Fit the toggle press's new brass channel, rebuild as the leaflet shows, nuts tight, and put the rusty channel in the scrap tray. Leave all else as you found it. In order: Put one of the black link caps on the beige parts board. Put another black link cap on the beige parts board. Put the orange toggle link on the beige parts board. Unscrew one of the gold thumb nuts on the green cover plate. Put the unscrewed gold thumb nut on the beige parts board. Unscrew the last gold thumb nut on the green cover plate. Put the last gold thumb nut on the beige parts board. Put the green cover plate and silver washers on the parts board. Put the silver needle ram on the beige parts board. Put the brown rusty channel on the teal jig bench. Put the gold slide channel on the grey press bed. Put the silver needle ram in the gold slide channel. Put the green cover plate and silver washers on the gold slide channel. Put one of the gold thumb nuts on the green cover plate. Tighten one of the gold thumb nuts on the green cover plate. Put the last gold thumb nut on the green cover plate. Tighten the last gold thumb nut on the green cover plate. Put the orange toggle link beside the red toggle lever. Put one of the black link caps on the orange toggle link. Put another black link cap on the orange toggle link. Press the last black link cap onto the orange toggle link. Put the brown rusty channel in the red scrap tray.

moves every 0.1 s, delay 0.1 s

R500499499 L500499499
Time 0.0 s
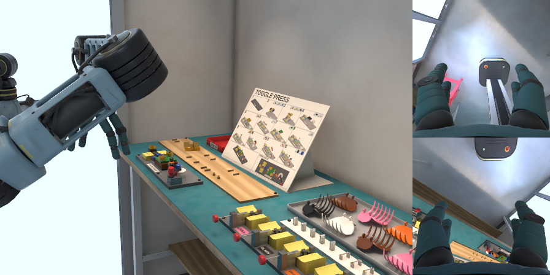C515 R442573501500600500411500546112t519434631i519566631m481566631r481434631e474518431 L370587548500600500589500454112t519566631i519434631m481434631r481566631e296542531

R500498499 L500498499
R500494499e500494501 L500494499e501494500
R499487499e500488501 L499487499e501488500
R499480499e500480501 L499480499e501480500
R499473498e500475501 L499473499e501475500
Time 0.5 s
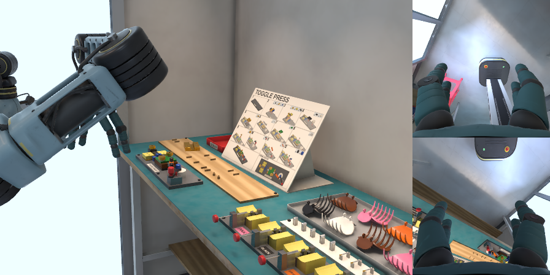C515 R442569501500600500411500546112t519434631i519566631m481566631r481434631e474515431 L370583549500600500589500454112t519566631i519434631m481434631r481566631e296539531

R500467498e499471501 L499467499e502471500
R500466499e499470501 L500465499e502470500
R500467499e499471501 L500467499e502470500
R499470499e499472502 L500470499e502472500
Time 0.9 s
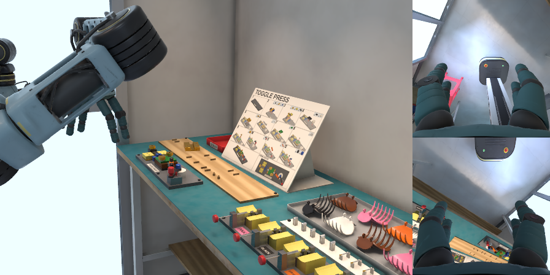C515 R442560501500600500411500546112t519434631i519566631m481566631r481434631e473506431 L370574549500600500589500454112t519566631i519434631m481434631r481566631e296529531

R499472499e500473501 L500472499e501473500
R500472499e500473501 L500472499e501473500
R500473499e500473501 L499473498e501473501
R500472499e500473501 L499472498e501473500
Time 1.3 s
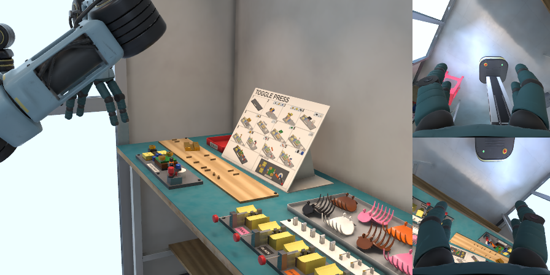C515 R442550501500600500411500546112t519434631i519566631m481566631r481434631e473497431 L370564549500600500589500454112t519566631i519434631m481434631r481566631e296521531

R499473499e500473501 L499473498e501474500
R499474499e500474502 L500474499e501474501
R499474499e500473502 L500473499e501473501
R500472499e500472501 L500472499e501472501
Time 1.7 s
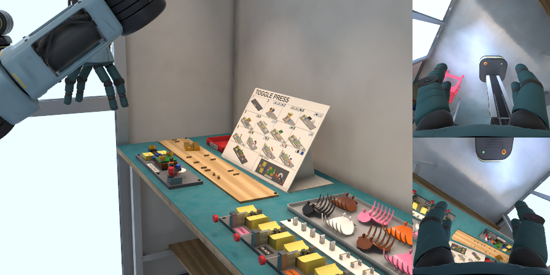C515 R442543501500600500411500546112t519434631i519566631m481566631r481434631e473489431 L370557548500600500589500454112t519566631i519434631m481434631r481566631e296512531

R500471499e500472501 L500470499e501471500
R500471498e500472501 L499471499e501472500
R500471498e500472501 L499471499e501472500
R499472498e500472501 L499472499e501472501
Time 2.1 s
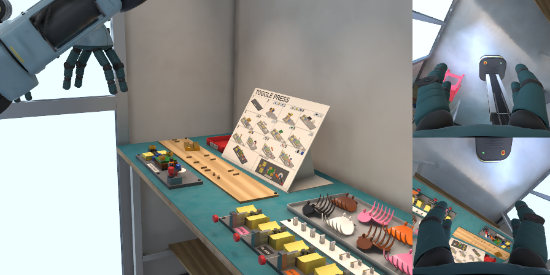C515 R442534501500600500411500546112t519434631i519566631m481566631r481434631e473480431 L370548549500600500589500454112t519566631i519434631m481434631r481566631e296503531

R499474499e500473502 L500474499e501473501
R499479499e501475502 L500479499e501476501
R500486499e501483502 L500486499e501483501
hold
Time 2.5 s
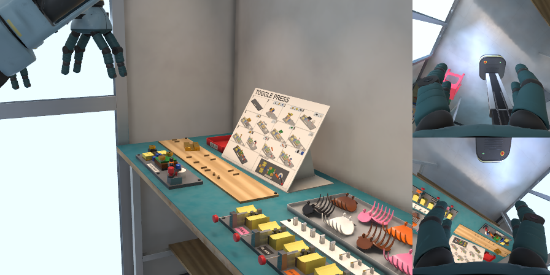C515 R442526501500600500411500546112t519434631i519566631m481566631r481434631e474472431 L370540549500600500589500454112t519566631i519434631m481434631r481566631e296495532

hold
hold
hold
L499498498t500488500i500512500m500512500r500488500
hold
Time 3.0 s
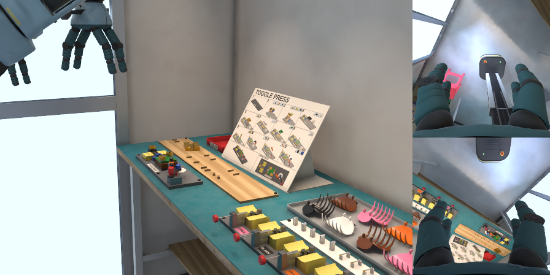C515 R442526501500600500411500546112t519434631i519566631m481566631r481434631e474471431 L370539549500600500589500454112t519566631i519434631m481434631r481566631e296495531

L499498498t500489500i500511500m500511500r500489500
L500498499t500489499i500510499m500510499r500490499
Lt500489500i500511500m500511500r500489500
Lt500489500i500511500m500511500r500489500
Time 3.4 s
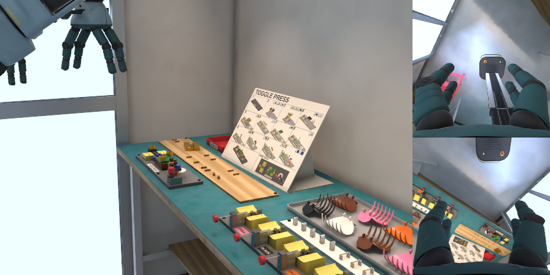C515 R442525501500600500411500546112t519434631i519566631m481566631r481434631e474471431 L370539548500600500589500454084t519549631i519449631m481449631r481551631e296494531

Lt500488500i500512500m500512500r500488500
Lt500488500i500511500m500511500r500489500
Lt500488500i500511500m500511500r500489500
Lt500488500i500512500m500512500r500488500
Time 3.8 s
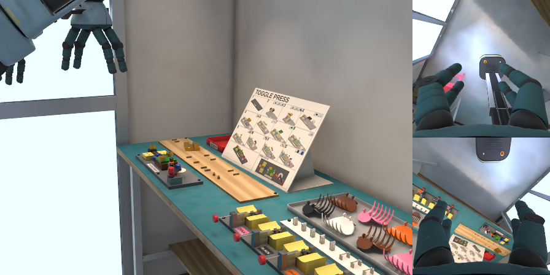C515 R442525501500600500411500546112t519434631i519566631m481566631r481434631e474471431 L370539549500600500589500454056t519535631i519462631m481462631r481538631e296494532

L499499498t500488500i500512500m500512500r500488500
Lt500492500i500512500m500512500r500488500
L499499497t500495500i500507500m500507500r500493500
L499499498t500497500i500506500m500506500r500494500
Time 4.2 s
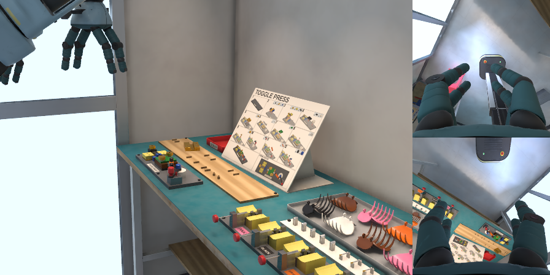C515 R442525501500600500411500546112t519434631i519566631m481566631r481434631e474471431 L370539548500600500589500454030t519522631i519475631m481475631r481525631e296494531

Lt500497499i500505499m500505499r500495499
Lt500490497i500515495m500515495r500485495
Lt500496499i500506498m500506498r500494498
Lt500502501i500499501m500499501r500501501
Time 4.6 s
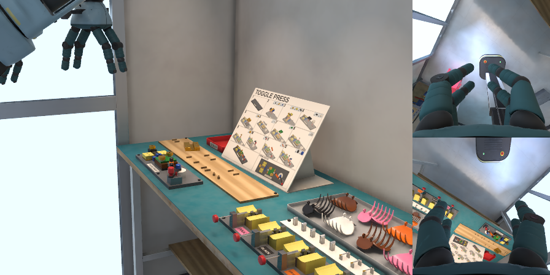C515 R442525501500600500411500546112t519434631i519566631m481566631r481434631e474471431 L370539548500600500589500454014t519515630i519485629m481485629r481515629e296494531

B501500499
B505502497
B510504493
B516506489
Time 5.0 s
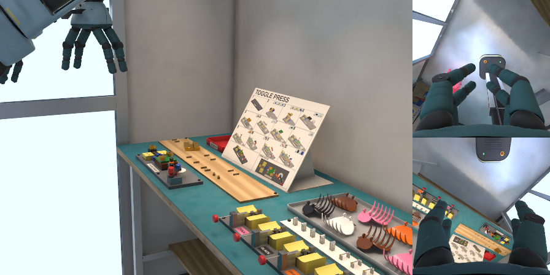C515 R442525501500600500411500546112t519434631i519566631m481566631r481434631e474471432 L371539549500600500589500453021t519519631i519482631m481482631r481518631e297494534

Li500499500m500499500 B521508485
L500500501 B527510482
B531511478
B536512475
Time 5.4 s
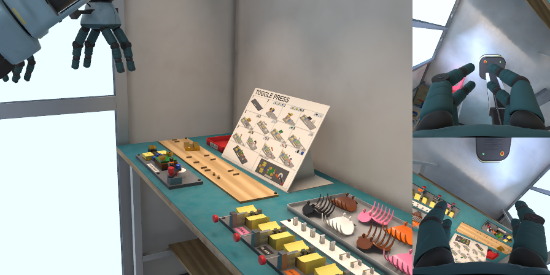C515 R447525508500600500414500551112t519434631i519566631m481566631r481434631e476471438 L378539559500600500586500449022t519519631i519481631m481481631r481518631e305494549

B540514472
B544515469
B547516467
B551517465
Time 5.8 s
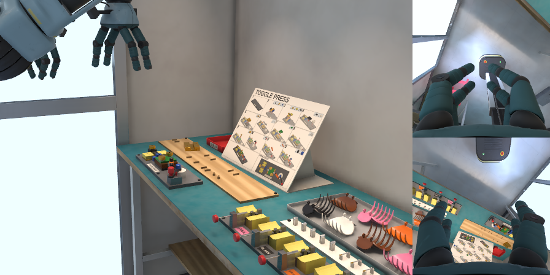C515 R457525518500600500418500558112t519434631i519566631m481566631r481434631e480471446 L393539575500600500581500442022t519519631i519481631m481481631r481518631e320494572

B554518463
B556519461
B557519460
B558519459
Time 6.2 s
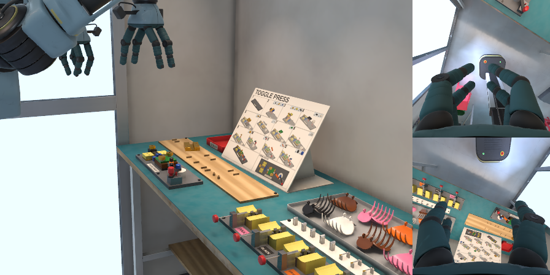C515 R474525533500600500426500568112t519434631i519566631m481566631r481434631e486471457 L417539597500600500573500432022t519519631i519481631m481481631r481518631e341494600

B558520459
B559520459
B559520460
B557519460
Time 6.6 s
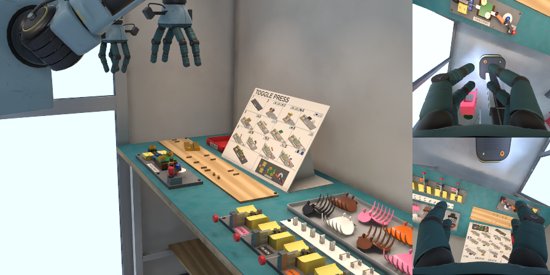C515 R488525543500600500434500575112t519434631i519566631m481566631r481434631e494471467 L439539613500600500566500425022t519519631i519481631m481481631r481518631e367494628

B555519461
B554518462
B552517464
B548516467
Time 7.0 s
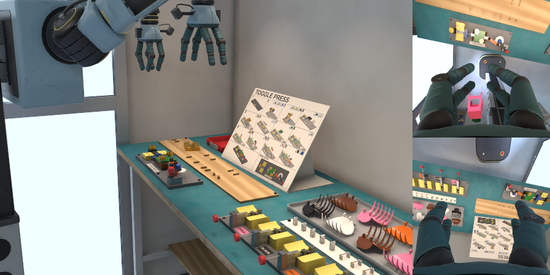C515 R506525552500600500443500582112t519434631i519566631m481566631r481434631e502471476 L464539627500600500557500418022t519519631i519481631m481481631r481518631e395494649

B545516469
B541515471
B537513474
B532511478
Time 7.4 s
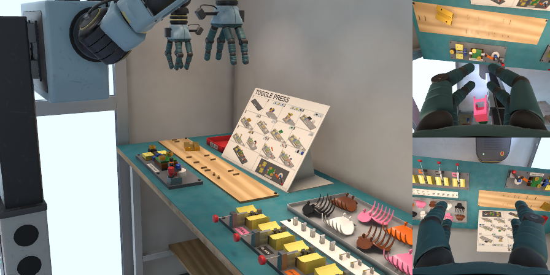C515 R520525558500600500451500587112t519434631i519566631m481566631r481434631e509471482 L486539636500600500549500413022t519519631i519481631m481481631r481518631e417494664

B527510481
B522508484
B517506488
B512504492
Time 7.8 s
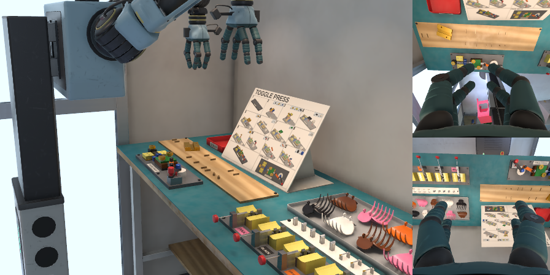C515 R529525560500600500456500590112t519434631i519566631m481566631r481434631e513471485 L499539641500600500544500410022t519519631i519481631m481481631r481518631e430494672

B506502496
hold
hold
hold
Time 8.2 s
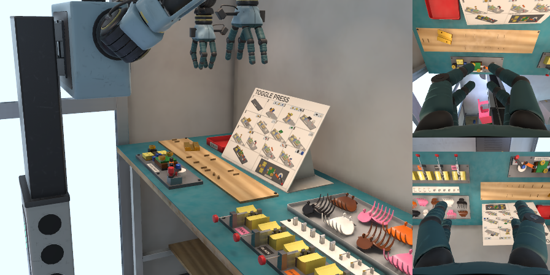C515 R530525561500600500457500590112t519434631i519566631m481566631r481434631e514471485 L501539642500600500543500410022t519519631i519481631m481481631r481518631e432494673

L499502497498499500500
L500509491494496501500
L498518480487491502500
L495528467479484504500
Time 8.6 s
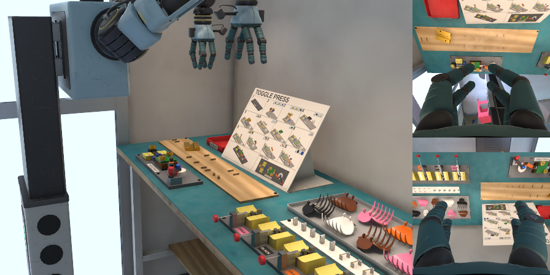C515 R530525560500600500457500590112t519434631i519566631m481566631r481434631e514471486 L501540640499600497545497411022t519519631i519481631m481481631r481518631e432496673

L491534453471476507500
L489537440462467512500
L488534429455458519500e489534507
L492525423448450526500e487537506
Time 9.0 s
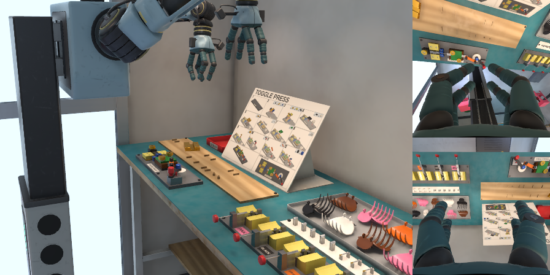C515 R530525560500600500457500590112t519434631i519566631m481566631r481434631e514471485 L499551624497594465568476430022t519519631i519481631m481481631r481519631e430504675

L499511423444444533500e485536505
L512494429441440537500e483535504
L528478443440438540500e485532502
L545467462440437540500e487526501
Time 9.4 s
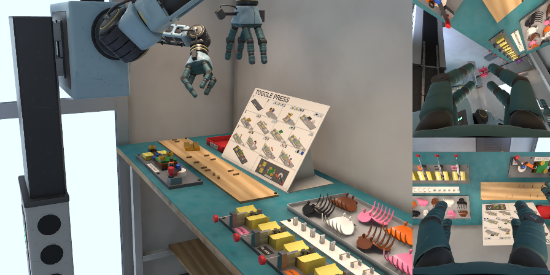C515 R530525561500600500457500590112t519434631i519566631m481566631r481434631e514471485 L500553599507557418598483496022t519519631i519481631m481481631r481519631e426515676

L560464485443436539500e491520500
L568470508447435539500e495515499
L569485528453434540500e497512499
L561507544458434544500e499512498
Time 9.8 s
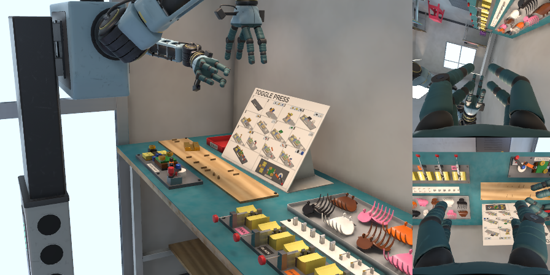C515 R530525560500600500457500590112t519434631i519566631m481566631r481434631e514471486 L519541594552516416575539553022t519519631i519481631m481481631r481519631e424520676

L544534552464436550500e500511498
L521560554470439556500e501510498
L492580549476443562500e502509498
L462592540482448567500e503507498
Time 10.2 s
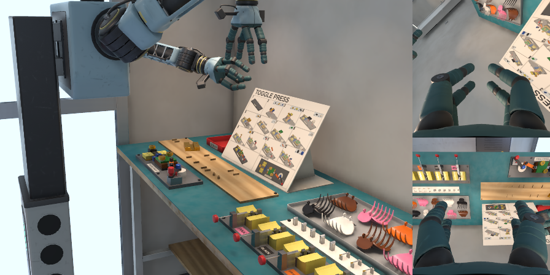C515 R530525560500600500457500590112t519434631i519566631m481566631r481434631e514471486 L535551611586529458500583556022t519519631i519481631m481481631r481519631e424523675

L432593527488455570500e504507497
L407586515494462572500e504506498
L389570506499470572500e506506497
L380551499503477570500e508506497
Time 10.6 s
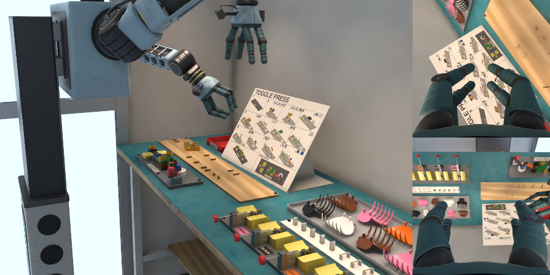C515 R530525560500600500457500590112t519434631i519566631m481566631r481434631e514471486 L510584621550586489417551522022t519519631i519481631m481481631r481519631e424525675

L380531496507483565500e510509495
L390516496513487557500
L415510497519488542500
L452511497523488521500e527518485
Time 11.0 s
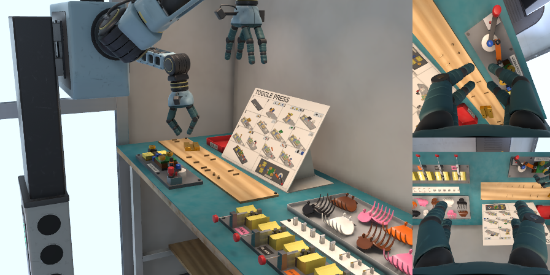C515 R530525561500600500457500590112t519434631i519566631m481566631r481434631e514471486 L474593620491600503401491507022t519519631i519481631m481481631r481519631e427527673

L487513494522489502500
L509512492517491491500
L517510491512494487500
L515506492507496488500
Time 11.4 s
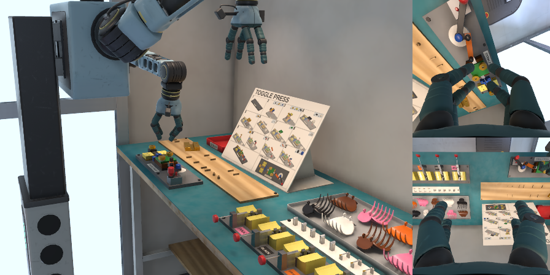C515 R530525560500600500457500590112t519434631i519566631m481566631r481434631e514471486 L472596619490597520401490495022t519519631i519481631m481481631r481519631e435533669

L509504495504498492500
hold
L501500499
L500500499500500499500
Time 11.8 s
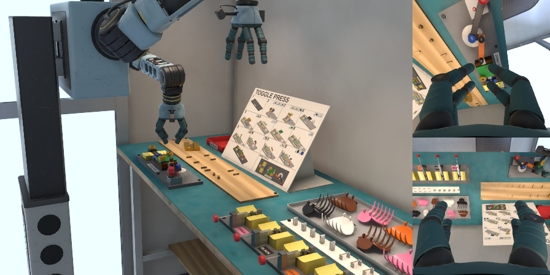C515 R530525560500600500457500590112t519434631i519566631m481566631r481434631e514471486 L476598617497597525400499492022t519519631i519481631m481481631r481519631e437534667

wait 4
L499499500
hold
hold
L498508500
L497518500
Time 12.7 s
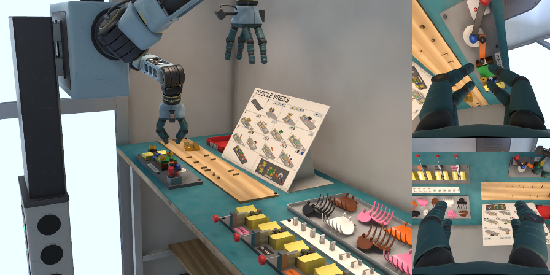C515 R530525560500600500457500590112t519434631i519566631m481566631r481434631e514471486 L476598617498597525400500492022t519519631i519481631m481481631r481519631e437534667

L497531500500500499500
L497538500
L497535500
L498527500
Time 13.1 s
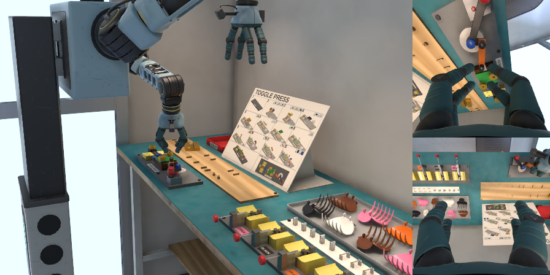C515 R530525560500600500457500590112t519434631i519566631m481566631r481434631e514471486 L475608617498597525400500492022t519519631i519481631m481481631r481519631e436538666

L499516500
hold
hold
hold
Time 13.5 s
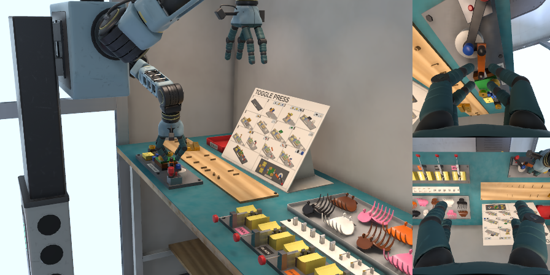C515 R530525560500600500457500590112t519434631i519566631m481566631r481434631e514471486 L475613618498597525400500492022t519519631i519481631m481481631r481519631e435540665

hold
L499505499
L499511499
L499515499
L499515500t500495500i500505500m500505500r500495500
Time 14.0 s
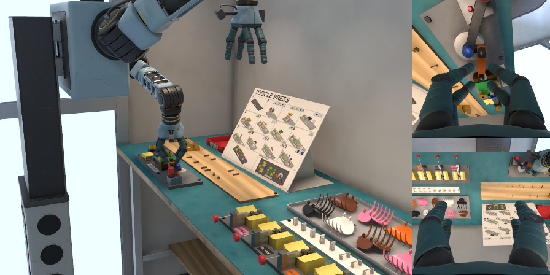C515 R530525560500600500457500590112t519434631i519566631m481566631r481434631e514471486 L475616617498597525400500492022t519519631i519481631m481481631r481519631e435541665

L499511500
Lt500495500i500505500m500505500r500495500
L499503500t500495500i500505500m500505500r500495500
Lt500497500i500501500m500505500r500494500
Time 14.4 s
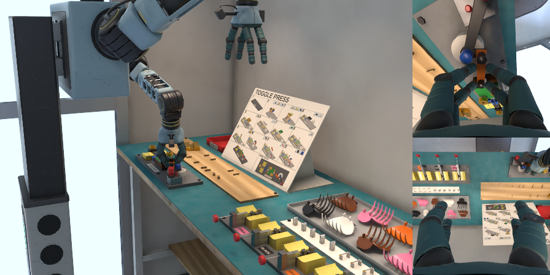C515 R530525560500600500457500590112t519434631i519566631m481566631r481434631e514471486 L475618617498597525400500492012t519514632i519485632m481486631r481514632e435542664

Lt500498499i500502499m500502499r500498499
Lt500486493i500522489m500521489r500479489
Lt500474484i500539473m500538473r500462473
Lt500467476i500547459m500546459r500455459
Lt500468478i500546460m500544461r500456461
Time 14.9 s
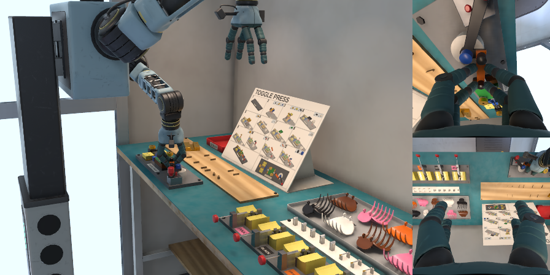C515 R530525560500600500457500590112t519434631i519566631m481566631r481434631e514471486 L475618617498597525400500492008t519511630i519487630m481488630r481511630e435542664

L499499499504500501500t500469479m500544461
L499498498509499501500i500546461
L499498498510499501500
hold
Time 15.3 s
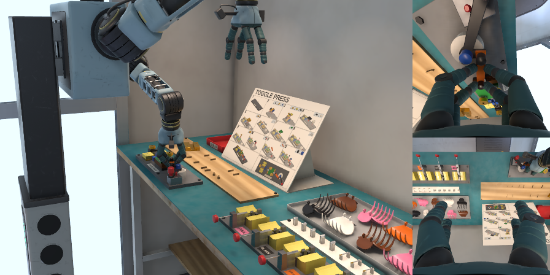C515 R530525560500600500457500590112t519434631i519566631m481566631r481434631e514471486 L475618617498596529400500492008t519511629i519487630m481489630r481511630e437543662

hold
hold
hold
hold
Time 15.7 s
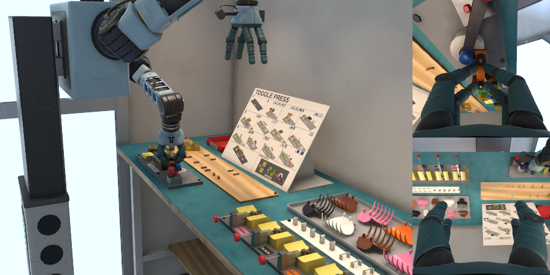C515 R530525560500600500457500590112t519434631i519566631m481566631r481434631e514471486 L475618617497594533400500491008t519511629i519487630m481489630r481511630e439543661

Lt500472482i500543465m500541466r500459466
Lt500486493i500523488m500522488r500478488
Lt500501500i500499500m500499500r500501500
Lt500502500i500497500m500497500r500503500
Lt500504500i500496500m500496500r500504500
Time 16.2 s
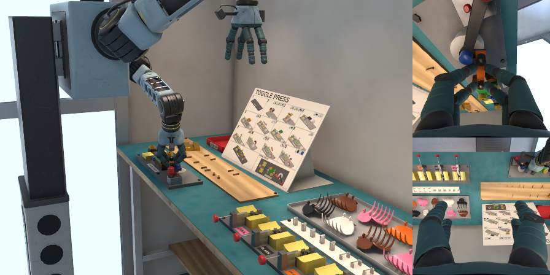C515 R530525560500600500457500590112t519434631i519566631m481566631r481434631e514471486 L475618617497594533400500491012t519513630i519485631m481486631r481513631e439543661

Lt500507500i500494500m500493500r500508500
Lt500508501i500493500m500493500
Lt500505501m500495500
Li500496500
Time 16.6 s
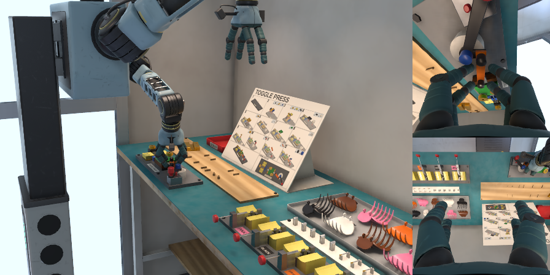C515 R530525560500600500457500590112t519434631i519566631m481566631r481434631e514471486 L475618617497594533400500491026t519521631i519479631m481480631r481520631e439543661

Li500499500
hold
Li500501500
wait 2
L499496500
L499492500
L499485500
L499479502t500497500i500503500m500503500r500498500
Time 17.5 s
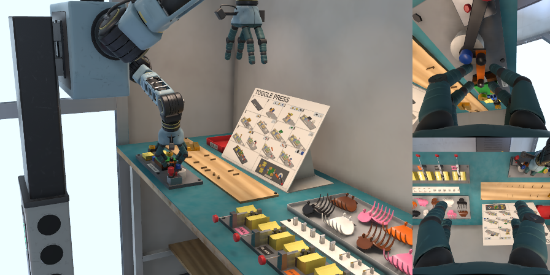C515 R530525560500600500457500590112t519434631i519566631m481566631r481434631e514471486 L475617617497594533400500491027t519521631i519478631m481479631r481521631e439543662

L499477510498500500500t500494498i500509497m500510497r500490497e494485512
L498479519496501500500t500498500i500503500m500502500r500498500e485481518
L497486525495501500500t500493498i500511497m500511497r500488497e480480520
L497494525495500500500t500502501i500497501m500497501r500502501
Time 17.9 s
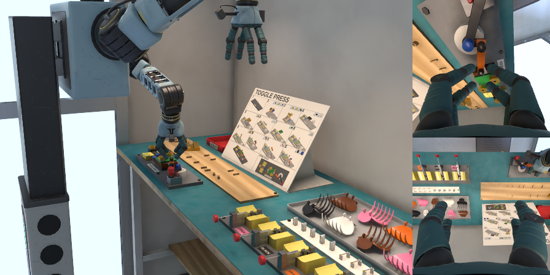C515 R530525560500600500457500590112t519434631i519566631m481566631r481434631e514471486 L475610622498595530400500492016t519517630i519484629m481485629r481515630e435538667

L498499518t500502501i500497501r500503501
L498502509i500495502m500494502r500506502
L499502503
Lm500499501
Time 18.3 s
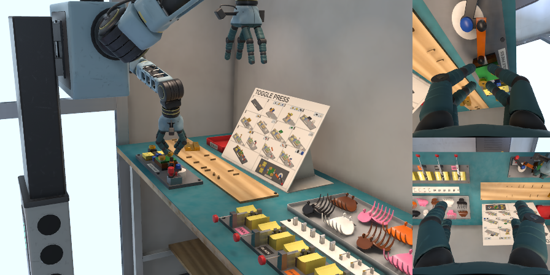C515 R530525561500600500457500590112t519434631i519566631m481566631r481434631e514471486 L474610626498596527400500492020t519518631i519482630m481482630r481517631e431535669

hold
hold
hold
L499505500
L499510500
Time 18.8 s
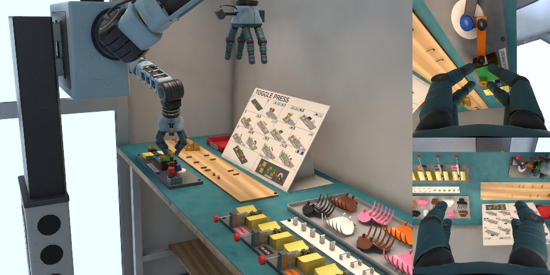C515 R530525560500600500457500590112t519434631i519566631m481566631r481434631e514471486 L474610626497596528400500492021t519518631i519481631m481481631r481518631e431536669

L499513499
L499513499t500496500i500504500m500505500r500495500
L499509499
L499506500t500495500i500504500m500505500r500495500
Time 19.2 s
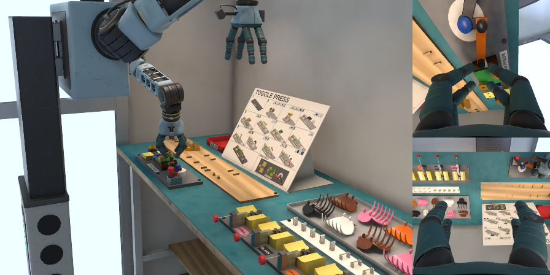C515 R530525560500600500457500590112t519434631i519566631m481566631r481434631e514471486 L474614626497596528400500492016t519516631i519484631m481484631r481515631e431537668

Lt500496500i500504500m500505500r500495500
L499501500t500496500i500504500
Lt500499499i500501499m500502499r500498499
Lt500496498i500506497m500505497r500495497
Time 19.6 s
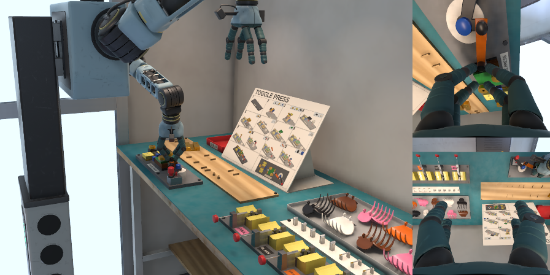C515 R530525560500600500457500590112t519434631i519566631m481566631r481434631e514471486 L474615626497596528400500492011t519513631i519486631m481489631r481511631e431538668

Lt500493497i500511495m500510495r500490495
Lt500492497i500513495m500510495r500490495
Lm500508497
L499498500
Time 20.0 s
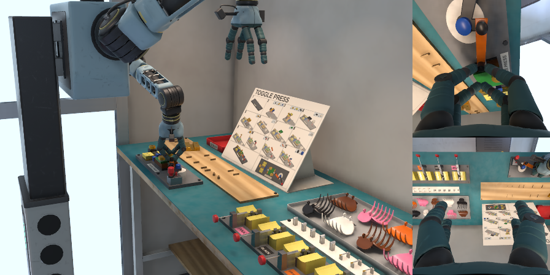C515 R530525560500600500457500590112t519434631i519566631m481566631r481434631e514471486 L474615626497596528400500492009t519512630i519487630m481494628r481506628e431538668

L499496500
L499493500
L499491499
L499490499
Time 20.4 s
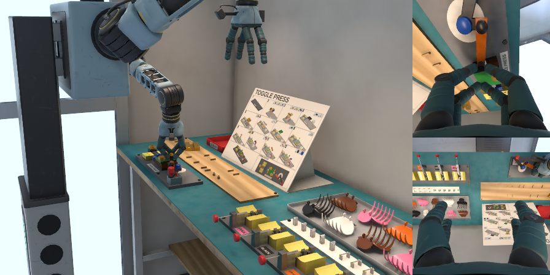C515 R530525560500600500457500590112t519434631i519566631m481566631r481434631e514471486 L474613626497596528400500492009t519512630i519487630m481494629r481506628e431537669

L499491499
L500493500
L500496500
hold
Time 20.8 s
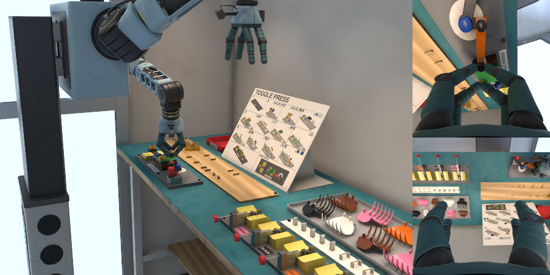C515 R530525560500600500457500590112t519434631i519566631m481566631r481434631e514471486 L474611626497596528400500492009t519512630i519487630m481494629r481506628e431536669

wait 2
L499498499
L501496500
L512493505
L526491511
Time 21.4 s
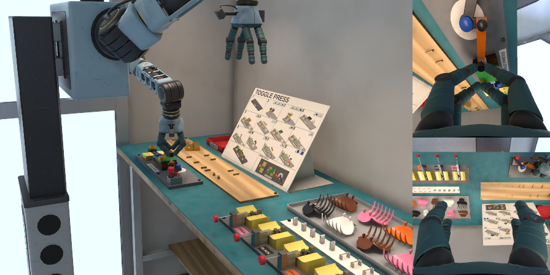C515 R530525560500600500457500590112t519434631i519566631m481566631r481434631e514471486 L475610626498596528400500492009t519512630i519487630m481494629r481506628e431536669

L545494519
L562499525
L573507530e535497483
L575517531500501499500
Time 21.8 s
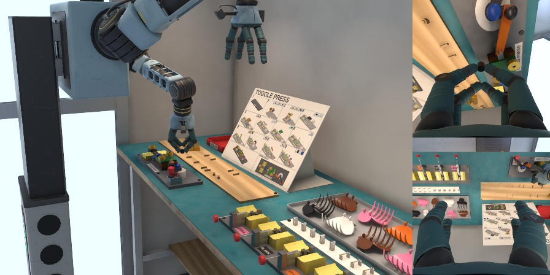C515 R530525560500600500457500590112t519434631i519566631m481566631r481434631e514471486 L489609632497596528400499491009t519512630i519487630m481494629r481506628e438535666

L566529527500501499500
L551539521
L531539513
L515532507
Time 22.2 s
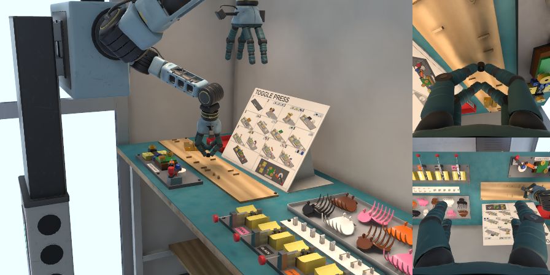C515 R531525560500600500457500590112t519434631i519566631m481566631r481434631e514471485 L510620641496596527400498492009t519512630i519487630m481494629r481506628e449538658

L505520503
hold
L499504500
hold
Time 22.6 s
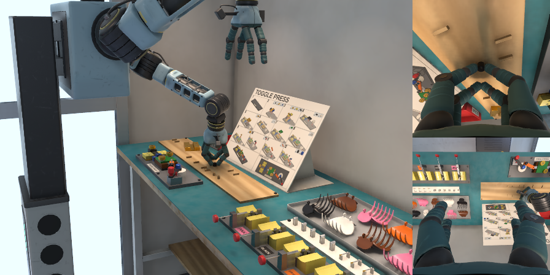C515 R530525560500600500457500590112t519434631i519566631m481566631r481434631e514471485 L512625642497596528400499492009t519512630i519487630m481494629r481506628e450540655

hold
hold
Lt500494498i500509497m500505498r500495498
Lt500498499i500503499m500502499r500498499
Lt500501500i500499500m500499500r500501500
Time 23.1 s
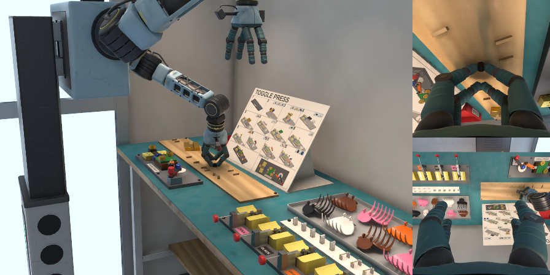C515 R530525560500600500457500590112t519434631i519566631m481566631r481434631e514471485 L512625642498596527400500492010t519513630i519486630m481494629r481507628e449541655

Lt500503500i500497500m500497500r500503500
L499499500t500505500i500495500m500495500r500505500
L499498500t500507500i500493500m500490501r500509501
L499493500t500507501i500492501m500490502r500509502
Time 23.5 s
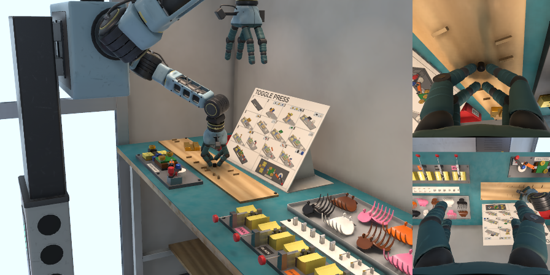C515 R530525560500600500457500590112t519434631i519566631m481566631r481434631e514471485 L512625642498596527400500492019t519517630i519482630m481489629r481511629e449541655

L498487499499500500500t500502501i500498501m500493502
L493475496495500499500i500501500
L484464491488500499500t500498500r500502501
L470461481476500498500m500499500r500502501e462483535
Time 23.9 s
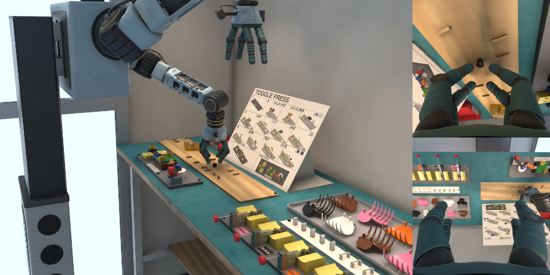C515 R531525560500600500457500590112t519434631i519566631m481566631r481434631e514471485 L510619640498597523400500492023t519520631i519480631m481482631r481518630e447538659

L456463472464500498500i500501500m500499500e445485539
L444471465455500497500e432490537
L439479461449500497500e425494530
L437488460448500496500
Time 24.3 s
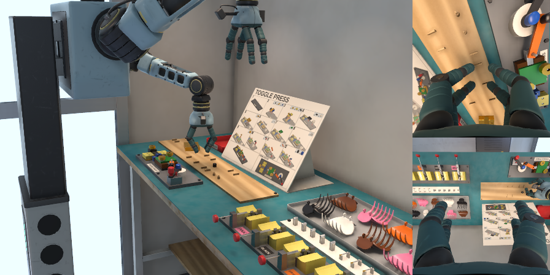C515 R530525561500600500457500590112t519434631i519566631m481566631r481434631e514471485 L493609628502597474400500493022t519519631i519481631m481481631r481519631e428534671

L440495460449499496500
L449502466456499497500
L460506473465499497500
L475508483477499498500
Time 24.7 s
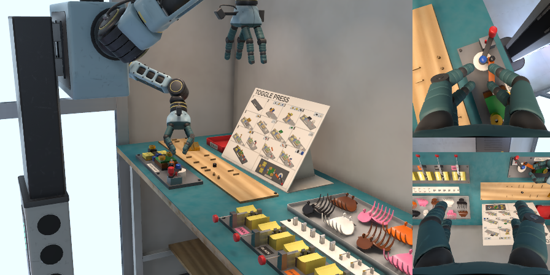C515 R530525561500600500457500590112t519434631i519566631m481566631r481434631e514471486 L477609617505575434400500493022t519519631i519481631m481481631r481519631e409535674

L487507491
hold
hold
hold
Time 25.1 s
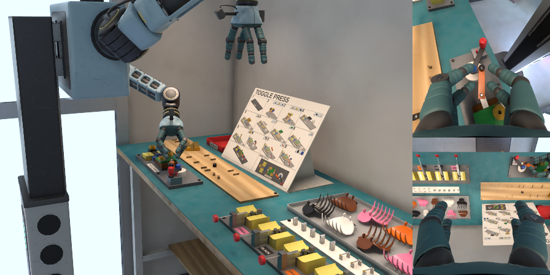C515 R530525561500600500457500590112t519434631i519566631m481566631r481434631e514471486 L476610615506570429400500492022t519519631i519481631m481481631r481519631e407536673

L499500499
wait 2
L499508499
L499516500
L499521500
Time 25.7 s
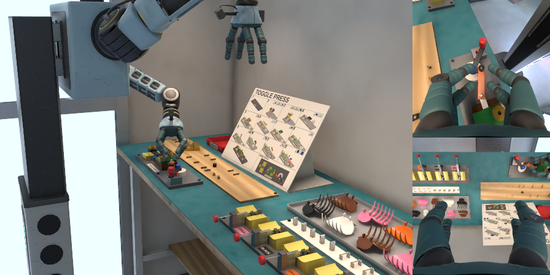C515 R530525561500600500457500590112t519434631i519566631m481566631r481434631e514471486 L475612615506570429400500492022t519519631i519481631m481481631r481519631e407538673

L499521500t500495500i500504500m500505500r500495500
L499516499
Lt500495500i500505500r500495500
L499504499t500495500i500505500m500505500r500495500
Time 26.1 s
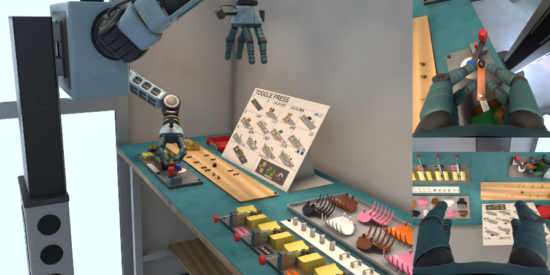C515 R530525561500600500457500590112t519434631i519566631m481566631r481434631e514471486 L475618615506570429400500492015t519515631i519484631m481485631r481515631e408540671

Lt500495500i500504500m500505500r500495500
Lt500495500i500505500m500505500r500494500
Lt500495500i500505500m500499500r500501500
Lt500495500i500505500r500502500
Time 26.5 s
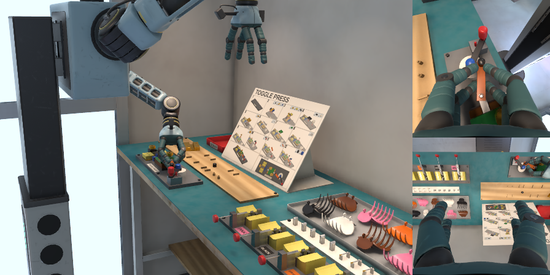C515 R530525561500600500457500590112t519434631i519566631m481566631r481434631e514471486 L475619615506570429400500492004t518509631i519489631m481489631r481510631e409540671

Lt500496500i500505500
Li500505500
L499500499505500501500t500493497i500510496m500512496r500488496
L499500498514500501500t500492496i500511494m500514495r500486495
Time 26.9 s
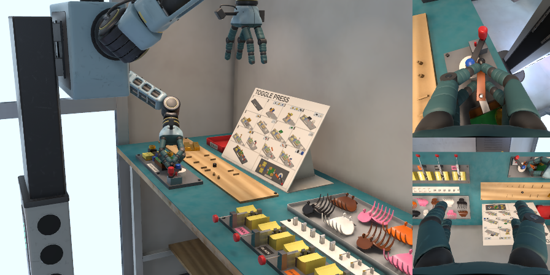C515 R530525561500600500457500590112t519434631i519566631m481566631r481434631e514471486 L475619615506571430400500492000t518506632i519493632m481489631r481511631e409540671

L499500497521500502500t500496498i500504497m500506498r500493498
L500500496523500501500i500504498m500502500
L501499497519499501500t500493497i500511495m500508497r500492497
Lt500486493i500521489m500519490r500482490
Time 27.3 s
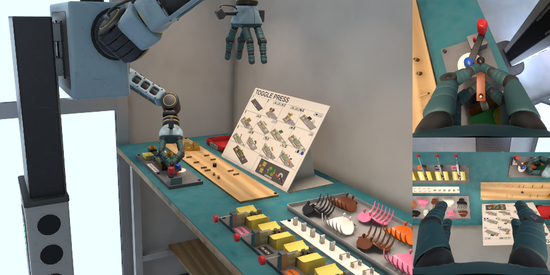C515 R530525561500600500457500590112t519434631i519566631m481566631r481434631e514471486 L475619615504584446400500492000t519505631i519493631m481492631r481507631e410538672

Lt500480488i500530481m500529481r500472481
L501502499504500500500t499477486i500533478m500532478r500469478
Lt499477485i500533476m500531477r500470477
Lm500530478r500470478
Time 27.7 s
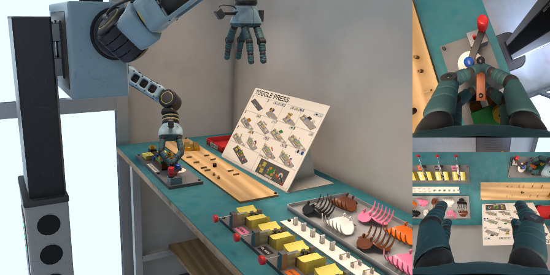C515 R530525561500600500457500590112t519434631i519566631m481566631r481434631e514471486 L475618615504586450400500492000t519504630i519494630m481494630r481504629e411538672

hold
hold
L500503499500499500500
L500503500499499500500
L500504500496500500500
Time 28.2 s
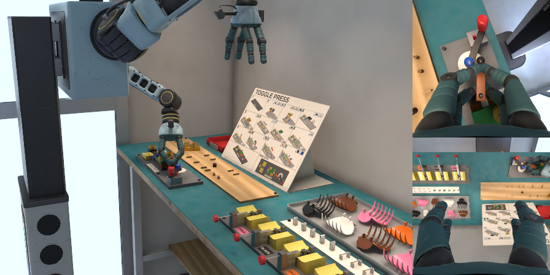C515 R530525561500600500457500590112t519434631i519566631m481566631r481434631e514471486 L475618615504586450400500492000t519504630i519495630m481495629r481504629e411538672

L500503501492500500500
L500503501488500499500
L500502501483500499500t500479487i500531478m500528480r500472480e498504498
L500500501485499499500t500491495i500515492m500513493r500487493
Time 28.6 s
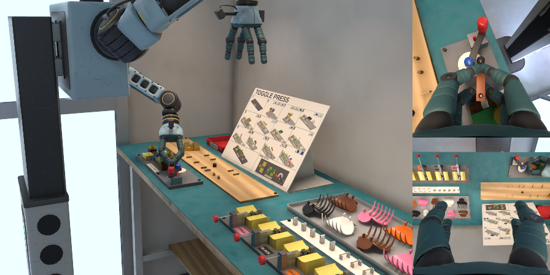C515 R530525560500600500457500590112t519434631i519566631m481566631r481434631e514471486 L475619615504581442400500492000t519504630i519495630m481495629r481504629e410539672

L500499501489499499500t500504501i500497501m500496501r500504501
Lt500514501i500487501m500486502r500514502
Lt500513501m500488502
Lt500510500m500491501r500511501
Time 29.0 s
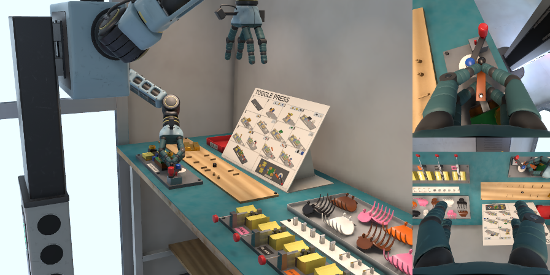C515 R530525561500600500457500590112t519434631i519566631m481566631r481434631e514471486 L475619615505574433400500491008t519512631i519488631m481487631r481511631e409539672

Lm500496500
Li500498500
hold
hold
L499488499
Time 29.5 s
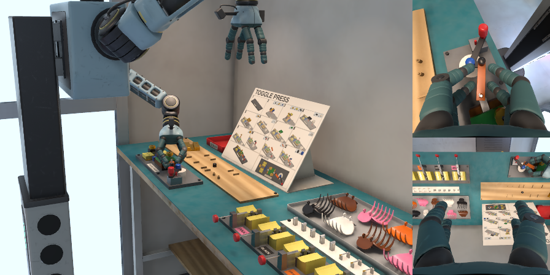C515 R530525561500600500457500590112t519434631i519566631m481566631r481434631e514471486 L475619615506573432400500491021t519519631i519481631m481481631r481519631e409539672

L499477498502498500500t500499500i500501500m500502500r500498500
L496474496511485503500i500501500m500501500r500499500
L494477492521470506500i500500501m500500499
L492483487528458510500i500499500m500499500
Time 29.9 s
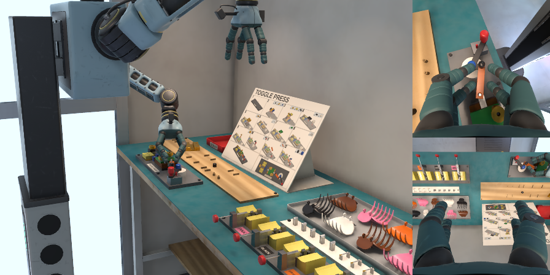C515 R530525561500600500457500590112t519434631i519566631m481566631r481434631e514471486 L475613615511580441402498479020t519518631i519482631m481482631r481518631e405534674

L493486484530452513500
L497489484531447517500t500501500
L501492486531442522500
L503494488529439528500
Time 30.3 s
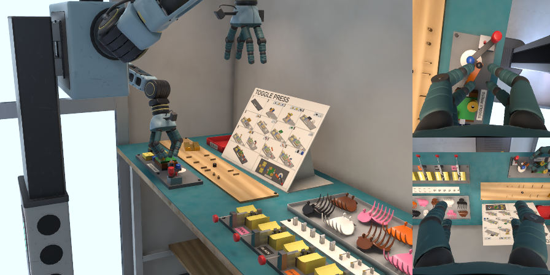C515 R530525560500600500457500590112t519434631i519566631m481566631r481434631e514471486 L472610611515597478427496432022t519519631i519481631m481481631r481518631e410537673

L502496489524439533500i500501500e568537468
L500497490518444534500
L499499491512452531500
L498500493507465524500
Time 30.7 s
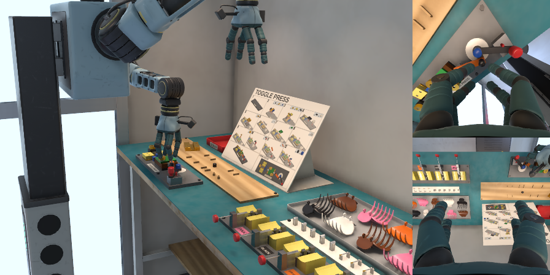C515 R531525560500600500457500590112t519434631i519566631m481566631r481434631e514471486 L472609608485599501482498402021t519519631i519482631m481481631r481518631e428547664

L498502496504479515500
L498502498
hold
hold
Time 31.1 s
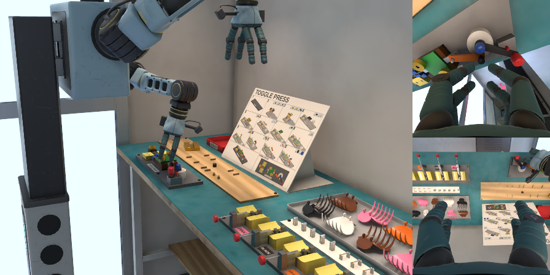C515 R530525560500600500457500590112t519434631i519566631m481566631r481434631e514471486 L472610607472596500500500400021t519519631i519482631m481481631r481518631e432550660

hold
L499505499
L499510499
L499513500
L499513500t500495500i500505500m500505500r500495500
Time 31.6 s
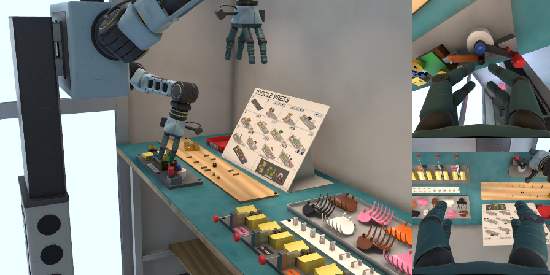C515 R530525560500600500457500590112t519434631i519566631m481566631r481434631e514471486 L472612607472596500500500400021t519519631i519482631m481481631r481518631e432551660

L499510500
Li500505500m500505500r500495500
Lt500495500i500505500m500505500r500495500
Lt500499499i500502499m500503499r500497499
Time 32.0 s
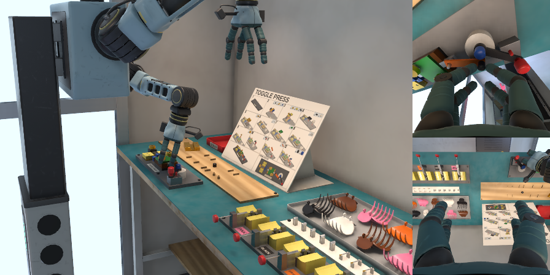C515 R530525560500600500457500590112t519434631i519566631m481566631r481434631e514471486 L472615607472596500500500400012t519514631i519486631m481486631r481513631e432551659

Lt500496498i500507497m500506497r500494497
Lt500493497i500512495m500510495r500490495
Li500512495m500510496r500490496
Lt500492497i500512495
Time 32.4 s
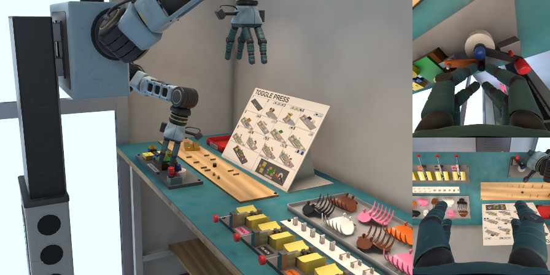C515 R530525560500600500457500590112t519434631i519566631m481566631r481434631e514471486 L472615607472596500500500400009t519513630i519488631m481493628r481506628e432551659

hold
L499498500
L499496500i500512495
L499494500
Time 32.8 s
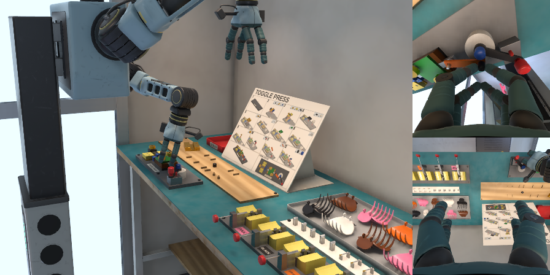C515 R530525560500600500457500590112t519434631i519566631m481566631r481434631e514471486 L472615607472596500500500400009t519513630i519488630m481493628r481506629e432551659

L499492499
L499491499
L499490499
hold
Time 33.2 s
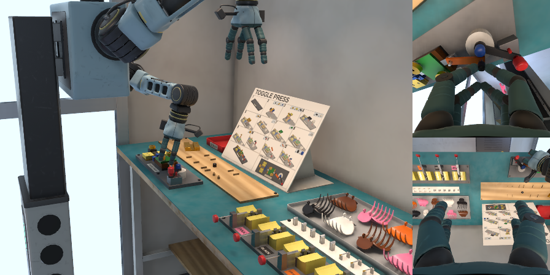C515 R530525560500600500457500590112t519434631i519566631m481566631r481434631e514471486 L472612607472596500500500400009t519513630i519488630m481493628r481506629e432551660

hold
hold
hold
L499498500
L501496501
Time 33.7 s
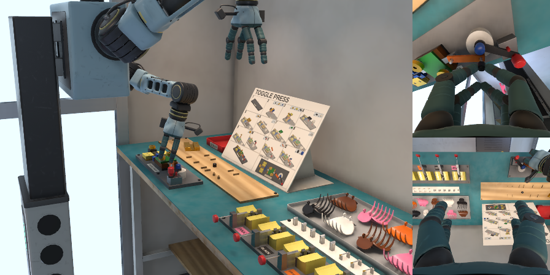C515 R530525560500600500457500590112t519434631i519566631m481566631r481434631e514471486 L472611607472596500500500400009t519513630i519488630m481493628r481506629e432550660

L509493505
L519491510
L535492518
L549495525e525489494
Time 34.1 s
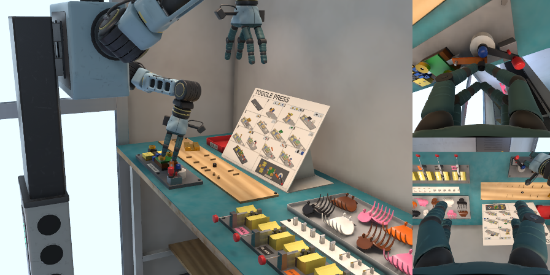C515 R530525560500600500457500590112t519434631i519566631m481566631r481434631e514471486 L477609610472596500500500400009t519513630i519488630m481493628r481506629e434549659

L559500531e531488490
L563505533
L564512534
L562519533
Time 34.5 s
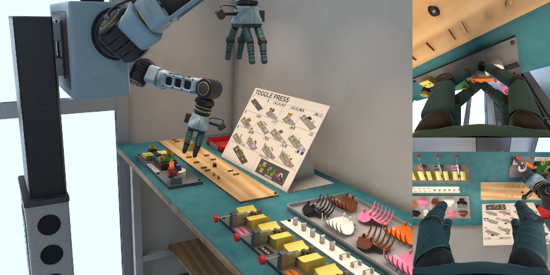C515 R530525560500600500457500590112t519434631i519566631m481566631r481434631e514471486 L499611621471596500500500400009t519513630i519488630m481493628r481506629e445546655

L552529528
L540537521500501498500
L524536513
L511530507
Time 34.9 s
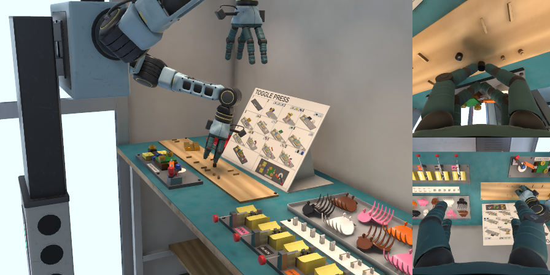C515 R531525560500600500457500590112t519434631i519566631m481566631r481434631e514471485 L511621628471596499500499400009t519513630i519488630m481493628r481506629e455546645

L503519503
hold
hold
hold
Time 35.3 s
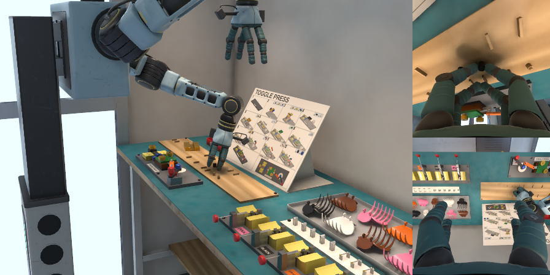C515 R530525560500600500457500590112t519434631i519566631m481566631r481434631e514471485 L512625628472596500499500400009t519513630i519488630m481493628r481506629e456547643

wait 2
Lt500496499i500506498m500503499r500497499
L498500500500499500500t500501500i500501500m500501500r500501500
L498499500500500500500t500502500i500498500m500498500r500502500
Lt500504500i500496500m500496500r500504500
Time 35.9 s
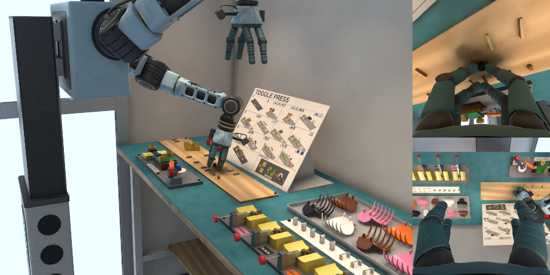C515 R530525560500600500457500590112t519434631i519566631m481566631r481434631e514471485 L512625628473596500500500400011t519514631i519487631m481493629r481507629e455547643

Lt500506500i500494500m500491501r500508501
L499498500i500494500m500491501r500510501
L499494500t500502500i500496500m500492501r500509501
L498488499500502500500i500499500m500496501r500505501
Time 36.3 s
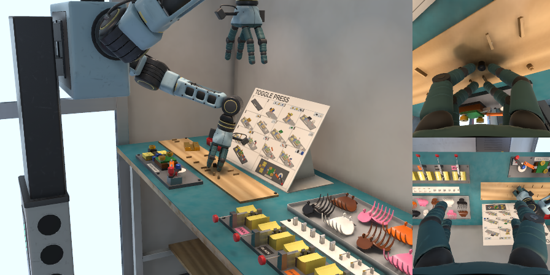C515 R530525560500600500457500590112t519434631i519566631m481566631r481434631e514471485 L512625628473596500499500400023t519520631i519481631m481485630r481515630e455547643

L490476497500511498500m500497501
L479467493499523496500r500501501e481490532
L464465489498539493500
L451470485497553491500
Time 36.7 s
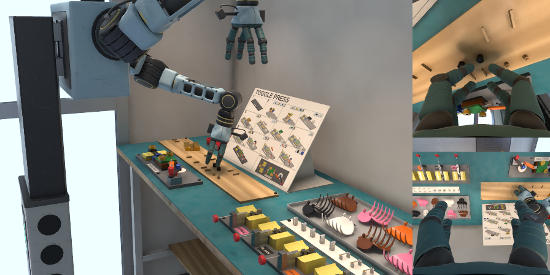C515 R531525560500600500457500590112t519434631i519566631m481566631r481434631e514471485 L509618627476597503485500401023t519520631i519481631m481481631r481519631e450545651

L442478483495563490500
L438485481492567491500
L438492481490568493500e453486534
L440497482490566495500e455485529
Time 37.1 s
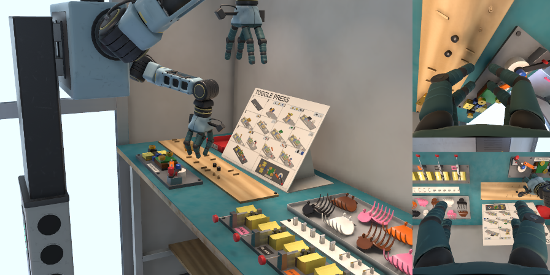C515 R530525560500600500457500590112t519434631i519566631m481566631r481434631e514471485 L493611622492599509428501431023t519519631i519481631m481481631r481519631e435542664

L448502484490558497500e463486522
L459506487491547498500
L473507491494531500500
L485506495
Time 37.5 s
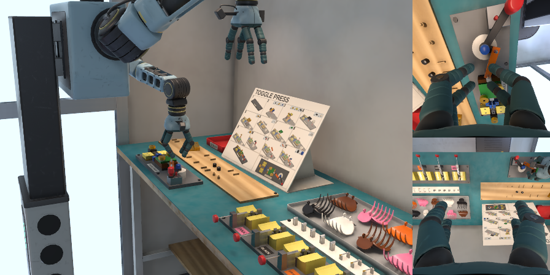C515 R530525560500600500457500590112t519434631i519566631m481566631r481434631e514471486 L477611618500600502401500484023t519519631i519481631m481481631r481519631e425538670

L494504498
hold
hold
hold
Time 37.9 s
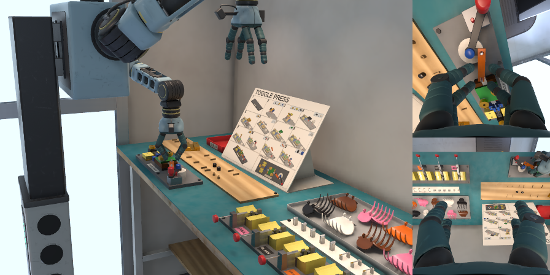C515 R530525560500600500457500590112t519434631i519566631m481566631r481434631e514471486 L475613617500600500400500494023t519519631i519481631m481481631r481519631e424538670

hold
L499507500
L499514500500501500500
L499519500
L499518500t500495500i500504500m500504500r500495500
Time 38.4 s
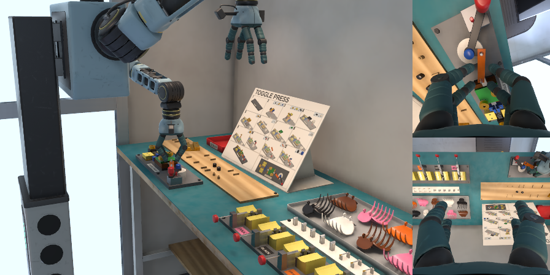C515 R530525560500600500457500590112t519434631i519566631m481566631r481434631e514471486 L475615617499600500400499494023t519519631i519481631m481481631r481519631e424540670

L499513499t500491500
L499508499t500496500i500504500m500504500r500495500
Lt500496500i500504500m500504500r500495500
Lt500501500i500499500m500504500
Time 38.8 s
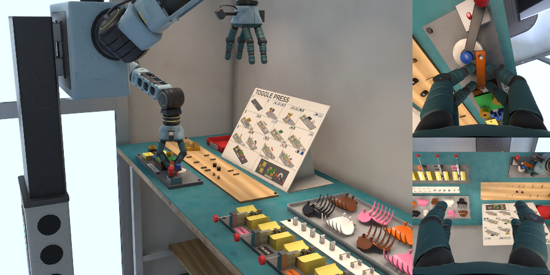C515 R530525560500600500457500590112t519434631i519566631m481566631r481434631e514471486 L475620617500600500400500495013t519513631i519484631m481485631r481514631e424541669

Lt500499500i500501500m500501500r500498499
Lt500495498i500508497m500507497r500491496
Lt500490496i500516494m500515494r500484493
Lt500488495i500519492m500519491r500481491
hold
L499498500m500517492
L499495500
L499491500
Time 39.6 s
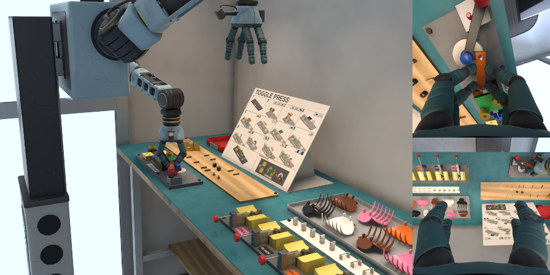C515 R530525560500600500457500590112t519434631i519566631m481566631r481434631e514471486 L475620617500600500400500495010t519512630i519486630m481487630r481513631e424541669

L499488499
L499486499
L499485500
L499489500
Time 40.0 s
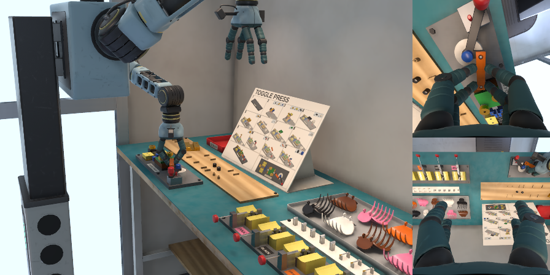C515 R530525560500600500457500590112t519434631i519566631m481566631r481434631e514471486 L475616617500600500400500495010t519512630i519486630m481487630r481513631e424539670

hold
hold
hold
hold
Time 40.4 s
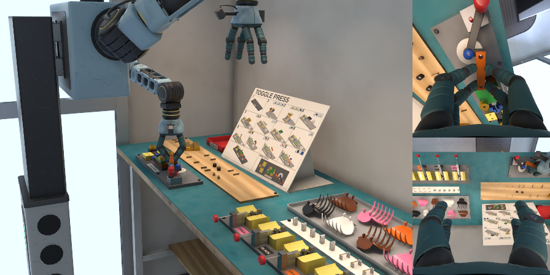C515 R530525560500600500457500590112t519434631i519566631m481566631r481434631e514471486 L475614617500600500400500495010t519512630i519486630m481487630r481513631e424539670

L506496504500497500500
L514494508500494500500
L529494517500489500500
L542498525500484500500
L553505531500480499500e523500492
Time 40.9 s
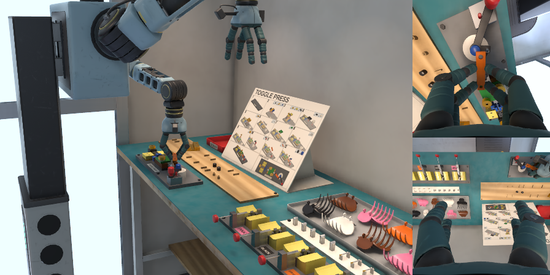C515 R530525560500600500457500590112t519434631i519566631m481566631r481434631e514471486 L482613621499600500401499485010t519512630i519486630m481487630r481513631e426539669

L557512534500478499500
L552524531500480499500
L541532525500484499500
L525534515501490499500
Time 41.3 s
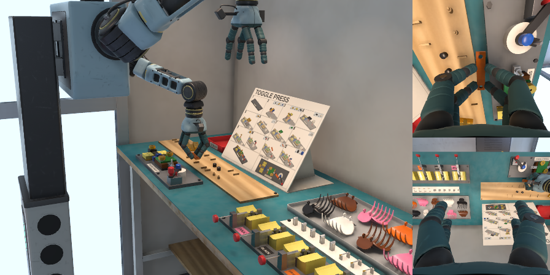C515 R530525561500600500457500590112t519434631i519566631m481566631r481434631e514471486 L498617630499600499406499466010t519512630i519486630m481487630r481513631e435541665

L512529508501494499500
L504518503
L500509501
L499504500500500499500
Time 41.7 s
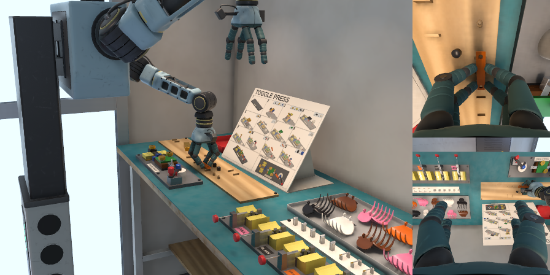C515 R530525560500600500457500590112t519434631i519566631m481566631r481434631e514471485 L502626633499600500409499459010t519512630i519486630m481487630r481513631e437544662

L499501499
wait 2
Lt500495498i500509497m500509496r500491496
Lt500501500i500501500m500501500r500501500
Lt500502500i500498500m500498500r500502500
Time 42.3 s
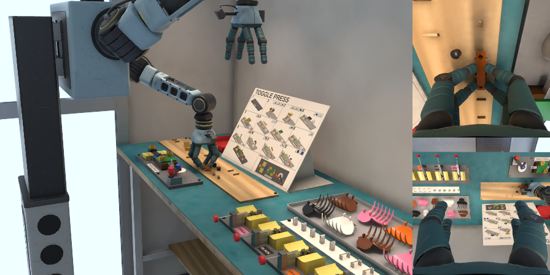C515 R530525560500600500457500590112t519434631i519566631m481566631r481434631e514471486 L502626633500600500409500459011t519513630i519486631m481486631r481513631e437544662

Lt500504500i500496500m500496500r500504500
Lt500506500i500494500m500494500r500506500
L499497500i500494500m500494500
L499490500i500497500m500497500
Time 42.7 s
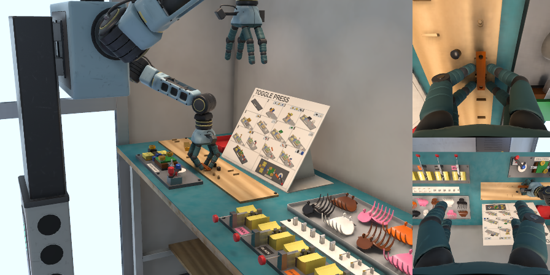C515 R530525560500600500457500590112t519434631i519566631m481566631r481434631e514471486 L502627633500600500409500459022t519519630i519480631m481481631r481519631e437544662

L498480499500503500500t500505500i500496500m500495500r500505500
L493470498502516500500
L487463496504533501500
L481466495506550501500e496478514
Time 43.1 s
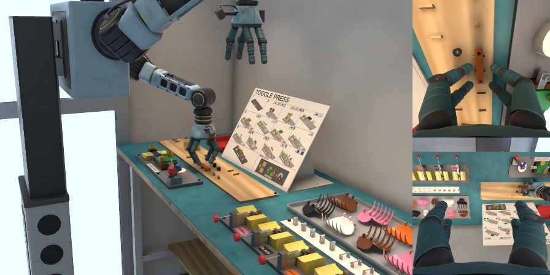C515 R530525560500600500457500590112t519434631i519566631m481566631r481434631e514471485 L501619633500600501404500472030t519523631i519477631m481477631r481523631e435540665

L477472494508561501500i500499500e494478514
L474480494509567499500e490480514
L473485493509570498500e485482514
L472489493508571496500e479483514
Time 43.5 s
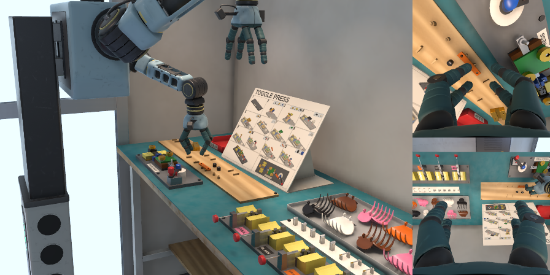C515 R530525560500600500457500590112t519434631i519566631m481566631r481434631e514471486 L494611631505599509408501540031t519524631i519476631m481476631r481524631e432534670

L472491494507571495500e474482515
L471492494505571494500
L471494494504571493500
L472495495503571492500
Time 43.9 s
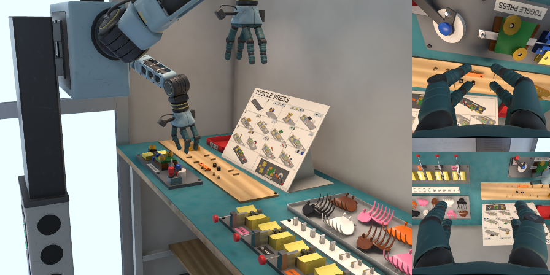C515 R530525560500600500457500590112t519434631i519566631m481566631r481434631e514471486 L486609630518598507462501593031t519524631i519476631m481476631r481524631e422528674

L472496495501571492500
L473497495499571492500
L474497496498571492500
L474499496496571492500
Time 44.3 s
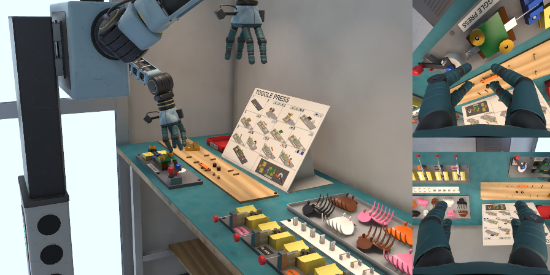C515 R530525561500600500457500590112t519434631i519566631m481566631r481434631e514471486 L476608628525596486547501588032t519524631i519476631m481476631r481524631e409523677

L476499497494571492500
L477501497493571493500
L479502497492569494500e504493501
L482503496492560496500e512497501
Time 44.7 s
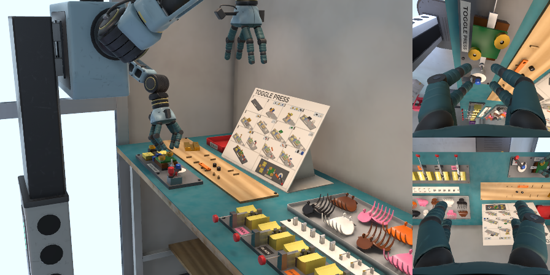C515 R530525561500600500457500590112t519434631i519566631m481566631r481434631e514471486 L469608627514593466591501541032t519524631i519476631m481476631r481524631e403519678

L486504496493549498500
L491505496496532499500
L494505498
hold
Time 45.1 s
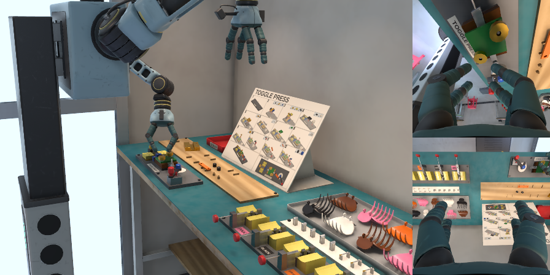C515 R530525561500600500457500590112t519434631i519566631m481566631r481434631e514471486 L466610626499591458600500499032t519524631i519476631m481476631r481524631e408520678

hold
hold
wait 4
L500499498
hold
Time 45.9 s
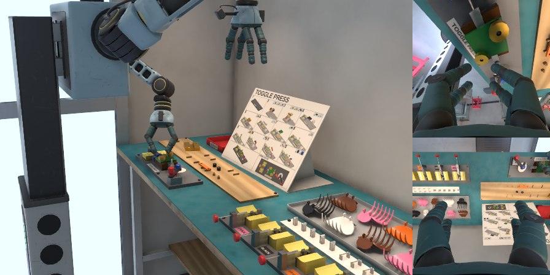C515 R530525561500600500457500590112t519434631i519566631m481566631r481434631e514471486 L465610626499591458600500497032t519524631i519476631m481476631r481524631e408520678

hold
hold
hold
L499505499
L499511499
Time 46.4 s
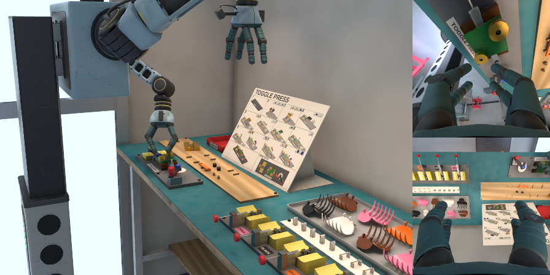C515 R530525561500600500457500590112t519434631i519566631m481566631r481434631e514471486 L466610625499591458600500497032t519524631i519476631m481476631r481524631e408520678

L499515499
L500515499t500495500i500506500m500505500r500494500
L499511499t500497500i500503499m500503499r500497499
Lt500492498i500513496m500513496r500486496
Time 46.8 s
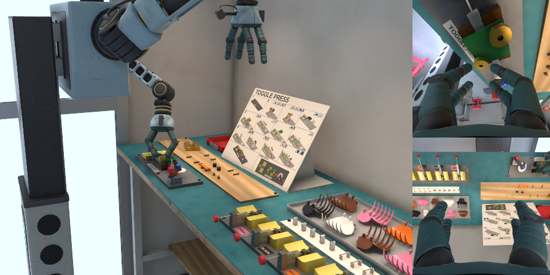C515 R530525561500600500457500590112t519434631i519566631m481566631r481434631e514471486 L466615625498591458600500497025t519520630i519480630m481479630r481520631e410522677

Lt500496500i500504500m500504500r500496500
Lt500497501i500498501r500498501
Lt500503501m500500502r500499502
Lm500502501
Lm500503500
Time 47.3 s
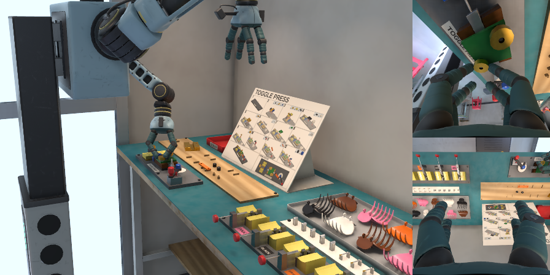C515 R530525561500600500457500590112t519434631i519566631m481566631r481434631e514471486 L466615625499591458600500497024t519520631i519479631m481483631r481515631e410522677

Lt500493498i500509497m500507497r500493497
Lt500496500i500503500m500502500r500499500
Lt500496501i500501501
L500500500t500494498i500510497m500508498r500491497
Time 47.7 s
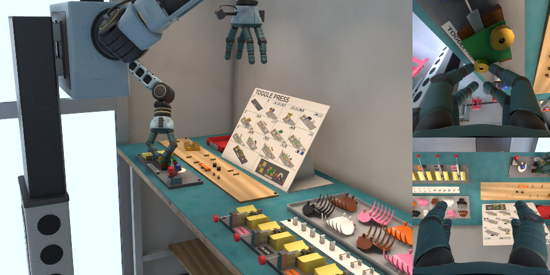C515 R530525561500600500457500590112t519434631i519566631m481566631r481434631e514471486 L466615625499591458600500497022t519518631i519481631m481487630r481512630e410522677

Lt500486494i500523490m500520490r500479489
Lt500480490i500532483m500528483r500471482
Lm500522485r500477485
Lt500480491i500532483m500523486r500477486
hold
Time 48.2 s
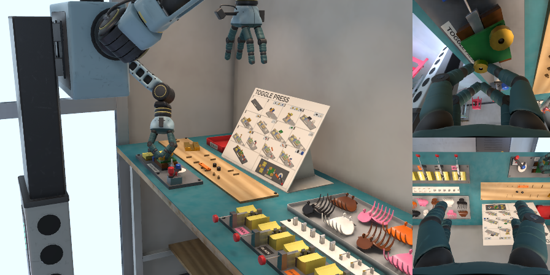C515 R530525560500600500457500590112t519434631i519566631m481566631r481434631e514471486 L466616625499591458600500497018t519516630i519482630m481494628r481504628e410522677

hold
L501500500500476500500
L503500501500451500500
L504500502500433499500
L504499503499427499500
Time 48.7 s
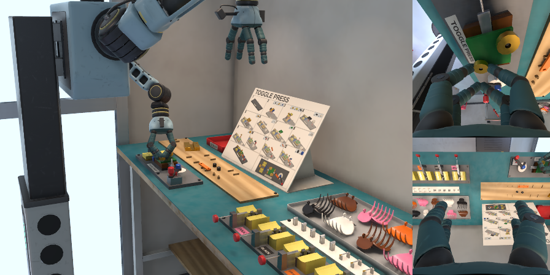C515 R530525560500600500457500590112t519434631i519566631m481566631r481434631e514471486 L467616626518591463590500544017t518516630i519483630m481494628r481504628e404522677

L503499504499425499500
L503499504499425499500
L502499505499423499500
L501499506499421498500
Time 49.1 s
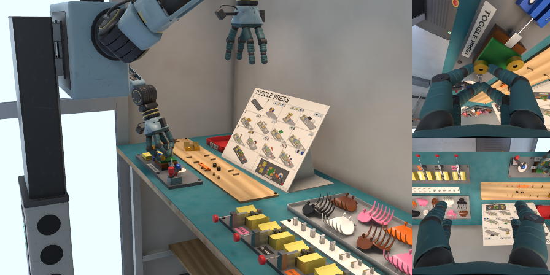C515 R531525560500600500457500590112t519434631i519566631m481566631r481434631e514471486 L469616628537592484540500592017t518517630i519483630m481494628r481504628e398524676

L499499506500418497500
L498499506500417497500
L497499506501416498500e534543487
L495499505501416498500e539543483
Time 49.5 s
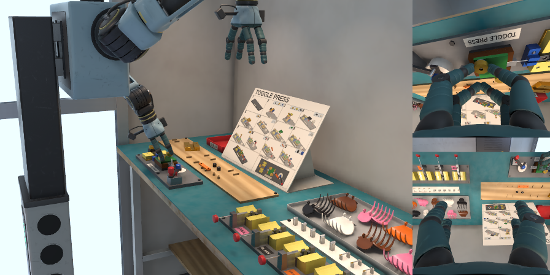C515 R530525561500600500457500590112t519434631i519566631m481566631r481434631e514471486 L469616631537591519455500589017t518516630i519483630m481494628r481504628e403535674

L494499504501416499500
L493499502501417499500
L492499500501417500500
L492499499501417500500
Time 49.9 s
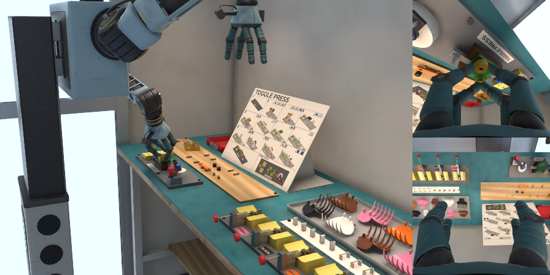C515 R530525560500600500457500590112t519434631i519566631m481566631r481434631e514471486 L466616633504591542400500509017t519517630i519483630m481494628r481504628e414547667

L492499497501417501500e517529476
L493499496500417501500e514521481
L494500494500417501500e515505493
L495499493500418500500e513493503
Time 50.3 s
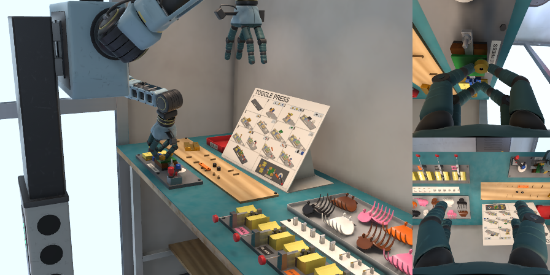C515 R530525560500600500457500590112t519434631i519566631m481566631r481434631e514471486 L463616632473591532423500436017t519517630i519483630m481494628r481504628e419554661

L496499492501417500500e505491507
L498499492500417501500
L500499491500417501500
L501499492499417501500
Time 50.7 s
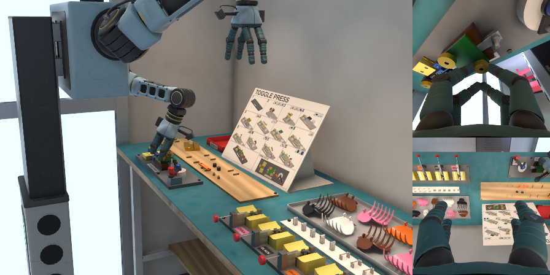C515 R530525561500600500457500590112t519434631i519566631m481566631r481434631e514471486 L462615629458591495512500401017t518517630i519483630m481494628r481504628e418552663

L503499492500417500500
L504499493500418500500t500481492i500530484m500522486r500478486
L504499495500433500500t500491497i500516494m500511494r500489494
Lt500501500i500499500m500499500r500501500
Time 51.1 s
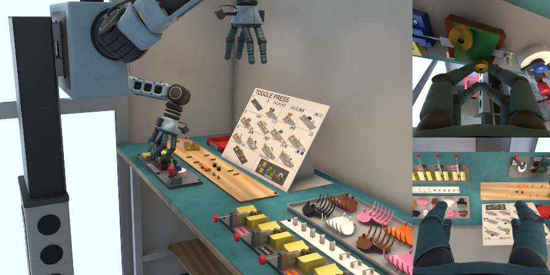C515 R530525561500600500457500590112t519434631i519566631m481566631r481434631e514471486 L463615626473591468577500436018t518517630i519483630m481494628r481504628e405552664

L500499500499495500500t500502500i500498500m500498500r500502500
L498500501500532500500t500504500i500496500m500496500r500504500
L496500503500559500500t500506500i500494500m500489501r500513501
L496499504500574500500t500507500i500494500m500488502r500514502
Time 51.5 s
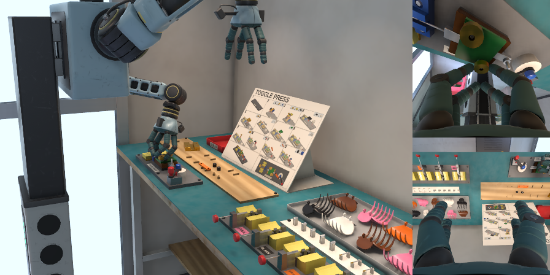C515 R530525561500600500457500590112t519434631i519566631m481566631r481434631e514471486 L463616627469591471567499426027t518522631i519479631m481489629r481509628e408552664

L497499506500580501500t500502500i500497500m500489502r500513502
L498498507501582501500i500500501
L500499507501582501500i500501500m500496501r500505501
L501499507501582500500e523491502
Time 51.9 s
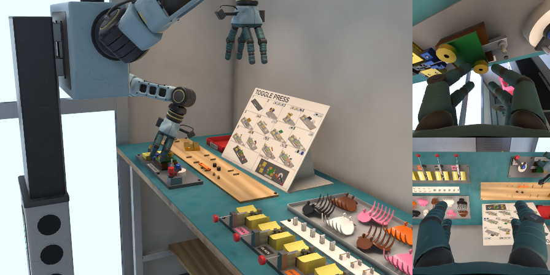C515 R530525560500600500457500590112t519434631i519566631m481566631r481434631e514471486 L462616629458591506486500401032t518524631i519476631m481478630r481522630e418553662

L503499506500582500500m500498501
L504499505500582500500
L505499504500582501500m500499500
L506499503501581501500
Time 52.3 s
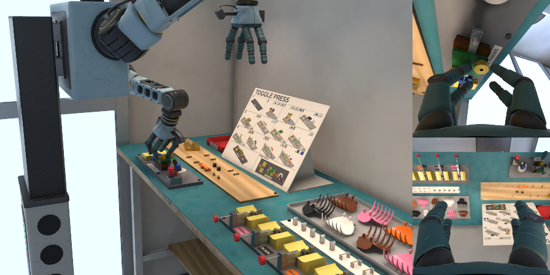C515 R530525560500600500457500590112t519434631i519566631m481566631r481434631e514471486 L464615632479591536414500449031t518524631i519476631m481477631r481523631e422549664

L506499501501581501500e491477517
L506499499500582500500e484471520
L505499497500582500500e476466522
L505499495500582500500
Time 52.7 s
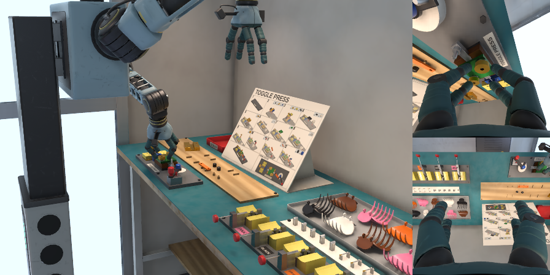C515 R530525560500600500457500590112t519434631i519566631m481566631r481434631e514471486 L467615633515591540406500535031t518524631i519476631m481476631r481523631e418541670

L504499494500582500500
L503499493500582500500
L501499492500582500500
L500499492500582500500
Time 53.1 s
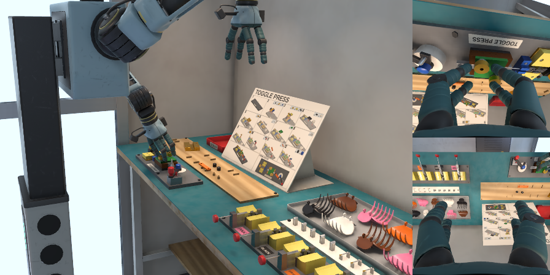C515 R530525561500600500457500590112t519434631i519566631m481566631r481434631e514471486 L469616630539591513468500595031t518524631i519476631m481476631r481523631e406529675

L498499492500580499500
L498499494499578499500e492472505
L498498494498576498500e509474505
L499497496498574498500e525476505
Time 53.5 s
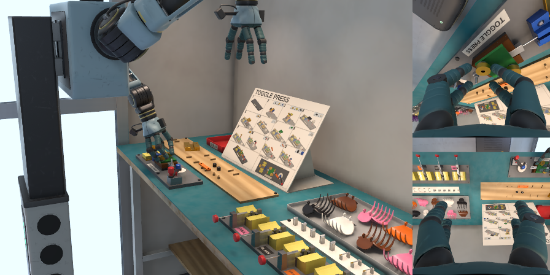C515 R530525561500600500457500590112t519434631i519566631m481566631r481434631e514471486 L468616627534591479552500585031t518524631i519476631m481476631r481523631e401520677

L499497497499574498500e528488503
L498497498499576499500e528501501
L496497497499572500500t500493500i500504500m500505500r500496500
L496497495497552500500t500491500
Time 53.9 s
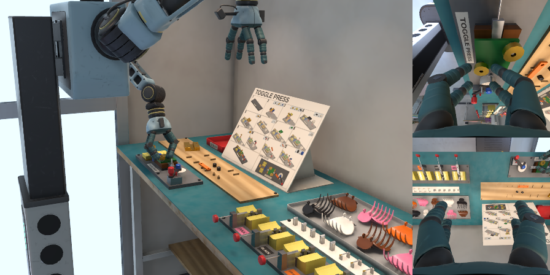C515 R530525561500600500457500590112t519434631i519566631m481566631r481434631e514471486 L466616626509591460598500522029t518522631i519477631m481477631r481523631e409518678

Lt500496500i500504500r500496500
Lt500501500i500504500m500505500r500496500
Lt500502500i500499500m500505500r500496500
L499499499i500499500r500496500
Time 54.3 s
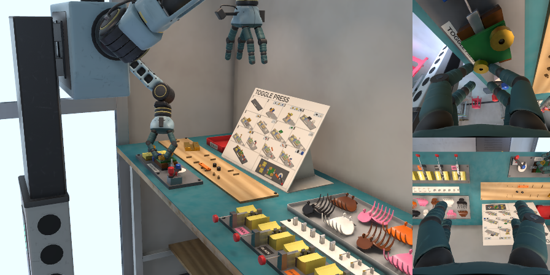C515 R530525561500600500457500590112t519434631i519566631m481566631r481434631e514471486 L466615625498590457600500497024t518520631i519480631m481483631r481518631e413519678

Lt500494499i500508498m500507498r500493498
Lt500485495i500522492m500518492r500482492
Lt500478490i500531484m500527484r500473485
L500499499501493500500t500481491i500529485m500521487r500479488
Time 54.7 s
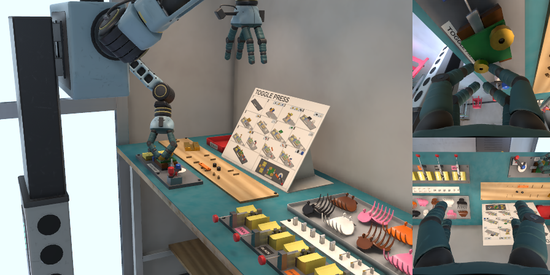C515 R530525561500600500457500590112t519434631i519566631m481566631r481434631e514471486 L466615625498590457600500497019t518517630i519482631m481495627r481506627e413519678

L502500500501470500500t500481492i500528486m500516491r500485492
L504499501501447500500t500483494i500527488m500514493r500486493
L504499502500432499500t500484494i500526489m500513494r500487494
L504499503500427499500i500525489m500512494r500488494
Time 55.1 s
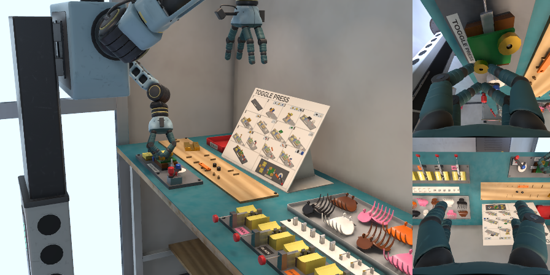C515 R530525560500600500457500590112t519434631i519566631m481566631r481434631e514471486 L467616626516591462592500539018t518517630i519483631m481495627r481506627e406519678

L504499504499426499500t501485494i500524489
L503499504499425499500r500489494
L502499505499423499500i500523490m500511494
L501499506500420498500
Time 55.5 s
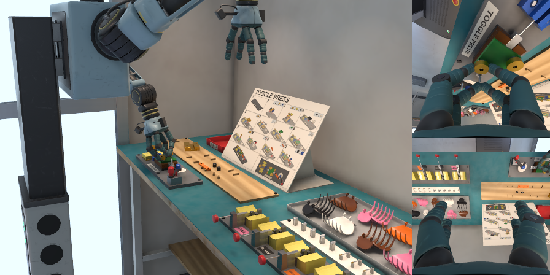C515 R531525561500600500457500590112t519434631i519566631m481566631r481434631e514471486 L469616628537592485536500593018t519518630i519483630m481495627r481506627e399523676

L500498507500418498500
L499498507501417497500
L497499506501416498500
L495499505501416498500e539542483
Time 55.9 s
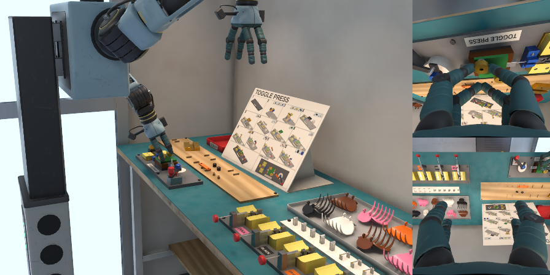C515 R530525560500600500457500590112t519434631i519566631m481566631r481434631e514471486 L469616631536591520451500587018t519517630i519483630m481495627r481506627e406534674

L494499504501416499500e539540479
L492499502501417500500e535537477
L492499500501417500500e529534476
L492499499501417500500
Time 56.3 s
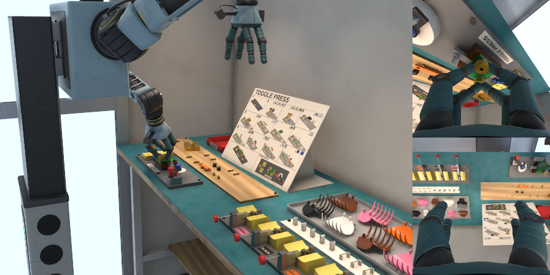C515 R530525560500600500457500590112t519434631i519566631m481566631r481434631e514471486 L466615633507591541401500516018t519517630i519483630m481495627r481506627e417545668

L492499497501417501500
L492499496501418501500e510521483
L493499494500418501500e511505494
L494499493500418501500e507496501
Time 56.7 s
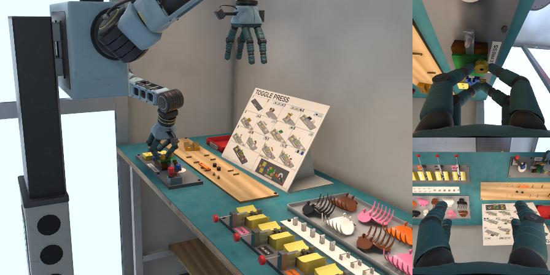C515 R530525560500600500457500590112t519434631i519566631m481566631r481434631e514471486 L463615632472591531426500433018t519518630i519483631m481495627r481506627e420552662

L496499492500417501500e498496504
L498499492500417501500e486499503
L499499491500418501500e477501503
L501499491500418501500
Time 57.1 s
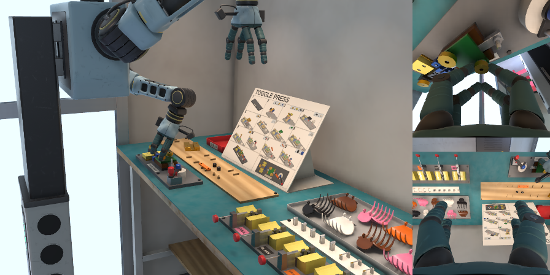C515 R530525561500600500457500590112t519434631i519566631m481566631r481434631e514471486 L462615629458591497506499400018t519517630i519483631m481495627r481506627e418551664

L503499492500418501500
L504499493500420500500t500488496i501520492m500509496r500491496
L503499495500438500500t500495498i500509497m500504498r500496498
L502499497500465500500t500501500i500499500m500499500r500501500
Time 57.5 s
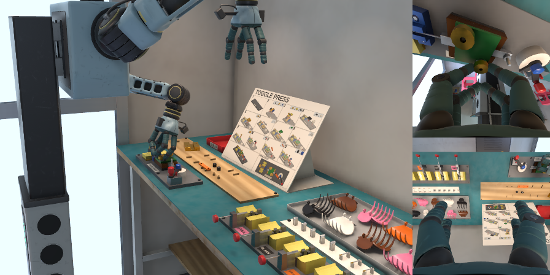C515 R530525561500600500457500590112t519434631i519566631m481566631r481434631e514471486 L463615626475591466579500439019t519517630i519482631m481495627r481506627e405550665

L499499500500504500500t500503500i500497500m500497500r500503500
L497499501500539500500t500504500i500496500m500496500r500504500
L496500503500564500500t500506500i500495500m500488502r500510502
L496500505501576500500m500487503r500512503
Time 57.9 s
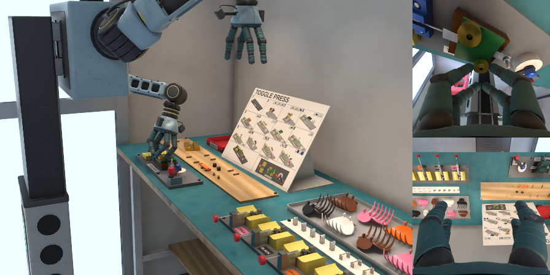C515 R530525561500600500457500590112t519434631i519566631m481566631r481434631e514471486 L463615626468591472564499423028t519522631i519478631m481490628r481511628e409551665

L497499507501580500500t500502501m500488503r500511503
L499498507501581500500i500500499
L500498507501582501500t500499500i500501500m500496501r500504501
L502499507501582501500
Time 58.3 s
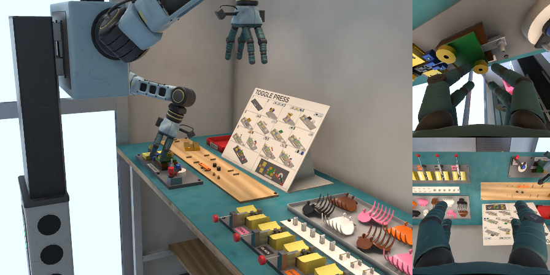C515 R530525560500600500457500590112t519434631i519566631m481566631r481434631e514471486 L462615630460591512471500404031t519524631i519476631m481478631r481522631e419552663

L503499506501582501500m500498500r500502500e516490505
L504499505501582501500e509486509
L505499504500582501500e503482512
L506499503500582501500e495479515
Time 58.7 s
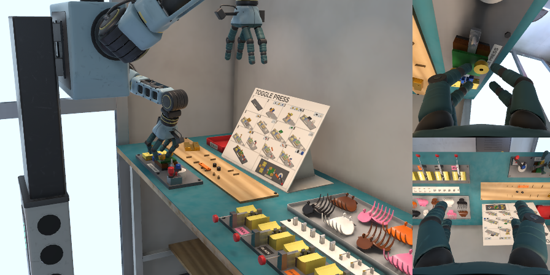C515 R530525560500600500457500590112t519434631i519566631m481566631r481434631e514471486 L464615632480591537412500453031t519523631i519477631m481477631r481523631e423548665

L506499501500581500500e488476517
L506499499500581500500e481472520
L505499497500582500500e472468521
L505499495500582500500e467465520
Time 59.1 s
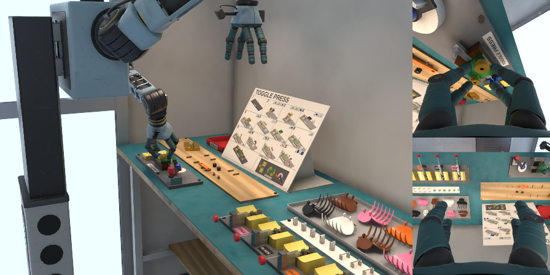C515 R530525560500600500457500590112t519434631i519566631m481566631r481434631e514471486 L467615633516591539408500539031t519523631i519477631m481476631r481523631e418540671

L503499494500582500500
L503499492500582500500
L501499492500582500500
L500499492500582499500
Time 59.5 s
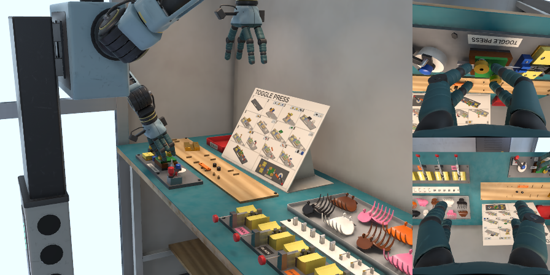C515 R530525561500600500457500590112t519434631i519566631m481566631r481434631e514471486 L469615629540591507483499599030t519523631i519477631m481476631r481523631e406528676

L499499493499580499500e480469505
L498498493499578498500e495471505
L498498494498575498500
L499497496499572498500e523480504
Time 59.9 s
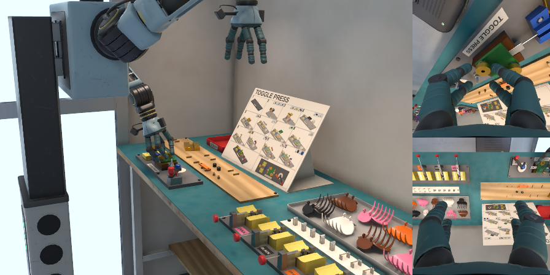C515 R530525561500600500457500590112t519434631i519566631m481566631r481434631e514471486 L468616627534591477556500583031t519524631i519477631m481476631r481523631e402519677

L499498498499572499500e526493502
L498498498499575499500e525506500
L496497496498569500500t500495500i500505500m500505500r500496500
L496496495497549499500
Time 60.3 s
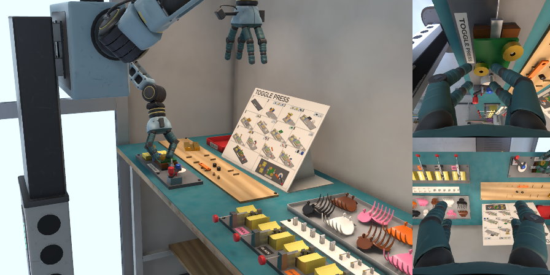C515 R530525561500600500457500590112t519434631i519566631m481566631r481434631e514471486 L466616626508591460598500520029t519523631i519478631m481477631r481523631e409518678

Li500505500
Lt500495500i500501500m500505500r500496500
L499499499t499500500m500505500r500496500
hold
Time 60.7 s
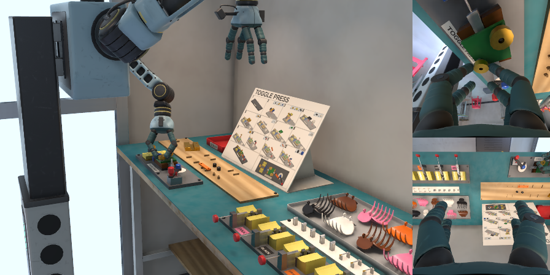C515 R530525561500600500457500590112t519434631i519566631m481566631r481434631e514471486 L466615625499590457600500497023t519519631i519479632m481483631r481518631e412519678

Lt500498499i500504499m500501499r500499500
Lt500491497i500512496m500509496r500491497
Lt500486495i500520492m500516493r500484493
L500500500501491500500t500491497i500512496m500508497r500492497
L502500500501468500500t500493498i500511497m500501500r500499500
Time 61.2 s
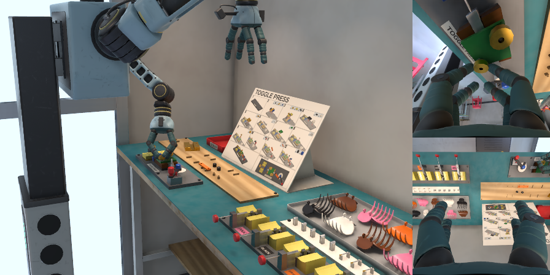C515 R530525561500600500457500590112t519434631i519566631m481566631r481434631e514471486 L466615625499590457600500497020t518518630i519481631m481494627r481508627e412519678

L504500501501445500500
L504499502500431500500t500493498i500512496m500500501r500501500
L504499502499427500500t500491497i500514495m500503498r500497498
L504498503499426499500t500490496i500516494m500506497r500495497
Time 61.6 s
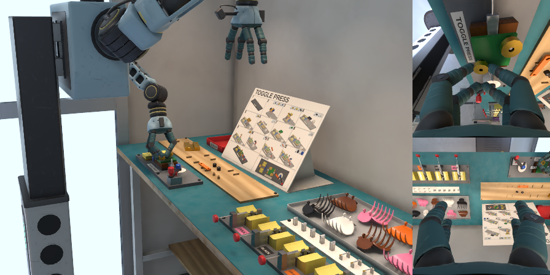C515 R530525560500600500457500590112t519434631i519566631m481566631r481434631e514471486 L468616626524591467581500558019t518518631i519482631m481493628r481508628e402520677

L504498503499425499500t501487496i499519493m500508496r500492497
L503498505499422499500t501486495i499520492m500509496r500491496
L502498506500420498500t501485494i499521491m500509495r500490495
L500498506500418497500i499521491m500509495
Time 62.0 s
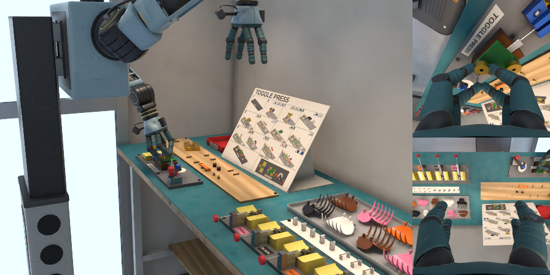C515 R530525561500600500457500590112t519434631i519566631m481566631r481434631e514471486 L469616628539592490524500597019t519518631i519483631m481495627r481507627e399525676

L499498506501417497500t500485494i499521491
L497498506501416498500
L496498505501416499500
L494499504501416499500e538540479
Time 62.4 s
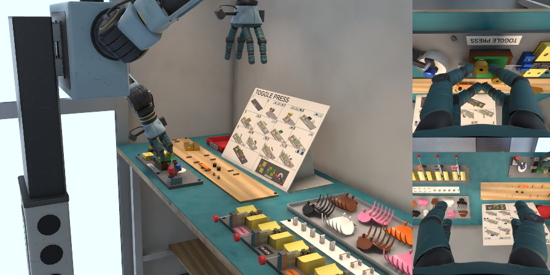C515 R530525561500600500457500590112t519434631i519566631m481566631r481434631e514471486 L468615631533591525440500580018t519517630i519483631m481495627r481507627e409538673

L493499502501417500500e535536477
L493498501501417500500e529533477
L492498499501417501500e521530477
L492499498501417501500e514527479
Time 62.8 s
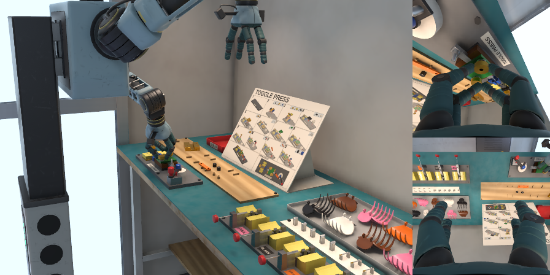C515 R530525560500600500457500590112t519434631i519566631m481566631r481434631e514471486 L466615633501591541400500502018t519517630i519483631m481495627r481507627e418548666

L493499496500418501500e512516486
L493499495500418501500e512502496
L494498494500417501500e506496501
L496498493500417501500e496498502
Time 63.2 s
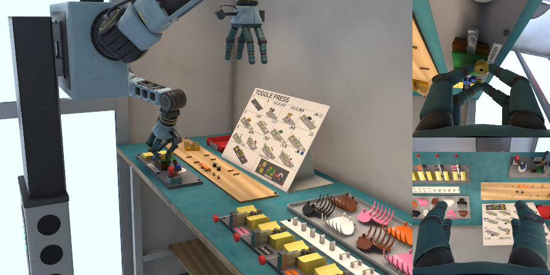C515 R530525560500600500457500590112t519434631i519566631m481566631r481434631e514471486 L463615631469591527435500424018t519517630i519483631m481495627r481507627e421551663

L497498492500417501500e485501502
L499498492500417501500e476501503
L500498492499417501500
L502498492499418501500
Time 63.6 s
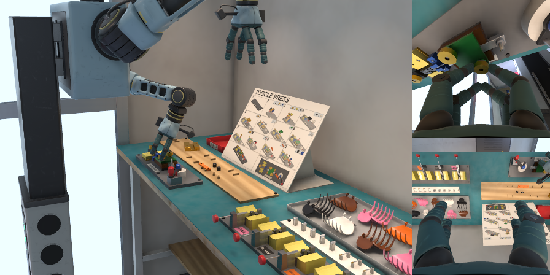C515 R530525561500600500457500590112t519434631i519566631m481566631r481434631e514471486 L462615628460591487530500405018t519517630i519483631m481495627r481507627e415551664

L503499493499421500500t500488495i499517493m500507496r500493496
L503498495500441501500t500496499i500507498m500503499r500497499
L501498497500468500500t500501500i500499500m500499500r500501500
L499499499500507500500t500503500i500497500m500497500r500503500
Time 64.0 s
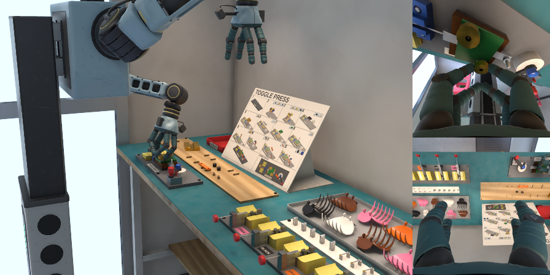C515 R530525561500600500457500590112t519434631i519566631m481566631r481434631e514471486 L464615626476591465583500444020t519518631i519482631m481495627r481507627e404549665

L497499501500541500500t500504500i500495500m500495500r500505500
L496500503500565500500t500505500i500494500m500489502r500510502
L497499505500576500500i500497500m500487503r500511503
L498499506500581500500t500501500m500489503r500510503
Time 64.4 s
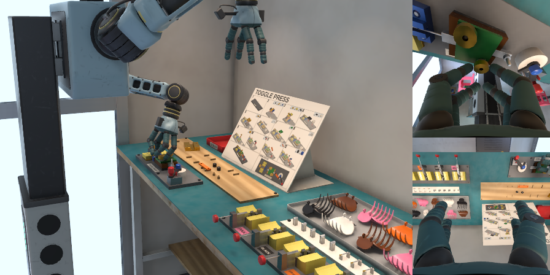C515 R530525561500600500457500590112t519434631i519566631m481566631r481434631e514471486 L462615627463591481545499411031t519524631i519476631m481485628r481516629e412552664

L499498507501582501500m500492502r500507502
L500499507501582500500
L502499507501582500500m500497501r500503501
L503499506501582500500
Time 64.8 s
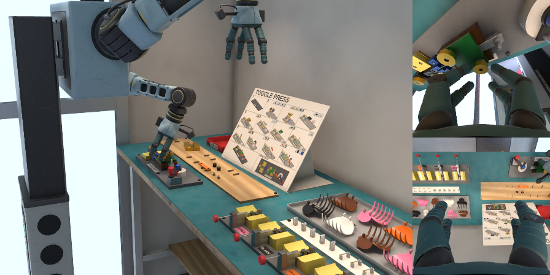C515 R530525560500600500457500590112t519434631i519566631m481566631r481434631e514471486 L462615630460591513469500405031t519523631i519476631m481478630r481522630e421551663

L504499505501582501500e509485509
L505499504501582501500e503481513
L506499502500581501500e496478516
L506499500500581501500e488476518
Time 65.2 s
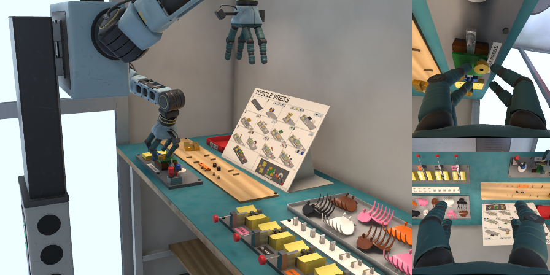C515 R530525560500600500457500590112t519434631i519566631m481566631r481434631e514471486 L465615632486591540406501465031t519523631i519476631m481477631r481523631e422546666

L506499498500581501500e480472520
L505499497500582500500e472467521
L505499495500582500500
L503499494500582500500
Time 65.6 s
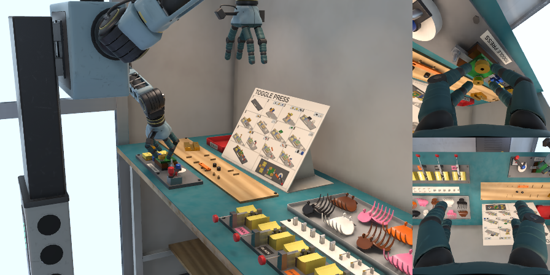C515 R530525560500600500457500590112t519434631i519566631m481566631r481434631e514471486 L468615632521591536414500550031t519523631i519476631m481477631r481523631e415537672

L502499493500582500500
L501499492500582500500
L500499492500582499500
L499499492499580499500e480469506
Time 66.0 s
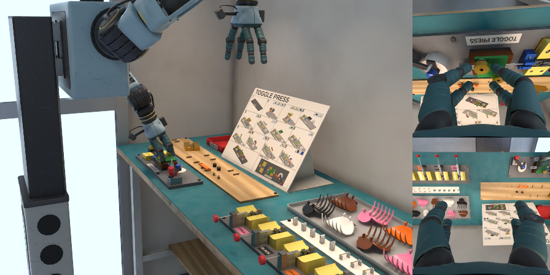C515 R530525561500600500457500590112t519434631i519566631m481566631r481434631e514471486 L469615629540591507486499599031t519523631i519476631m481477631r481523631e403526676

L498498493499577498500e496472505
L499497495498574498500
L499497496498572498500e523481504
L499498498499573499500e525495502
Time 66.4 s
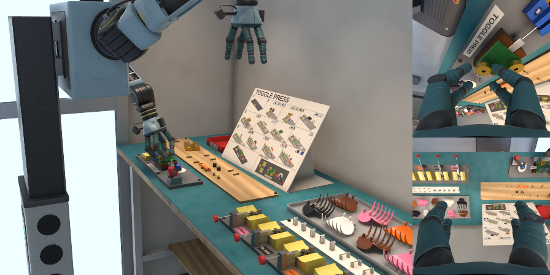C515 R530525561500600500457500590112t519434631i519566631m481566631r481434631e514471486 L467616626531591473565500576031t519523631i519476631m481477631r481523631e403518678

L497498498499576499500e529504500
L496497496498568499500t500496500i500505500m500505500r500495500
L496496495497547499500
Lt500496500r500495500
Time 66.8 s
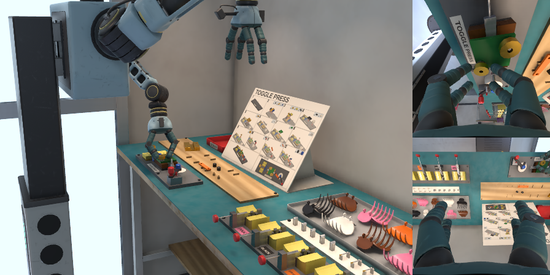C515 R530525561500600500457500590112t519434631i519566631m481566631r481434631e514471486 L466615626504591459599500510027t519521631i519478631m481479631r481521631e411519678

Lt500496500m500505500r500495500
L499499499t500501500i500501500m500502500r500498500
Lt500495498i500509497m500507497r500493497
L499500499501500500500t500490496i500517494m500514494r500486494
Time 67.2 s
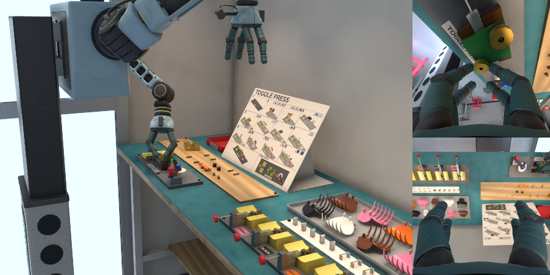C515 R530525561500600500457500590112t519434631i519566631m481566631r481434631e514471486 L466615625499590457600500497024t519520631i519480631m481483631r481517631e412519678

Lt500485494i500523490m500520491r500480491
Lm500515493r500485493
L500499500t500485495i500522491
hold
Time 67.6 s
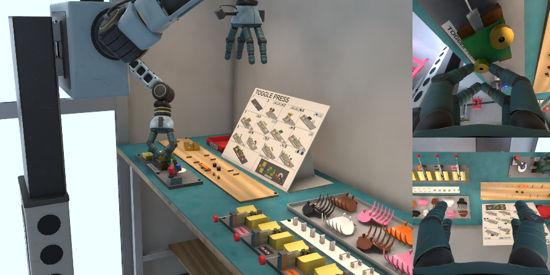C515 R530525560500600500457500590112t519434631i519566631m481566631r481434631e514471486 L466615625499591458600500497020t519518630i519482631m481494626r481506626e413519678

hold
L500499501
hold
hold
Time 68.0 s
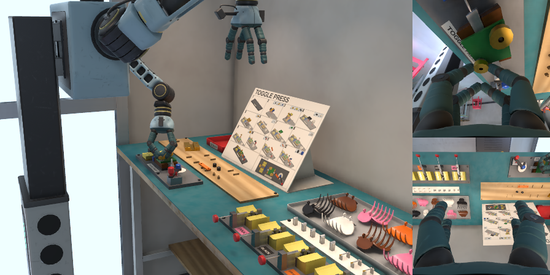C515 R530525560500600500457500590112t519434631i519566631m481566631r481434631e514471486 L466615625499591458600500497019t519517630i519482631m481494626r481506626e413519678

hold
L502499501500475500500
L504499502500451500500
L504499502500432500500
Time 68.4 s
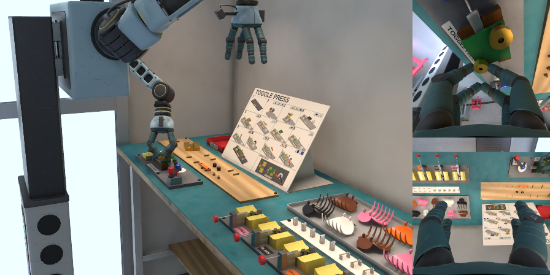C515 R530525560500600500457500590112t519434631i519566631m481566631r481434631e514471486 L466615626503591458600500508019t518517630i519482631m481494626r481506626e409519678

L504499503500426499500i500524490
L504498503499425499500
L504498504499425499500
L503498505499423499500
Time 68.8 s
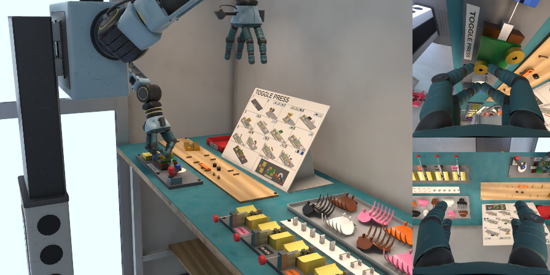C515 R530525560500600500457500590112t519434631i519566631m481566631r481434631e514471486 L468615627531591474566500576018t518517630i519482631m481494626r481506626e400521677

L502498506500420498500
L501498507500418497500
L499498507501417497500
L498498507501416497500
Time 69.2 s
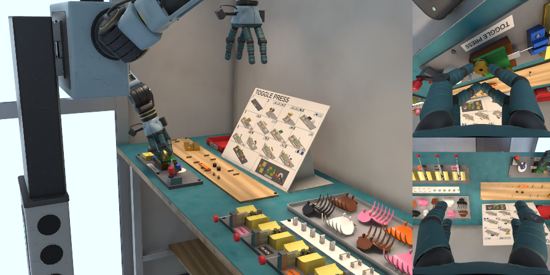C515 R530525560500600500457500590112t519434631i519566631m481566631r481434631e514471486 L469615630540592506487500599018t518517630i519482631m481494626r481506626e403529675

L496498506501417498500e541540485
L495498505501417498500
L494499503501417499500
L493499502501417499500
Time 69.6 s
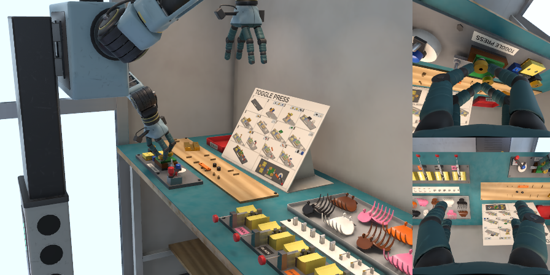C515 R530525560500600500457500590112t519434631i519566631m481566631r481434631e514471486 L467615632521591536414500551018t519517630i519482631m481494626r481506626e414542670

L493499500501418500500
L493499498501418500500e516526479
L493499497501418501500e511519483
L493499496500418500500i500521491e510507492
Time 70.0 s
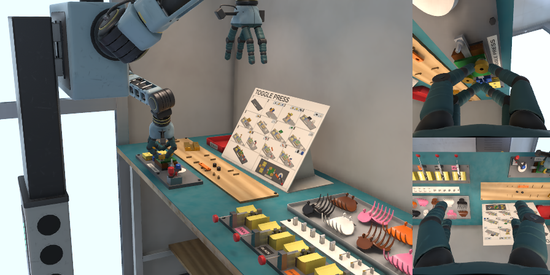C515 R530525560500600500457500590112t519434631i519566631m481566631r481434631e514471486 L465615633485591539406500465018t519518630i519483631m481494626r481506626e420551664

L494499494500417500500e507497501
L496499493500417500500e499494505
L497499493500417500500e489496506
L499499492500417500500e478498505
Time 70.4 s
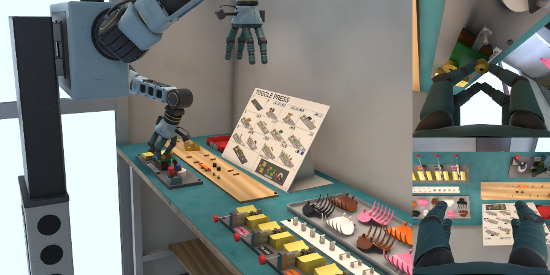C515 R531525560500600500457500590112t519434631i519566631m481566631r481434631e514471486 L462615630460591513468500405018t518518630i519483631m481494626r481506626e420550664

L500499492500418500500e470498506
L502499493500418500500e462498505
L504499494500418500500t500487495i500520491m500509496r500491496e457496505
L504498495500433500500t500494498i500510496m500504498r500496498
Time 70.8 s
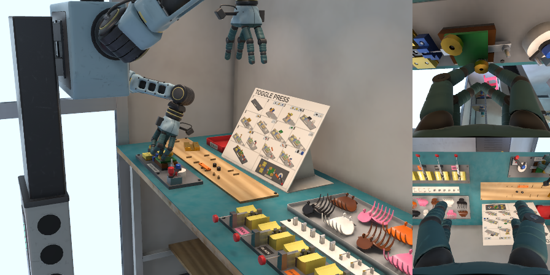C515 R530525561500600500457500590112t519434631i519566631m481566631r481434631e514471486 L463615627465591477554500416018t518517630i519483631m481494626r481506626e410549666

Lt500501500i500500499m500499500r500501500
L500499500500496500500t500503500i500498500m500498500r500502500
L498499502500533500500t500504500i500496500m500496500r500504500
L496500504500559500500t500504500i500496500m500496500r500504500
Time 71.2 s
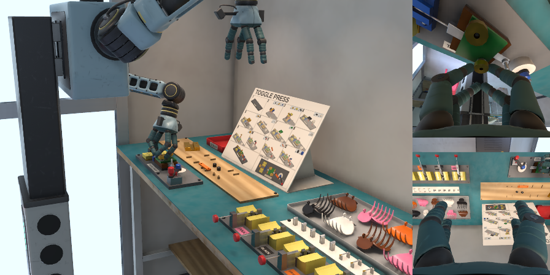C515 R530525561500600500457500590112t519434631i519566631m481566631r481434631e514471486 L464615626477591465583500444023t518520631i519481631m481492627r481508627e406549666

L496499504500574501500
L497499506500580501500t500501500m500492502r500508502
L498498506501582501500m500491503r500510503
L500498507501582500500m500490503r500510503e530496498
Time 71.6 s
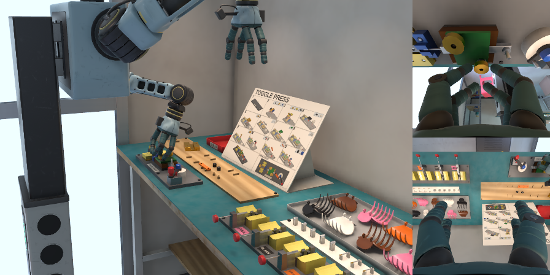C515 R530525561500600500457500590112t519434631i519566631m481566631r481434631e514471486 L462615628459591491520499402030t518523631i519477631m481486628r481514628e417551664

L501499506501582500500e524492501
L503499506500582500500m500495501r500505501
L504499505500582501500t500501500m500497501r500503501
L505499504500581501500m500498501
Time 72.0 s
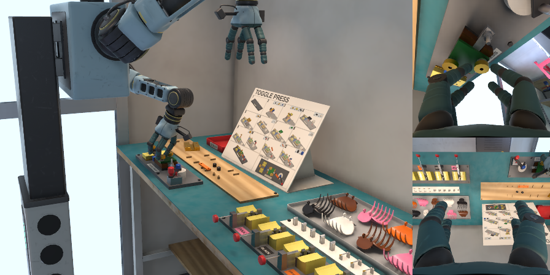C515 R530525560500600500457500590112t519434631i519566631m481566631r481434631e514471486 L463615631468591527436500423030t518523631i519477631m481478630r481522630e423548665

L505499503501581501500e497481513
L506499501501582500500e490476516
L506500499500582500500e483472519
L506500497500582500500
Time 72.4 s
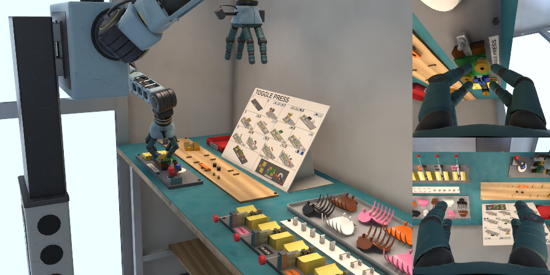C515 R530525560500600500457500590112t519434631i519566631m481566631r481434631e514471486 L466615633501591542400500502031t518524631i519477631m481477631r481523631e421542669

L505499496500582501500
L504499494500582500500
L503499493500582500500
L501499492500582500500e460462511
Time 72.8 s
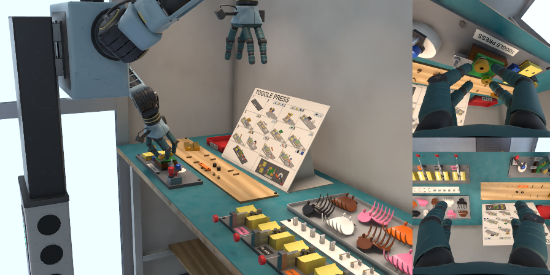C515 R530525561500600500457500590112t519434631i519566631m481566631r481434631e514471486 L469615631535591522448500585031t518524631i519477631m481477631r481523631e409531675

L500499492500582499500e468463508
L499498492499580499500e477467506
L498498493499578499500e489472505
L498497494499575498500e507475504
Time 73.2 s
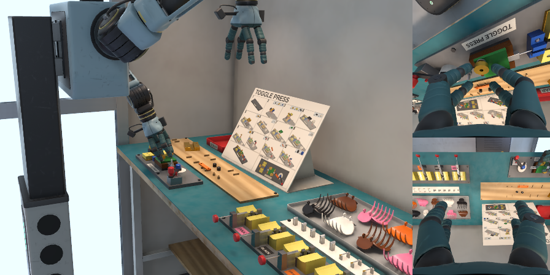C515 R530525561500600500457500590112t519434631i519566631m481566631r481434631e514471486 L468615628538592487533500594031t518524631i519477631m481477631r481523631e401521677

L499497496499573498500e522478504
L499498498499572498500e524488503
L498498499499574499500e525504500
L496497497498572500500t500494500i500505500m500505500r500496500e526513498
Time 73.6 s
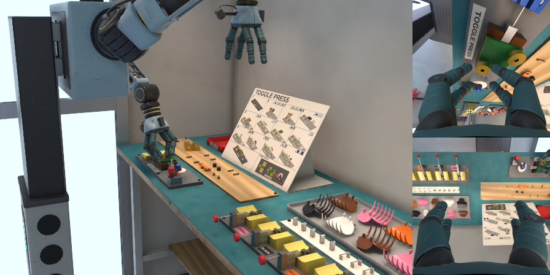C515 R530525561500600500457500590112t519434631i519566631m481566631r481434631e514471486 L467615627521591465586500551031t518524631i519477631m481477631r481523631e407516678

L496497495497554500500t500491500
Lt500496500r500496500
Lt500496500i500499500m500505500r500496500
Lt500501500r500496500
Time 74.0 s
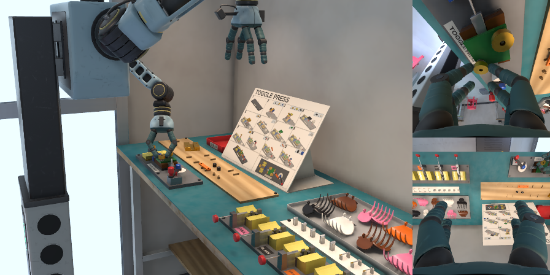C515 R530525561500600500457500590112t519434631i519566631m481566631r481434631e514471486 L466615626499590457600500498023t518518631i519479631m481482631r481519631e412519678

Lm500504500r500496500
Lt500496499i500508498m500504499r500496499
Lt500490497i500516495m500512495r500488496
Lt500484494i500523491m500519491r500482491
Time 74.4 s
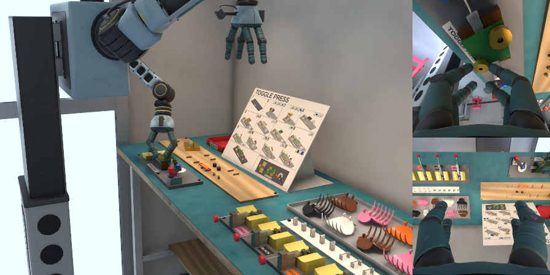C515 R530525561500600500457500590112t519434631i519566631m481566631r481434631e514471486 L466615626498590457600500497022t519518631i519480631m481486630r481515630e412519678

Lt500489496i500516494m500510495r500490495
Lt500494498i500510497m500498501r500502501
hold
L498500498m500498501r500502501
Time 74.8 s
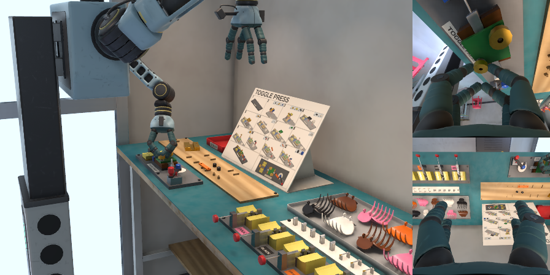C515 R530525561500600500457500590112t519434631i519566631m481566631r481434631e514471486 L466615626498590457600500497021t519518631i519481631m481492628r481509628e412519678

hold
hold
L499500499500496500500t500492497i500512496m500502499r500498499
L501500499501475500500t500490497i500515495m500505498r500495498
L503499500501452500500t500489496i500517494m500507497r500493497
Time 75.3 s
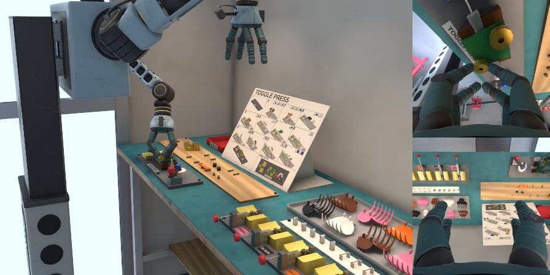C515 R530525561500600500457500590112t519434631i519566631m481566631r481434631e514471486 L466615626501591458600500503020t519518631i519481631m481493627r481508628e411519678

L504499501500435500500t500487495i500519492m500507496r500492496
L504498502499428499500t500485494i500521491m500510495r500490495
L504498503499425499500
L504498504499424499500
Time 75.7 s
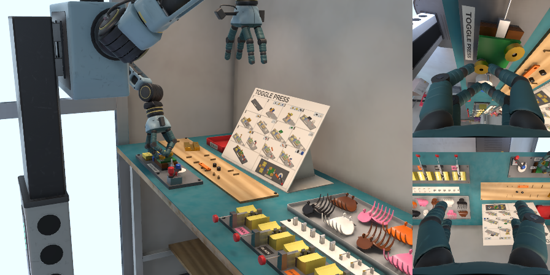C515 R530525560500600500457500590112t519434631i519566631m481566631r481434631e514471486 L468615627528591470573500568019t518517630i519482630m481495627r481507627e400520677

L503498504499422499500
L502498505500420498500
L501498506500419497500
L500497506501418497500
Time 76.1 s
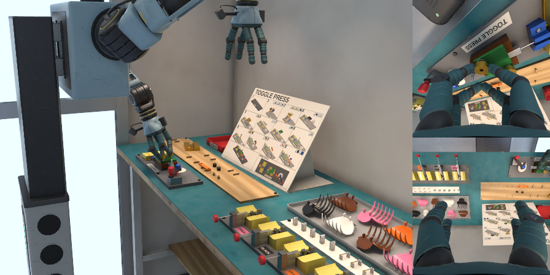C515 R530525561500600500457500590112t519434631i519566631m481566631r481434631e514471486 L469615629540592501498500600019t518517630i519483630m481495627r481507627e400527676

L498498506501418497500
L497498506501418498500e540540485
L495498504501418499500e540539481
L494498503501418499500e537536479
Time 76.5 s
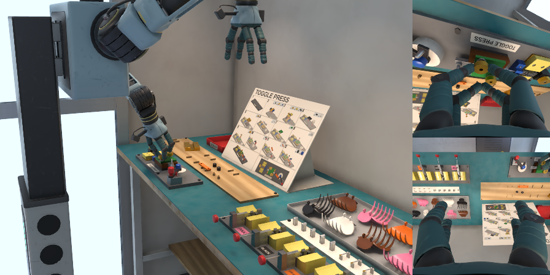C515 R530525560500600500457500590112t519434631i519566631m481566631r481434631e514471486 L468615632526591532421500562018t518517630i519482630m481495627r481507627e411539672

L493498502501419500500e531533478
L492498500501419500500
L492498499501419501500
L493498497501419501500e511522482
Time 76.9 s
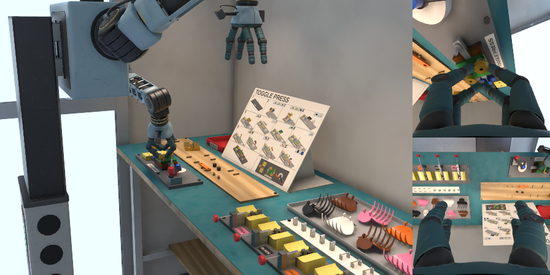C515 R530525560500600500457500590112t519434631i519566631m481566631r481434631e514471486 L465614633491591540402500479018t519517630i519482630m481495627r481507627e419549665

L493499495501419501500e513507492
L494499494501419501500e510497500
L495499494501419500500e501495504
L497498493500419500500
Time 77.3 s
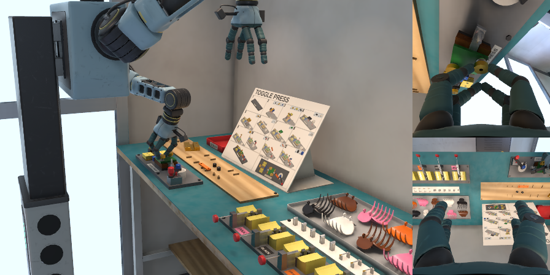C515 R531525560500600500457500590112t519434631i519566631m481566631r481434631e514471486 L463614631462591519454500411018t519517630i519482630m481495627r481507627e422550664

L498498493500420500500
L499498492500420500500
L501498493500420500500
L503498493500421501500
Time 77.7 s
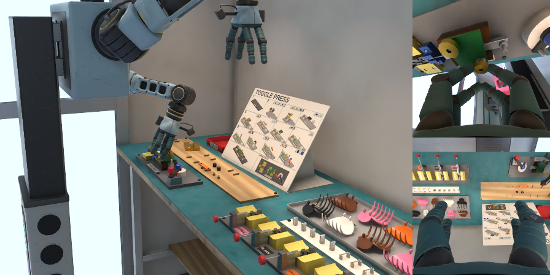C515 R530525561500600500457500590112t519434631i519566631m481566631r481434631e514471486 L462614628462591483539500408019t519517630i519482630m481495627r481507627e414550665

L503498495500437501500
L502498497500461501500
hold
Lt500489496i500517493m500505497r500495497
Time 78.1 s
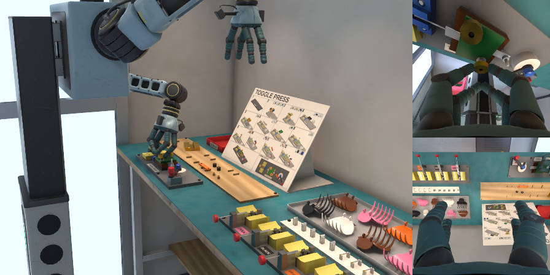C515 R530525561500600500457500590112t519434631i519566631m481566631r481434631e514471486 L464614626475591466581500441019t519517630i519482630m481495627r481507627e405549666

Lt500494498i500510497m500498501r500501501
Li500509497m500497501r500503501
Lr500502501
L499495500
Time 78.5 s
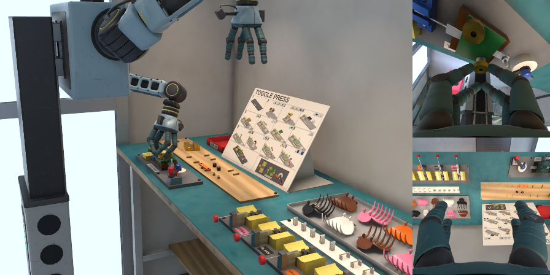C515 R530525561500600500457500590112t519434631i519566631m481566631r481434631e514471486 L464614626475590465582500443020t519517630i519481631m481492628r481509628e405549666

L499490500
L507486503500512500500
L518486508500529500500
L531488514500548499500
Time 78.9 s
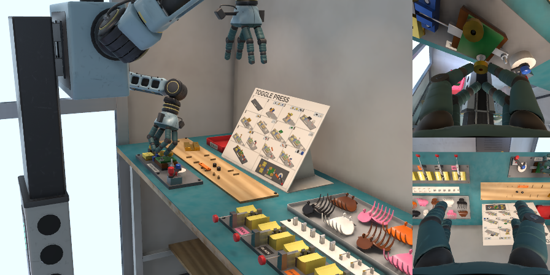C515 R530525561500600500457500590112t519434631i519566631m481566631r481434631e514471486 L465610627472591468575500434020t519517630i519481631m481492628r481509628e408549666

L539492517500562500500m500501500e568501489
L544495519500569500500t500492498i500513496m500503499r500497499e574488490
L545497521501573500500t500491497i500515495m500505498r500495498e571480490
L544499522501574499500t500489497i500517494m500507497r500493497e561478488
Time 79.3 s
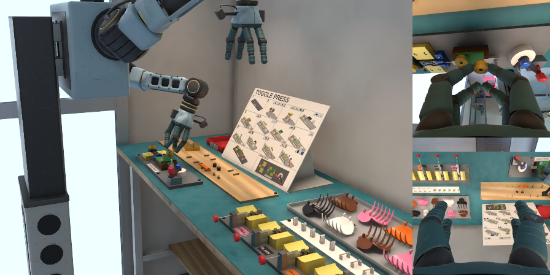C515 R531525561500600500457500590112t519434631i519566631m481566631r481434631e514471486 L480609634458590497506499400019t519517630i519481631m481494627r481507628e430548663

L543501523501575499500t500488495i500519492m500508496r500492496e549481487
L542503523501575499500t500486495i500522491m500509495r500490495e537485488
L542506523501575499500m500509495e527485492
L541510523501575499500e518486497
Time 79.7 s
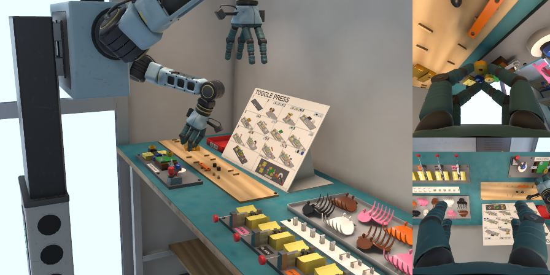C515 R530525560500600500457500590112t519434631i519566631m481566631r481434631e514471486 L494610642469591529432500427019t519516630i519482631m481495627r481506627e443542659

L541514523500575500500e509489501
L538521522500570500500e501496502
L533530520500562500500e497501501
L523533515500546499500e497505499
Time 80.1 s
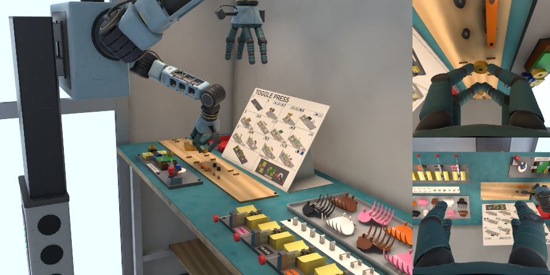C515 R530525560500600500457500590112t519434631i519566631m481566631r481434631e514471485 L506617650495591542400499492019t519516630i519482631m481495627r481506627e445540659

L513531508
L505522502
hold
L499505499500502499500t500487495i500521491m500508496r500492496
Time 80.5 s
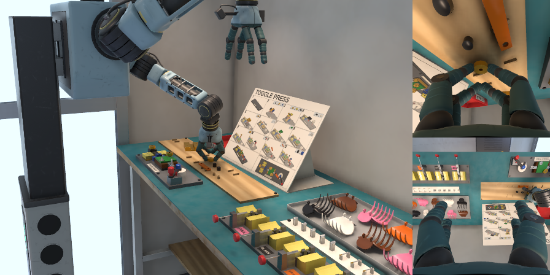C515 R530525560500600500457500590112t519434631i519566631m481566631r481434631e514471485 L509624651503591542400499508019t519516630i519482631m481495627r481506627e445542658

Lt500492497i500514495m500502499r500498499
Lt500495499i500509497m500497501r500503501
hold
Li500509497r500501500
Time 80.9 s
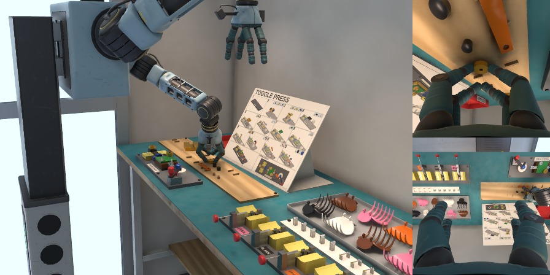C515 R530525560500600500457500590112t519434631i519566631m481566631r481434631e514471485 L509624651503590543400500509020t518518631i519481631m481493627r481509628e445542658

Lt500497499i500504499m500501500
Lt500500499i500499500r500499500
Lt500502500i500497500m500499500r500502500
Lt500504500i500496500m500496500r500504500
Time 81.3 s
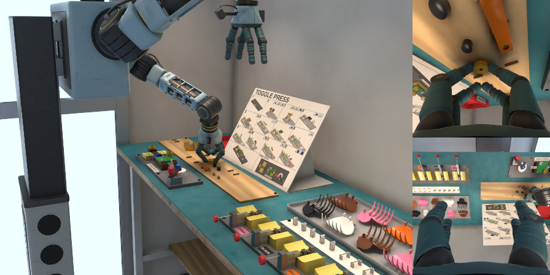C515 R530525560500600500457500590112t519434631i519566631m481566631r481434631e514471485 L509624651504590542400500509023t518519631i519479631m481493628r481509628e445542658

L499495499t500507500i500493500m500488502r500511502
L499489499t500502500i500498500r500509502
L494478498500510500500t500502500i500499500m500489503r500510503
L487468496500525500500m500492502r500507502
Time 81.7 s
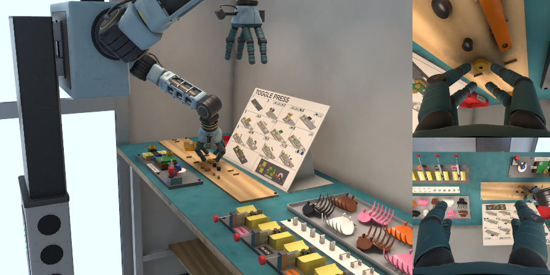C515 R530525560500600500457500590112t519434631i519566631m481566631r481434631e514471485 L509622651504590542401500511031t519523631i519475631m481482630r481518630e444541660

L477466494500543500500r500505501
L470469492500558500500e451469538
L464477490500568500500m500498500r500502500e442468535
L463482488500573501500e437467530
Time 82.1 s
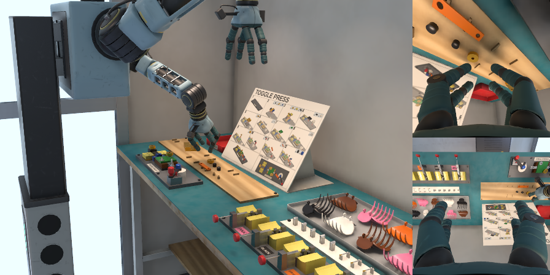C515 R530525560500600500457500590112t519434631i519566631m481566631r481434631e514471485 L502612649526590534420500560032t519524631i519475631m481477631r481523631e430532671

L463487488500574501500e436468523
L464490488500575501500e440469516
L465492489499575500500e445471510
L466493489499576500500e456475505
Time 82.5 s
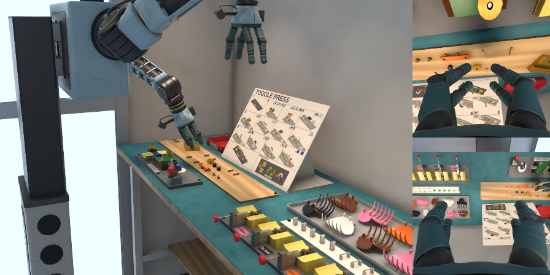C515 R530525561500600500457500590112t519434631i519566631m481566631r481434631e514471486 L491609645541591505489499599032t519524631i519475631m481476631r481524631e411522677

L468494489499575499500e468480502
L469496490499575498500e481484501
L471498490498574498500
L472500489498574499500
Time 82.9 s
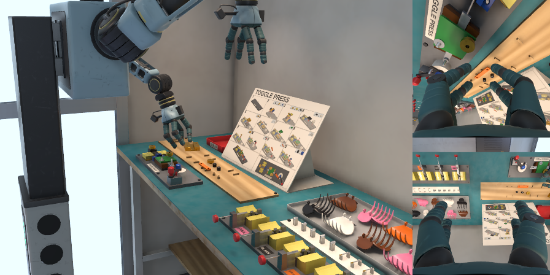C515 R530525561500600500457500590112t519434631i519566631m481566631r481434631e514471486 L479608641529591471572500570032t519524631i519475631m481476631r481524631e402517678

L476502489498567499500
L480504489498557499500
L486505492499539499500
L491505495499523500500
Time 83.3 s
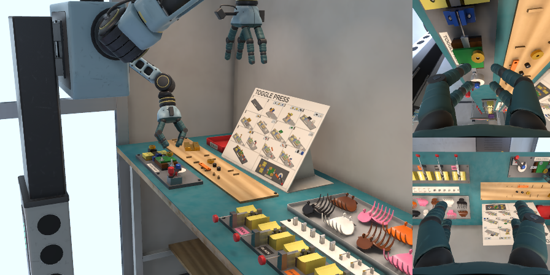C515 R530525561500600500457500590112t519434631i519566631m481566631r481434631e514471486 L473609638508591459598500519032t519524631i519475631m481476631r481524631e406517678

hold
hold
L499501499
hold
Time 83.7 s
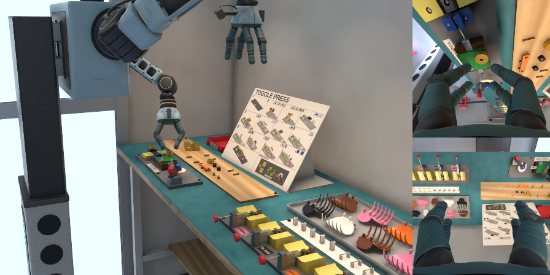C515 R530525561500600500457500590112t519434631i519566631m481566631r481434631e514471486 L472610638505590458599500513032t519524631i519475631m481476631r481524631e408518678

hold
hold
L499505500
L499510500
L499514499
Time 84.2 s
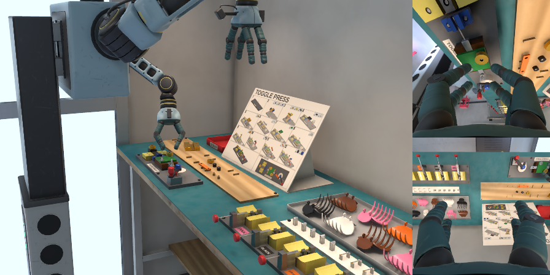C515 R530525561500600500457500590112t519434631i519566631m481566631r481434631e514471486 L472611638505591458599500513032t519524631i519475631m481476631r481524631e408518678

L499514499t500494500i500506500m500505500r500495500
L500510499t500497500i500503500m500502500r500497500
L500506499t500491497i500514496m500513496r500486496
Lt500495500i500505500m500504500r500496500
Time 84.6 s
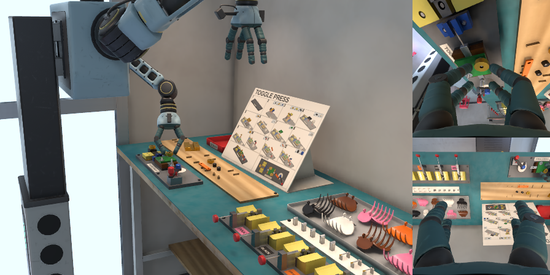C515 R530525561500600500457500590112t519434631i519566631m481566631r481434631e514471486 L472615638505590458599500513025t518520631i519479631m481479631r481521631e410520678

Lt500501501i500500501m500503501r500497501
Li500498501m500501502r500499502
Lt500502500m500502501r500497501
Lt500496499i500506499m500504499r500496499
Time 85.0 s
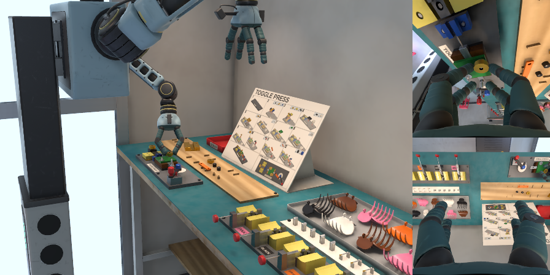C515 R530525561500600500457500590112t519434631i519566631m481566631r481434631e514471486 L472616638505591458599500513024t518520631i519480631m481484631r481515631e410520678

Lt500486495i500519493m500516493r500484493
Lt500499500i500501500m500502500r500499500
Lt500493498i500512496m500508497r500491497
Lt500485494i500524489m500516492r500484492
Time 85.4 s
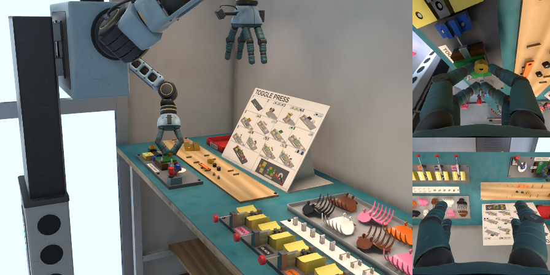C515 R530525561500600500457500590112t519434631i519566631m481566631r481434631e514471486 L472616638505591458599500513021t518518631i519481631m481492629r481508629e410520678

Lt500479490i500533482m500525485r500475484
Lm500522486
Lt500479490i500533482m500523486r500477485
hold
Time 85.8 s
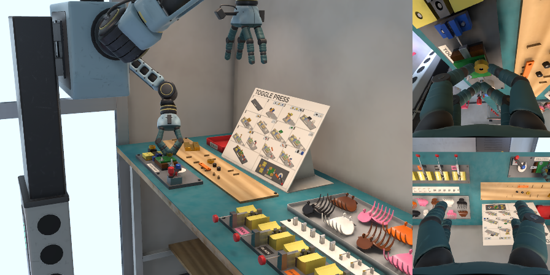C515 R530525561500600500457500590112t519434631i519566631m481566631r481434631e514471486 L472616638505590458599500513018t518517630i519483631m481495628r481505628e410520678

hold
L501499501501475499500
L503500502501450500500e477493501
L504499503501434499500
L504499503500429499500
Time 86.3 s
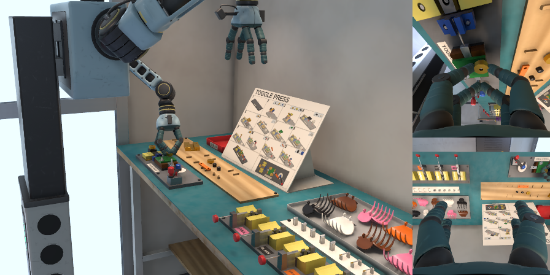C515 R530525560500600500457500590112t519434631i519566631m481566631r481434631e514471486 L473616638517591463591500541018t518517630i519483631m481495628r481505628e405519678

L503499504499429499500
L502499505499429499500
L501499505499428499500
L500499506500424498500
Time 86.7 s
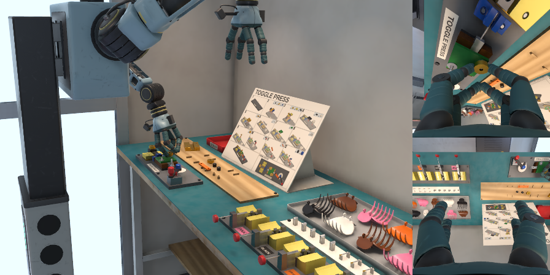C515 R531525561500600500457500590112t519434631i519566631m481566631r481434631e514471486 L475616640538592489529500596017t518517630i519483631m481495628r481505628e400521677

L499498506500420498500
L497498507501417497500
L496498506501416498500
L494499505501416498500
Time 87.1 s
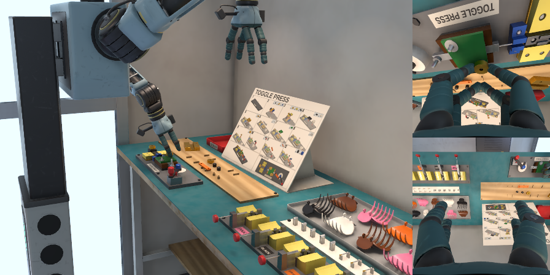C515 R530525560500600500457500590112t519434631i519566631m481566631r481434631e514471486 L475616643536591518456500590017t518517630i519483631m481495628r481505628e406529676

L493499504501416499500e542532486
L492499502501417499500e540530484
L492499500501418500500e535527483
L492499498501418500500e529525483
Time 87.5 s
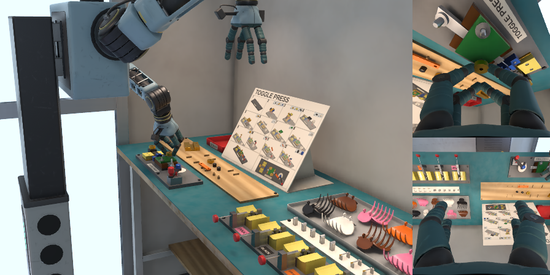C515 R530525560500600500457500590112t519434631i519566631m481566631r481434631e514471486 L472616645508591540402500520017t518517630i519483631m481495628r481505628e418538671

L492499497501418501500e522522484
L493499495501418501500e515519486
L494499494500418501500e507516489
L495499493500417500500e500512492
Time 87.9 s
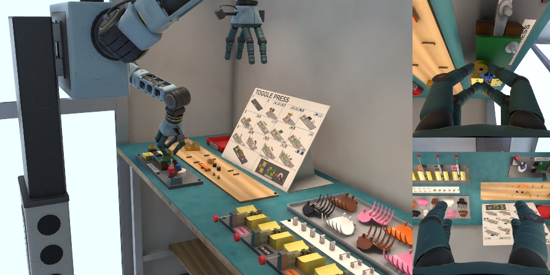C515 R530525560500600500457500590112t519434631i519566631m481566631r481434631e514471486 L469616644473591532423499436017t518517630i519483631m481495628r481505628e423545667

L497499493500417500500
L498499492501418500500
L500499492500418500500
L502499492500418500500
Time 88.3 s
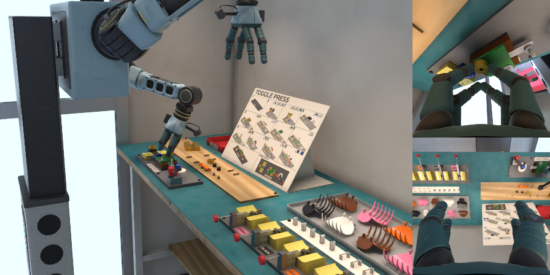C515 R530525561500600500457500590112t519434631i519566631m481566631r481434631e514471486 L468616641458591499502499400017t518517630i519483631m481495628r481505628e419547666

L503499493500418500500
L504499494500418501500
L505499496500427501500t500488495i500521491m500514492r500485492
L503499498500450501500t500498499i500504499m500503499r500497499
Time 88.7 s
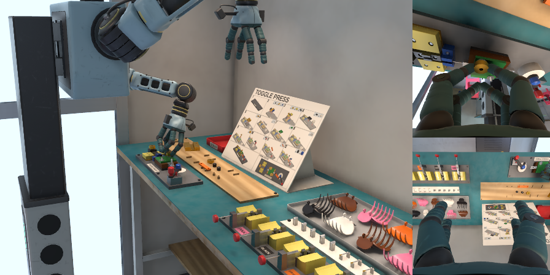C515 R530525561500600500457500590112t519434631i519566631m481566631r481434631e514471486 L469616638475591467579499439018t518517630i519483631m481495628r481505628e408547667

L501499499500483500500t500502500i500498500m500498500r500502500
L498499501500522500500t500503500i500496500m500496500r500504500
L496500502500553500500t500505500i500494500m500490501r500510501
L495499504500571500500t500507501i500494500m500488502r500513502
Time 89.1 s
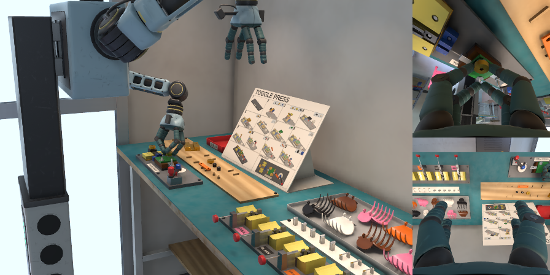C515 R530525561500600500457500590112t519434631i519566631m481566631r481434631e514471486 L470615638480591463587500452024t518520630i519480631m481491628r481508628e408547667

L496499505500579500500t500503501i500497500m500488502r500512502
L496498506500582500500m500492502r500509502
L498498506501582500500m500495501e530497497
L500499507501582500500t500499500m500497501e523494500
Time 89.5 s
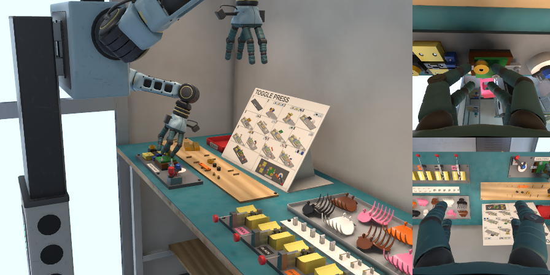C515 R530525561500600500457500590112t519434631i519566631m481566631r481434631e514471486 L468616640460591490522499402032t518524631i519476631m481479631r481521631e419548665

L501499507501582500500r500502500e517491503
L503499506501582501500e509489505
L504499505501582501500m500499500
L505499504500582501500
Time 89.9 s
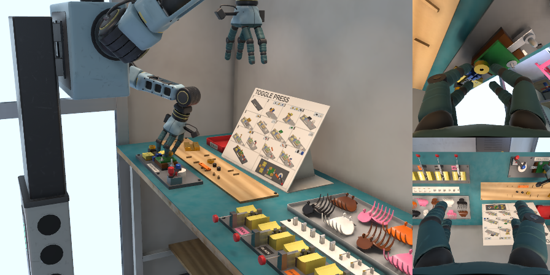C515 R530525560500600500457500590112t519434631i519566631m481566631r481434631e514471486 L469615644468591526438500422031t518524631i519476631m481477631r481523631e423545667

L506499502500582501500
L506499501500582501500
L506499499500582500500e474474517
L505499497500582500500e468470517
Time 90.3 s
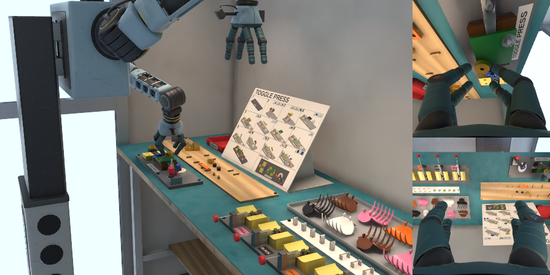C515 R530525560500600500457500590112t519434631i519566631m481566631r481434631e514471486 L472616645500591542400500500031t518524631i519476631m481477631r481523631e417539671

L505499495500582500500
L504499494500582500500
L503499493500582500500
L501499492500582500500
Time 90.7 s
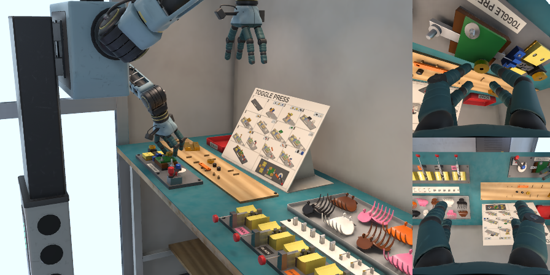C515 R530525561500600500457500590112t519434631i519566631m481566631r481434631e514471486 L475616643534591523446499584031t518523631i519476631m481476631r481523631e405529675

L500499492500581499500
L499499493499578499500
L499498494499575498500
L499498495499572498500
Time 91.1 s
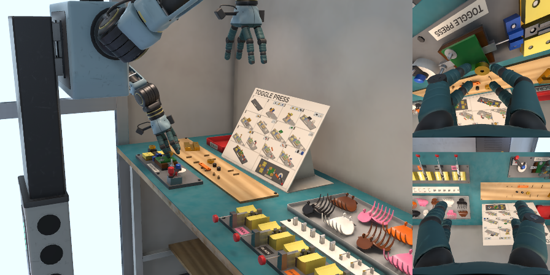C515 R530525561500600500457500590112t519434631i519566631m481566631r481434631e514471486 L474616640538592488530500595031t518523631i519476631m481476631r481523631e398522677

L499497496499571498500e518489504
L498497496499573498500
L497497496499576499500t500498500i500502500m500503500r500498500
L497497496498563499500t500495500i500505500m500505500r500495500
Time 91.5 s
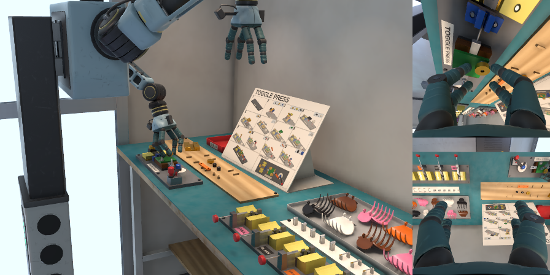C515 R530525561500600500457500590112t519434631i519566631m481566631r481434631e514471486 L473616639519592465588500547031t518523631i519476631m481477631r481523631e404519678

Lt500495500m500505500
Lt500495500i500505500m500505500r500495500
L498499498t500495500i500505500m500505500r500495500
Lt500498499i500504499m500503499r500497499
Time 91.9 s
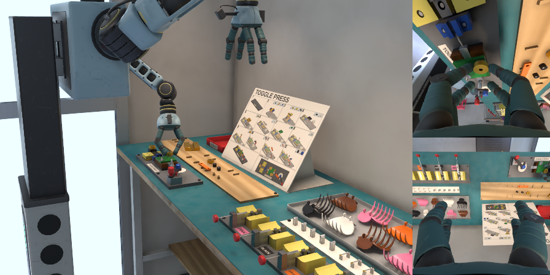C515 R530525561500600500457500590112t519434631i519566631m481566631r481434631e514471486 L472615638506591458599500515022t518518631i519480631m481482631r481518631e409520678

L499500499500501500500t500490496i500516494m500515494r500486494
Lt500482491i500527486m500525487r500476487
L499499499t500478490i500532483m500527485r500473485
Lt500480491i500530484m500517490r500482490
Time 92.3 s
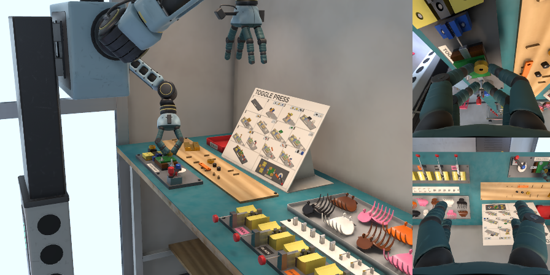C515 R530525561500600500457500590112t519434631i519566631m481566631r481434631e514471486 L472616638506591458599500514018t518516630i519482631m481495626r481506626e409520678

L500499500500482500500t500481492i500529486m500515492r500484492
L502499501501458500500t500482493i500527487m500514493r500486493
L504499501501439500500t500483493i500526488m500513493r500487494
L504498502500432500500t500484494i500525489m500512494r500488494
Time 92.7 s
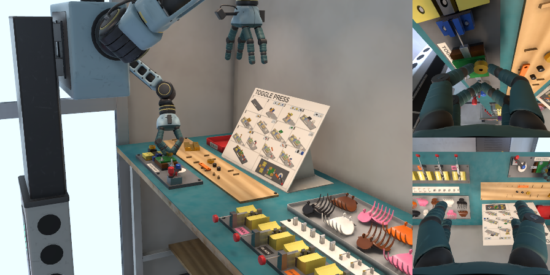C515 R530525560500600500457500590112t519434631i519566631m481566631r481434631e514471486 L473616638519591464589500545018t518516630i519482631m481495627r481506627e405520678

L503498503499430499500i500524489r500489494
L502498504499429499500m500511494
L502498505499428499500t501484494i500523490
L501498505500425498500r500490495
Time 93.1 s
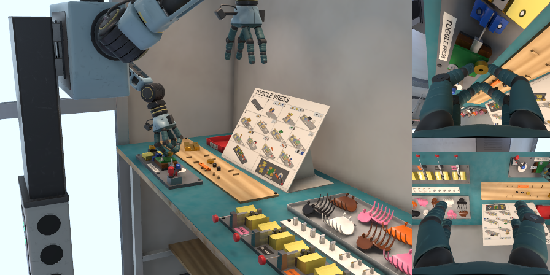C515 R530525560500600500457500590112t519434631i519566631m481566631r481434631e514471486 L475616640536592483543500590018t518517631i519482631m481495627r481506627e399521677

L500498506500421498500
L499498506501418497500
L497498506501416497500e535531494
L496498505501416498500e542532491
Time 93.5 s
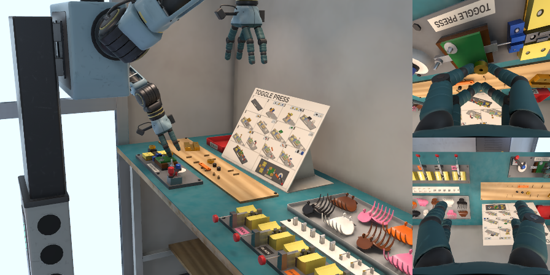C515 R530525561500600500457500590112t519434631i519566631m481566631r481434631e514471486 L475616643537592516462499592018t519516631i519482631m481495627r481506627e404529676

L494498504501416499500
L493499503501417499500t500485494m500510495
L493499501501417500500
L492499499501417500500i500523490
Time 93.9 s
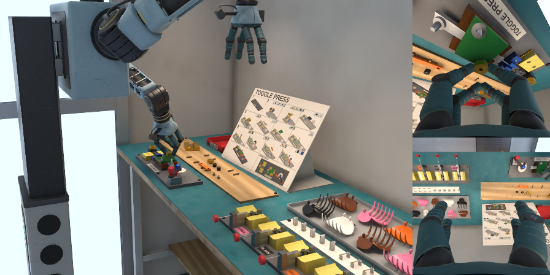C515 R530525560500600500457500590112t519434631i519566631m481566631r481434631e514471486 L472616645507591540401500516018t519516631i519482631m481495627r481506627e416538672

L492499498501417500500e525522483
L493499496501417501500e519519485
L494499495501417501500e512515488
L495498494501417501500
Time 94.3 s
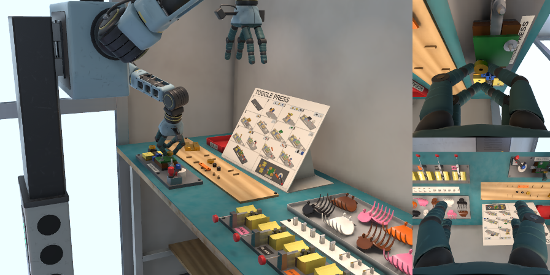C515 R530525560500600500457500590112t519434631i519566631m481566631r481434631e514471486 L469615644472591531425500433018t519517631i519482631m481494627r481506627e422545667

L496498493500417501500
L497499493500417500500
L499499493500417500500
L500499493500417500500e475502503
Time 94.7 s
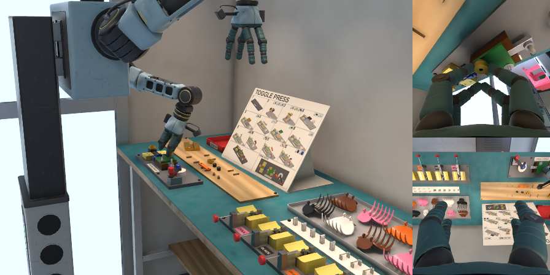C515 R530525561500600500457500590112t519434631i519566631m481566631r481434631e514471486 L468615641458591502495499400018t519517631i519482631m481494627r481506627e420548665

L502499493500417501500e469500504
L504499494500417501500e462498504
L504499495500422501500t500489496i500517493m500508496r500492496
L503498497500443500500t500496499i500506498m500503499r500497499
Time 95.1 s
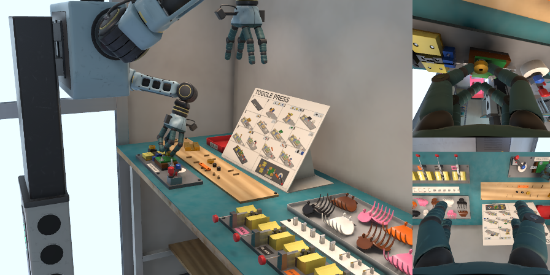C515 R530525561500600500457500590112t519434631i519566631m481566631r481434631e514471486 L469615638472591469575500434018t519517631i519482631m481494627r481506627e409548667

L501499498500471500500t500501500i500499500m500499500r500501500
L498499500500511500500t500503500i500497500m500497500r500503500
L496499501500544500500t500504500i500495500m500495500r500505500
L495499503500567500500t500506500i500493500m500489502r500511502
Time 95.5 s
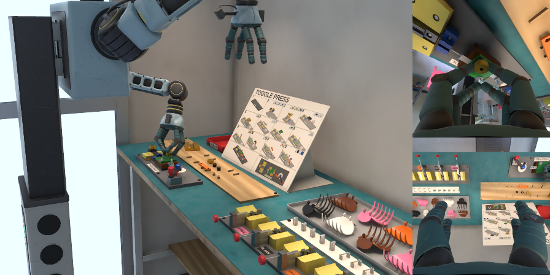C515 R530525561500600500457500590112t519434631i519566631m481566631r481434631e514471486 L470615638481591463589500455024t519520631i519480631m481492628r481508627e407548667

L496499504500577500500t500505500i500497500m500488503r500512503
L497499506500581500500t500502500m500489503r500511503
L498499506500582501500t500499500m500493502r500507502
L499499507501582501500m500495501r500504501e525495499
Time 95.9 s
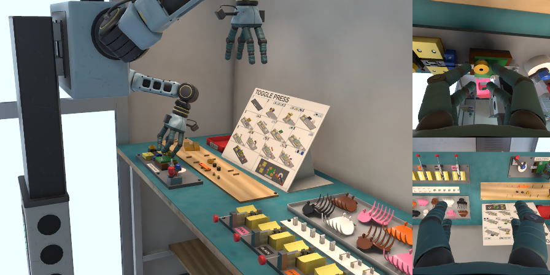C515 R530525561500600500457500590112t519434631i519566631m481566631r481434631e514471486 L468615640461591487529499404033t519525631i519476631m481480630r481520630e418549665

L500499506501582501500e518491503
L502499507501582500500r500502500
L504499506500582500500
L505499504500582501500
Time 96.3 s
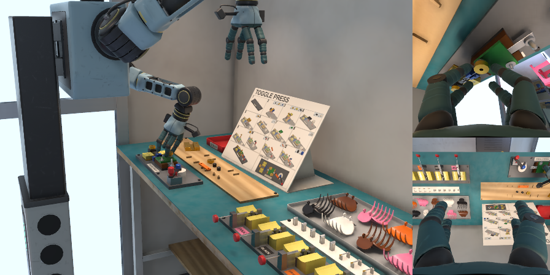C515 R530525560500600500457500590112t519434631i519566631m481566631r481434631e514471486 L469615644469591528434500425031t519523631i519476631m481477631r481523631e422546666

L505499503500582501500
L505499501500582501500
L506499499500582500500e476474517
L506499497500582500500e471470517
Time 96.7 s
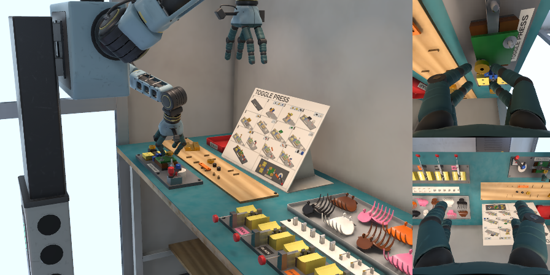C515 R530525560500600500457500590112t519434631i519566631m481566631r481434631e514471486 L471615645497591542400500493031t519523631i519476631m481477631r481524631e417541670

L505499496500582500500
L504499494500582500500
L503499493500582500500
L502499493500583499500
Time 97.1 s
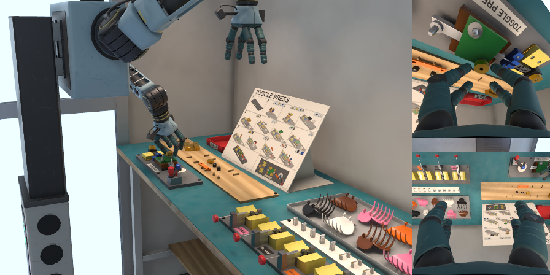C515 R530525561500600500457500590112t519434631i519566631m481566631r481434631e514471486 L474615643533591525441500581031t519523631i519476631m481477631r481524631e406530675

L501499492500582499500
L500498493500579499500
L500498494499575498500
L499497495499573498500
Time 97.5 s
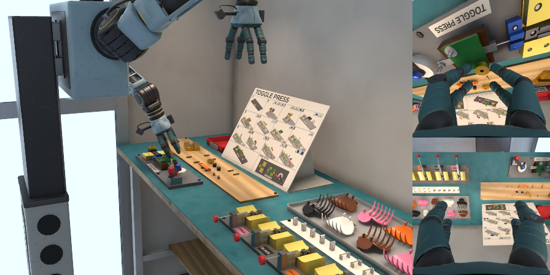C515 R530525561500600500457500590112t519434631i519566631m481566631r481434631e514471486 L474616640540592495514499599031t519523631i519476631m481477631r481524631e398522676

L499497496499571498500
L498497496499572498500e523493504
L497498496499576499500
L497497496498568499500t500495500i500505500m500505500r500491500
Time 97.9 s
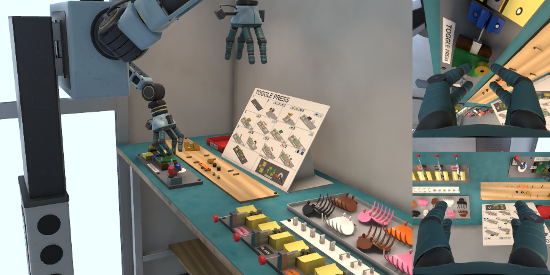C515 R530525561500600500457500590112t519434631i519566631m481566631r481434631e514471486 L473616639521591466585500552031t519523631i519476631m481477631r481524631e403520677

L497497496498547499500
Lt500495500m500505500r500496500
Lt500495500i500505500m500505500r500496500
Lt500499500i500501500m500502500r500500501
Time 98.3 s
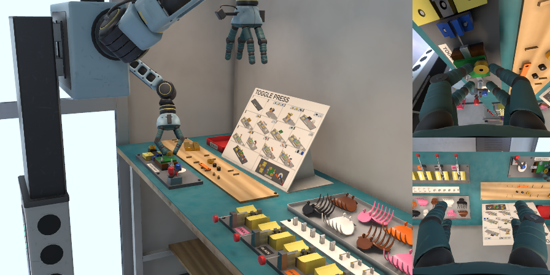C515 R531525561500600500457500590112t519434631i519566631m481566631r481434631e514471486 L472615638507591458599500515023t519519631i519480631m481481631r481517631e408521678

Lt500494498i500509498m500507498r500492498
Lt500488495i500517493m500514494r500485493
Lt500484493i500523490m500520491r500479490
Lr500485492
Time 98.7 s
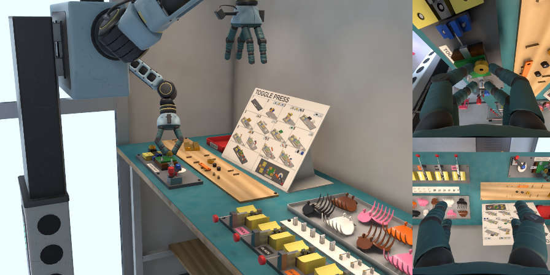C515 R530525561500600500457500590112t519434631i519566631m481566631r481434631e514471486 L472615638506591458599500514020t519518631i519482631m481491628r481507628e409521678

L500499499500489500500t500484494i500523490r500489495
L502499500500466500500
L504499501501444500500
L504499502500432500500t500489496i500517493m500505498r500495498
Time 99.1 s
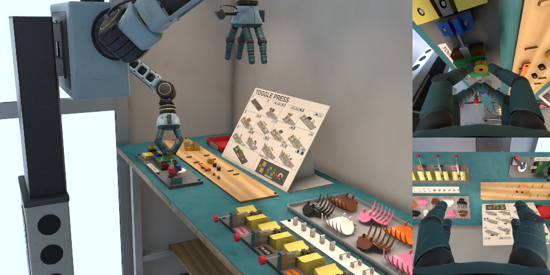C515 R530525561500600500457500590112t519434631i519566631m481566631r481434631e514471486 L473615638513591460595500532019t519517630i519482631m481493627r481505627e405520678

L504498503500428500500t500488496i500519492m500507497r500494497
L503498503499428499500t500487495i500521491m500509496r500491496
L502498504499428499500t500485494i500523490m500511494r500489494
L501498505499425498500
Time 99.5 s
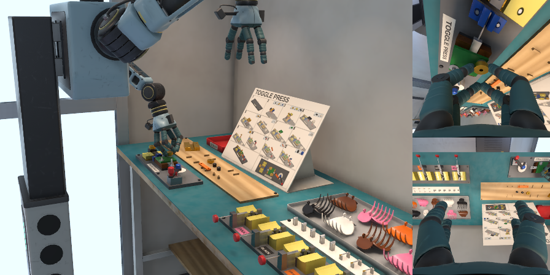C515 R530525560500600500457500590112t519434631i519566631m481566631r481434631e514471486 L474615640535592482547500588019t519517631i519482631m481493627r481505627e398521677

L501498506500422498500
L499498506501419498500
L498498506501417498500
L497498506501416498500e540533491
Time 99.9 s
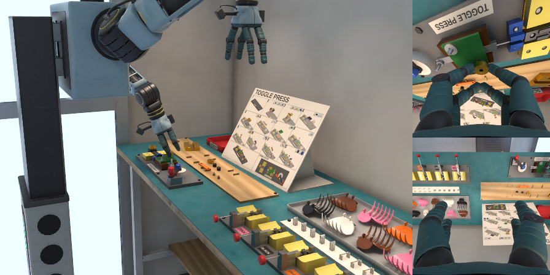C515 R530525561500600500457500590112t519434631i519566631m481566631r481434631e514471486 L475615642537592514466500594018t518517631i519482631m481493627r481504627e403528676

L495498505502416498500e543533488
L494498504502416499500e543532485
L493498502502417500500e538530483
L492498500501417500500e532528482
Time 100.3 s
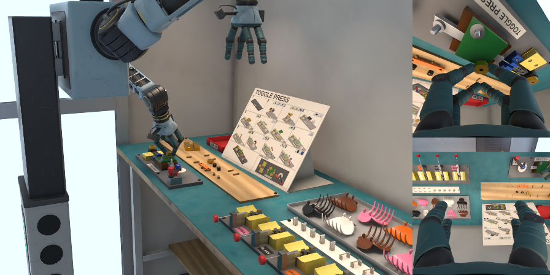C515 R530525560500600500457500590112t519434631i519566631m481566631r481434631e514471486 L473615645513591539405500531018t519517631i519482631m481493627r481504627e415538672

L492498499501417501500e525524483
L493499497501417501500e519521484
L493498496501417501500
L494498494501417501500
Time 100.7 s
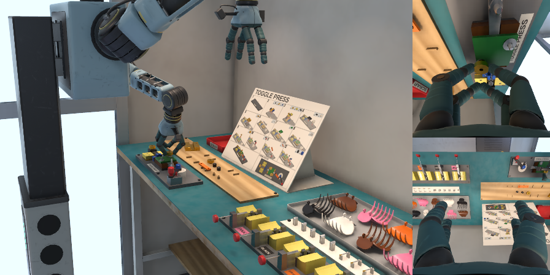C515 R530525560500600500457500590112t519434631i519566631m481566631r481434631e514471486 L470615644477591535416500446018t519517631i519483631m481493627r481504627e422545667

L495498494500417501500
L497499493500417501500
L498499492500418500500e484506500
L500499492500418500500
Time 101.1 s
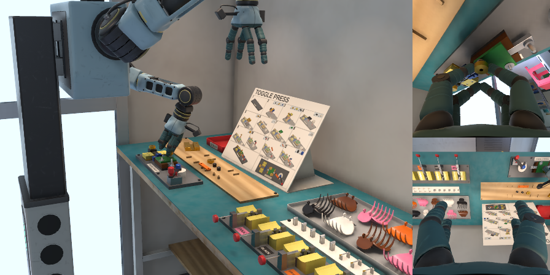C515 R531525561500600500457500590112t519434631i519566631m481566631r481434631e514471486 L468615642458591503491499400018t519517631i519483631m481493627r481504627e420549665

L501498492500418500500
L503498493500418501500
L504498494500419501500t500487495i500519492m500509495r500491495
L503498496500438501500t500495498i500508497m500504498r500496498
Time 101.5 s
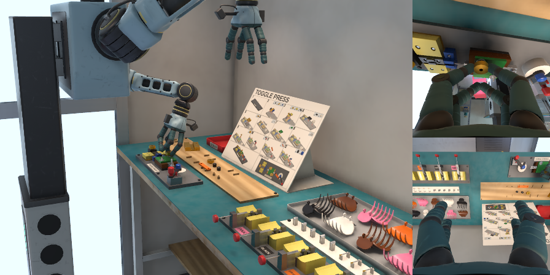C515 R530525561500600500457500590112t519434631i519566631m481566631r481434631e514471485 L469615639471591470572500430018t519517631i519482631m481493627r481504627e409549666

L501498497500464500500t500501500i500499500m500499500r500501500
L499499499500504500500t500503500i500497500m500497500r500503500
L496499501500539500500t500504500i500495500m500496500r500505500
L496500503500564500500t500505500i500494500m500490502r500512502
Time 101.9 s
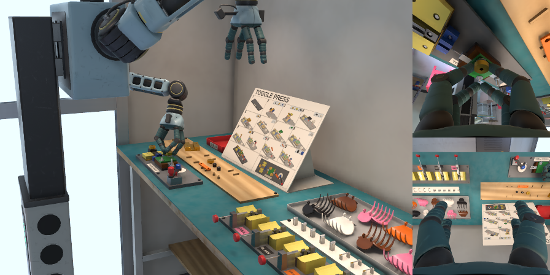C515 R530525561500600500457500590112t519434631i519566631m481566631r481434631e514471486 L470615638482591462591500458024t519520631i519480631m481491627r481507627e406549666

L496499504500576500500t500505500i500497500m500489503r500513503
L496499505500580500500t500502500m500490503r500512503
L497498506500582500500m500493502r500508502
L498499507501582501500t500499500
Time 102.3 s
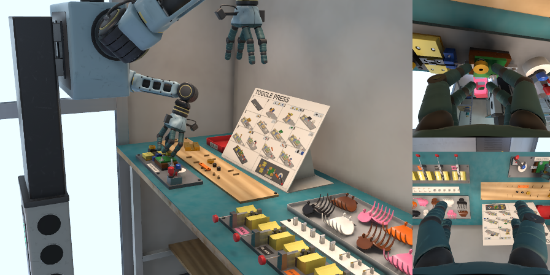C515 R531525561500600500457500590112t519434631i519566631m481566631r481434631e514471486 L468615640461591486533499406032t519525631i519476631m481480630r481519630e417550665

L500499507501582501500r500503501
L502499507501582500500e512489504
L504499506500582500500m500499500e505486508
L505499504500582501500e498483511
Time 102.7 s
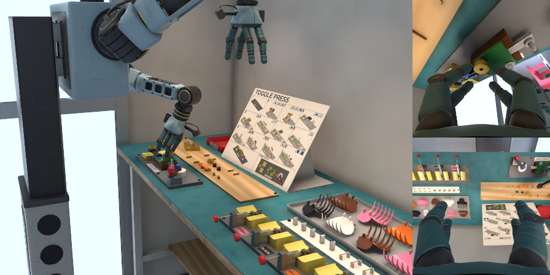C515 R530525560500600500457500590112t519434631i519566631m481566631r481434631e514471486 L469615643465591522447500415031t519524631i519476631m481477631r481523631e422547666

L505499503500582501500e491482513
L506499501500582501500e484479515
L506499500500582500500e476476517
L506499498500582500500e470472517
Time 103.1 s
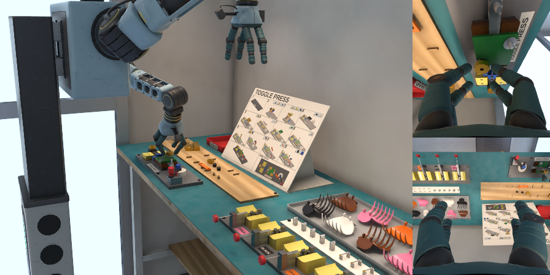C515 R530525560500600500457500590112t519434631i519566631m481566631r481434631e514471486 L471615645495591542401500489031t519524631i519476631m481477631r481523631e417541670

L505499496500582500500
L504499495500582500500
L503499493500582500500
L502499493500583499500
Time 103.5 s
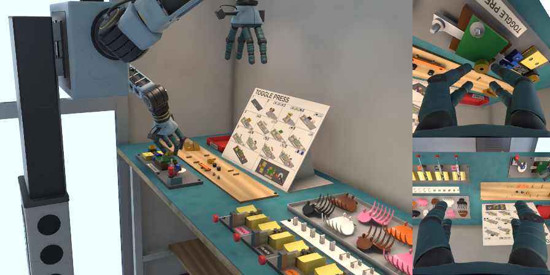C515 R530525561500600500457500590112t519434631i519566631m481566631r481434631e514471486 L474615644532591526437500578031t519524631i519476631m481477631r481523631e406531675

L501499492500582499500
L500498493500580499500
L500498494499576498500
L500498495499573498500
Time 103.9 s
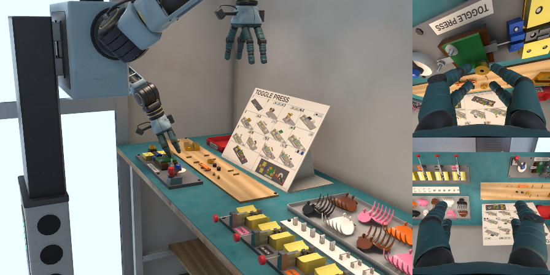C515 R530525561500600500457500590112t519434631i519566631m481566631r481434631e514471486 L474615640540592496510499599031t519524631i519476631m481477631r481523631e397523676

L500498496499571498500
L499497496499572498500e523493504
L497497496499575499500e531499503
L496497495498572499500t500496500i500504500m500505500r500495500e534502502
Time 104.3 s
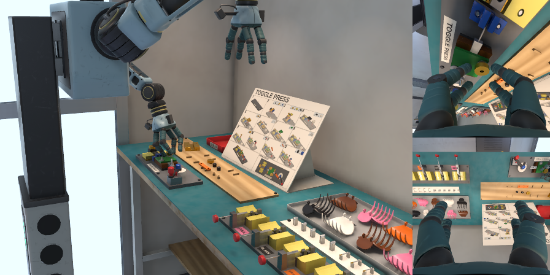C515 R530525561500600500457500590112t519434631i519566631m481566631r481434631e514471486 L473616639526591469577500564031t519524631i519476631m481477631r481523631e402520677

L496497495498552499500
L498497496t500496500i500504500r500495500
Lt500496500i500504500m500505500r500495500
Lt500496500i500499500r500496500
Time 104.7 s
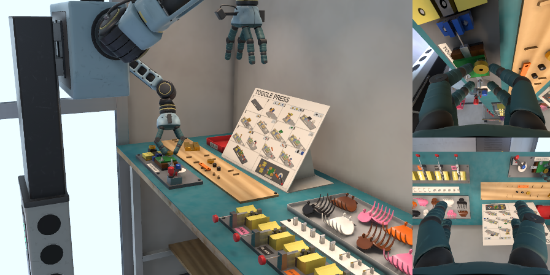C515 R530525561500600500457500590112t519434631i519566631m481566631r481434631e514471486 L472615638506591458599500515024t519520631i519479631m481481631r481518631e408521677

Lt500497499i500506498m500505498r500495498
Lt500492497i500515495m500512495r500487495
Lt500486494i500523491m500519491r500481491
Li500522491
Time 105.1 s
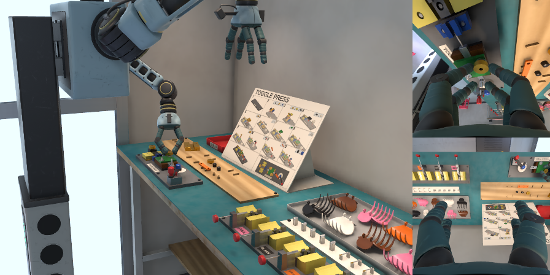C515 R530525561500600500457500590112t519434631i519566631m481566631r481434631e514471486 L472615638506591458599500513021t519518631i519481631m481490628r481509628e408521677

L500499499500492500500t500485494i500523490m500512494r500488494
L502499500500470500500t500486495i500522491m500510496r500490496
L503499501501447500500t500491497i500516495m500503499r500496499
L504499502500433500500t500494499i500511497m500499501r500501501
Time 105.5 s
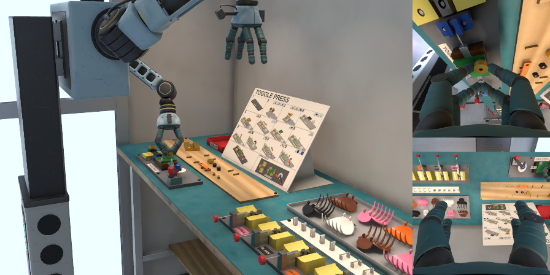C515 R530525561500600500457500590112t519434631i519566631m481566631r481434631e514471486 L473615638512591460596500529019t519517630i519482631m481494627r481505627e404521677

L504499503500429500500t500493498i500513496m500501500r500498499
L503499504499429499500t500491497i500515495m500504498r500496498
L503499504499428499500t500489496i500517494m500507497r500493497
L502499505499426498500t500487496i500519493m500509496r500491496
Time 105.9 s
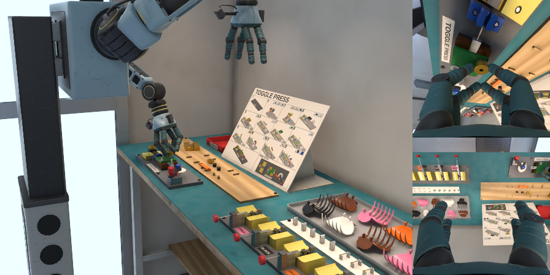C515 R530525560500600500457500590112t519434631i519566631m481566631r481434631e514471486 L474615640536592484542500591019t519518631i519482631m481493627r481506628e398521677

L501498506500422498500t500486495i500521491m500510495r500490495
L500498506500419498500t500485494i500522490m500511494r500489494
L499498507501417498500
L497498506501416498500e539533492
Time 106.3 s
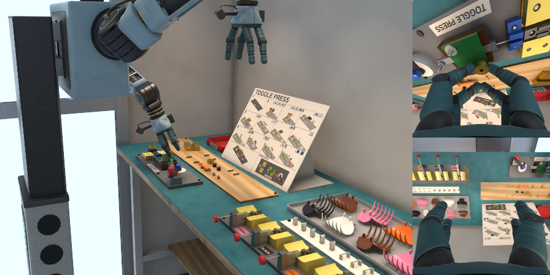C515 R530525560500600500457500590112t519434631i519566631m481566631r481434631e514471486 L475615642538592512470500595018t518517631i519483631m481494627r481505627e402528676

L496498505502416498500e543534489
L494498504502416499500e543533486
L493498503502417500500e539531483
L492499501501417500500e533528482
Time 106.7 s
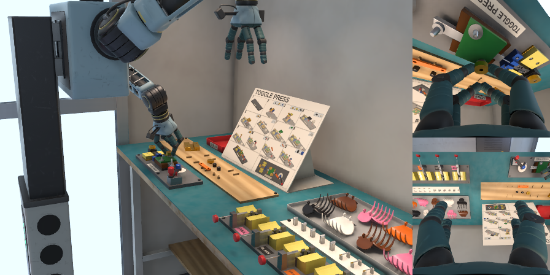C515 R530525560500600500457500590112t519434631i519566631m481566631r481434631e514471486 L473615644515591538407500536018t518517630i519483631m481494627r481505627e414539672

L492499499501417501500
L492499498501417501500
L493498496500417501500
L494498495500417501500
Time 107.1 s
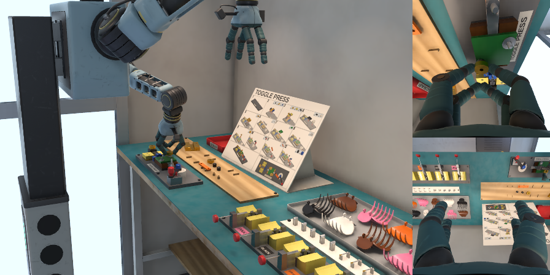C515 R530525560500600500457500590112t519434631i519566631m481566631r481434631e514471486 L470615644479591536414500449018t518517631i519483630m481494627r481505627e421546666

L494499494500417501500e500512492
L496499493500417501500
L497499492500417501500
L499498492499417500500
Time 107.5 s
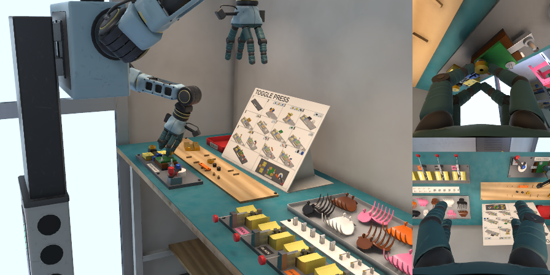C515 R531525560500600500457500590112t519434631i519566631m481566631r481434631e514471486 L468615642459591506486500401018t518517630i519483630m481494627r481505627e420550664

L500498492499417500500
L502498493499418500500
L504498494499418501500t500486495i500520492m500510495r500490495
L503498495499433501500t500493498i500510497m500505498r500495498
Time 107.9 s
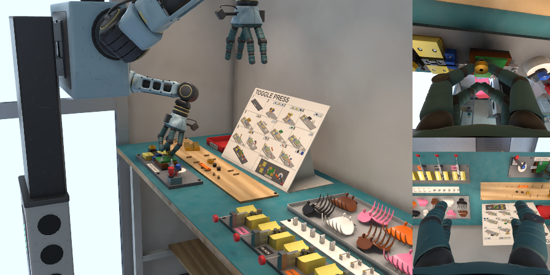C515 R530525561500600500457500590112t519434631i519566631m481566631r481434631e514471485 L469615639470591471568500427018t518517630i519483630m481494627r481505627e409550665

Lt500501500i500499500m500499500r500501500
L499499498500495500500t500502500i500498500m500498500r500502500
L497499500500532500500t500504500i500495500m500496500r500504500
L496499502500559500500t500505500i500494500m500490502r500511502
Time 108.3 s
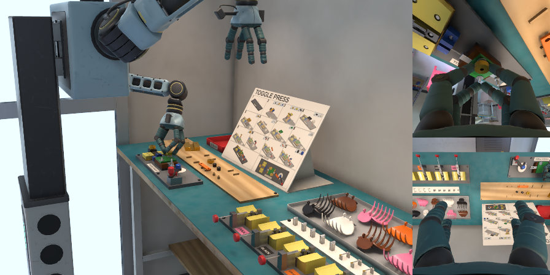C515 R530525561500600500457500590112t519434631i519566631m481566631r481434631e514471486 L470615638481591463589500454024t518521631i519481631m481492627r481508628e405550665

L496499504500574500500t500505500m500488503r500513503
L497499505500580501500t500502500i500498500m500489502r500512502
L497499506500582501500t500499500m500492502r500508502
L498498506500582501500
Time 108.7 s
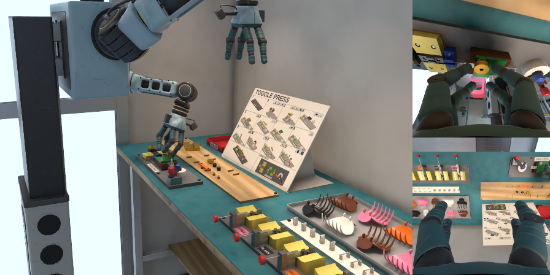C515 R530525561500600500457500590112t519434631i519566631m481566631r481434631e514471486 L468615640462591484537500407032t518525631i519476631m481481630r481520630e417551664

L500498507500582500500t500499500m500497501r500503501e519491503
L502498506500582500500e513488506
L503499506500582500500e506486509
L504500505501582500500e499484511
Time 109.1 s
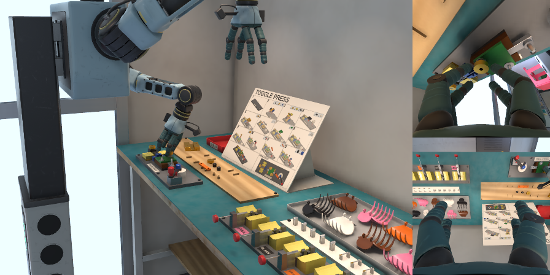C515 R530525560500600500457500590112t519434631i519566631m481566631r481434631e514471486 L469615643467591524441500419031t518523631i519476631m481477631r481523631e421548665

L505500504501582500500
L506499502500582501500
L506499500500582501500
L506499498500582501500
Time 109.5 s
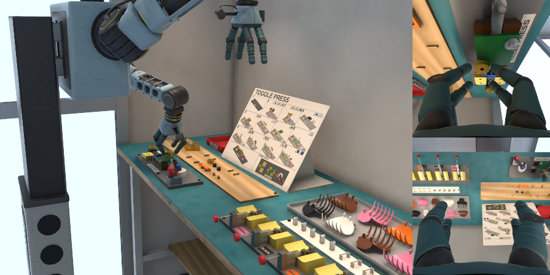C515 R530525560500600500457500590112t519434631i519566631m481566631r481434631e514471486 L471615645494591541401500484031t518523631i519476631m481477631r481523631e417542670

L505499496500582500500
L504499495500582500500
L504499494500582500500
L502499493500582500500e464463510
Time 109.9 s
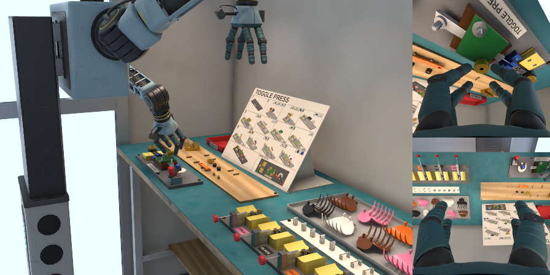C515 R530525561500600500457500590112t519434631i519566631m481566631r481434631e514471486 L474615644530591528434499575031t518523631i519476631m481477631r481523631e406533674

L501499492500583499500
L500499492499580499500
L499498493499577498500
L500497495499573498500
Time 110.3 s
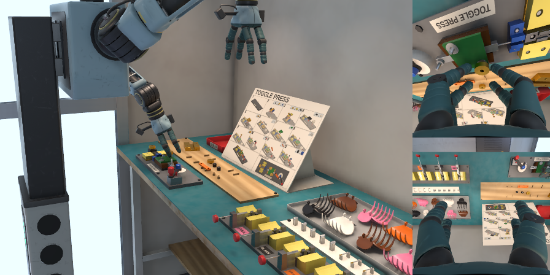C515 R530525561500600500457500590112t519434631i519566631m481566631r481434631e514471486 L474615641540592498506500600031t518523631i519476631m481477631r481523631e397523676

L499497496499571498500
L499497496499571498500
L497498495499575499500
L496498495498575499500t500495500i500504500m500505500r500495500
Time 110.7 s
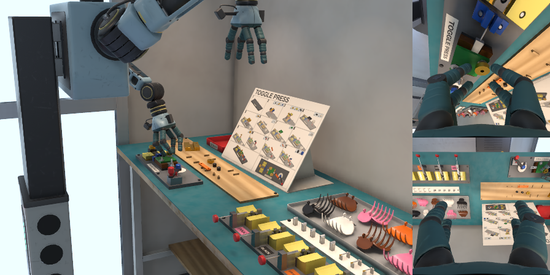C515 R530525561500600500457500590112t519434631i519566631m481566631r481434631e514471486 L473615639527592470574500567031t518523631i519476631m481477631r481523631e401521677

L497497495498557499500
L498497496t500495500i500504500m500505500r500495500
Lt500495500i500504500m500505500r500495500
Lt500498499m500503499r500496499
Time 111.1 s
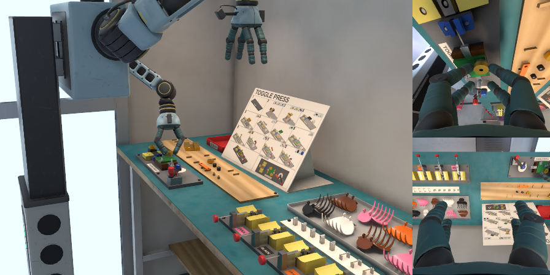C515 R530525561500600500457500590112t519434631i519566631m481566631r481434631e514471486 L472615638506591458599500514023t518519631i519480631m481482631r481518631e407522677

Lt500493497i500512496m500511496r500489496
Lt500487495i500520492m500518492r500482492
Lt500485494i500522491m500518492r500481491
Lt500484494i500522491m500513494
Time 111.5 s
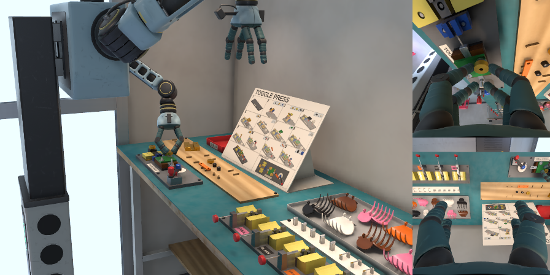C515 R530525561500600500457500590112t519434631i519566631m481566631r481434631e514471486 L472615638506591458599500513020t519518631i519482630m481494627r481506627e407522677

L500499499500496500500e500496501
L501499500500475500500r500490495e489493501
L503498501500452500500
L504498502500435500500
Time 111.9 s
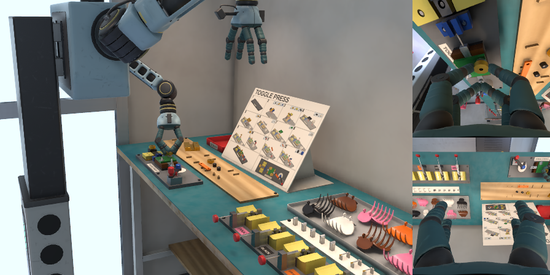C515 R530525561500600500457500590112t519434631i519566631m481566631r481434631e514471486 L473615638511591460597500526019t519517630i519482631m481494627r481506627e405521677

L504498503500428500500
L503498504499426499500
L503498504499426499500
L502498504499425498500
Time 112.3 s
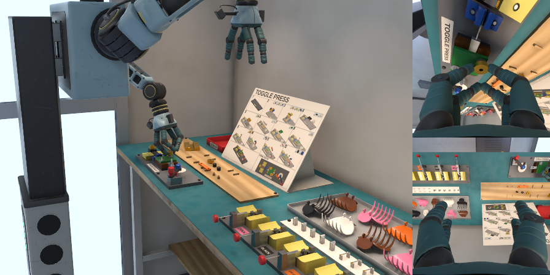C515 R530525560500600500457500590112t519434631i519566631m481566631r481434631e514471486 L474615640534592479552500585019t518517630i519482630m481494627r481506627e398521677

L501497505500423498500
L500497506501421498500
L499497506501420498500
L497497505501420498500
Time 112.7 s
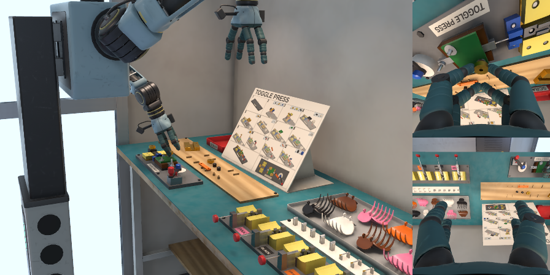C515 R530525561500600500457500590112t519434631i519566631m481566631r481434631e514471486 L475615643537592515463500593018t518517630i519482631m481494627r481506627e401528676

L495497505501419498500
L494498504502419499500
L493498502502419499500e539531484
L493498501502420500500
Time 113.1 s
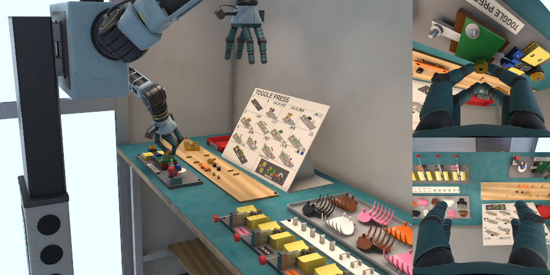C515 R530525560500600500457500590112t519434631i519566631m481566631r481434631e514471486 L473615645517591537409500542018t519517630i519482631m481494627r481506627e413538672

L493498499501420500500
L493498498501420500500
L493498496500420500500
L494498495500420501500e510517487
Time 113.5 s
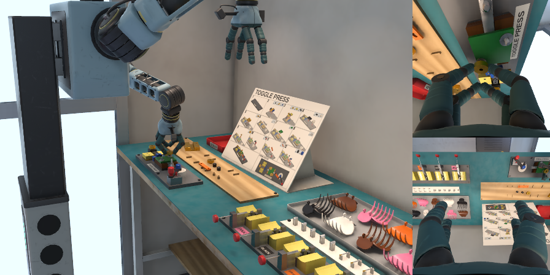C515 R530525560500600500457500590112t519434631i519566631m481566631r481434631e514471486 L470614644479591536414500449018t519517630i519482631m481494627r481506627e420546667

L495499494500420501500e505513490
L496499493500420501500
L497499493500421501500
L498499492500421501500
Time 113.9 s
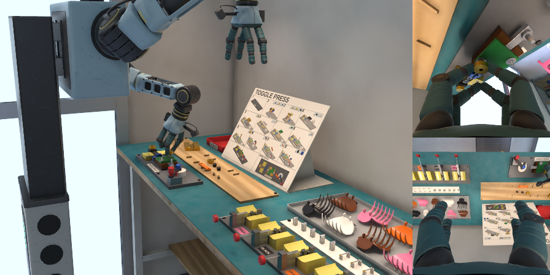C515 R530525560500600500457500590112t519434631i519566631m481566631r481434631e514471486 L468614642459591506484499401018t519517630i519482631m481494627r481506627e420550664

L500498493500421501500
L501498493500420501500e470501503
L503497494500420500500e464500503
L503497495500435500500e467500502
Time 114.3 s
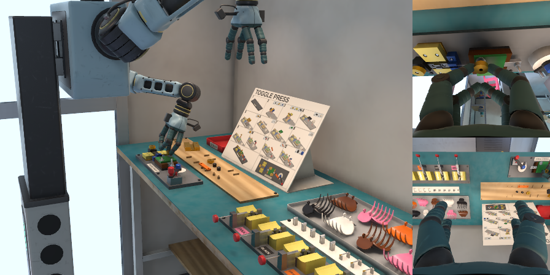C515 R530525561500600500457500590112t519434631i519566631m481566631r481434631e514471486 L469614639468591472565499424018t519517630i519482631m481494627r481506627e411551664

L502498497500458500500
hold
L500499499
Lt500486495i500522490
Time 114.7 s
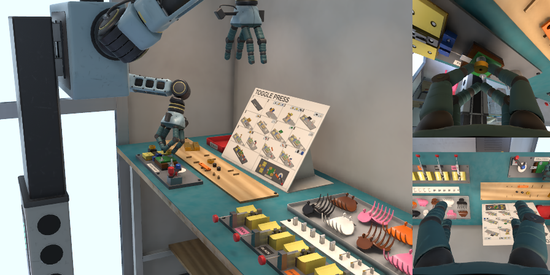C515 R530525561500600500457500590112t519434631i519566631m481566631r481434631e514471486 L470614638480591463587499451018t519517630i519482631m481494627r481506627e405551664

hold
hold
L499496499
L499490499
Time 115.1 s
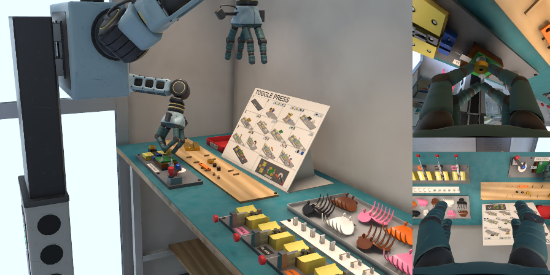C515 R530525561500600500457500590112t519434631i519566631m481566631r481434631e514471486 L470614638480591463588499452019t519517630i519482631m481494627r481506627e405551665

L505486503500512500500
L513485509500529500500
L522488514500548500500
L528492518501563500500e563493496
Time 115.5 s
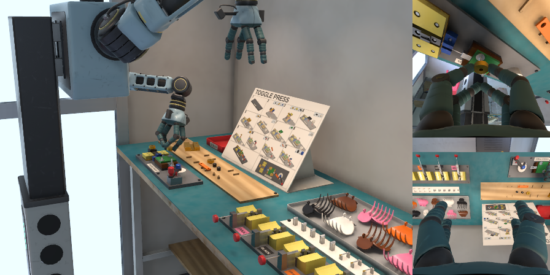C515 R530525561500600500457500590112t519434631i519566631m481566631r481434631e514471486 L472610640475591466579499438019t519517630i519482631m481494627r481506627e412551664

L532495520501571500500e566482498
L532497522501575500500e561477498
L531499523501577500500
L530500524501577500500
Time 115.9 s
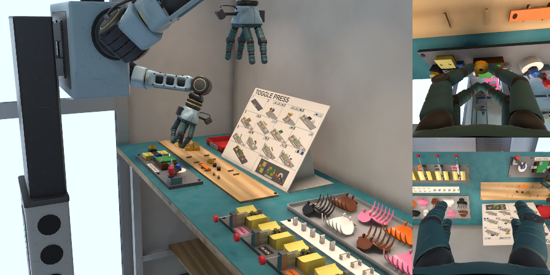C515 R531525561500600500457500590112t519434631i519566631m481566631r481434631e514471486 L481609647459591493515499401018t519517630i519482631m481494627r481506627e431546664

L530503523501577500500
L529505523501577500500
L529509523500578500500e507487504
L528513523500578499500e497489508
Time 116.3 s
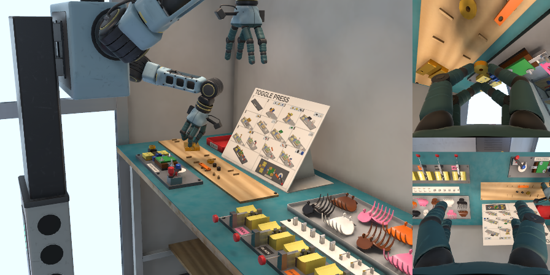C515 R530525560500600500457500590112t519434631i519566631m481566631r481434631e514471485 L491610655467591527437500423018t519517630i519482631m481494627r481506627e438542663

L525521523500574500500e490493509
L522530521500567499500
L516533515500550499500
L509531509500531499500
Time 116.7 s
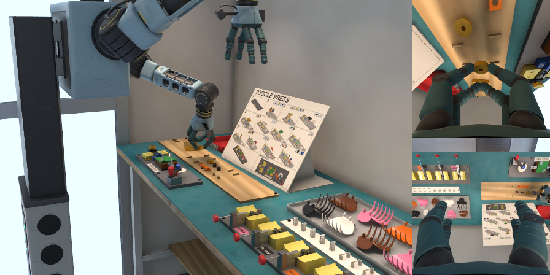C515 R530525560500600500457500590112t519434631i519566631m481566631r481434631e514471485 L501619663498591542400499496019t519517630i519482631m481494627r481506627e435541665

L503523503
hold
hold
hold
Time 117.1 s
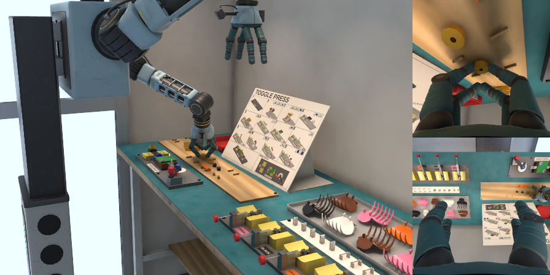C515 R530525561500600500457500590112t519434631i519566631m481566631r481434631e514471485 L502624664503591542400500509019t519517630i519482631m481494627r481506627e434542664

L499500499
hold
Lt500487495i501522490
Lt500494498i500511496m500505498r500495498
L499499499500499500500t500501500i500499500m500499500r500501500
Lt500502500i500497500m500498500r500502500
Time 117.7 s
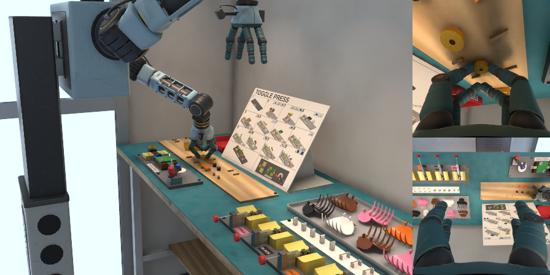C515 R530525560500600500457500590112t519434631i519566631m481566631r481434631e514471486 L502624664504591542400500509020t519518631i519481631m481494627r481506627e434542664

Lt500504500i500496500m500496500r500504500
L499495500500500500500t500507500i500493500m500489502r500511502
L499490500t500504500i500498500m500490503r500510503
L492479495499498500500t500511500i500489500m500480503r500520503
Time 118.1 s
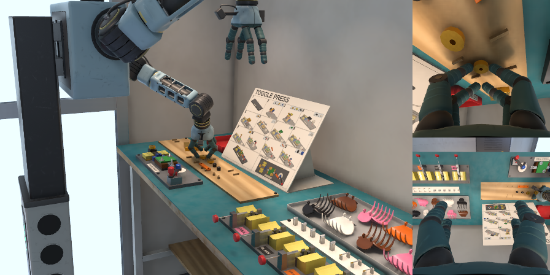C515 R530525560500600500457500590112t519434631i519566631m481566631r481434631e514471486 L502624664503591542400500508031t519523631i519476631m481487628r481513628e434542665

L481466487497493500500t500519500i500481500m500473502r500527502
L465462475494485500500i500483500
L449465463492478500500t500510500r500515500e473489515
L436475454490473500500m500493500r500507500
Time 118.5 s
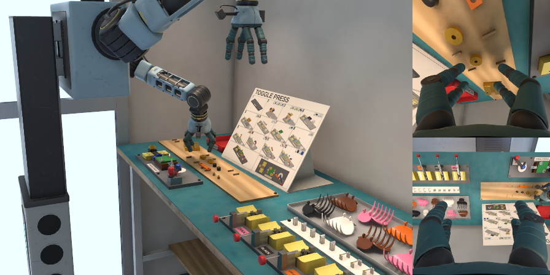C515 R530525561500600500457500590112t519434631i519566631m481566631r481434631e514471485 L496615660500592539400501499064t519541631i519460631m481462631r481538631e428539669

L429484450489470499500
L432494453490472499500
L442502460491476499500
L458507471494482499500
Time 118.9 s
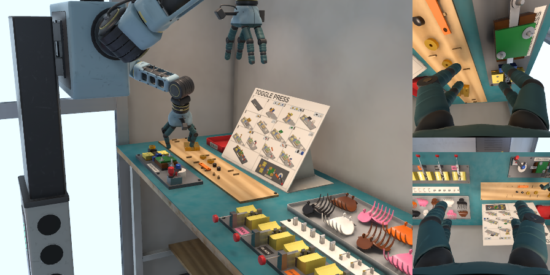C515 R530525560500600500457500590112t519434631i519566631m481566631r481434631e514471486 L475610645493596527405501470068t519542631i519458631m481458631r481542631e417538672

L476507483
L489505492
L496503497
hold
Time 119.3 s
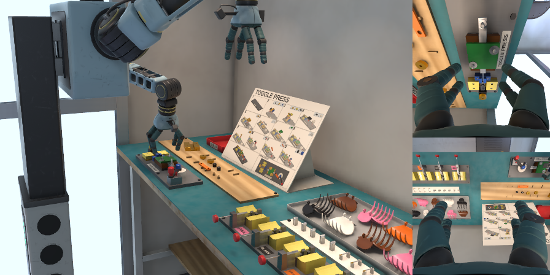C515 R530525561500600500457500590112t519434631i519566631m481566631r481434631e514471486 L467612639491597522409501459068t519542631i519458631m481458631r481542631e414539672

hold
hold
L499501499
L499507499
L499514499500499500500
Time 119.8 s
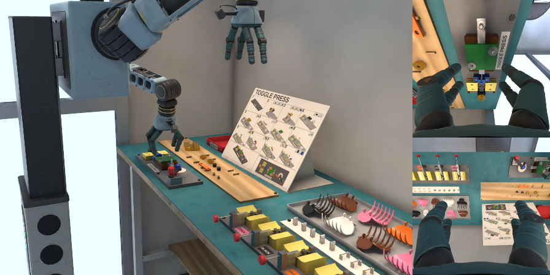C515 R530525561500600500457500590112t519434631i519566631m481566631r481434631e514471486 L467613639490597522409500459068t519542631i519458631m481458631r481542631e414539671

L499519499
L499519499t500494500i500506500m500506500r500494500
L499515499t500498500i500503500m500503500r500497500
Lt500493500i500511500m500511500r500489500
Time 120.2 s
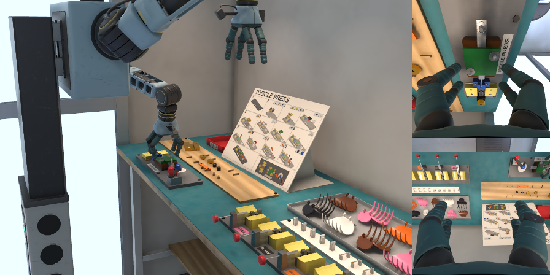C515 R530525561500600500457500590112t519434631i519566631m481566631r481434631e514471486 L467618639490597522409500458063t519539631i519460631m481460631r481540631e414542670

Li500505500m500505500r500495500
Lt500495500i500505500m500505500r500495500
Lt500498500i500503500r500498500
Lt500492499i500513498m500511498r500489498
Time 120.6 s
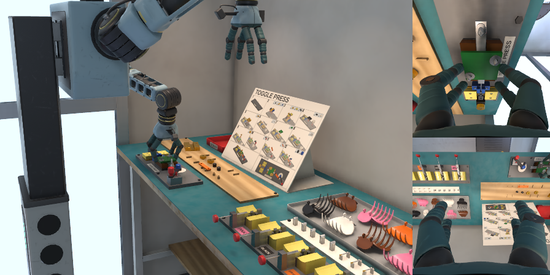C515 R530525560500600500457500590112t519434631i519566631m481566631r481434631e514471486 L467620639490597522409500458057t519537631i519464631m481467631r481533631e414542670

Lt500486498i500522496m500520496r500480496
Lt500483497i500526494m500522494r500478494
Lt500484497
Lt500481496i500528493m500510497r500490497
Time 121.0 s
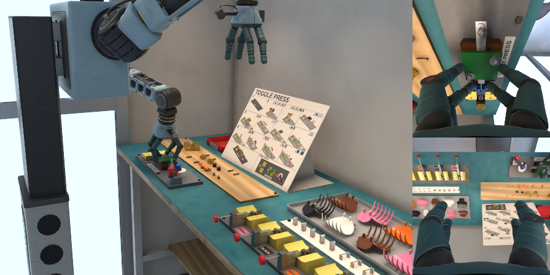C515 R530525560500600500457500590112t519434631i519566631m481566631r481434631e514471486 L467620639490597522409500458054t519535631i519465631m481487626r481513626e414542670

L499498500t500483497i500525494m500502500r500498500
L500496500t500486498i500522496m500496502r500504502
L500494500t500489499i500517497m500491503r500509503
L500493499t500491499i500514498m500489503r500511503
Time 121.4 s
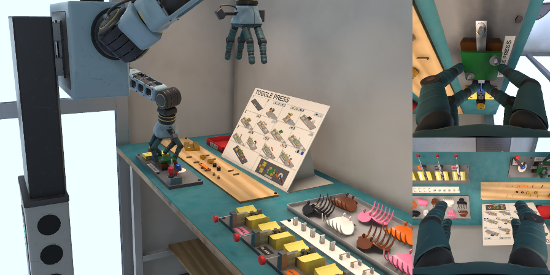C515 R530525561500600500457500590112t519434631i519566631m481566631r481434631e514471486 L467619639490597522409500458055t519535631i519465631m481485627r481515628e414542670

L499492499t500492500i500512499m500491503r500510503
L499492499t500490499i500515498m500497501r500503501
L499491499t500486498i500521496m500505499r500495499
L499491499t500483497i500526494m500511496r500489496
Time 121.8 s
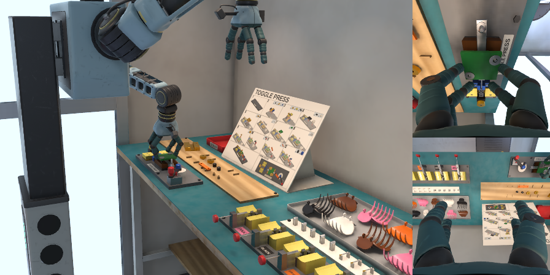C515 R530525561500600500457500590112t519434631i519566631m481566631r481434631e514471486 L467617639490597522409500458055t519535631i519464631m481481629r481520629e414541671

L499491499t500484497m500509497
L499490499t500486498i500523495m500503499r500496499e502494503
L501488499t500488498i500520496m500496501r500504501
L510487497t500491499i500516498m500492503r500508503
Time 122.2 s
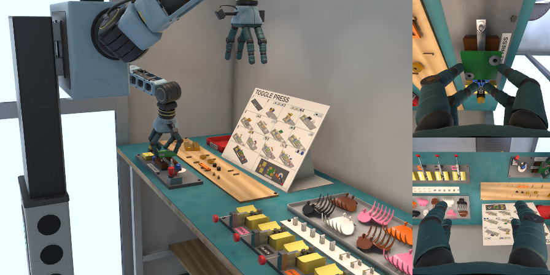C515 R530525561500600500457500590112t519434631i519566631m481566631r481434631e514471486 L467614639490597522409500458054t519535631i519464631m481487627r481512627e414539671

L522488494t500493499i500514498m500491503r500510503
L537491491i500513498m500493502
L549493487t500491499i500516498m500498501r500502501
L557496485t500487498i500521496m500505498r500495498
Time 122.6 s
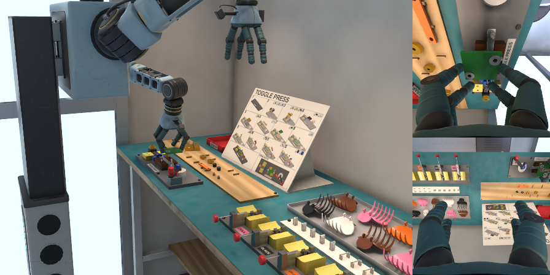C515 R530525561500600500457500590112t519434631i519566631m481566631r481434631e514471486 L476611637490597522409500458055t519535631i519464631m481479629r481521630e422541669

L562498483t500484497i500526494m500510496r500490496
L563500483m500509497r500491497
L564502483t500485498i500524495m500504499r500496499
L564505483t500488498i500521496m500498501r500502501
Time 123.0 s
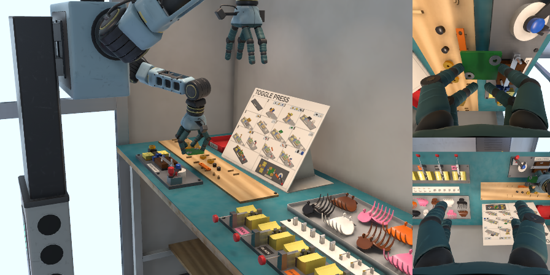C515 R530525560500600500457500590112t519434631i519566631m481566631r481434631e514471486 L496611632489597522409499458054t519535631i519464631m481488627r481512627e439545660

L564508483t500490499i500518497m500494502r500506502
L562512484500500499500t500491499i500515497m500492502r500508502e550497454
L559516484t500492499i500514498m500493502r500507502
L549522487t500491499i500515498m500496501r500503501
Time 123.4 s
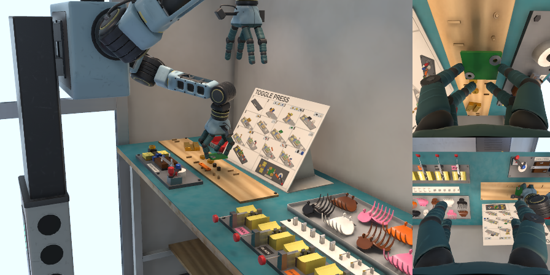C515 R530525560500600500457500590112t519434631i519566631m481566631r481434631e514471486 L516614627488597522410499457055t519535631i519464631m481481629r481519629e455545646

L537526490t500488498i500521496m500503499r500496499
L522525494t500485498i500525495m500508498r500492498
L510521498m500508498r500492498
L503515500i500523495m500505499r500496499
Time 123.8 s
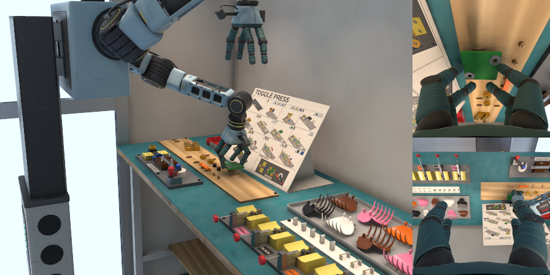C515 R531525560500600500457500590112t519434631i519566631m481566631r481434631e514471485 L526623624489597522410499457054t519535631i519464631m481486627r481513627e462545633

L500511501t500488498i500521496m500499500r500501500
Lt500490499i500517497m500494502r500506502
Lt500492499i500514498m500491502r500509502
Lt500493499i500512498m500492502r500508502
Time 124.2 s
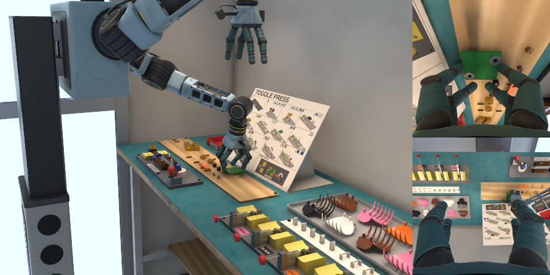C515 R530525560500600500457500590112t519434631i519566631m481566631r481434631e514471485 L527625624489597522410500457055t519535631i519464631m481481629r481519629e463546632

Lt500492499i500514498m500496501r500504501
Lt500488498i500519496m500503499r500497499
Lt500483497i500526494m500512496r500488496
Lt500487498i500521496m500509497r500491497
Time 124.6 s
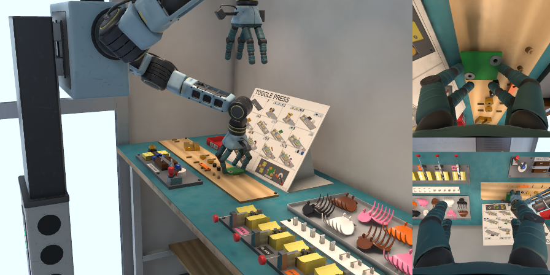C515 R530525560500600500457500590112t519434631i519566631m481566631r481434631e514471485 L527625624490597522410500457054t519535631i519465631m481482628r481517628e463546632

Lt500496499i500507499m500499500r500501500
Lt500502500i500498500m500491502r500509502
Lt500504500i500496500m500489503r500511503
L498498500t500505500i500495500m500489502r500510502
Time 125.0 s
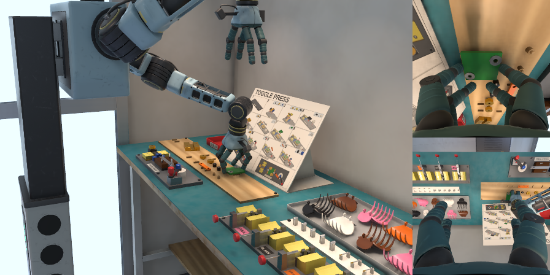C515 R530525560500600500457500590112t519434631i519566631m481566631r481434631e514471485 L527625624490597522410500457059t519537631i519462631m481480629r481520629e463546632

L498494500t500511500i500489500m500479502r500522502
L498489500t500506500i500493500m500481501
L498481500t500502500i500498500m500485501r500516501
L496474500t500493500i500507500m500508500r500492500
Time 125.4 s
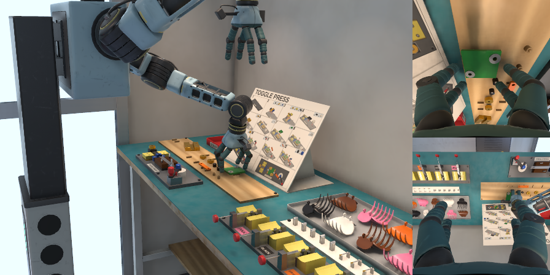C515 R530525560500600500457500590112t519434631i519566631m481566631r481434631e514471485 L527622624490597522410500457074t519545631i519455631m481461631r481540631e462545633

L481469503497500499500t500487500i500512500
L462468506495500498500t500488500i500512500m500512500
L442473510493500497500t500488500i500512500m500512500r500488500e451501563
L429480512492500496500t500488500i500512500m500510500r500489500e440501563
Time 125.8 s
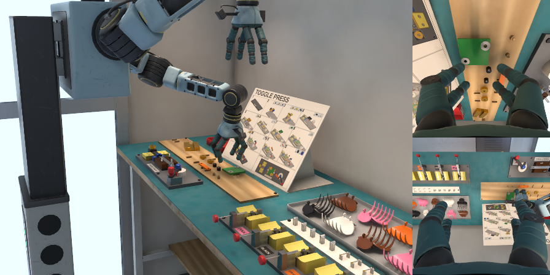C515 R531525560500600500457500590112t519434631i519566631m481566631r481434631e514471485 L518613625492598518409501458048t519531631i519467631m481473631r481527631e454545647

L422487513491500497500t500488500i500512500m500505500r500495500e432498558
L419493512490500497500t500495500i500507500m500504500r500496500
L420497511490500497500t500496500i500506500
L424501510490500497500i500503499m500503499r500496499
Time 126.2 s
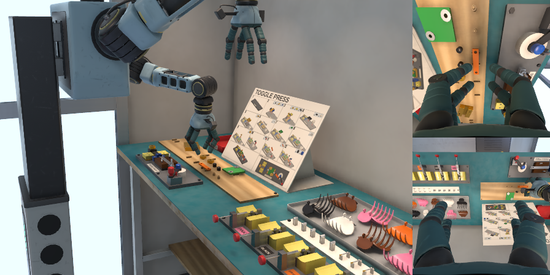C515 R530525560500600500457500590112t519434631i519566631m481566631r481434631e514471485 L494610629498600508409501458027t519521631i519478631m481480631r481520631e431544665

L435505509492500498500t500493498i500510497m500510497r500489497
L449508507493500499500t500497499i500505499m500505499r500495499
L467508504t500493498i500512497m500511497r500490497
L483507502t500503502i500497502m500495502r500505502
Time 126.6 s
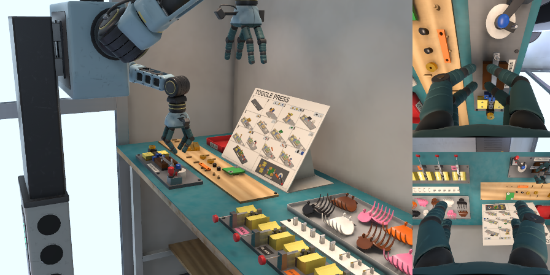C515 R530525561500600500457500590112t519434631i519566631m481566631r481434631e514471486 L477612632500600501409500458014t519516630i519486629m481487629r481513629e414540671

Lt500503502i500495502m500494502
Lt500504501
hold
Li500499500r500502500
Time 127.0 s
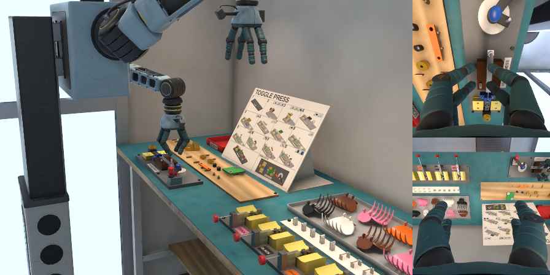C515 R530525561500600500457500590112t519434631i519566631m481566631r481434631e514471486 L476613632500600500409500458022t519519631i519481631m481481631r481518631e412540671

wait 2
L499506499
L499511498
L499515498
L499515498
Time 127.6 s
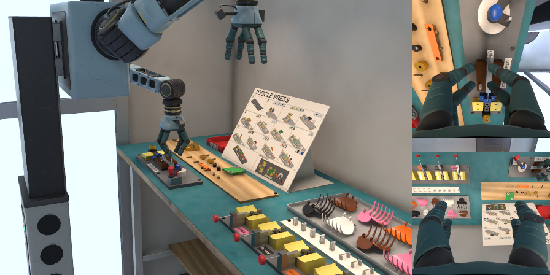C515 R530525561500600500457500590112t519434631i519566631m481566631r481434631e514471486 L475615632500600500409499458021t519519631i519481631m481481631r481519631e413541671

L501511495
L504505490
L506501487
L507500485
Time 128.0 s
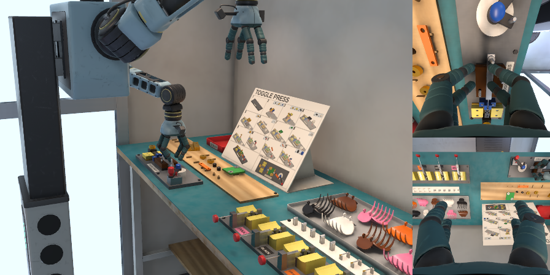C515 R530525561500600500457500590112t519434631i519566631m481566631r481434631e514471486 L476619630499600500409499458022t519519631i519481631m481481631r481519631e414543669

L507500484
L505500484
L500500487
L493500490
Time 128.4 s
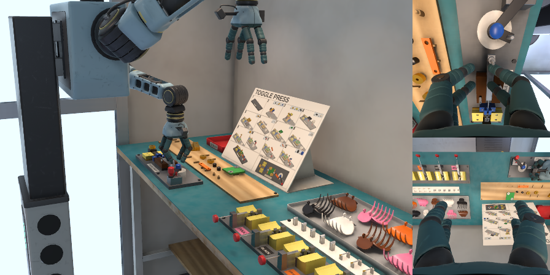C515 R530525560500600500457500590112t519434631i519566631m481566631r481434631e514471486 L478619625499600500409499458022t519519631i519481631m481481631r481519631e417546668

L489501490
L488503489
L493506488
L498507489
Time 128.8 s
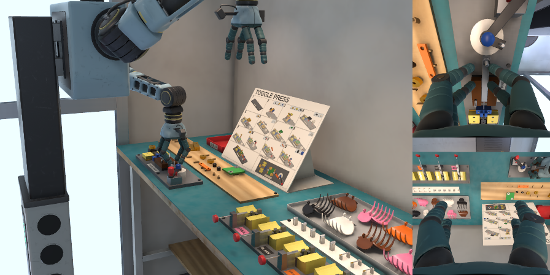C515 R530525560500600500457500590112t519434631i519566631m481566631r481434631e514471486 L475620622500600500409500458022t519519631i519481631m481481631r481519631e417547667

L501509492e507504496
L500511495t500496500i500505500m500504500r500496500
L501509498
Lt500496500i500505500m500505500r500496500
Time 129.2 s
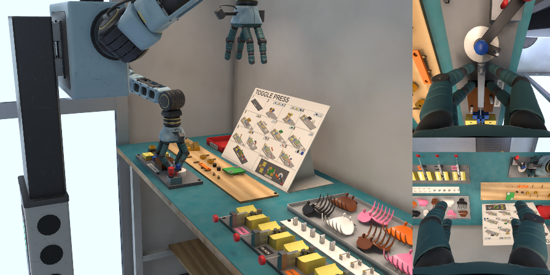C515 R531525560500600500457500590112t519434631i519566631m481566631r481434631e514471486 L476623620499600500409499458016t519516631i519484631m481484631r481516631e418548666

L499502499t500496500i500505500m500504500r500496500
Lt500496500i500504500m500504500r500496500
Lt500501500i500501500m500501500r500498500
Lt500495498i500509496m500508497r500493497
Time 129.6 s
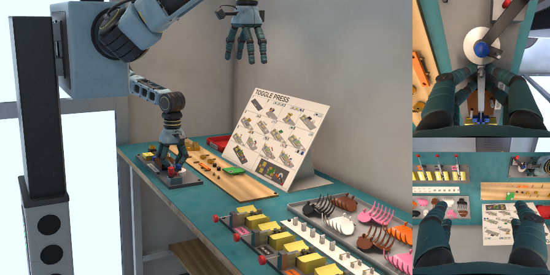C515 R530525560500600500457500590112t519434631i519566631m481566631r481434631e514471486 L476623620500600500409500458011t519514631i519486632m481486631r481514631e418548666

Lt500490495i500518492m500516493r500485493
Lt500485493i500523488m500522489r500479489
L499499500
L499494500r500480490
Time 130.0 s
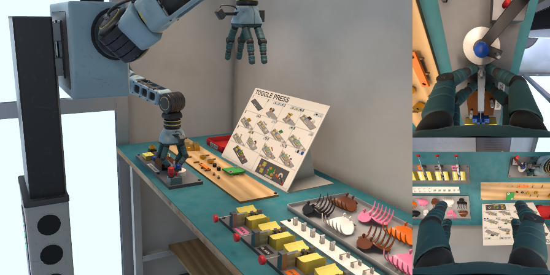C515 R530525560500600500457500590112t519434631i519566631m481566631r481434631e514471486 L476623620500600500409499458008t519513630i519488631m481488631r481512630e418548666

L499489500
L500480499
L501475502
L510475514
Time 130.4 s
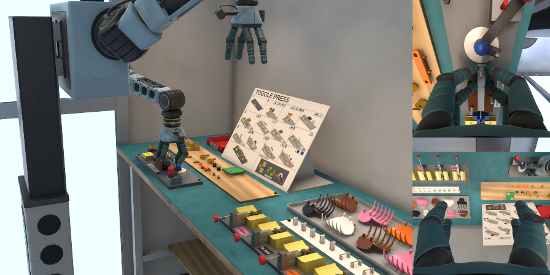C515 R530525561500600500457500590112t519434631i519566631m481566631r481434631e514471486 L476619620500600500409500458008t519513630i519488631m481488631r481512630e418546667

L520481530
L529489543
L533497549
L535504552
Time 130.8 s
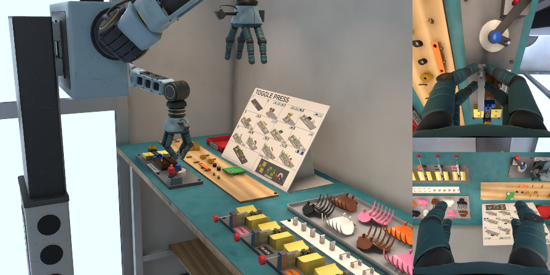C515 R530525560500600500457500590112t519434631i519566631m481566631r481434631e514471486 L482614629499600499409499458008t519513630i519488631m481488631r481512630e419543669

L534510550
L529519543
L523526535
L514528522
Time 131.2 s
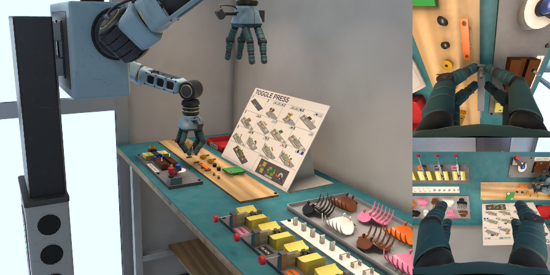C515 R530525561500600500457500590112t519434631i519566631m481566631r481434631e514471486 L493619645499600499409499458008t519513630i519488631m481488631r481512630e423543668

L507525511e510506494
L502517503
hold
hold
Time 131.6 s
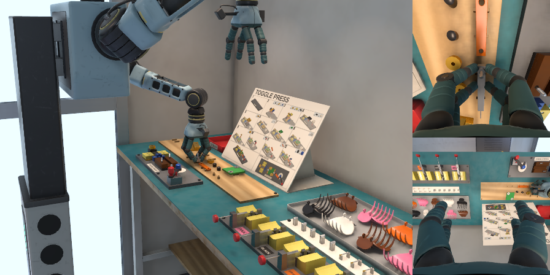C515 R530525561500600500457500590112t519434631i519566631m481566631r481434631e514471485 L495626648499600499409499458008t519513630i519488631m481488631r481512630e426545666

hold
L499500500
hold
Lt500491496i500516492m500516492r500485493
Lt500497499i500506498m500506498r500495498
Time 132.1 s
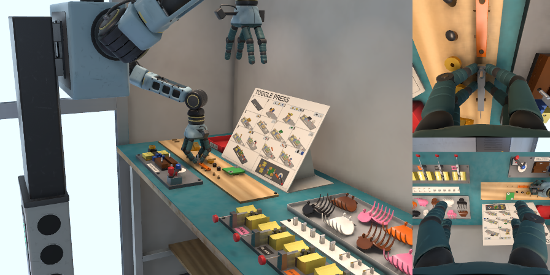C515 R530525560500600500457500590112t519434631i519566631m481566631r481434631e514471486 L495626648500600500409500458008t519513630i519488631m481488630r481513630e426545666

L499500500500499500500t500501500i500499500m500499500r500501500
L499500499500500500500t500503500i500497500m500497500r500503500
Lt500504500i500495500m500495500r500504500
hold
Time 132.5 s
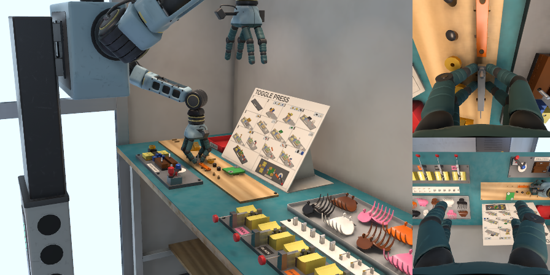C515 R530525560500600500457500590112t519434631i519566631m481566631r481434631e514471486 L495626648500600500409500458013t519515630i519486631m481486631r481515630e426545666

L499498500i500495500m500496500r500503500
L499493500t500502500m500497500
L499486500r500502500
L500476499
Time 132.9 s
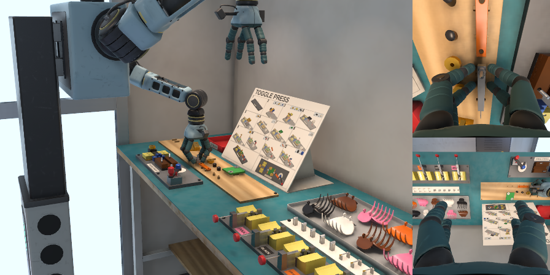C515 R530525561500600500457500590112t519434631i519566631m481566631r481434631e514471486 L495625649500600500409499458021t519519630i519481631m481481631r481518630e425544667

L497468498t500507500i500493500m500493500r500507500
L480465490t500519501i500482500m500481500r500519501
L461467480t500522500i500478500m500477500r500523500
L443475472t500517500r500518500
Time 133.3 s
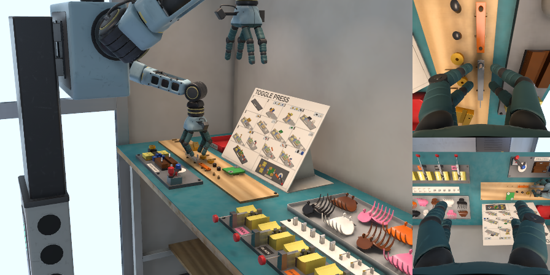C515 R531525561500600500457500590112t519434631i519566631m481566631r481434631e514471486 L493616647500600500409500458044t519531631i519471631m481471631r481529631e420541670

L435485468t500508500i500490500
L439496470m500496500
L450503475
L468506483
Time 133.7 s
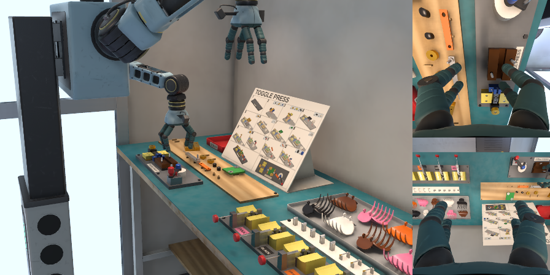C515 R530525560500600500457500590112t519434631i519566631m481566631r481434631e514471486 L474611638501600500409501458069t519543631i519458631m481457631r481542631e408537673

L483506491
hold
L497502498
hold
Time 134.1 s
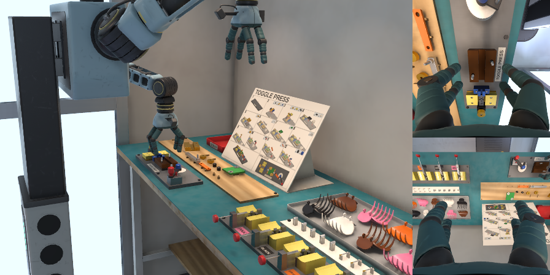C515 R530525561500600500457500590112t519434631i519566631m481566631r481434631e514471486 L469613635500600500409500458069t519543631i519457631m481457631r481543631e406537673

hold
hold
hold
L500505500
L500511500
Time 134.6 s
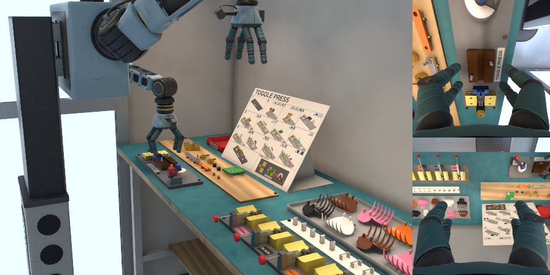C515 R530525561500600500457500590112t519434631i519566631m481566631r481434631e514471486 L469613635500600500409499458069t519543631i519457631m481457631r481543631e406537673

L499519499
L499523499e505507497
L499522499
L499518499t500494500i500505500m500506500r500494500
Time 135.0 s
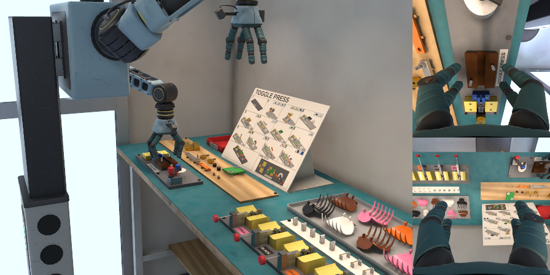C515 R530525561500600500457500590112t519434631i519566631m481566631r481434631e514471486 L469620635499600500409499458069t519543631i519457631m481457631r481543631e407539672

L499512499t500498500i500503500m500504500r500496500
L499507499t500490499i500516499m500516499r500484499
Lt500495500i500505500m500505500r500495500
Lt500495500i500501500m500499500r500499500
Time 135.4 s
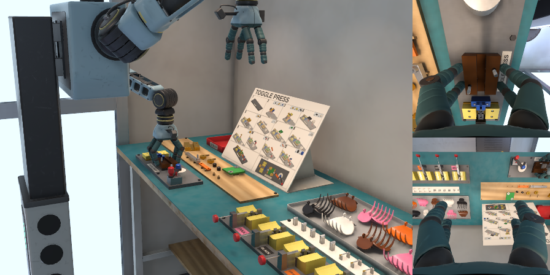C515 R530525561500600500457500590112t519434631i519566631m481566631r481434631e514471486 L469623635500600500409499458057t519537631i519464631m481464631r481536631e407540671

Lt500493500i500512499m500512499r500488499
Lt500484497i500527494m500527494r500473494
Lt500476494i500539487m500540487r500461487
Lt500476494
Li500538487
L499498500
L499496500
L499492500
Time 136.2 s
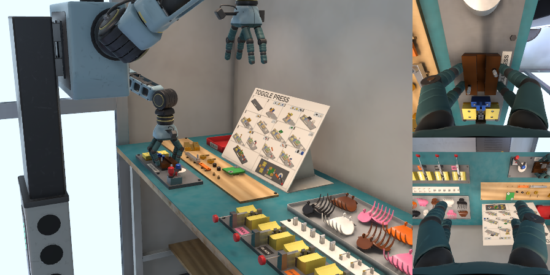C515 R530525561500600500457500590112t519434631i519566631m481566631r481434631e514471486 L469623635500600500409499458053t519535631i519465631m481465631r481535631e407540671

L500487499
L500484499
L499482499
L499480499
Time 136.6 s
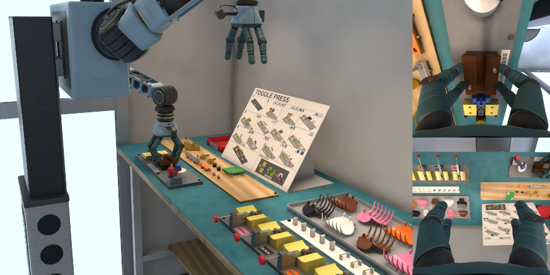C515 R530525561500600500457500590112t519434631i519566631m481566631r481434631e514471486 L469619635500600500409500458053t519535631i519465631m481465631r481535631e407539672

L499479499
L500480499
L500483499
L499488498
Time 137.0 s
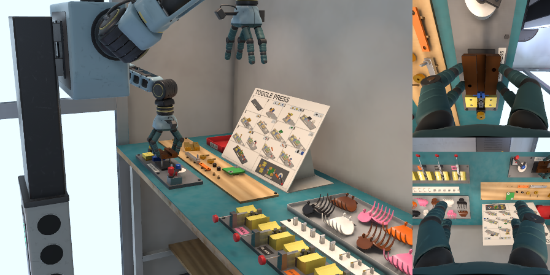C515 R530525561500600500457500590112t519434631i519566631m481566631r481434631e514471486 L469613635500600499409500458053t519535631i519465631m481465631r481535631e406536673

hold
L499496499
hold
hold
L497493506
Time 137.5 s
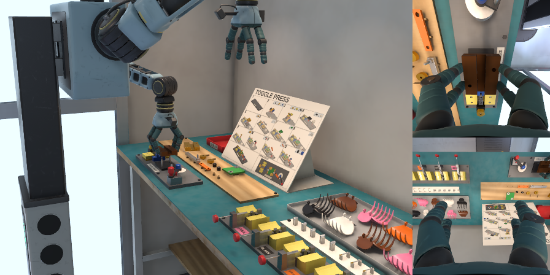C515 R530525561500600500457500590112t519434631i519566631m481566631r481434631e514471486 L469612635500600500409499458053t519535631i519465631m481465631r481535631e406536673

L495489514
L489487529
L485488543
L480491556
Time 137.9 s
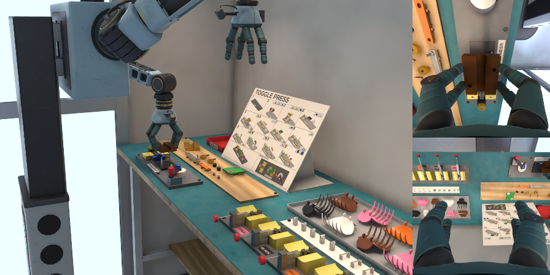C515 R530525561500600500457500590112t519434631i519566631m481566631r481434631e514471486 L465609645500600499409499458053t519535631i519465631m481465631r481535631e401531675

L477494565
L476498569
L475502571
L476506571
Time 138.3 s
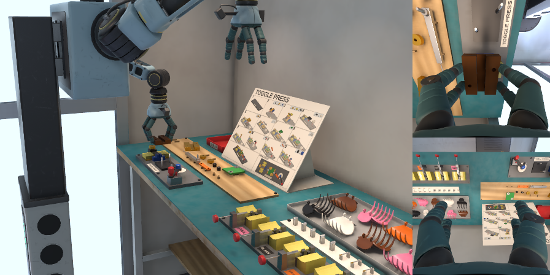C515 R530525561500600500457500590112t519434631i519566631m481566631r481434631e514471486 L459609664500600499409499458053t519535631i519465631m481465631r481535631e391521675

L476510570
L477516568
L477523564
L481532553
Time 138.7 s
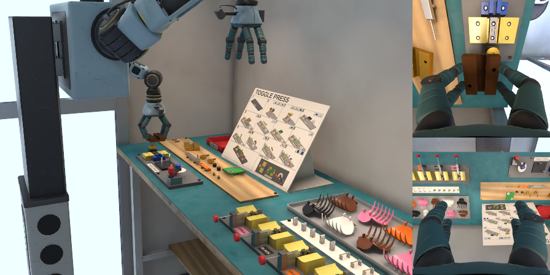C515 R530525561500600500457500590112t519434631i519566631m481566631r481434631e514471486 L451616688500600499409499458053t519535631i519465631m481465631r481535631e388518675

L485538539
L491536523
L495529510
L498517502
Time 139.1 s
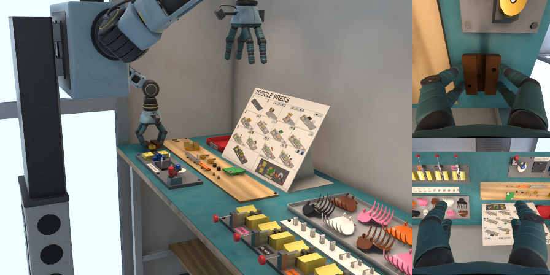C515 R530525561500600500457500590112t519434631i519566631m481566631r481434631e514471485 L448626696500600499409499458053t519535631i519465631m481465631r481535631e391524675

L499508499
hold
hold
hold
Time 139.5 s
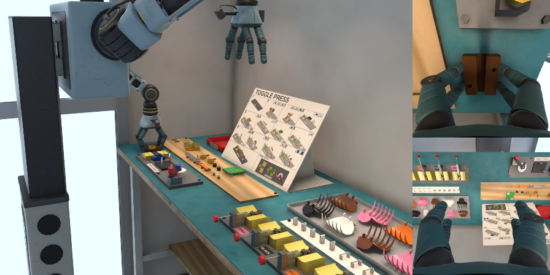C515 R530525561500600500457500590112t519434631i519566631m481566631r481434631e514471486 L448628696500600500409500458053t519534631i519465631m481465631r481535631e392525675

hold
L500498499
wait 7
L500500498t500483497i500528493m500528493r500473493
L500501498500499500500t500495499i500508499m500508499r500492499
Lt500501500i500499500m500499500r500501500
L500500499500500500500t500503500i500497500m500497500r500503500
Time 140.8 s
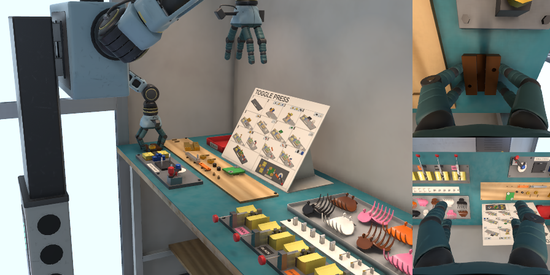C515 R530525561500600500457500590112t519434631i519566631m481566631r481434631e514471486 L448628696500600500410500457055t519535631i519464631m481464631r481535631e392526675

Lt500505500i500495500m500495500r500505500
L499498499t500508500i500492500m500492500r500508500
L499488499i500494500m500494500
L502476499t500503500i500497500m500497500r500503500
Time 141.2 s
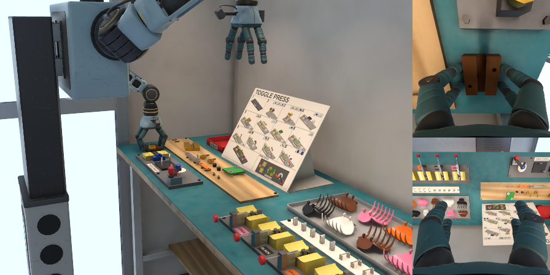C515 R530525561500600500457500590112t519434631i519566631m481566631r481434631e514471486 L448628696500600499409499458068t519542631i519458631m481458631r481541631e392525675

L518467499500504500500
L537464499500508500500t500499500
L557470500500513500500
L571479501500516500500
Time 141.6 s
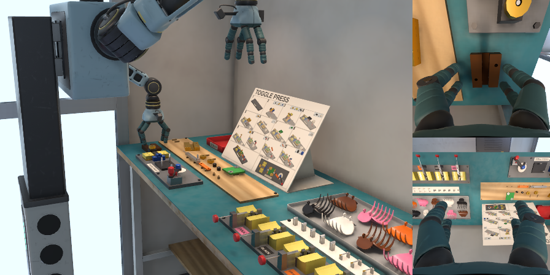C515 R530525561500600500457500590112t519434631i519566631m481566631r481434631e514471486 L455619696500600500407500462071t519544631i519456631m481456631r481543631e394525675

L578488501501517500500
L578495500501517499500
L567501499501515499500
L553506498501512499500
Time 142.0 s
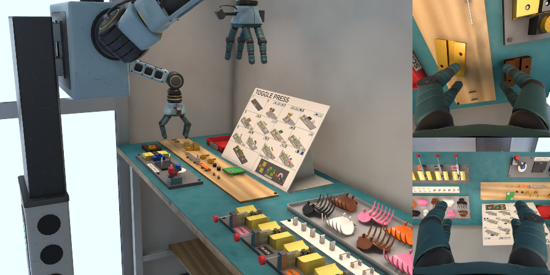C515 R530525561500600500457500590112t519434631i519566631m481566631r481434631e514471486 L479615697500600499402500479071t519543631i519456631m481456631r481543631e413534674

L533507498
L517506499
hold
L501502499
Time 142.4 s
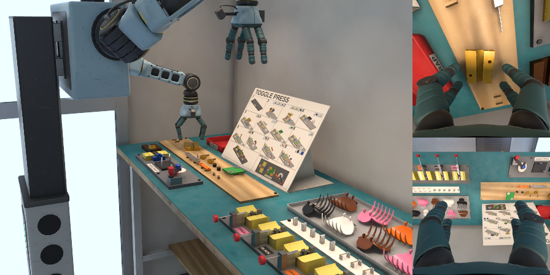C515 R530525561500600500457500590112t519434631i519566631m481566631r481434631e514471485 L490617697500600500401500487071t519543631i519456631m481456631r481543631e422537671

hold
L499500499
hold
hold
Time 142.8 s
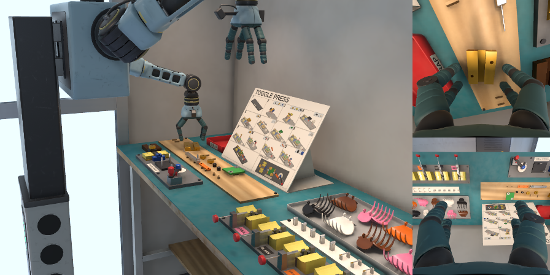C515 R530525561500600500457500590112t519434631i519566631m481566631r481434631e514471485 L490618697500600500401500487071t519543631i519456631m481456631r481543631e422538671

L499508499500501500500
L499516499
L499522499
L500522499t500493500i500506500m500506500r500494500
L499516499t500488500i500512500m500512500r500488500
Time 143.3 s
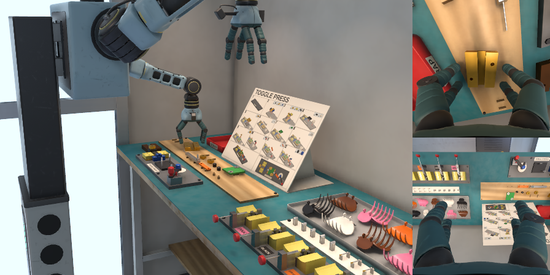C515 R530525561500600500457500590112t519434631i519566631m481566631r481434631e514471486 L490623697500600500401500488070t519543631i519457631m481457631r481543631e424540669

L499510498t500497500i500502500m500503500r500498500
Lt500494500i500509499m500510499r500490499
Lt500486498i500522496m500522496r500478496
Lt500477495i500536490m500535490r500465490
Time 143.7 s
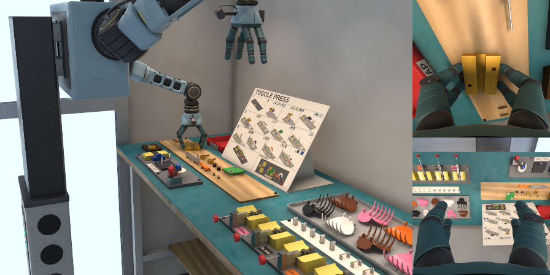C515 R530525561500600500457500590112t519434631i519566631m481566631r481434631e514471486 L490626697500600500401500488056t519536631i519463631m481464631r481536631e425541669

Lt500477494i500535489m500535489r500465489
hold
Li500535489
L500499500
L500494499
L500487499e499492504
L499477499
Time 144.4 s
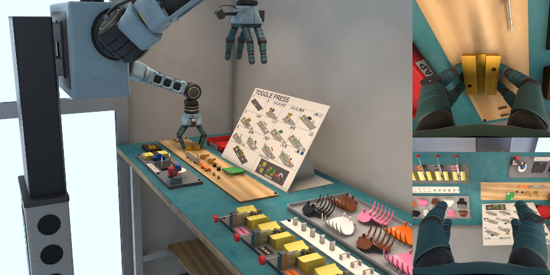C515 R530525561500600500457500590112t519434631i519566631m481566631r481434631e514471486 L490626697500600500401500488053t519534630i519464631m481465631r481535631e425541669

L498467496500499500500
L492460480500497500500
L487460462500495500500
L480468445500492500500
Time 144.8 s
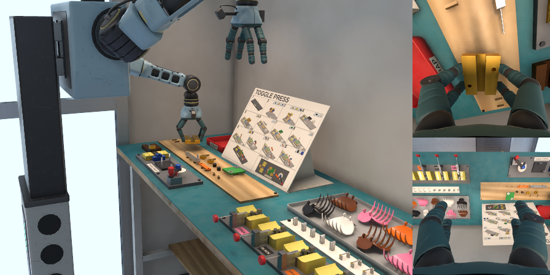C515 R530525561500600500457500590112t519434631i519566631m481566631r481434631e514471485 L488615693500600500401500486053t519534630i519464631m481465631r481535631e418536673

L477477434500491500500
L475484428499490500500
L474489426499490500500
L473493425499489501500
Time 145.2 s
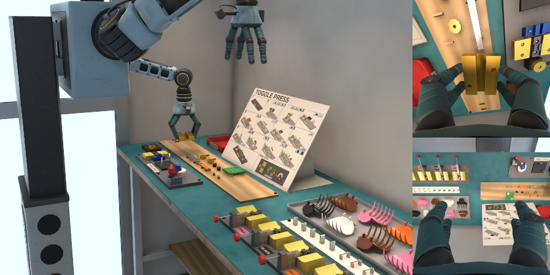C515 R530525561500600500457500590112t519434631i519566631m481566631r481434631e514471486 L482610673501600501403501476053t519534630i519464631m481465631r481535631e408532675

L473496425499489501500
L474498425499489500500
L475500427499490500500
L477504434499491500500e502511496
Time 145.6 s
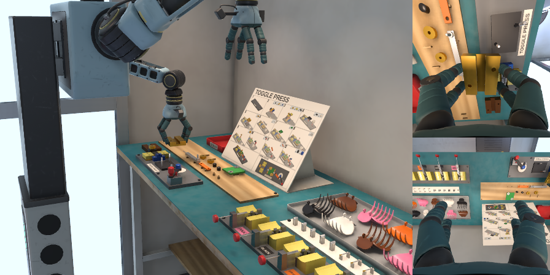C515 R530525561500600500457500590112t519434631i519566631m481566631r481434631e514471486 L474609650500600501406501465053t519534630i519464631m481465631r481535631e404533674

L481507445499492500500e505512496
L487508463
L493508480
L497506491
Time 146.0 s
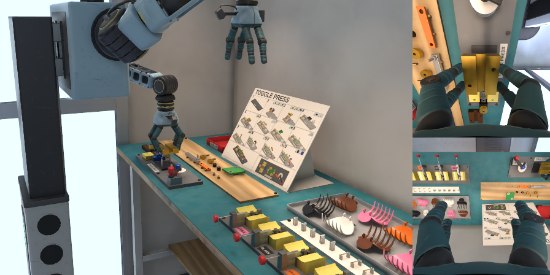C515 R530525561500600500457500590112t519434631i519566631m481566631r481434631e514471486 L469612636500600501409501458053t519534630i519464631m481465631r481535631e405537673

hold
hold
hold
L499498499
hold
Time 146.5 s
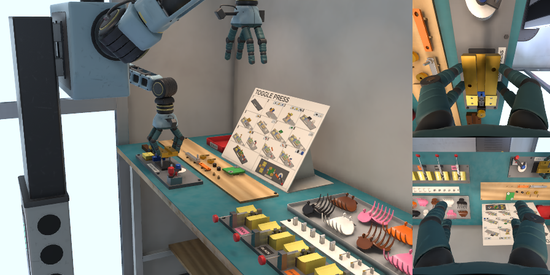C515 R530525561500600500457500590112t519434631i519566631m481566631r481434631e514471486 L469613635500600500409500458053t519534630i519464631m481465631r481535631e405537673

hold
L499503499
L499507499500500499500
L498512499
L498514499
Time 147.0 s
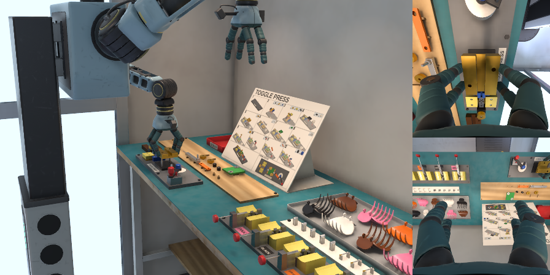C515 R530525561500600500457500590112t519434631i519566631m481566631r481434631e514471486 L469615635501600500409501458053t519534630i519464631m481465631r481535631e405538672

L499516499500501499500
L499515499
L499514500
L499512499
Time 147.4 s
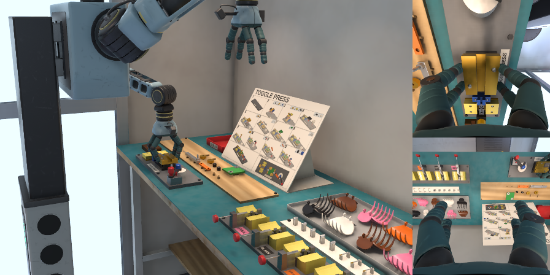C515 R530525561500600500457500590112t519434631i519566631m481566631r481434631e514471486 L468622635501600500409501459053t519534630i519464631m481465631r481535631e405540671

hold
L500503499
hold
hold
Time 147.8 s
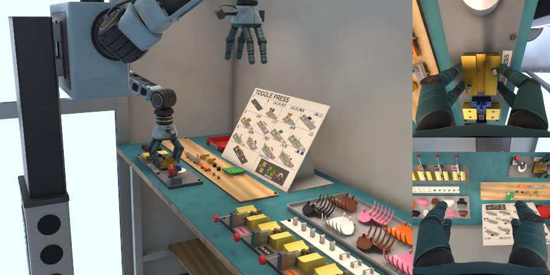C515 R530525561500600500457500590112t519434631i519566631m481566631r481434631e514471486 L469623635501600500409501459053t519534630i519464631m481465631r481535631e406541671

hold
L499500499500499499500t500489498i500518497m500518497r500482497
Lt500499500i500499500m500499500r500499500
Lt500502500i500498500m500498500r500502500
L499500500500501500500t500504500i500496500m500496500r500504500
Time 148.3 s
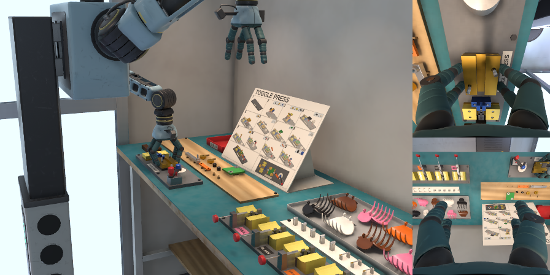C515 R530525561500600500457500590112t519434631i519566631m481566631r481434631e514471486 L468623635502600500409502458057t519536630i519462631m481462631r481536631e406541671

L500500500500501500500t500508500i500493500m500493500r500508500
L500497500t500508500i500493500m500493500r500508500
L499489499t500505500i500496500m500496500r500505500
L502478500t500492501i500506500m500507500r500493500
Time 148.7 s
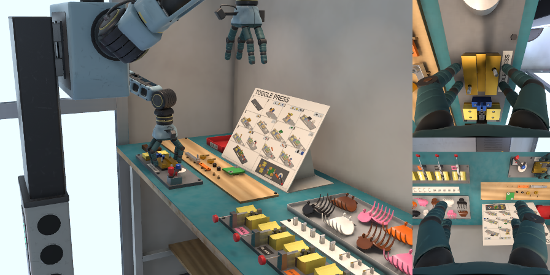C515 R530525561500600500457500590112t519434631i519566631m481566631r481434631e514471486 L469622635502600500409501459072t519544630i519456631m481456631r481543631e406541671

L516465507500499500500t500487501i500512500m500512500r500488500
L533459516t500488500m500512500r500488500
L554467526500499501500t500492500i500512500m500512500r500488500
L567482533t500502500i500512500m500512500r500488500e546505494
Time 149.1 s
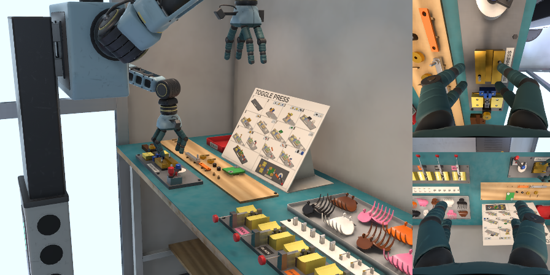C515 R530525560500600500457500590112t519434631i519566631m481566631r481434631e514471486 L477612639502600500409501458047t519531631i519468631m481469631r481531631e409539672

L563502530500499501500t500506500i500512500m500512500r500488500
L549515524t500495499i500504499m500504499r500497499
L529517514t500484497i500512496m500511496r500489496
L514513507t500490500i500504500m500503500r500497500
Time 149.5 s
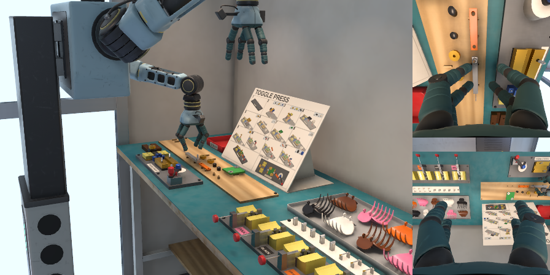C515 R531526561500600500457500590112t519434631i519566631m481566631r481434631e514471486 L494614648500600499409499457033t519527630i519478630m481479630r481521630e422542669

L504507502t500498500i500505499m500505499r500496499
Lt500492498i500516495m500517495r500484495
Lt500496500i500499501m500499501r500501501
Lt500497501
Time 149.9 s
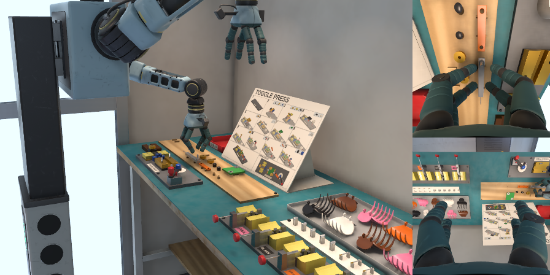C515 R530525560500600500457500590112t519434631i519566631m481566631r481434631e514471486 L495616649500600500410500457013t519519629i519489628m481490628r481511628e423543668

Lt500498500i500501500m500500501r500500501
Lt500500501i500496502m500495502r500504502
Li500497501m500497501r500503501
hold
hold
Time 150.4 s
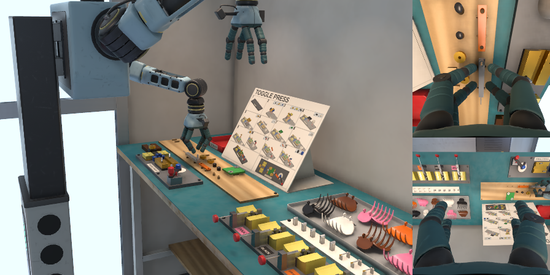C515 R530525560500600500457500590112t519434631i519566631m481566631r481434631e514471486 L495616649501600500409500457020t519519631i519483631m481483631r481517631e423543668

hold
Lm500499500
hold
L498499499
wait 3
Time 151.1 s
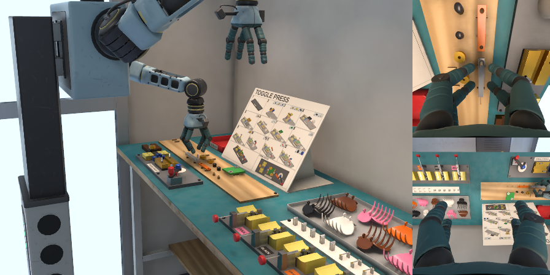C515 R530525561500600500457500590112t519434631i519566631m481566631r481434631e514471486 L495616648501600500409500457022t519519631i519481631m481481631r481519631e423542668

L499505500
L499511500
L499518499
L499523499
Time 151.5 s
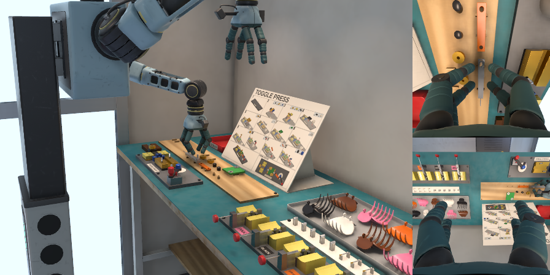C515 R530525561500600500457500590112t519434631i519566631m481566631r481434631e514471486 L495619649500600500409500457022t519519631i519481631m481481631r481519631e423543668

L499522499
L499518499t500495500i500505500m500505500r500495500
L499511499
L499506500t500495500i500505500m500505500
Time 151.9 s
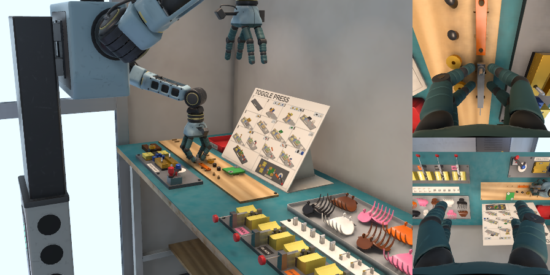C515 R530525561500600500457500590112t519434631i519566631m481566631r481434631e514471486 L495625649500600500410500457014t519515631i519485631m481485631r481515631e424546666

L499503499t500495500i500505500m500505500r500495500
Lt500499500i500501500m500502500r500499500
Lt500494497i500509496m500509496r500491496
Lt500489494i500518491m500517491r500483492
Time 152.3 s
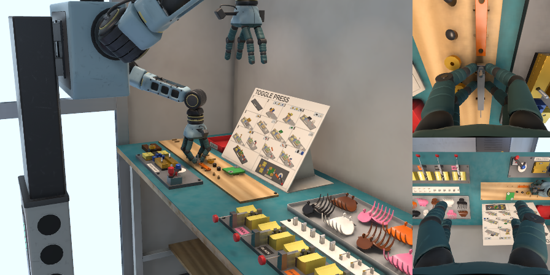C515 R530525560500600500457500590112t519434631i519566631m481566631r481434631e514471486 L495626648501600500410500457010t519513631i519487631m481487631r481513631e424546666

Lt500486493i500522489m500522489r500479489
hold
Lm500520490r500480490
L499495500
L499489500
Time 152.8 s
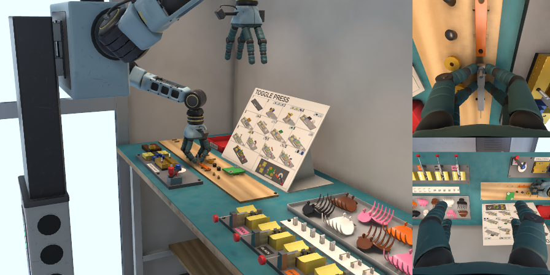C515 R530525561500600500457500590112t519434631i519566631m481566631r481434631e514471486 L495626648501600500409500457008t519512630i519488630m481488630r481512630e424546666

L499481500
L498474497
L490471487
L481471473499501500500
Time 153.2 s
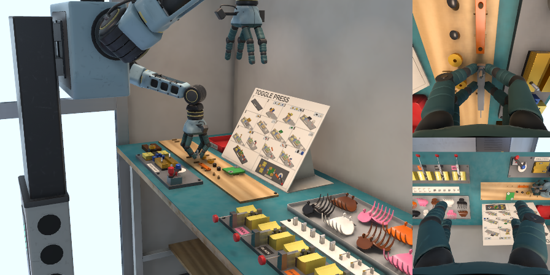C515 R530525561500600500457500590112t519434631i519566631m481566631r481434631e514471486 L494618647501600500409501458008t519512630i519488630m481488630r481512630e422544668

L472477461498501499500
L466484453497500499500e484496505
L464492449496500499500
L463497448496500499500
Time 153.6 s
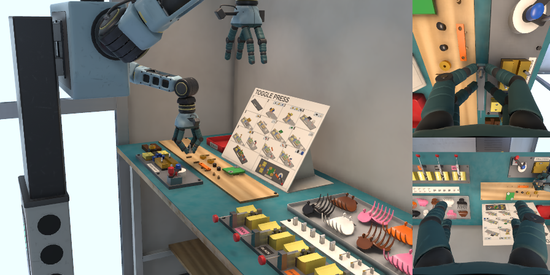C515 R530525560500600500457500590112t519434631i519566631m481566631r481434631e514471486 L485613635502600498409501458008t519512630i519488630m481488630r481512630e417542669

L467502453496500499500
L472507461
L482509475
L490510486
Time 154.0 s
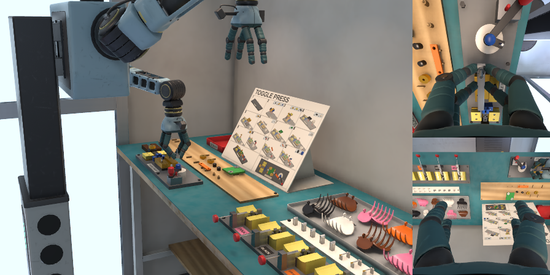C515 R530525560500600500457500590112t519434631i519566631m481566631r481434631e514471486 L476615621503600494409501458008t519512630i519488630m481488630r481512630e414545669

L495507494
hold
hold
hold
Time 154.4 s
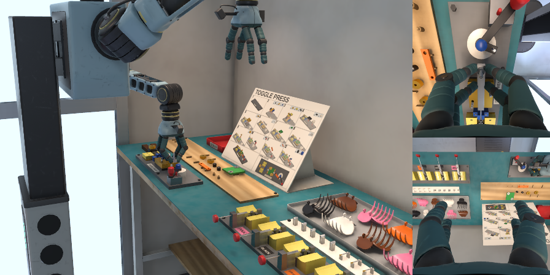C515 R530525561500600500457500590112t519434631i519566631m481566631r481434631e514471486 L475617620503600494409500458008t519512630i519488630m481488630r481512630e414546668

hold
L500503500
L501506500501500499500
L501508500
L500507500
L499505499t500488495i500521489
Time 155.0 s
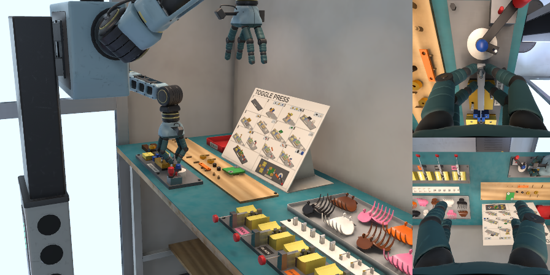C515 R530525561500600500457500590112t519434631i519566631m481566631r481434631e514471486 L476619620504600494409501458008t519512630i519488630m481488630r481512630e414546667

L498503499
L497501499
L497501499
L497501499
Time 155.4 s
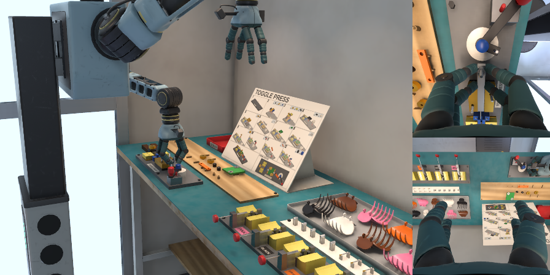C515 R530525560500600500457500590112t519434631i519566631m481566631r481434631e514471486 L476620620504600495409501458008t519512630i519488630m481488630r481512630e414547667

L497501498
L498501499
L499501499
L500502500
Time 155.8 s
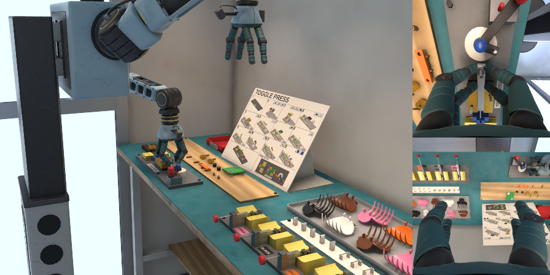C515 R530525561500600500457500590112t519434631i519566631m481566631r481434631e514471486 L475620620504600495409501458008t519512630i519488630m481488630r481512630e413547667

L501503500
L501504500502500501500
L501505499503500501500
L500505499505500502500
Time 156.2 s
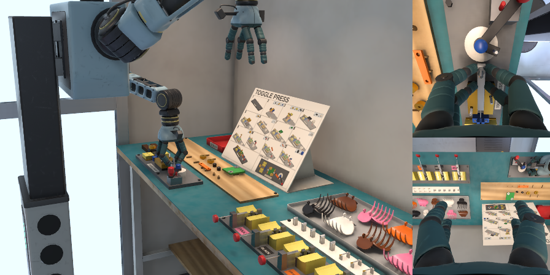C515 R530525560500600500457500590112t519434631i519566631m481566631r481434631e514471486 L475621620503600495409501458008t519512630i519488630m481488630r481512630e414548667

L500505499505500502500
L500503499504500502500
hold
hold
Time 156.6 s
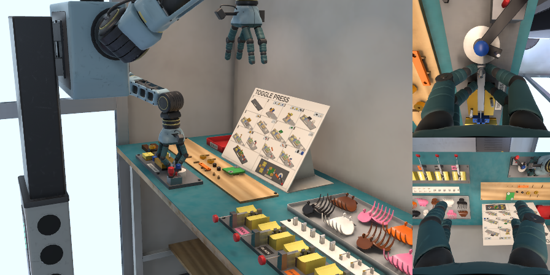C515 R530525560500600500457500590112t519434631i519566631m481566631r481434631e514471486 L476623620501600500409501458008t519512630i519488630m481488630r481512630e416549665

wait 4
L499500500
L499501500
hold
hold
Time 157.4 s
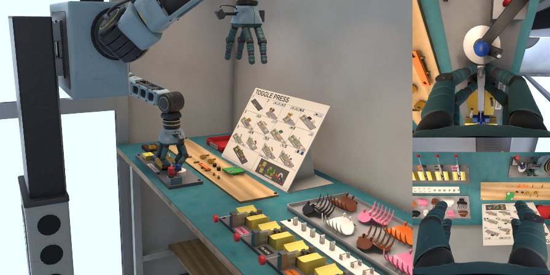C515 R530525560500600500457500590112t519434631i519566631m481566631r481434631e514471486 L476623620501600501409501458008t519512630i519488630m481488630r481512630e416549665

Lt500491497i500516493m500515493r500485493
Lt500497499i500506498m500505498r500495498
Lt500501500i500499500m500499500r500501500
Lt500503500i500497500m500497500r500503500
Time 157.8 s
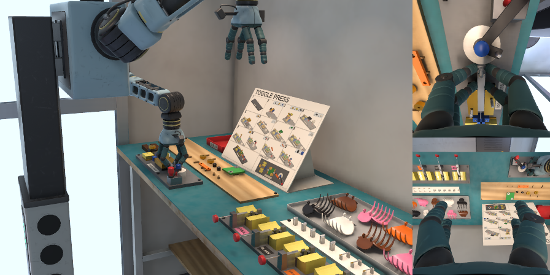C515 R530525560500600500457500590112t519434631i519566631m481566631r481434631e514471486 L476623620501600501409501458010t519513630i519487631m481487630r481513630e417549665

Lt500504500i500495500m500495500r500504500
L499498499501500500500
L500495498506500503500r500503500
L501491496512500507500m500498500
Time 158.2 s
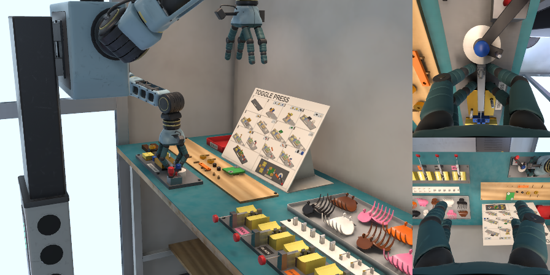C515 R530525561500600500457500590112t519434631i519566631m481566631r481434631e514471486 L476623620500600502409501458019t519517631i519482631m481482630r481517630e417550665

L502489495522499511500t500501500
L502488494529499514500i500499500m500499500r500501500e552514471
L502490495535500516500t500502500r500502500e559513463
L502492496536500516500t500496501i500504501m500503501r500497501e561506461
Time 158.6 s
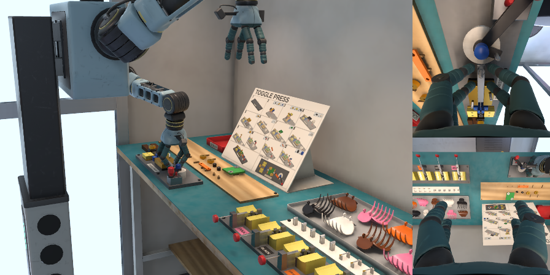C515 R530525561500600500457500590112t519434631i519566631m481566631r481434631e514471486 L476620619489597523409500458020t519518631i519482631m481481630r481518630e430554658

L501494497527500512500t500496501e549499470
L501495499517500507500t500496500i500505500m500504500e532495482
L500497500t500494500i500506500m500505500r500495500e516495493
Li500505500m500505500r500495500
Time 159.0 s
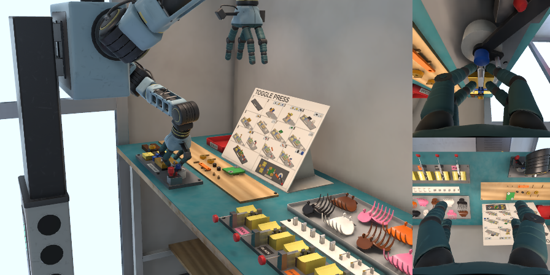C515 R531525560500600500457500590112t519434631i519566631m481566631r481434631e514471486 L476618619477584549409500458012t519514631i519486631m481485631r481515631e443553650

Li500504500m500505500r500495500
Lt500497499i500505498m500503499r500497499
Lt500493496i500512494m500508496r500492496
Lt500490495i500516492m500511494r500489494
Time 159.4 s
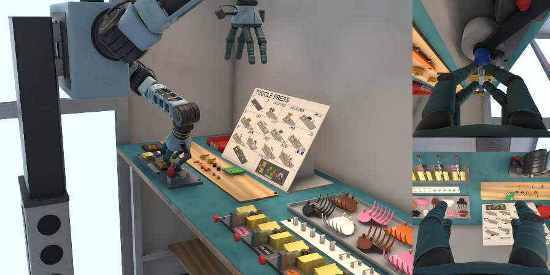C515 R530525560500600500457500590112t519434631i519566631m481566631r481434631e514471486 L476618619477584550409500458008t519512632i519487632m481490631r481510631e443553650

Li500515493
Li500515493m500508496r500492496
Lt500490495i500516492r500492496
Lm500508496
hold
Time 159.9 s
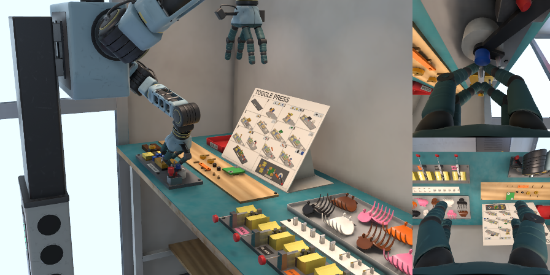C515 R530525560500600500457500590112t519434631i519566631m481566631r481434631e514471486 L476618619477584550409500458006t519511631i519489631m481494628r481506628e443553650

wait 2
L498500502
L497500504e501494505
L496499506e501492507
L495499507e502490508
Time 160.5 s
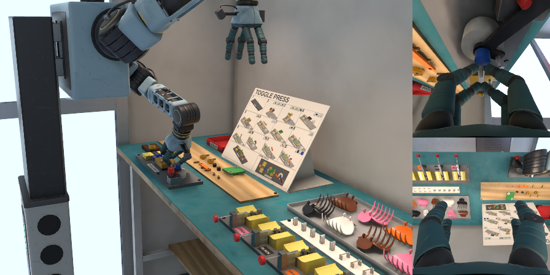C515 R530525560500600500457500590112t519434631i519566631m481566631r481434631e514471486 L476618620477584550409500458006t519511630i519489631m481494628r481506628e443552651

L495499507e502490508
L496499507e502490508
L496500507e502491507
L496499507e501491507
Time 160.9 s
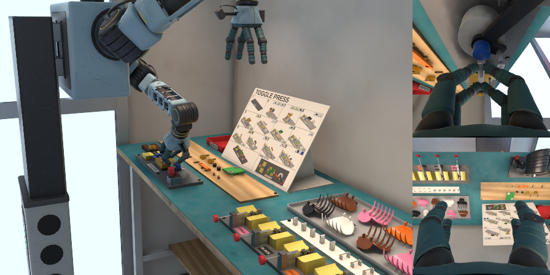C515 R530525560500600500457500590112t519434631i519566631m481566631r481434631e514471486 L475618622477584550409500458006t519511630i519489631m481494628r481506628e444549653

L495500507e499493507
L496499507
hold
hold
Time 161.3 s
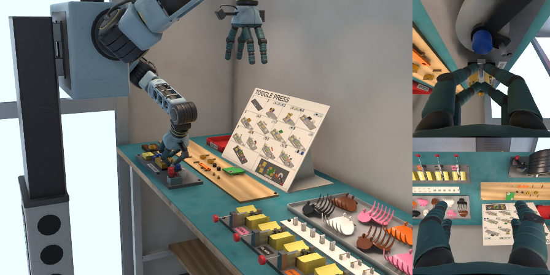C515 R530525560500600500457500590112t519434631i519566631m481566631r481434631e514471486 L474618624477584550409500458006t519511630i519489631m481494628r481506628e444547655

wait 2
L499500499
hold
L499500498
hold
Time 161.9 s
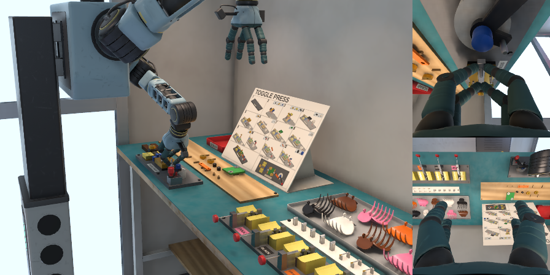C515 R530525560500600500457500590112t519434631i519566631m481566631r481434631e514471486 L474619624477584550409500458006t519511630i519489631m481494628r481506628e444547655

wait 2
L499499500t500493497i500512495m500506497r500494497
Lt500497499i500504498m500502499r500498499
Lt500501500i500499500m500499500r500501500
Lt500503500i500497500m500497500r500503500
L499499500t500505500i500495500m500495500r500505500
L499497500t500507500i500493499m500492501r500509501
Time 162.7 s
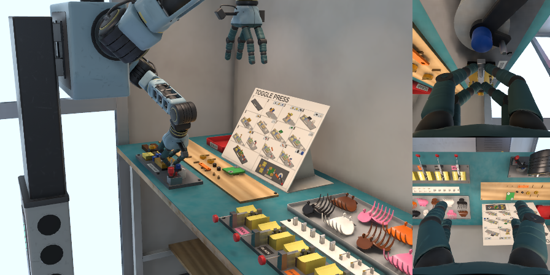C515 R530525560500600500457500590112t519434631i519566631m481566631r481434631e514471486 L474618624477584550409500458011t519514631i519486631m481492628r481508628e444547655

L499490500t500505500i500495500m500491502r500509502e504492504
L503482500499500499500t500506500i500494500m500490502r500510502e509483506
L519479500496500498500t500515501i500484501m500480502r500520502e518473505
L540481500493500497500t500523500i500477500m500474501r500526501e522473500
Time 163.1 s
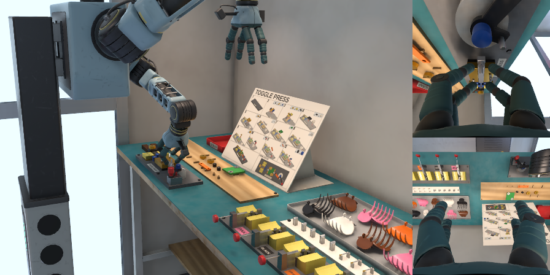C515 R530525560500600500457500590112t519434631i519566631m481566631r481434631e514471486 L475614624478584549409500458031t519524631i519477631m481479630r481521631e446543657

L559486500490500496500e524479493
L571492500488500495500t500510500m500487500e524486487
L577497501487500494500
L579500501487500493500t500501500
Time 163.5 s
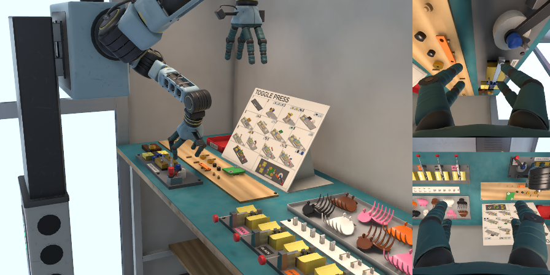C515 R530525560500600500457500590112t519434631i519566631m481566631r481434631e514471486 L496611624481590539409499457067t519542631i519459631m481458631r481542631e454538653

L578505501487500492500
L574509501488500492500
L561515501489500493500
L546518500492501495500
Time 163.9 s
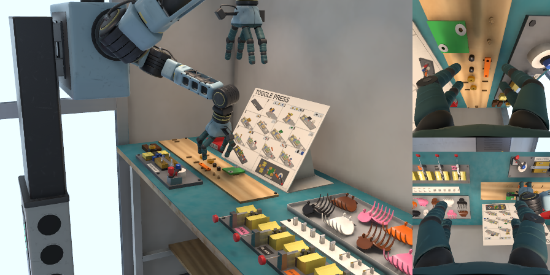C515 R530525560500600500457500590112t519434631i519566631m481566631r481434631e514471486 L517613624486595527410499457068t519543631i519458631m481458631r481542631e461538643

L528516500495501496500
L513512500
hold
hold
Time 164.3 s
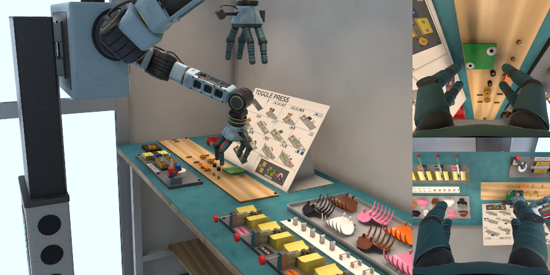C515 R531525560500600500457500590112t519434631i519566631m481566631r481434631e514471485 L527618624489597522410499457069t519543631i519458631m481458631r481542631e464539637

hold
hold
hold
hold
hold
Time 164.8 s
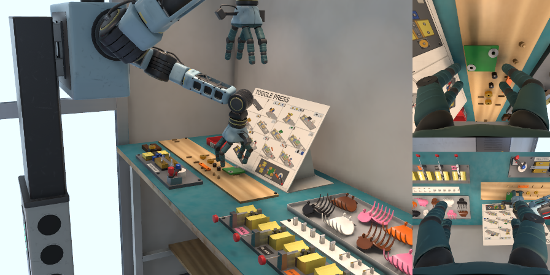C515 R530525560500600500457500590112t519434631i519566631m481566631r481434631e514471485 L527619624490597522409500458069t519543631i519458631m481458631r481542631e464540637

L498499501
hold
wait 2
L498505500
L498512500
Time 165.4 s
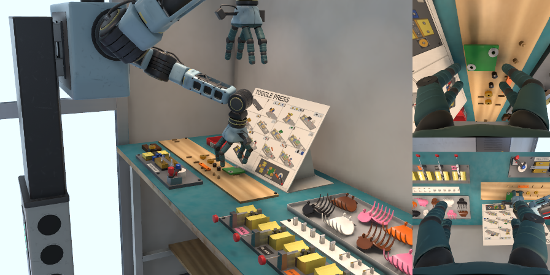C515 R530525560500600500457500590112t519434631i519566631m481566631r481434631e514471485 L527619625490597522409500458069t519543631i519458631m481458631r481542631e464540637

L498517500
L499517500t500494500i500506500m500506500r500494500
L499513500t500488500i500512500m500512500r500488500
Lt500496500i500503500m500503500r500496500
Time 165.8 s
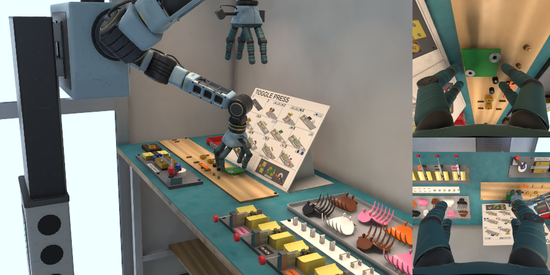C515 R530525560500600500457500590112t519434631i519566631m481566631r481434631e514471485 L527624625490597522409500457059t519537631i519462631m481462631r481538631e464542634

Lt500496500i500508500m500507500r500492500
Lt500490499i500516498m500514498r500486498
Lt500484497i500525495m500523495r500477495
L498500500500499500500
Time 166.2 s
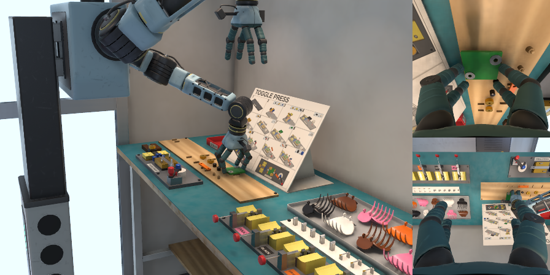C515 R530525560500600500457500590112t519434631i519566631m481566631r481434631e514471485 L527625625490597522409500458055t519535631i519465631m481476630r481524630e464542633

Lt500480496i500528493m500516495r500484495
Lt500481497m500507498r500493498
Lt500485498i500523496m500499501r500501501
L499497500t500487499i500520497m500493503r500508503
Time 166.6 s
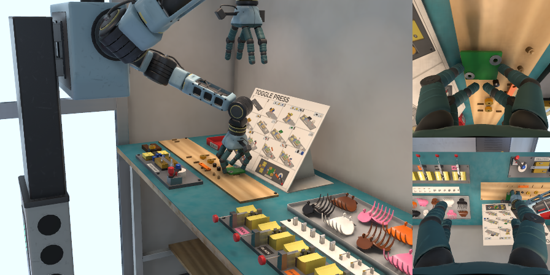C515 R530525560500600500457500590112t519434631i519566631m481566631r481434631e514471486 L527625624490597522410500457054t519535631i519465631m481489626r481511626e464542633

L499494500t500490499i500516498m500489503r500511503
L499489500t500492499i500513498m500489503r500511503
L497484501
L490476502t500490498i500518497m500499500r500501500
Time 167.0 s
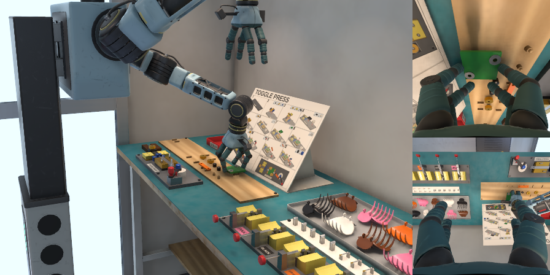C515 R531525560500600500457500590112t519434631i519566631m481566631r481434631e514471485 L527622624490597522410500457055t519535631i519464631m481478630r481522630e464541635

L480469505t500485497i500524495m500508497r500492497
L465467508t500482497i500529493m500513496r500486496
L451470512
L441476515t500484497i500527494m500505499r500495499e461490552
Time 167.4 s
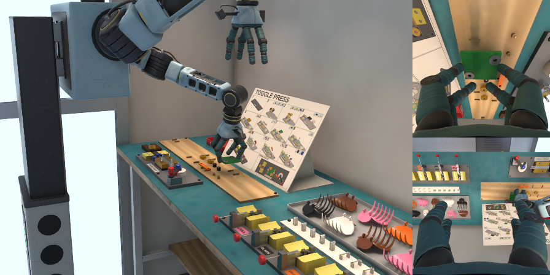C515 R531525560500600500457500590112t519434631i519566631m481566631r481434631e514471485 L516612627490597522410501457054t519534631i519464631m481488627r481511626e458539648

L435481516t500487498i500522495m500497501r500504501
L432487517500501501500t500490499i500518497m500491503r500510503
L430491516t500492499i500515498m500488503r500512503
L430495516t500493500i500513499m500489503r500510503
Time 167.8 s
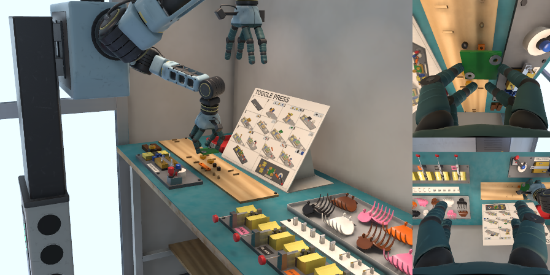C515 R530525560500600500457500590112t519434631i519566631m481566631r481434631e514471485 L498608632491597522409501458055t519535631i519464631m481482629r481518629e443536663

L431498516t500491499i500515498m500495501r500504501
L433502516t500488498i500520496m500504499r500496499
L436505515t500482496i500528493m500513496r500487496
L445510512t500482496i500529492m500514495r500487495
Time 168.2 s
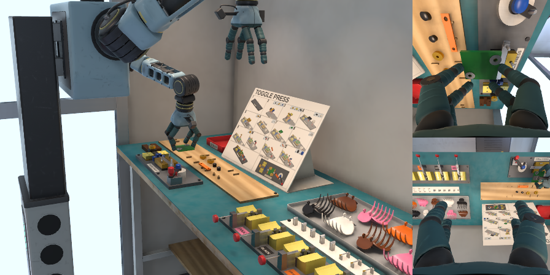C515 R530525561500600500457500590112t519434631i519566631m481566631r481434631e514471485 L475609637491597522409501458054t519534631i519464631m481484628r481515628e426534672

L457513509i500528493m500508497r500492497
L473514505t500486498i500523495m500499501r500502501
L486512502t500490499i500519497m500491503r500509503
L494508500t500492500i500515498m500488504r500512504
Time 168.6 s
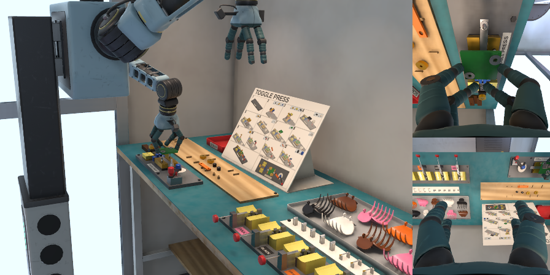C515 R530525561500600500457500590112t519434631i519566631m481566631r481434631e514471486 L467613639490597522409500458054t519534631i519464631m481486627r481514627e418533674

Lt500493500i500513499m500489503r500511503
Lt500491499i500514498m500495501r500505501
Lt500487498i500520497m500503499r500497499
Lt500483496i500527493m500512496r500488496
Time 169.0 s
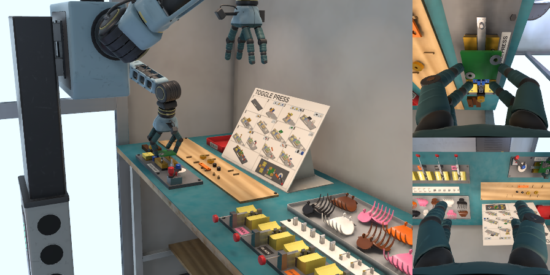C515 R530525561500600500457500590112t519434631i519566631m481566631r481434631e514471486 L467614639490597522409500458055t519535631i519464631m481479629r481521629e418534673

Lt500481496i500529493m500513496r500486496
Lt500483496i500528493m500509497r500491497
Lt500486497i500524495m500499500r500501500
L500499499t500489499i500519497m500492503r500508503e503497501
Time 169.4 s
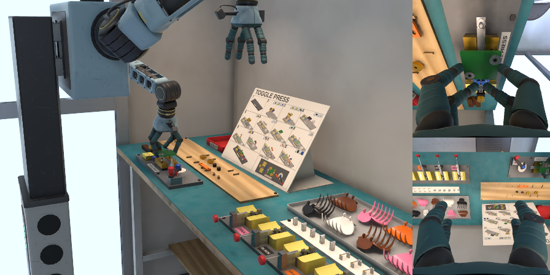C515 R530525561500600500457500590112t519434631i519566631m481566631r481434631e514471486 L467614639490597522409500458054t519534631i519464631m481489626r481511626e418534673

Lt500492499i500515497m500489503r500511503
Lt500493499i500513498m500489503r500511503
Lt500492499i500514498m500494501r500507501
Lt500488499i500519497m500502500r500499500
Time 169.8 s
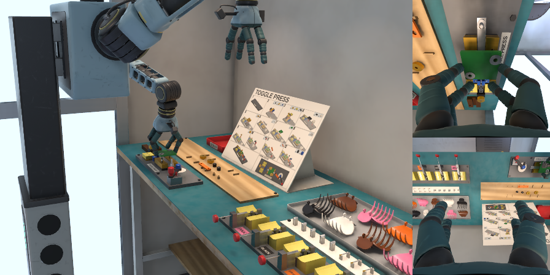C515 R530525561500600500457500590112t519434631i519566631m481566631r481434631e514471486 L467614639490597522409500458055t519535631i519464631m481477630r481523629e418533674

Lt500484497i500526494m500511497r500489497
Lt500482497i500529493m500514496r500486496
Lt500482496i500528493m500510496
L500502499t500486498i500524495m500500499r500499500
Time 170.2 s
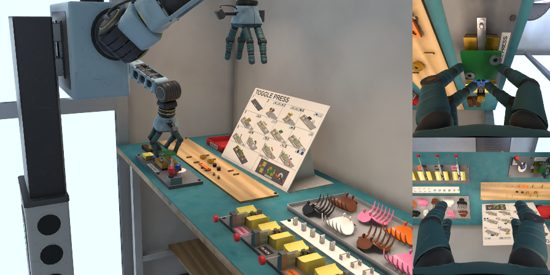C515 R530525561500600500457500590112t519434631i519566631m481566631r481434631e514471486 L467614639490597522409500458054t519534631i519464631m481489626r481511626e418533674

L500507499t500489499i500519497m500492503r500508503
L499509499501500500500t500492499i500515498m500488504r500512504
L499509499t500493499i500513498m500488503r500512503
L499508499m500493501
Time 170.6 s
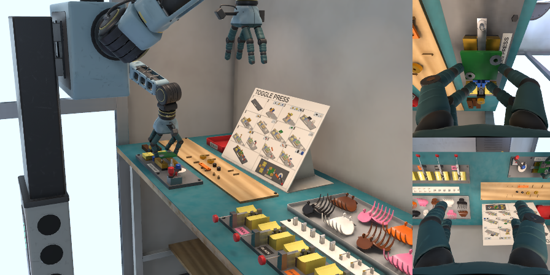C515 R530525560500600500457500590112t519434631i519566631m481566631r481434631e514471486 L467616639490597523409500458055t519535631i519464631m481479629r481520630e419534673

L499507499t500489499i500517497m500500499r500500499
L499507500t500485497i500524495m500509497r500491497
L499507500t500481496i500529493m500514496r500486495
L499506499r500488496
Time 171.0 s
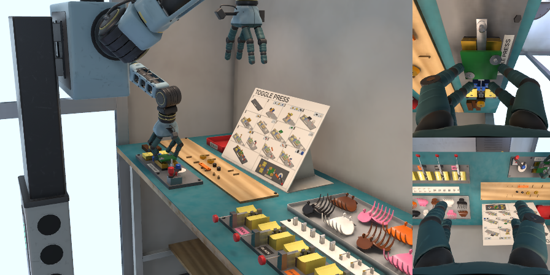C515 R530525560500600500457500590112t519434631i519566631m481566631r481434631e514471486 L467619639490597523409500458054t519534631i519464631m481486627r481514627e419535673

Lt500483497i500527494m500505499r500495499
Lt500487498i500523495m500497502r500503502
Lt500490499i500519497m500491503r500509503
Lt500494500i500512499m500486504r500514504
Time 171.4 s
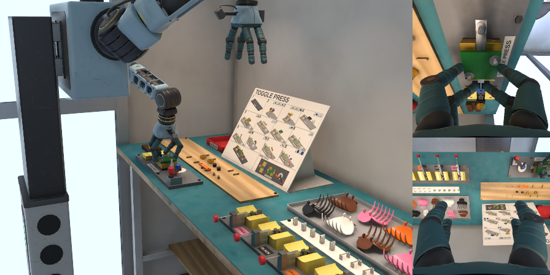C515 R530525561500600500457500590112t519434631i519566631m481566631r481434631e514471486 L467620639490597523409500458054t518534631i519464631m481486628r481514627e419536672

Lt500497500i500506499m500483503r500517503
Lt500494500i500511499m500491502r500508502
Lt500496500i500506500m500501500r500499500
L499500500500499500500t500499500i500501500m500508498r500492498
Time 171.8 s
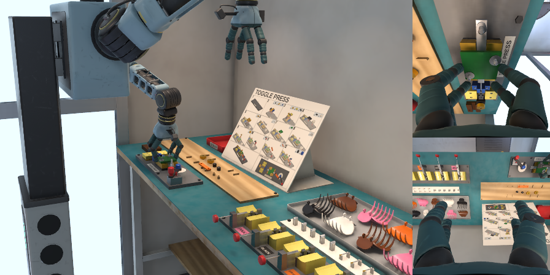C515 R530525560500600500457500590112t519434631i519566631m481566631r481434631e514471486 L467619639490597523409500458056t518535632i519463631m481473631r481526630e419536672

Lt500502500i500498500m500506499r500495499
L499499500t500504500i500496500m500500499r500500499
L499493500500500500500t500511500i500490500m500485501r500515501
L499482500t500511500i500490500m500480502r500520502
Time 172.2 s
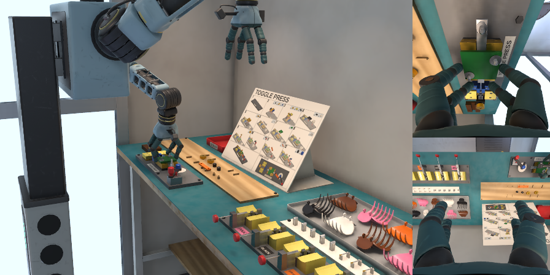C515 R530525561500600500457500590112t519434631i519566631m481566631r481434631e514471486 L467619639490597522410500457065t518540632i519459632m481475630r481524629e419535672

L509475506502496501500t500489500i500511500m500500502r500500502
L525476518504488502500t500490500i500510500m500505501r500496501
L543483530506480504500t500490499i500510499m500510500r500490500
L555491539507475505500t500489499i500512499e543501488
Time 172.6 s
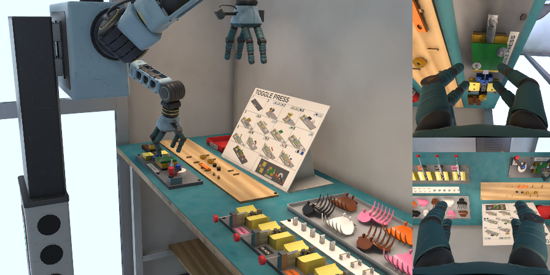C515 R530525560500600500457500590112t519434631i519566631m481566631r481434631e514471486 L473612644485596524414500449054t518534632i519465632m481472632r481528631e422534673

L561499543508472506500t500498499i500503499m500504499r500497499e552504481
L562505545508471506500t500493499i500510498m500512497r500489497e557507473
L554511540507474506500t500496500i500505500m500501500r500499500e555509468
L543516531506480504500
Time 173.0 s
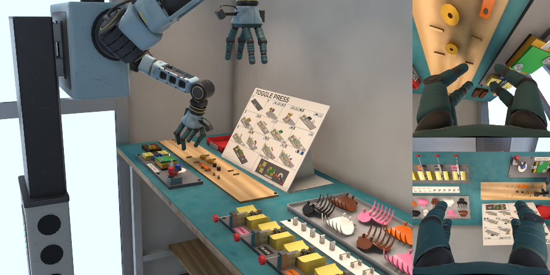C515 R531525561500600500457500590112t519434631i519566631m481566631r481434631e514471486 L492613658470592525434499425037t518527631i519473630m481480630r481521630e439536666

L527517520504487503500t500498500i500503500m500499500r500499500
L514514511t500499500i500501500m500497500r500502500
L505509505m500498500r500502500
hold
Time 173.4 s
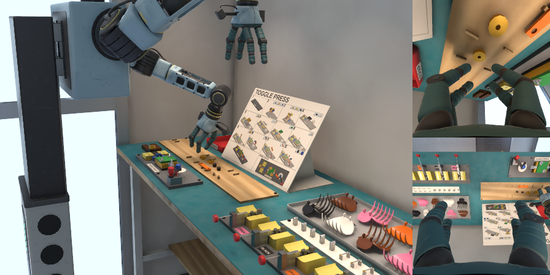C515 R530525560500600500457500590112t519434631i519566631m481566631r481434631e514471485 L498618663465590524443499418033t518525631i519475631m481476631r481523630e448538659

hold
hold
hold
L499505499
L499511500
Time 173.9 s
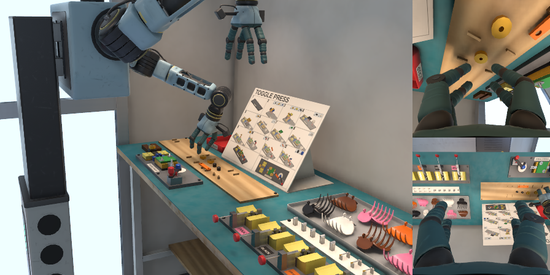C515 R530525560500600500457500590112t519434631i519566631m481566631r481434631e514471485 L499619663465591524443500418033t518525631i519475631m481476631r481524631e448539658

L499515500
L499515500t500495500i500505500m500505500r500495500
L499512500t500498500i500501500m500502500r500499500
Lt500494499i500509498m500509498r500491498
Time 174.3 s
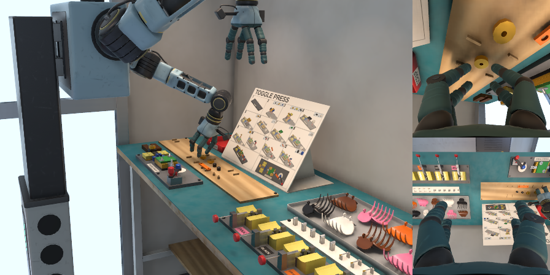C515 R530525560500600500457500590112t519434631i519566631m481566631r481434631e514471485 L499623663465590524443500418029t518522631i519477631m481477631r481523631e449541656

L499503499t500496500i500504500m500504500r500496500
Li500503501m500504501r500497501
Lt500502500i500497501m500503501r500498501
Lm500504501r500497501
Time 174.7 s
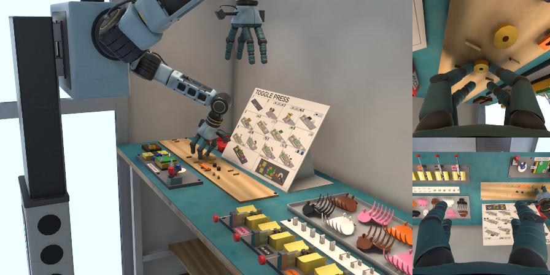C515 R530525560500600500457500590112t519434631i519566631m481566631r481434631e514471485 L499624663465591524443500418022t518519631i519480631m481482631r481518631e449541656

Lt500498500i500502500m500502500r500498500
Lt500492498i500512496m500509496r500491496
Lt500486496i500520493m500517492r500483493
Lt500489496i500517494m500514494r500487494
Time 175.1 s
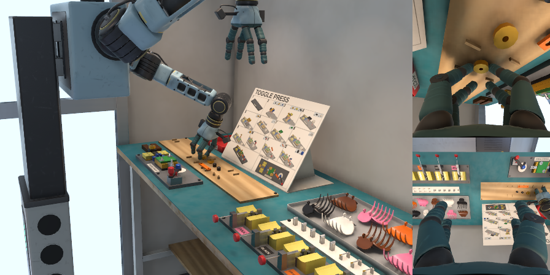C515 R530525560500600500457500590112t519434631i519566631m481566631r481434631e514471485 L499625663465591524443500418020t518518630i519482630m481489630r481513629e449541656

Lt500493497i500512496m500504498r500496498
hold
Lt500493498i500513496m500502499r500498499
Lt500492498r500497499
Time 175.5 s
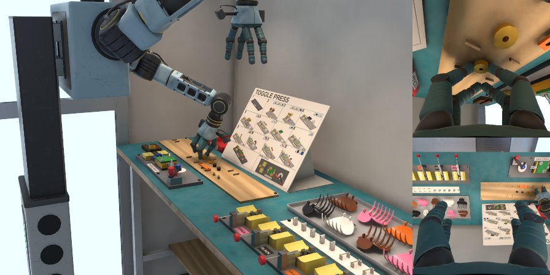C515 R530525560500600500457500590112t519434631i519566631m481566631r481434631e514471485 L499625663465591524443500418019t519517630i519482630m481494627r481508627e449541656

Lm500503499
Lt500491497i500514495m500504498r500496498
hold
Li500515494m500505498r500495498
L499496500t500490497i500516494
L498491499500499500500r500495498
L495479496500491499500m500506497r500494497
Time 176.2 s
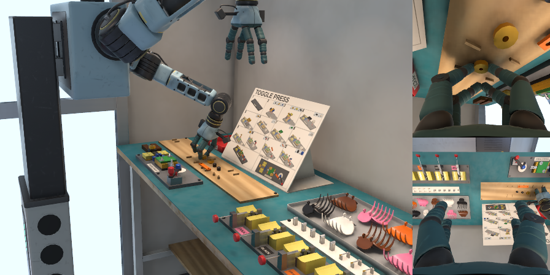C515 R530525560500600500457500590112t519434631i519566631m481566631r481434631e514471485 L499624663465591524443500418019t518517630i519482631m481494627r481507627e449541656

L489469491500481500500t500490496i500517493
L481466484500465500500t500489496i500518493m500507497r500493497
L473468478500451500500t500487495i500521491m500509495r500491495e480494518
L468475474500441500500i500522491m500510495r500490495e473498519
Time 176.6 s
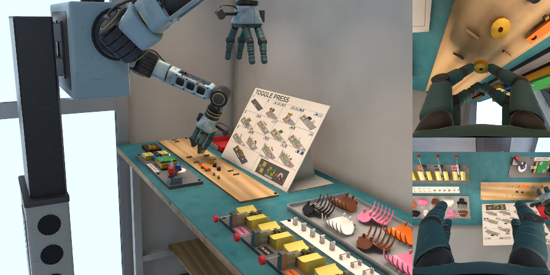C515 R530525560500600500457500590112t519434631i519566631m481566631r481434631e514471485 L494614659461591513470500405019t518517630i519482631m481495627r481507627e444538661

L465480472500436501500e465500520
L463486471499433501500t500487495e456502521
L462490471499432501500
L461494470499432501500
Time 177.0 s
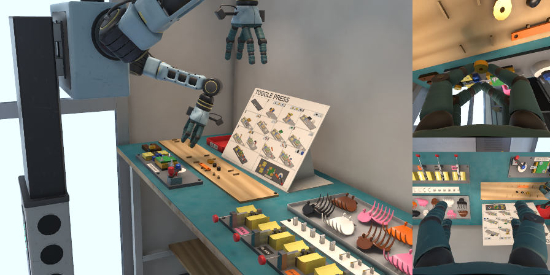C515 R530525560500600500457500590112t519434631i519566631m481566631r481434631e514471485 L485610650461591488530500404018t518517630i519482631m481495627r481507627e431538668

L462497470499434501500
L465501473499440501500
L470505476498449501500
L479508483498464501500
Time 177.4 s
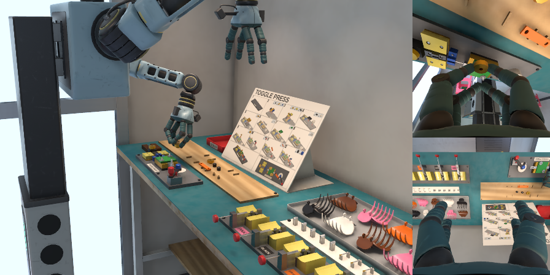C515 R530525561500600500457500590112t519434631i519566631m481566631r481434631e514471486 L474609641478591466583500445018t518517630i519482631m481495627r481507627e412537673

L488509490
L495507495
hold
hold
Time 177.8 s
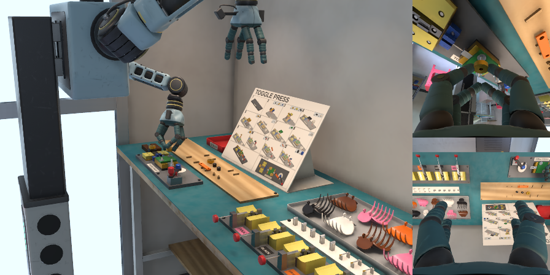C515 R530525561500600500457500590112t519434631i519566631m481566631r481434631e514471486 L470612638486591460594500466018t519517630i519482631m481495627r481507627e407536673

hold
hold
L499502499
L500505498
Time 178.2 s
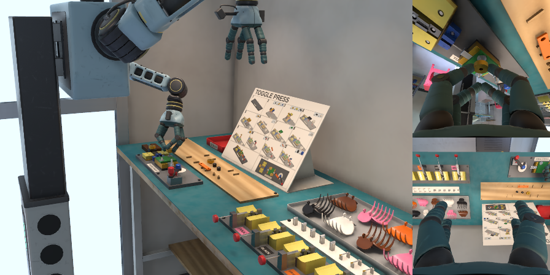C515 R530525561500600500457500590112t519434631i519566631m481566631r481434631e514471486 L470612638486591460594500467018t518517630i519482631m481495627r481507627e407536673

L500507498
L500507498
L499504499
L499502499
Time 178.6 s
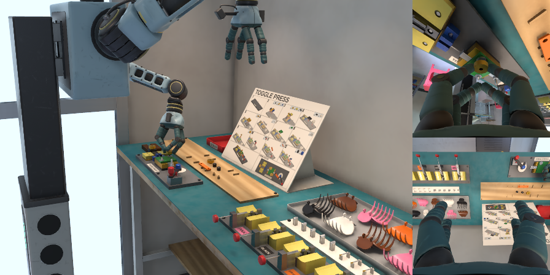C515 R530525561500600500457500590112t519434631i519566631m481566631r481434631e514471486 L470614638486590460594500467018t519517630i519482631m481495627r481507627e408538673

hold
hold
L497500500501525500500
L495500502501550500500e530507495
L494500504500570500500e540508493
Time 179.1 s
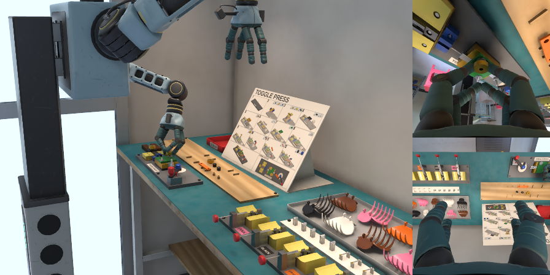C515 R530525561500600500457500590112t519434631i519566631m481566631r481434631e514471486 L470615638482591462590500456018t519517630i519483631m481495627r481507627e411539672

L495500505500578500500e541506492
L496500506500581501500e538504492
L497500507501582500500e533502492
L499500507501583501500e527499494
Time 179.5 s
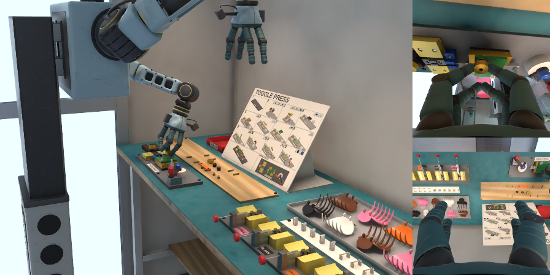C515 R530525560500600500457500590112t519434631i519566631m481566631r481434631e514471486 L468615640460591488528500404018t519517630i519482631m481495627r481507627e422540670

L501500507500583501500e519497496
L503500506500583501500e513494499
L504500506500582500500e505491503
L505500504500582500500e499488506
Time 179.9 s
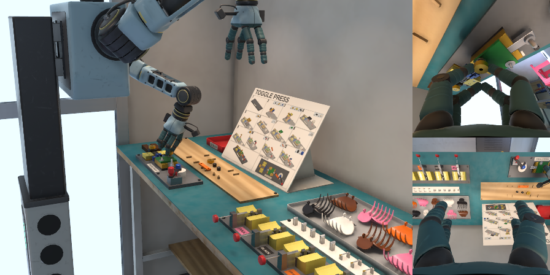C515 R530525560500600500457500590112t519434631i519566631m481566631r481434631e514471486 L469615643466591524443500418018t519517630i519482631m481495627r481507627e427538669

L506500503500582500500e491485509
L507500501501583500500e484483511
L507500500501583500500e477480513
L507500497501583500500e469478514
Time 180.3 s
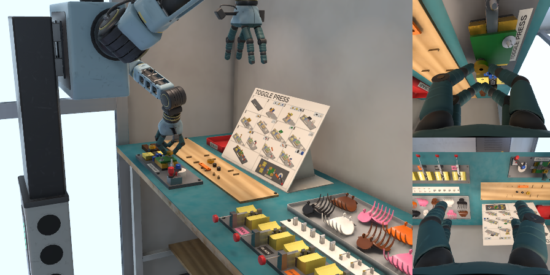C515 R530525560500600500457500590112t519434631i519566631m481566631r481434631e514471486 L471615645498591542400501493018t519517630i519483631m481495627r481507627e423533673

L506500496500582500500e461475514
L505500495500582500500e457473512
L504500493500582500500e455472510
L502500492500583500500e458474506
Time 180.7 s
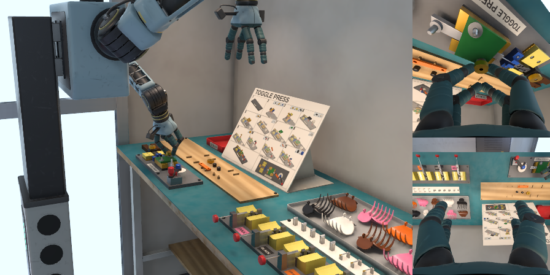C515 R530525560500600500457500590112t519434631i519566631m481566631r481434631e514471486 L475615643533591524441500581018t519517630i519483631m481495627r481507627e411525677

L500500492500582499500e463477503
L499500492499578499500e475480502
L498500492499574498500
L497499493499570498500
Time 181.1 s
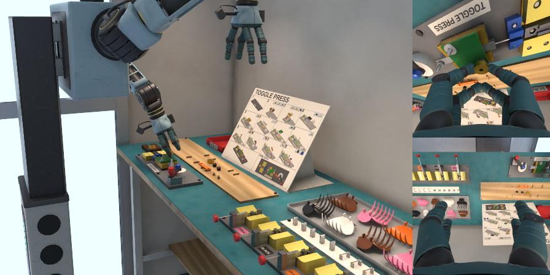C515 R530525561500600500457500590112t519434631i519566631m481566631r481434631e514471486 L475615641540592494514500599018t518517630i519483630m481495627r481507627e402518678

L497499495499566498500e512489502
L496499496499565498500e513499501
L495500496499568499500e519507500
L495499496498570499500t500489496i500515493m500507496r500492496e523513499
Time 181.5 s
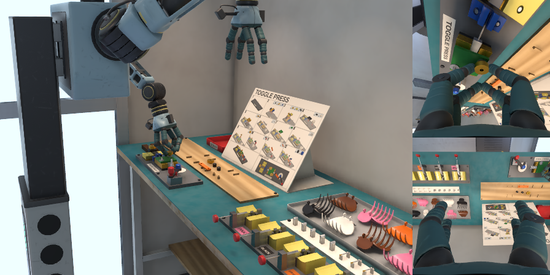C515 R530525560500600500457500590112t519434631i519566631m481566631r481434631e514471486 L473615638523592467582500557018t518518630i519483631m481495627r481507627e405516678

L496499497497554500500t500496499i500505498m500502499r500497499e520511499
L497499498497528500500t500501500i500499500m500499500r500501500
L500500499498489500500t500504500i500498500m500497500r500503500
L502500501500456500500t500506500i500496500m500496500r500505500
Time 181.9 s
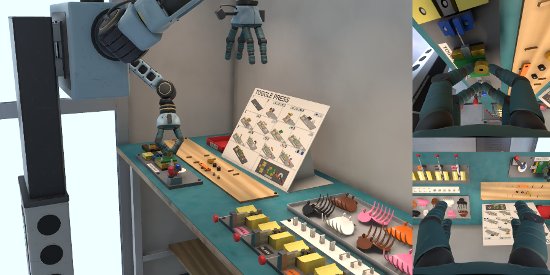C515 R531525561500600500457500590112t519434631i519566631m481566631r481434631e514471486 L472615638507591459599501517021t518519630i519481631m481494627r481508627e409519678

L504499501500437500500t500504500m500496500
L504498502500431499500t500501500m500494501r500506501
L504498502499430499500m500490502r500508502
L504498503499429498500i500499500m500489503r500509503
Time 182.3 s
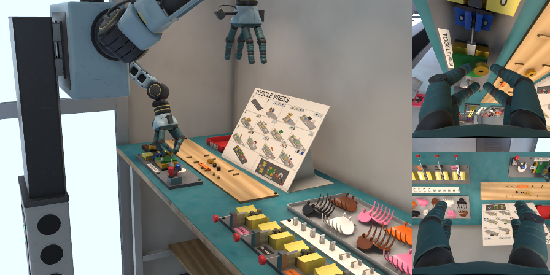C515 R530525561500600500457500590112t519434631i519566631m481566631r481434631e514471486 L474616639529592472570500572029t518523630i519478631m481488628r481513628e400519677

L504498504499427498500t500501501m500491503r500508503
L503498505500423498500i500499500m500494502r500506502
L502497506501420498500
L501497507501418497500
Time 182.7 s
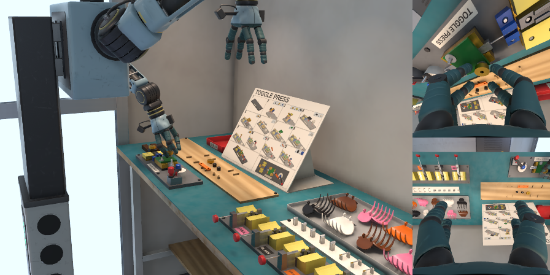C515 R530525561500600500457500590112t519434631i519566631m481566631r481434631e514471486 L474616641539592505488500599031t518524631i519477631m481478631r481522631e400524676

L499497507501417497500m500498500
L496498506501416498500e542532490
L494499504501416499500e544531487
L492499502501417500500e542529485
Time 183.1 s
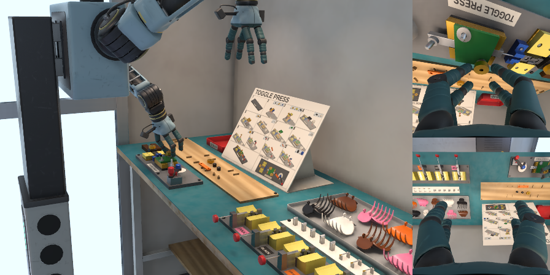C515 R530525561500600500457500590112t519434631i519566631m481566631r481434631e514471486 L474615644526591532421501561031t518524631i519477631m481477631r481523631e412534674

L492499500501417501500
L491499498501417501500
L492499496501417501500
L492499495501418501500e516519486
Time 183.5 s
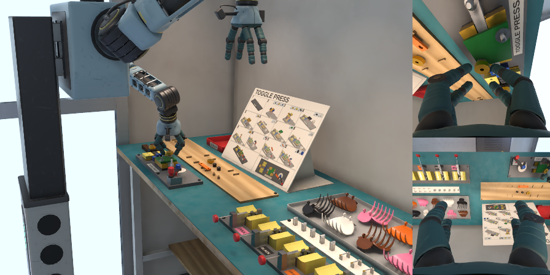C515 R530525560500600500457500590112t519434631i519566631m481566631r481434631e514471486 L471615645491591540403501476031t518524631i519477631m481476631r481523631e421542669

L493499494500418501500e509515489
L494499493500418501500e502511493
L496499493500418501500
L498499492500418500500
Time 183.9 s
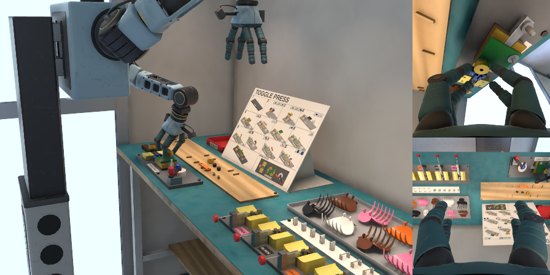C515 R530525560500600500457500590112t519434631i519566631m481566631r481434631e514471486 L468615643462591517458500409031t518524631i519477631m481476631r481523631e423546666

L499499492500418500500
L501499493500418500500
L502500494500418501500
L504500495500418501500
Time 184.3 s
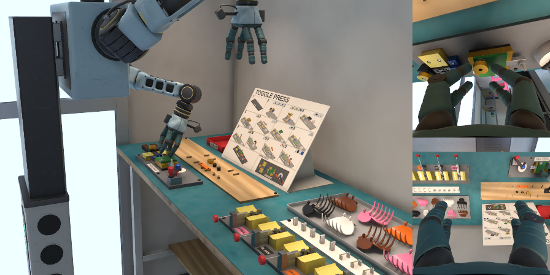C515 R530525560500600500457500590112t519434631i519566631m481566631r481434631e514471486 L468615639463591481545500410031t518524631i519477631m481476631r481523631e415548667

L504499496500427501500t500494499i500504500m500509500r500496500
L503499497500451500500t500494499
L501499499500474500500t500495500i500504500m500504500r500496500
L500499499t500501500i500504500m500504500r500496500
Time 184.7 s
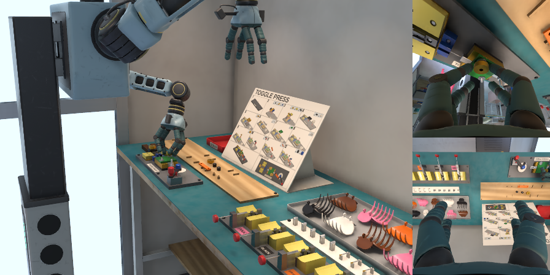C515 R530525561500600500457500590112t519434631i519566631m481566631r481434631e514471486 L470615638484591461593500462024t518519631i519480631m481483631r481520631e405546668

Li500501500r500496500
Lt500499500m500500501r500498500
Lt500493499i500508498m500506498r500494498
Lt500488496i500516494m500514494r500486494
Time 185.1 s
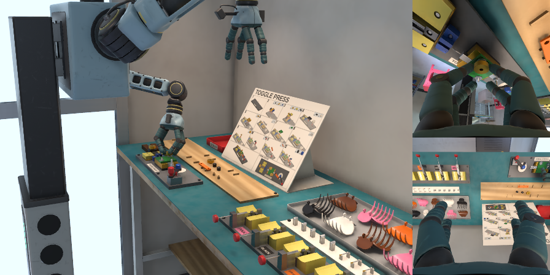C515 R530525561500600500457500590112t519434631i519566631m481566631r481434631e514471486 L470615638486591460594500467024t518520631i519480631m481484631r481517631e404546668

Lt500484494i500523490m500521490r500480491
L498500500500509500500m500516492r500485493
L497499501500532500500t500485494i500523490r500489495
L495499502500555500500
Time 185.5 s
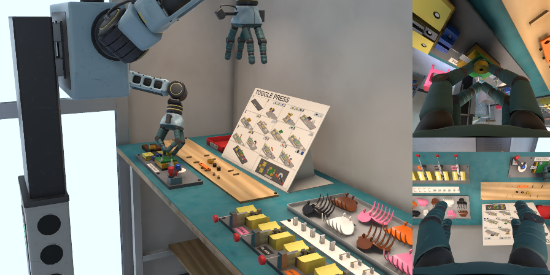C515 R530525561500600500457500590112t519434631i519566631m481566631r481434631e514471486 L470615638484591461593500462019t518518630i519482630m481495627r481506627e406547668

L495499504500572500500
L495499505500579500500
L497499506500581500500
L498499507500582500500e529497497
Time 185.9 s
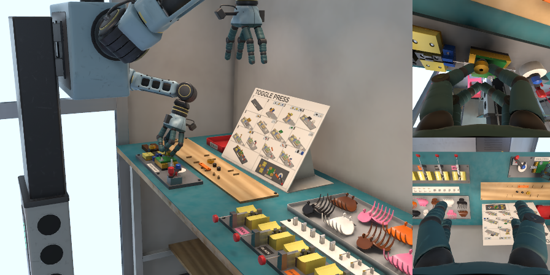C515 R530525561500600500457500590112t519434631i519566631m481566631r481434631e514471486 L468615640462591482543500410019t518517630i519482630m481495627r481506627e417549666

L500499507501582500500e523493500
L501499506501583500500
L503499506500582500500
L504499505500582501500
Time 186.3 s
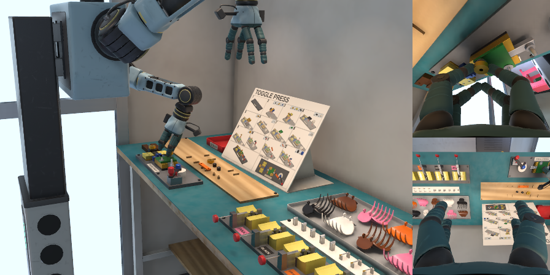C515 R530525560500600500457500590112t519434631i519566631m481566631r481434631e514471486 L468615643463591519456501410019t518517630i519482631m481495627r481506627e422546666

L506499504500582501500
L506499502500582501500e488480514
L507499500500582500500e481476516
L507499499500582500500e474473517
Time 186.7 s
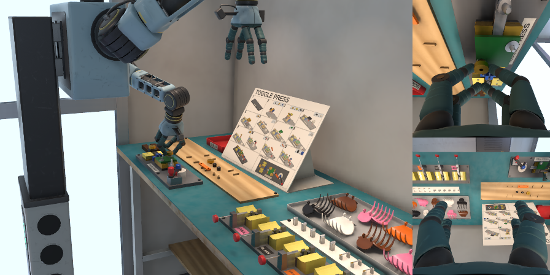C515 R530525560500600500457500590112t519434631i519566631m481566631r481434631e514471486 L471615645491591541402500478019t518517630i519483630m481495627r481506627e419541670

L506499497500582500500e467471516
L506499495501582500500e462469515
L505499494501582500500
L503499493500582500500
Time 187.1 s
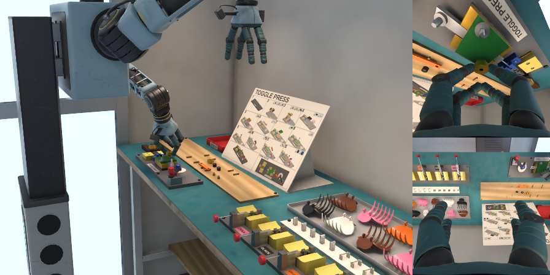C515 R530525561500600500457500590112t519434631i519566631m481566631r481434631e514471486 L474615644526591532422500562019t518517630i519483630m481495627r481506627e408532675

L501499492500582500500
L500499492500581500500
L499499492500578499500
L498499492499575498500
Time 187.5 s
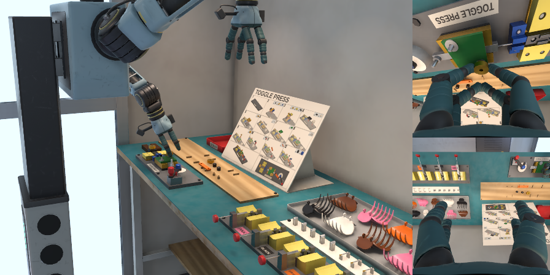C515 R530525561500600500457500590112t519434631i519566631m481566631r481434631e514471486 L475616641540592500500500600018t518517630i519483630m481495627r481506627e399523677

L497499493499572498500
L496498494499571499500e517490504
L495499495499573499500e529496503
L494499496499576500500t501486495i500519492m500510495r500491495
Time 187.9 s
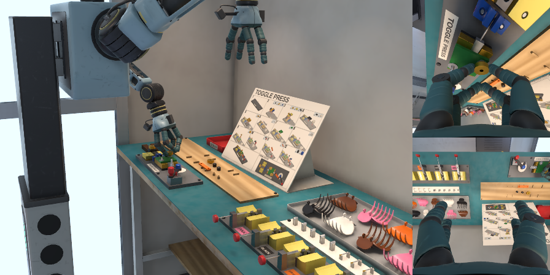C515 R530525561500600500457500590112t519434631i519566631m481566631r481434631e514471486 L474616639529591471571500570018t518518630i519483630m481495627r481506627e402519677

L495498496498562500500t500494498i500509497m500504498r500496498
Lt500501500i500499500m500499500r500501500
L499499499498501500500t500503500i500498500m500497500r500502500
L502499500499465500500t500505500i500496500m500496500r500504500
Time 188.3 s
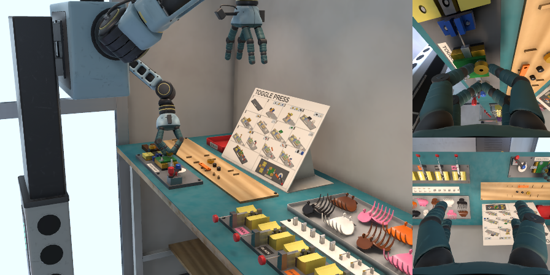C515 R531525561500600500457500590112t519434631i519566631m481566631r481434631e514471486 L472615638507591459599500517021t518519630i519481631m481494627r481508627e409520678

L503499501500441500500m500496500r500504500
L504498502500432500500i500497500
L504498502500430499500t500500501m500490502r500509502
L504498502499430499500m500489503r500510503
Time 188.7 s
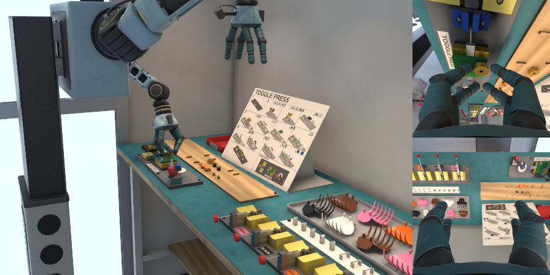C515 R530525561500600500457500590112t519434631i519566631m481566631r481434631e514471486 L473616639527591470573500568029t518523630i519478631m481489627r481512627e400520677

L504498503499429498500t500500501m500490503r500510503
L503498505500425498500t500501500m500493502
L502498506500421498500r500504501
L501498507501418497500i500499500
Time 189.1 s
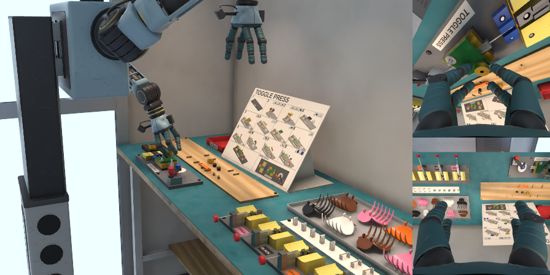C515 R530525561500600500457500590112t519434631i519566631m481566631r481434631e514471486 L474616641540592498505500600030t518523631i519477631m481479630r481522630e399524676

L499498507501417497500e536530494
L497498506502416498500
L495498505501416499500m500499500
L493498503501417500500
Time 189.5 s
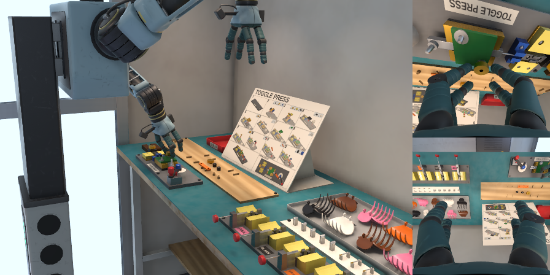C515 R530525561500600500457500590112t519434631i519566631m481566631r481434631e514471486 L474616644528591530426501567031t518524631i519476631m481477631r481523631e410534674

L492499501501417500500
L491499499501417501500e532527482
L491499497501417501500e526523483
L492499495501418501500e520519485
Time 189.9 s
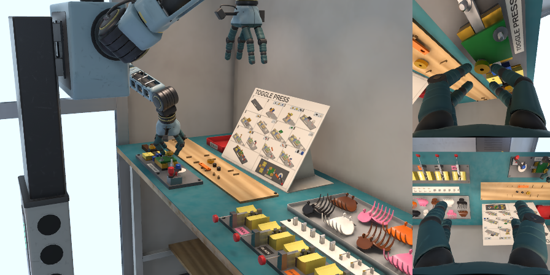C515 R530525560500600500457500590112t519434631i519566631m481566631r481434631e514471486 L471616645489591540404501472031t518524631i519476631m481477631r481523631e420542669

L493499494501418501500e511516488
L494499493500418501500e504513491
L495499493500418501500
L497499492500418500500
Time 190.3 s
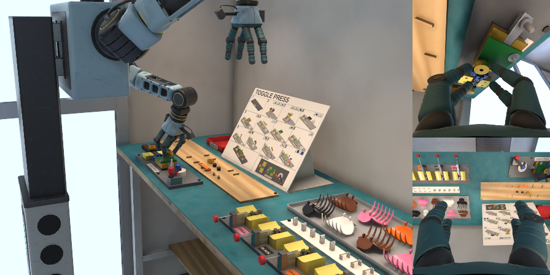C515 R530525560500600500457500590112t519434631i519566631m481566631r481434631e514471486 L468615643463591520452500412031t518524631i519476631m481477631r481523631e422547666

L499499492500418500500
L500499493500418500500
L502499493500418500500
L504499495500418501500
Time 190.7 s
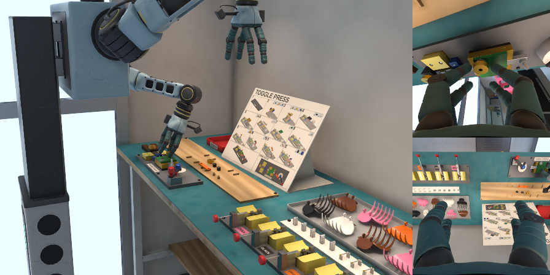C515 R530525560500600500457500590112t519434631i519566631m481566631r481434631e514471486 L468615639462591484538500408031t518524631i519476631m481477631r481523631e415549666

L505499496500422501500t500495500i500505500m500504500r500496500
L503499497500443501500
Lt500495500m500504500r500496500
Li500505500m500504500r500496500
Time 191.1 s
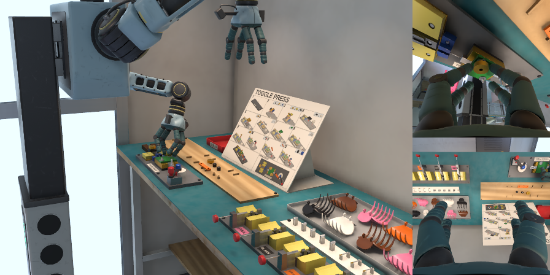C515 R530525561500600500457500590112t519434631i519566631m481566631r481434631e514471486 L470615638483591462592500460024t518520631i519480631m481479631r481520631e405548667

Lt501500500i500500501m500504500r500496500
Li500499500m500504501r500496501
Lt500496498i500505498m500503499r500497499
Lt500490497i500515495m500511496r500490496
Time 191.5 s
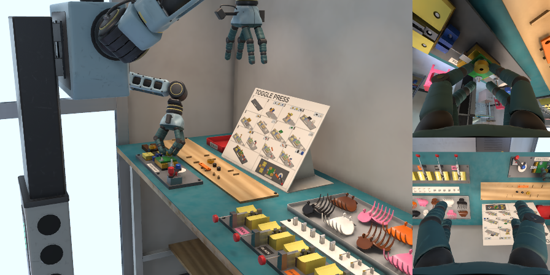C515 R530525561500600500457500590112t519434631i519566631m481566631r481434631e514471486 L470615638485591460594501466024t519520631i519480631m481484631r481516631e404547667

Lt500485494i500522491m500518491r500482491
L499499500500504500500t500484494i500523490m500517492r500483492
L498499501500524499500t500483494i500523490
L496499502500548499500
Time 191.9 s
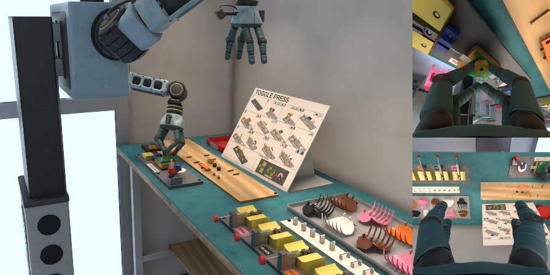C515 R530525560500600500457500590112t519434631i519566631m481566631r481434631e514471486 L470615638484591461593500464020t519518631i519482631m481494627r481506626e405548667

L495499504500568500500t500484494
L495499505500577500500i500523490
L496499506500581500500
L498499507500582500500
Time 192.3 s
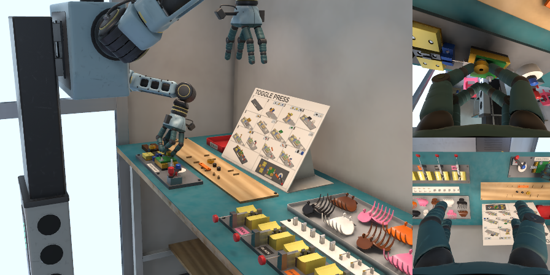C515 R530525561500600500457500590112t519434631i519566631m481566631r481434631e514471486 L468615639464591479549500413019t519517630i519482631m481494627r481506626e416550665

L499499507501582500500e525494500
L501499507501582500500e518491503
L503499506501582500500e511488505
L504499505500582501500e503487508
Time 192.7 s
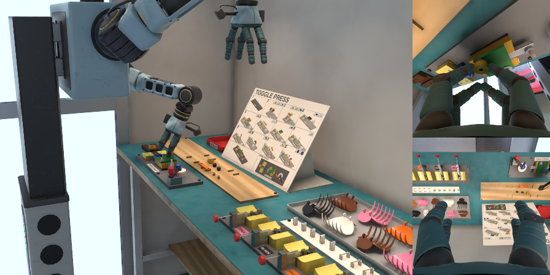C515 R530525560500600500457500590112t519434631i519566631m481566631r481434631e514471486 L468615643462591516462501407019t519517630i519482631m481494627r481506626e422547666

L505499504500582501500e496485510
L506499503500582501500e489482513
L507499501500582501500e482479515
L507499499500582500500e475475517
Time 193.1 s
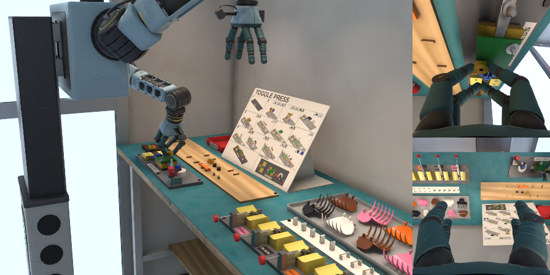C515 R530525560500600500457500590112t519434631i519566631m481566631r481434631e514471486 L470616645489591540404500472019t519517630i519482631m481494627r481506626e419542669

L507499498500582500500e468472517
L506499496500582500500e463469516
L505499494500582500500e460467513
L504499493501582500500e460467510
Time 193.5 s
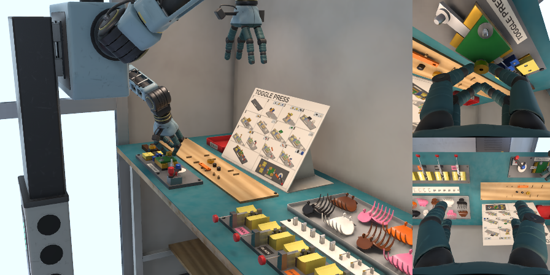C515 R530525561500600500457500590112t519434631i519566631m481566631r481434631e514471486 L474616644524591534418500557019t519517630i519482631m481494627r481506626e409533674

L502499492500583500500e464467507
L501499491500582500500
L499499492500579499500
L498499492499576498500
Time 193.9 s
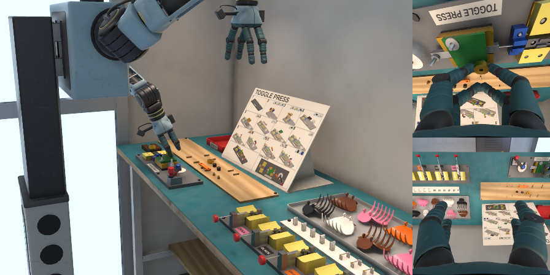C515 R530525561500600500457500590112t519434631i519566631m481566631r481434631e514471486 L475616642540592503494500600018t519517630i519483631m481494627r481506626e399523676

L497499493499573498500
L497499494499571498500
L496499494499572499500
L495499495499576499500
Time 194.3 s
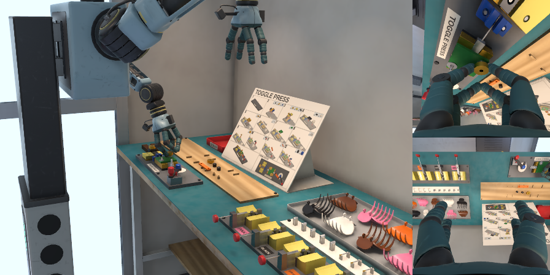C515 R530525560500600500457500590112t519434631i519566631m481566631r481434631e514471486 L474616639528591470574500567018t519517630i519483631m481494627r481506626e401520677

L495498495498568500500t500492497i500513495m500505498r500495498
L496498496498547500500t500499500i500501500m500501500r500499500
L498498498498513500500t500502500i500498500m500498500r500502500e510500500
L501499499499475500500t500504500i500497500m500496500r500504500
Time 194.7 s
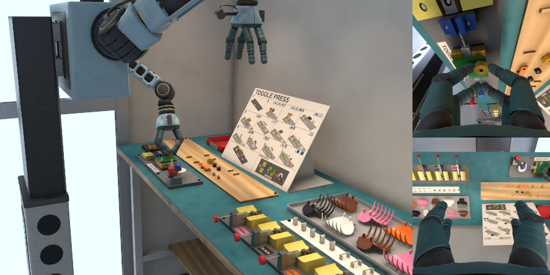C515 R530525561500600500457500590112t519434631i519566631m481566631r481434631e514471486 L472616638507591459598500518021t519518631i519481631m481493627r481506627e408521678

L503499500500447500500t500506500i500496499m500491501r500509501
L504499501500432500500t500506501i500495500m500489503r500512503
L503499502500428499500t500502500i500497500m500489503r500511503
L503498503499428499500i500499500m500492502r500509502
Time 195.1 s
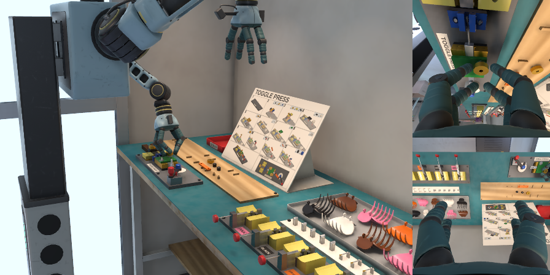C515 R530525560500600500457500590112t519434631i519566631m481566631r481434631e514471486 L474616639529592472570500571032t519524631i519476631m481483629r481517629e401520677

L503498503499428498500t500499500m500494502r500506502
L503498504499426498500
L503498506500422498500
L502498507501419497500
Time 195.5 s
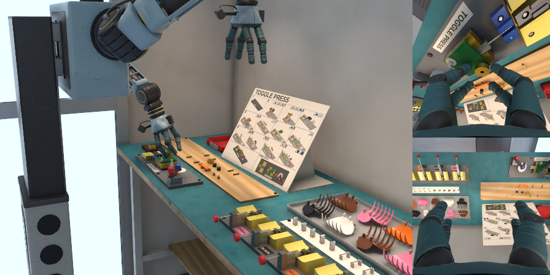C515 R530525561500600500457500590112t519434631i519566631m481566631r481434631e514471486 L474616641540592496510500600031t519524631i519477631m481478631r481523631e399524676

L500497507501417498500m500499500
L498497506501416498500e540533491
L495498505501416499500e543533488
L493499503502416499500e543532485
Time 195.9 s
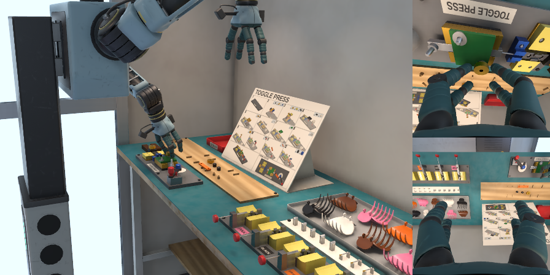C515 R530525561500600500457500590112t519434631i519566631m481566631r481434631e514471486 L474616644529591529429501570031t519523631i519477631m481477631r481523631e409534674

L492499502502417500500
L491499499501417501500
L491499497501417501500
L492499495500417501500
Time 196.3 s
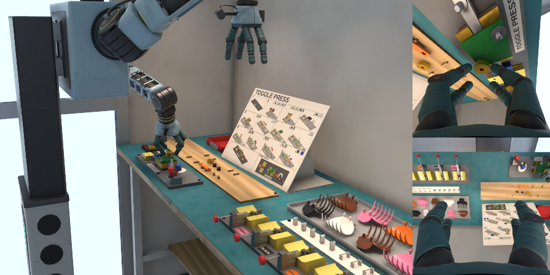C515 R530525560500600500457500590112t519434631i519566631m481566631r481434631e514471486 L471616645495591541401501487031t519523631i519477631m481476631r481523631e419543669

L493499495500418501500e513517487
L494499494500418501500e507513490
L495499493500418501500e500511493
L497499492500418501500e492509496
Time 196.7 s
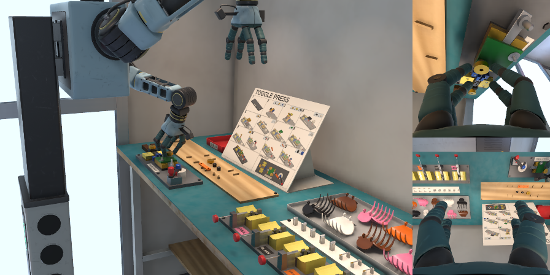C515 R530525560500600500457500590112t519434631i519566631m481566631r481434631e514471486 L469616643464591521448500415031t519523631i519477631m481476631r481523631e422548665

L498499492501418500500
L500499492501418500500
L501499493500418501500
L503499494500418501500
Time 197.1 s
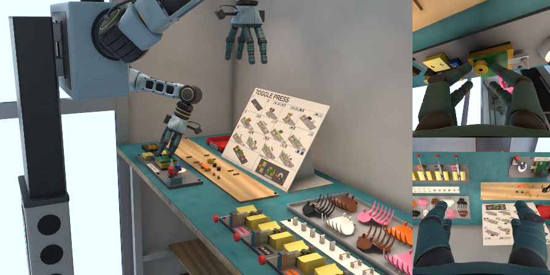C515 R530525560500600500457500590112t519434631i519566631m481566631r481434631e514471486 L468616640461591486534500406031t519523631i519477631m481476631r481523631e415550665

L504499496500420501500t500496500i500503500m500504500r500496500
L504499497500438500500t500495500i500504500m500505500r500495500
L502499498500463500500t500495500i500504500m500505500r500495500
Lt500495500i500504500m500505500r500495500
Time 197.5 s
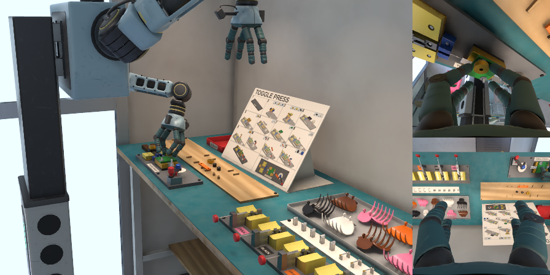C515 R530525561500600500457500590112t519434631i519566631m481566631r481434631e514471486 L470616638483591462591500459024t519520631i519479631m481480631r481520631e404549666

Lt499500500i500504500m500505500r500495500
Lt500497499i500503499m500503499r500497499
Lt500491497i500512496m500510496r500489496
Lt500486494i500520492m500517492r500482492
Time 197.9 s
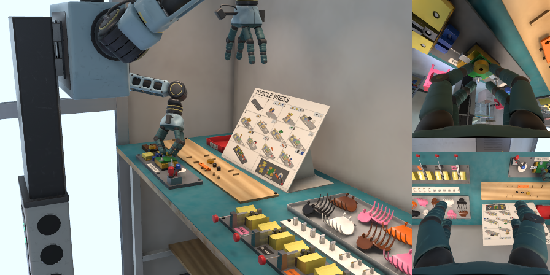C515 R530525561500600500457500590112t519434631i519566631m481566631r481434631e514471486 L470615638486591460594500467023t518519631i519480631m481485631r481515631e404548666

Lt500484493i500522490m500518491r500482491
L499499500500502500500t500484494i500523490m500514494r500487494
L498499501500520500500i500523490m500511495
L496499502500544500500
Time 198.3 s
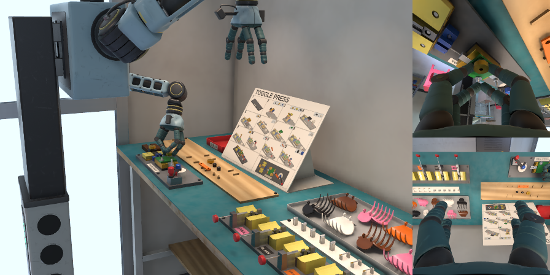C515 R530525560500600500457500590112t519434631i519566631m481566631r481434631e514471486 L470616638484591461593500462019t518517631i519482631m481494627r481505627e404549666

L495500504500565500500
L495499505500576500500
L496499506500580500500
L497499507500581500500
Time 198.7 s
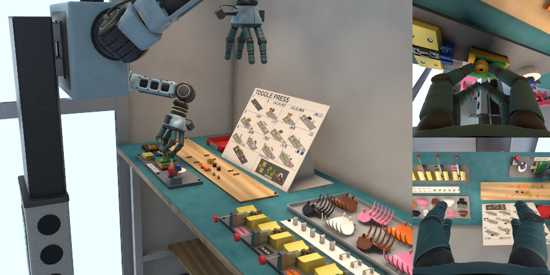C515 R530525560500600500457500590112t519434631i519566631m481566631r481434631e514471486 L468616639462591482542500409019t518517630i519482631m481494627r481505627e415551665

L499499507500582500500
L501499507500582500500
L503499507500582500500e512489505
L504499506500582500500e505485509
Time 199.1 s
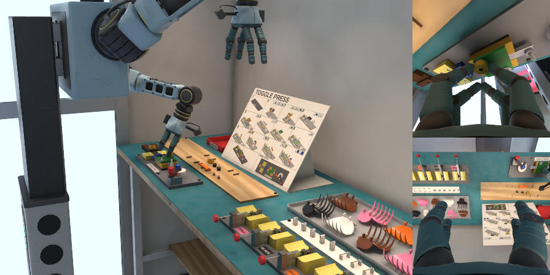C515 R530525560500600500457500590112t519434631i519566631m481566631r481434631e514471486 L468616642461591514466500406019t518517630i519482631m481494627r481505627e421549665

L505499504500582500500
L506499503500582500500
L507499501500582500500
L507499500500582500500
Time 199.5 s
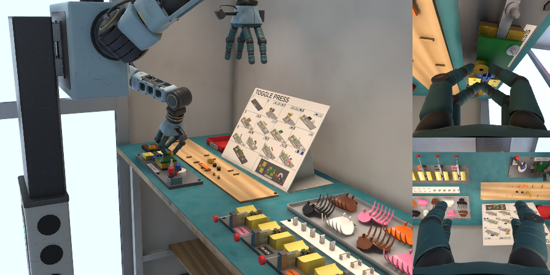C515 R530525560500600500457500590112t519434631i519566631m481566631r481434631e514471486 L471616645491591541402500478019t518517631i519482630m481494627r481505627e419543669

L507499498501582500500e471472517
L506499496501582500500e467467517
L505499494501582500500
L504499493500582500500
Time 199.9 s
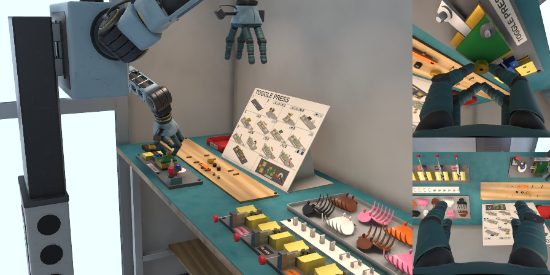C515 R530525561500600500457500590112t519434631i519566631m481566631r481434631e514471486 L474616645523591536415500553019t519517631i519482630m481494627r481505627e409534674

L502500492500583500500
L501499491500583500500
L499499491500580499500
L498499492500576499500
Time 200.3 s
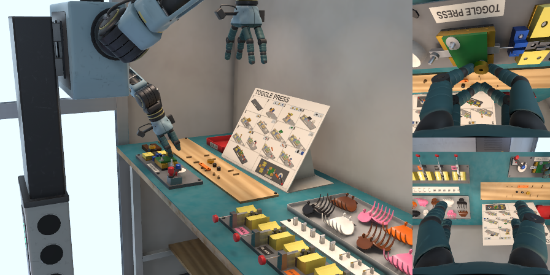C515 R530525561500600500457500590112t519434631i519566631m481566631r481434631e514471486 L475616642540591505489500599018t518517631i519482630m481494627r481505627e399524676

L497499493499573499500
L497499494499571499500
L496499494499572499500
L495499495499575499500e531499503
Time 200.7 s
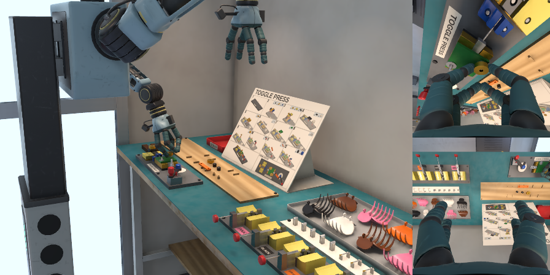C515 R530525560500600500457500590112t519434631i519566631m481566631r481434631e514471486 L474616639529591471571500570018t518517631i519483630m481494627r481505627e400521677

L494498496498571500500t500490497i499515495m500507497r500493497
L495498497498551500500t500498499i500504499m500502499r500498499
L498498498498521500500t500502500i500499500m500499500r500501500
L501499499499482500500t500504500i500497500m500497500r500504500
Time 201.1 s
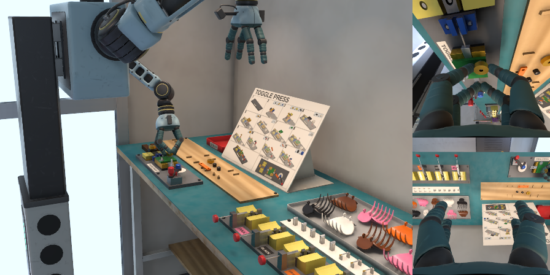C515 R530525561500600500457500590112t519434631i519566631m481566631r481434631e514471486 L472616638508591459598500519020t518518631i519482631m481493627r481506628e408521678

L503499500500451500500t500506500i500494500m500491501r500509501
L503499501500434500500i500494500m500488502r500512502
L503499502499429500500t500502501i500494500m500488503r500512503
L503499502499428499500i500495500m500491502r500509502
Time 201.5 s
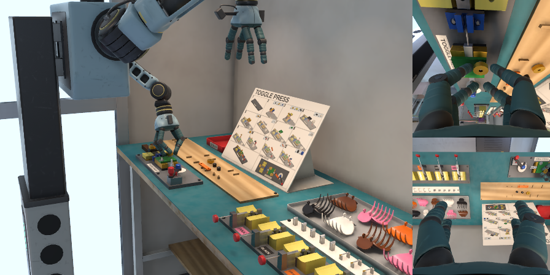C515 R530525561500600500457500590112t519434631i519566631m481566631r481434631e514471486 L473616639528592471573500568032t518524631i519476631m481483629r481517629e401520677

L504499503499428499500i500496500
L504499504499426498500m500497501r500503501
L503498506500422497500m500498501r500502501
L502498506501419497500
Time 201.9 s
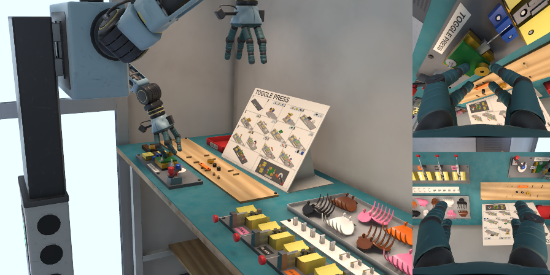C515 R530525561500600500457500590112t519434631i519566631m481566631r481434631e514471486 L474616641539592494514500599034t518523632i519473630m481478631r481522631e398524676

L500498507501417497500t500500499r500501500
L498498506501417498500i500499501e538533491
L496498506502416499500i500502501e542535488
L494498503502417500500i500504500e543534485
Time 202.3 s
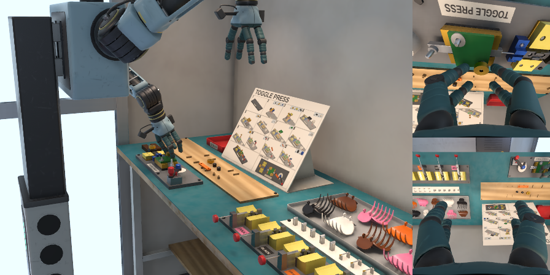C515 R530525561500600500457500590112t519434631i519566631m481566631r481434631e514471486 L474616644530591527432501573035t518523631i519472631m481477631r481523631e408534674

L492499502502417500500e539532483
L491499499501417500500e534529482
L491499498501417501500e528526482
L491499496500417501500i500501500e521523483
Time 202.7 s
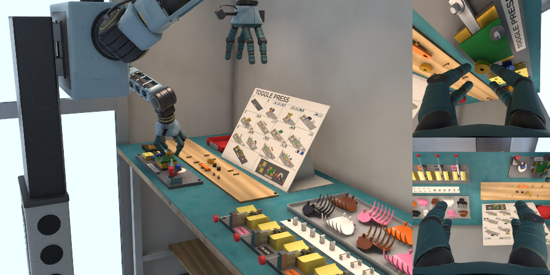C515 R530525560500600500457500590112t519434631i519566631m481566631r481434631e514471486 L471616645493591541402501481032t518523631i519476631m481477631r481523631e419543669

L492499494500417501500e514519485
L494499493500418501500
L495499493500418501500
L496499492500418501500
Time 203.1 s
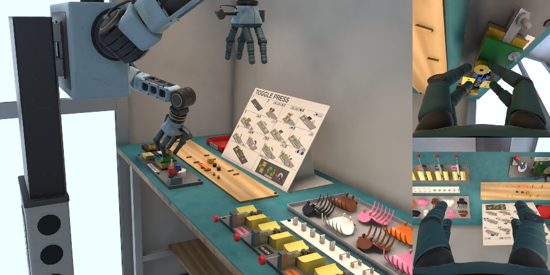C515 R530525560500600500457500590112t519434631i519566631m481566631r481434631e514471486 L469616643463591519454500411031t518523631i519476631m481477631r481523631e422549665

L498499492501418501500
L499499492501418501500e479505500
L501500493500418500500e472501503
L503499494500418500500e465500503
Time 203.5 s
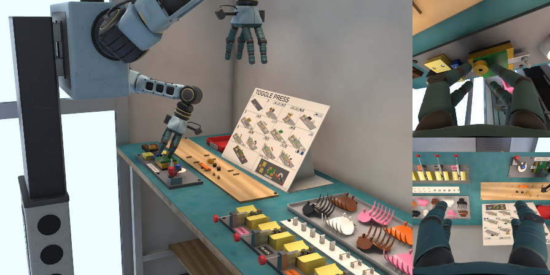C515 R530525560500600500457500590112t519434631i519566631m481566631r481434631e514471486 L468616640460591487530500405031t518523631i519476631m481477631r481523631e416551664

L504499495500418500500i500501500m500501500r500499500e458499502
L504499497500434501500t500496500i500505500m500505500r500495500
L502499498500458501500
Lt500496500i500505500m500505500r500495500
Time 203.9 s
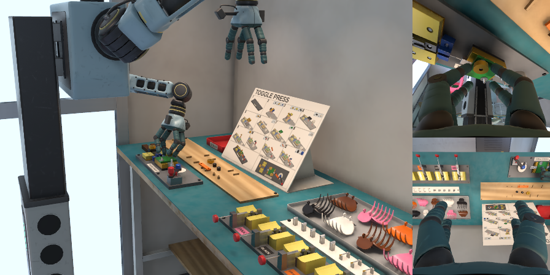C515 R530525561500600500457500590112t519434631i519566631m481566631r481434631e514471486 L470616638482591462590500457027t518522631i519479631m481479631r481521631e404550665

Li500505500m500505500r500495500
Lt500499500i500502500m500501500r500499500
Lt500494498i500510497m500509497r500491497
Lt500489496i500519492m500516493r500484493
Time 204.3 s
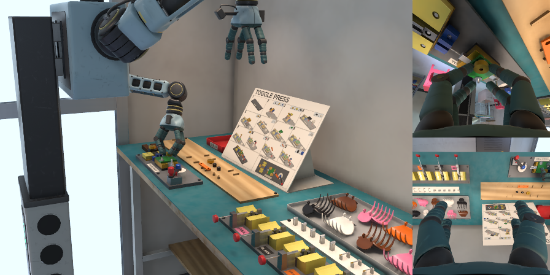C515 R530525561500600500457500590112t519434631i519566631m481566631r481434631e514471486 L470616638486591460594500467023t518519631i519481631m481484631r481516631e403550665

Lt500486494i500523489m500520490r500480490
Li500522490m500514493r500486493
L499499501500514499500t500482492i500529485m500516491r500484491
L497499502500536499500t501481492i500531484m500517490r500483490
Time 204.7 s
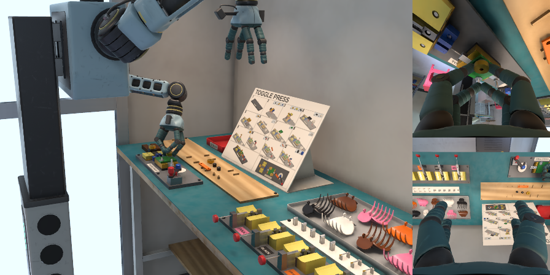C515 R530525560500600500457500590112t519434631i519566631m481566631r481434631e514471486 L470616637485591460594500466020t518518630i519482631m481494626r481506626e404550665

L496499503500556499500t501479491i500532483m500519489r500481489
L496499504500568500500
L496499505500572500500
L497499506500574500500
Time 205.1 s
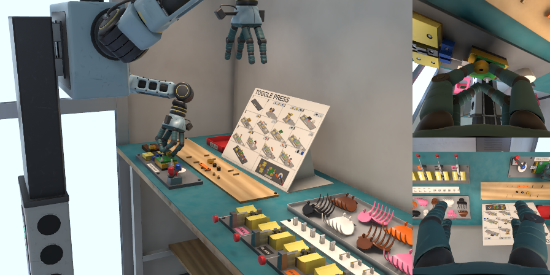C515 R530525561500600500457500590112t519434631i519566631m481566631r481434631e514471486 L469616639467591474561500421018t519517630i519483631m481495626r481505626e413552664

L498499506501575500500
L500499506501575500500
L501499506501575500500e516491503
L502499506500574501500e510489506
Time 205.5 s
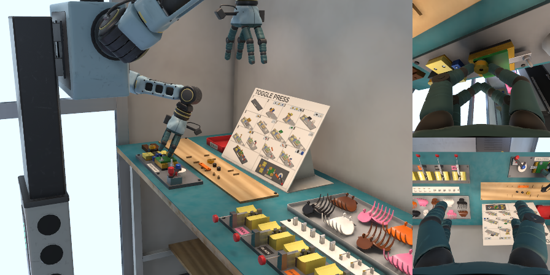C515 R530525560500600500457500590112t519434631i519566631m481566631r481434631e514471486 L468616642460591511475500403018t519517630i519483631m481495627r481505626e420551664

L504499505500574501500e505487509
L505499504500574501500e499486511
L505499503500574500500e492483513
L506499502500574500500
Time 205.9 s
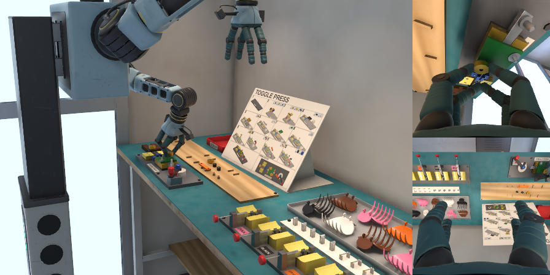C515 R530525560500600500457500590112t519434631i519566631m481566631r481434631e514471486 L469616644476591535418500443018t519517630i519483630m481495627r481505626e421546667

L506499500500574500500t499480492i501532483
L506499499500574500500
L506499497500574500500
L505499496500574500500
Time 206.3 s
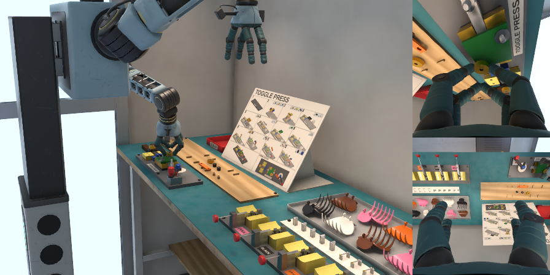C515 R530525560500600500457500590112t519434631i519566631m481566631r481434631e514471486 L473616645513591540404500530018t519517630i519483631m481495627r481505626e413539672

L504499495500574500500
L503499494500574500500i501532482e467466511
L502499494501561500500i501532482
L501499496501539499500
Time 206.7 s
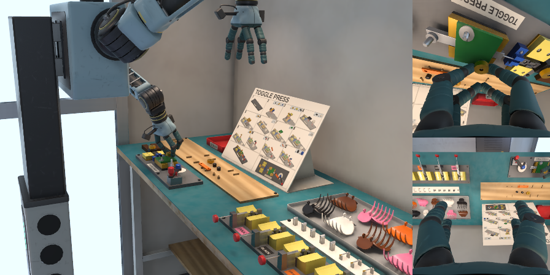C515 R530525561500600500457500590112t519434631i519566631m481566631r481434631e514471486 L475616643535591522446500584018t519517630i519483631m481495627r481505626e403530675

Li501532482
L499499499500507500500i501532482
L499499499i501532482
Li501532482
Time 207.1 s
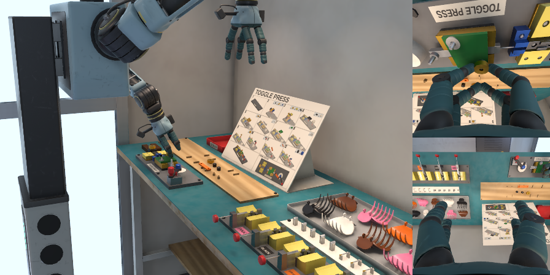C515 R530525561500600500457500590112t519434631i519566631m481566631r481434631e514471486 L475616642540591514468500595018t519517630i519483631m481495627r481505626e401528676

Li501532482
Li501532482
L499499499500505500500i502532482
L499499498500513500500i502532482
L500499497500520500500i502532482
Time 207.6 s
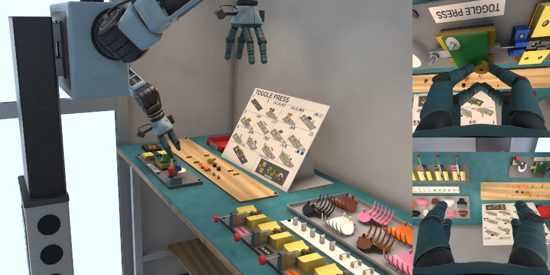C515 R530525561500600500457500590112t519434631i519566631m481566631r481434631e514471486 L475616642540591512470500595018t519517630i519483631m481495627r481505626e400527676

L500499497500524500500i502532482
L499499497500526500500i502532482
L499499497500526500500i502532482
L499499497500527500500i502532482
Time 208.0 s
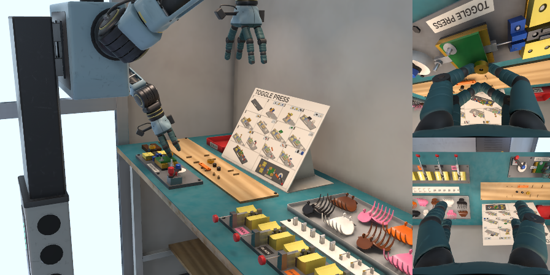C515 R530525561500600500457500590112t519434631i519566631m481566631r481434631e514471486 L475616641542591502495500600018t519517630i519483631m481495627r481505626e398525676

L499499497500527500500i502532482
L499499496500527500500i502532482
L499499497500527499500i502532482
L499499497500527499500i502532482
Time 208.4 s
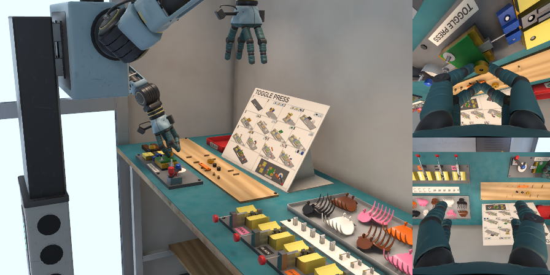C515 R530525561500600500457500590112t519434631i519566631m481566631r481434631e514471486 L475616640540591488527501596017t519517630i519483631m481495627r481505626e397523676

L499499497501527499500t499481492i502532482
L499499497501527500500i502532482
L498499497501527500500i502532482
L498499497500527500500i502532482
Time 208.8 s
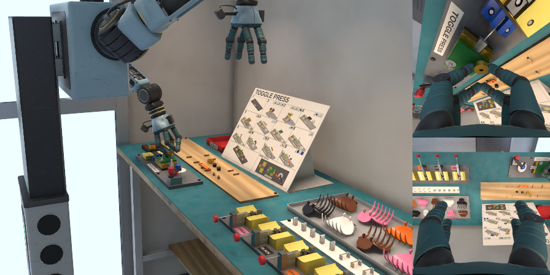C515 R530525561500600500457500590112t519434631i519566631m481566631r481434631e514471486 L475616639536591479550500587018t519517630i519483631m481495627r481505626e398521677

L498499497500527500500i502532481
L498499497500522500500i502533481
L499499497500515499500i502533481
L499499498i502533481
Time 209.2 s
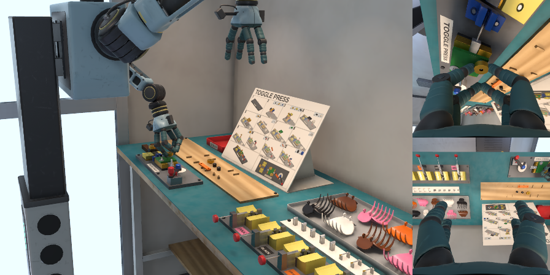C515 R530525561500600500457500590112t519434631i519566631m481566631r481434631e514471486 L474616639530591470570500571018t519517630i519483631m481495627r481505626e400521677

Li502533481
Li503533481
Li503533481
Lt499482492i502531482m500518489r500483489
Lt500491497i501516494m500509496r500491496
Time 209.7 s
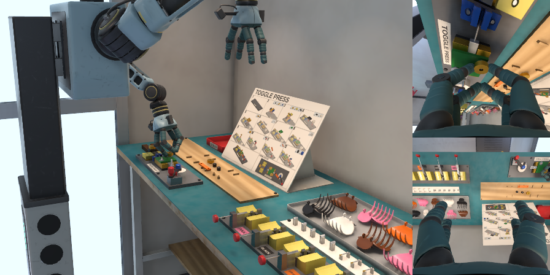C515 R530525561500600500457500590112t519434631i519566631m481566631r481434631e514471486 L474616639529590469573500568018t519517630i519483631m481495627r481505626e400521677

Lt500501500i500499500m500499500r500501500
Lt500502500i500498500m500498500r500502500
Lt500504500i500496500m500496500r500504500
Lt499508501i500493500m500488502r500512502
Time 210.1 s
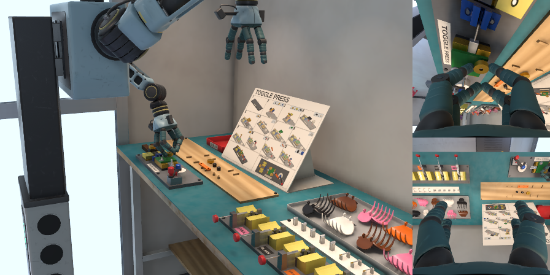C515 R530525561500600500457500590112t519434631i519566631m481566631r481434631e514471486 L474616638529590469574500568025t519521630i519479631m481491627r481509627e400521677

Lt499510501i500493500m500485503r500514503
Lt499504501i500496500m500486503r500514503
Lm500491502
Lm500495501r500506502
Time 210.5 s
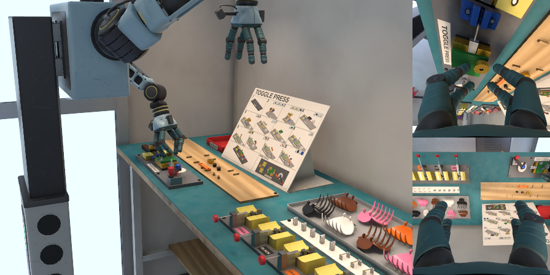C515 R530525561500600500457500590112t519434631i519566631m481566631r481434631e514471486 L474616638529590469574500568036t518527631i519474631m481477630r481522630e400521677

Lm500497501
hold
Lr500501500
Lm500499500
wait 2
L499495499
L499489499t500499500i500501500m500501500r500499500
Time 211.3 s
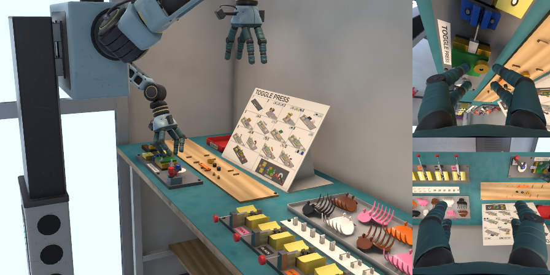C515 R530525561500600500457500590112t519434631i519566631m481566631r481434631e514471486 L474616638529590469574500568036t518526631i519474631m481474631r481526631e400521677

L504485501500490500500t500497499i500505499m500505499r500495499
L512484504500474501500t500493499i500510498m500510498r500490498
L520488506500457501500t500499500i500501500m500501500r500500501
L527492508500444500500i500497501m500497501r500503501e513507500
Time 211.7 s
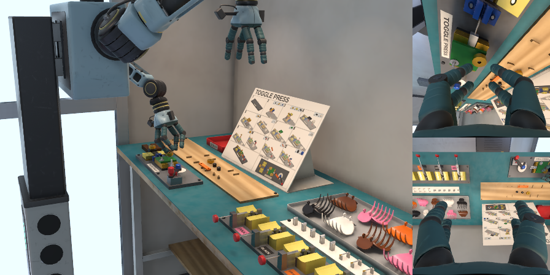C515 R530525561500600500457500590112t519434631i519566631m481566631r481434631e514471486 L478611640535591478552501586027t518522631i519479630m481479630r481521631e398520677

L532495509500436499500t500503501i500495501e523512500
L535497510500432499500
L536498510500431499500i500499500m500499500
L537499510501431498500
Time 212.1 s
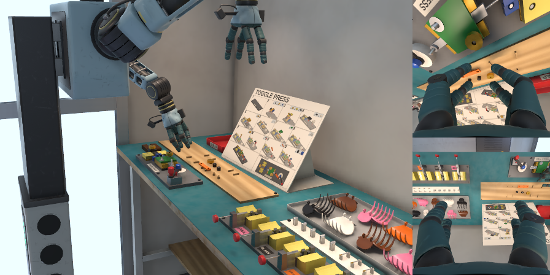C515 R530525561500600500457500590112t519434631i519566631m481566631r481434631e514471486 L487611644540591503492500600033t518524631i519476631m481476631r481524631e407525677

L538501510501430498500
L538503510501430499500e562531480
L537506510501431499500e564529474
L536508510501432500500e564527468
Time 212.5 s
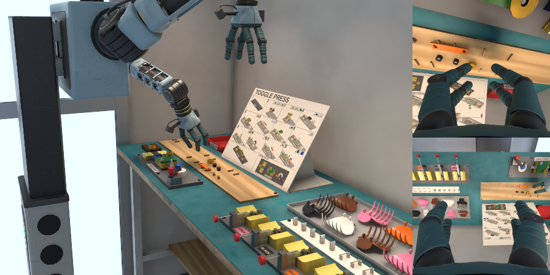C515 R530525561500600500457500590112t519434631i519566631m481566631r481434631e514471486 L499612648528591530426500568033t518524631i519476631m481476631r481524631e425534672

L532512508501440500500
L525517506500450500500
L516517503500466500500
L508513501500480500500
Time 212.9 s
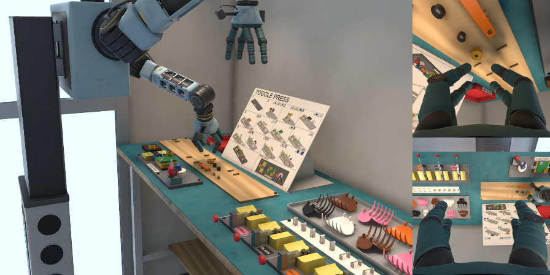C515 R531525560500600500457500590112t519434631i519566631m481566631r481434631e514471486 L508616651507591541401500516033t518524631i519476631m481476631r481524631e440541662

L502508500
hold
hold
hold
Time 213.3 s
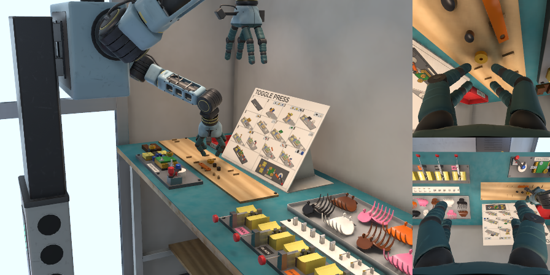C515 R530525560500600500457500590112t519434631i519566631m481566631r481434631e514471485 L509618652503591542400500508033t518524631i519476631m481476631r481524631e442543660

hold
L499505500
L499511500
L499515500
L499516499t500494500i500505500m500506500r500495500
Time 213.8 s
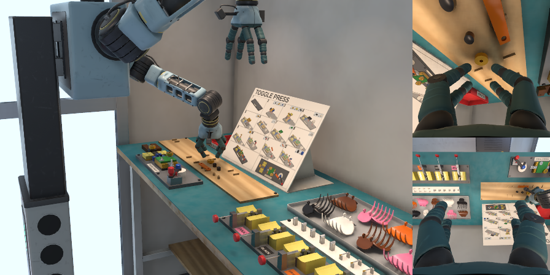C515 R530525560500600500457500590112t519434631i519566631m481566631r481434631e514471485 L509621652503591542400500508033t518524631i519476631m481476631r481524631e442544659

L498512500m500510500
L499507499t500494500i500505500m500505500r500495500
Lt500494500i500505500m500505500r500495500
Lt500499500i500505500m500504500r500495500
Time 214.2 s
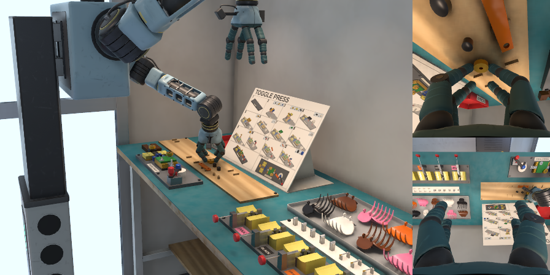C515 R530525560500600500457500590112t519434631i519566631m481566631r481434631e514471485 L509624652503591542400500508022t518518632i519480631m481483631r481519631e442545658

Lt500497499i500504499m500504499r500496499
Lt500491496i500513495m500511496r500489496
Lt500485494i500520491m500518492r500482492
L499500500t500484493i500523490m500518491r500482491
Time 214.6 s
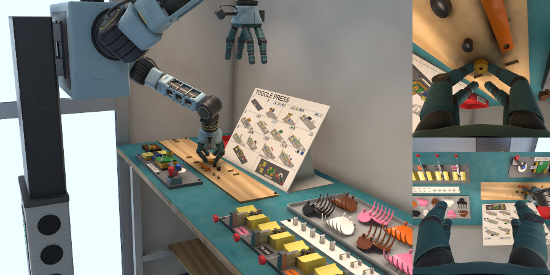C515 R530525560500600500457500590112t519434631i519566631m481566631r481434631e514471486 L509624652503591542400500508019t518517631i519482631m481493628r481508628e442545658

L499499500t500484493i500524489m500513493r500487493
L499496500i500524490
L498490499500498500500t501484494r500489495
L492478495500487500500
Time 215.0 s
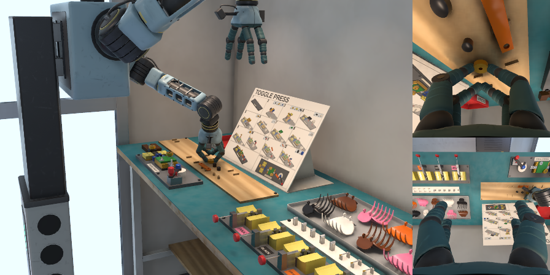C515 R530525560500600500457500590112t519434631i519566631m481566631r481434631e514471486 L509624652503591542400500508018t518516630i519482631m481495627r481506627e442545658

L484468490500472500500
L473466484500452500500e504499498
L465469479500437500500e504504495
L460476476500427500500e500509493
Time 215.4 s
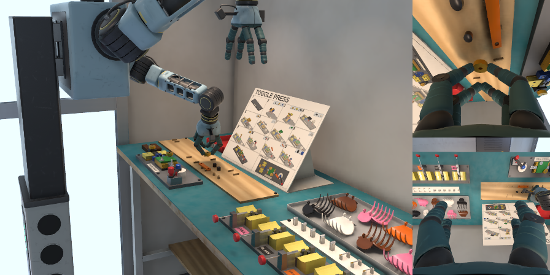C515 R530525560500600500457500590112t519434631i519566631m481566631r481434631e514471485 L502614648487591539405500467018t519516631i519481631m481495627r481506627e442544658

L457482475500422501500e496505499
L455487476500421502500e491497508
L454490476500420502500e482493516
L453493477500420502500e468497520
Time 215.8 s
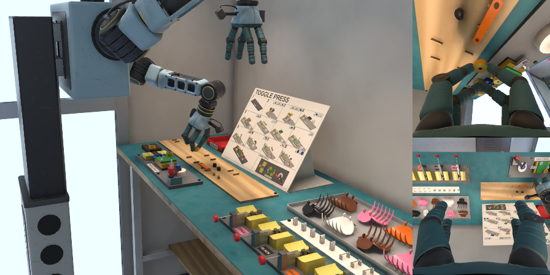C515 R530525560500600500457500590112t519434631i519566631m481566631r481434631e514471485 L487609638461591512471500404018t519516631i519481631m481495627r481506627e439545660

L452495476500419502500e454502521
L451498477499419502500e440503521
L451500477499421502500e430501519
L455503479499428502500e429496516
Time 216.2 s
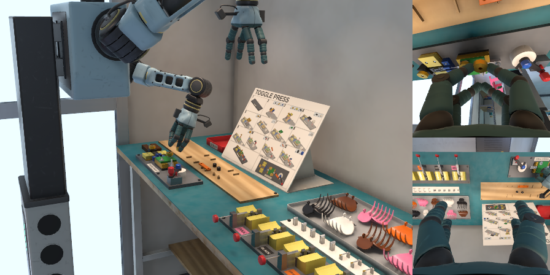C515 R530525560500600500457500590112t519434631i519566631m481566631r481434631e514471485 L474609631464591482544500410018t519516631i519481631m481495627r481506627e423545667

L461506481499438501500
L473508487499457501500t499485495i501525489
L485509492
hold
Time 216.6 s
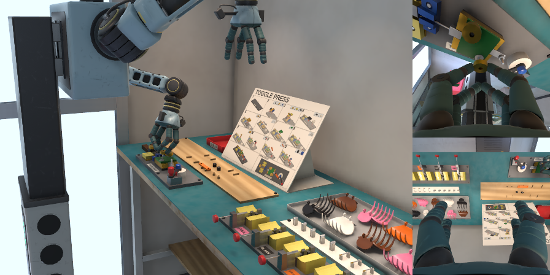C515 R530525561500600500457500590112t519434631i519566631m481566631r481434631e514471486 L464611626478591465584500446018t518516631i519481631m481495627r481506627e406543670

Li501524489m500510495
L499501499t500486494i501523489m500509495r500491495
Lt500487495i501522490m500508496r500492496
Li501521491
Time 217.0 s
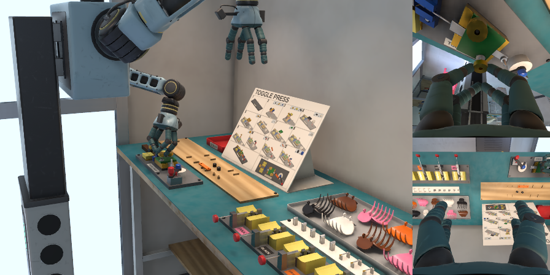C515 R530525561500600500457500590112t519434631i519566631m481566631r481434631e514471486 L464612626479591464586500449018t518516631i519482631m481495627r481506627e405543670

Li501521491
L499500499i501521491
L500502499
L500505498
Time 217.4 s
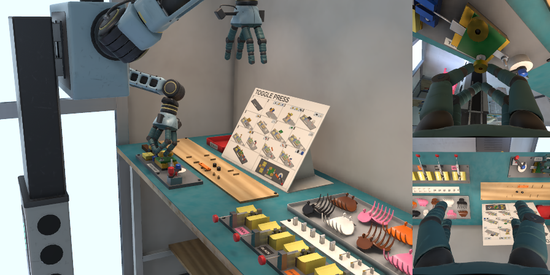C515 R530525561500600500457500590112t519434631i519566631m481566631r481434631e514471486 L464612626479591464586500449018t518516631i519482631m481495627r481506627e405543670

L500506498
L499506499
L499504499
hold
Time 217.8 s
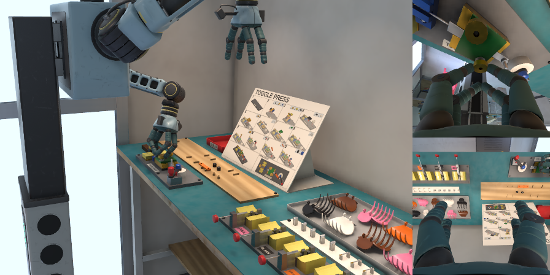C515 R530525561500600500457500590112t519434631i519566631m481566631r481434631e514471486 L464614626479591464586500449018t518516631i519482631m481495627r481506627e406544669

hold
hold
L497501501500525500500
L496501503500550500500
L495500504500570500500
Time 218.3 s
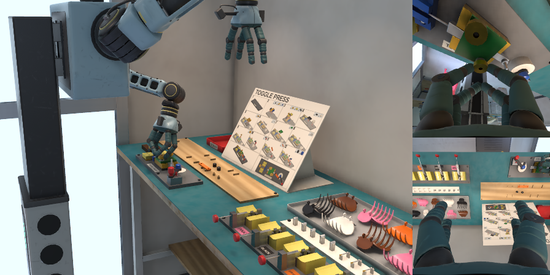C515 R530525561500600500457500590112t519434631i519566631m481566631r481434631e514471486 L464615626475591466579500439018t518516631i519482631m481495627r481506627e409545668

L496500506501578500500
L497500507501581500500e538504492
L499500507501582501500e534500494
L501500507501583501500i501522491e529496496
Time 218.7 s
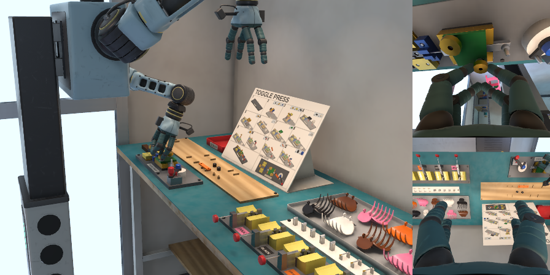C515 R530525560500600500457500590112t519434631i519566631m481566631r481434631e514471486 L462615628459591496509500400018t518516631i519482631m481495627r481506627e420547666

L502500507501583501500
L504500506500583501500
L505500505500583500500
L507500504500583500500e502484509
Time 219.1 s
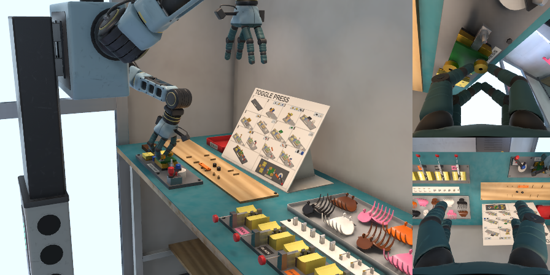C515 R530525560500600500457500590112t519434631i519566631m481566631r481434631e514471486 L463615631471591530428500430018t518516631i519482631m481495627r481506627e425545666

L507500502501583500500e495480513
L507500500501583500500e489476516
L507500498501583500500t501485494i500522490m500510495r500491495e480473518
L507500497500583500500e472469518
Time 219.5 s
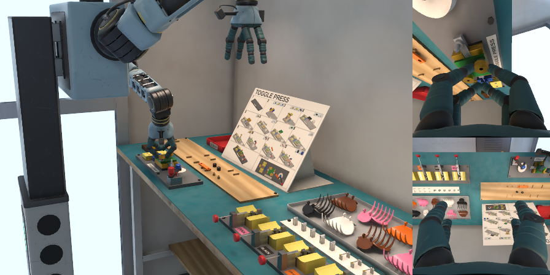C515 R530525560500600500457500590112t519434631i519566631m481566631r481434631e514471486 L466615633506591542401500513018t518517631i519483631m481495627r481506627e423538671

L506500495500583500500e464466518
L505500493500583500500t500484494i500523490m500511495r500489495e460464516
L503500492500583500500e456466512
L501500491500583499500e454470508
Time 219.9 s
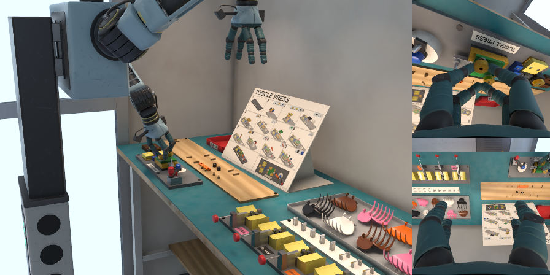C515 R530525560500600500457500590112t519434631i519566631m481566631r481434631e514471486 L469615631535591522448500585018t518517631i519483631m481495627r481506627e411527676

L499500491500583499500m500511494r500489494e460475504
L498500492499581499500e476477503
L497500492499578498500e495479503
L496499493498575498500e512479504
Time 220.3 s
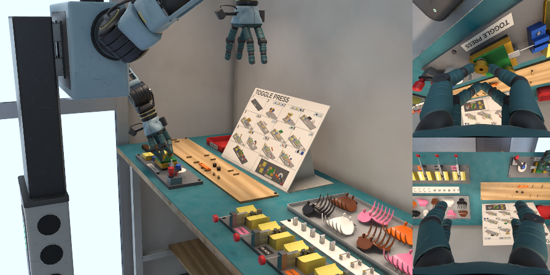C515 R530525561500600500457500590112t519434631i519566631m481566631r481434631e514471486 L469615628536592483544500590018t518517631i519483631m481495627r481506627e402520677

L495499495498573498500e520486503
L495499497498574498500e522499501
L494500497498576499500e526510499
L494499497497566499500t500492497i500512495m500506497r500494497e525512498
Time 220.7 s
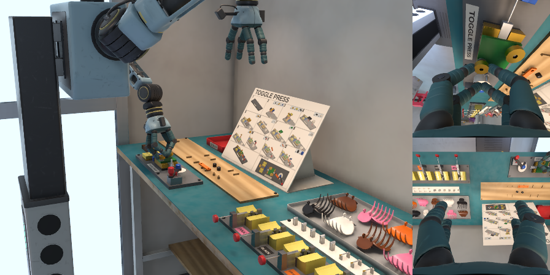C515 R530525560500600500457500590112t519434631i519566631m481566631r481434631e514471486 L467615626516592463591500541018t518517631i519483631m481495627r481506627e408518678

L496499498497544499500t500501500i500501500m500501500r500501500
L499500499498509499500t500503500i500498500m500498500r500502500
L502500499499471500500t500504500i500497500m500496500r500504500
L504500500500444500500t500507500i500494500m500488501r500509501
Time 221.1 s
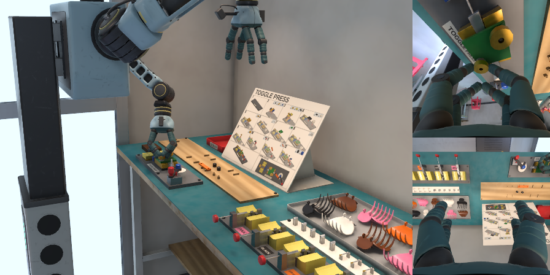C515 R530525561500600500457500590112t519434631i519566631m481566631r481434631e514471486 L466615626500591458600500501023t518519631i519480631m481494628r481509628e410520678

L504499500500431500500t500504500i500493500m500486502r500511502
L504498501500427499500i500497500m500488503r500511503
L504498502499425499500m500492502
L504498504499424499500t501499500i500502500r500505502
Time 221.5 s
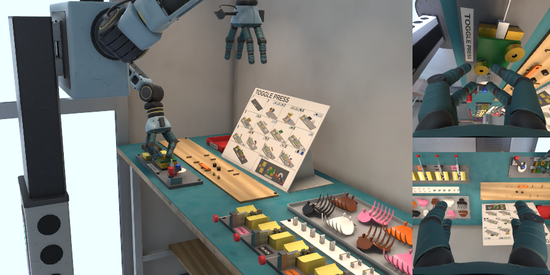C515 R530525560500600500457500590112t519434631i519566631m481566631r481434631e514471486 L468615627527592470575500566033t518524631i519475631m481481630r481519630e400521677

L504498505499422498500m500497501r500503501
L504498506500419498500i500501500r500502500
L503497507501417497500
L501497507501416497500
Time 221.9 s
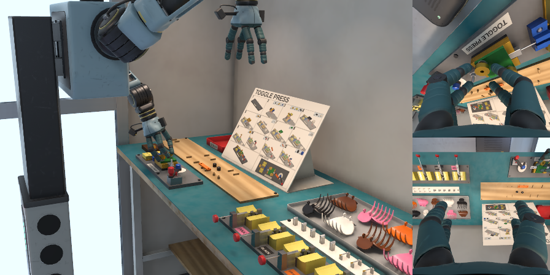C515 R530525561500600500457500590112t519434631i519566631m481566631r481434631e514471486 L469616629540592499501500600031t519523631i519476631m481477631r481523631e401528676

L498498506501416498500e538541487
L496498505501417498500e541541483
L494499504502417499500e540539480
L492499502502417500500e535537477
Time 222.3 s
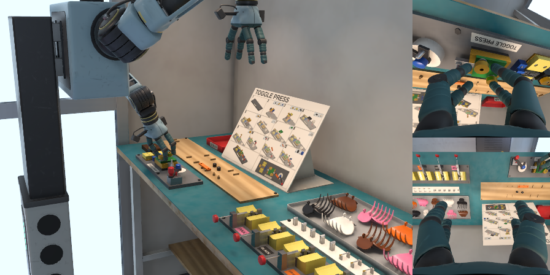C515 R530525561500600500457500590112t519434631i519566631m481566631r481434631e514471486 L468615632527591531422501563031t519523631i519476631m481477631r481523631e412540671

L491499500501417501500e529534476
L491499498501417501500e521530477
L491499497500417501500e514526479
L492499496500418501500e511516486
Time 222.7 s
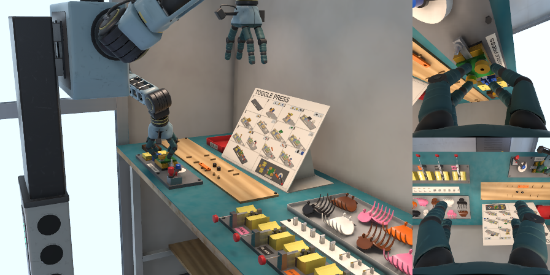C515 R530525560500600500457500590112t519434631i519566631m481566631r481434631e514471486 L465615633491591541402501478031t519523631i519476631m481477631r481524631e419550664

L493499494500418501500e511502496
L495499493501418501500e506496502
L497499493501418500500e495497504
L498499492500418500500e483500504
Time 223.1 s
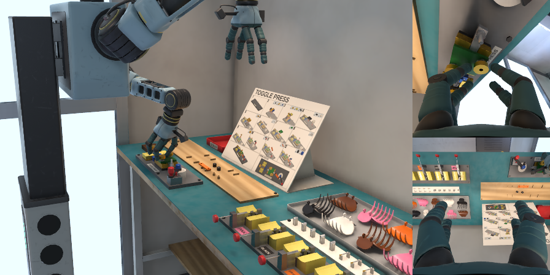C515 R530525560500600500457500590112t519434631i519566631m481566631r481434631e514471486 L463615630462591518456500410031t519523631i519476631m481477631r481524631e421551663

L499499492500418500500e474500504
L500499493500418501500
L502499494500418501500
L503499495500423501500t500495500i500505500m500505500r500495500
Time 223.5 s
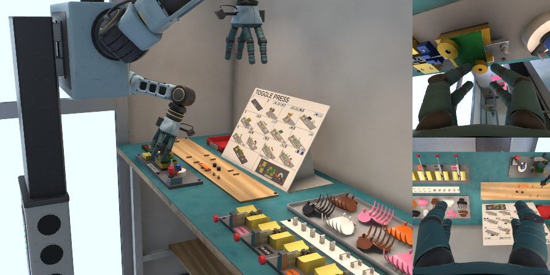C515 R530525560500600500457500590112t519434631i519566631m481566631r481434631e514471486 L462615627462591482543500410031t519523631i519476631m481477631r481524631e412550665

L503499497500445500500
Lt500495500i500505500m500505500
Lt500495500i500505500m500505500r500495500
Lt500499500i500501500m500504500
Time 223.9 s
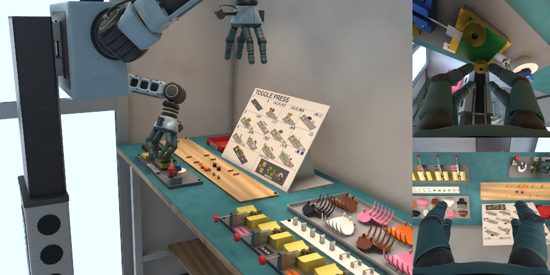C515 R530525561500600500457500590112t519434631i519566631m481566631r481434631e514471486 L464615626478591464585500448022t519519631i519480631m481482631r481519631e404549666

Lt500496498i500506498m500505498r500496499
Lt500490496i500515494m500512495r500489495
Lt500485494i500523490m500519491r500482491
Lt500485494i500524490m500517492r500483492
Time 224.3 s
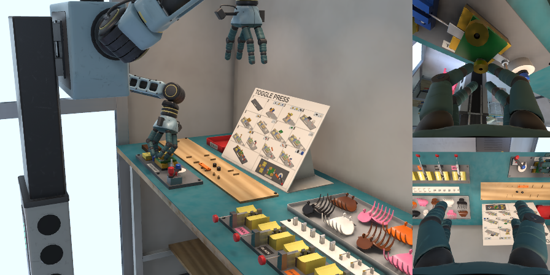C515 R530525561500600500457500590112t519434631i519566631m481566631r481434631e514471486 L464615626478591464586500449019t519517631i519481631m481490629r481511629e404549666

L499499500500506500500t500484494i500524490m500512494r500488495
L497499501500527500500m500510495
L496499503500551500500
L496500504500569500500
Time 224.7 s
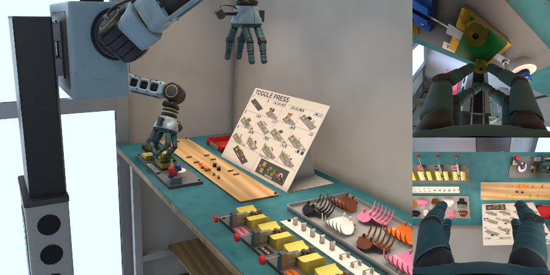C515 R530525560500600500457500590112t519434631i519566631m481566631r481434631e514471486 L463615626471591469572500431018t519517631i519482631m481495627r481506627e407550665

L496500506500578500500
L498499506501581500500
L499499507501582500500
L501499507501582500500
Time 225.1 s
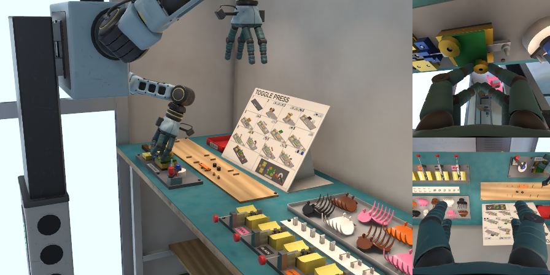C515 R530525560500600500457500590112t519434631i519566631m481566631r481434631e514471486 L462615629458591497506500400018t519516631i519482631m481495627r481506627e418552663

L503499507500582501500
L505499506500582501500e513488506
L506499505500582501500e507484510
L507499503500582500500e500480514
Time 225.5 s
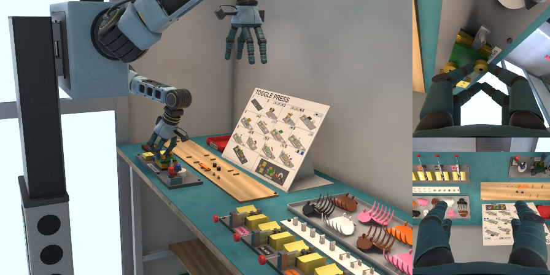C515 R530525560500600500457500590112t519434631i519566631m481566631r481434631e514471486 L463615632475591534419500441018t519517631i519482631m481495627r481506627e423549664

L507500501500582500500e492478516
L507500499500582500500e485474519
L507500498500582500500
L506499496500582500500
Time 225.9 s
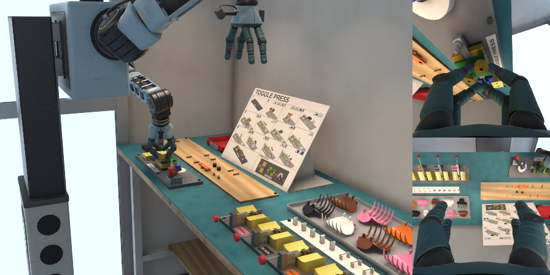C515 R530525560500600500457500590112t519434631i519566631m481566631r481434631e514471486 L466615633506591542401500515018t519517631i519483631m481495627r481506627e419541670

L506499495500583500500
L504499493500583500500
L503500492500583500500
L501500491499582500500t499485494i500522490m500509495r500491495e464463510
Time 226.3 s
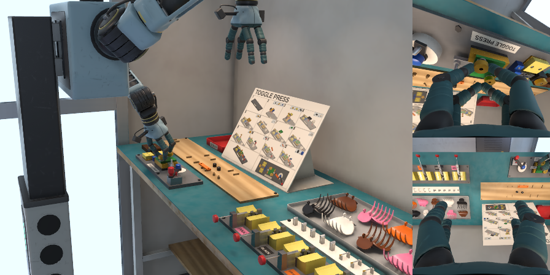C515 R530525560500600500457500590112t519434631i519566631m481566631r481434631e514471486 L469615631536591521450499587018t519517631i519483631m481495627r481506627e407530675

L499500491499582499500e474465507
L498499492498579499500
L497499492498577499500
L496499494498574498500t501484494i500523490m500511495r500490495
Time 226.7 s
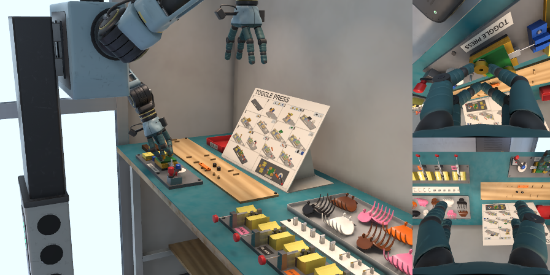C515 R530525561500600500457500590112t519434631i519566631m481566631r481434631e514471486 L469615628537592486536500593018t518517631i519483631m481495627r481506627e402520677

L496498495498572498500e522487503
L495499497498573499500e523500501
L494499497498576499500t500485494i500521491m500510495e526510499
L494498497497564500500t500493498i500511496m500505498r500495498e523513498
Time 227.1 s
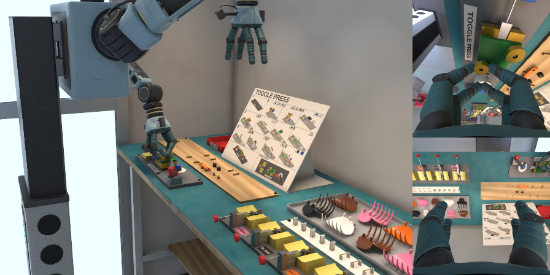C515 R530525560500600500457500590112t519434631i519566631m481566631r481434631e514471486 L467615626511592462596500529018t519517631i519483631m481495627r481506627e408518678

L496498498497541500500t500501500i500501500m500499500r500501500e518509498
L499499499498504500500t500503500i500498500m500498500r500502500
L502499499499467499500t500505500i500496500m500496500r500504500
L504499500500441500500t500507500i500495499m500489501r500510501
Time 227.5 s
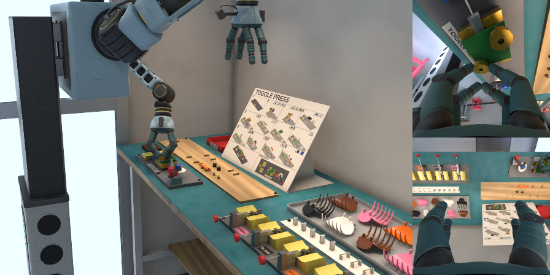C515 R531525561500600500457500590112t519434631i519566631m481566631r481434631e514471486 L466615626500591458600501501023t519519631i519480632m481493628r481508627e410520678

L504499500500429500500t500504500i500494499m500487502r500512502
L505498501499426499500t500501500i500498500m500488503r500511503
L504498502499425499500m500492502r500507502
L504498504499424499500r500505502
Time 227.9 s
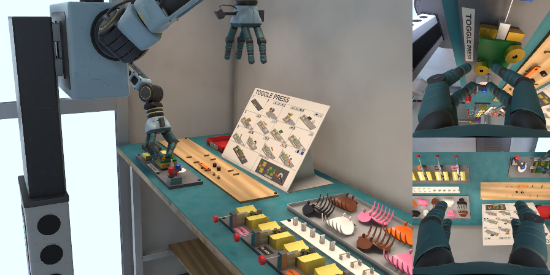C515 R530525561500600500457500590112t519434631i519566631m481566631r481434631e514471486 L468616627527591470573500568032t519524631i519476631m481480630r481520630e400521677

L504498505500422498500m500497501
L504498506500419497500
L502497506501417497500
L501497507501416497500
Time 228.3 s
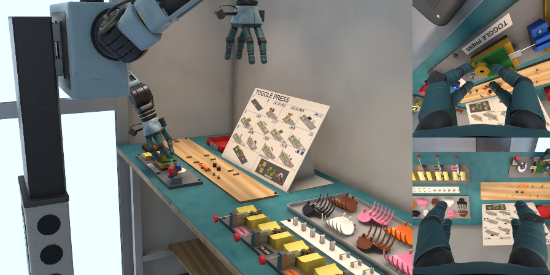C515 R530525561500600500457500590112t519434631i519566631m481566631r481434631e514471486 L469616629540592500499500600031t519523631i519476631m481477631r481523631e401529675

L498498506501416498500
L496499505501417498500e540541482
L494499504501417499500e539539479
L492499502501417500500e535536477
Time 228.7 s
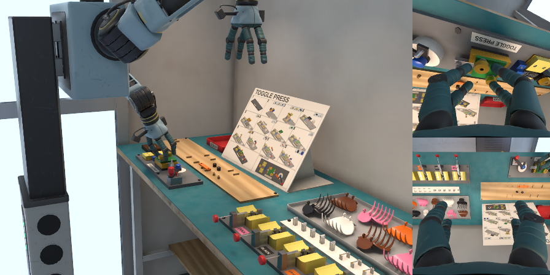C515 R530525561500600500457500590112t519434631i519566631m481566631r481434631e514471486 L468615632526591532421501561031t519523631i519476631m481477631r481523631e412541671

L491499500501417501500e528533476
L491499498501417501500e521530477
L491499496501418501500e514526478
L492499495500418501500e511515486
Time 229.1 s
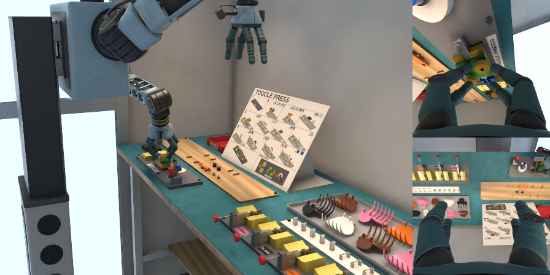C515 R530525560500600500457500590112t519434631i519566631m481566631r481434631e514471486 L465615633490591540403501476031t519523631i519476631m481477631r481523631e419551664

L493499494500418501500e511501497
L495499494500418501500e504496502
L497499493501418501500e494497504
L498499492500418500500
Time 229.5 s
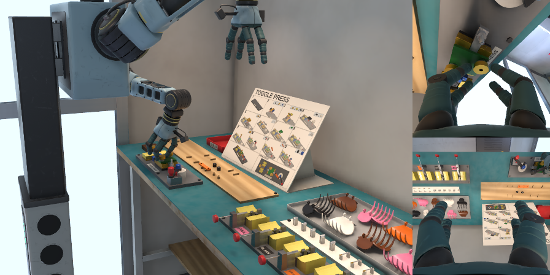C515 R530525560500600500457500590112t519434631i519566631m481566631r481434631e514471486 L463615630462591517458500409031t519523631i519476631m481477631r481523631e421551663

L499499492500418500500
L501499493500418500500
L502499494500418501500
L503499495500425501500t500495500i500505500m500505500r500495500
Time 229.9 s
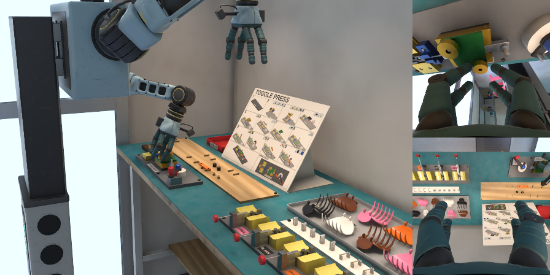C515 R530525560500600500457500590112t519434631i519566631m481566631r481434631e514471486 L463615627463591481545500410031t519523631i519476631m481477631r481523631e411551664

L502499497500448501500
Lt500495500i500505500m500505500r500495500
L501499499500489500500t500495500i500505500m500505500r500495500
Lt500496499i500506499m500505499r500495499
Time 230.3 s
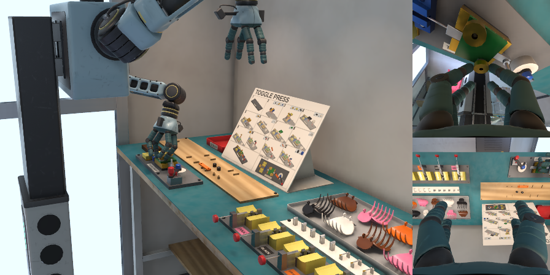C515 R530525561500600500457500590112t519434631i519566631m481566631r481434631e514471486 L464615626477591464585500447023t519519631i519480631m481482631r481518631e404550665

L500500499t500491496i500514494m500512495r500488495
Lt500486494i500523490m500519491r500481491
Li500523490
Lt500492497i500515494m500503498r500497498
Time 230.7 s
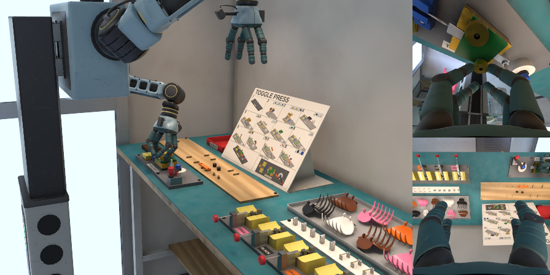C515 R530525561500600500457500590112t519434631i519566631m481566631r481434631e514471486 L464615626478591464586500449019t518517630i519482631m481494626r481506626e403550665

L499499500500507500500t500495499i500510497m500497502r500503502
L497499501500530500500
L496499503500553500500m500498501r500502501
L496499505500571500500t500495498
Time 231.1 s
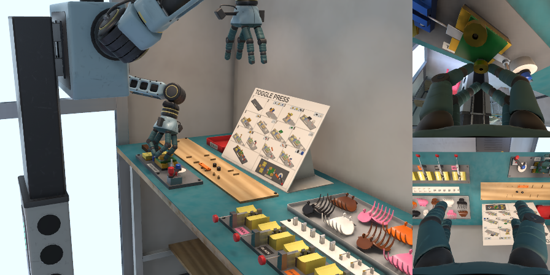C515 R530525561500600500457500590112t519434631i519566631m481566631r481434631e514471486 L463615626473591467577500436020t519518631i519481631m481492628r481508628e407551664

L497499506500578500500t500493497i500512495m500501499r500499499
L498499506500581500500t500492497i500514494m500504498r500496498
L499499507501582500500t500491496i500517493m500506497r500494497
L501499507501582500500t500489496i500519492m500507497r500493497
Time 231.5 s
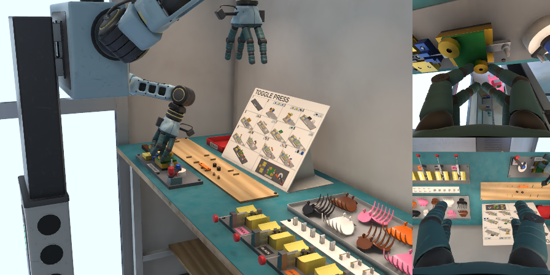C515 R530525561500600500457500590112t519434631i519566631m481566631r481434631e514471486 L462615629458591498505500400019t519517630i519482631m481493627r481507627e418552663

L503499506501583500500t500488495i500521491m500508496r500492496e518490504
L505499505500583500500t500487496i500522491m500509496r500491496e513486507
L506499504500583500500e506483511
L507499503500582500500t500487495e499481513
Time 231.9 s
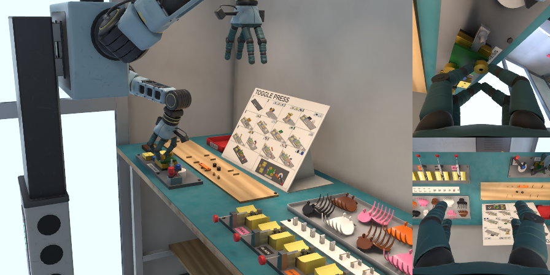C515 R530525560500600500457500590112t519434631i519566631m481566631r481434631e514471486 L463615632473591532425500434019t519517630i519482631m481494627r481506627e423549664

L507499501500582500500e491477517
L507499499500582500500e484474519
L506499497500582500500e477470520
L506499496500582500500
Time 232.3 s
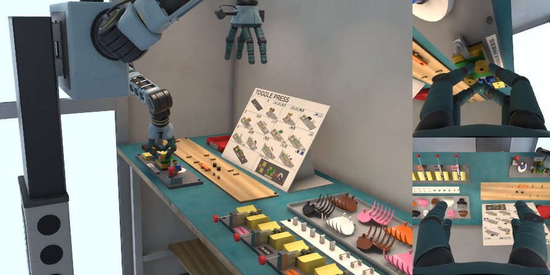C515 R530525560500600500457500590112t519434631i519566631m481566631r481434631e514471486 L467615633512591540404500529018t519518630i519483631m481494627r481506627e419541670

L505499494500582500500
L504499493501582500500
L502499492501582500500
L500499492500582500500
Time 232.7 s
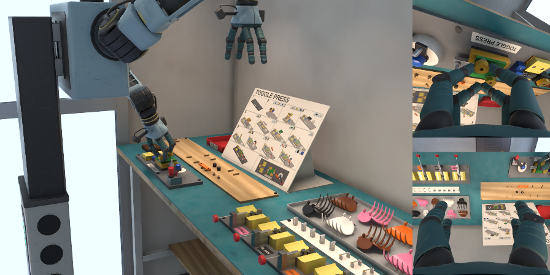C515 R530525561500600500457500590112t519434631i519566631m481566631r481434631e514471486 L469615630538591516462500593018t519518630i519483631m481494627r481506627e407530675

L499499492500582499500e475465507
L497499492499580499500
L496499493499577499500
L496499494499575499500
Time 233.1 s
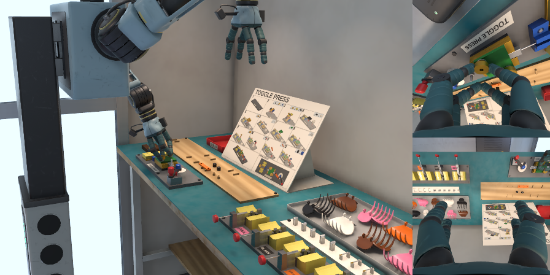C515 R530525561500600500457500590112t519434631i519566631m481566631r481434631e514471486 L469616628537591484539500592018t519518630i519483631m481494627r481506627e401520677

L495499496499574499500e525487503
L495498497499575499500e526499501
L494498497498577500500t500488496i500517493m500507497r500493497e530508499
L495498497498561500500t500495499i500508498m500503499r500497499
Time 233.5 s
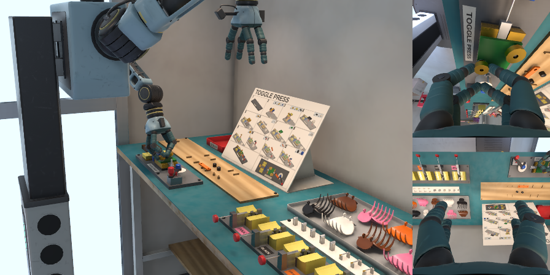C515 R530525560500600500457500590112t519434631i519566631m481566631r481434631e514471486 L467616626515592463593500536018t519518630i519483631m481494627r481506627e409518678

L497498498497536500500t500501500i500500499m500499500r500501500
L500499499498497500500t500503500i500498500m500497500r500503500
L503499500500462500500t500505500i500497499m500496500r500504500
L504499500500438500500t500505500m500496500r500504500
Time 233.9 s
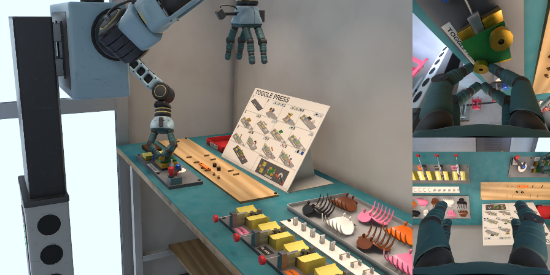C515 R531525561500600500457500590112t519434631i519566631m481566631r481434631e514471486 L466616626504591458599500511025t519520630i519479631m481491627r481509627e410519678

L504499500500428500500t500501500i500498499
L504498501499426499500i500499500
L504498503499425499500t500499500m500494501r500506501
L504498504499424499500t500500501i500499501m500492503r500508503
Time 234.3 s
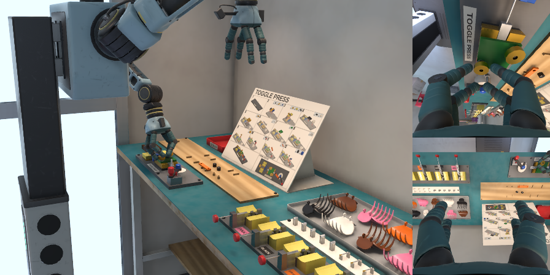C515 R530525561500600500457500590112t519434631i519566631m481566631r481434631e514471486 L468616627531591474563500577028t519522630i519478631m481488627r481512627e400521677

L504498506500421498500t500501501m500491503r500509503
L503498506500419498500
L502497507501417497500t500501500m500495501r500505501
L500497507501416497500e535538489
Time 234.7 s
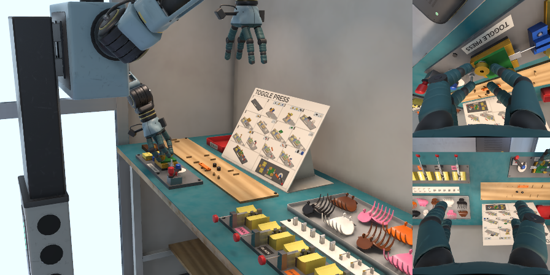C515 R530525561500600500457500590112t519434631i519566631m481566631r481434631e514471486 L469616629540592502495500600030t519523631i519477631m481480630r481520630e402529675

L498498506501416498500r500503501e540541485
L496499505501416499500m500498501e541541481
L493499503502417500500e538540478
L491499501502417500500e533536477
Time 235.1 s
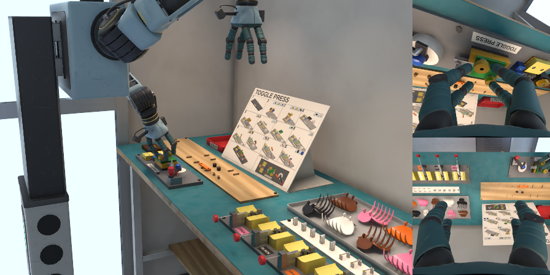C515 R530525561500600500457500590112t519434631i519566631m481566631r481434631e514471486 L468616632524591533418501557030t519523631i519477631m481477631r481523631e413541671

L491499500501417501500
L491499498501417501500
L492499496501417501500
L492499495501418501500e509515487
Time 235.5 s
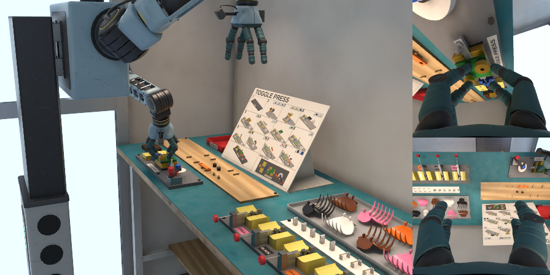C515 R530525560500600500457500590112t519434631i519566631m481566631r481434631e514471486 L465615633488591540404500471030t519523631i519477631m481476631r481523631e420551664

L493499494500418501500e508501497
L495499493500418500500e503494504
L497499493500418500500e493495506
L498499493500418500500e482498505
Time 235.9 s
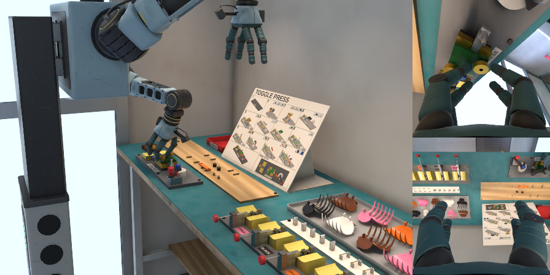C515 R530525560500600500457500590112t519434631i519566631m481566631r481434631e514471486 L462616630461591516462500407030t519523631i519477631m481476631r481523631e421551663

L499499493500418501500e473499505
L501499493500418501500
L503499493500418501500
L504499495500429500500t500495500i500506500m500506500r500495500
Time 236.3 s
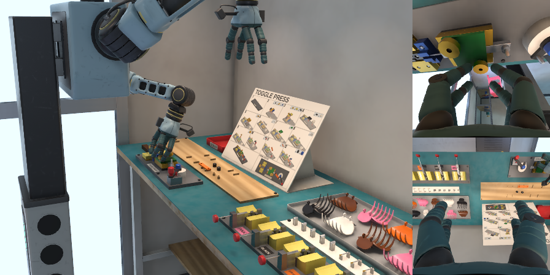C515 R530525560500600500457500590112t519434631i519566631m481566631r481434631e514471486 L463615627463591479549500413030t519523631i519477631m481476631r481523631e411550665

L502499497500453500500
L501499499t500495500i500506500m500506500r500495500
Li500500499m500505500r500495500
Lt500497499i500506498m500504499r500496499
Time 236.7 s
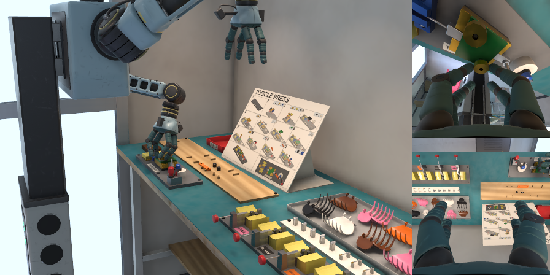C515 R530525561500600500457500590112t519434631i519566631m481566631r481434631e514471486 L464615626478591464585500448023t519520631i519480632m481482631r481519631e404549666

Lt500492497i500515495m500512496r500488496
Lt500487495i500523491m500518492r500482492
Lt500486494i500525489m500518491r500482491
Lt500485494i500525489m500513493r500487493
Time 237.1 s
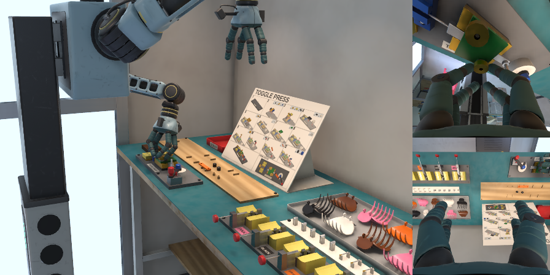C515 R530525561500600500457500590112t519434631i519566631m481566631r481434631e514471486 L464615626478591464586500449020t519518630i519482631m481494627r481507627e404549666

L499499500500511500500r500489495
L497499501500534500500r500490495
L496499503500557500500
L496499505500573500500
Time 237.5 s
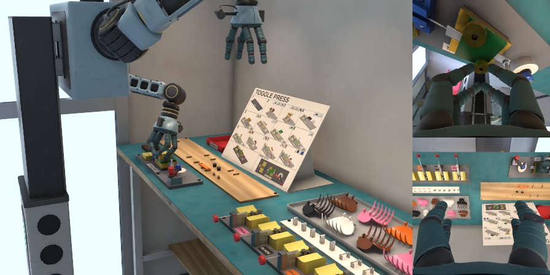C515 R530525561500600500457500590112t519434631i519566631m481566631r481434631e514471486 L463615626469591471569500427019t519517630i519482631m481495627r481506627e408550665

L497499506501580500500
L499499506501582500500
L500499507501583500500
L502499507500583500500
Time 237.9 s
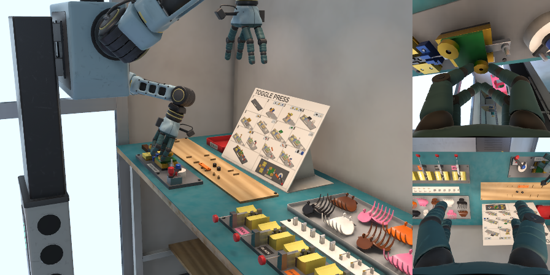C515 R530525560500600500457500590112t519434631i519566631m481566631r481434631e514471486 L462616629459591505489500401019t519517630i519482631m481495627r481506627e419551663

L503499506500583501500
L505499505500582501500e511487507
L506499504501582500500e506483511
L507499502500582500500e499479515
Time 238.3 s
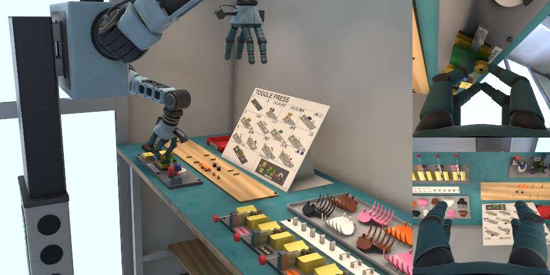C515 R530525560500600500457500590112t519434631i519566631m481566631r481434631e514471486 L464616632478591536416500446019t519517630i519483631m481495627r481506627e423548665

L507499501500583500500e491476517
L507499499500583500500e483473519
L506499497500583500500e475469520
L506499496500582500500
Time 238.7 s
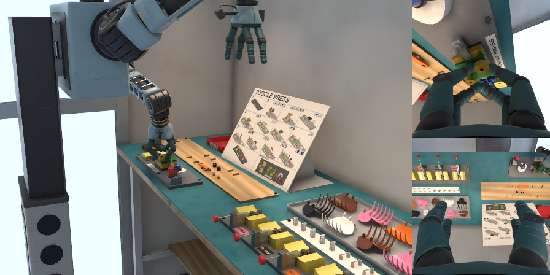C515 R530525560500600500457500590112t519434631i519566631m481566631r481434631e514471486 L467616633514591540406500533018t519518630i519483631m481495627r481506627e419540670

L505499494500582500500
L503499493500582500500
L502499492500582500500
L500499492500583499500e466464508
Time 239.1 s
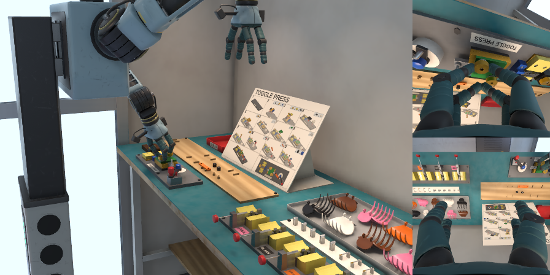C515 R530525561500600500457500590112t519434631i519566631m481566631r481434631e514471486 L469616631537591518456500590018t519518630i519483631m481495627r481506627e407529676

L498499492500582499500e478467506
L497499492499579499500
L496499493498576499500
L496498495498572499500
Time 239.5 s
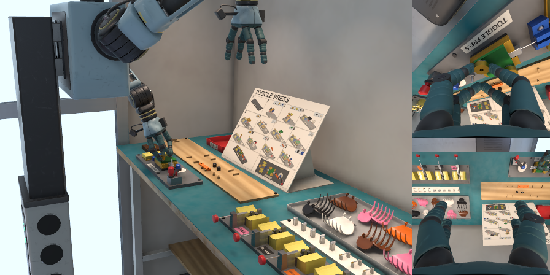C515 R530525561500600500457500590112t519434631i519566631m481566631r481434631e514471486 L469616627536592483542500591018t519518630i519484631m481495627r481506627e402520678

L496498496499570498500e525488502
L495499497499572499500e522504500
L494499497499574499500t500486496i500519492m500509496r500491496e525512498
L495498497497559500500t500495498i500509497m500504498r500496498
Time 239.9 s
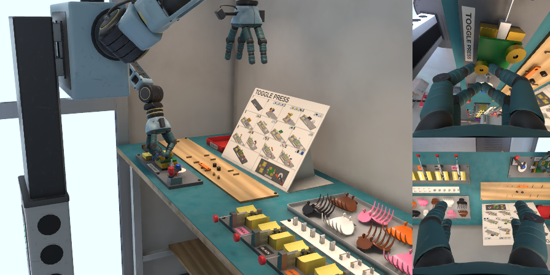C515 R530525560500600500457500590112t519434631i519566631m481566631r481434631e514471486 L467616626514592463594500535018t519518630i519483631m481495627r481506627e409518678

L497498498497535500500t500501500i500499500m500499500r500501500
L500499499498497500500t500503500i500498500m500497500r500503500
L503499499500462499500t500505500i500496499m500496500r500504500
L504499500500438499500t500505500m500496500r500504500
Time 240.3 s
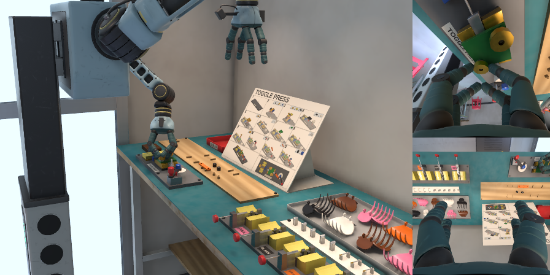C515 R531526561500600500457500590112t519434631i519566631m481566631r481434631e514471486 L466616626501591458600501504024t519520630i519480631m481492627r481508627e410519678

L504499501500428499500t500501500
L504498502499426499500i500499500
L504498503499425499500t500499500i500499500m500492502r500508502
L504498504499424499500t500501501m500490503r500510503
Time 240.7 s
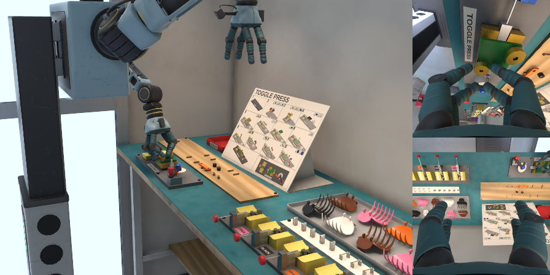C515 R530525561500600500457500590112t519434631i519566631m481566631r481434631e514471486 L468616627529591471571500571028t519522630i519478631m481489627r481512627e400521677

L504498505500421498500m500490503r500509503
L504497506500419498500r500506502
L502498507500417497500
L500498507501416497500e534540489
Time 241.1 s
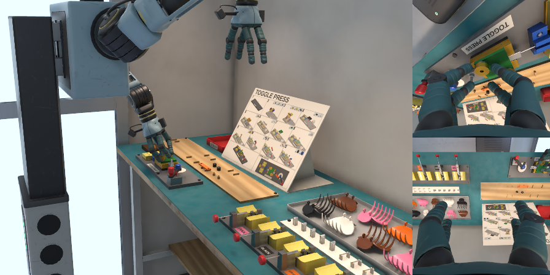C515 R530525561500600500457500590112t519434631i519566631m481566631r481434631e514471486 L469616630540592507483500599030t519523631i519477631m481479631r481522631e402529675

L497498506501416498500m500498501e540540486
L495498505501416499500i500499501r500501501
L494498503501417500500r500501500
L492499501502417500500m500499500r500501500
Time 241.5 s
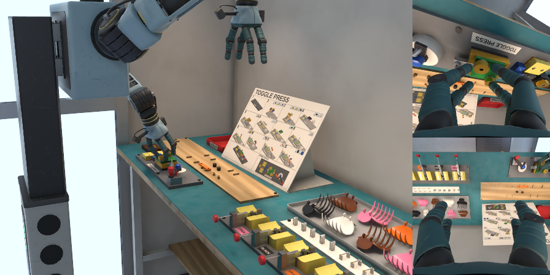C515 R530525561500600500457500590112t519434631i519566631m481566631r481434631e514471486 L468616632524591533418501557030t519523631i519477631m481477631r481523631e413541671

L491499499501417501500
L491499498501417501500e519529478
L491499496501418501500e513524480
L492499495501418501500e510514487
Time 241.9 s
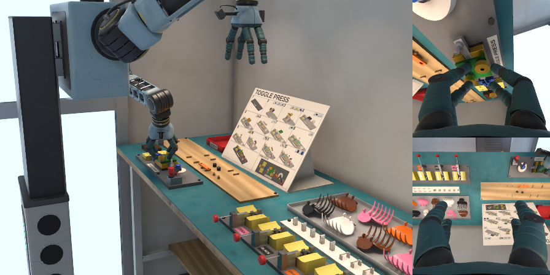C515 R530525560500600500457500590112t519434631i519566631m481566631r481434631e514471486 L465616633488591540404500471031t519523631i519476632m481477631r481523631e419551664

L493500494500418501500e509501497
L495499493500418500500e503495503
L497499493500418500500e493495505
L498499492500418500500e482498505
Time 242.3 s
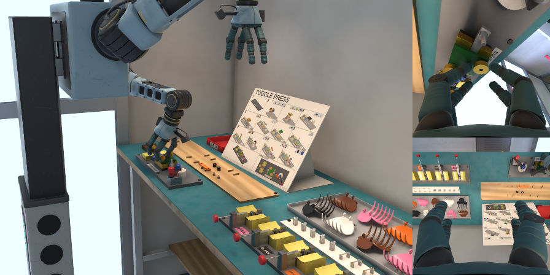C515 R530525560500600500457500590112t519434631i519566631m481566631r481434631e514471486 L462616630461591516462500407031t519523631i519476632m481476631r481523631e420551663

L500499492500418501500
L502499493500418501500
L503499494500418501500
L503499496500429500500t500494500i500506500m500505500r500495500
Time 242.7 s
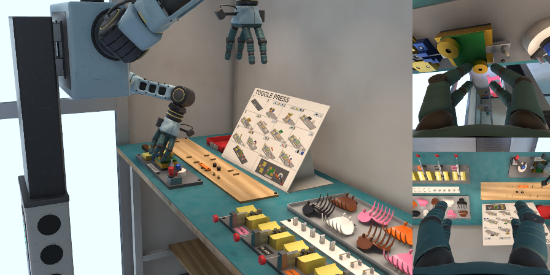C515 R530525560500600500457500590112t519434631i519566631m481566631r481434631e514471486 L463616627463591479549500413031t519523631i519476632m481476631r481523631e411551665

L502499498500453500500
L501499499500476500500t500494500i500506500m500505500
Lt500499500i500501499m500505500r500495500
Lm500505500
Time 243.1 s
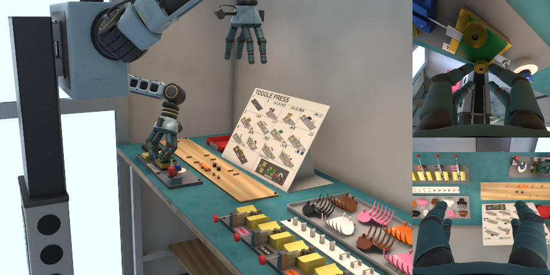C515 R530525561500600500457500590112t519434631i519566631m481566631r481434631e514471486 L464615626478591464586500448023t519519632i519480632m481482631r481518631e404549666

Lt500493498i500510497m500507498r500494498
Lt500488495i500519493m500514494r500487494
Lt500483493i500526489m500519490r500481491
hold
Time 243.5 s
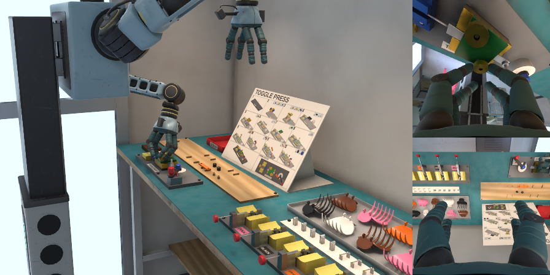C515 R530525561500600500457500590112t519434631i519566631m481566631r481434631e514471486 L464616626478591464586500449020t518517631i519481631m481492628r481509628e404549666

L498499500500510500500t500480491i500532484m500516491r500484491
L497499501500531500500t500479490i500534482m500517490r500483490
L496499503500552500500r500482490
L496499504500566500500t500479490
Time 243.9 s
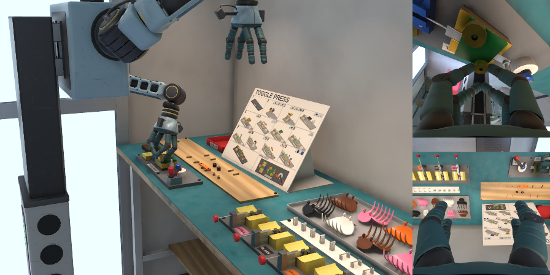C515 R530525561500600500457500590112t519434631i519566631m481566631r481434631e514471486 L463616626472591468576500435018t519516630i519482631m481495626r481506626e408551665

L497499505501572500500
L498499506501573500500
L499499506500574500500
L501499506500574500500
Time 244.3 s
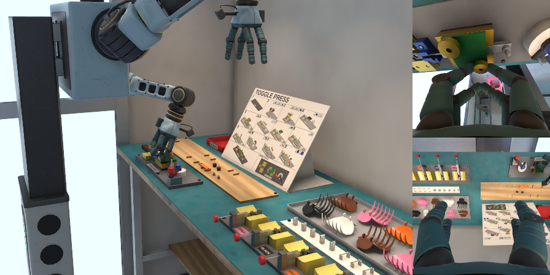C515 R530525560500600500457500590112t519434631i519566631m481566631r481434631e514471486 L462616629458591500500500400018t519516630i519482631m481495626r481505626e418552663

L502499506500574500500
L503499506500574500500
L504499505500574500500e509487507
L506499504500575500500e504483511
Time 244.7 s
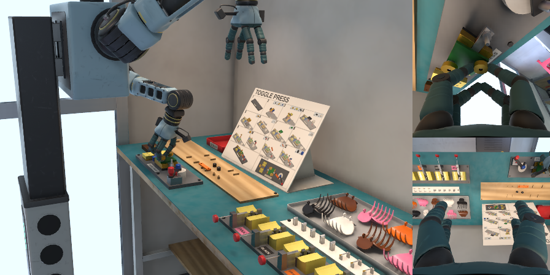C515 R530525560500600500457500590112t519434631i519566631m481566631r481434631e514471486 L463616631468591528435500424018t519516630i519482631m481495626r481505626e422550664

L506499502500574500500e499481513
L507499501500574500500e493479515
L507499499500574500500e486476517
L506499498500574500500e480473518
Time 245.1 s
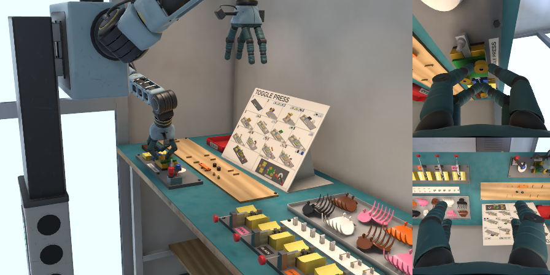C515 R530525560500600500457500590112t519434631i519566631m481566631r481434631e514471486 L465616633498591542400500495018t519517630i519483631m481495626r481505626e421544668

L506499496500574500500
L505499495500574500500
L504499494500575500500
L503499493500575500500
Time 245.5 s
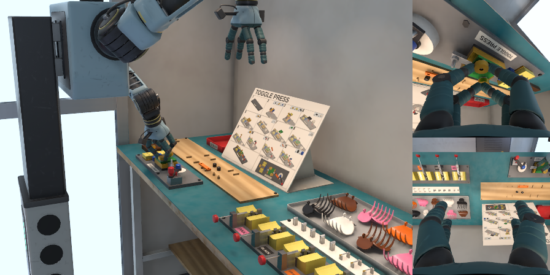C515 R530525561500600500457500590112t519434631i519566631m481566631r481434631e514471486 L468616632529591530427500569018t519517630i519483631m481495626r481505626e412534674

L502499493500564500500
L501499495500543499500
hold
hold
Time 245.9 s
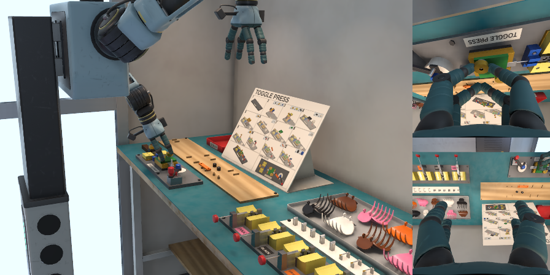C515 R530525561500600500457500590112t519434631i519566631m481566631r481434631e514471486 L469616630541591507483500599018t519517630i519483631m481495626r481505626e404527676

hold
hold
hold
L499499498500508500500
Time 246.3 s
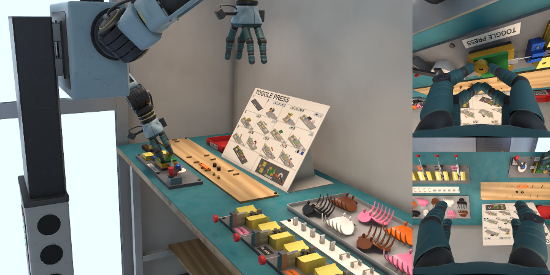C515 R530525561500600500457500590112t519434631i519566631m481566631r481434631e514471486 L469616630542591505487500599018t519517630i519483631m481495626r481505626e403527676

L499499497500516500500
L499499496500523500500
L499499496500525500500e497489502
L499499496500526500500
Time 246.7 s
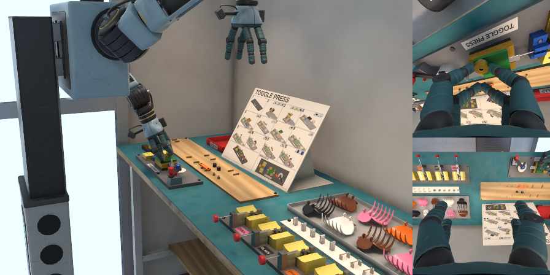C515 R530525561500600500457500590112t519434631i519566631m481566631r481434631e514471486 L469616629542591497507500600017t519517630i519483631m481495626r481505626e401525676

L499499496500527500500
L499499496500527500500
L499499496500527500500
L499499496500526500500t499479491i501533482e499495501
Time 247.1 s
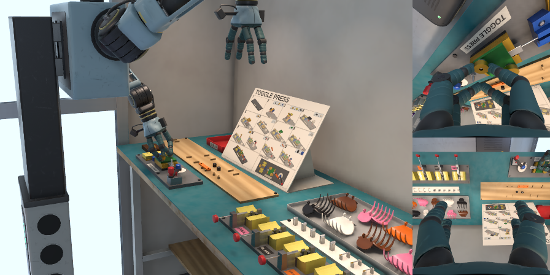C515 R530525561500600500457500590112t519434631i519566631m481566631r481434631e514471486 L469616628539591485535501594017t519517630i519483631m481495626r481505626e401521677

L498499497500526500500i501532482
L498499497501527500500i501533481m500518489
L498499497501527499500i501533481e502497501
L498499497500527499500i502533481
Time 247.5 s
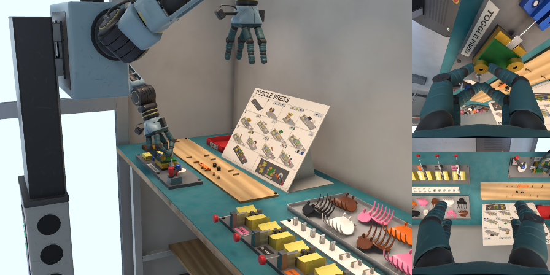C515 R530525561500600500457500590112t519434631i519566631m481566631r481434631e514471486 L469616627533591475560500580017t519516630i519483631m481495626r481505626e401520677

L498499497500526499500i502533481e505500500
L498499497500522500500i502533481
L498499497500517500500i502533481
L499499498500513500500i502533481
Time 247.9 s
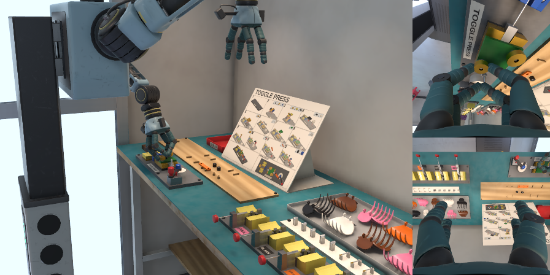C515 R530525561500600500457500590112t519434631i519566631m481566631r481434631e514471486 L468616626526591467578500562018t519516630i519483631m481495626r481505627e402520677

L499499498500511500500i502533481
L498499498501510500500i502533481
L498499498501509500500i502533481
L499499498500507500500i502533481
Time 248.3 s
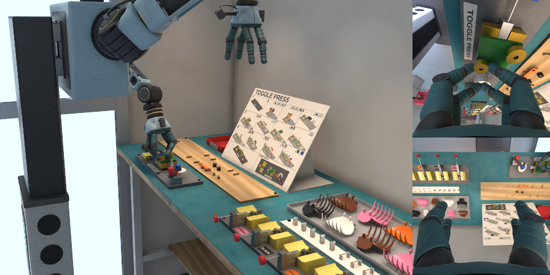C515 R530525561500600500457500590112t519434631i519566631m481566631r481434631e514471486 L468616626523591465583500555018t520517630i519483631m481495626r481505627e403519678

Li502533481
L499499499500499500500i502533481
Li502533480
Li502533480
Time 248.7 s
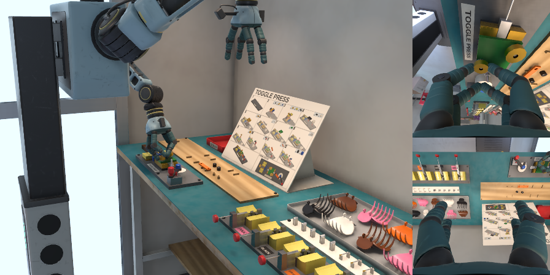C515 R530525561500600500457500590112t519434631i519566631m481566631r481434631e514471486 L468616626523591464584501555018t520517630i519483631m481495626r481505627e403519678

Li503533480
Li503533480
Lt499484494i502526487m500513492r500487492
Lt500495499i501509497m500505498r500495498
Lt500501500i500499500m500499500r500501500
Lt500503500i500497500m500497500r500503500
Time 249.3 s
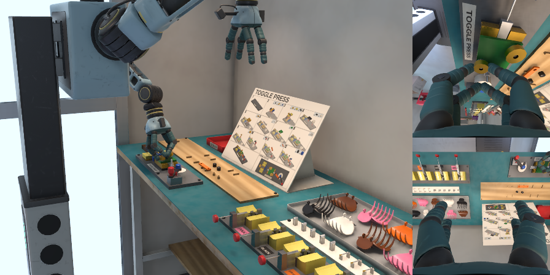C515 R530525561500600500457500590112t519434631i519566631m481566631r481434631e514471486 L468616626523591464583500555019t520517630i519482631m481494627r481506627e403519678

Lt500505500i500495500m500495500r500505500
Lt499509500i500492499m500486502r500513502
Lt499508500i500494499m500485503r500515503
Lt499503500m500487503r500513503
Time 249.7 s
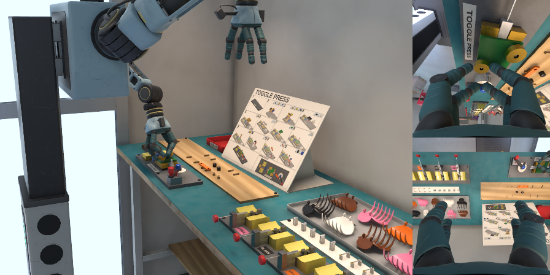C515 R530525561500600500457500590112t519434631i519566631m481566631r481434631e514471486 L468616626523591464584501555033t519525631i519476631m481486628r481514628e403519678

Li500499500m500492502r500508502
Lr500505501
Lm500497501r500503501
hold
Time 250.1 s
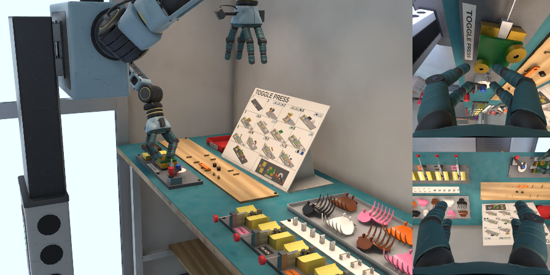C515 R530525561500600500457500590112t519434631i519566631m481566631r481434631e514471486 L468616626523591464584501555036t519526631i519473631m481475631r481525631e403519678

hold
L499493499
L502487500501501500500t500496500i500504500m500504500r500495500
L517484502506503503500
L535485506511505506500t500496500i500505500m500505500
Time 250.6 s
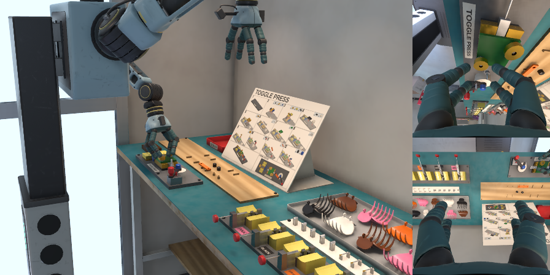C515 R530525561500600500457500590112t519434631i519566631m481566631r481434631e514471486 L470612627521592467585500553030t519523631i519476631m481477631r481522631e403519678

L554491509517507510500t500496500i500504500r500497500
L566497511520508512500t500496499i500507498m500507498r500492498
L571505511522508512500t500498500i500502500m500501500r500499500e595500477
L569512510522508511500t500494498i500511497m500511497r500489497
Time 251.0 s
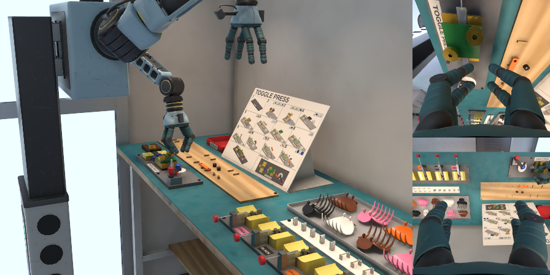C515 R530525561500600500457500590112t519434631i519566631m481566631r481434631e514471486 L487612630508598482588501547021t519519630i519481630m481482630r481517630e427519675

L555518507518506508500t500502501i500498501m500499501r500501501
L538522504514504505500t500502501i500498501r500503501
L521519502m500495502
L509513501m500497501
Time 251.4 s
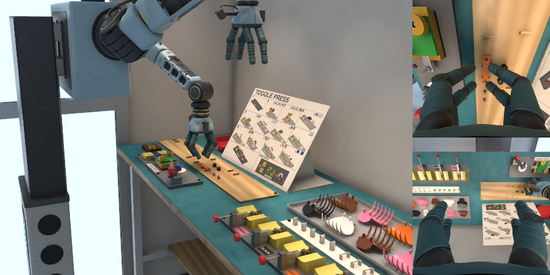C515 R531525560500600500457500590112t519434631i519566631m481566631r481434631e514471485 L502618633499600498591501542022t519520631i519482631m481482631r481518631e446521666

L503507501
hold
hold
hold
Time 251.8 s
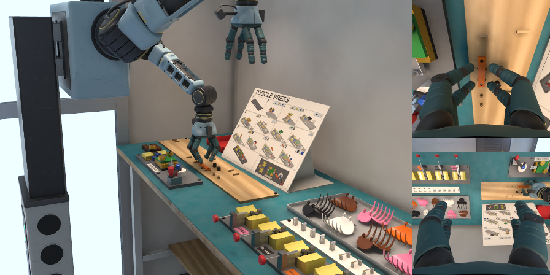C515 R530525560500600500457500590112t519434631i519566631m481566631r481434631e514471485 L503620633500600500591500542023t519520631i519481631m481481631r481519631e447523665

hold
L499506499
L499513500
L499517500
L498517500t500495500i500504500m500505500r500495500
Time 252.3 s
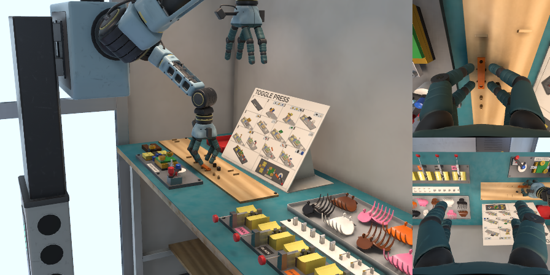C515 R530525560500600500457500590112t519434631i519566631m481566631r481434631e514471485 L503623633500600500591500542023t519520631i519481631m481481631r481519631e448524664

L499513500
L499508499t500495500i500504500m500505500
Lt500495500i500504500m500505500r500495500
Lt500495500i500504500r500495500
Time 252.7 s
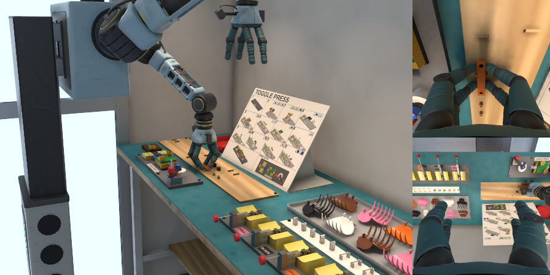C515 R530525560500600500457500590112t519434631i519566631m481566631r481434631e514471485 L503626633500600500591500542013t519514631i519485631m481486631r481515631e448526663

Lt500499500i500501500m500502500r500499500
Lt500496498i500508497m500509497r500492497
Lt500491496i500516493m500516493r500485493
Lt500488494i500520491m500520490r500481491
L499498500
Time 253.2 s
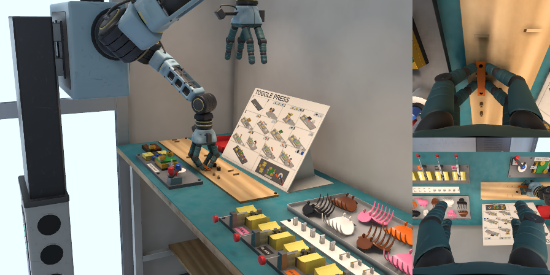C515 R530525560500600500457500590112t519434631i519566631m481566631r481434631e514471486 L503627633500600500591500542010t519512631i519487631m481487631r481513631e448526663

L499490500i500518492
L497480498500501500500
L485467491500506500500
L469460481500512500500e485473516
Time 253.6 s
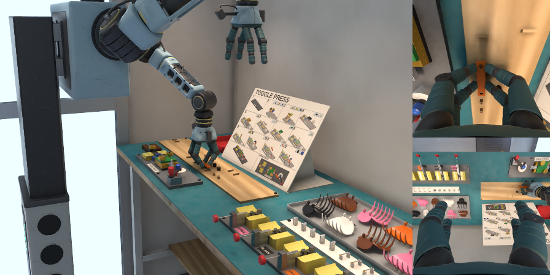C515 R530525560500600500457500590112t519434631i519566631m481566631r481434631e514471485 L502622632500600500592500540009t519512630i519487631m481488631r481513631e447524665

L450463470500520500500
L437474462500525501500
L434488460500526501500
L441499464500523501500
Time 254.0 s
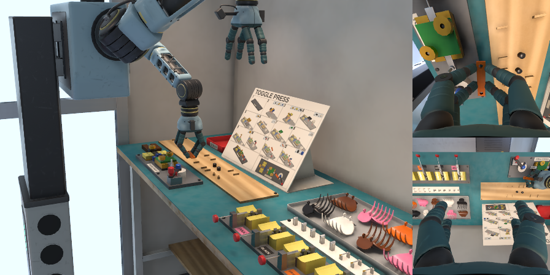C515 R530525560500600500457500590112t519434631i519566631m481566631r481434631e514471485 L485612622501600500598499518009t519512630i519487631m481488631r481513631e441517670

L459506475499516501500
L477509486
hold
L496504498
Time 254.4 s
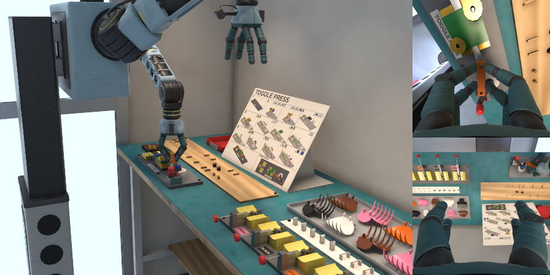C515 R530525560500600500457500590112t519434631i519566631m481566631r481434631e514471486 L475615616500600500600500504009t519512630i519487631m481488631r481513631e440519670

hold
hold
hold
L499501499
L500502499
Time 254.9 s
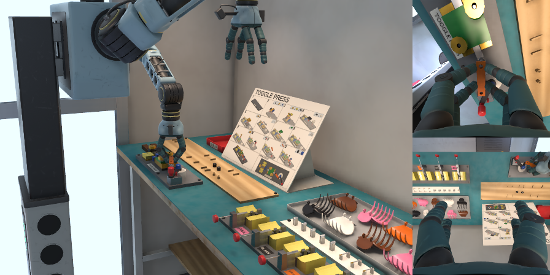C515 R530525560500600500457500590112t519434631i519566631m481566631r481434631e514471486 L475615616500600500600500504009t519512630i519487631m481488631r481513631e440519670

L500503499500501500500
L500503499
L499503499
L499503499t500490496i500518491r500481491
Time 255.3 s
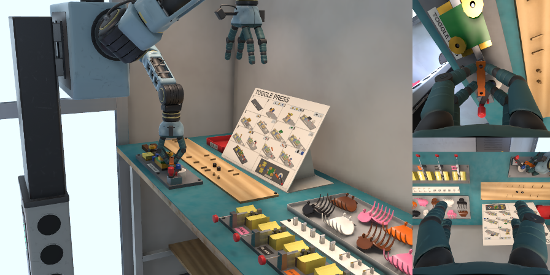C515 R530525560500600500457500590112t519434631i519566631m481566631r481434631e514471486 L475616616499600500600501503009t519512630i519487631m481488631r481513631e440520670

L499504500
L499505500
L499500500
hold
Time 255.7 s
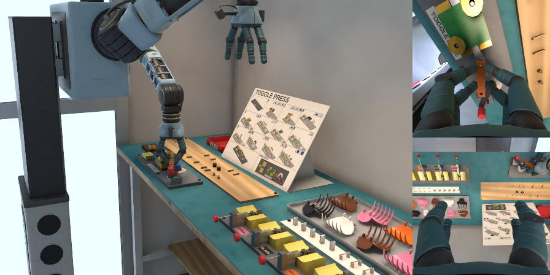C515 R530525560500600500457500590112t519434631i519566631m481566631r481434631e514471486 L475617616500600499600500503009t519512630i519487630m481488631r481513631e440520670

hold
hold
hold
hold
L499498500501499500500
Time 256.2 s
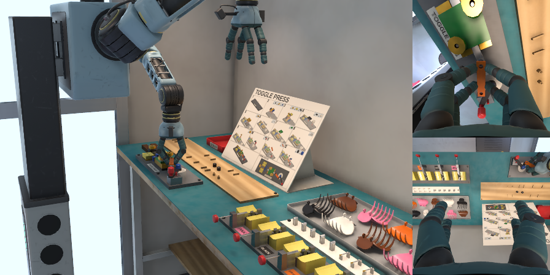C515 R530525560500600500457500590112t519434631i519566631m481566631r481434631e514471486 L475616616500600499600500503009t519512630i519487630m481488631r481513631e440520670

L499496500
L499495500
hold
L499497500
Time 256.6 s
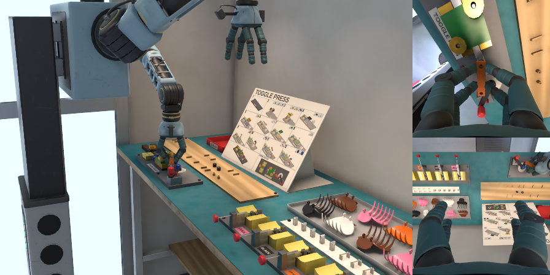C515 R530525560500600500457500590112t519434631i519566631m481566631r481434631e514471486 L475615616499600500600501504009t519512630i519487630m481488631r481513631e440520670

hold
hold
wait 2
L499501499501499500500
L499503499
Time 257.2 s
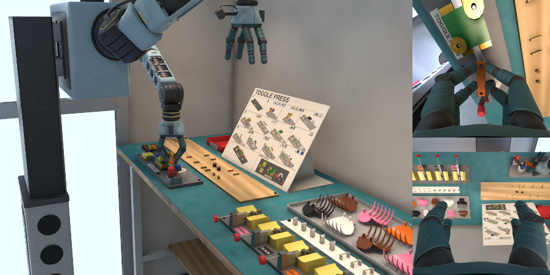C515 R530525560500600500457500590112t519434631i519566631m481566631r481434631e514471486 L475615616499600500600501504009t519512630i519487630m481488631r481513631e440519670

L499504499
L499503500500499500500
L499503500
L499503500
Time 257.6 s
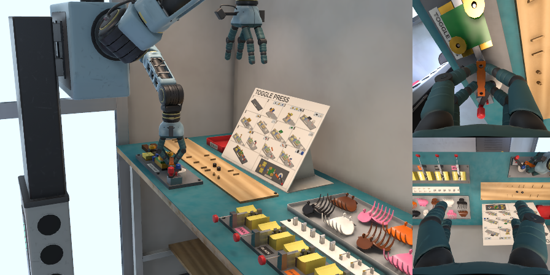C515 R530525560500600500457500590112t519434631i519566631m481566631r481434631e514471486 L475616616499600501600501505009t519512630i519487630m481488631r481513631e440520670

L499504500
L499505500
L499499500
hold
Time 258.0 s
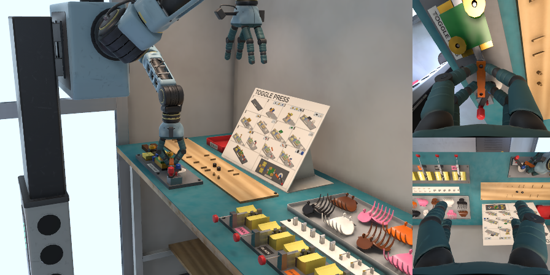C515 R530525560500600500457500590112t519434631i519566631m481566631r481434631e514471486 L475617616499600500600501506009t519512630i519487630m481488630r481513630e440520670

hold
hold
hold
L499500499
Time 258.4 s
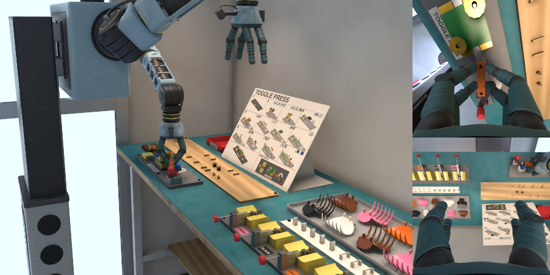C515 R530525560500600500457500590112t519434631i519566631m481566631r481434631e514471486 L475617616499600501600501506009t519512630i519487630m481488630r481513631e440520670

hold
L499498499
L499496499501500499500
L499495499
hold
L499497500
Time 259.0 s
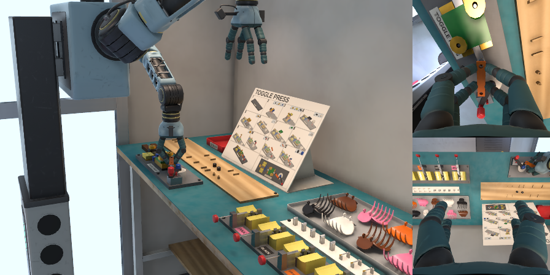C515 R530525560500600500457500590112t519434631i519566631m481566631r481434631e514471486 L475615616500600501600500506009t519512630i519487630m481488630r481513631e440520670

hold
hold
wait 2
L500501500
L501503500500500501500
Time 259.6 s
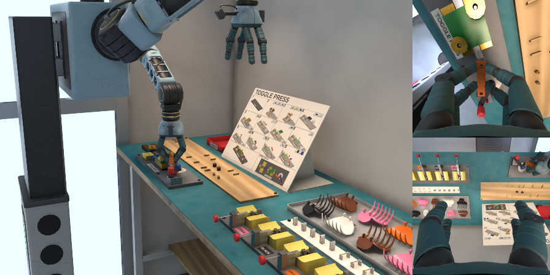C515 R530525560500600500457500590112t519434631i519566631m481566631r481434631e514471486 L475615616500600501600500506009t519512630i519487630m481488630r481513631e440520670

L501504500
L500503500
L499503499
L498503499
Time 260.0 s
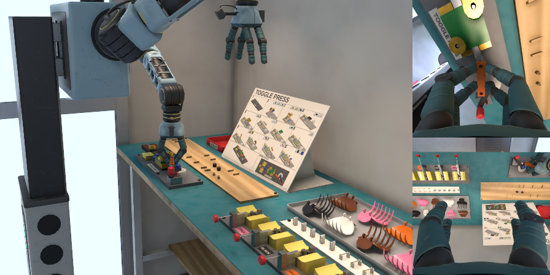C515 R530525560500600500457500590112t519434631i519566631m481566631r481434631e514471486 L476616616499600501600501505009t519512630i519487630m481488630r481513631e441520670

L498504499
L498505499
L498506499
L499498499
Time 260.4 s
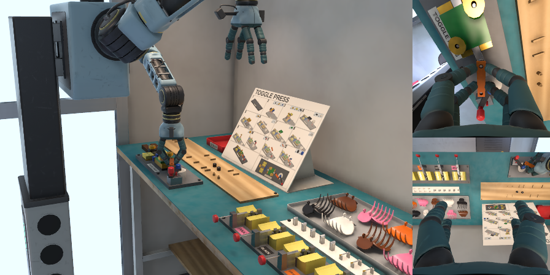C515 R530525561500600500457500590112t519434631i519566631m481566631r481434631e514471486 L475618616499600501600501506009t519512630i519487630m481488630r481513631e441521669

hold
hold
hold
hold
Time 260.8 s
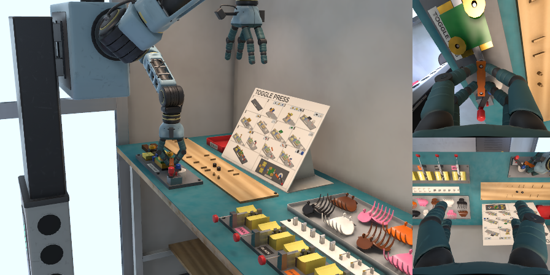C515 R530525561500600500457500590112t519434631i519566631m481566631r481434631e514471486 L475617616499600501600501506009t519512630i519487630m481488630r481513631e441521669

hold
L499497500
L499494500
L499493500500500499500
L499494499
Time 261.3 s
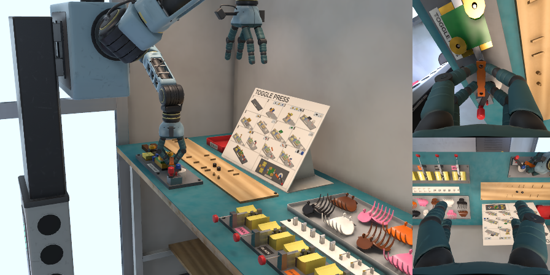C515 R530525560500600500457500590112t519434631i519566631m481566631r481434631e514471486 L475615616500600501600500506009t519512630i519487630m481488630r481513631e440520670

Lm500518492r500481490
hold
hold
hold
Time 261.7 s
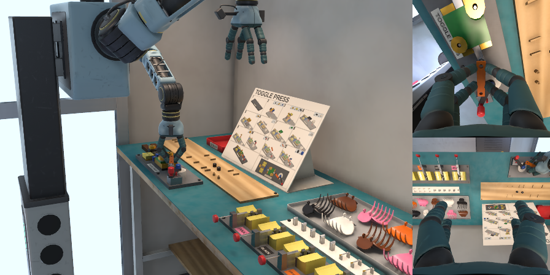C515 R530525560500600500457500590112t519434631i519566631m481566631r481434631e514471486 L475615616500600501600500506009t519512630i519487630m481487631r481513630e440520670

L499501500
L498503500501501501500
L498504500
L498504499
L499503499
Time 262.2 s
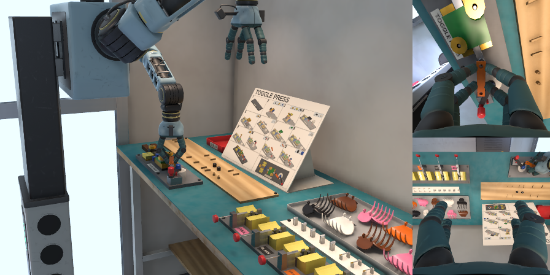C515 R530525560500600500457500590112t519434631i519566631m481566631r481434631e514471486 L475616616499600502600501505009t519512630i519487630m481487631r481513630e441520670

L499503499
L499503500
L500504500
L500505500
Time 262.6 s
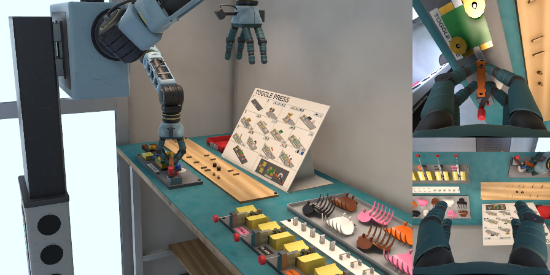C515 R530525560500600500457500590112t519434631i519566631m481566631r481434631e514471486 L475617616499600502600501505009t519512630i519487630m481487631r481513630e441521669

L500506500
L500506500
L499506500
L499505500
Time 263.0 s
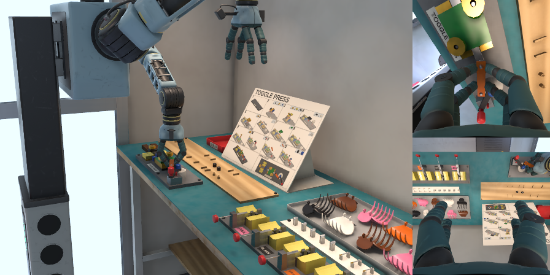C515 R530525560500600500457500590112t519434631i519566631m481566631r481434631e514471486 L475619616499600502600501505009t519512630i519487630m481487631r481513630e441522669

hold
hold
hold
hold
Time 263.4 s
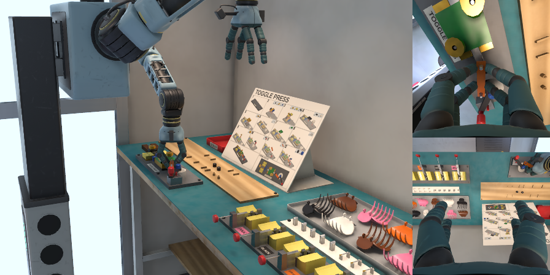C515 R530525560500600500457500590112t519434631i519566631m481566631r481434631e514471486 L475620616499600502600501505009t519512630i519487630m481487631r481513630e441522669

Lt500495498i500509496m500510496r500490496
Lt499500500i500501500m500501500r500501500
Lt500502500i500498500m500498500r500502500
Lt500504500i500496500m500496500r500504500
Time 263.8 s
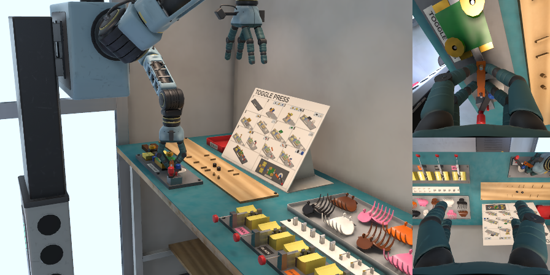C515 R530525560500600500457500590112t519434631i519566631m481566631r481434631e514471486 L475620616499600502600501505012t518513630i519486631m481486631r481514630e441522669

Lt500506500i500495500m500494500r500506501
L499498499i500495500m500494500r500508501
L499495499i500497500m500496500r500509501
L499490499r500509502
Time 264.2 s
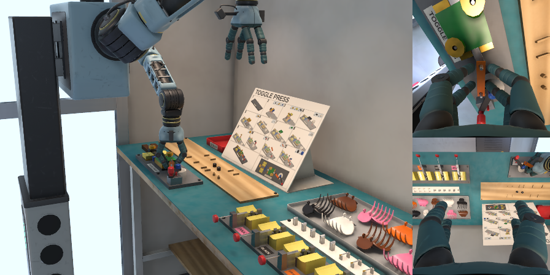C515 R530525560500600500457500590112t519434631i519566631m481566631r481434631e514471486 L475620616499600502600501505023t518519631i519480631m481480631r481518630e441522669

L499484499
L503478501499497499500t500499501i500502501m500502500r500499501
L522478511496480498500t500498500i500505499m500506499r500494499
L543481523491459497500t500493498i500512496m500513496r500486496
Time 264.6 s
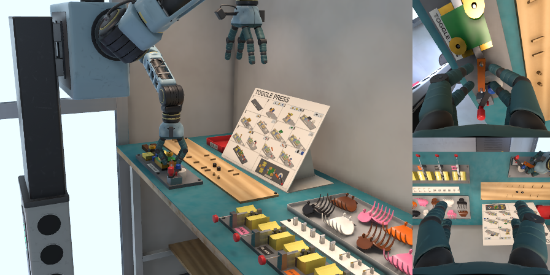C515 R530525560500600500457500590112t519434631i519566631m481566631r481434631e514471486 L477614617500600501600500510021t518519631i519481631m481481631r481522632e440519670

L562488533488442495500t500487495i500519492m500520492r500479492e490500505
L572496539486432492500t500501501i500497501m500497501r500500501e496505501
L576505541487429489500
L573512539489430487500
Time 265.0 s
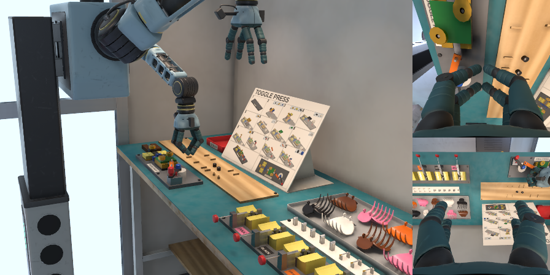C515 R530525561500600500457500590112t519434631i519566631m481566631r481434631e514471486 L495611626507599491578500562007t518513629i519490628m481490628r481511629e437520671

L560520532493441488500r500505501
L544525523496456490500
L526522514498473493500
L513515506
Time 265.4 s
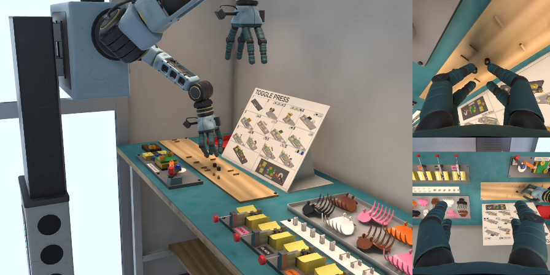C515 R530525560500600500457500590112t519434631i519566631m481566631r481434631e514471485 L514617636524597493528501596020t518518631i519482631m481482631r481518631e441526668

hold
hold
hold
hold
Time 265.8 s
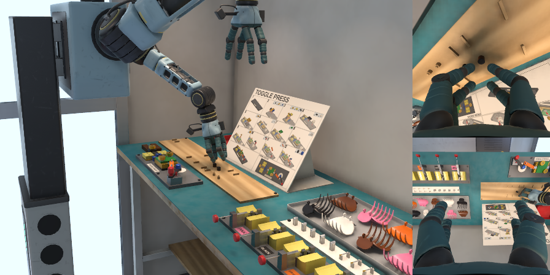C515 R530525560500600500457500590112t519434631i519566631m481566631r481434631e514471485 L516620637527596494521500598020t518518631i519482631m481482631r481518631e441528667

hold
L499505500
L500510500
L500513499
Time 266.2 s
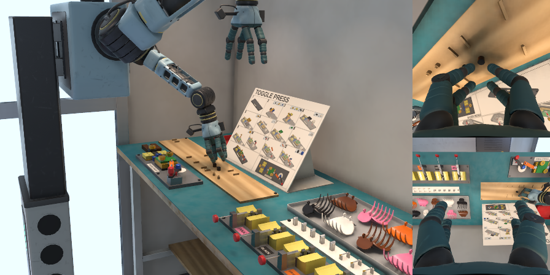C515 R530525560500600500457500590112t519434631i519566631m481566631r481434631e514471485 L516622637527596494521500598020t518518631i519482631m481482631r481518631e442529667

L499512499t500494500i500504500m500505500r500496500
L499509499
L499506499t500494500i500505500m500505500r500496500
Li500505500m500505500r500496500
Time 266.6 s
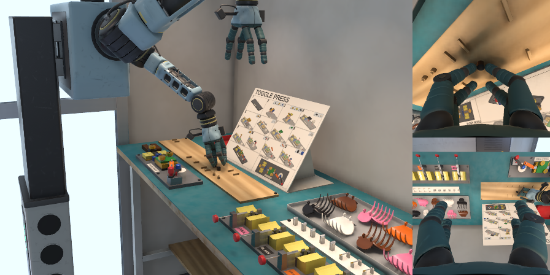C515 R530525560500600500457500590112t519434631i519566631m481566631r481434631e514471486 L516625637527596494521500598012t518513632i519485631m481486631r481515631e442530666

L499501500t500499499i500499500r500496500
Lt500497499i500503499m500503499r500498499
Lt500493497i500508497m500506497r500494497
Lt500491497i500514495m500510495r500490496
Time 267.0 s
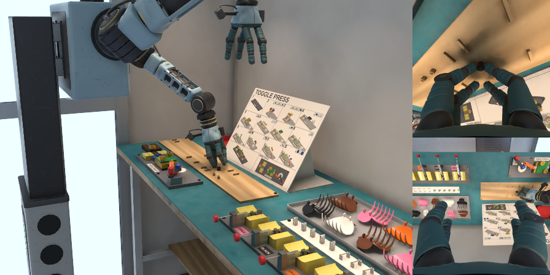C515 R530525560500600500457500590112t519434631i519566631m481566631r481434631e514471486 L516625637527596494521500598010t518512631i519485631m481490630r481511630e442530666

Lm500510495r500491496
L499499500t500492497i500514494m500507497
L499494500
L497487499500501500500
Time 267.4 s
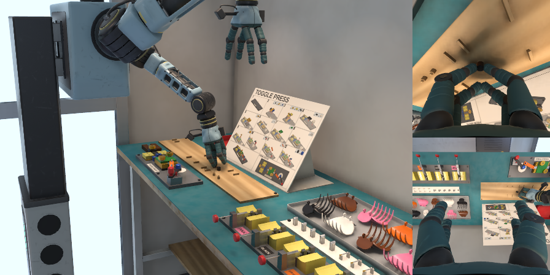C515 R530525560500600500457500590112t519434631i519566631m481566631r481434631e514471486 L516625637527596494521500598009t518511631i519486631m481495628r481507628e442530666

L488471495500510500500e489482512
L474459488500523500500t500494498i500510497m500502500r500499500e480474518
L454457480500541500500t500495498i500508497m500501500e469472522
L437462471500557500500t500494498i500510496m500502499e462473522
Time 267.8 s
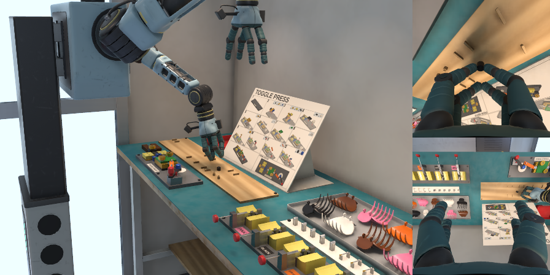C515 R530525560500600500457500590112t519434631i519566631m481566631r481434631e514471485 L508613633524596488546500589009t518511631i519486631m481494629r481508629e437524671

L424473465500569500500t500493497i500511495m500503498r500496498e462480518
L420484462500575500500t500492497i500513495m500505498r500495498e467487513
L425495464499571500500i500514494m500506497r500494497e477492508
L435504469499561501500
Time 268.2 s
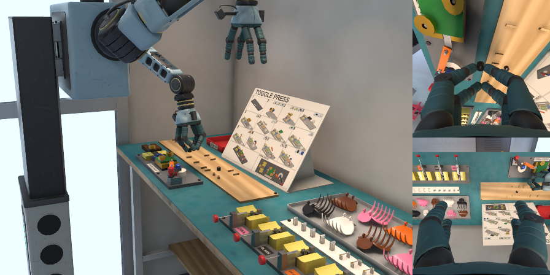C515 R530525561500600500457500590112t519434631i519566631m481566631r481434631e514471486 L487608623512596476591499541009t518511631i519486631m481495628r481507629e426518676

L456509478499541501500
L475510487499523501500
L489507494
Lt500494498i500510497m500501500r500498500
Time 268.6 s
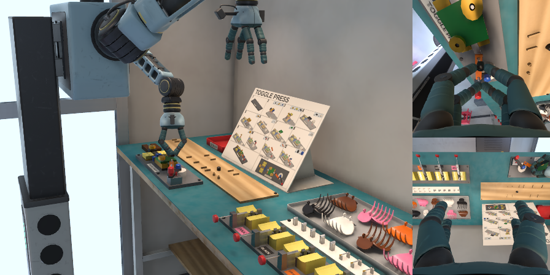C515 R530525560500600500457500590112t519434631i519566631m481566631r481434631e514471486 L476611618502596473600499506009t518511631i519486631m481495628r481507628e425519676

Lt500496499i500506498m500498501r500502501
hold
L499500500
hold
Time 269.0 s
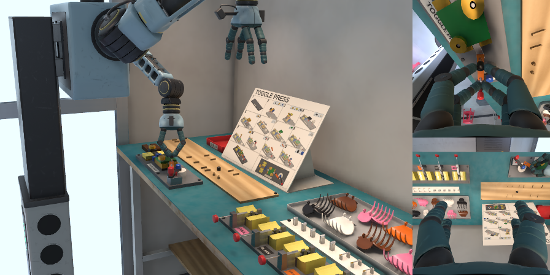C515 R530525560500600500457500590112t519434631i519566631m481566631r481434631e514471486 L475611618502596472600500506010t518511631i519485631m481493629r481509629e425519676

hold
L500502499
L500504499
L500504499
L500504500
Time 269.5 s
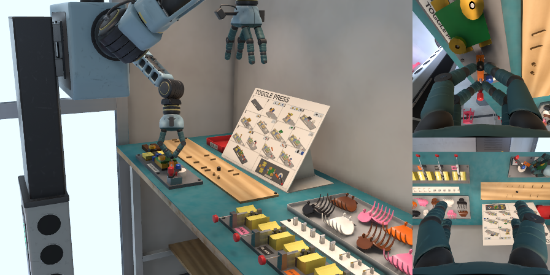C515 R530525561500600500457500590112t519434631i519566631m481566631r481434631e514471486 L476613618502596472600500506010t518511631i519485631m481493629r481509629e425520676

L499503499
L499503499
L499503499
L499503499
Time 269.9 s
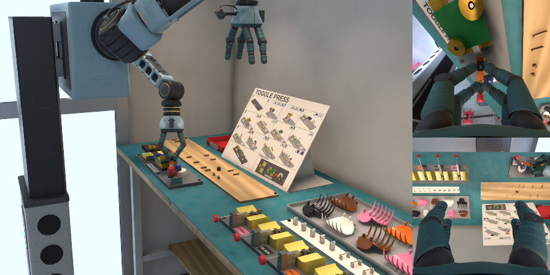C515 R530525561500600500457500590112t519434631i519566631m481566631r481434631e514471486 L476614618502596472600500506010t518511631i519485631m481493629r481509629e425520676

L499503500
L499503500
hold
L499501499
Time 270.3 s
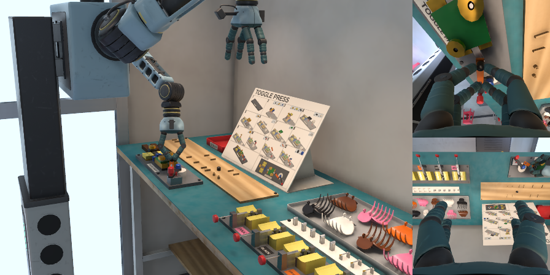C515 R530525561500600500457500590112t519434631i519566631m481566631r481434631e514471486 L476615618502596472600500506010t518511631i519485631m481493629r481509629e426521675

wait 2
Lt500497499i500505498
Lt500499500i500502500
Lt500501500i500499500m500499500r500501500
Lt500503500i500497500m500496500r500504500
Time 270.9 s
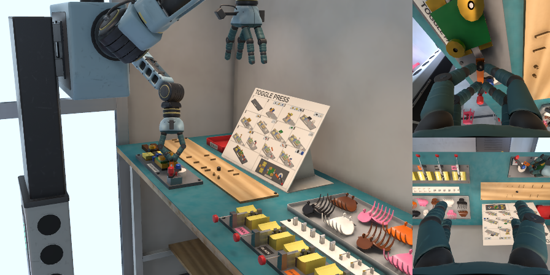C515 R530525560500600500457500590112t519434631i519566631m481566631r481434631e514471486 L476615618502596472600500506011t518512632i519485631m481493629r481509629e426521675

Lt500505499i500495499m500494500r500506500
L500499500t500508500i500492500m500490501r500508501
L499495500t500506500i500496500m500491501r500507501
L501491500t500502500i500501500m500495501r500504501
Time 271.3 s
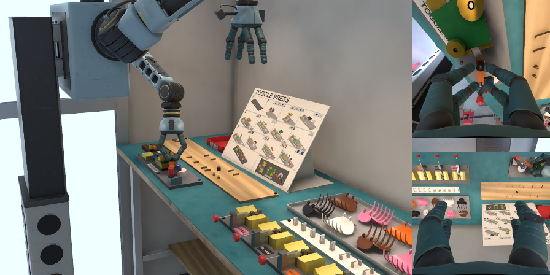C515 R530525561500600500457500590112t519434631i519566631m481566631r481434631e514471486 L476614618502596472600500506025t518519631i519478631m481484630r481516630e426521675

L511486501500496500500m500498501r500502501
L525482503500492500500m500499501
L543484506500486500500
L558489508500481500500
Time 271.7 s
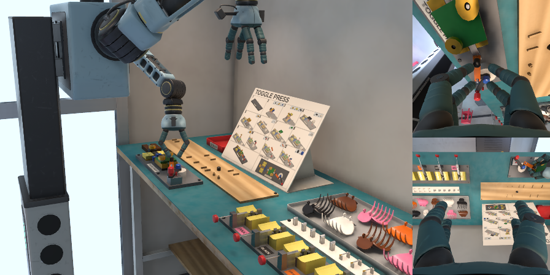C515 R530525561500600500457500590112t519434631i519566631m481566631r481434631e514471486 L480611619503596472599500510022t518519631i519481631m481482631r481518631e428519675

L568496509500478500500e538504485
L571503510500477500500e543507480
L570512510501477500500e544510476
L564520509501479499500
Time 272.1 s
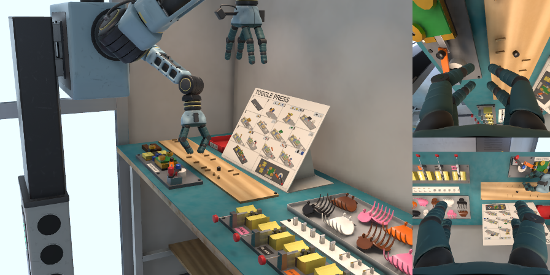C515 R530525561500600500457500590112t519434631i519566631m481566631r481434631e514471486 L504610623509596474594501535022t518519631i519481631m481482631r481518631e440521670

L550526506501483499500
L534528504500488498500
L518523502
L507515501
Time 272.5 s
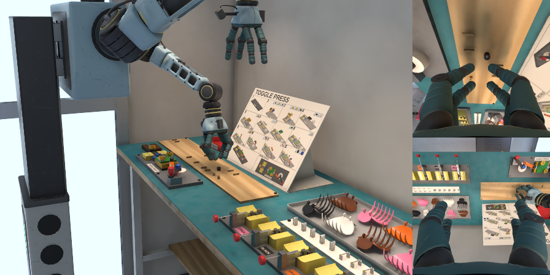C515 R531525560500600500457500590112t519434631i519566631m481566631r481434631e514471485 L517618624513596476587501549022t518519631i519481631m481482631r481518631e448527663

L502508501501499499500
hold
hold
hold
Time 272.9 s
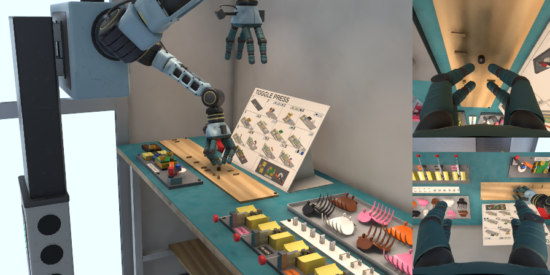C515 R530525560500600500457500590112t519434631i519566631m481566631r481434631e514471485 L518620625514596476587500550022t518519631i519481631m481482631r481518631e449528662

hold
L498504499
L498509499
L498513500
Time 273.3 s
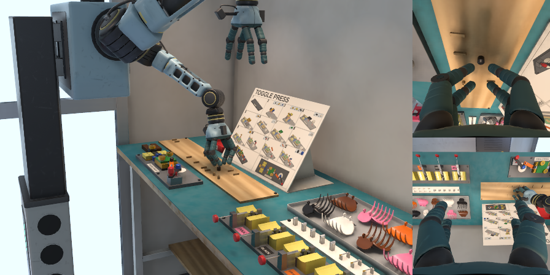C515 R530525560500600500457500590112t519434631i519566631m481566631r481434631e514471485 L518622625514596476587500550022t518519631i519481631m481482631r481518631e449529662

L499513500t500495500i500504500m500505500r500495500
L499509500
L499505500t500495500i500504500m500505500r500495500
Lt500495500i500504500m500505500r500495500
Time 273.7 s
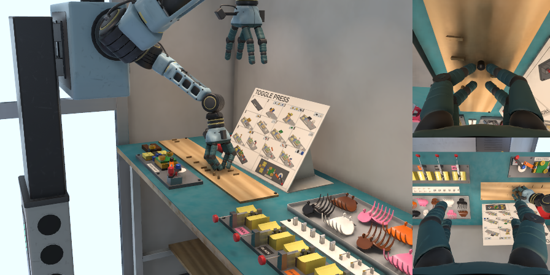C515 R530525560500600500457500590112t519434631i519566631m481566631r481434631e514471485 L518625625514596476587500550013t518514631i519485631m481486631r481514631e450531660

L499501500i500504500
Lt500499500i500501500m500501500r500499500
Lt500496498i500506498m500505498r500495498
Lt500493497i500511496m500509496r500491496
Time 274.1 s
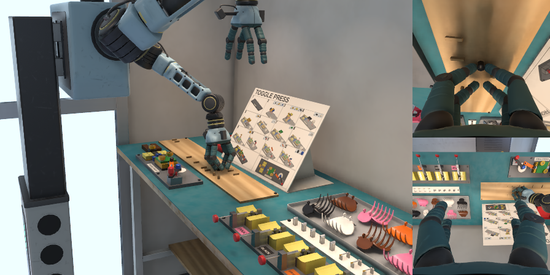C515 R530525560500600500457500590112t519434631i519566631m481566631r481434631e514471485 L518625625514596477587500550011t518513631i519486631m481489631r481511631e450531660

Lt500492496i500513494m500511494r500489495
L499500500m500508496
L499495500t500492497i500513495m500508497r500493497
L497487499500499500500t500493498i500511496m500505498r500495498
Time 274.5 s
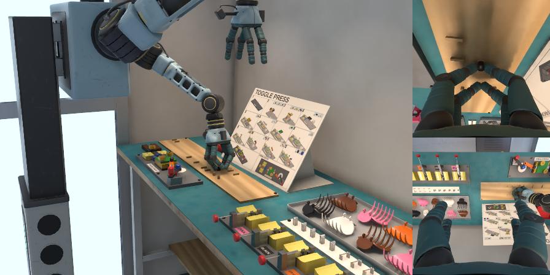C515 R530525560500600500457500590112t519434631i519566631m481566631r481434631e514471486 L518625625514596476587500550009t518512630i519487630m481494629r481506629e450531660

L489472495500494500500t500496499i500507498m500502500r500499500
L477459489500487500500t500497499i500506498m500501500r500500501e484471521
L458457480500476500500t500496499i500507498r500499500e475467526
L440462471500466500500t500495498i500508497m500503498r500497498
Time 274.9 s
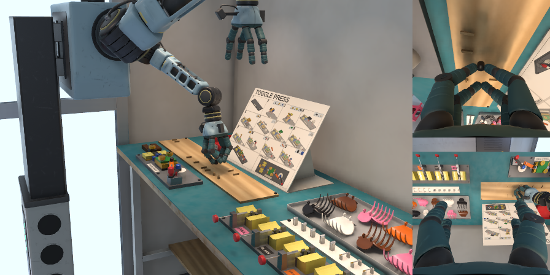C515 R530525560500600500457500590112t519434631i519566631m481566631r481434631e514471485 L511614621517596480577499563010t518512631i519486631m481493629r481507630e445524666

L426473464499459500500t500494498i500510497m500504498r500495498
L421483461499455500500t500493497i500511496m500506497r500494497
L427494464499458500500t500492497i500512495m500507497r500493497
L439502469499463500500i500513495m500508497r500493497
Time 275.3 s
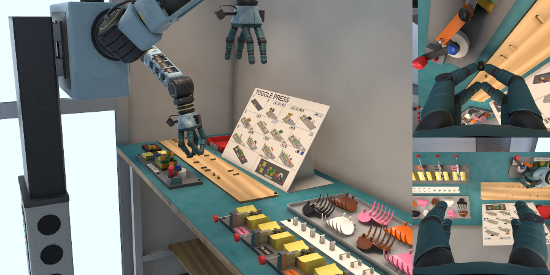C515 R530525560500600500457500590112t519434631i519566631m481566631r481434631e514471486 L490609612524596488546499589009t518512631i519487631m481494629r481506629e435522672

L460507479499475500500
L479509488
L491507495
Lt500495498i500509496m500503498r500496498
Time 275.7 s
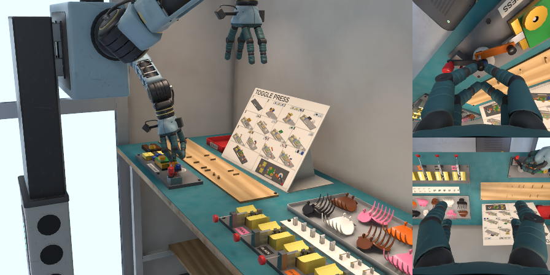C515 R530525560500600500457500590112t519434631i519566631m481566631r481434631e514471486 L480611607526596493526500596009t518512631i519487631m481494629r481506629e432528672

Lt500497499i500506498m500500499r500499500
hold
L499500499m500501500
Lr500499499
hold
L499502499
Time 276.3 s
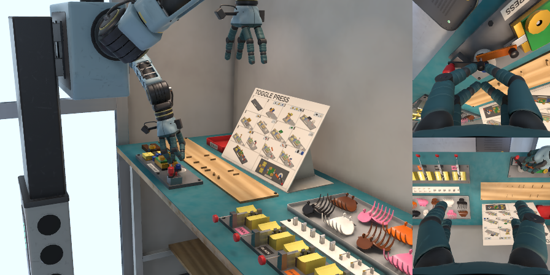C515 R530525560500600500457500590112t519434631i519566631m481566631r481434631e514471486 L480612606526596493526500597010t518512631i519486631m481493630r481507629e432528672

L499503499
L499504499
L499504500
L499503500
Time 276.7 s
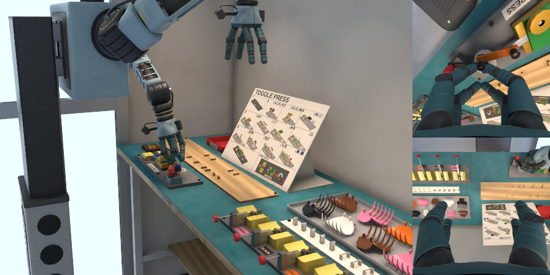C515 R530525560500600500457500590112t519434631i519566631m481566631r481434631e514471486 L480613606526596493526500597010t518512631i519486631m481493630r481507629e432528671

L499503500
L499503499
L499503499
L499503499
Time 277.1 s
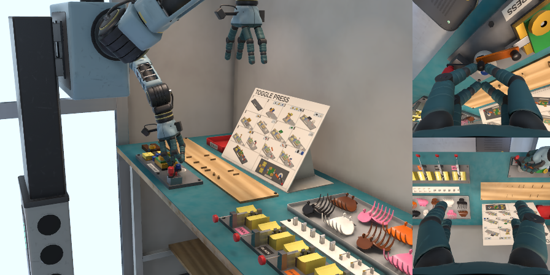C515 R530525560500600500457500590112t519434631i519566631m481566631r481434631e514471486 L480614606526596493526500597010t518512631i519486631m481493630r481507629e433529671

L499503500
L499503500
hold
hold
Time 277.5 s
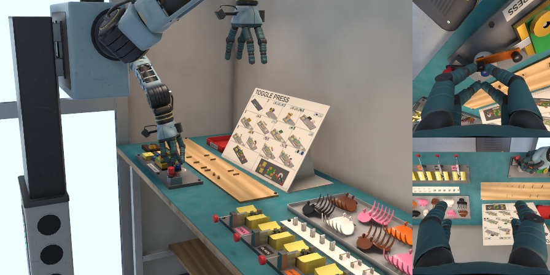C515 R530525560500600500457500590112t519434631i519566631m481566631r481434631e514471486 L480615606526596493526500597010t518512631i519486631m481493630r481507629e433529671

hold
L499500499500499499500t500497499i500505498
Lt500499500i500502500m500501500r500499500
Lt500501500i500499500m500499500r500501500
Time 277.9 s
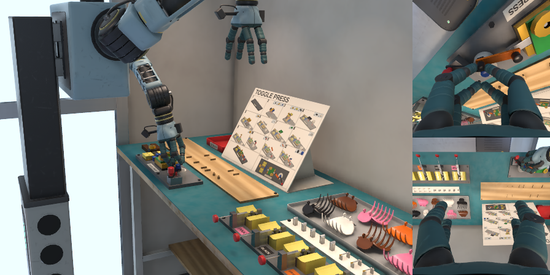C515 R530525560500600500457500590112t519434631i519566631m481566631r481434631e514471486 L480615606526596493526500597010t518513631i519486631m481493630r481507629e432530671

L499499500500501500500t500503500i500497500m500497500r500503500
Lt500505500i500495500m500494500r500506500
L500497500500500500500t500507500i500493500m500490501r500509501
L499492500t500505500i500496500m500490501r500509501
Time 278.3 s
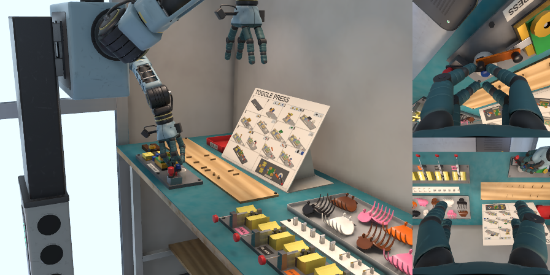C515 R530525560500600500457500590112t519434631i519566631m481566631r481434631e514471486 L480615606526596493526500597022t518519631i519481631m481486630r481514630e432529671

L499486500500498501500t500495500i500505500m500502501r500498501
L500486500501488504500t500495500i500505500m500504501r500497501
L501490502501477507500t500495500i500505500m500504500r500497501
L502497502501473508500t500495500i500505500m500505500r500496500e514503493
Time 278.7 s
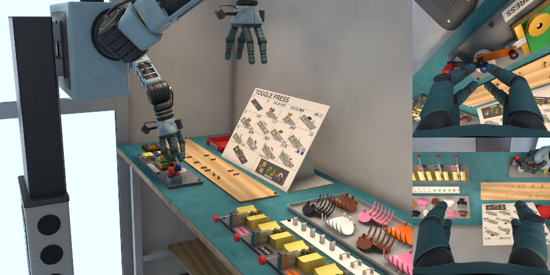C515 R530525560500600500457500590112t519434631i519566631m481566631r481434631e514471486 L480611607524597496516500599014t518515631i519485631m481487631r481513631e433529671

L501502502501476507500t500495500i500505500m500505500r500495500
L500503501501485505500t500495500i500505500m500505500r500495500
Lt500495500i500505500m500505500r500495500
L499500500500497501500t500495500i500505500m500504500r500495500
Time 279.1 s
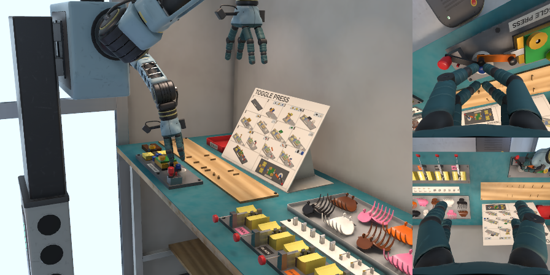C515 R530525560500600500457500590112t519434631i519566631m481566631r481434631e514471486 L480612608518598501495500600002t518509631i519490631m481493631r481508631e436530669

Lt500495500i500505500
Lt500498499i500503499m500504499r500496499
Lt500494497i500509496m500510496r500491496
Lt500496498i500507497m500508497r500493497
L499504499
L499508499
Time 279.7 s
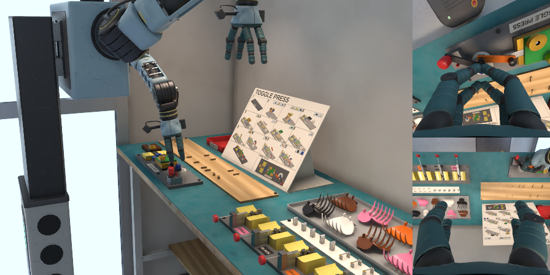C515 R530525560500600500457500590112t519434631i519566631m481566631r481434631e514471486 L480612608517598501495500600000t518505631i519493631m481494632r481506631e436530669

L499511499
L499512499i500505498m500506497r500494497
L499516499t500494498i500509496m500510495r500490496
L500518499
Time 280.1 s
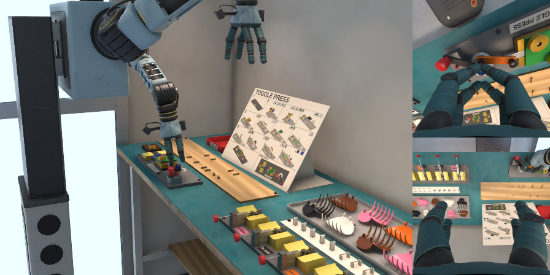C515 R530525561500600500457500590112t519434631i519566631m481566631r481434631e514471486 L480614608517599501495499600000t518506631i519493631m481494631r481506631e437531669

L500517499m500510495
L500514499m500510496
L499509500t501493498
L499502500
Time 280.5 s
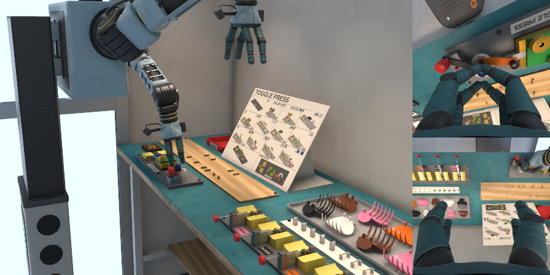C515 R530525560500600500457500590112t519434631i519566631m481566631r481434631e514471486 L480614607516599502495499600000t518507630i519494630m481495632r481506632e437531668

L499496500
L499492499
L499492499i500510497m500511495r500489495
Lt500492496i500511495m500512494r500488494
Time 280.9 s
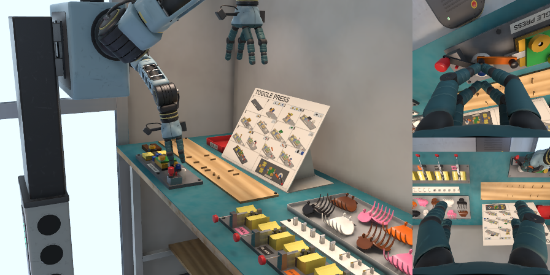C515 R531526561500600500457500590112t519434631i519566631m481566631r481434631e514471486 L481613608517599501495500600000t518506631i519493631m481495632r481506632e436531669

Lt500491496i500512494m500514493r500486493
Lt500491496i500513494m500515493r500485493
Lt500490496i500515493m500516492r500484492
Lt500489495i500516492m500517491r500483491
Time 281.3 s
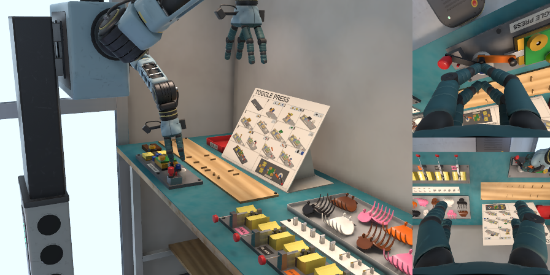C515 R530525560500600500457500590112t519434631i519566631m481566631r481434631e514471486 L480612607517598501495500600000t518505631i519494631m481495632r481506631e436530669

L499500501500499500500i500517491m500518490r500482490
L498498508500495500500t500488494i500518490m500519489r500481489
L497497517500488500500t500487493i500519489m500521488r500480488
L496497530500479500500t500494497i500510495m500511494r500489494
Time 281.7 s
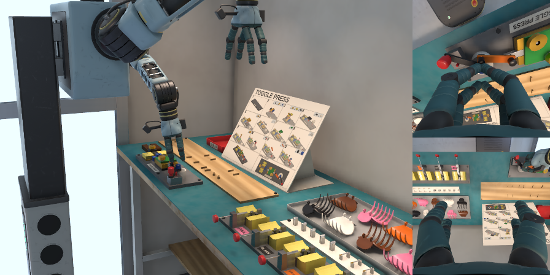C515 R530525560500600500457500590112t519434631i519566631m481566631r481434631e514471486 L480612609517598502492500600000t518505631i519494631m481495631r481506631e435530670

L496499540500473500500t500499499i500503498m500504497r500496498
L496501540500473500500
L496502533500478500500i500503498r500496498
L497502521500486500500t500498499
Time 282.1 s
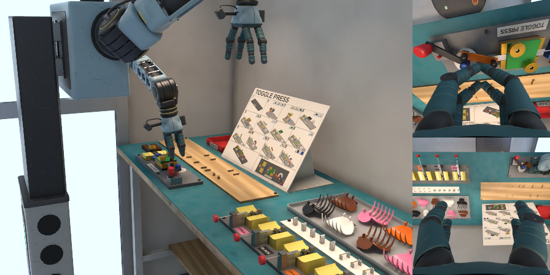C515 R530525560500600500457500590112t519434631i519566631m481566631r481434631e514471486 L479611620516599506466500594000t518506631i519493631m481494631r481506631e426528673

Lm500505498
hold
Lm500504498
Lr500496498
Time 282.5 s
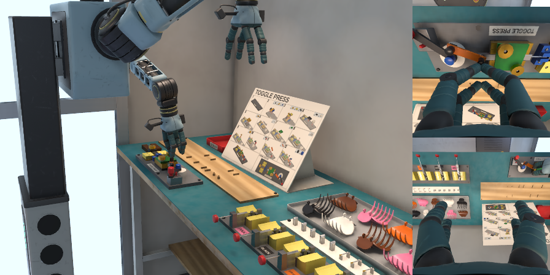C515 R530525560500600500457500590112t519434631i519566631m481566631r481434631e514471486 L479612624516599507458500591000t518506631i519493631m481494631r481507631e425528674

hold
L499500499
L499503499
L499507499
L499510499
L499512499r500497498
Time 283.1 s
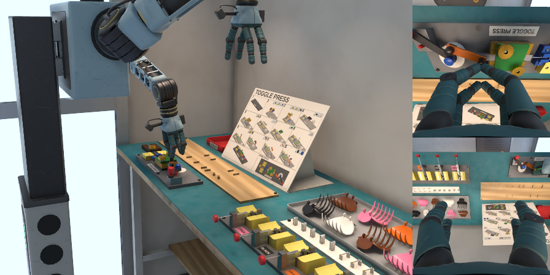C515 R530525560500600500457500590112t519434631i519566631m481566631r481434631e514471486 L479613624516599507458500591000t518506631i519493631m481494631r481507631e425529674

L499514499t500495498i500508497m500509496r500492496e506504497
L499516500
L499515500
L499514500501499500500
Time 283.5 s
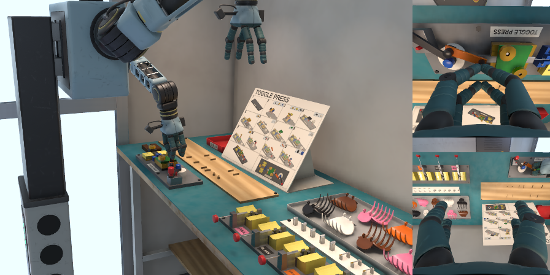C515 R530525560500600500457500590112t519434631i519566631m481566631r481434631e514471486 L479614624515599507458500591000t518506630i519493630m481495631r481506630e426529673

L499508500t501494499i500508498r500491497
L499501500m500509497
L499496500500500499500m500508497r500492497
L499492500m500510496r500491496
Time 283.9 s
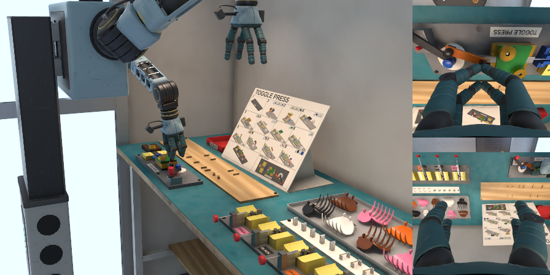C515 R530526560500600500457500590112t519434631i519566631m481566631r481434631e514471486 L479614624514599507458500591000t518506631i519493630m481494631r481506631e426529673

L498492500t500493497i500510496m500511495r500489495
Lt500492497i500512495m500513495r500488495
Lm500512495
L499498499t500492497i500512495m500513494r500487494
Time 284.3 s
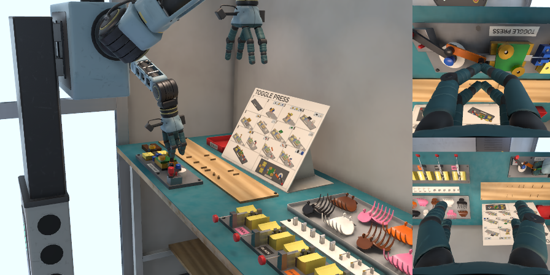C515 R530525561500600500457500590112t519434631i519566631m481566631r481434631e514471486 L479612624515599507458500591000t519505631i519494631m481495631r481506631e425528674

Lt500491496i500513494m500514493r500485493
Lt500491495i500515493m500516492r500484492
L500499500t500490495i500516492m500517491r500483492
L499495500t500489494i500517491m500518490r500482490
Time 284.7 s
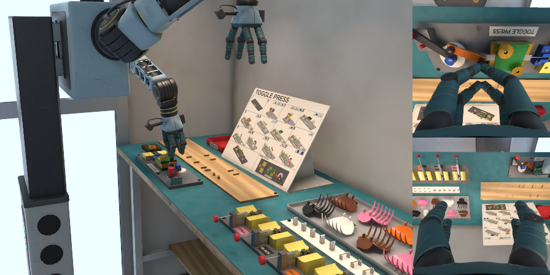C515 R530525560500600500457500590112t519434631i519566631m481566631r481434631e514471486 L479612624516599507458500591000t519504631i519494631m481495631r481506631e425528674

L498491502500498500500t500493496i500512494m500513493r500487493
L493488515500490501500t500504500i500501498m500501498r500499498
L486488532499480502500t500525502i500479501m500478501r500522501
L478491551498468503500t500535501i500463501m500463500r500537500
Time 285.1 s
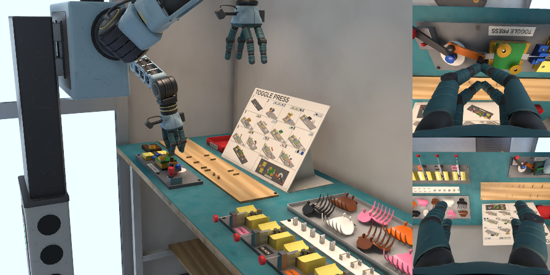C515 R530525560500600500457500590112t519434631i519566631m481566631r481434631e514471486 L477609628514599508450500587005t519512631i519491631m481491631r481510631e421526675

L472494564497460503500t500533500i500465501m500464500r500535500
L469497573497454503500r500522499
L467500576497452503500t500507499m500490499
L467502577496451503500i500497499
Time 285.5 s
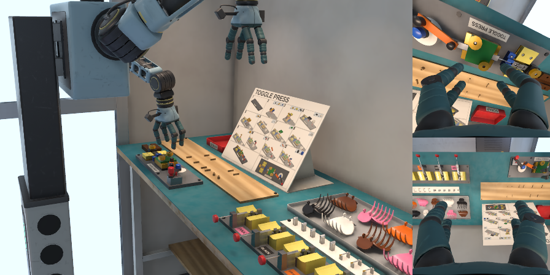C515 R530525561500600500457500590112t519434631i519566631m481566631r481434631e514471486 L470607646508599509421501561069t519543632i519458632m481458632r481542632e404521677

L467504577496452503500
L468506578495452502500r500500499
L467509577495452501500
L467513576496453500500
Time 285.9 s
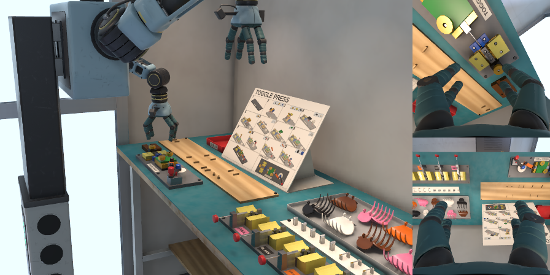C515 R530525561500600500457500590112t519434631i519566631m481566631r481434631e514471486 L459609670500600505401500512070t519543631i519457631m481457631r481543631e392516676

L469517571496456499500
L474522558497464499500r500500501
L481525542498473499500
L489521525500484500500
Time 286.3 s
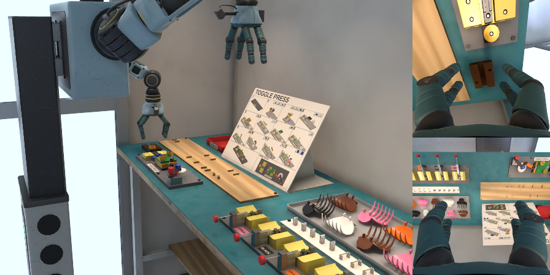C515 R530525561500600500457500590112t519434631i519566631m481566631r481434631e514471486 L450615692500600500406500467070t519543631i519457631m481457631r481543631e390516676

L495513511
L498506503
hold
hold
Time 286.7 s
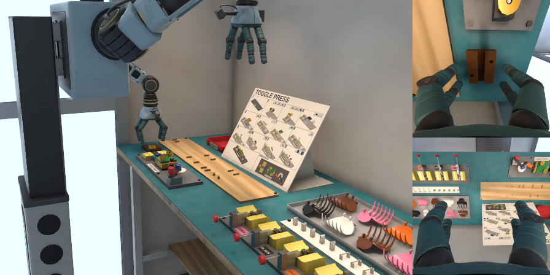C515 R530525561500600500457500590112t519434631i519566631m481566631r481434631e514471486 L448620697499600500409499458070t519543631i519457631m481457631r481543631e391518676

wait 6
L500499498
hold
hold
hold
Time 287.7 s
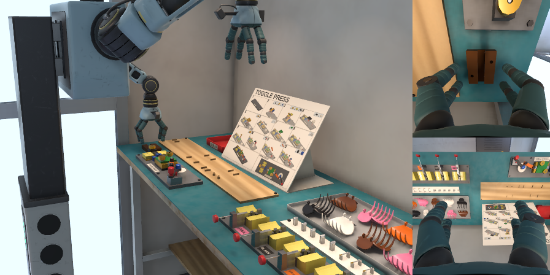C515 R530525561500600500457500590112t519434631i519566631m481566631r481434631e514471486 L448620696499600500409500458070t519543631i519457631m481457631r481543631e391518676

L500507499
L500516498500499500500
L499522498e513507502
L499522498t500495500i500506500m500505500r500495500e514507502
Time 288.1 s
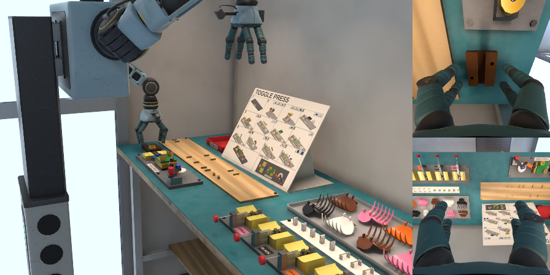C515 R530525561500600500457500590112t519434631i519566631m481566631r481434631e514471486 L449624696499600500410499457070t519543631i519457631m481457631r481543631e394519676

L499516499t500488500i500512500m500511500r500489500e512504502
L499509499i500511500m500511500e507503501
Lt500495499i500509499m500509499r500491499
Lt500487498i500522496m500520496r500479496
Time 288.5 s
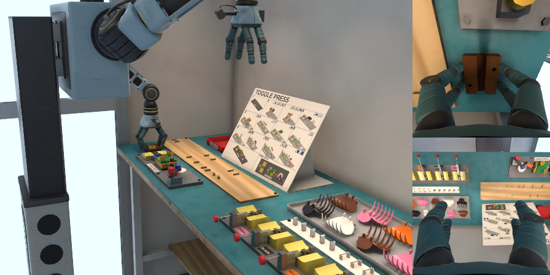C515 R530525561500600500457500590112t519434631i519566631m481566631r481434631e514471486 L448628696499600500410500457056t519536631i519464631m481464631r481536631e396520677

Lt500478495i500535490m500534490r500466490
L500501499t500476494i500537488m500536489r500465489
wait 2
L500495499
L500489499
L500479499
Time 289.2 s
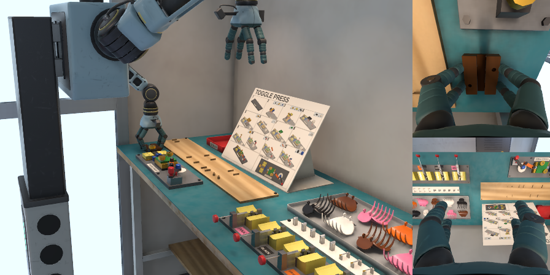C515 R530525561500600500457500590112t519434631i519566631m481566631r481434631e514472486 L448628696499600500410500457053t519535631i519465631m481465631r481535631e396520677

L503469499500497499500
L519463497500483499500
L539460496500465500500
L560467495500447500500
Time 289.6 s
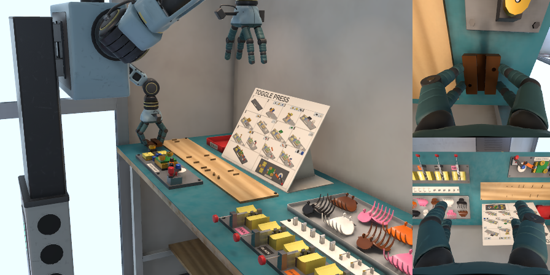C515 R530525561500600500457500590112t519434631i519566631m481566631r481434631e514472485 L451619696500600500414500449053t519535631i519465631m481465631r481535631e394518676

L573476494500435500500
L580485493500429500500e564512502
L581491492500427500500e571513497
L577496492501431500500e572513491
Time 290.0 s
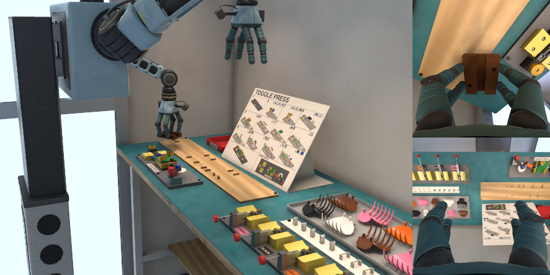C515 R531525561500600500457500590112t519434631i519566631m481566631r481434631e514471486 L474612695499600499466499406053t519535631i519465631m481465631r481535631e411521677

L569499492501438500500e566514485
L554502494501451499500e553513484
L538504495501465499500e539511485
L521504497501479499500e525508490
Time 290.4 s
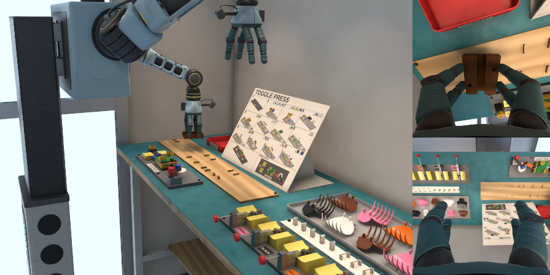C515 R530525561500600500457500590112t519434631i519566631m481566631r481434631e514471485 L495613693499600499529499404053t519535631i519465631m481465631r481535631e430525673

L509502498e514504495
hold
hold
hold
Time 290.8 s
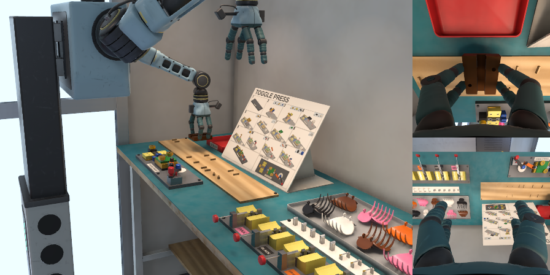C515 R530525561500600500457500590112t519434631i519566631m481566631r481434631e514471485 L499614693500600499542500409053t519535631i519465631m481465631r481535631e432526672

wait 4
L498497499
hold
hold
hold
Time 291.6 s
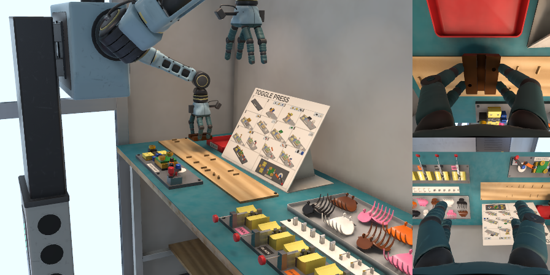C515 R530525561500600500457500590112t519434631i519566631m481566631r481434631e514471485 L499614693500600500542500409053t519535631i519465631m481465631r481535631e432526672

B501500500
B507500500
B518500500
B530500500
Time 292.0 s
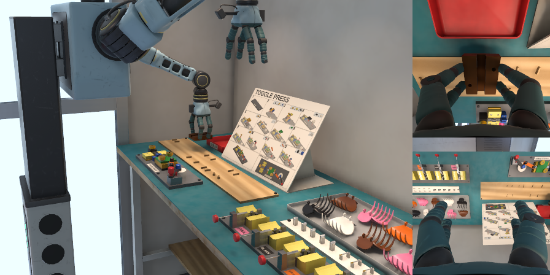C515 R532525562500600500457500590112t519434631i519566631m481566631r481434631e517471487 L500614694500600500542500409053t519535631i519465631m481465631r481535631e435526674

B539500500
B544500499
B543499499
B538499500
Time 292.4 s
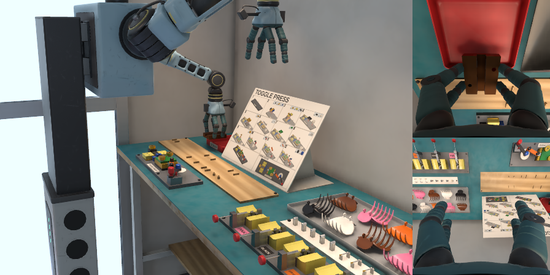C515 R550526570499600500457500590112t519434631i519566631m481566631r481434631e532472494 L519615702499600499541500409053t519535631i519465631m481465631r481535631e452526681

B530500500
B518500500
hold
hold
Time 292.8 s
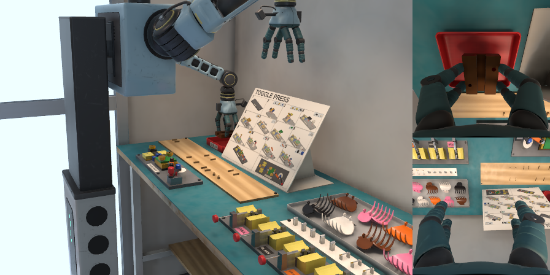C515 R557525573500600500457500590112t519434631i519566631m481566631r481434631e540471497 L526614706500600499541500409053t519535631i519465631m481465631r481535631e458526685

hold
hold
hold
hold
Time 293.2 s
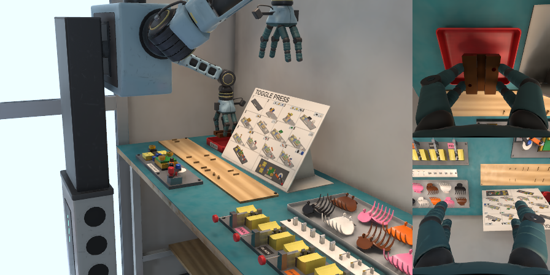C515 R556525573500600500457500590112t519434631i519566631m481566631r481434631e540471498 L525614705500600500541500409053t519535631i519465631m481465631r481535631e459526684

hold
hold
hold
hold
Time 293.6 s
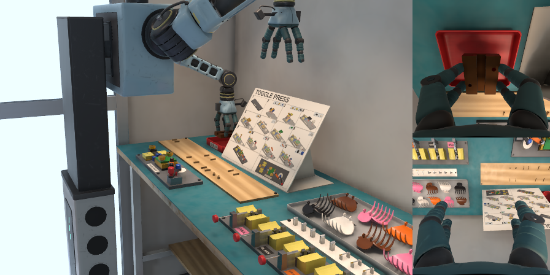C515 R557525573500600500457500590112t519434631i519566631m481566631r481434631e540471498 L525614705500600500541500409053t519535631i519465631m481465631r481535631e459526685

hold
hold
L500505499
L500513499501499500500
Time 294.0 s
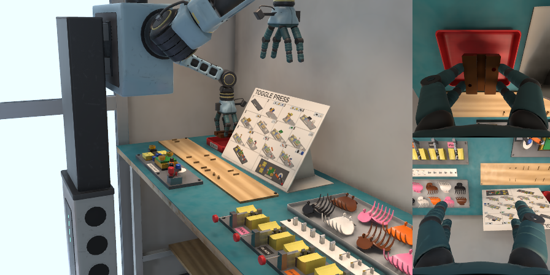C515 R557525573500600500457500590112t519434631i519566631m481566631r481434631e540471498 L525615706500600500541500409053t519535631i519465631m481465631r481535631e459526684

L500522499
L500528498
L501527499
L500523498
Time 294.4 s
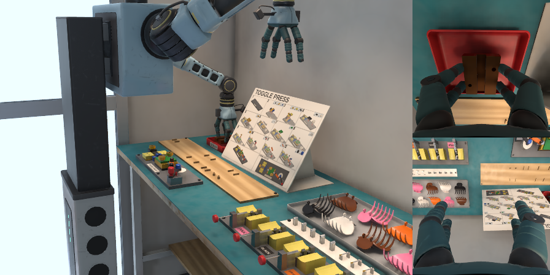C515 R557525573500600500457500590112t519434631i519566631m481566631r481434631e540471498 L526624706499600500542500409053t519535631i519465631m481465631r481535631e463531681

L499514499
hold
hold
L499500498500499500500
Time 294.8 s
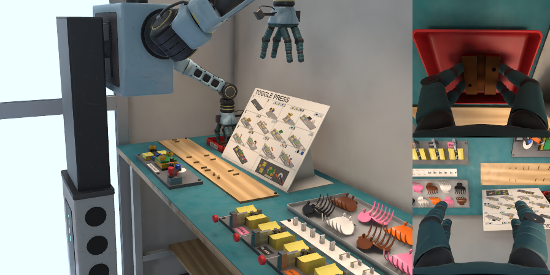C515 R557525573500600500457500590112t519434631i519566631m481566631r481434631e540471498 L526627706500600500542500409053t519535631i519465631m481465631r481535631e464533680

hold
hold
L499498499
hold
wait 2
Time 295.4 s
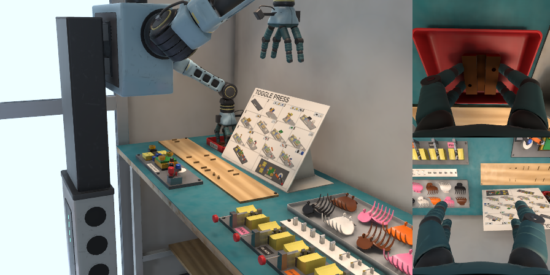C515 R557525573500600500457500590112t519434631i519566631m481566631r481434631e540471498 L526627706500600500543500410053t519535631i519465631m481465631r481535631e464533680

L499498499
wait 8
L499500499t500487498i500521495m500520496r500480496
L499501499t500499500i500502500m500502500r500498500
Lt500502500i500498500m500498500r500502500
L499500499500501500500t500504500i500496500m500496500r500504500
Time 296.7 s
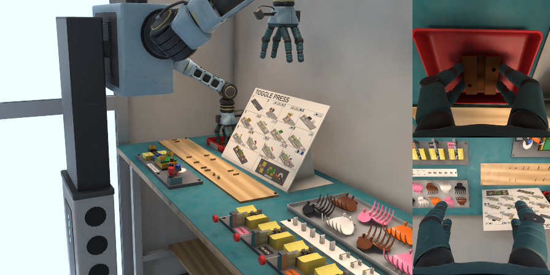C515 R557525573500600500457500590112t519434631i519566631m481566631r481434631e540471498 L526627706500600500543500410057t519536631i519463631m481463631r481536631e464534680

Lt500508500i500493500m500493500r500508500
L499498499500500500500t500508500i500493500m500493500r500508500
L499491499t500504500i500495500m500496500r500505500
L499481499i500498500
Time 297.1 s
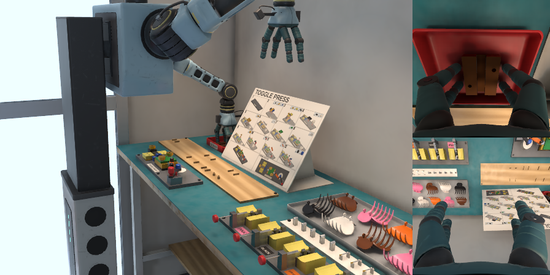C515 R557525573500600500457500590112t519434631i519566631m481566631r481434631e540471498 L526626706500600500543500410071t519544631i519457631m481457631r481543631e464533680

L499466499
L498453498
L496441496
L492437492
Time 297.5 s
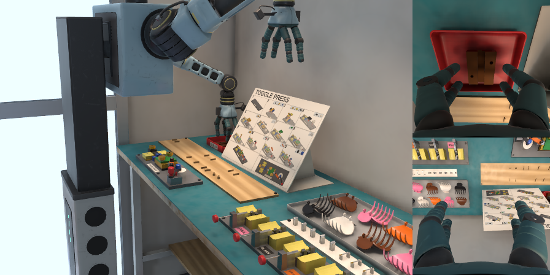C515 R557525573500600500457500590112t519434631i519566631m481566631r481434631e540471498 L526614705500600500543500410071t519544631i519456631m481457631r481544631e459527684

L485442486500500500500e469472515
L479451481e468475513
L478467480
L480480482
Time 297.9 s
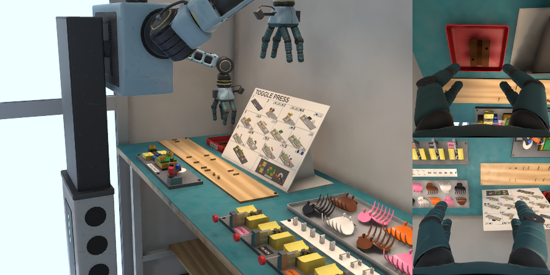C515 R557525573500600500457500590112t519434631i519566631m481566631r481434631e540471498 L521598701501600501543501410071t519544631i519456631m481457631r481544631e448519689

L486491487
hold
L497498496
hold
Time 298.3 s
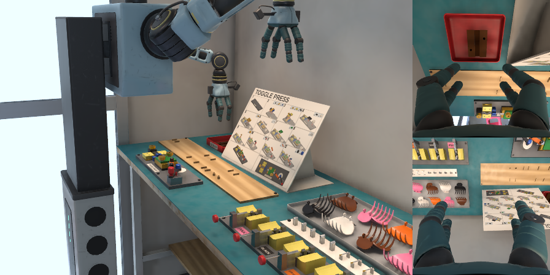C515 R557525573500600500457500590112t519434631i519566631m481566631r481434631e540471498 L517596698500600500543500410071t519544631i519456631m481457631r481544631e445517690

hold
L499499499
hold
hold
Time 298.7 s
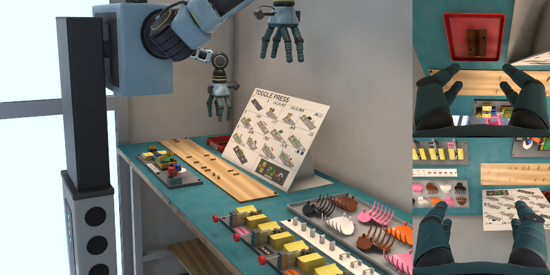C515 R557525573500600500457500590112t519434631i519566631m481566631r481434631e540471498 L517596698500600500543500410071t519544631i519456631m481457631r481544631e445517690

hold
hold
hold
hold
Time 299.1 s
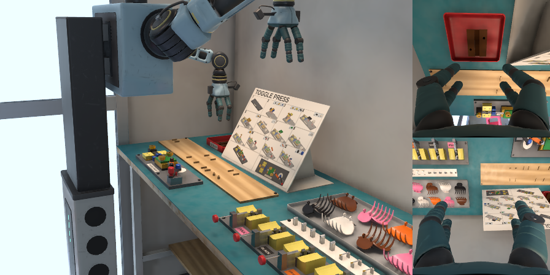C515 R557525573500600500457500590112t519434631i519566631m481566631r481434631e540471498 L517596698500600500543500410071t519544631i519456631m481457631r481544631e445517690

done
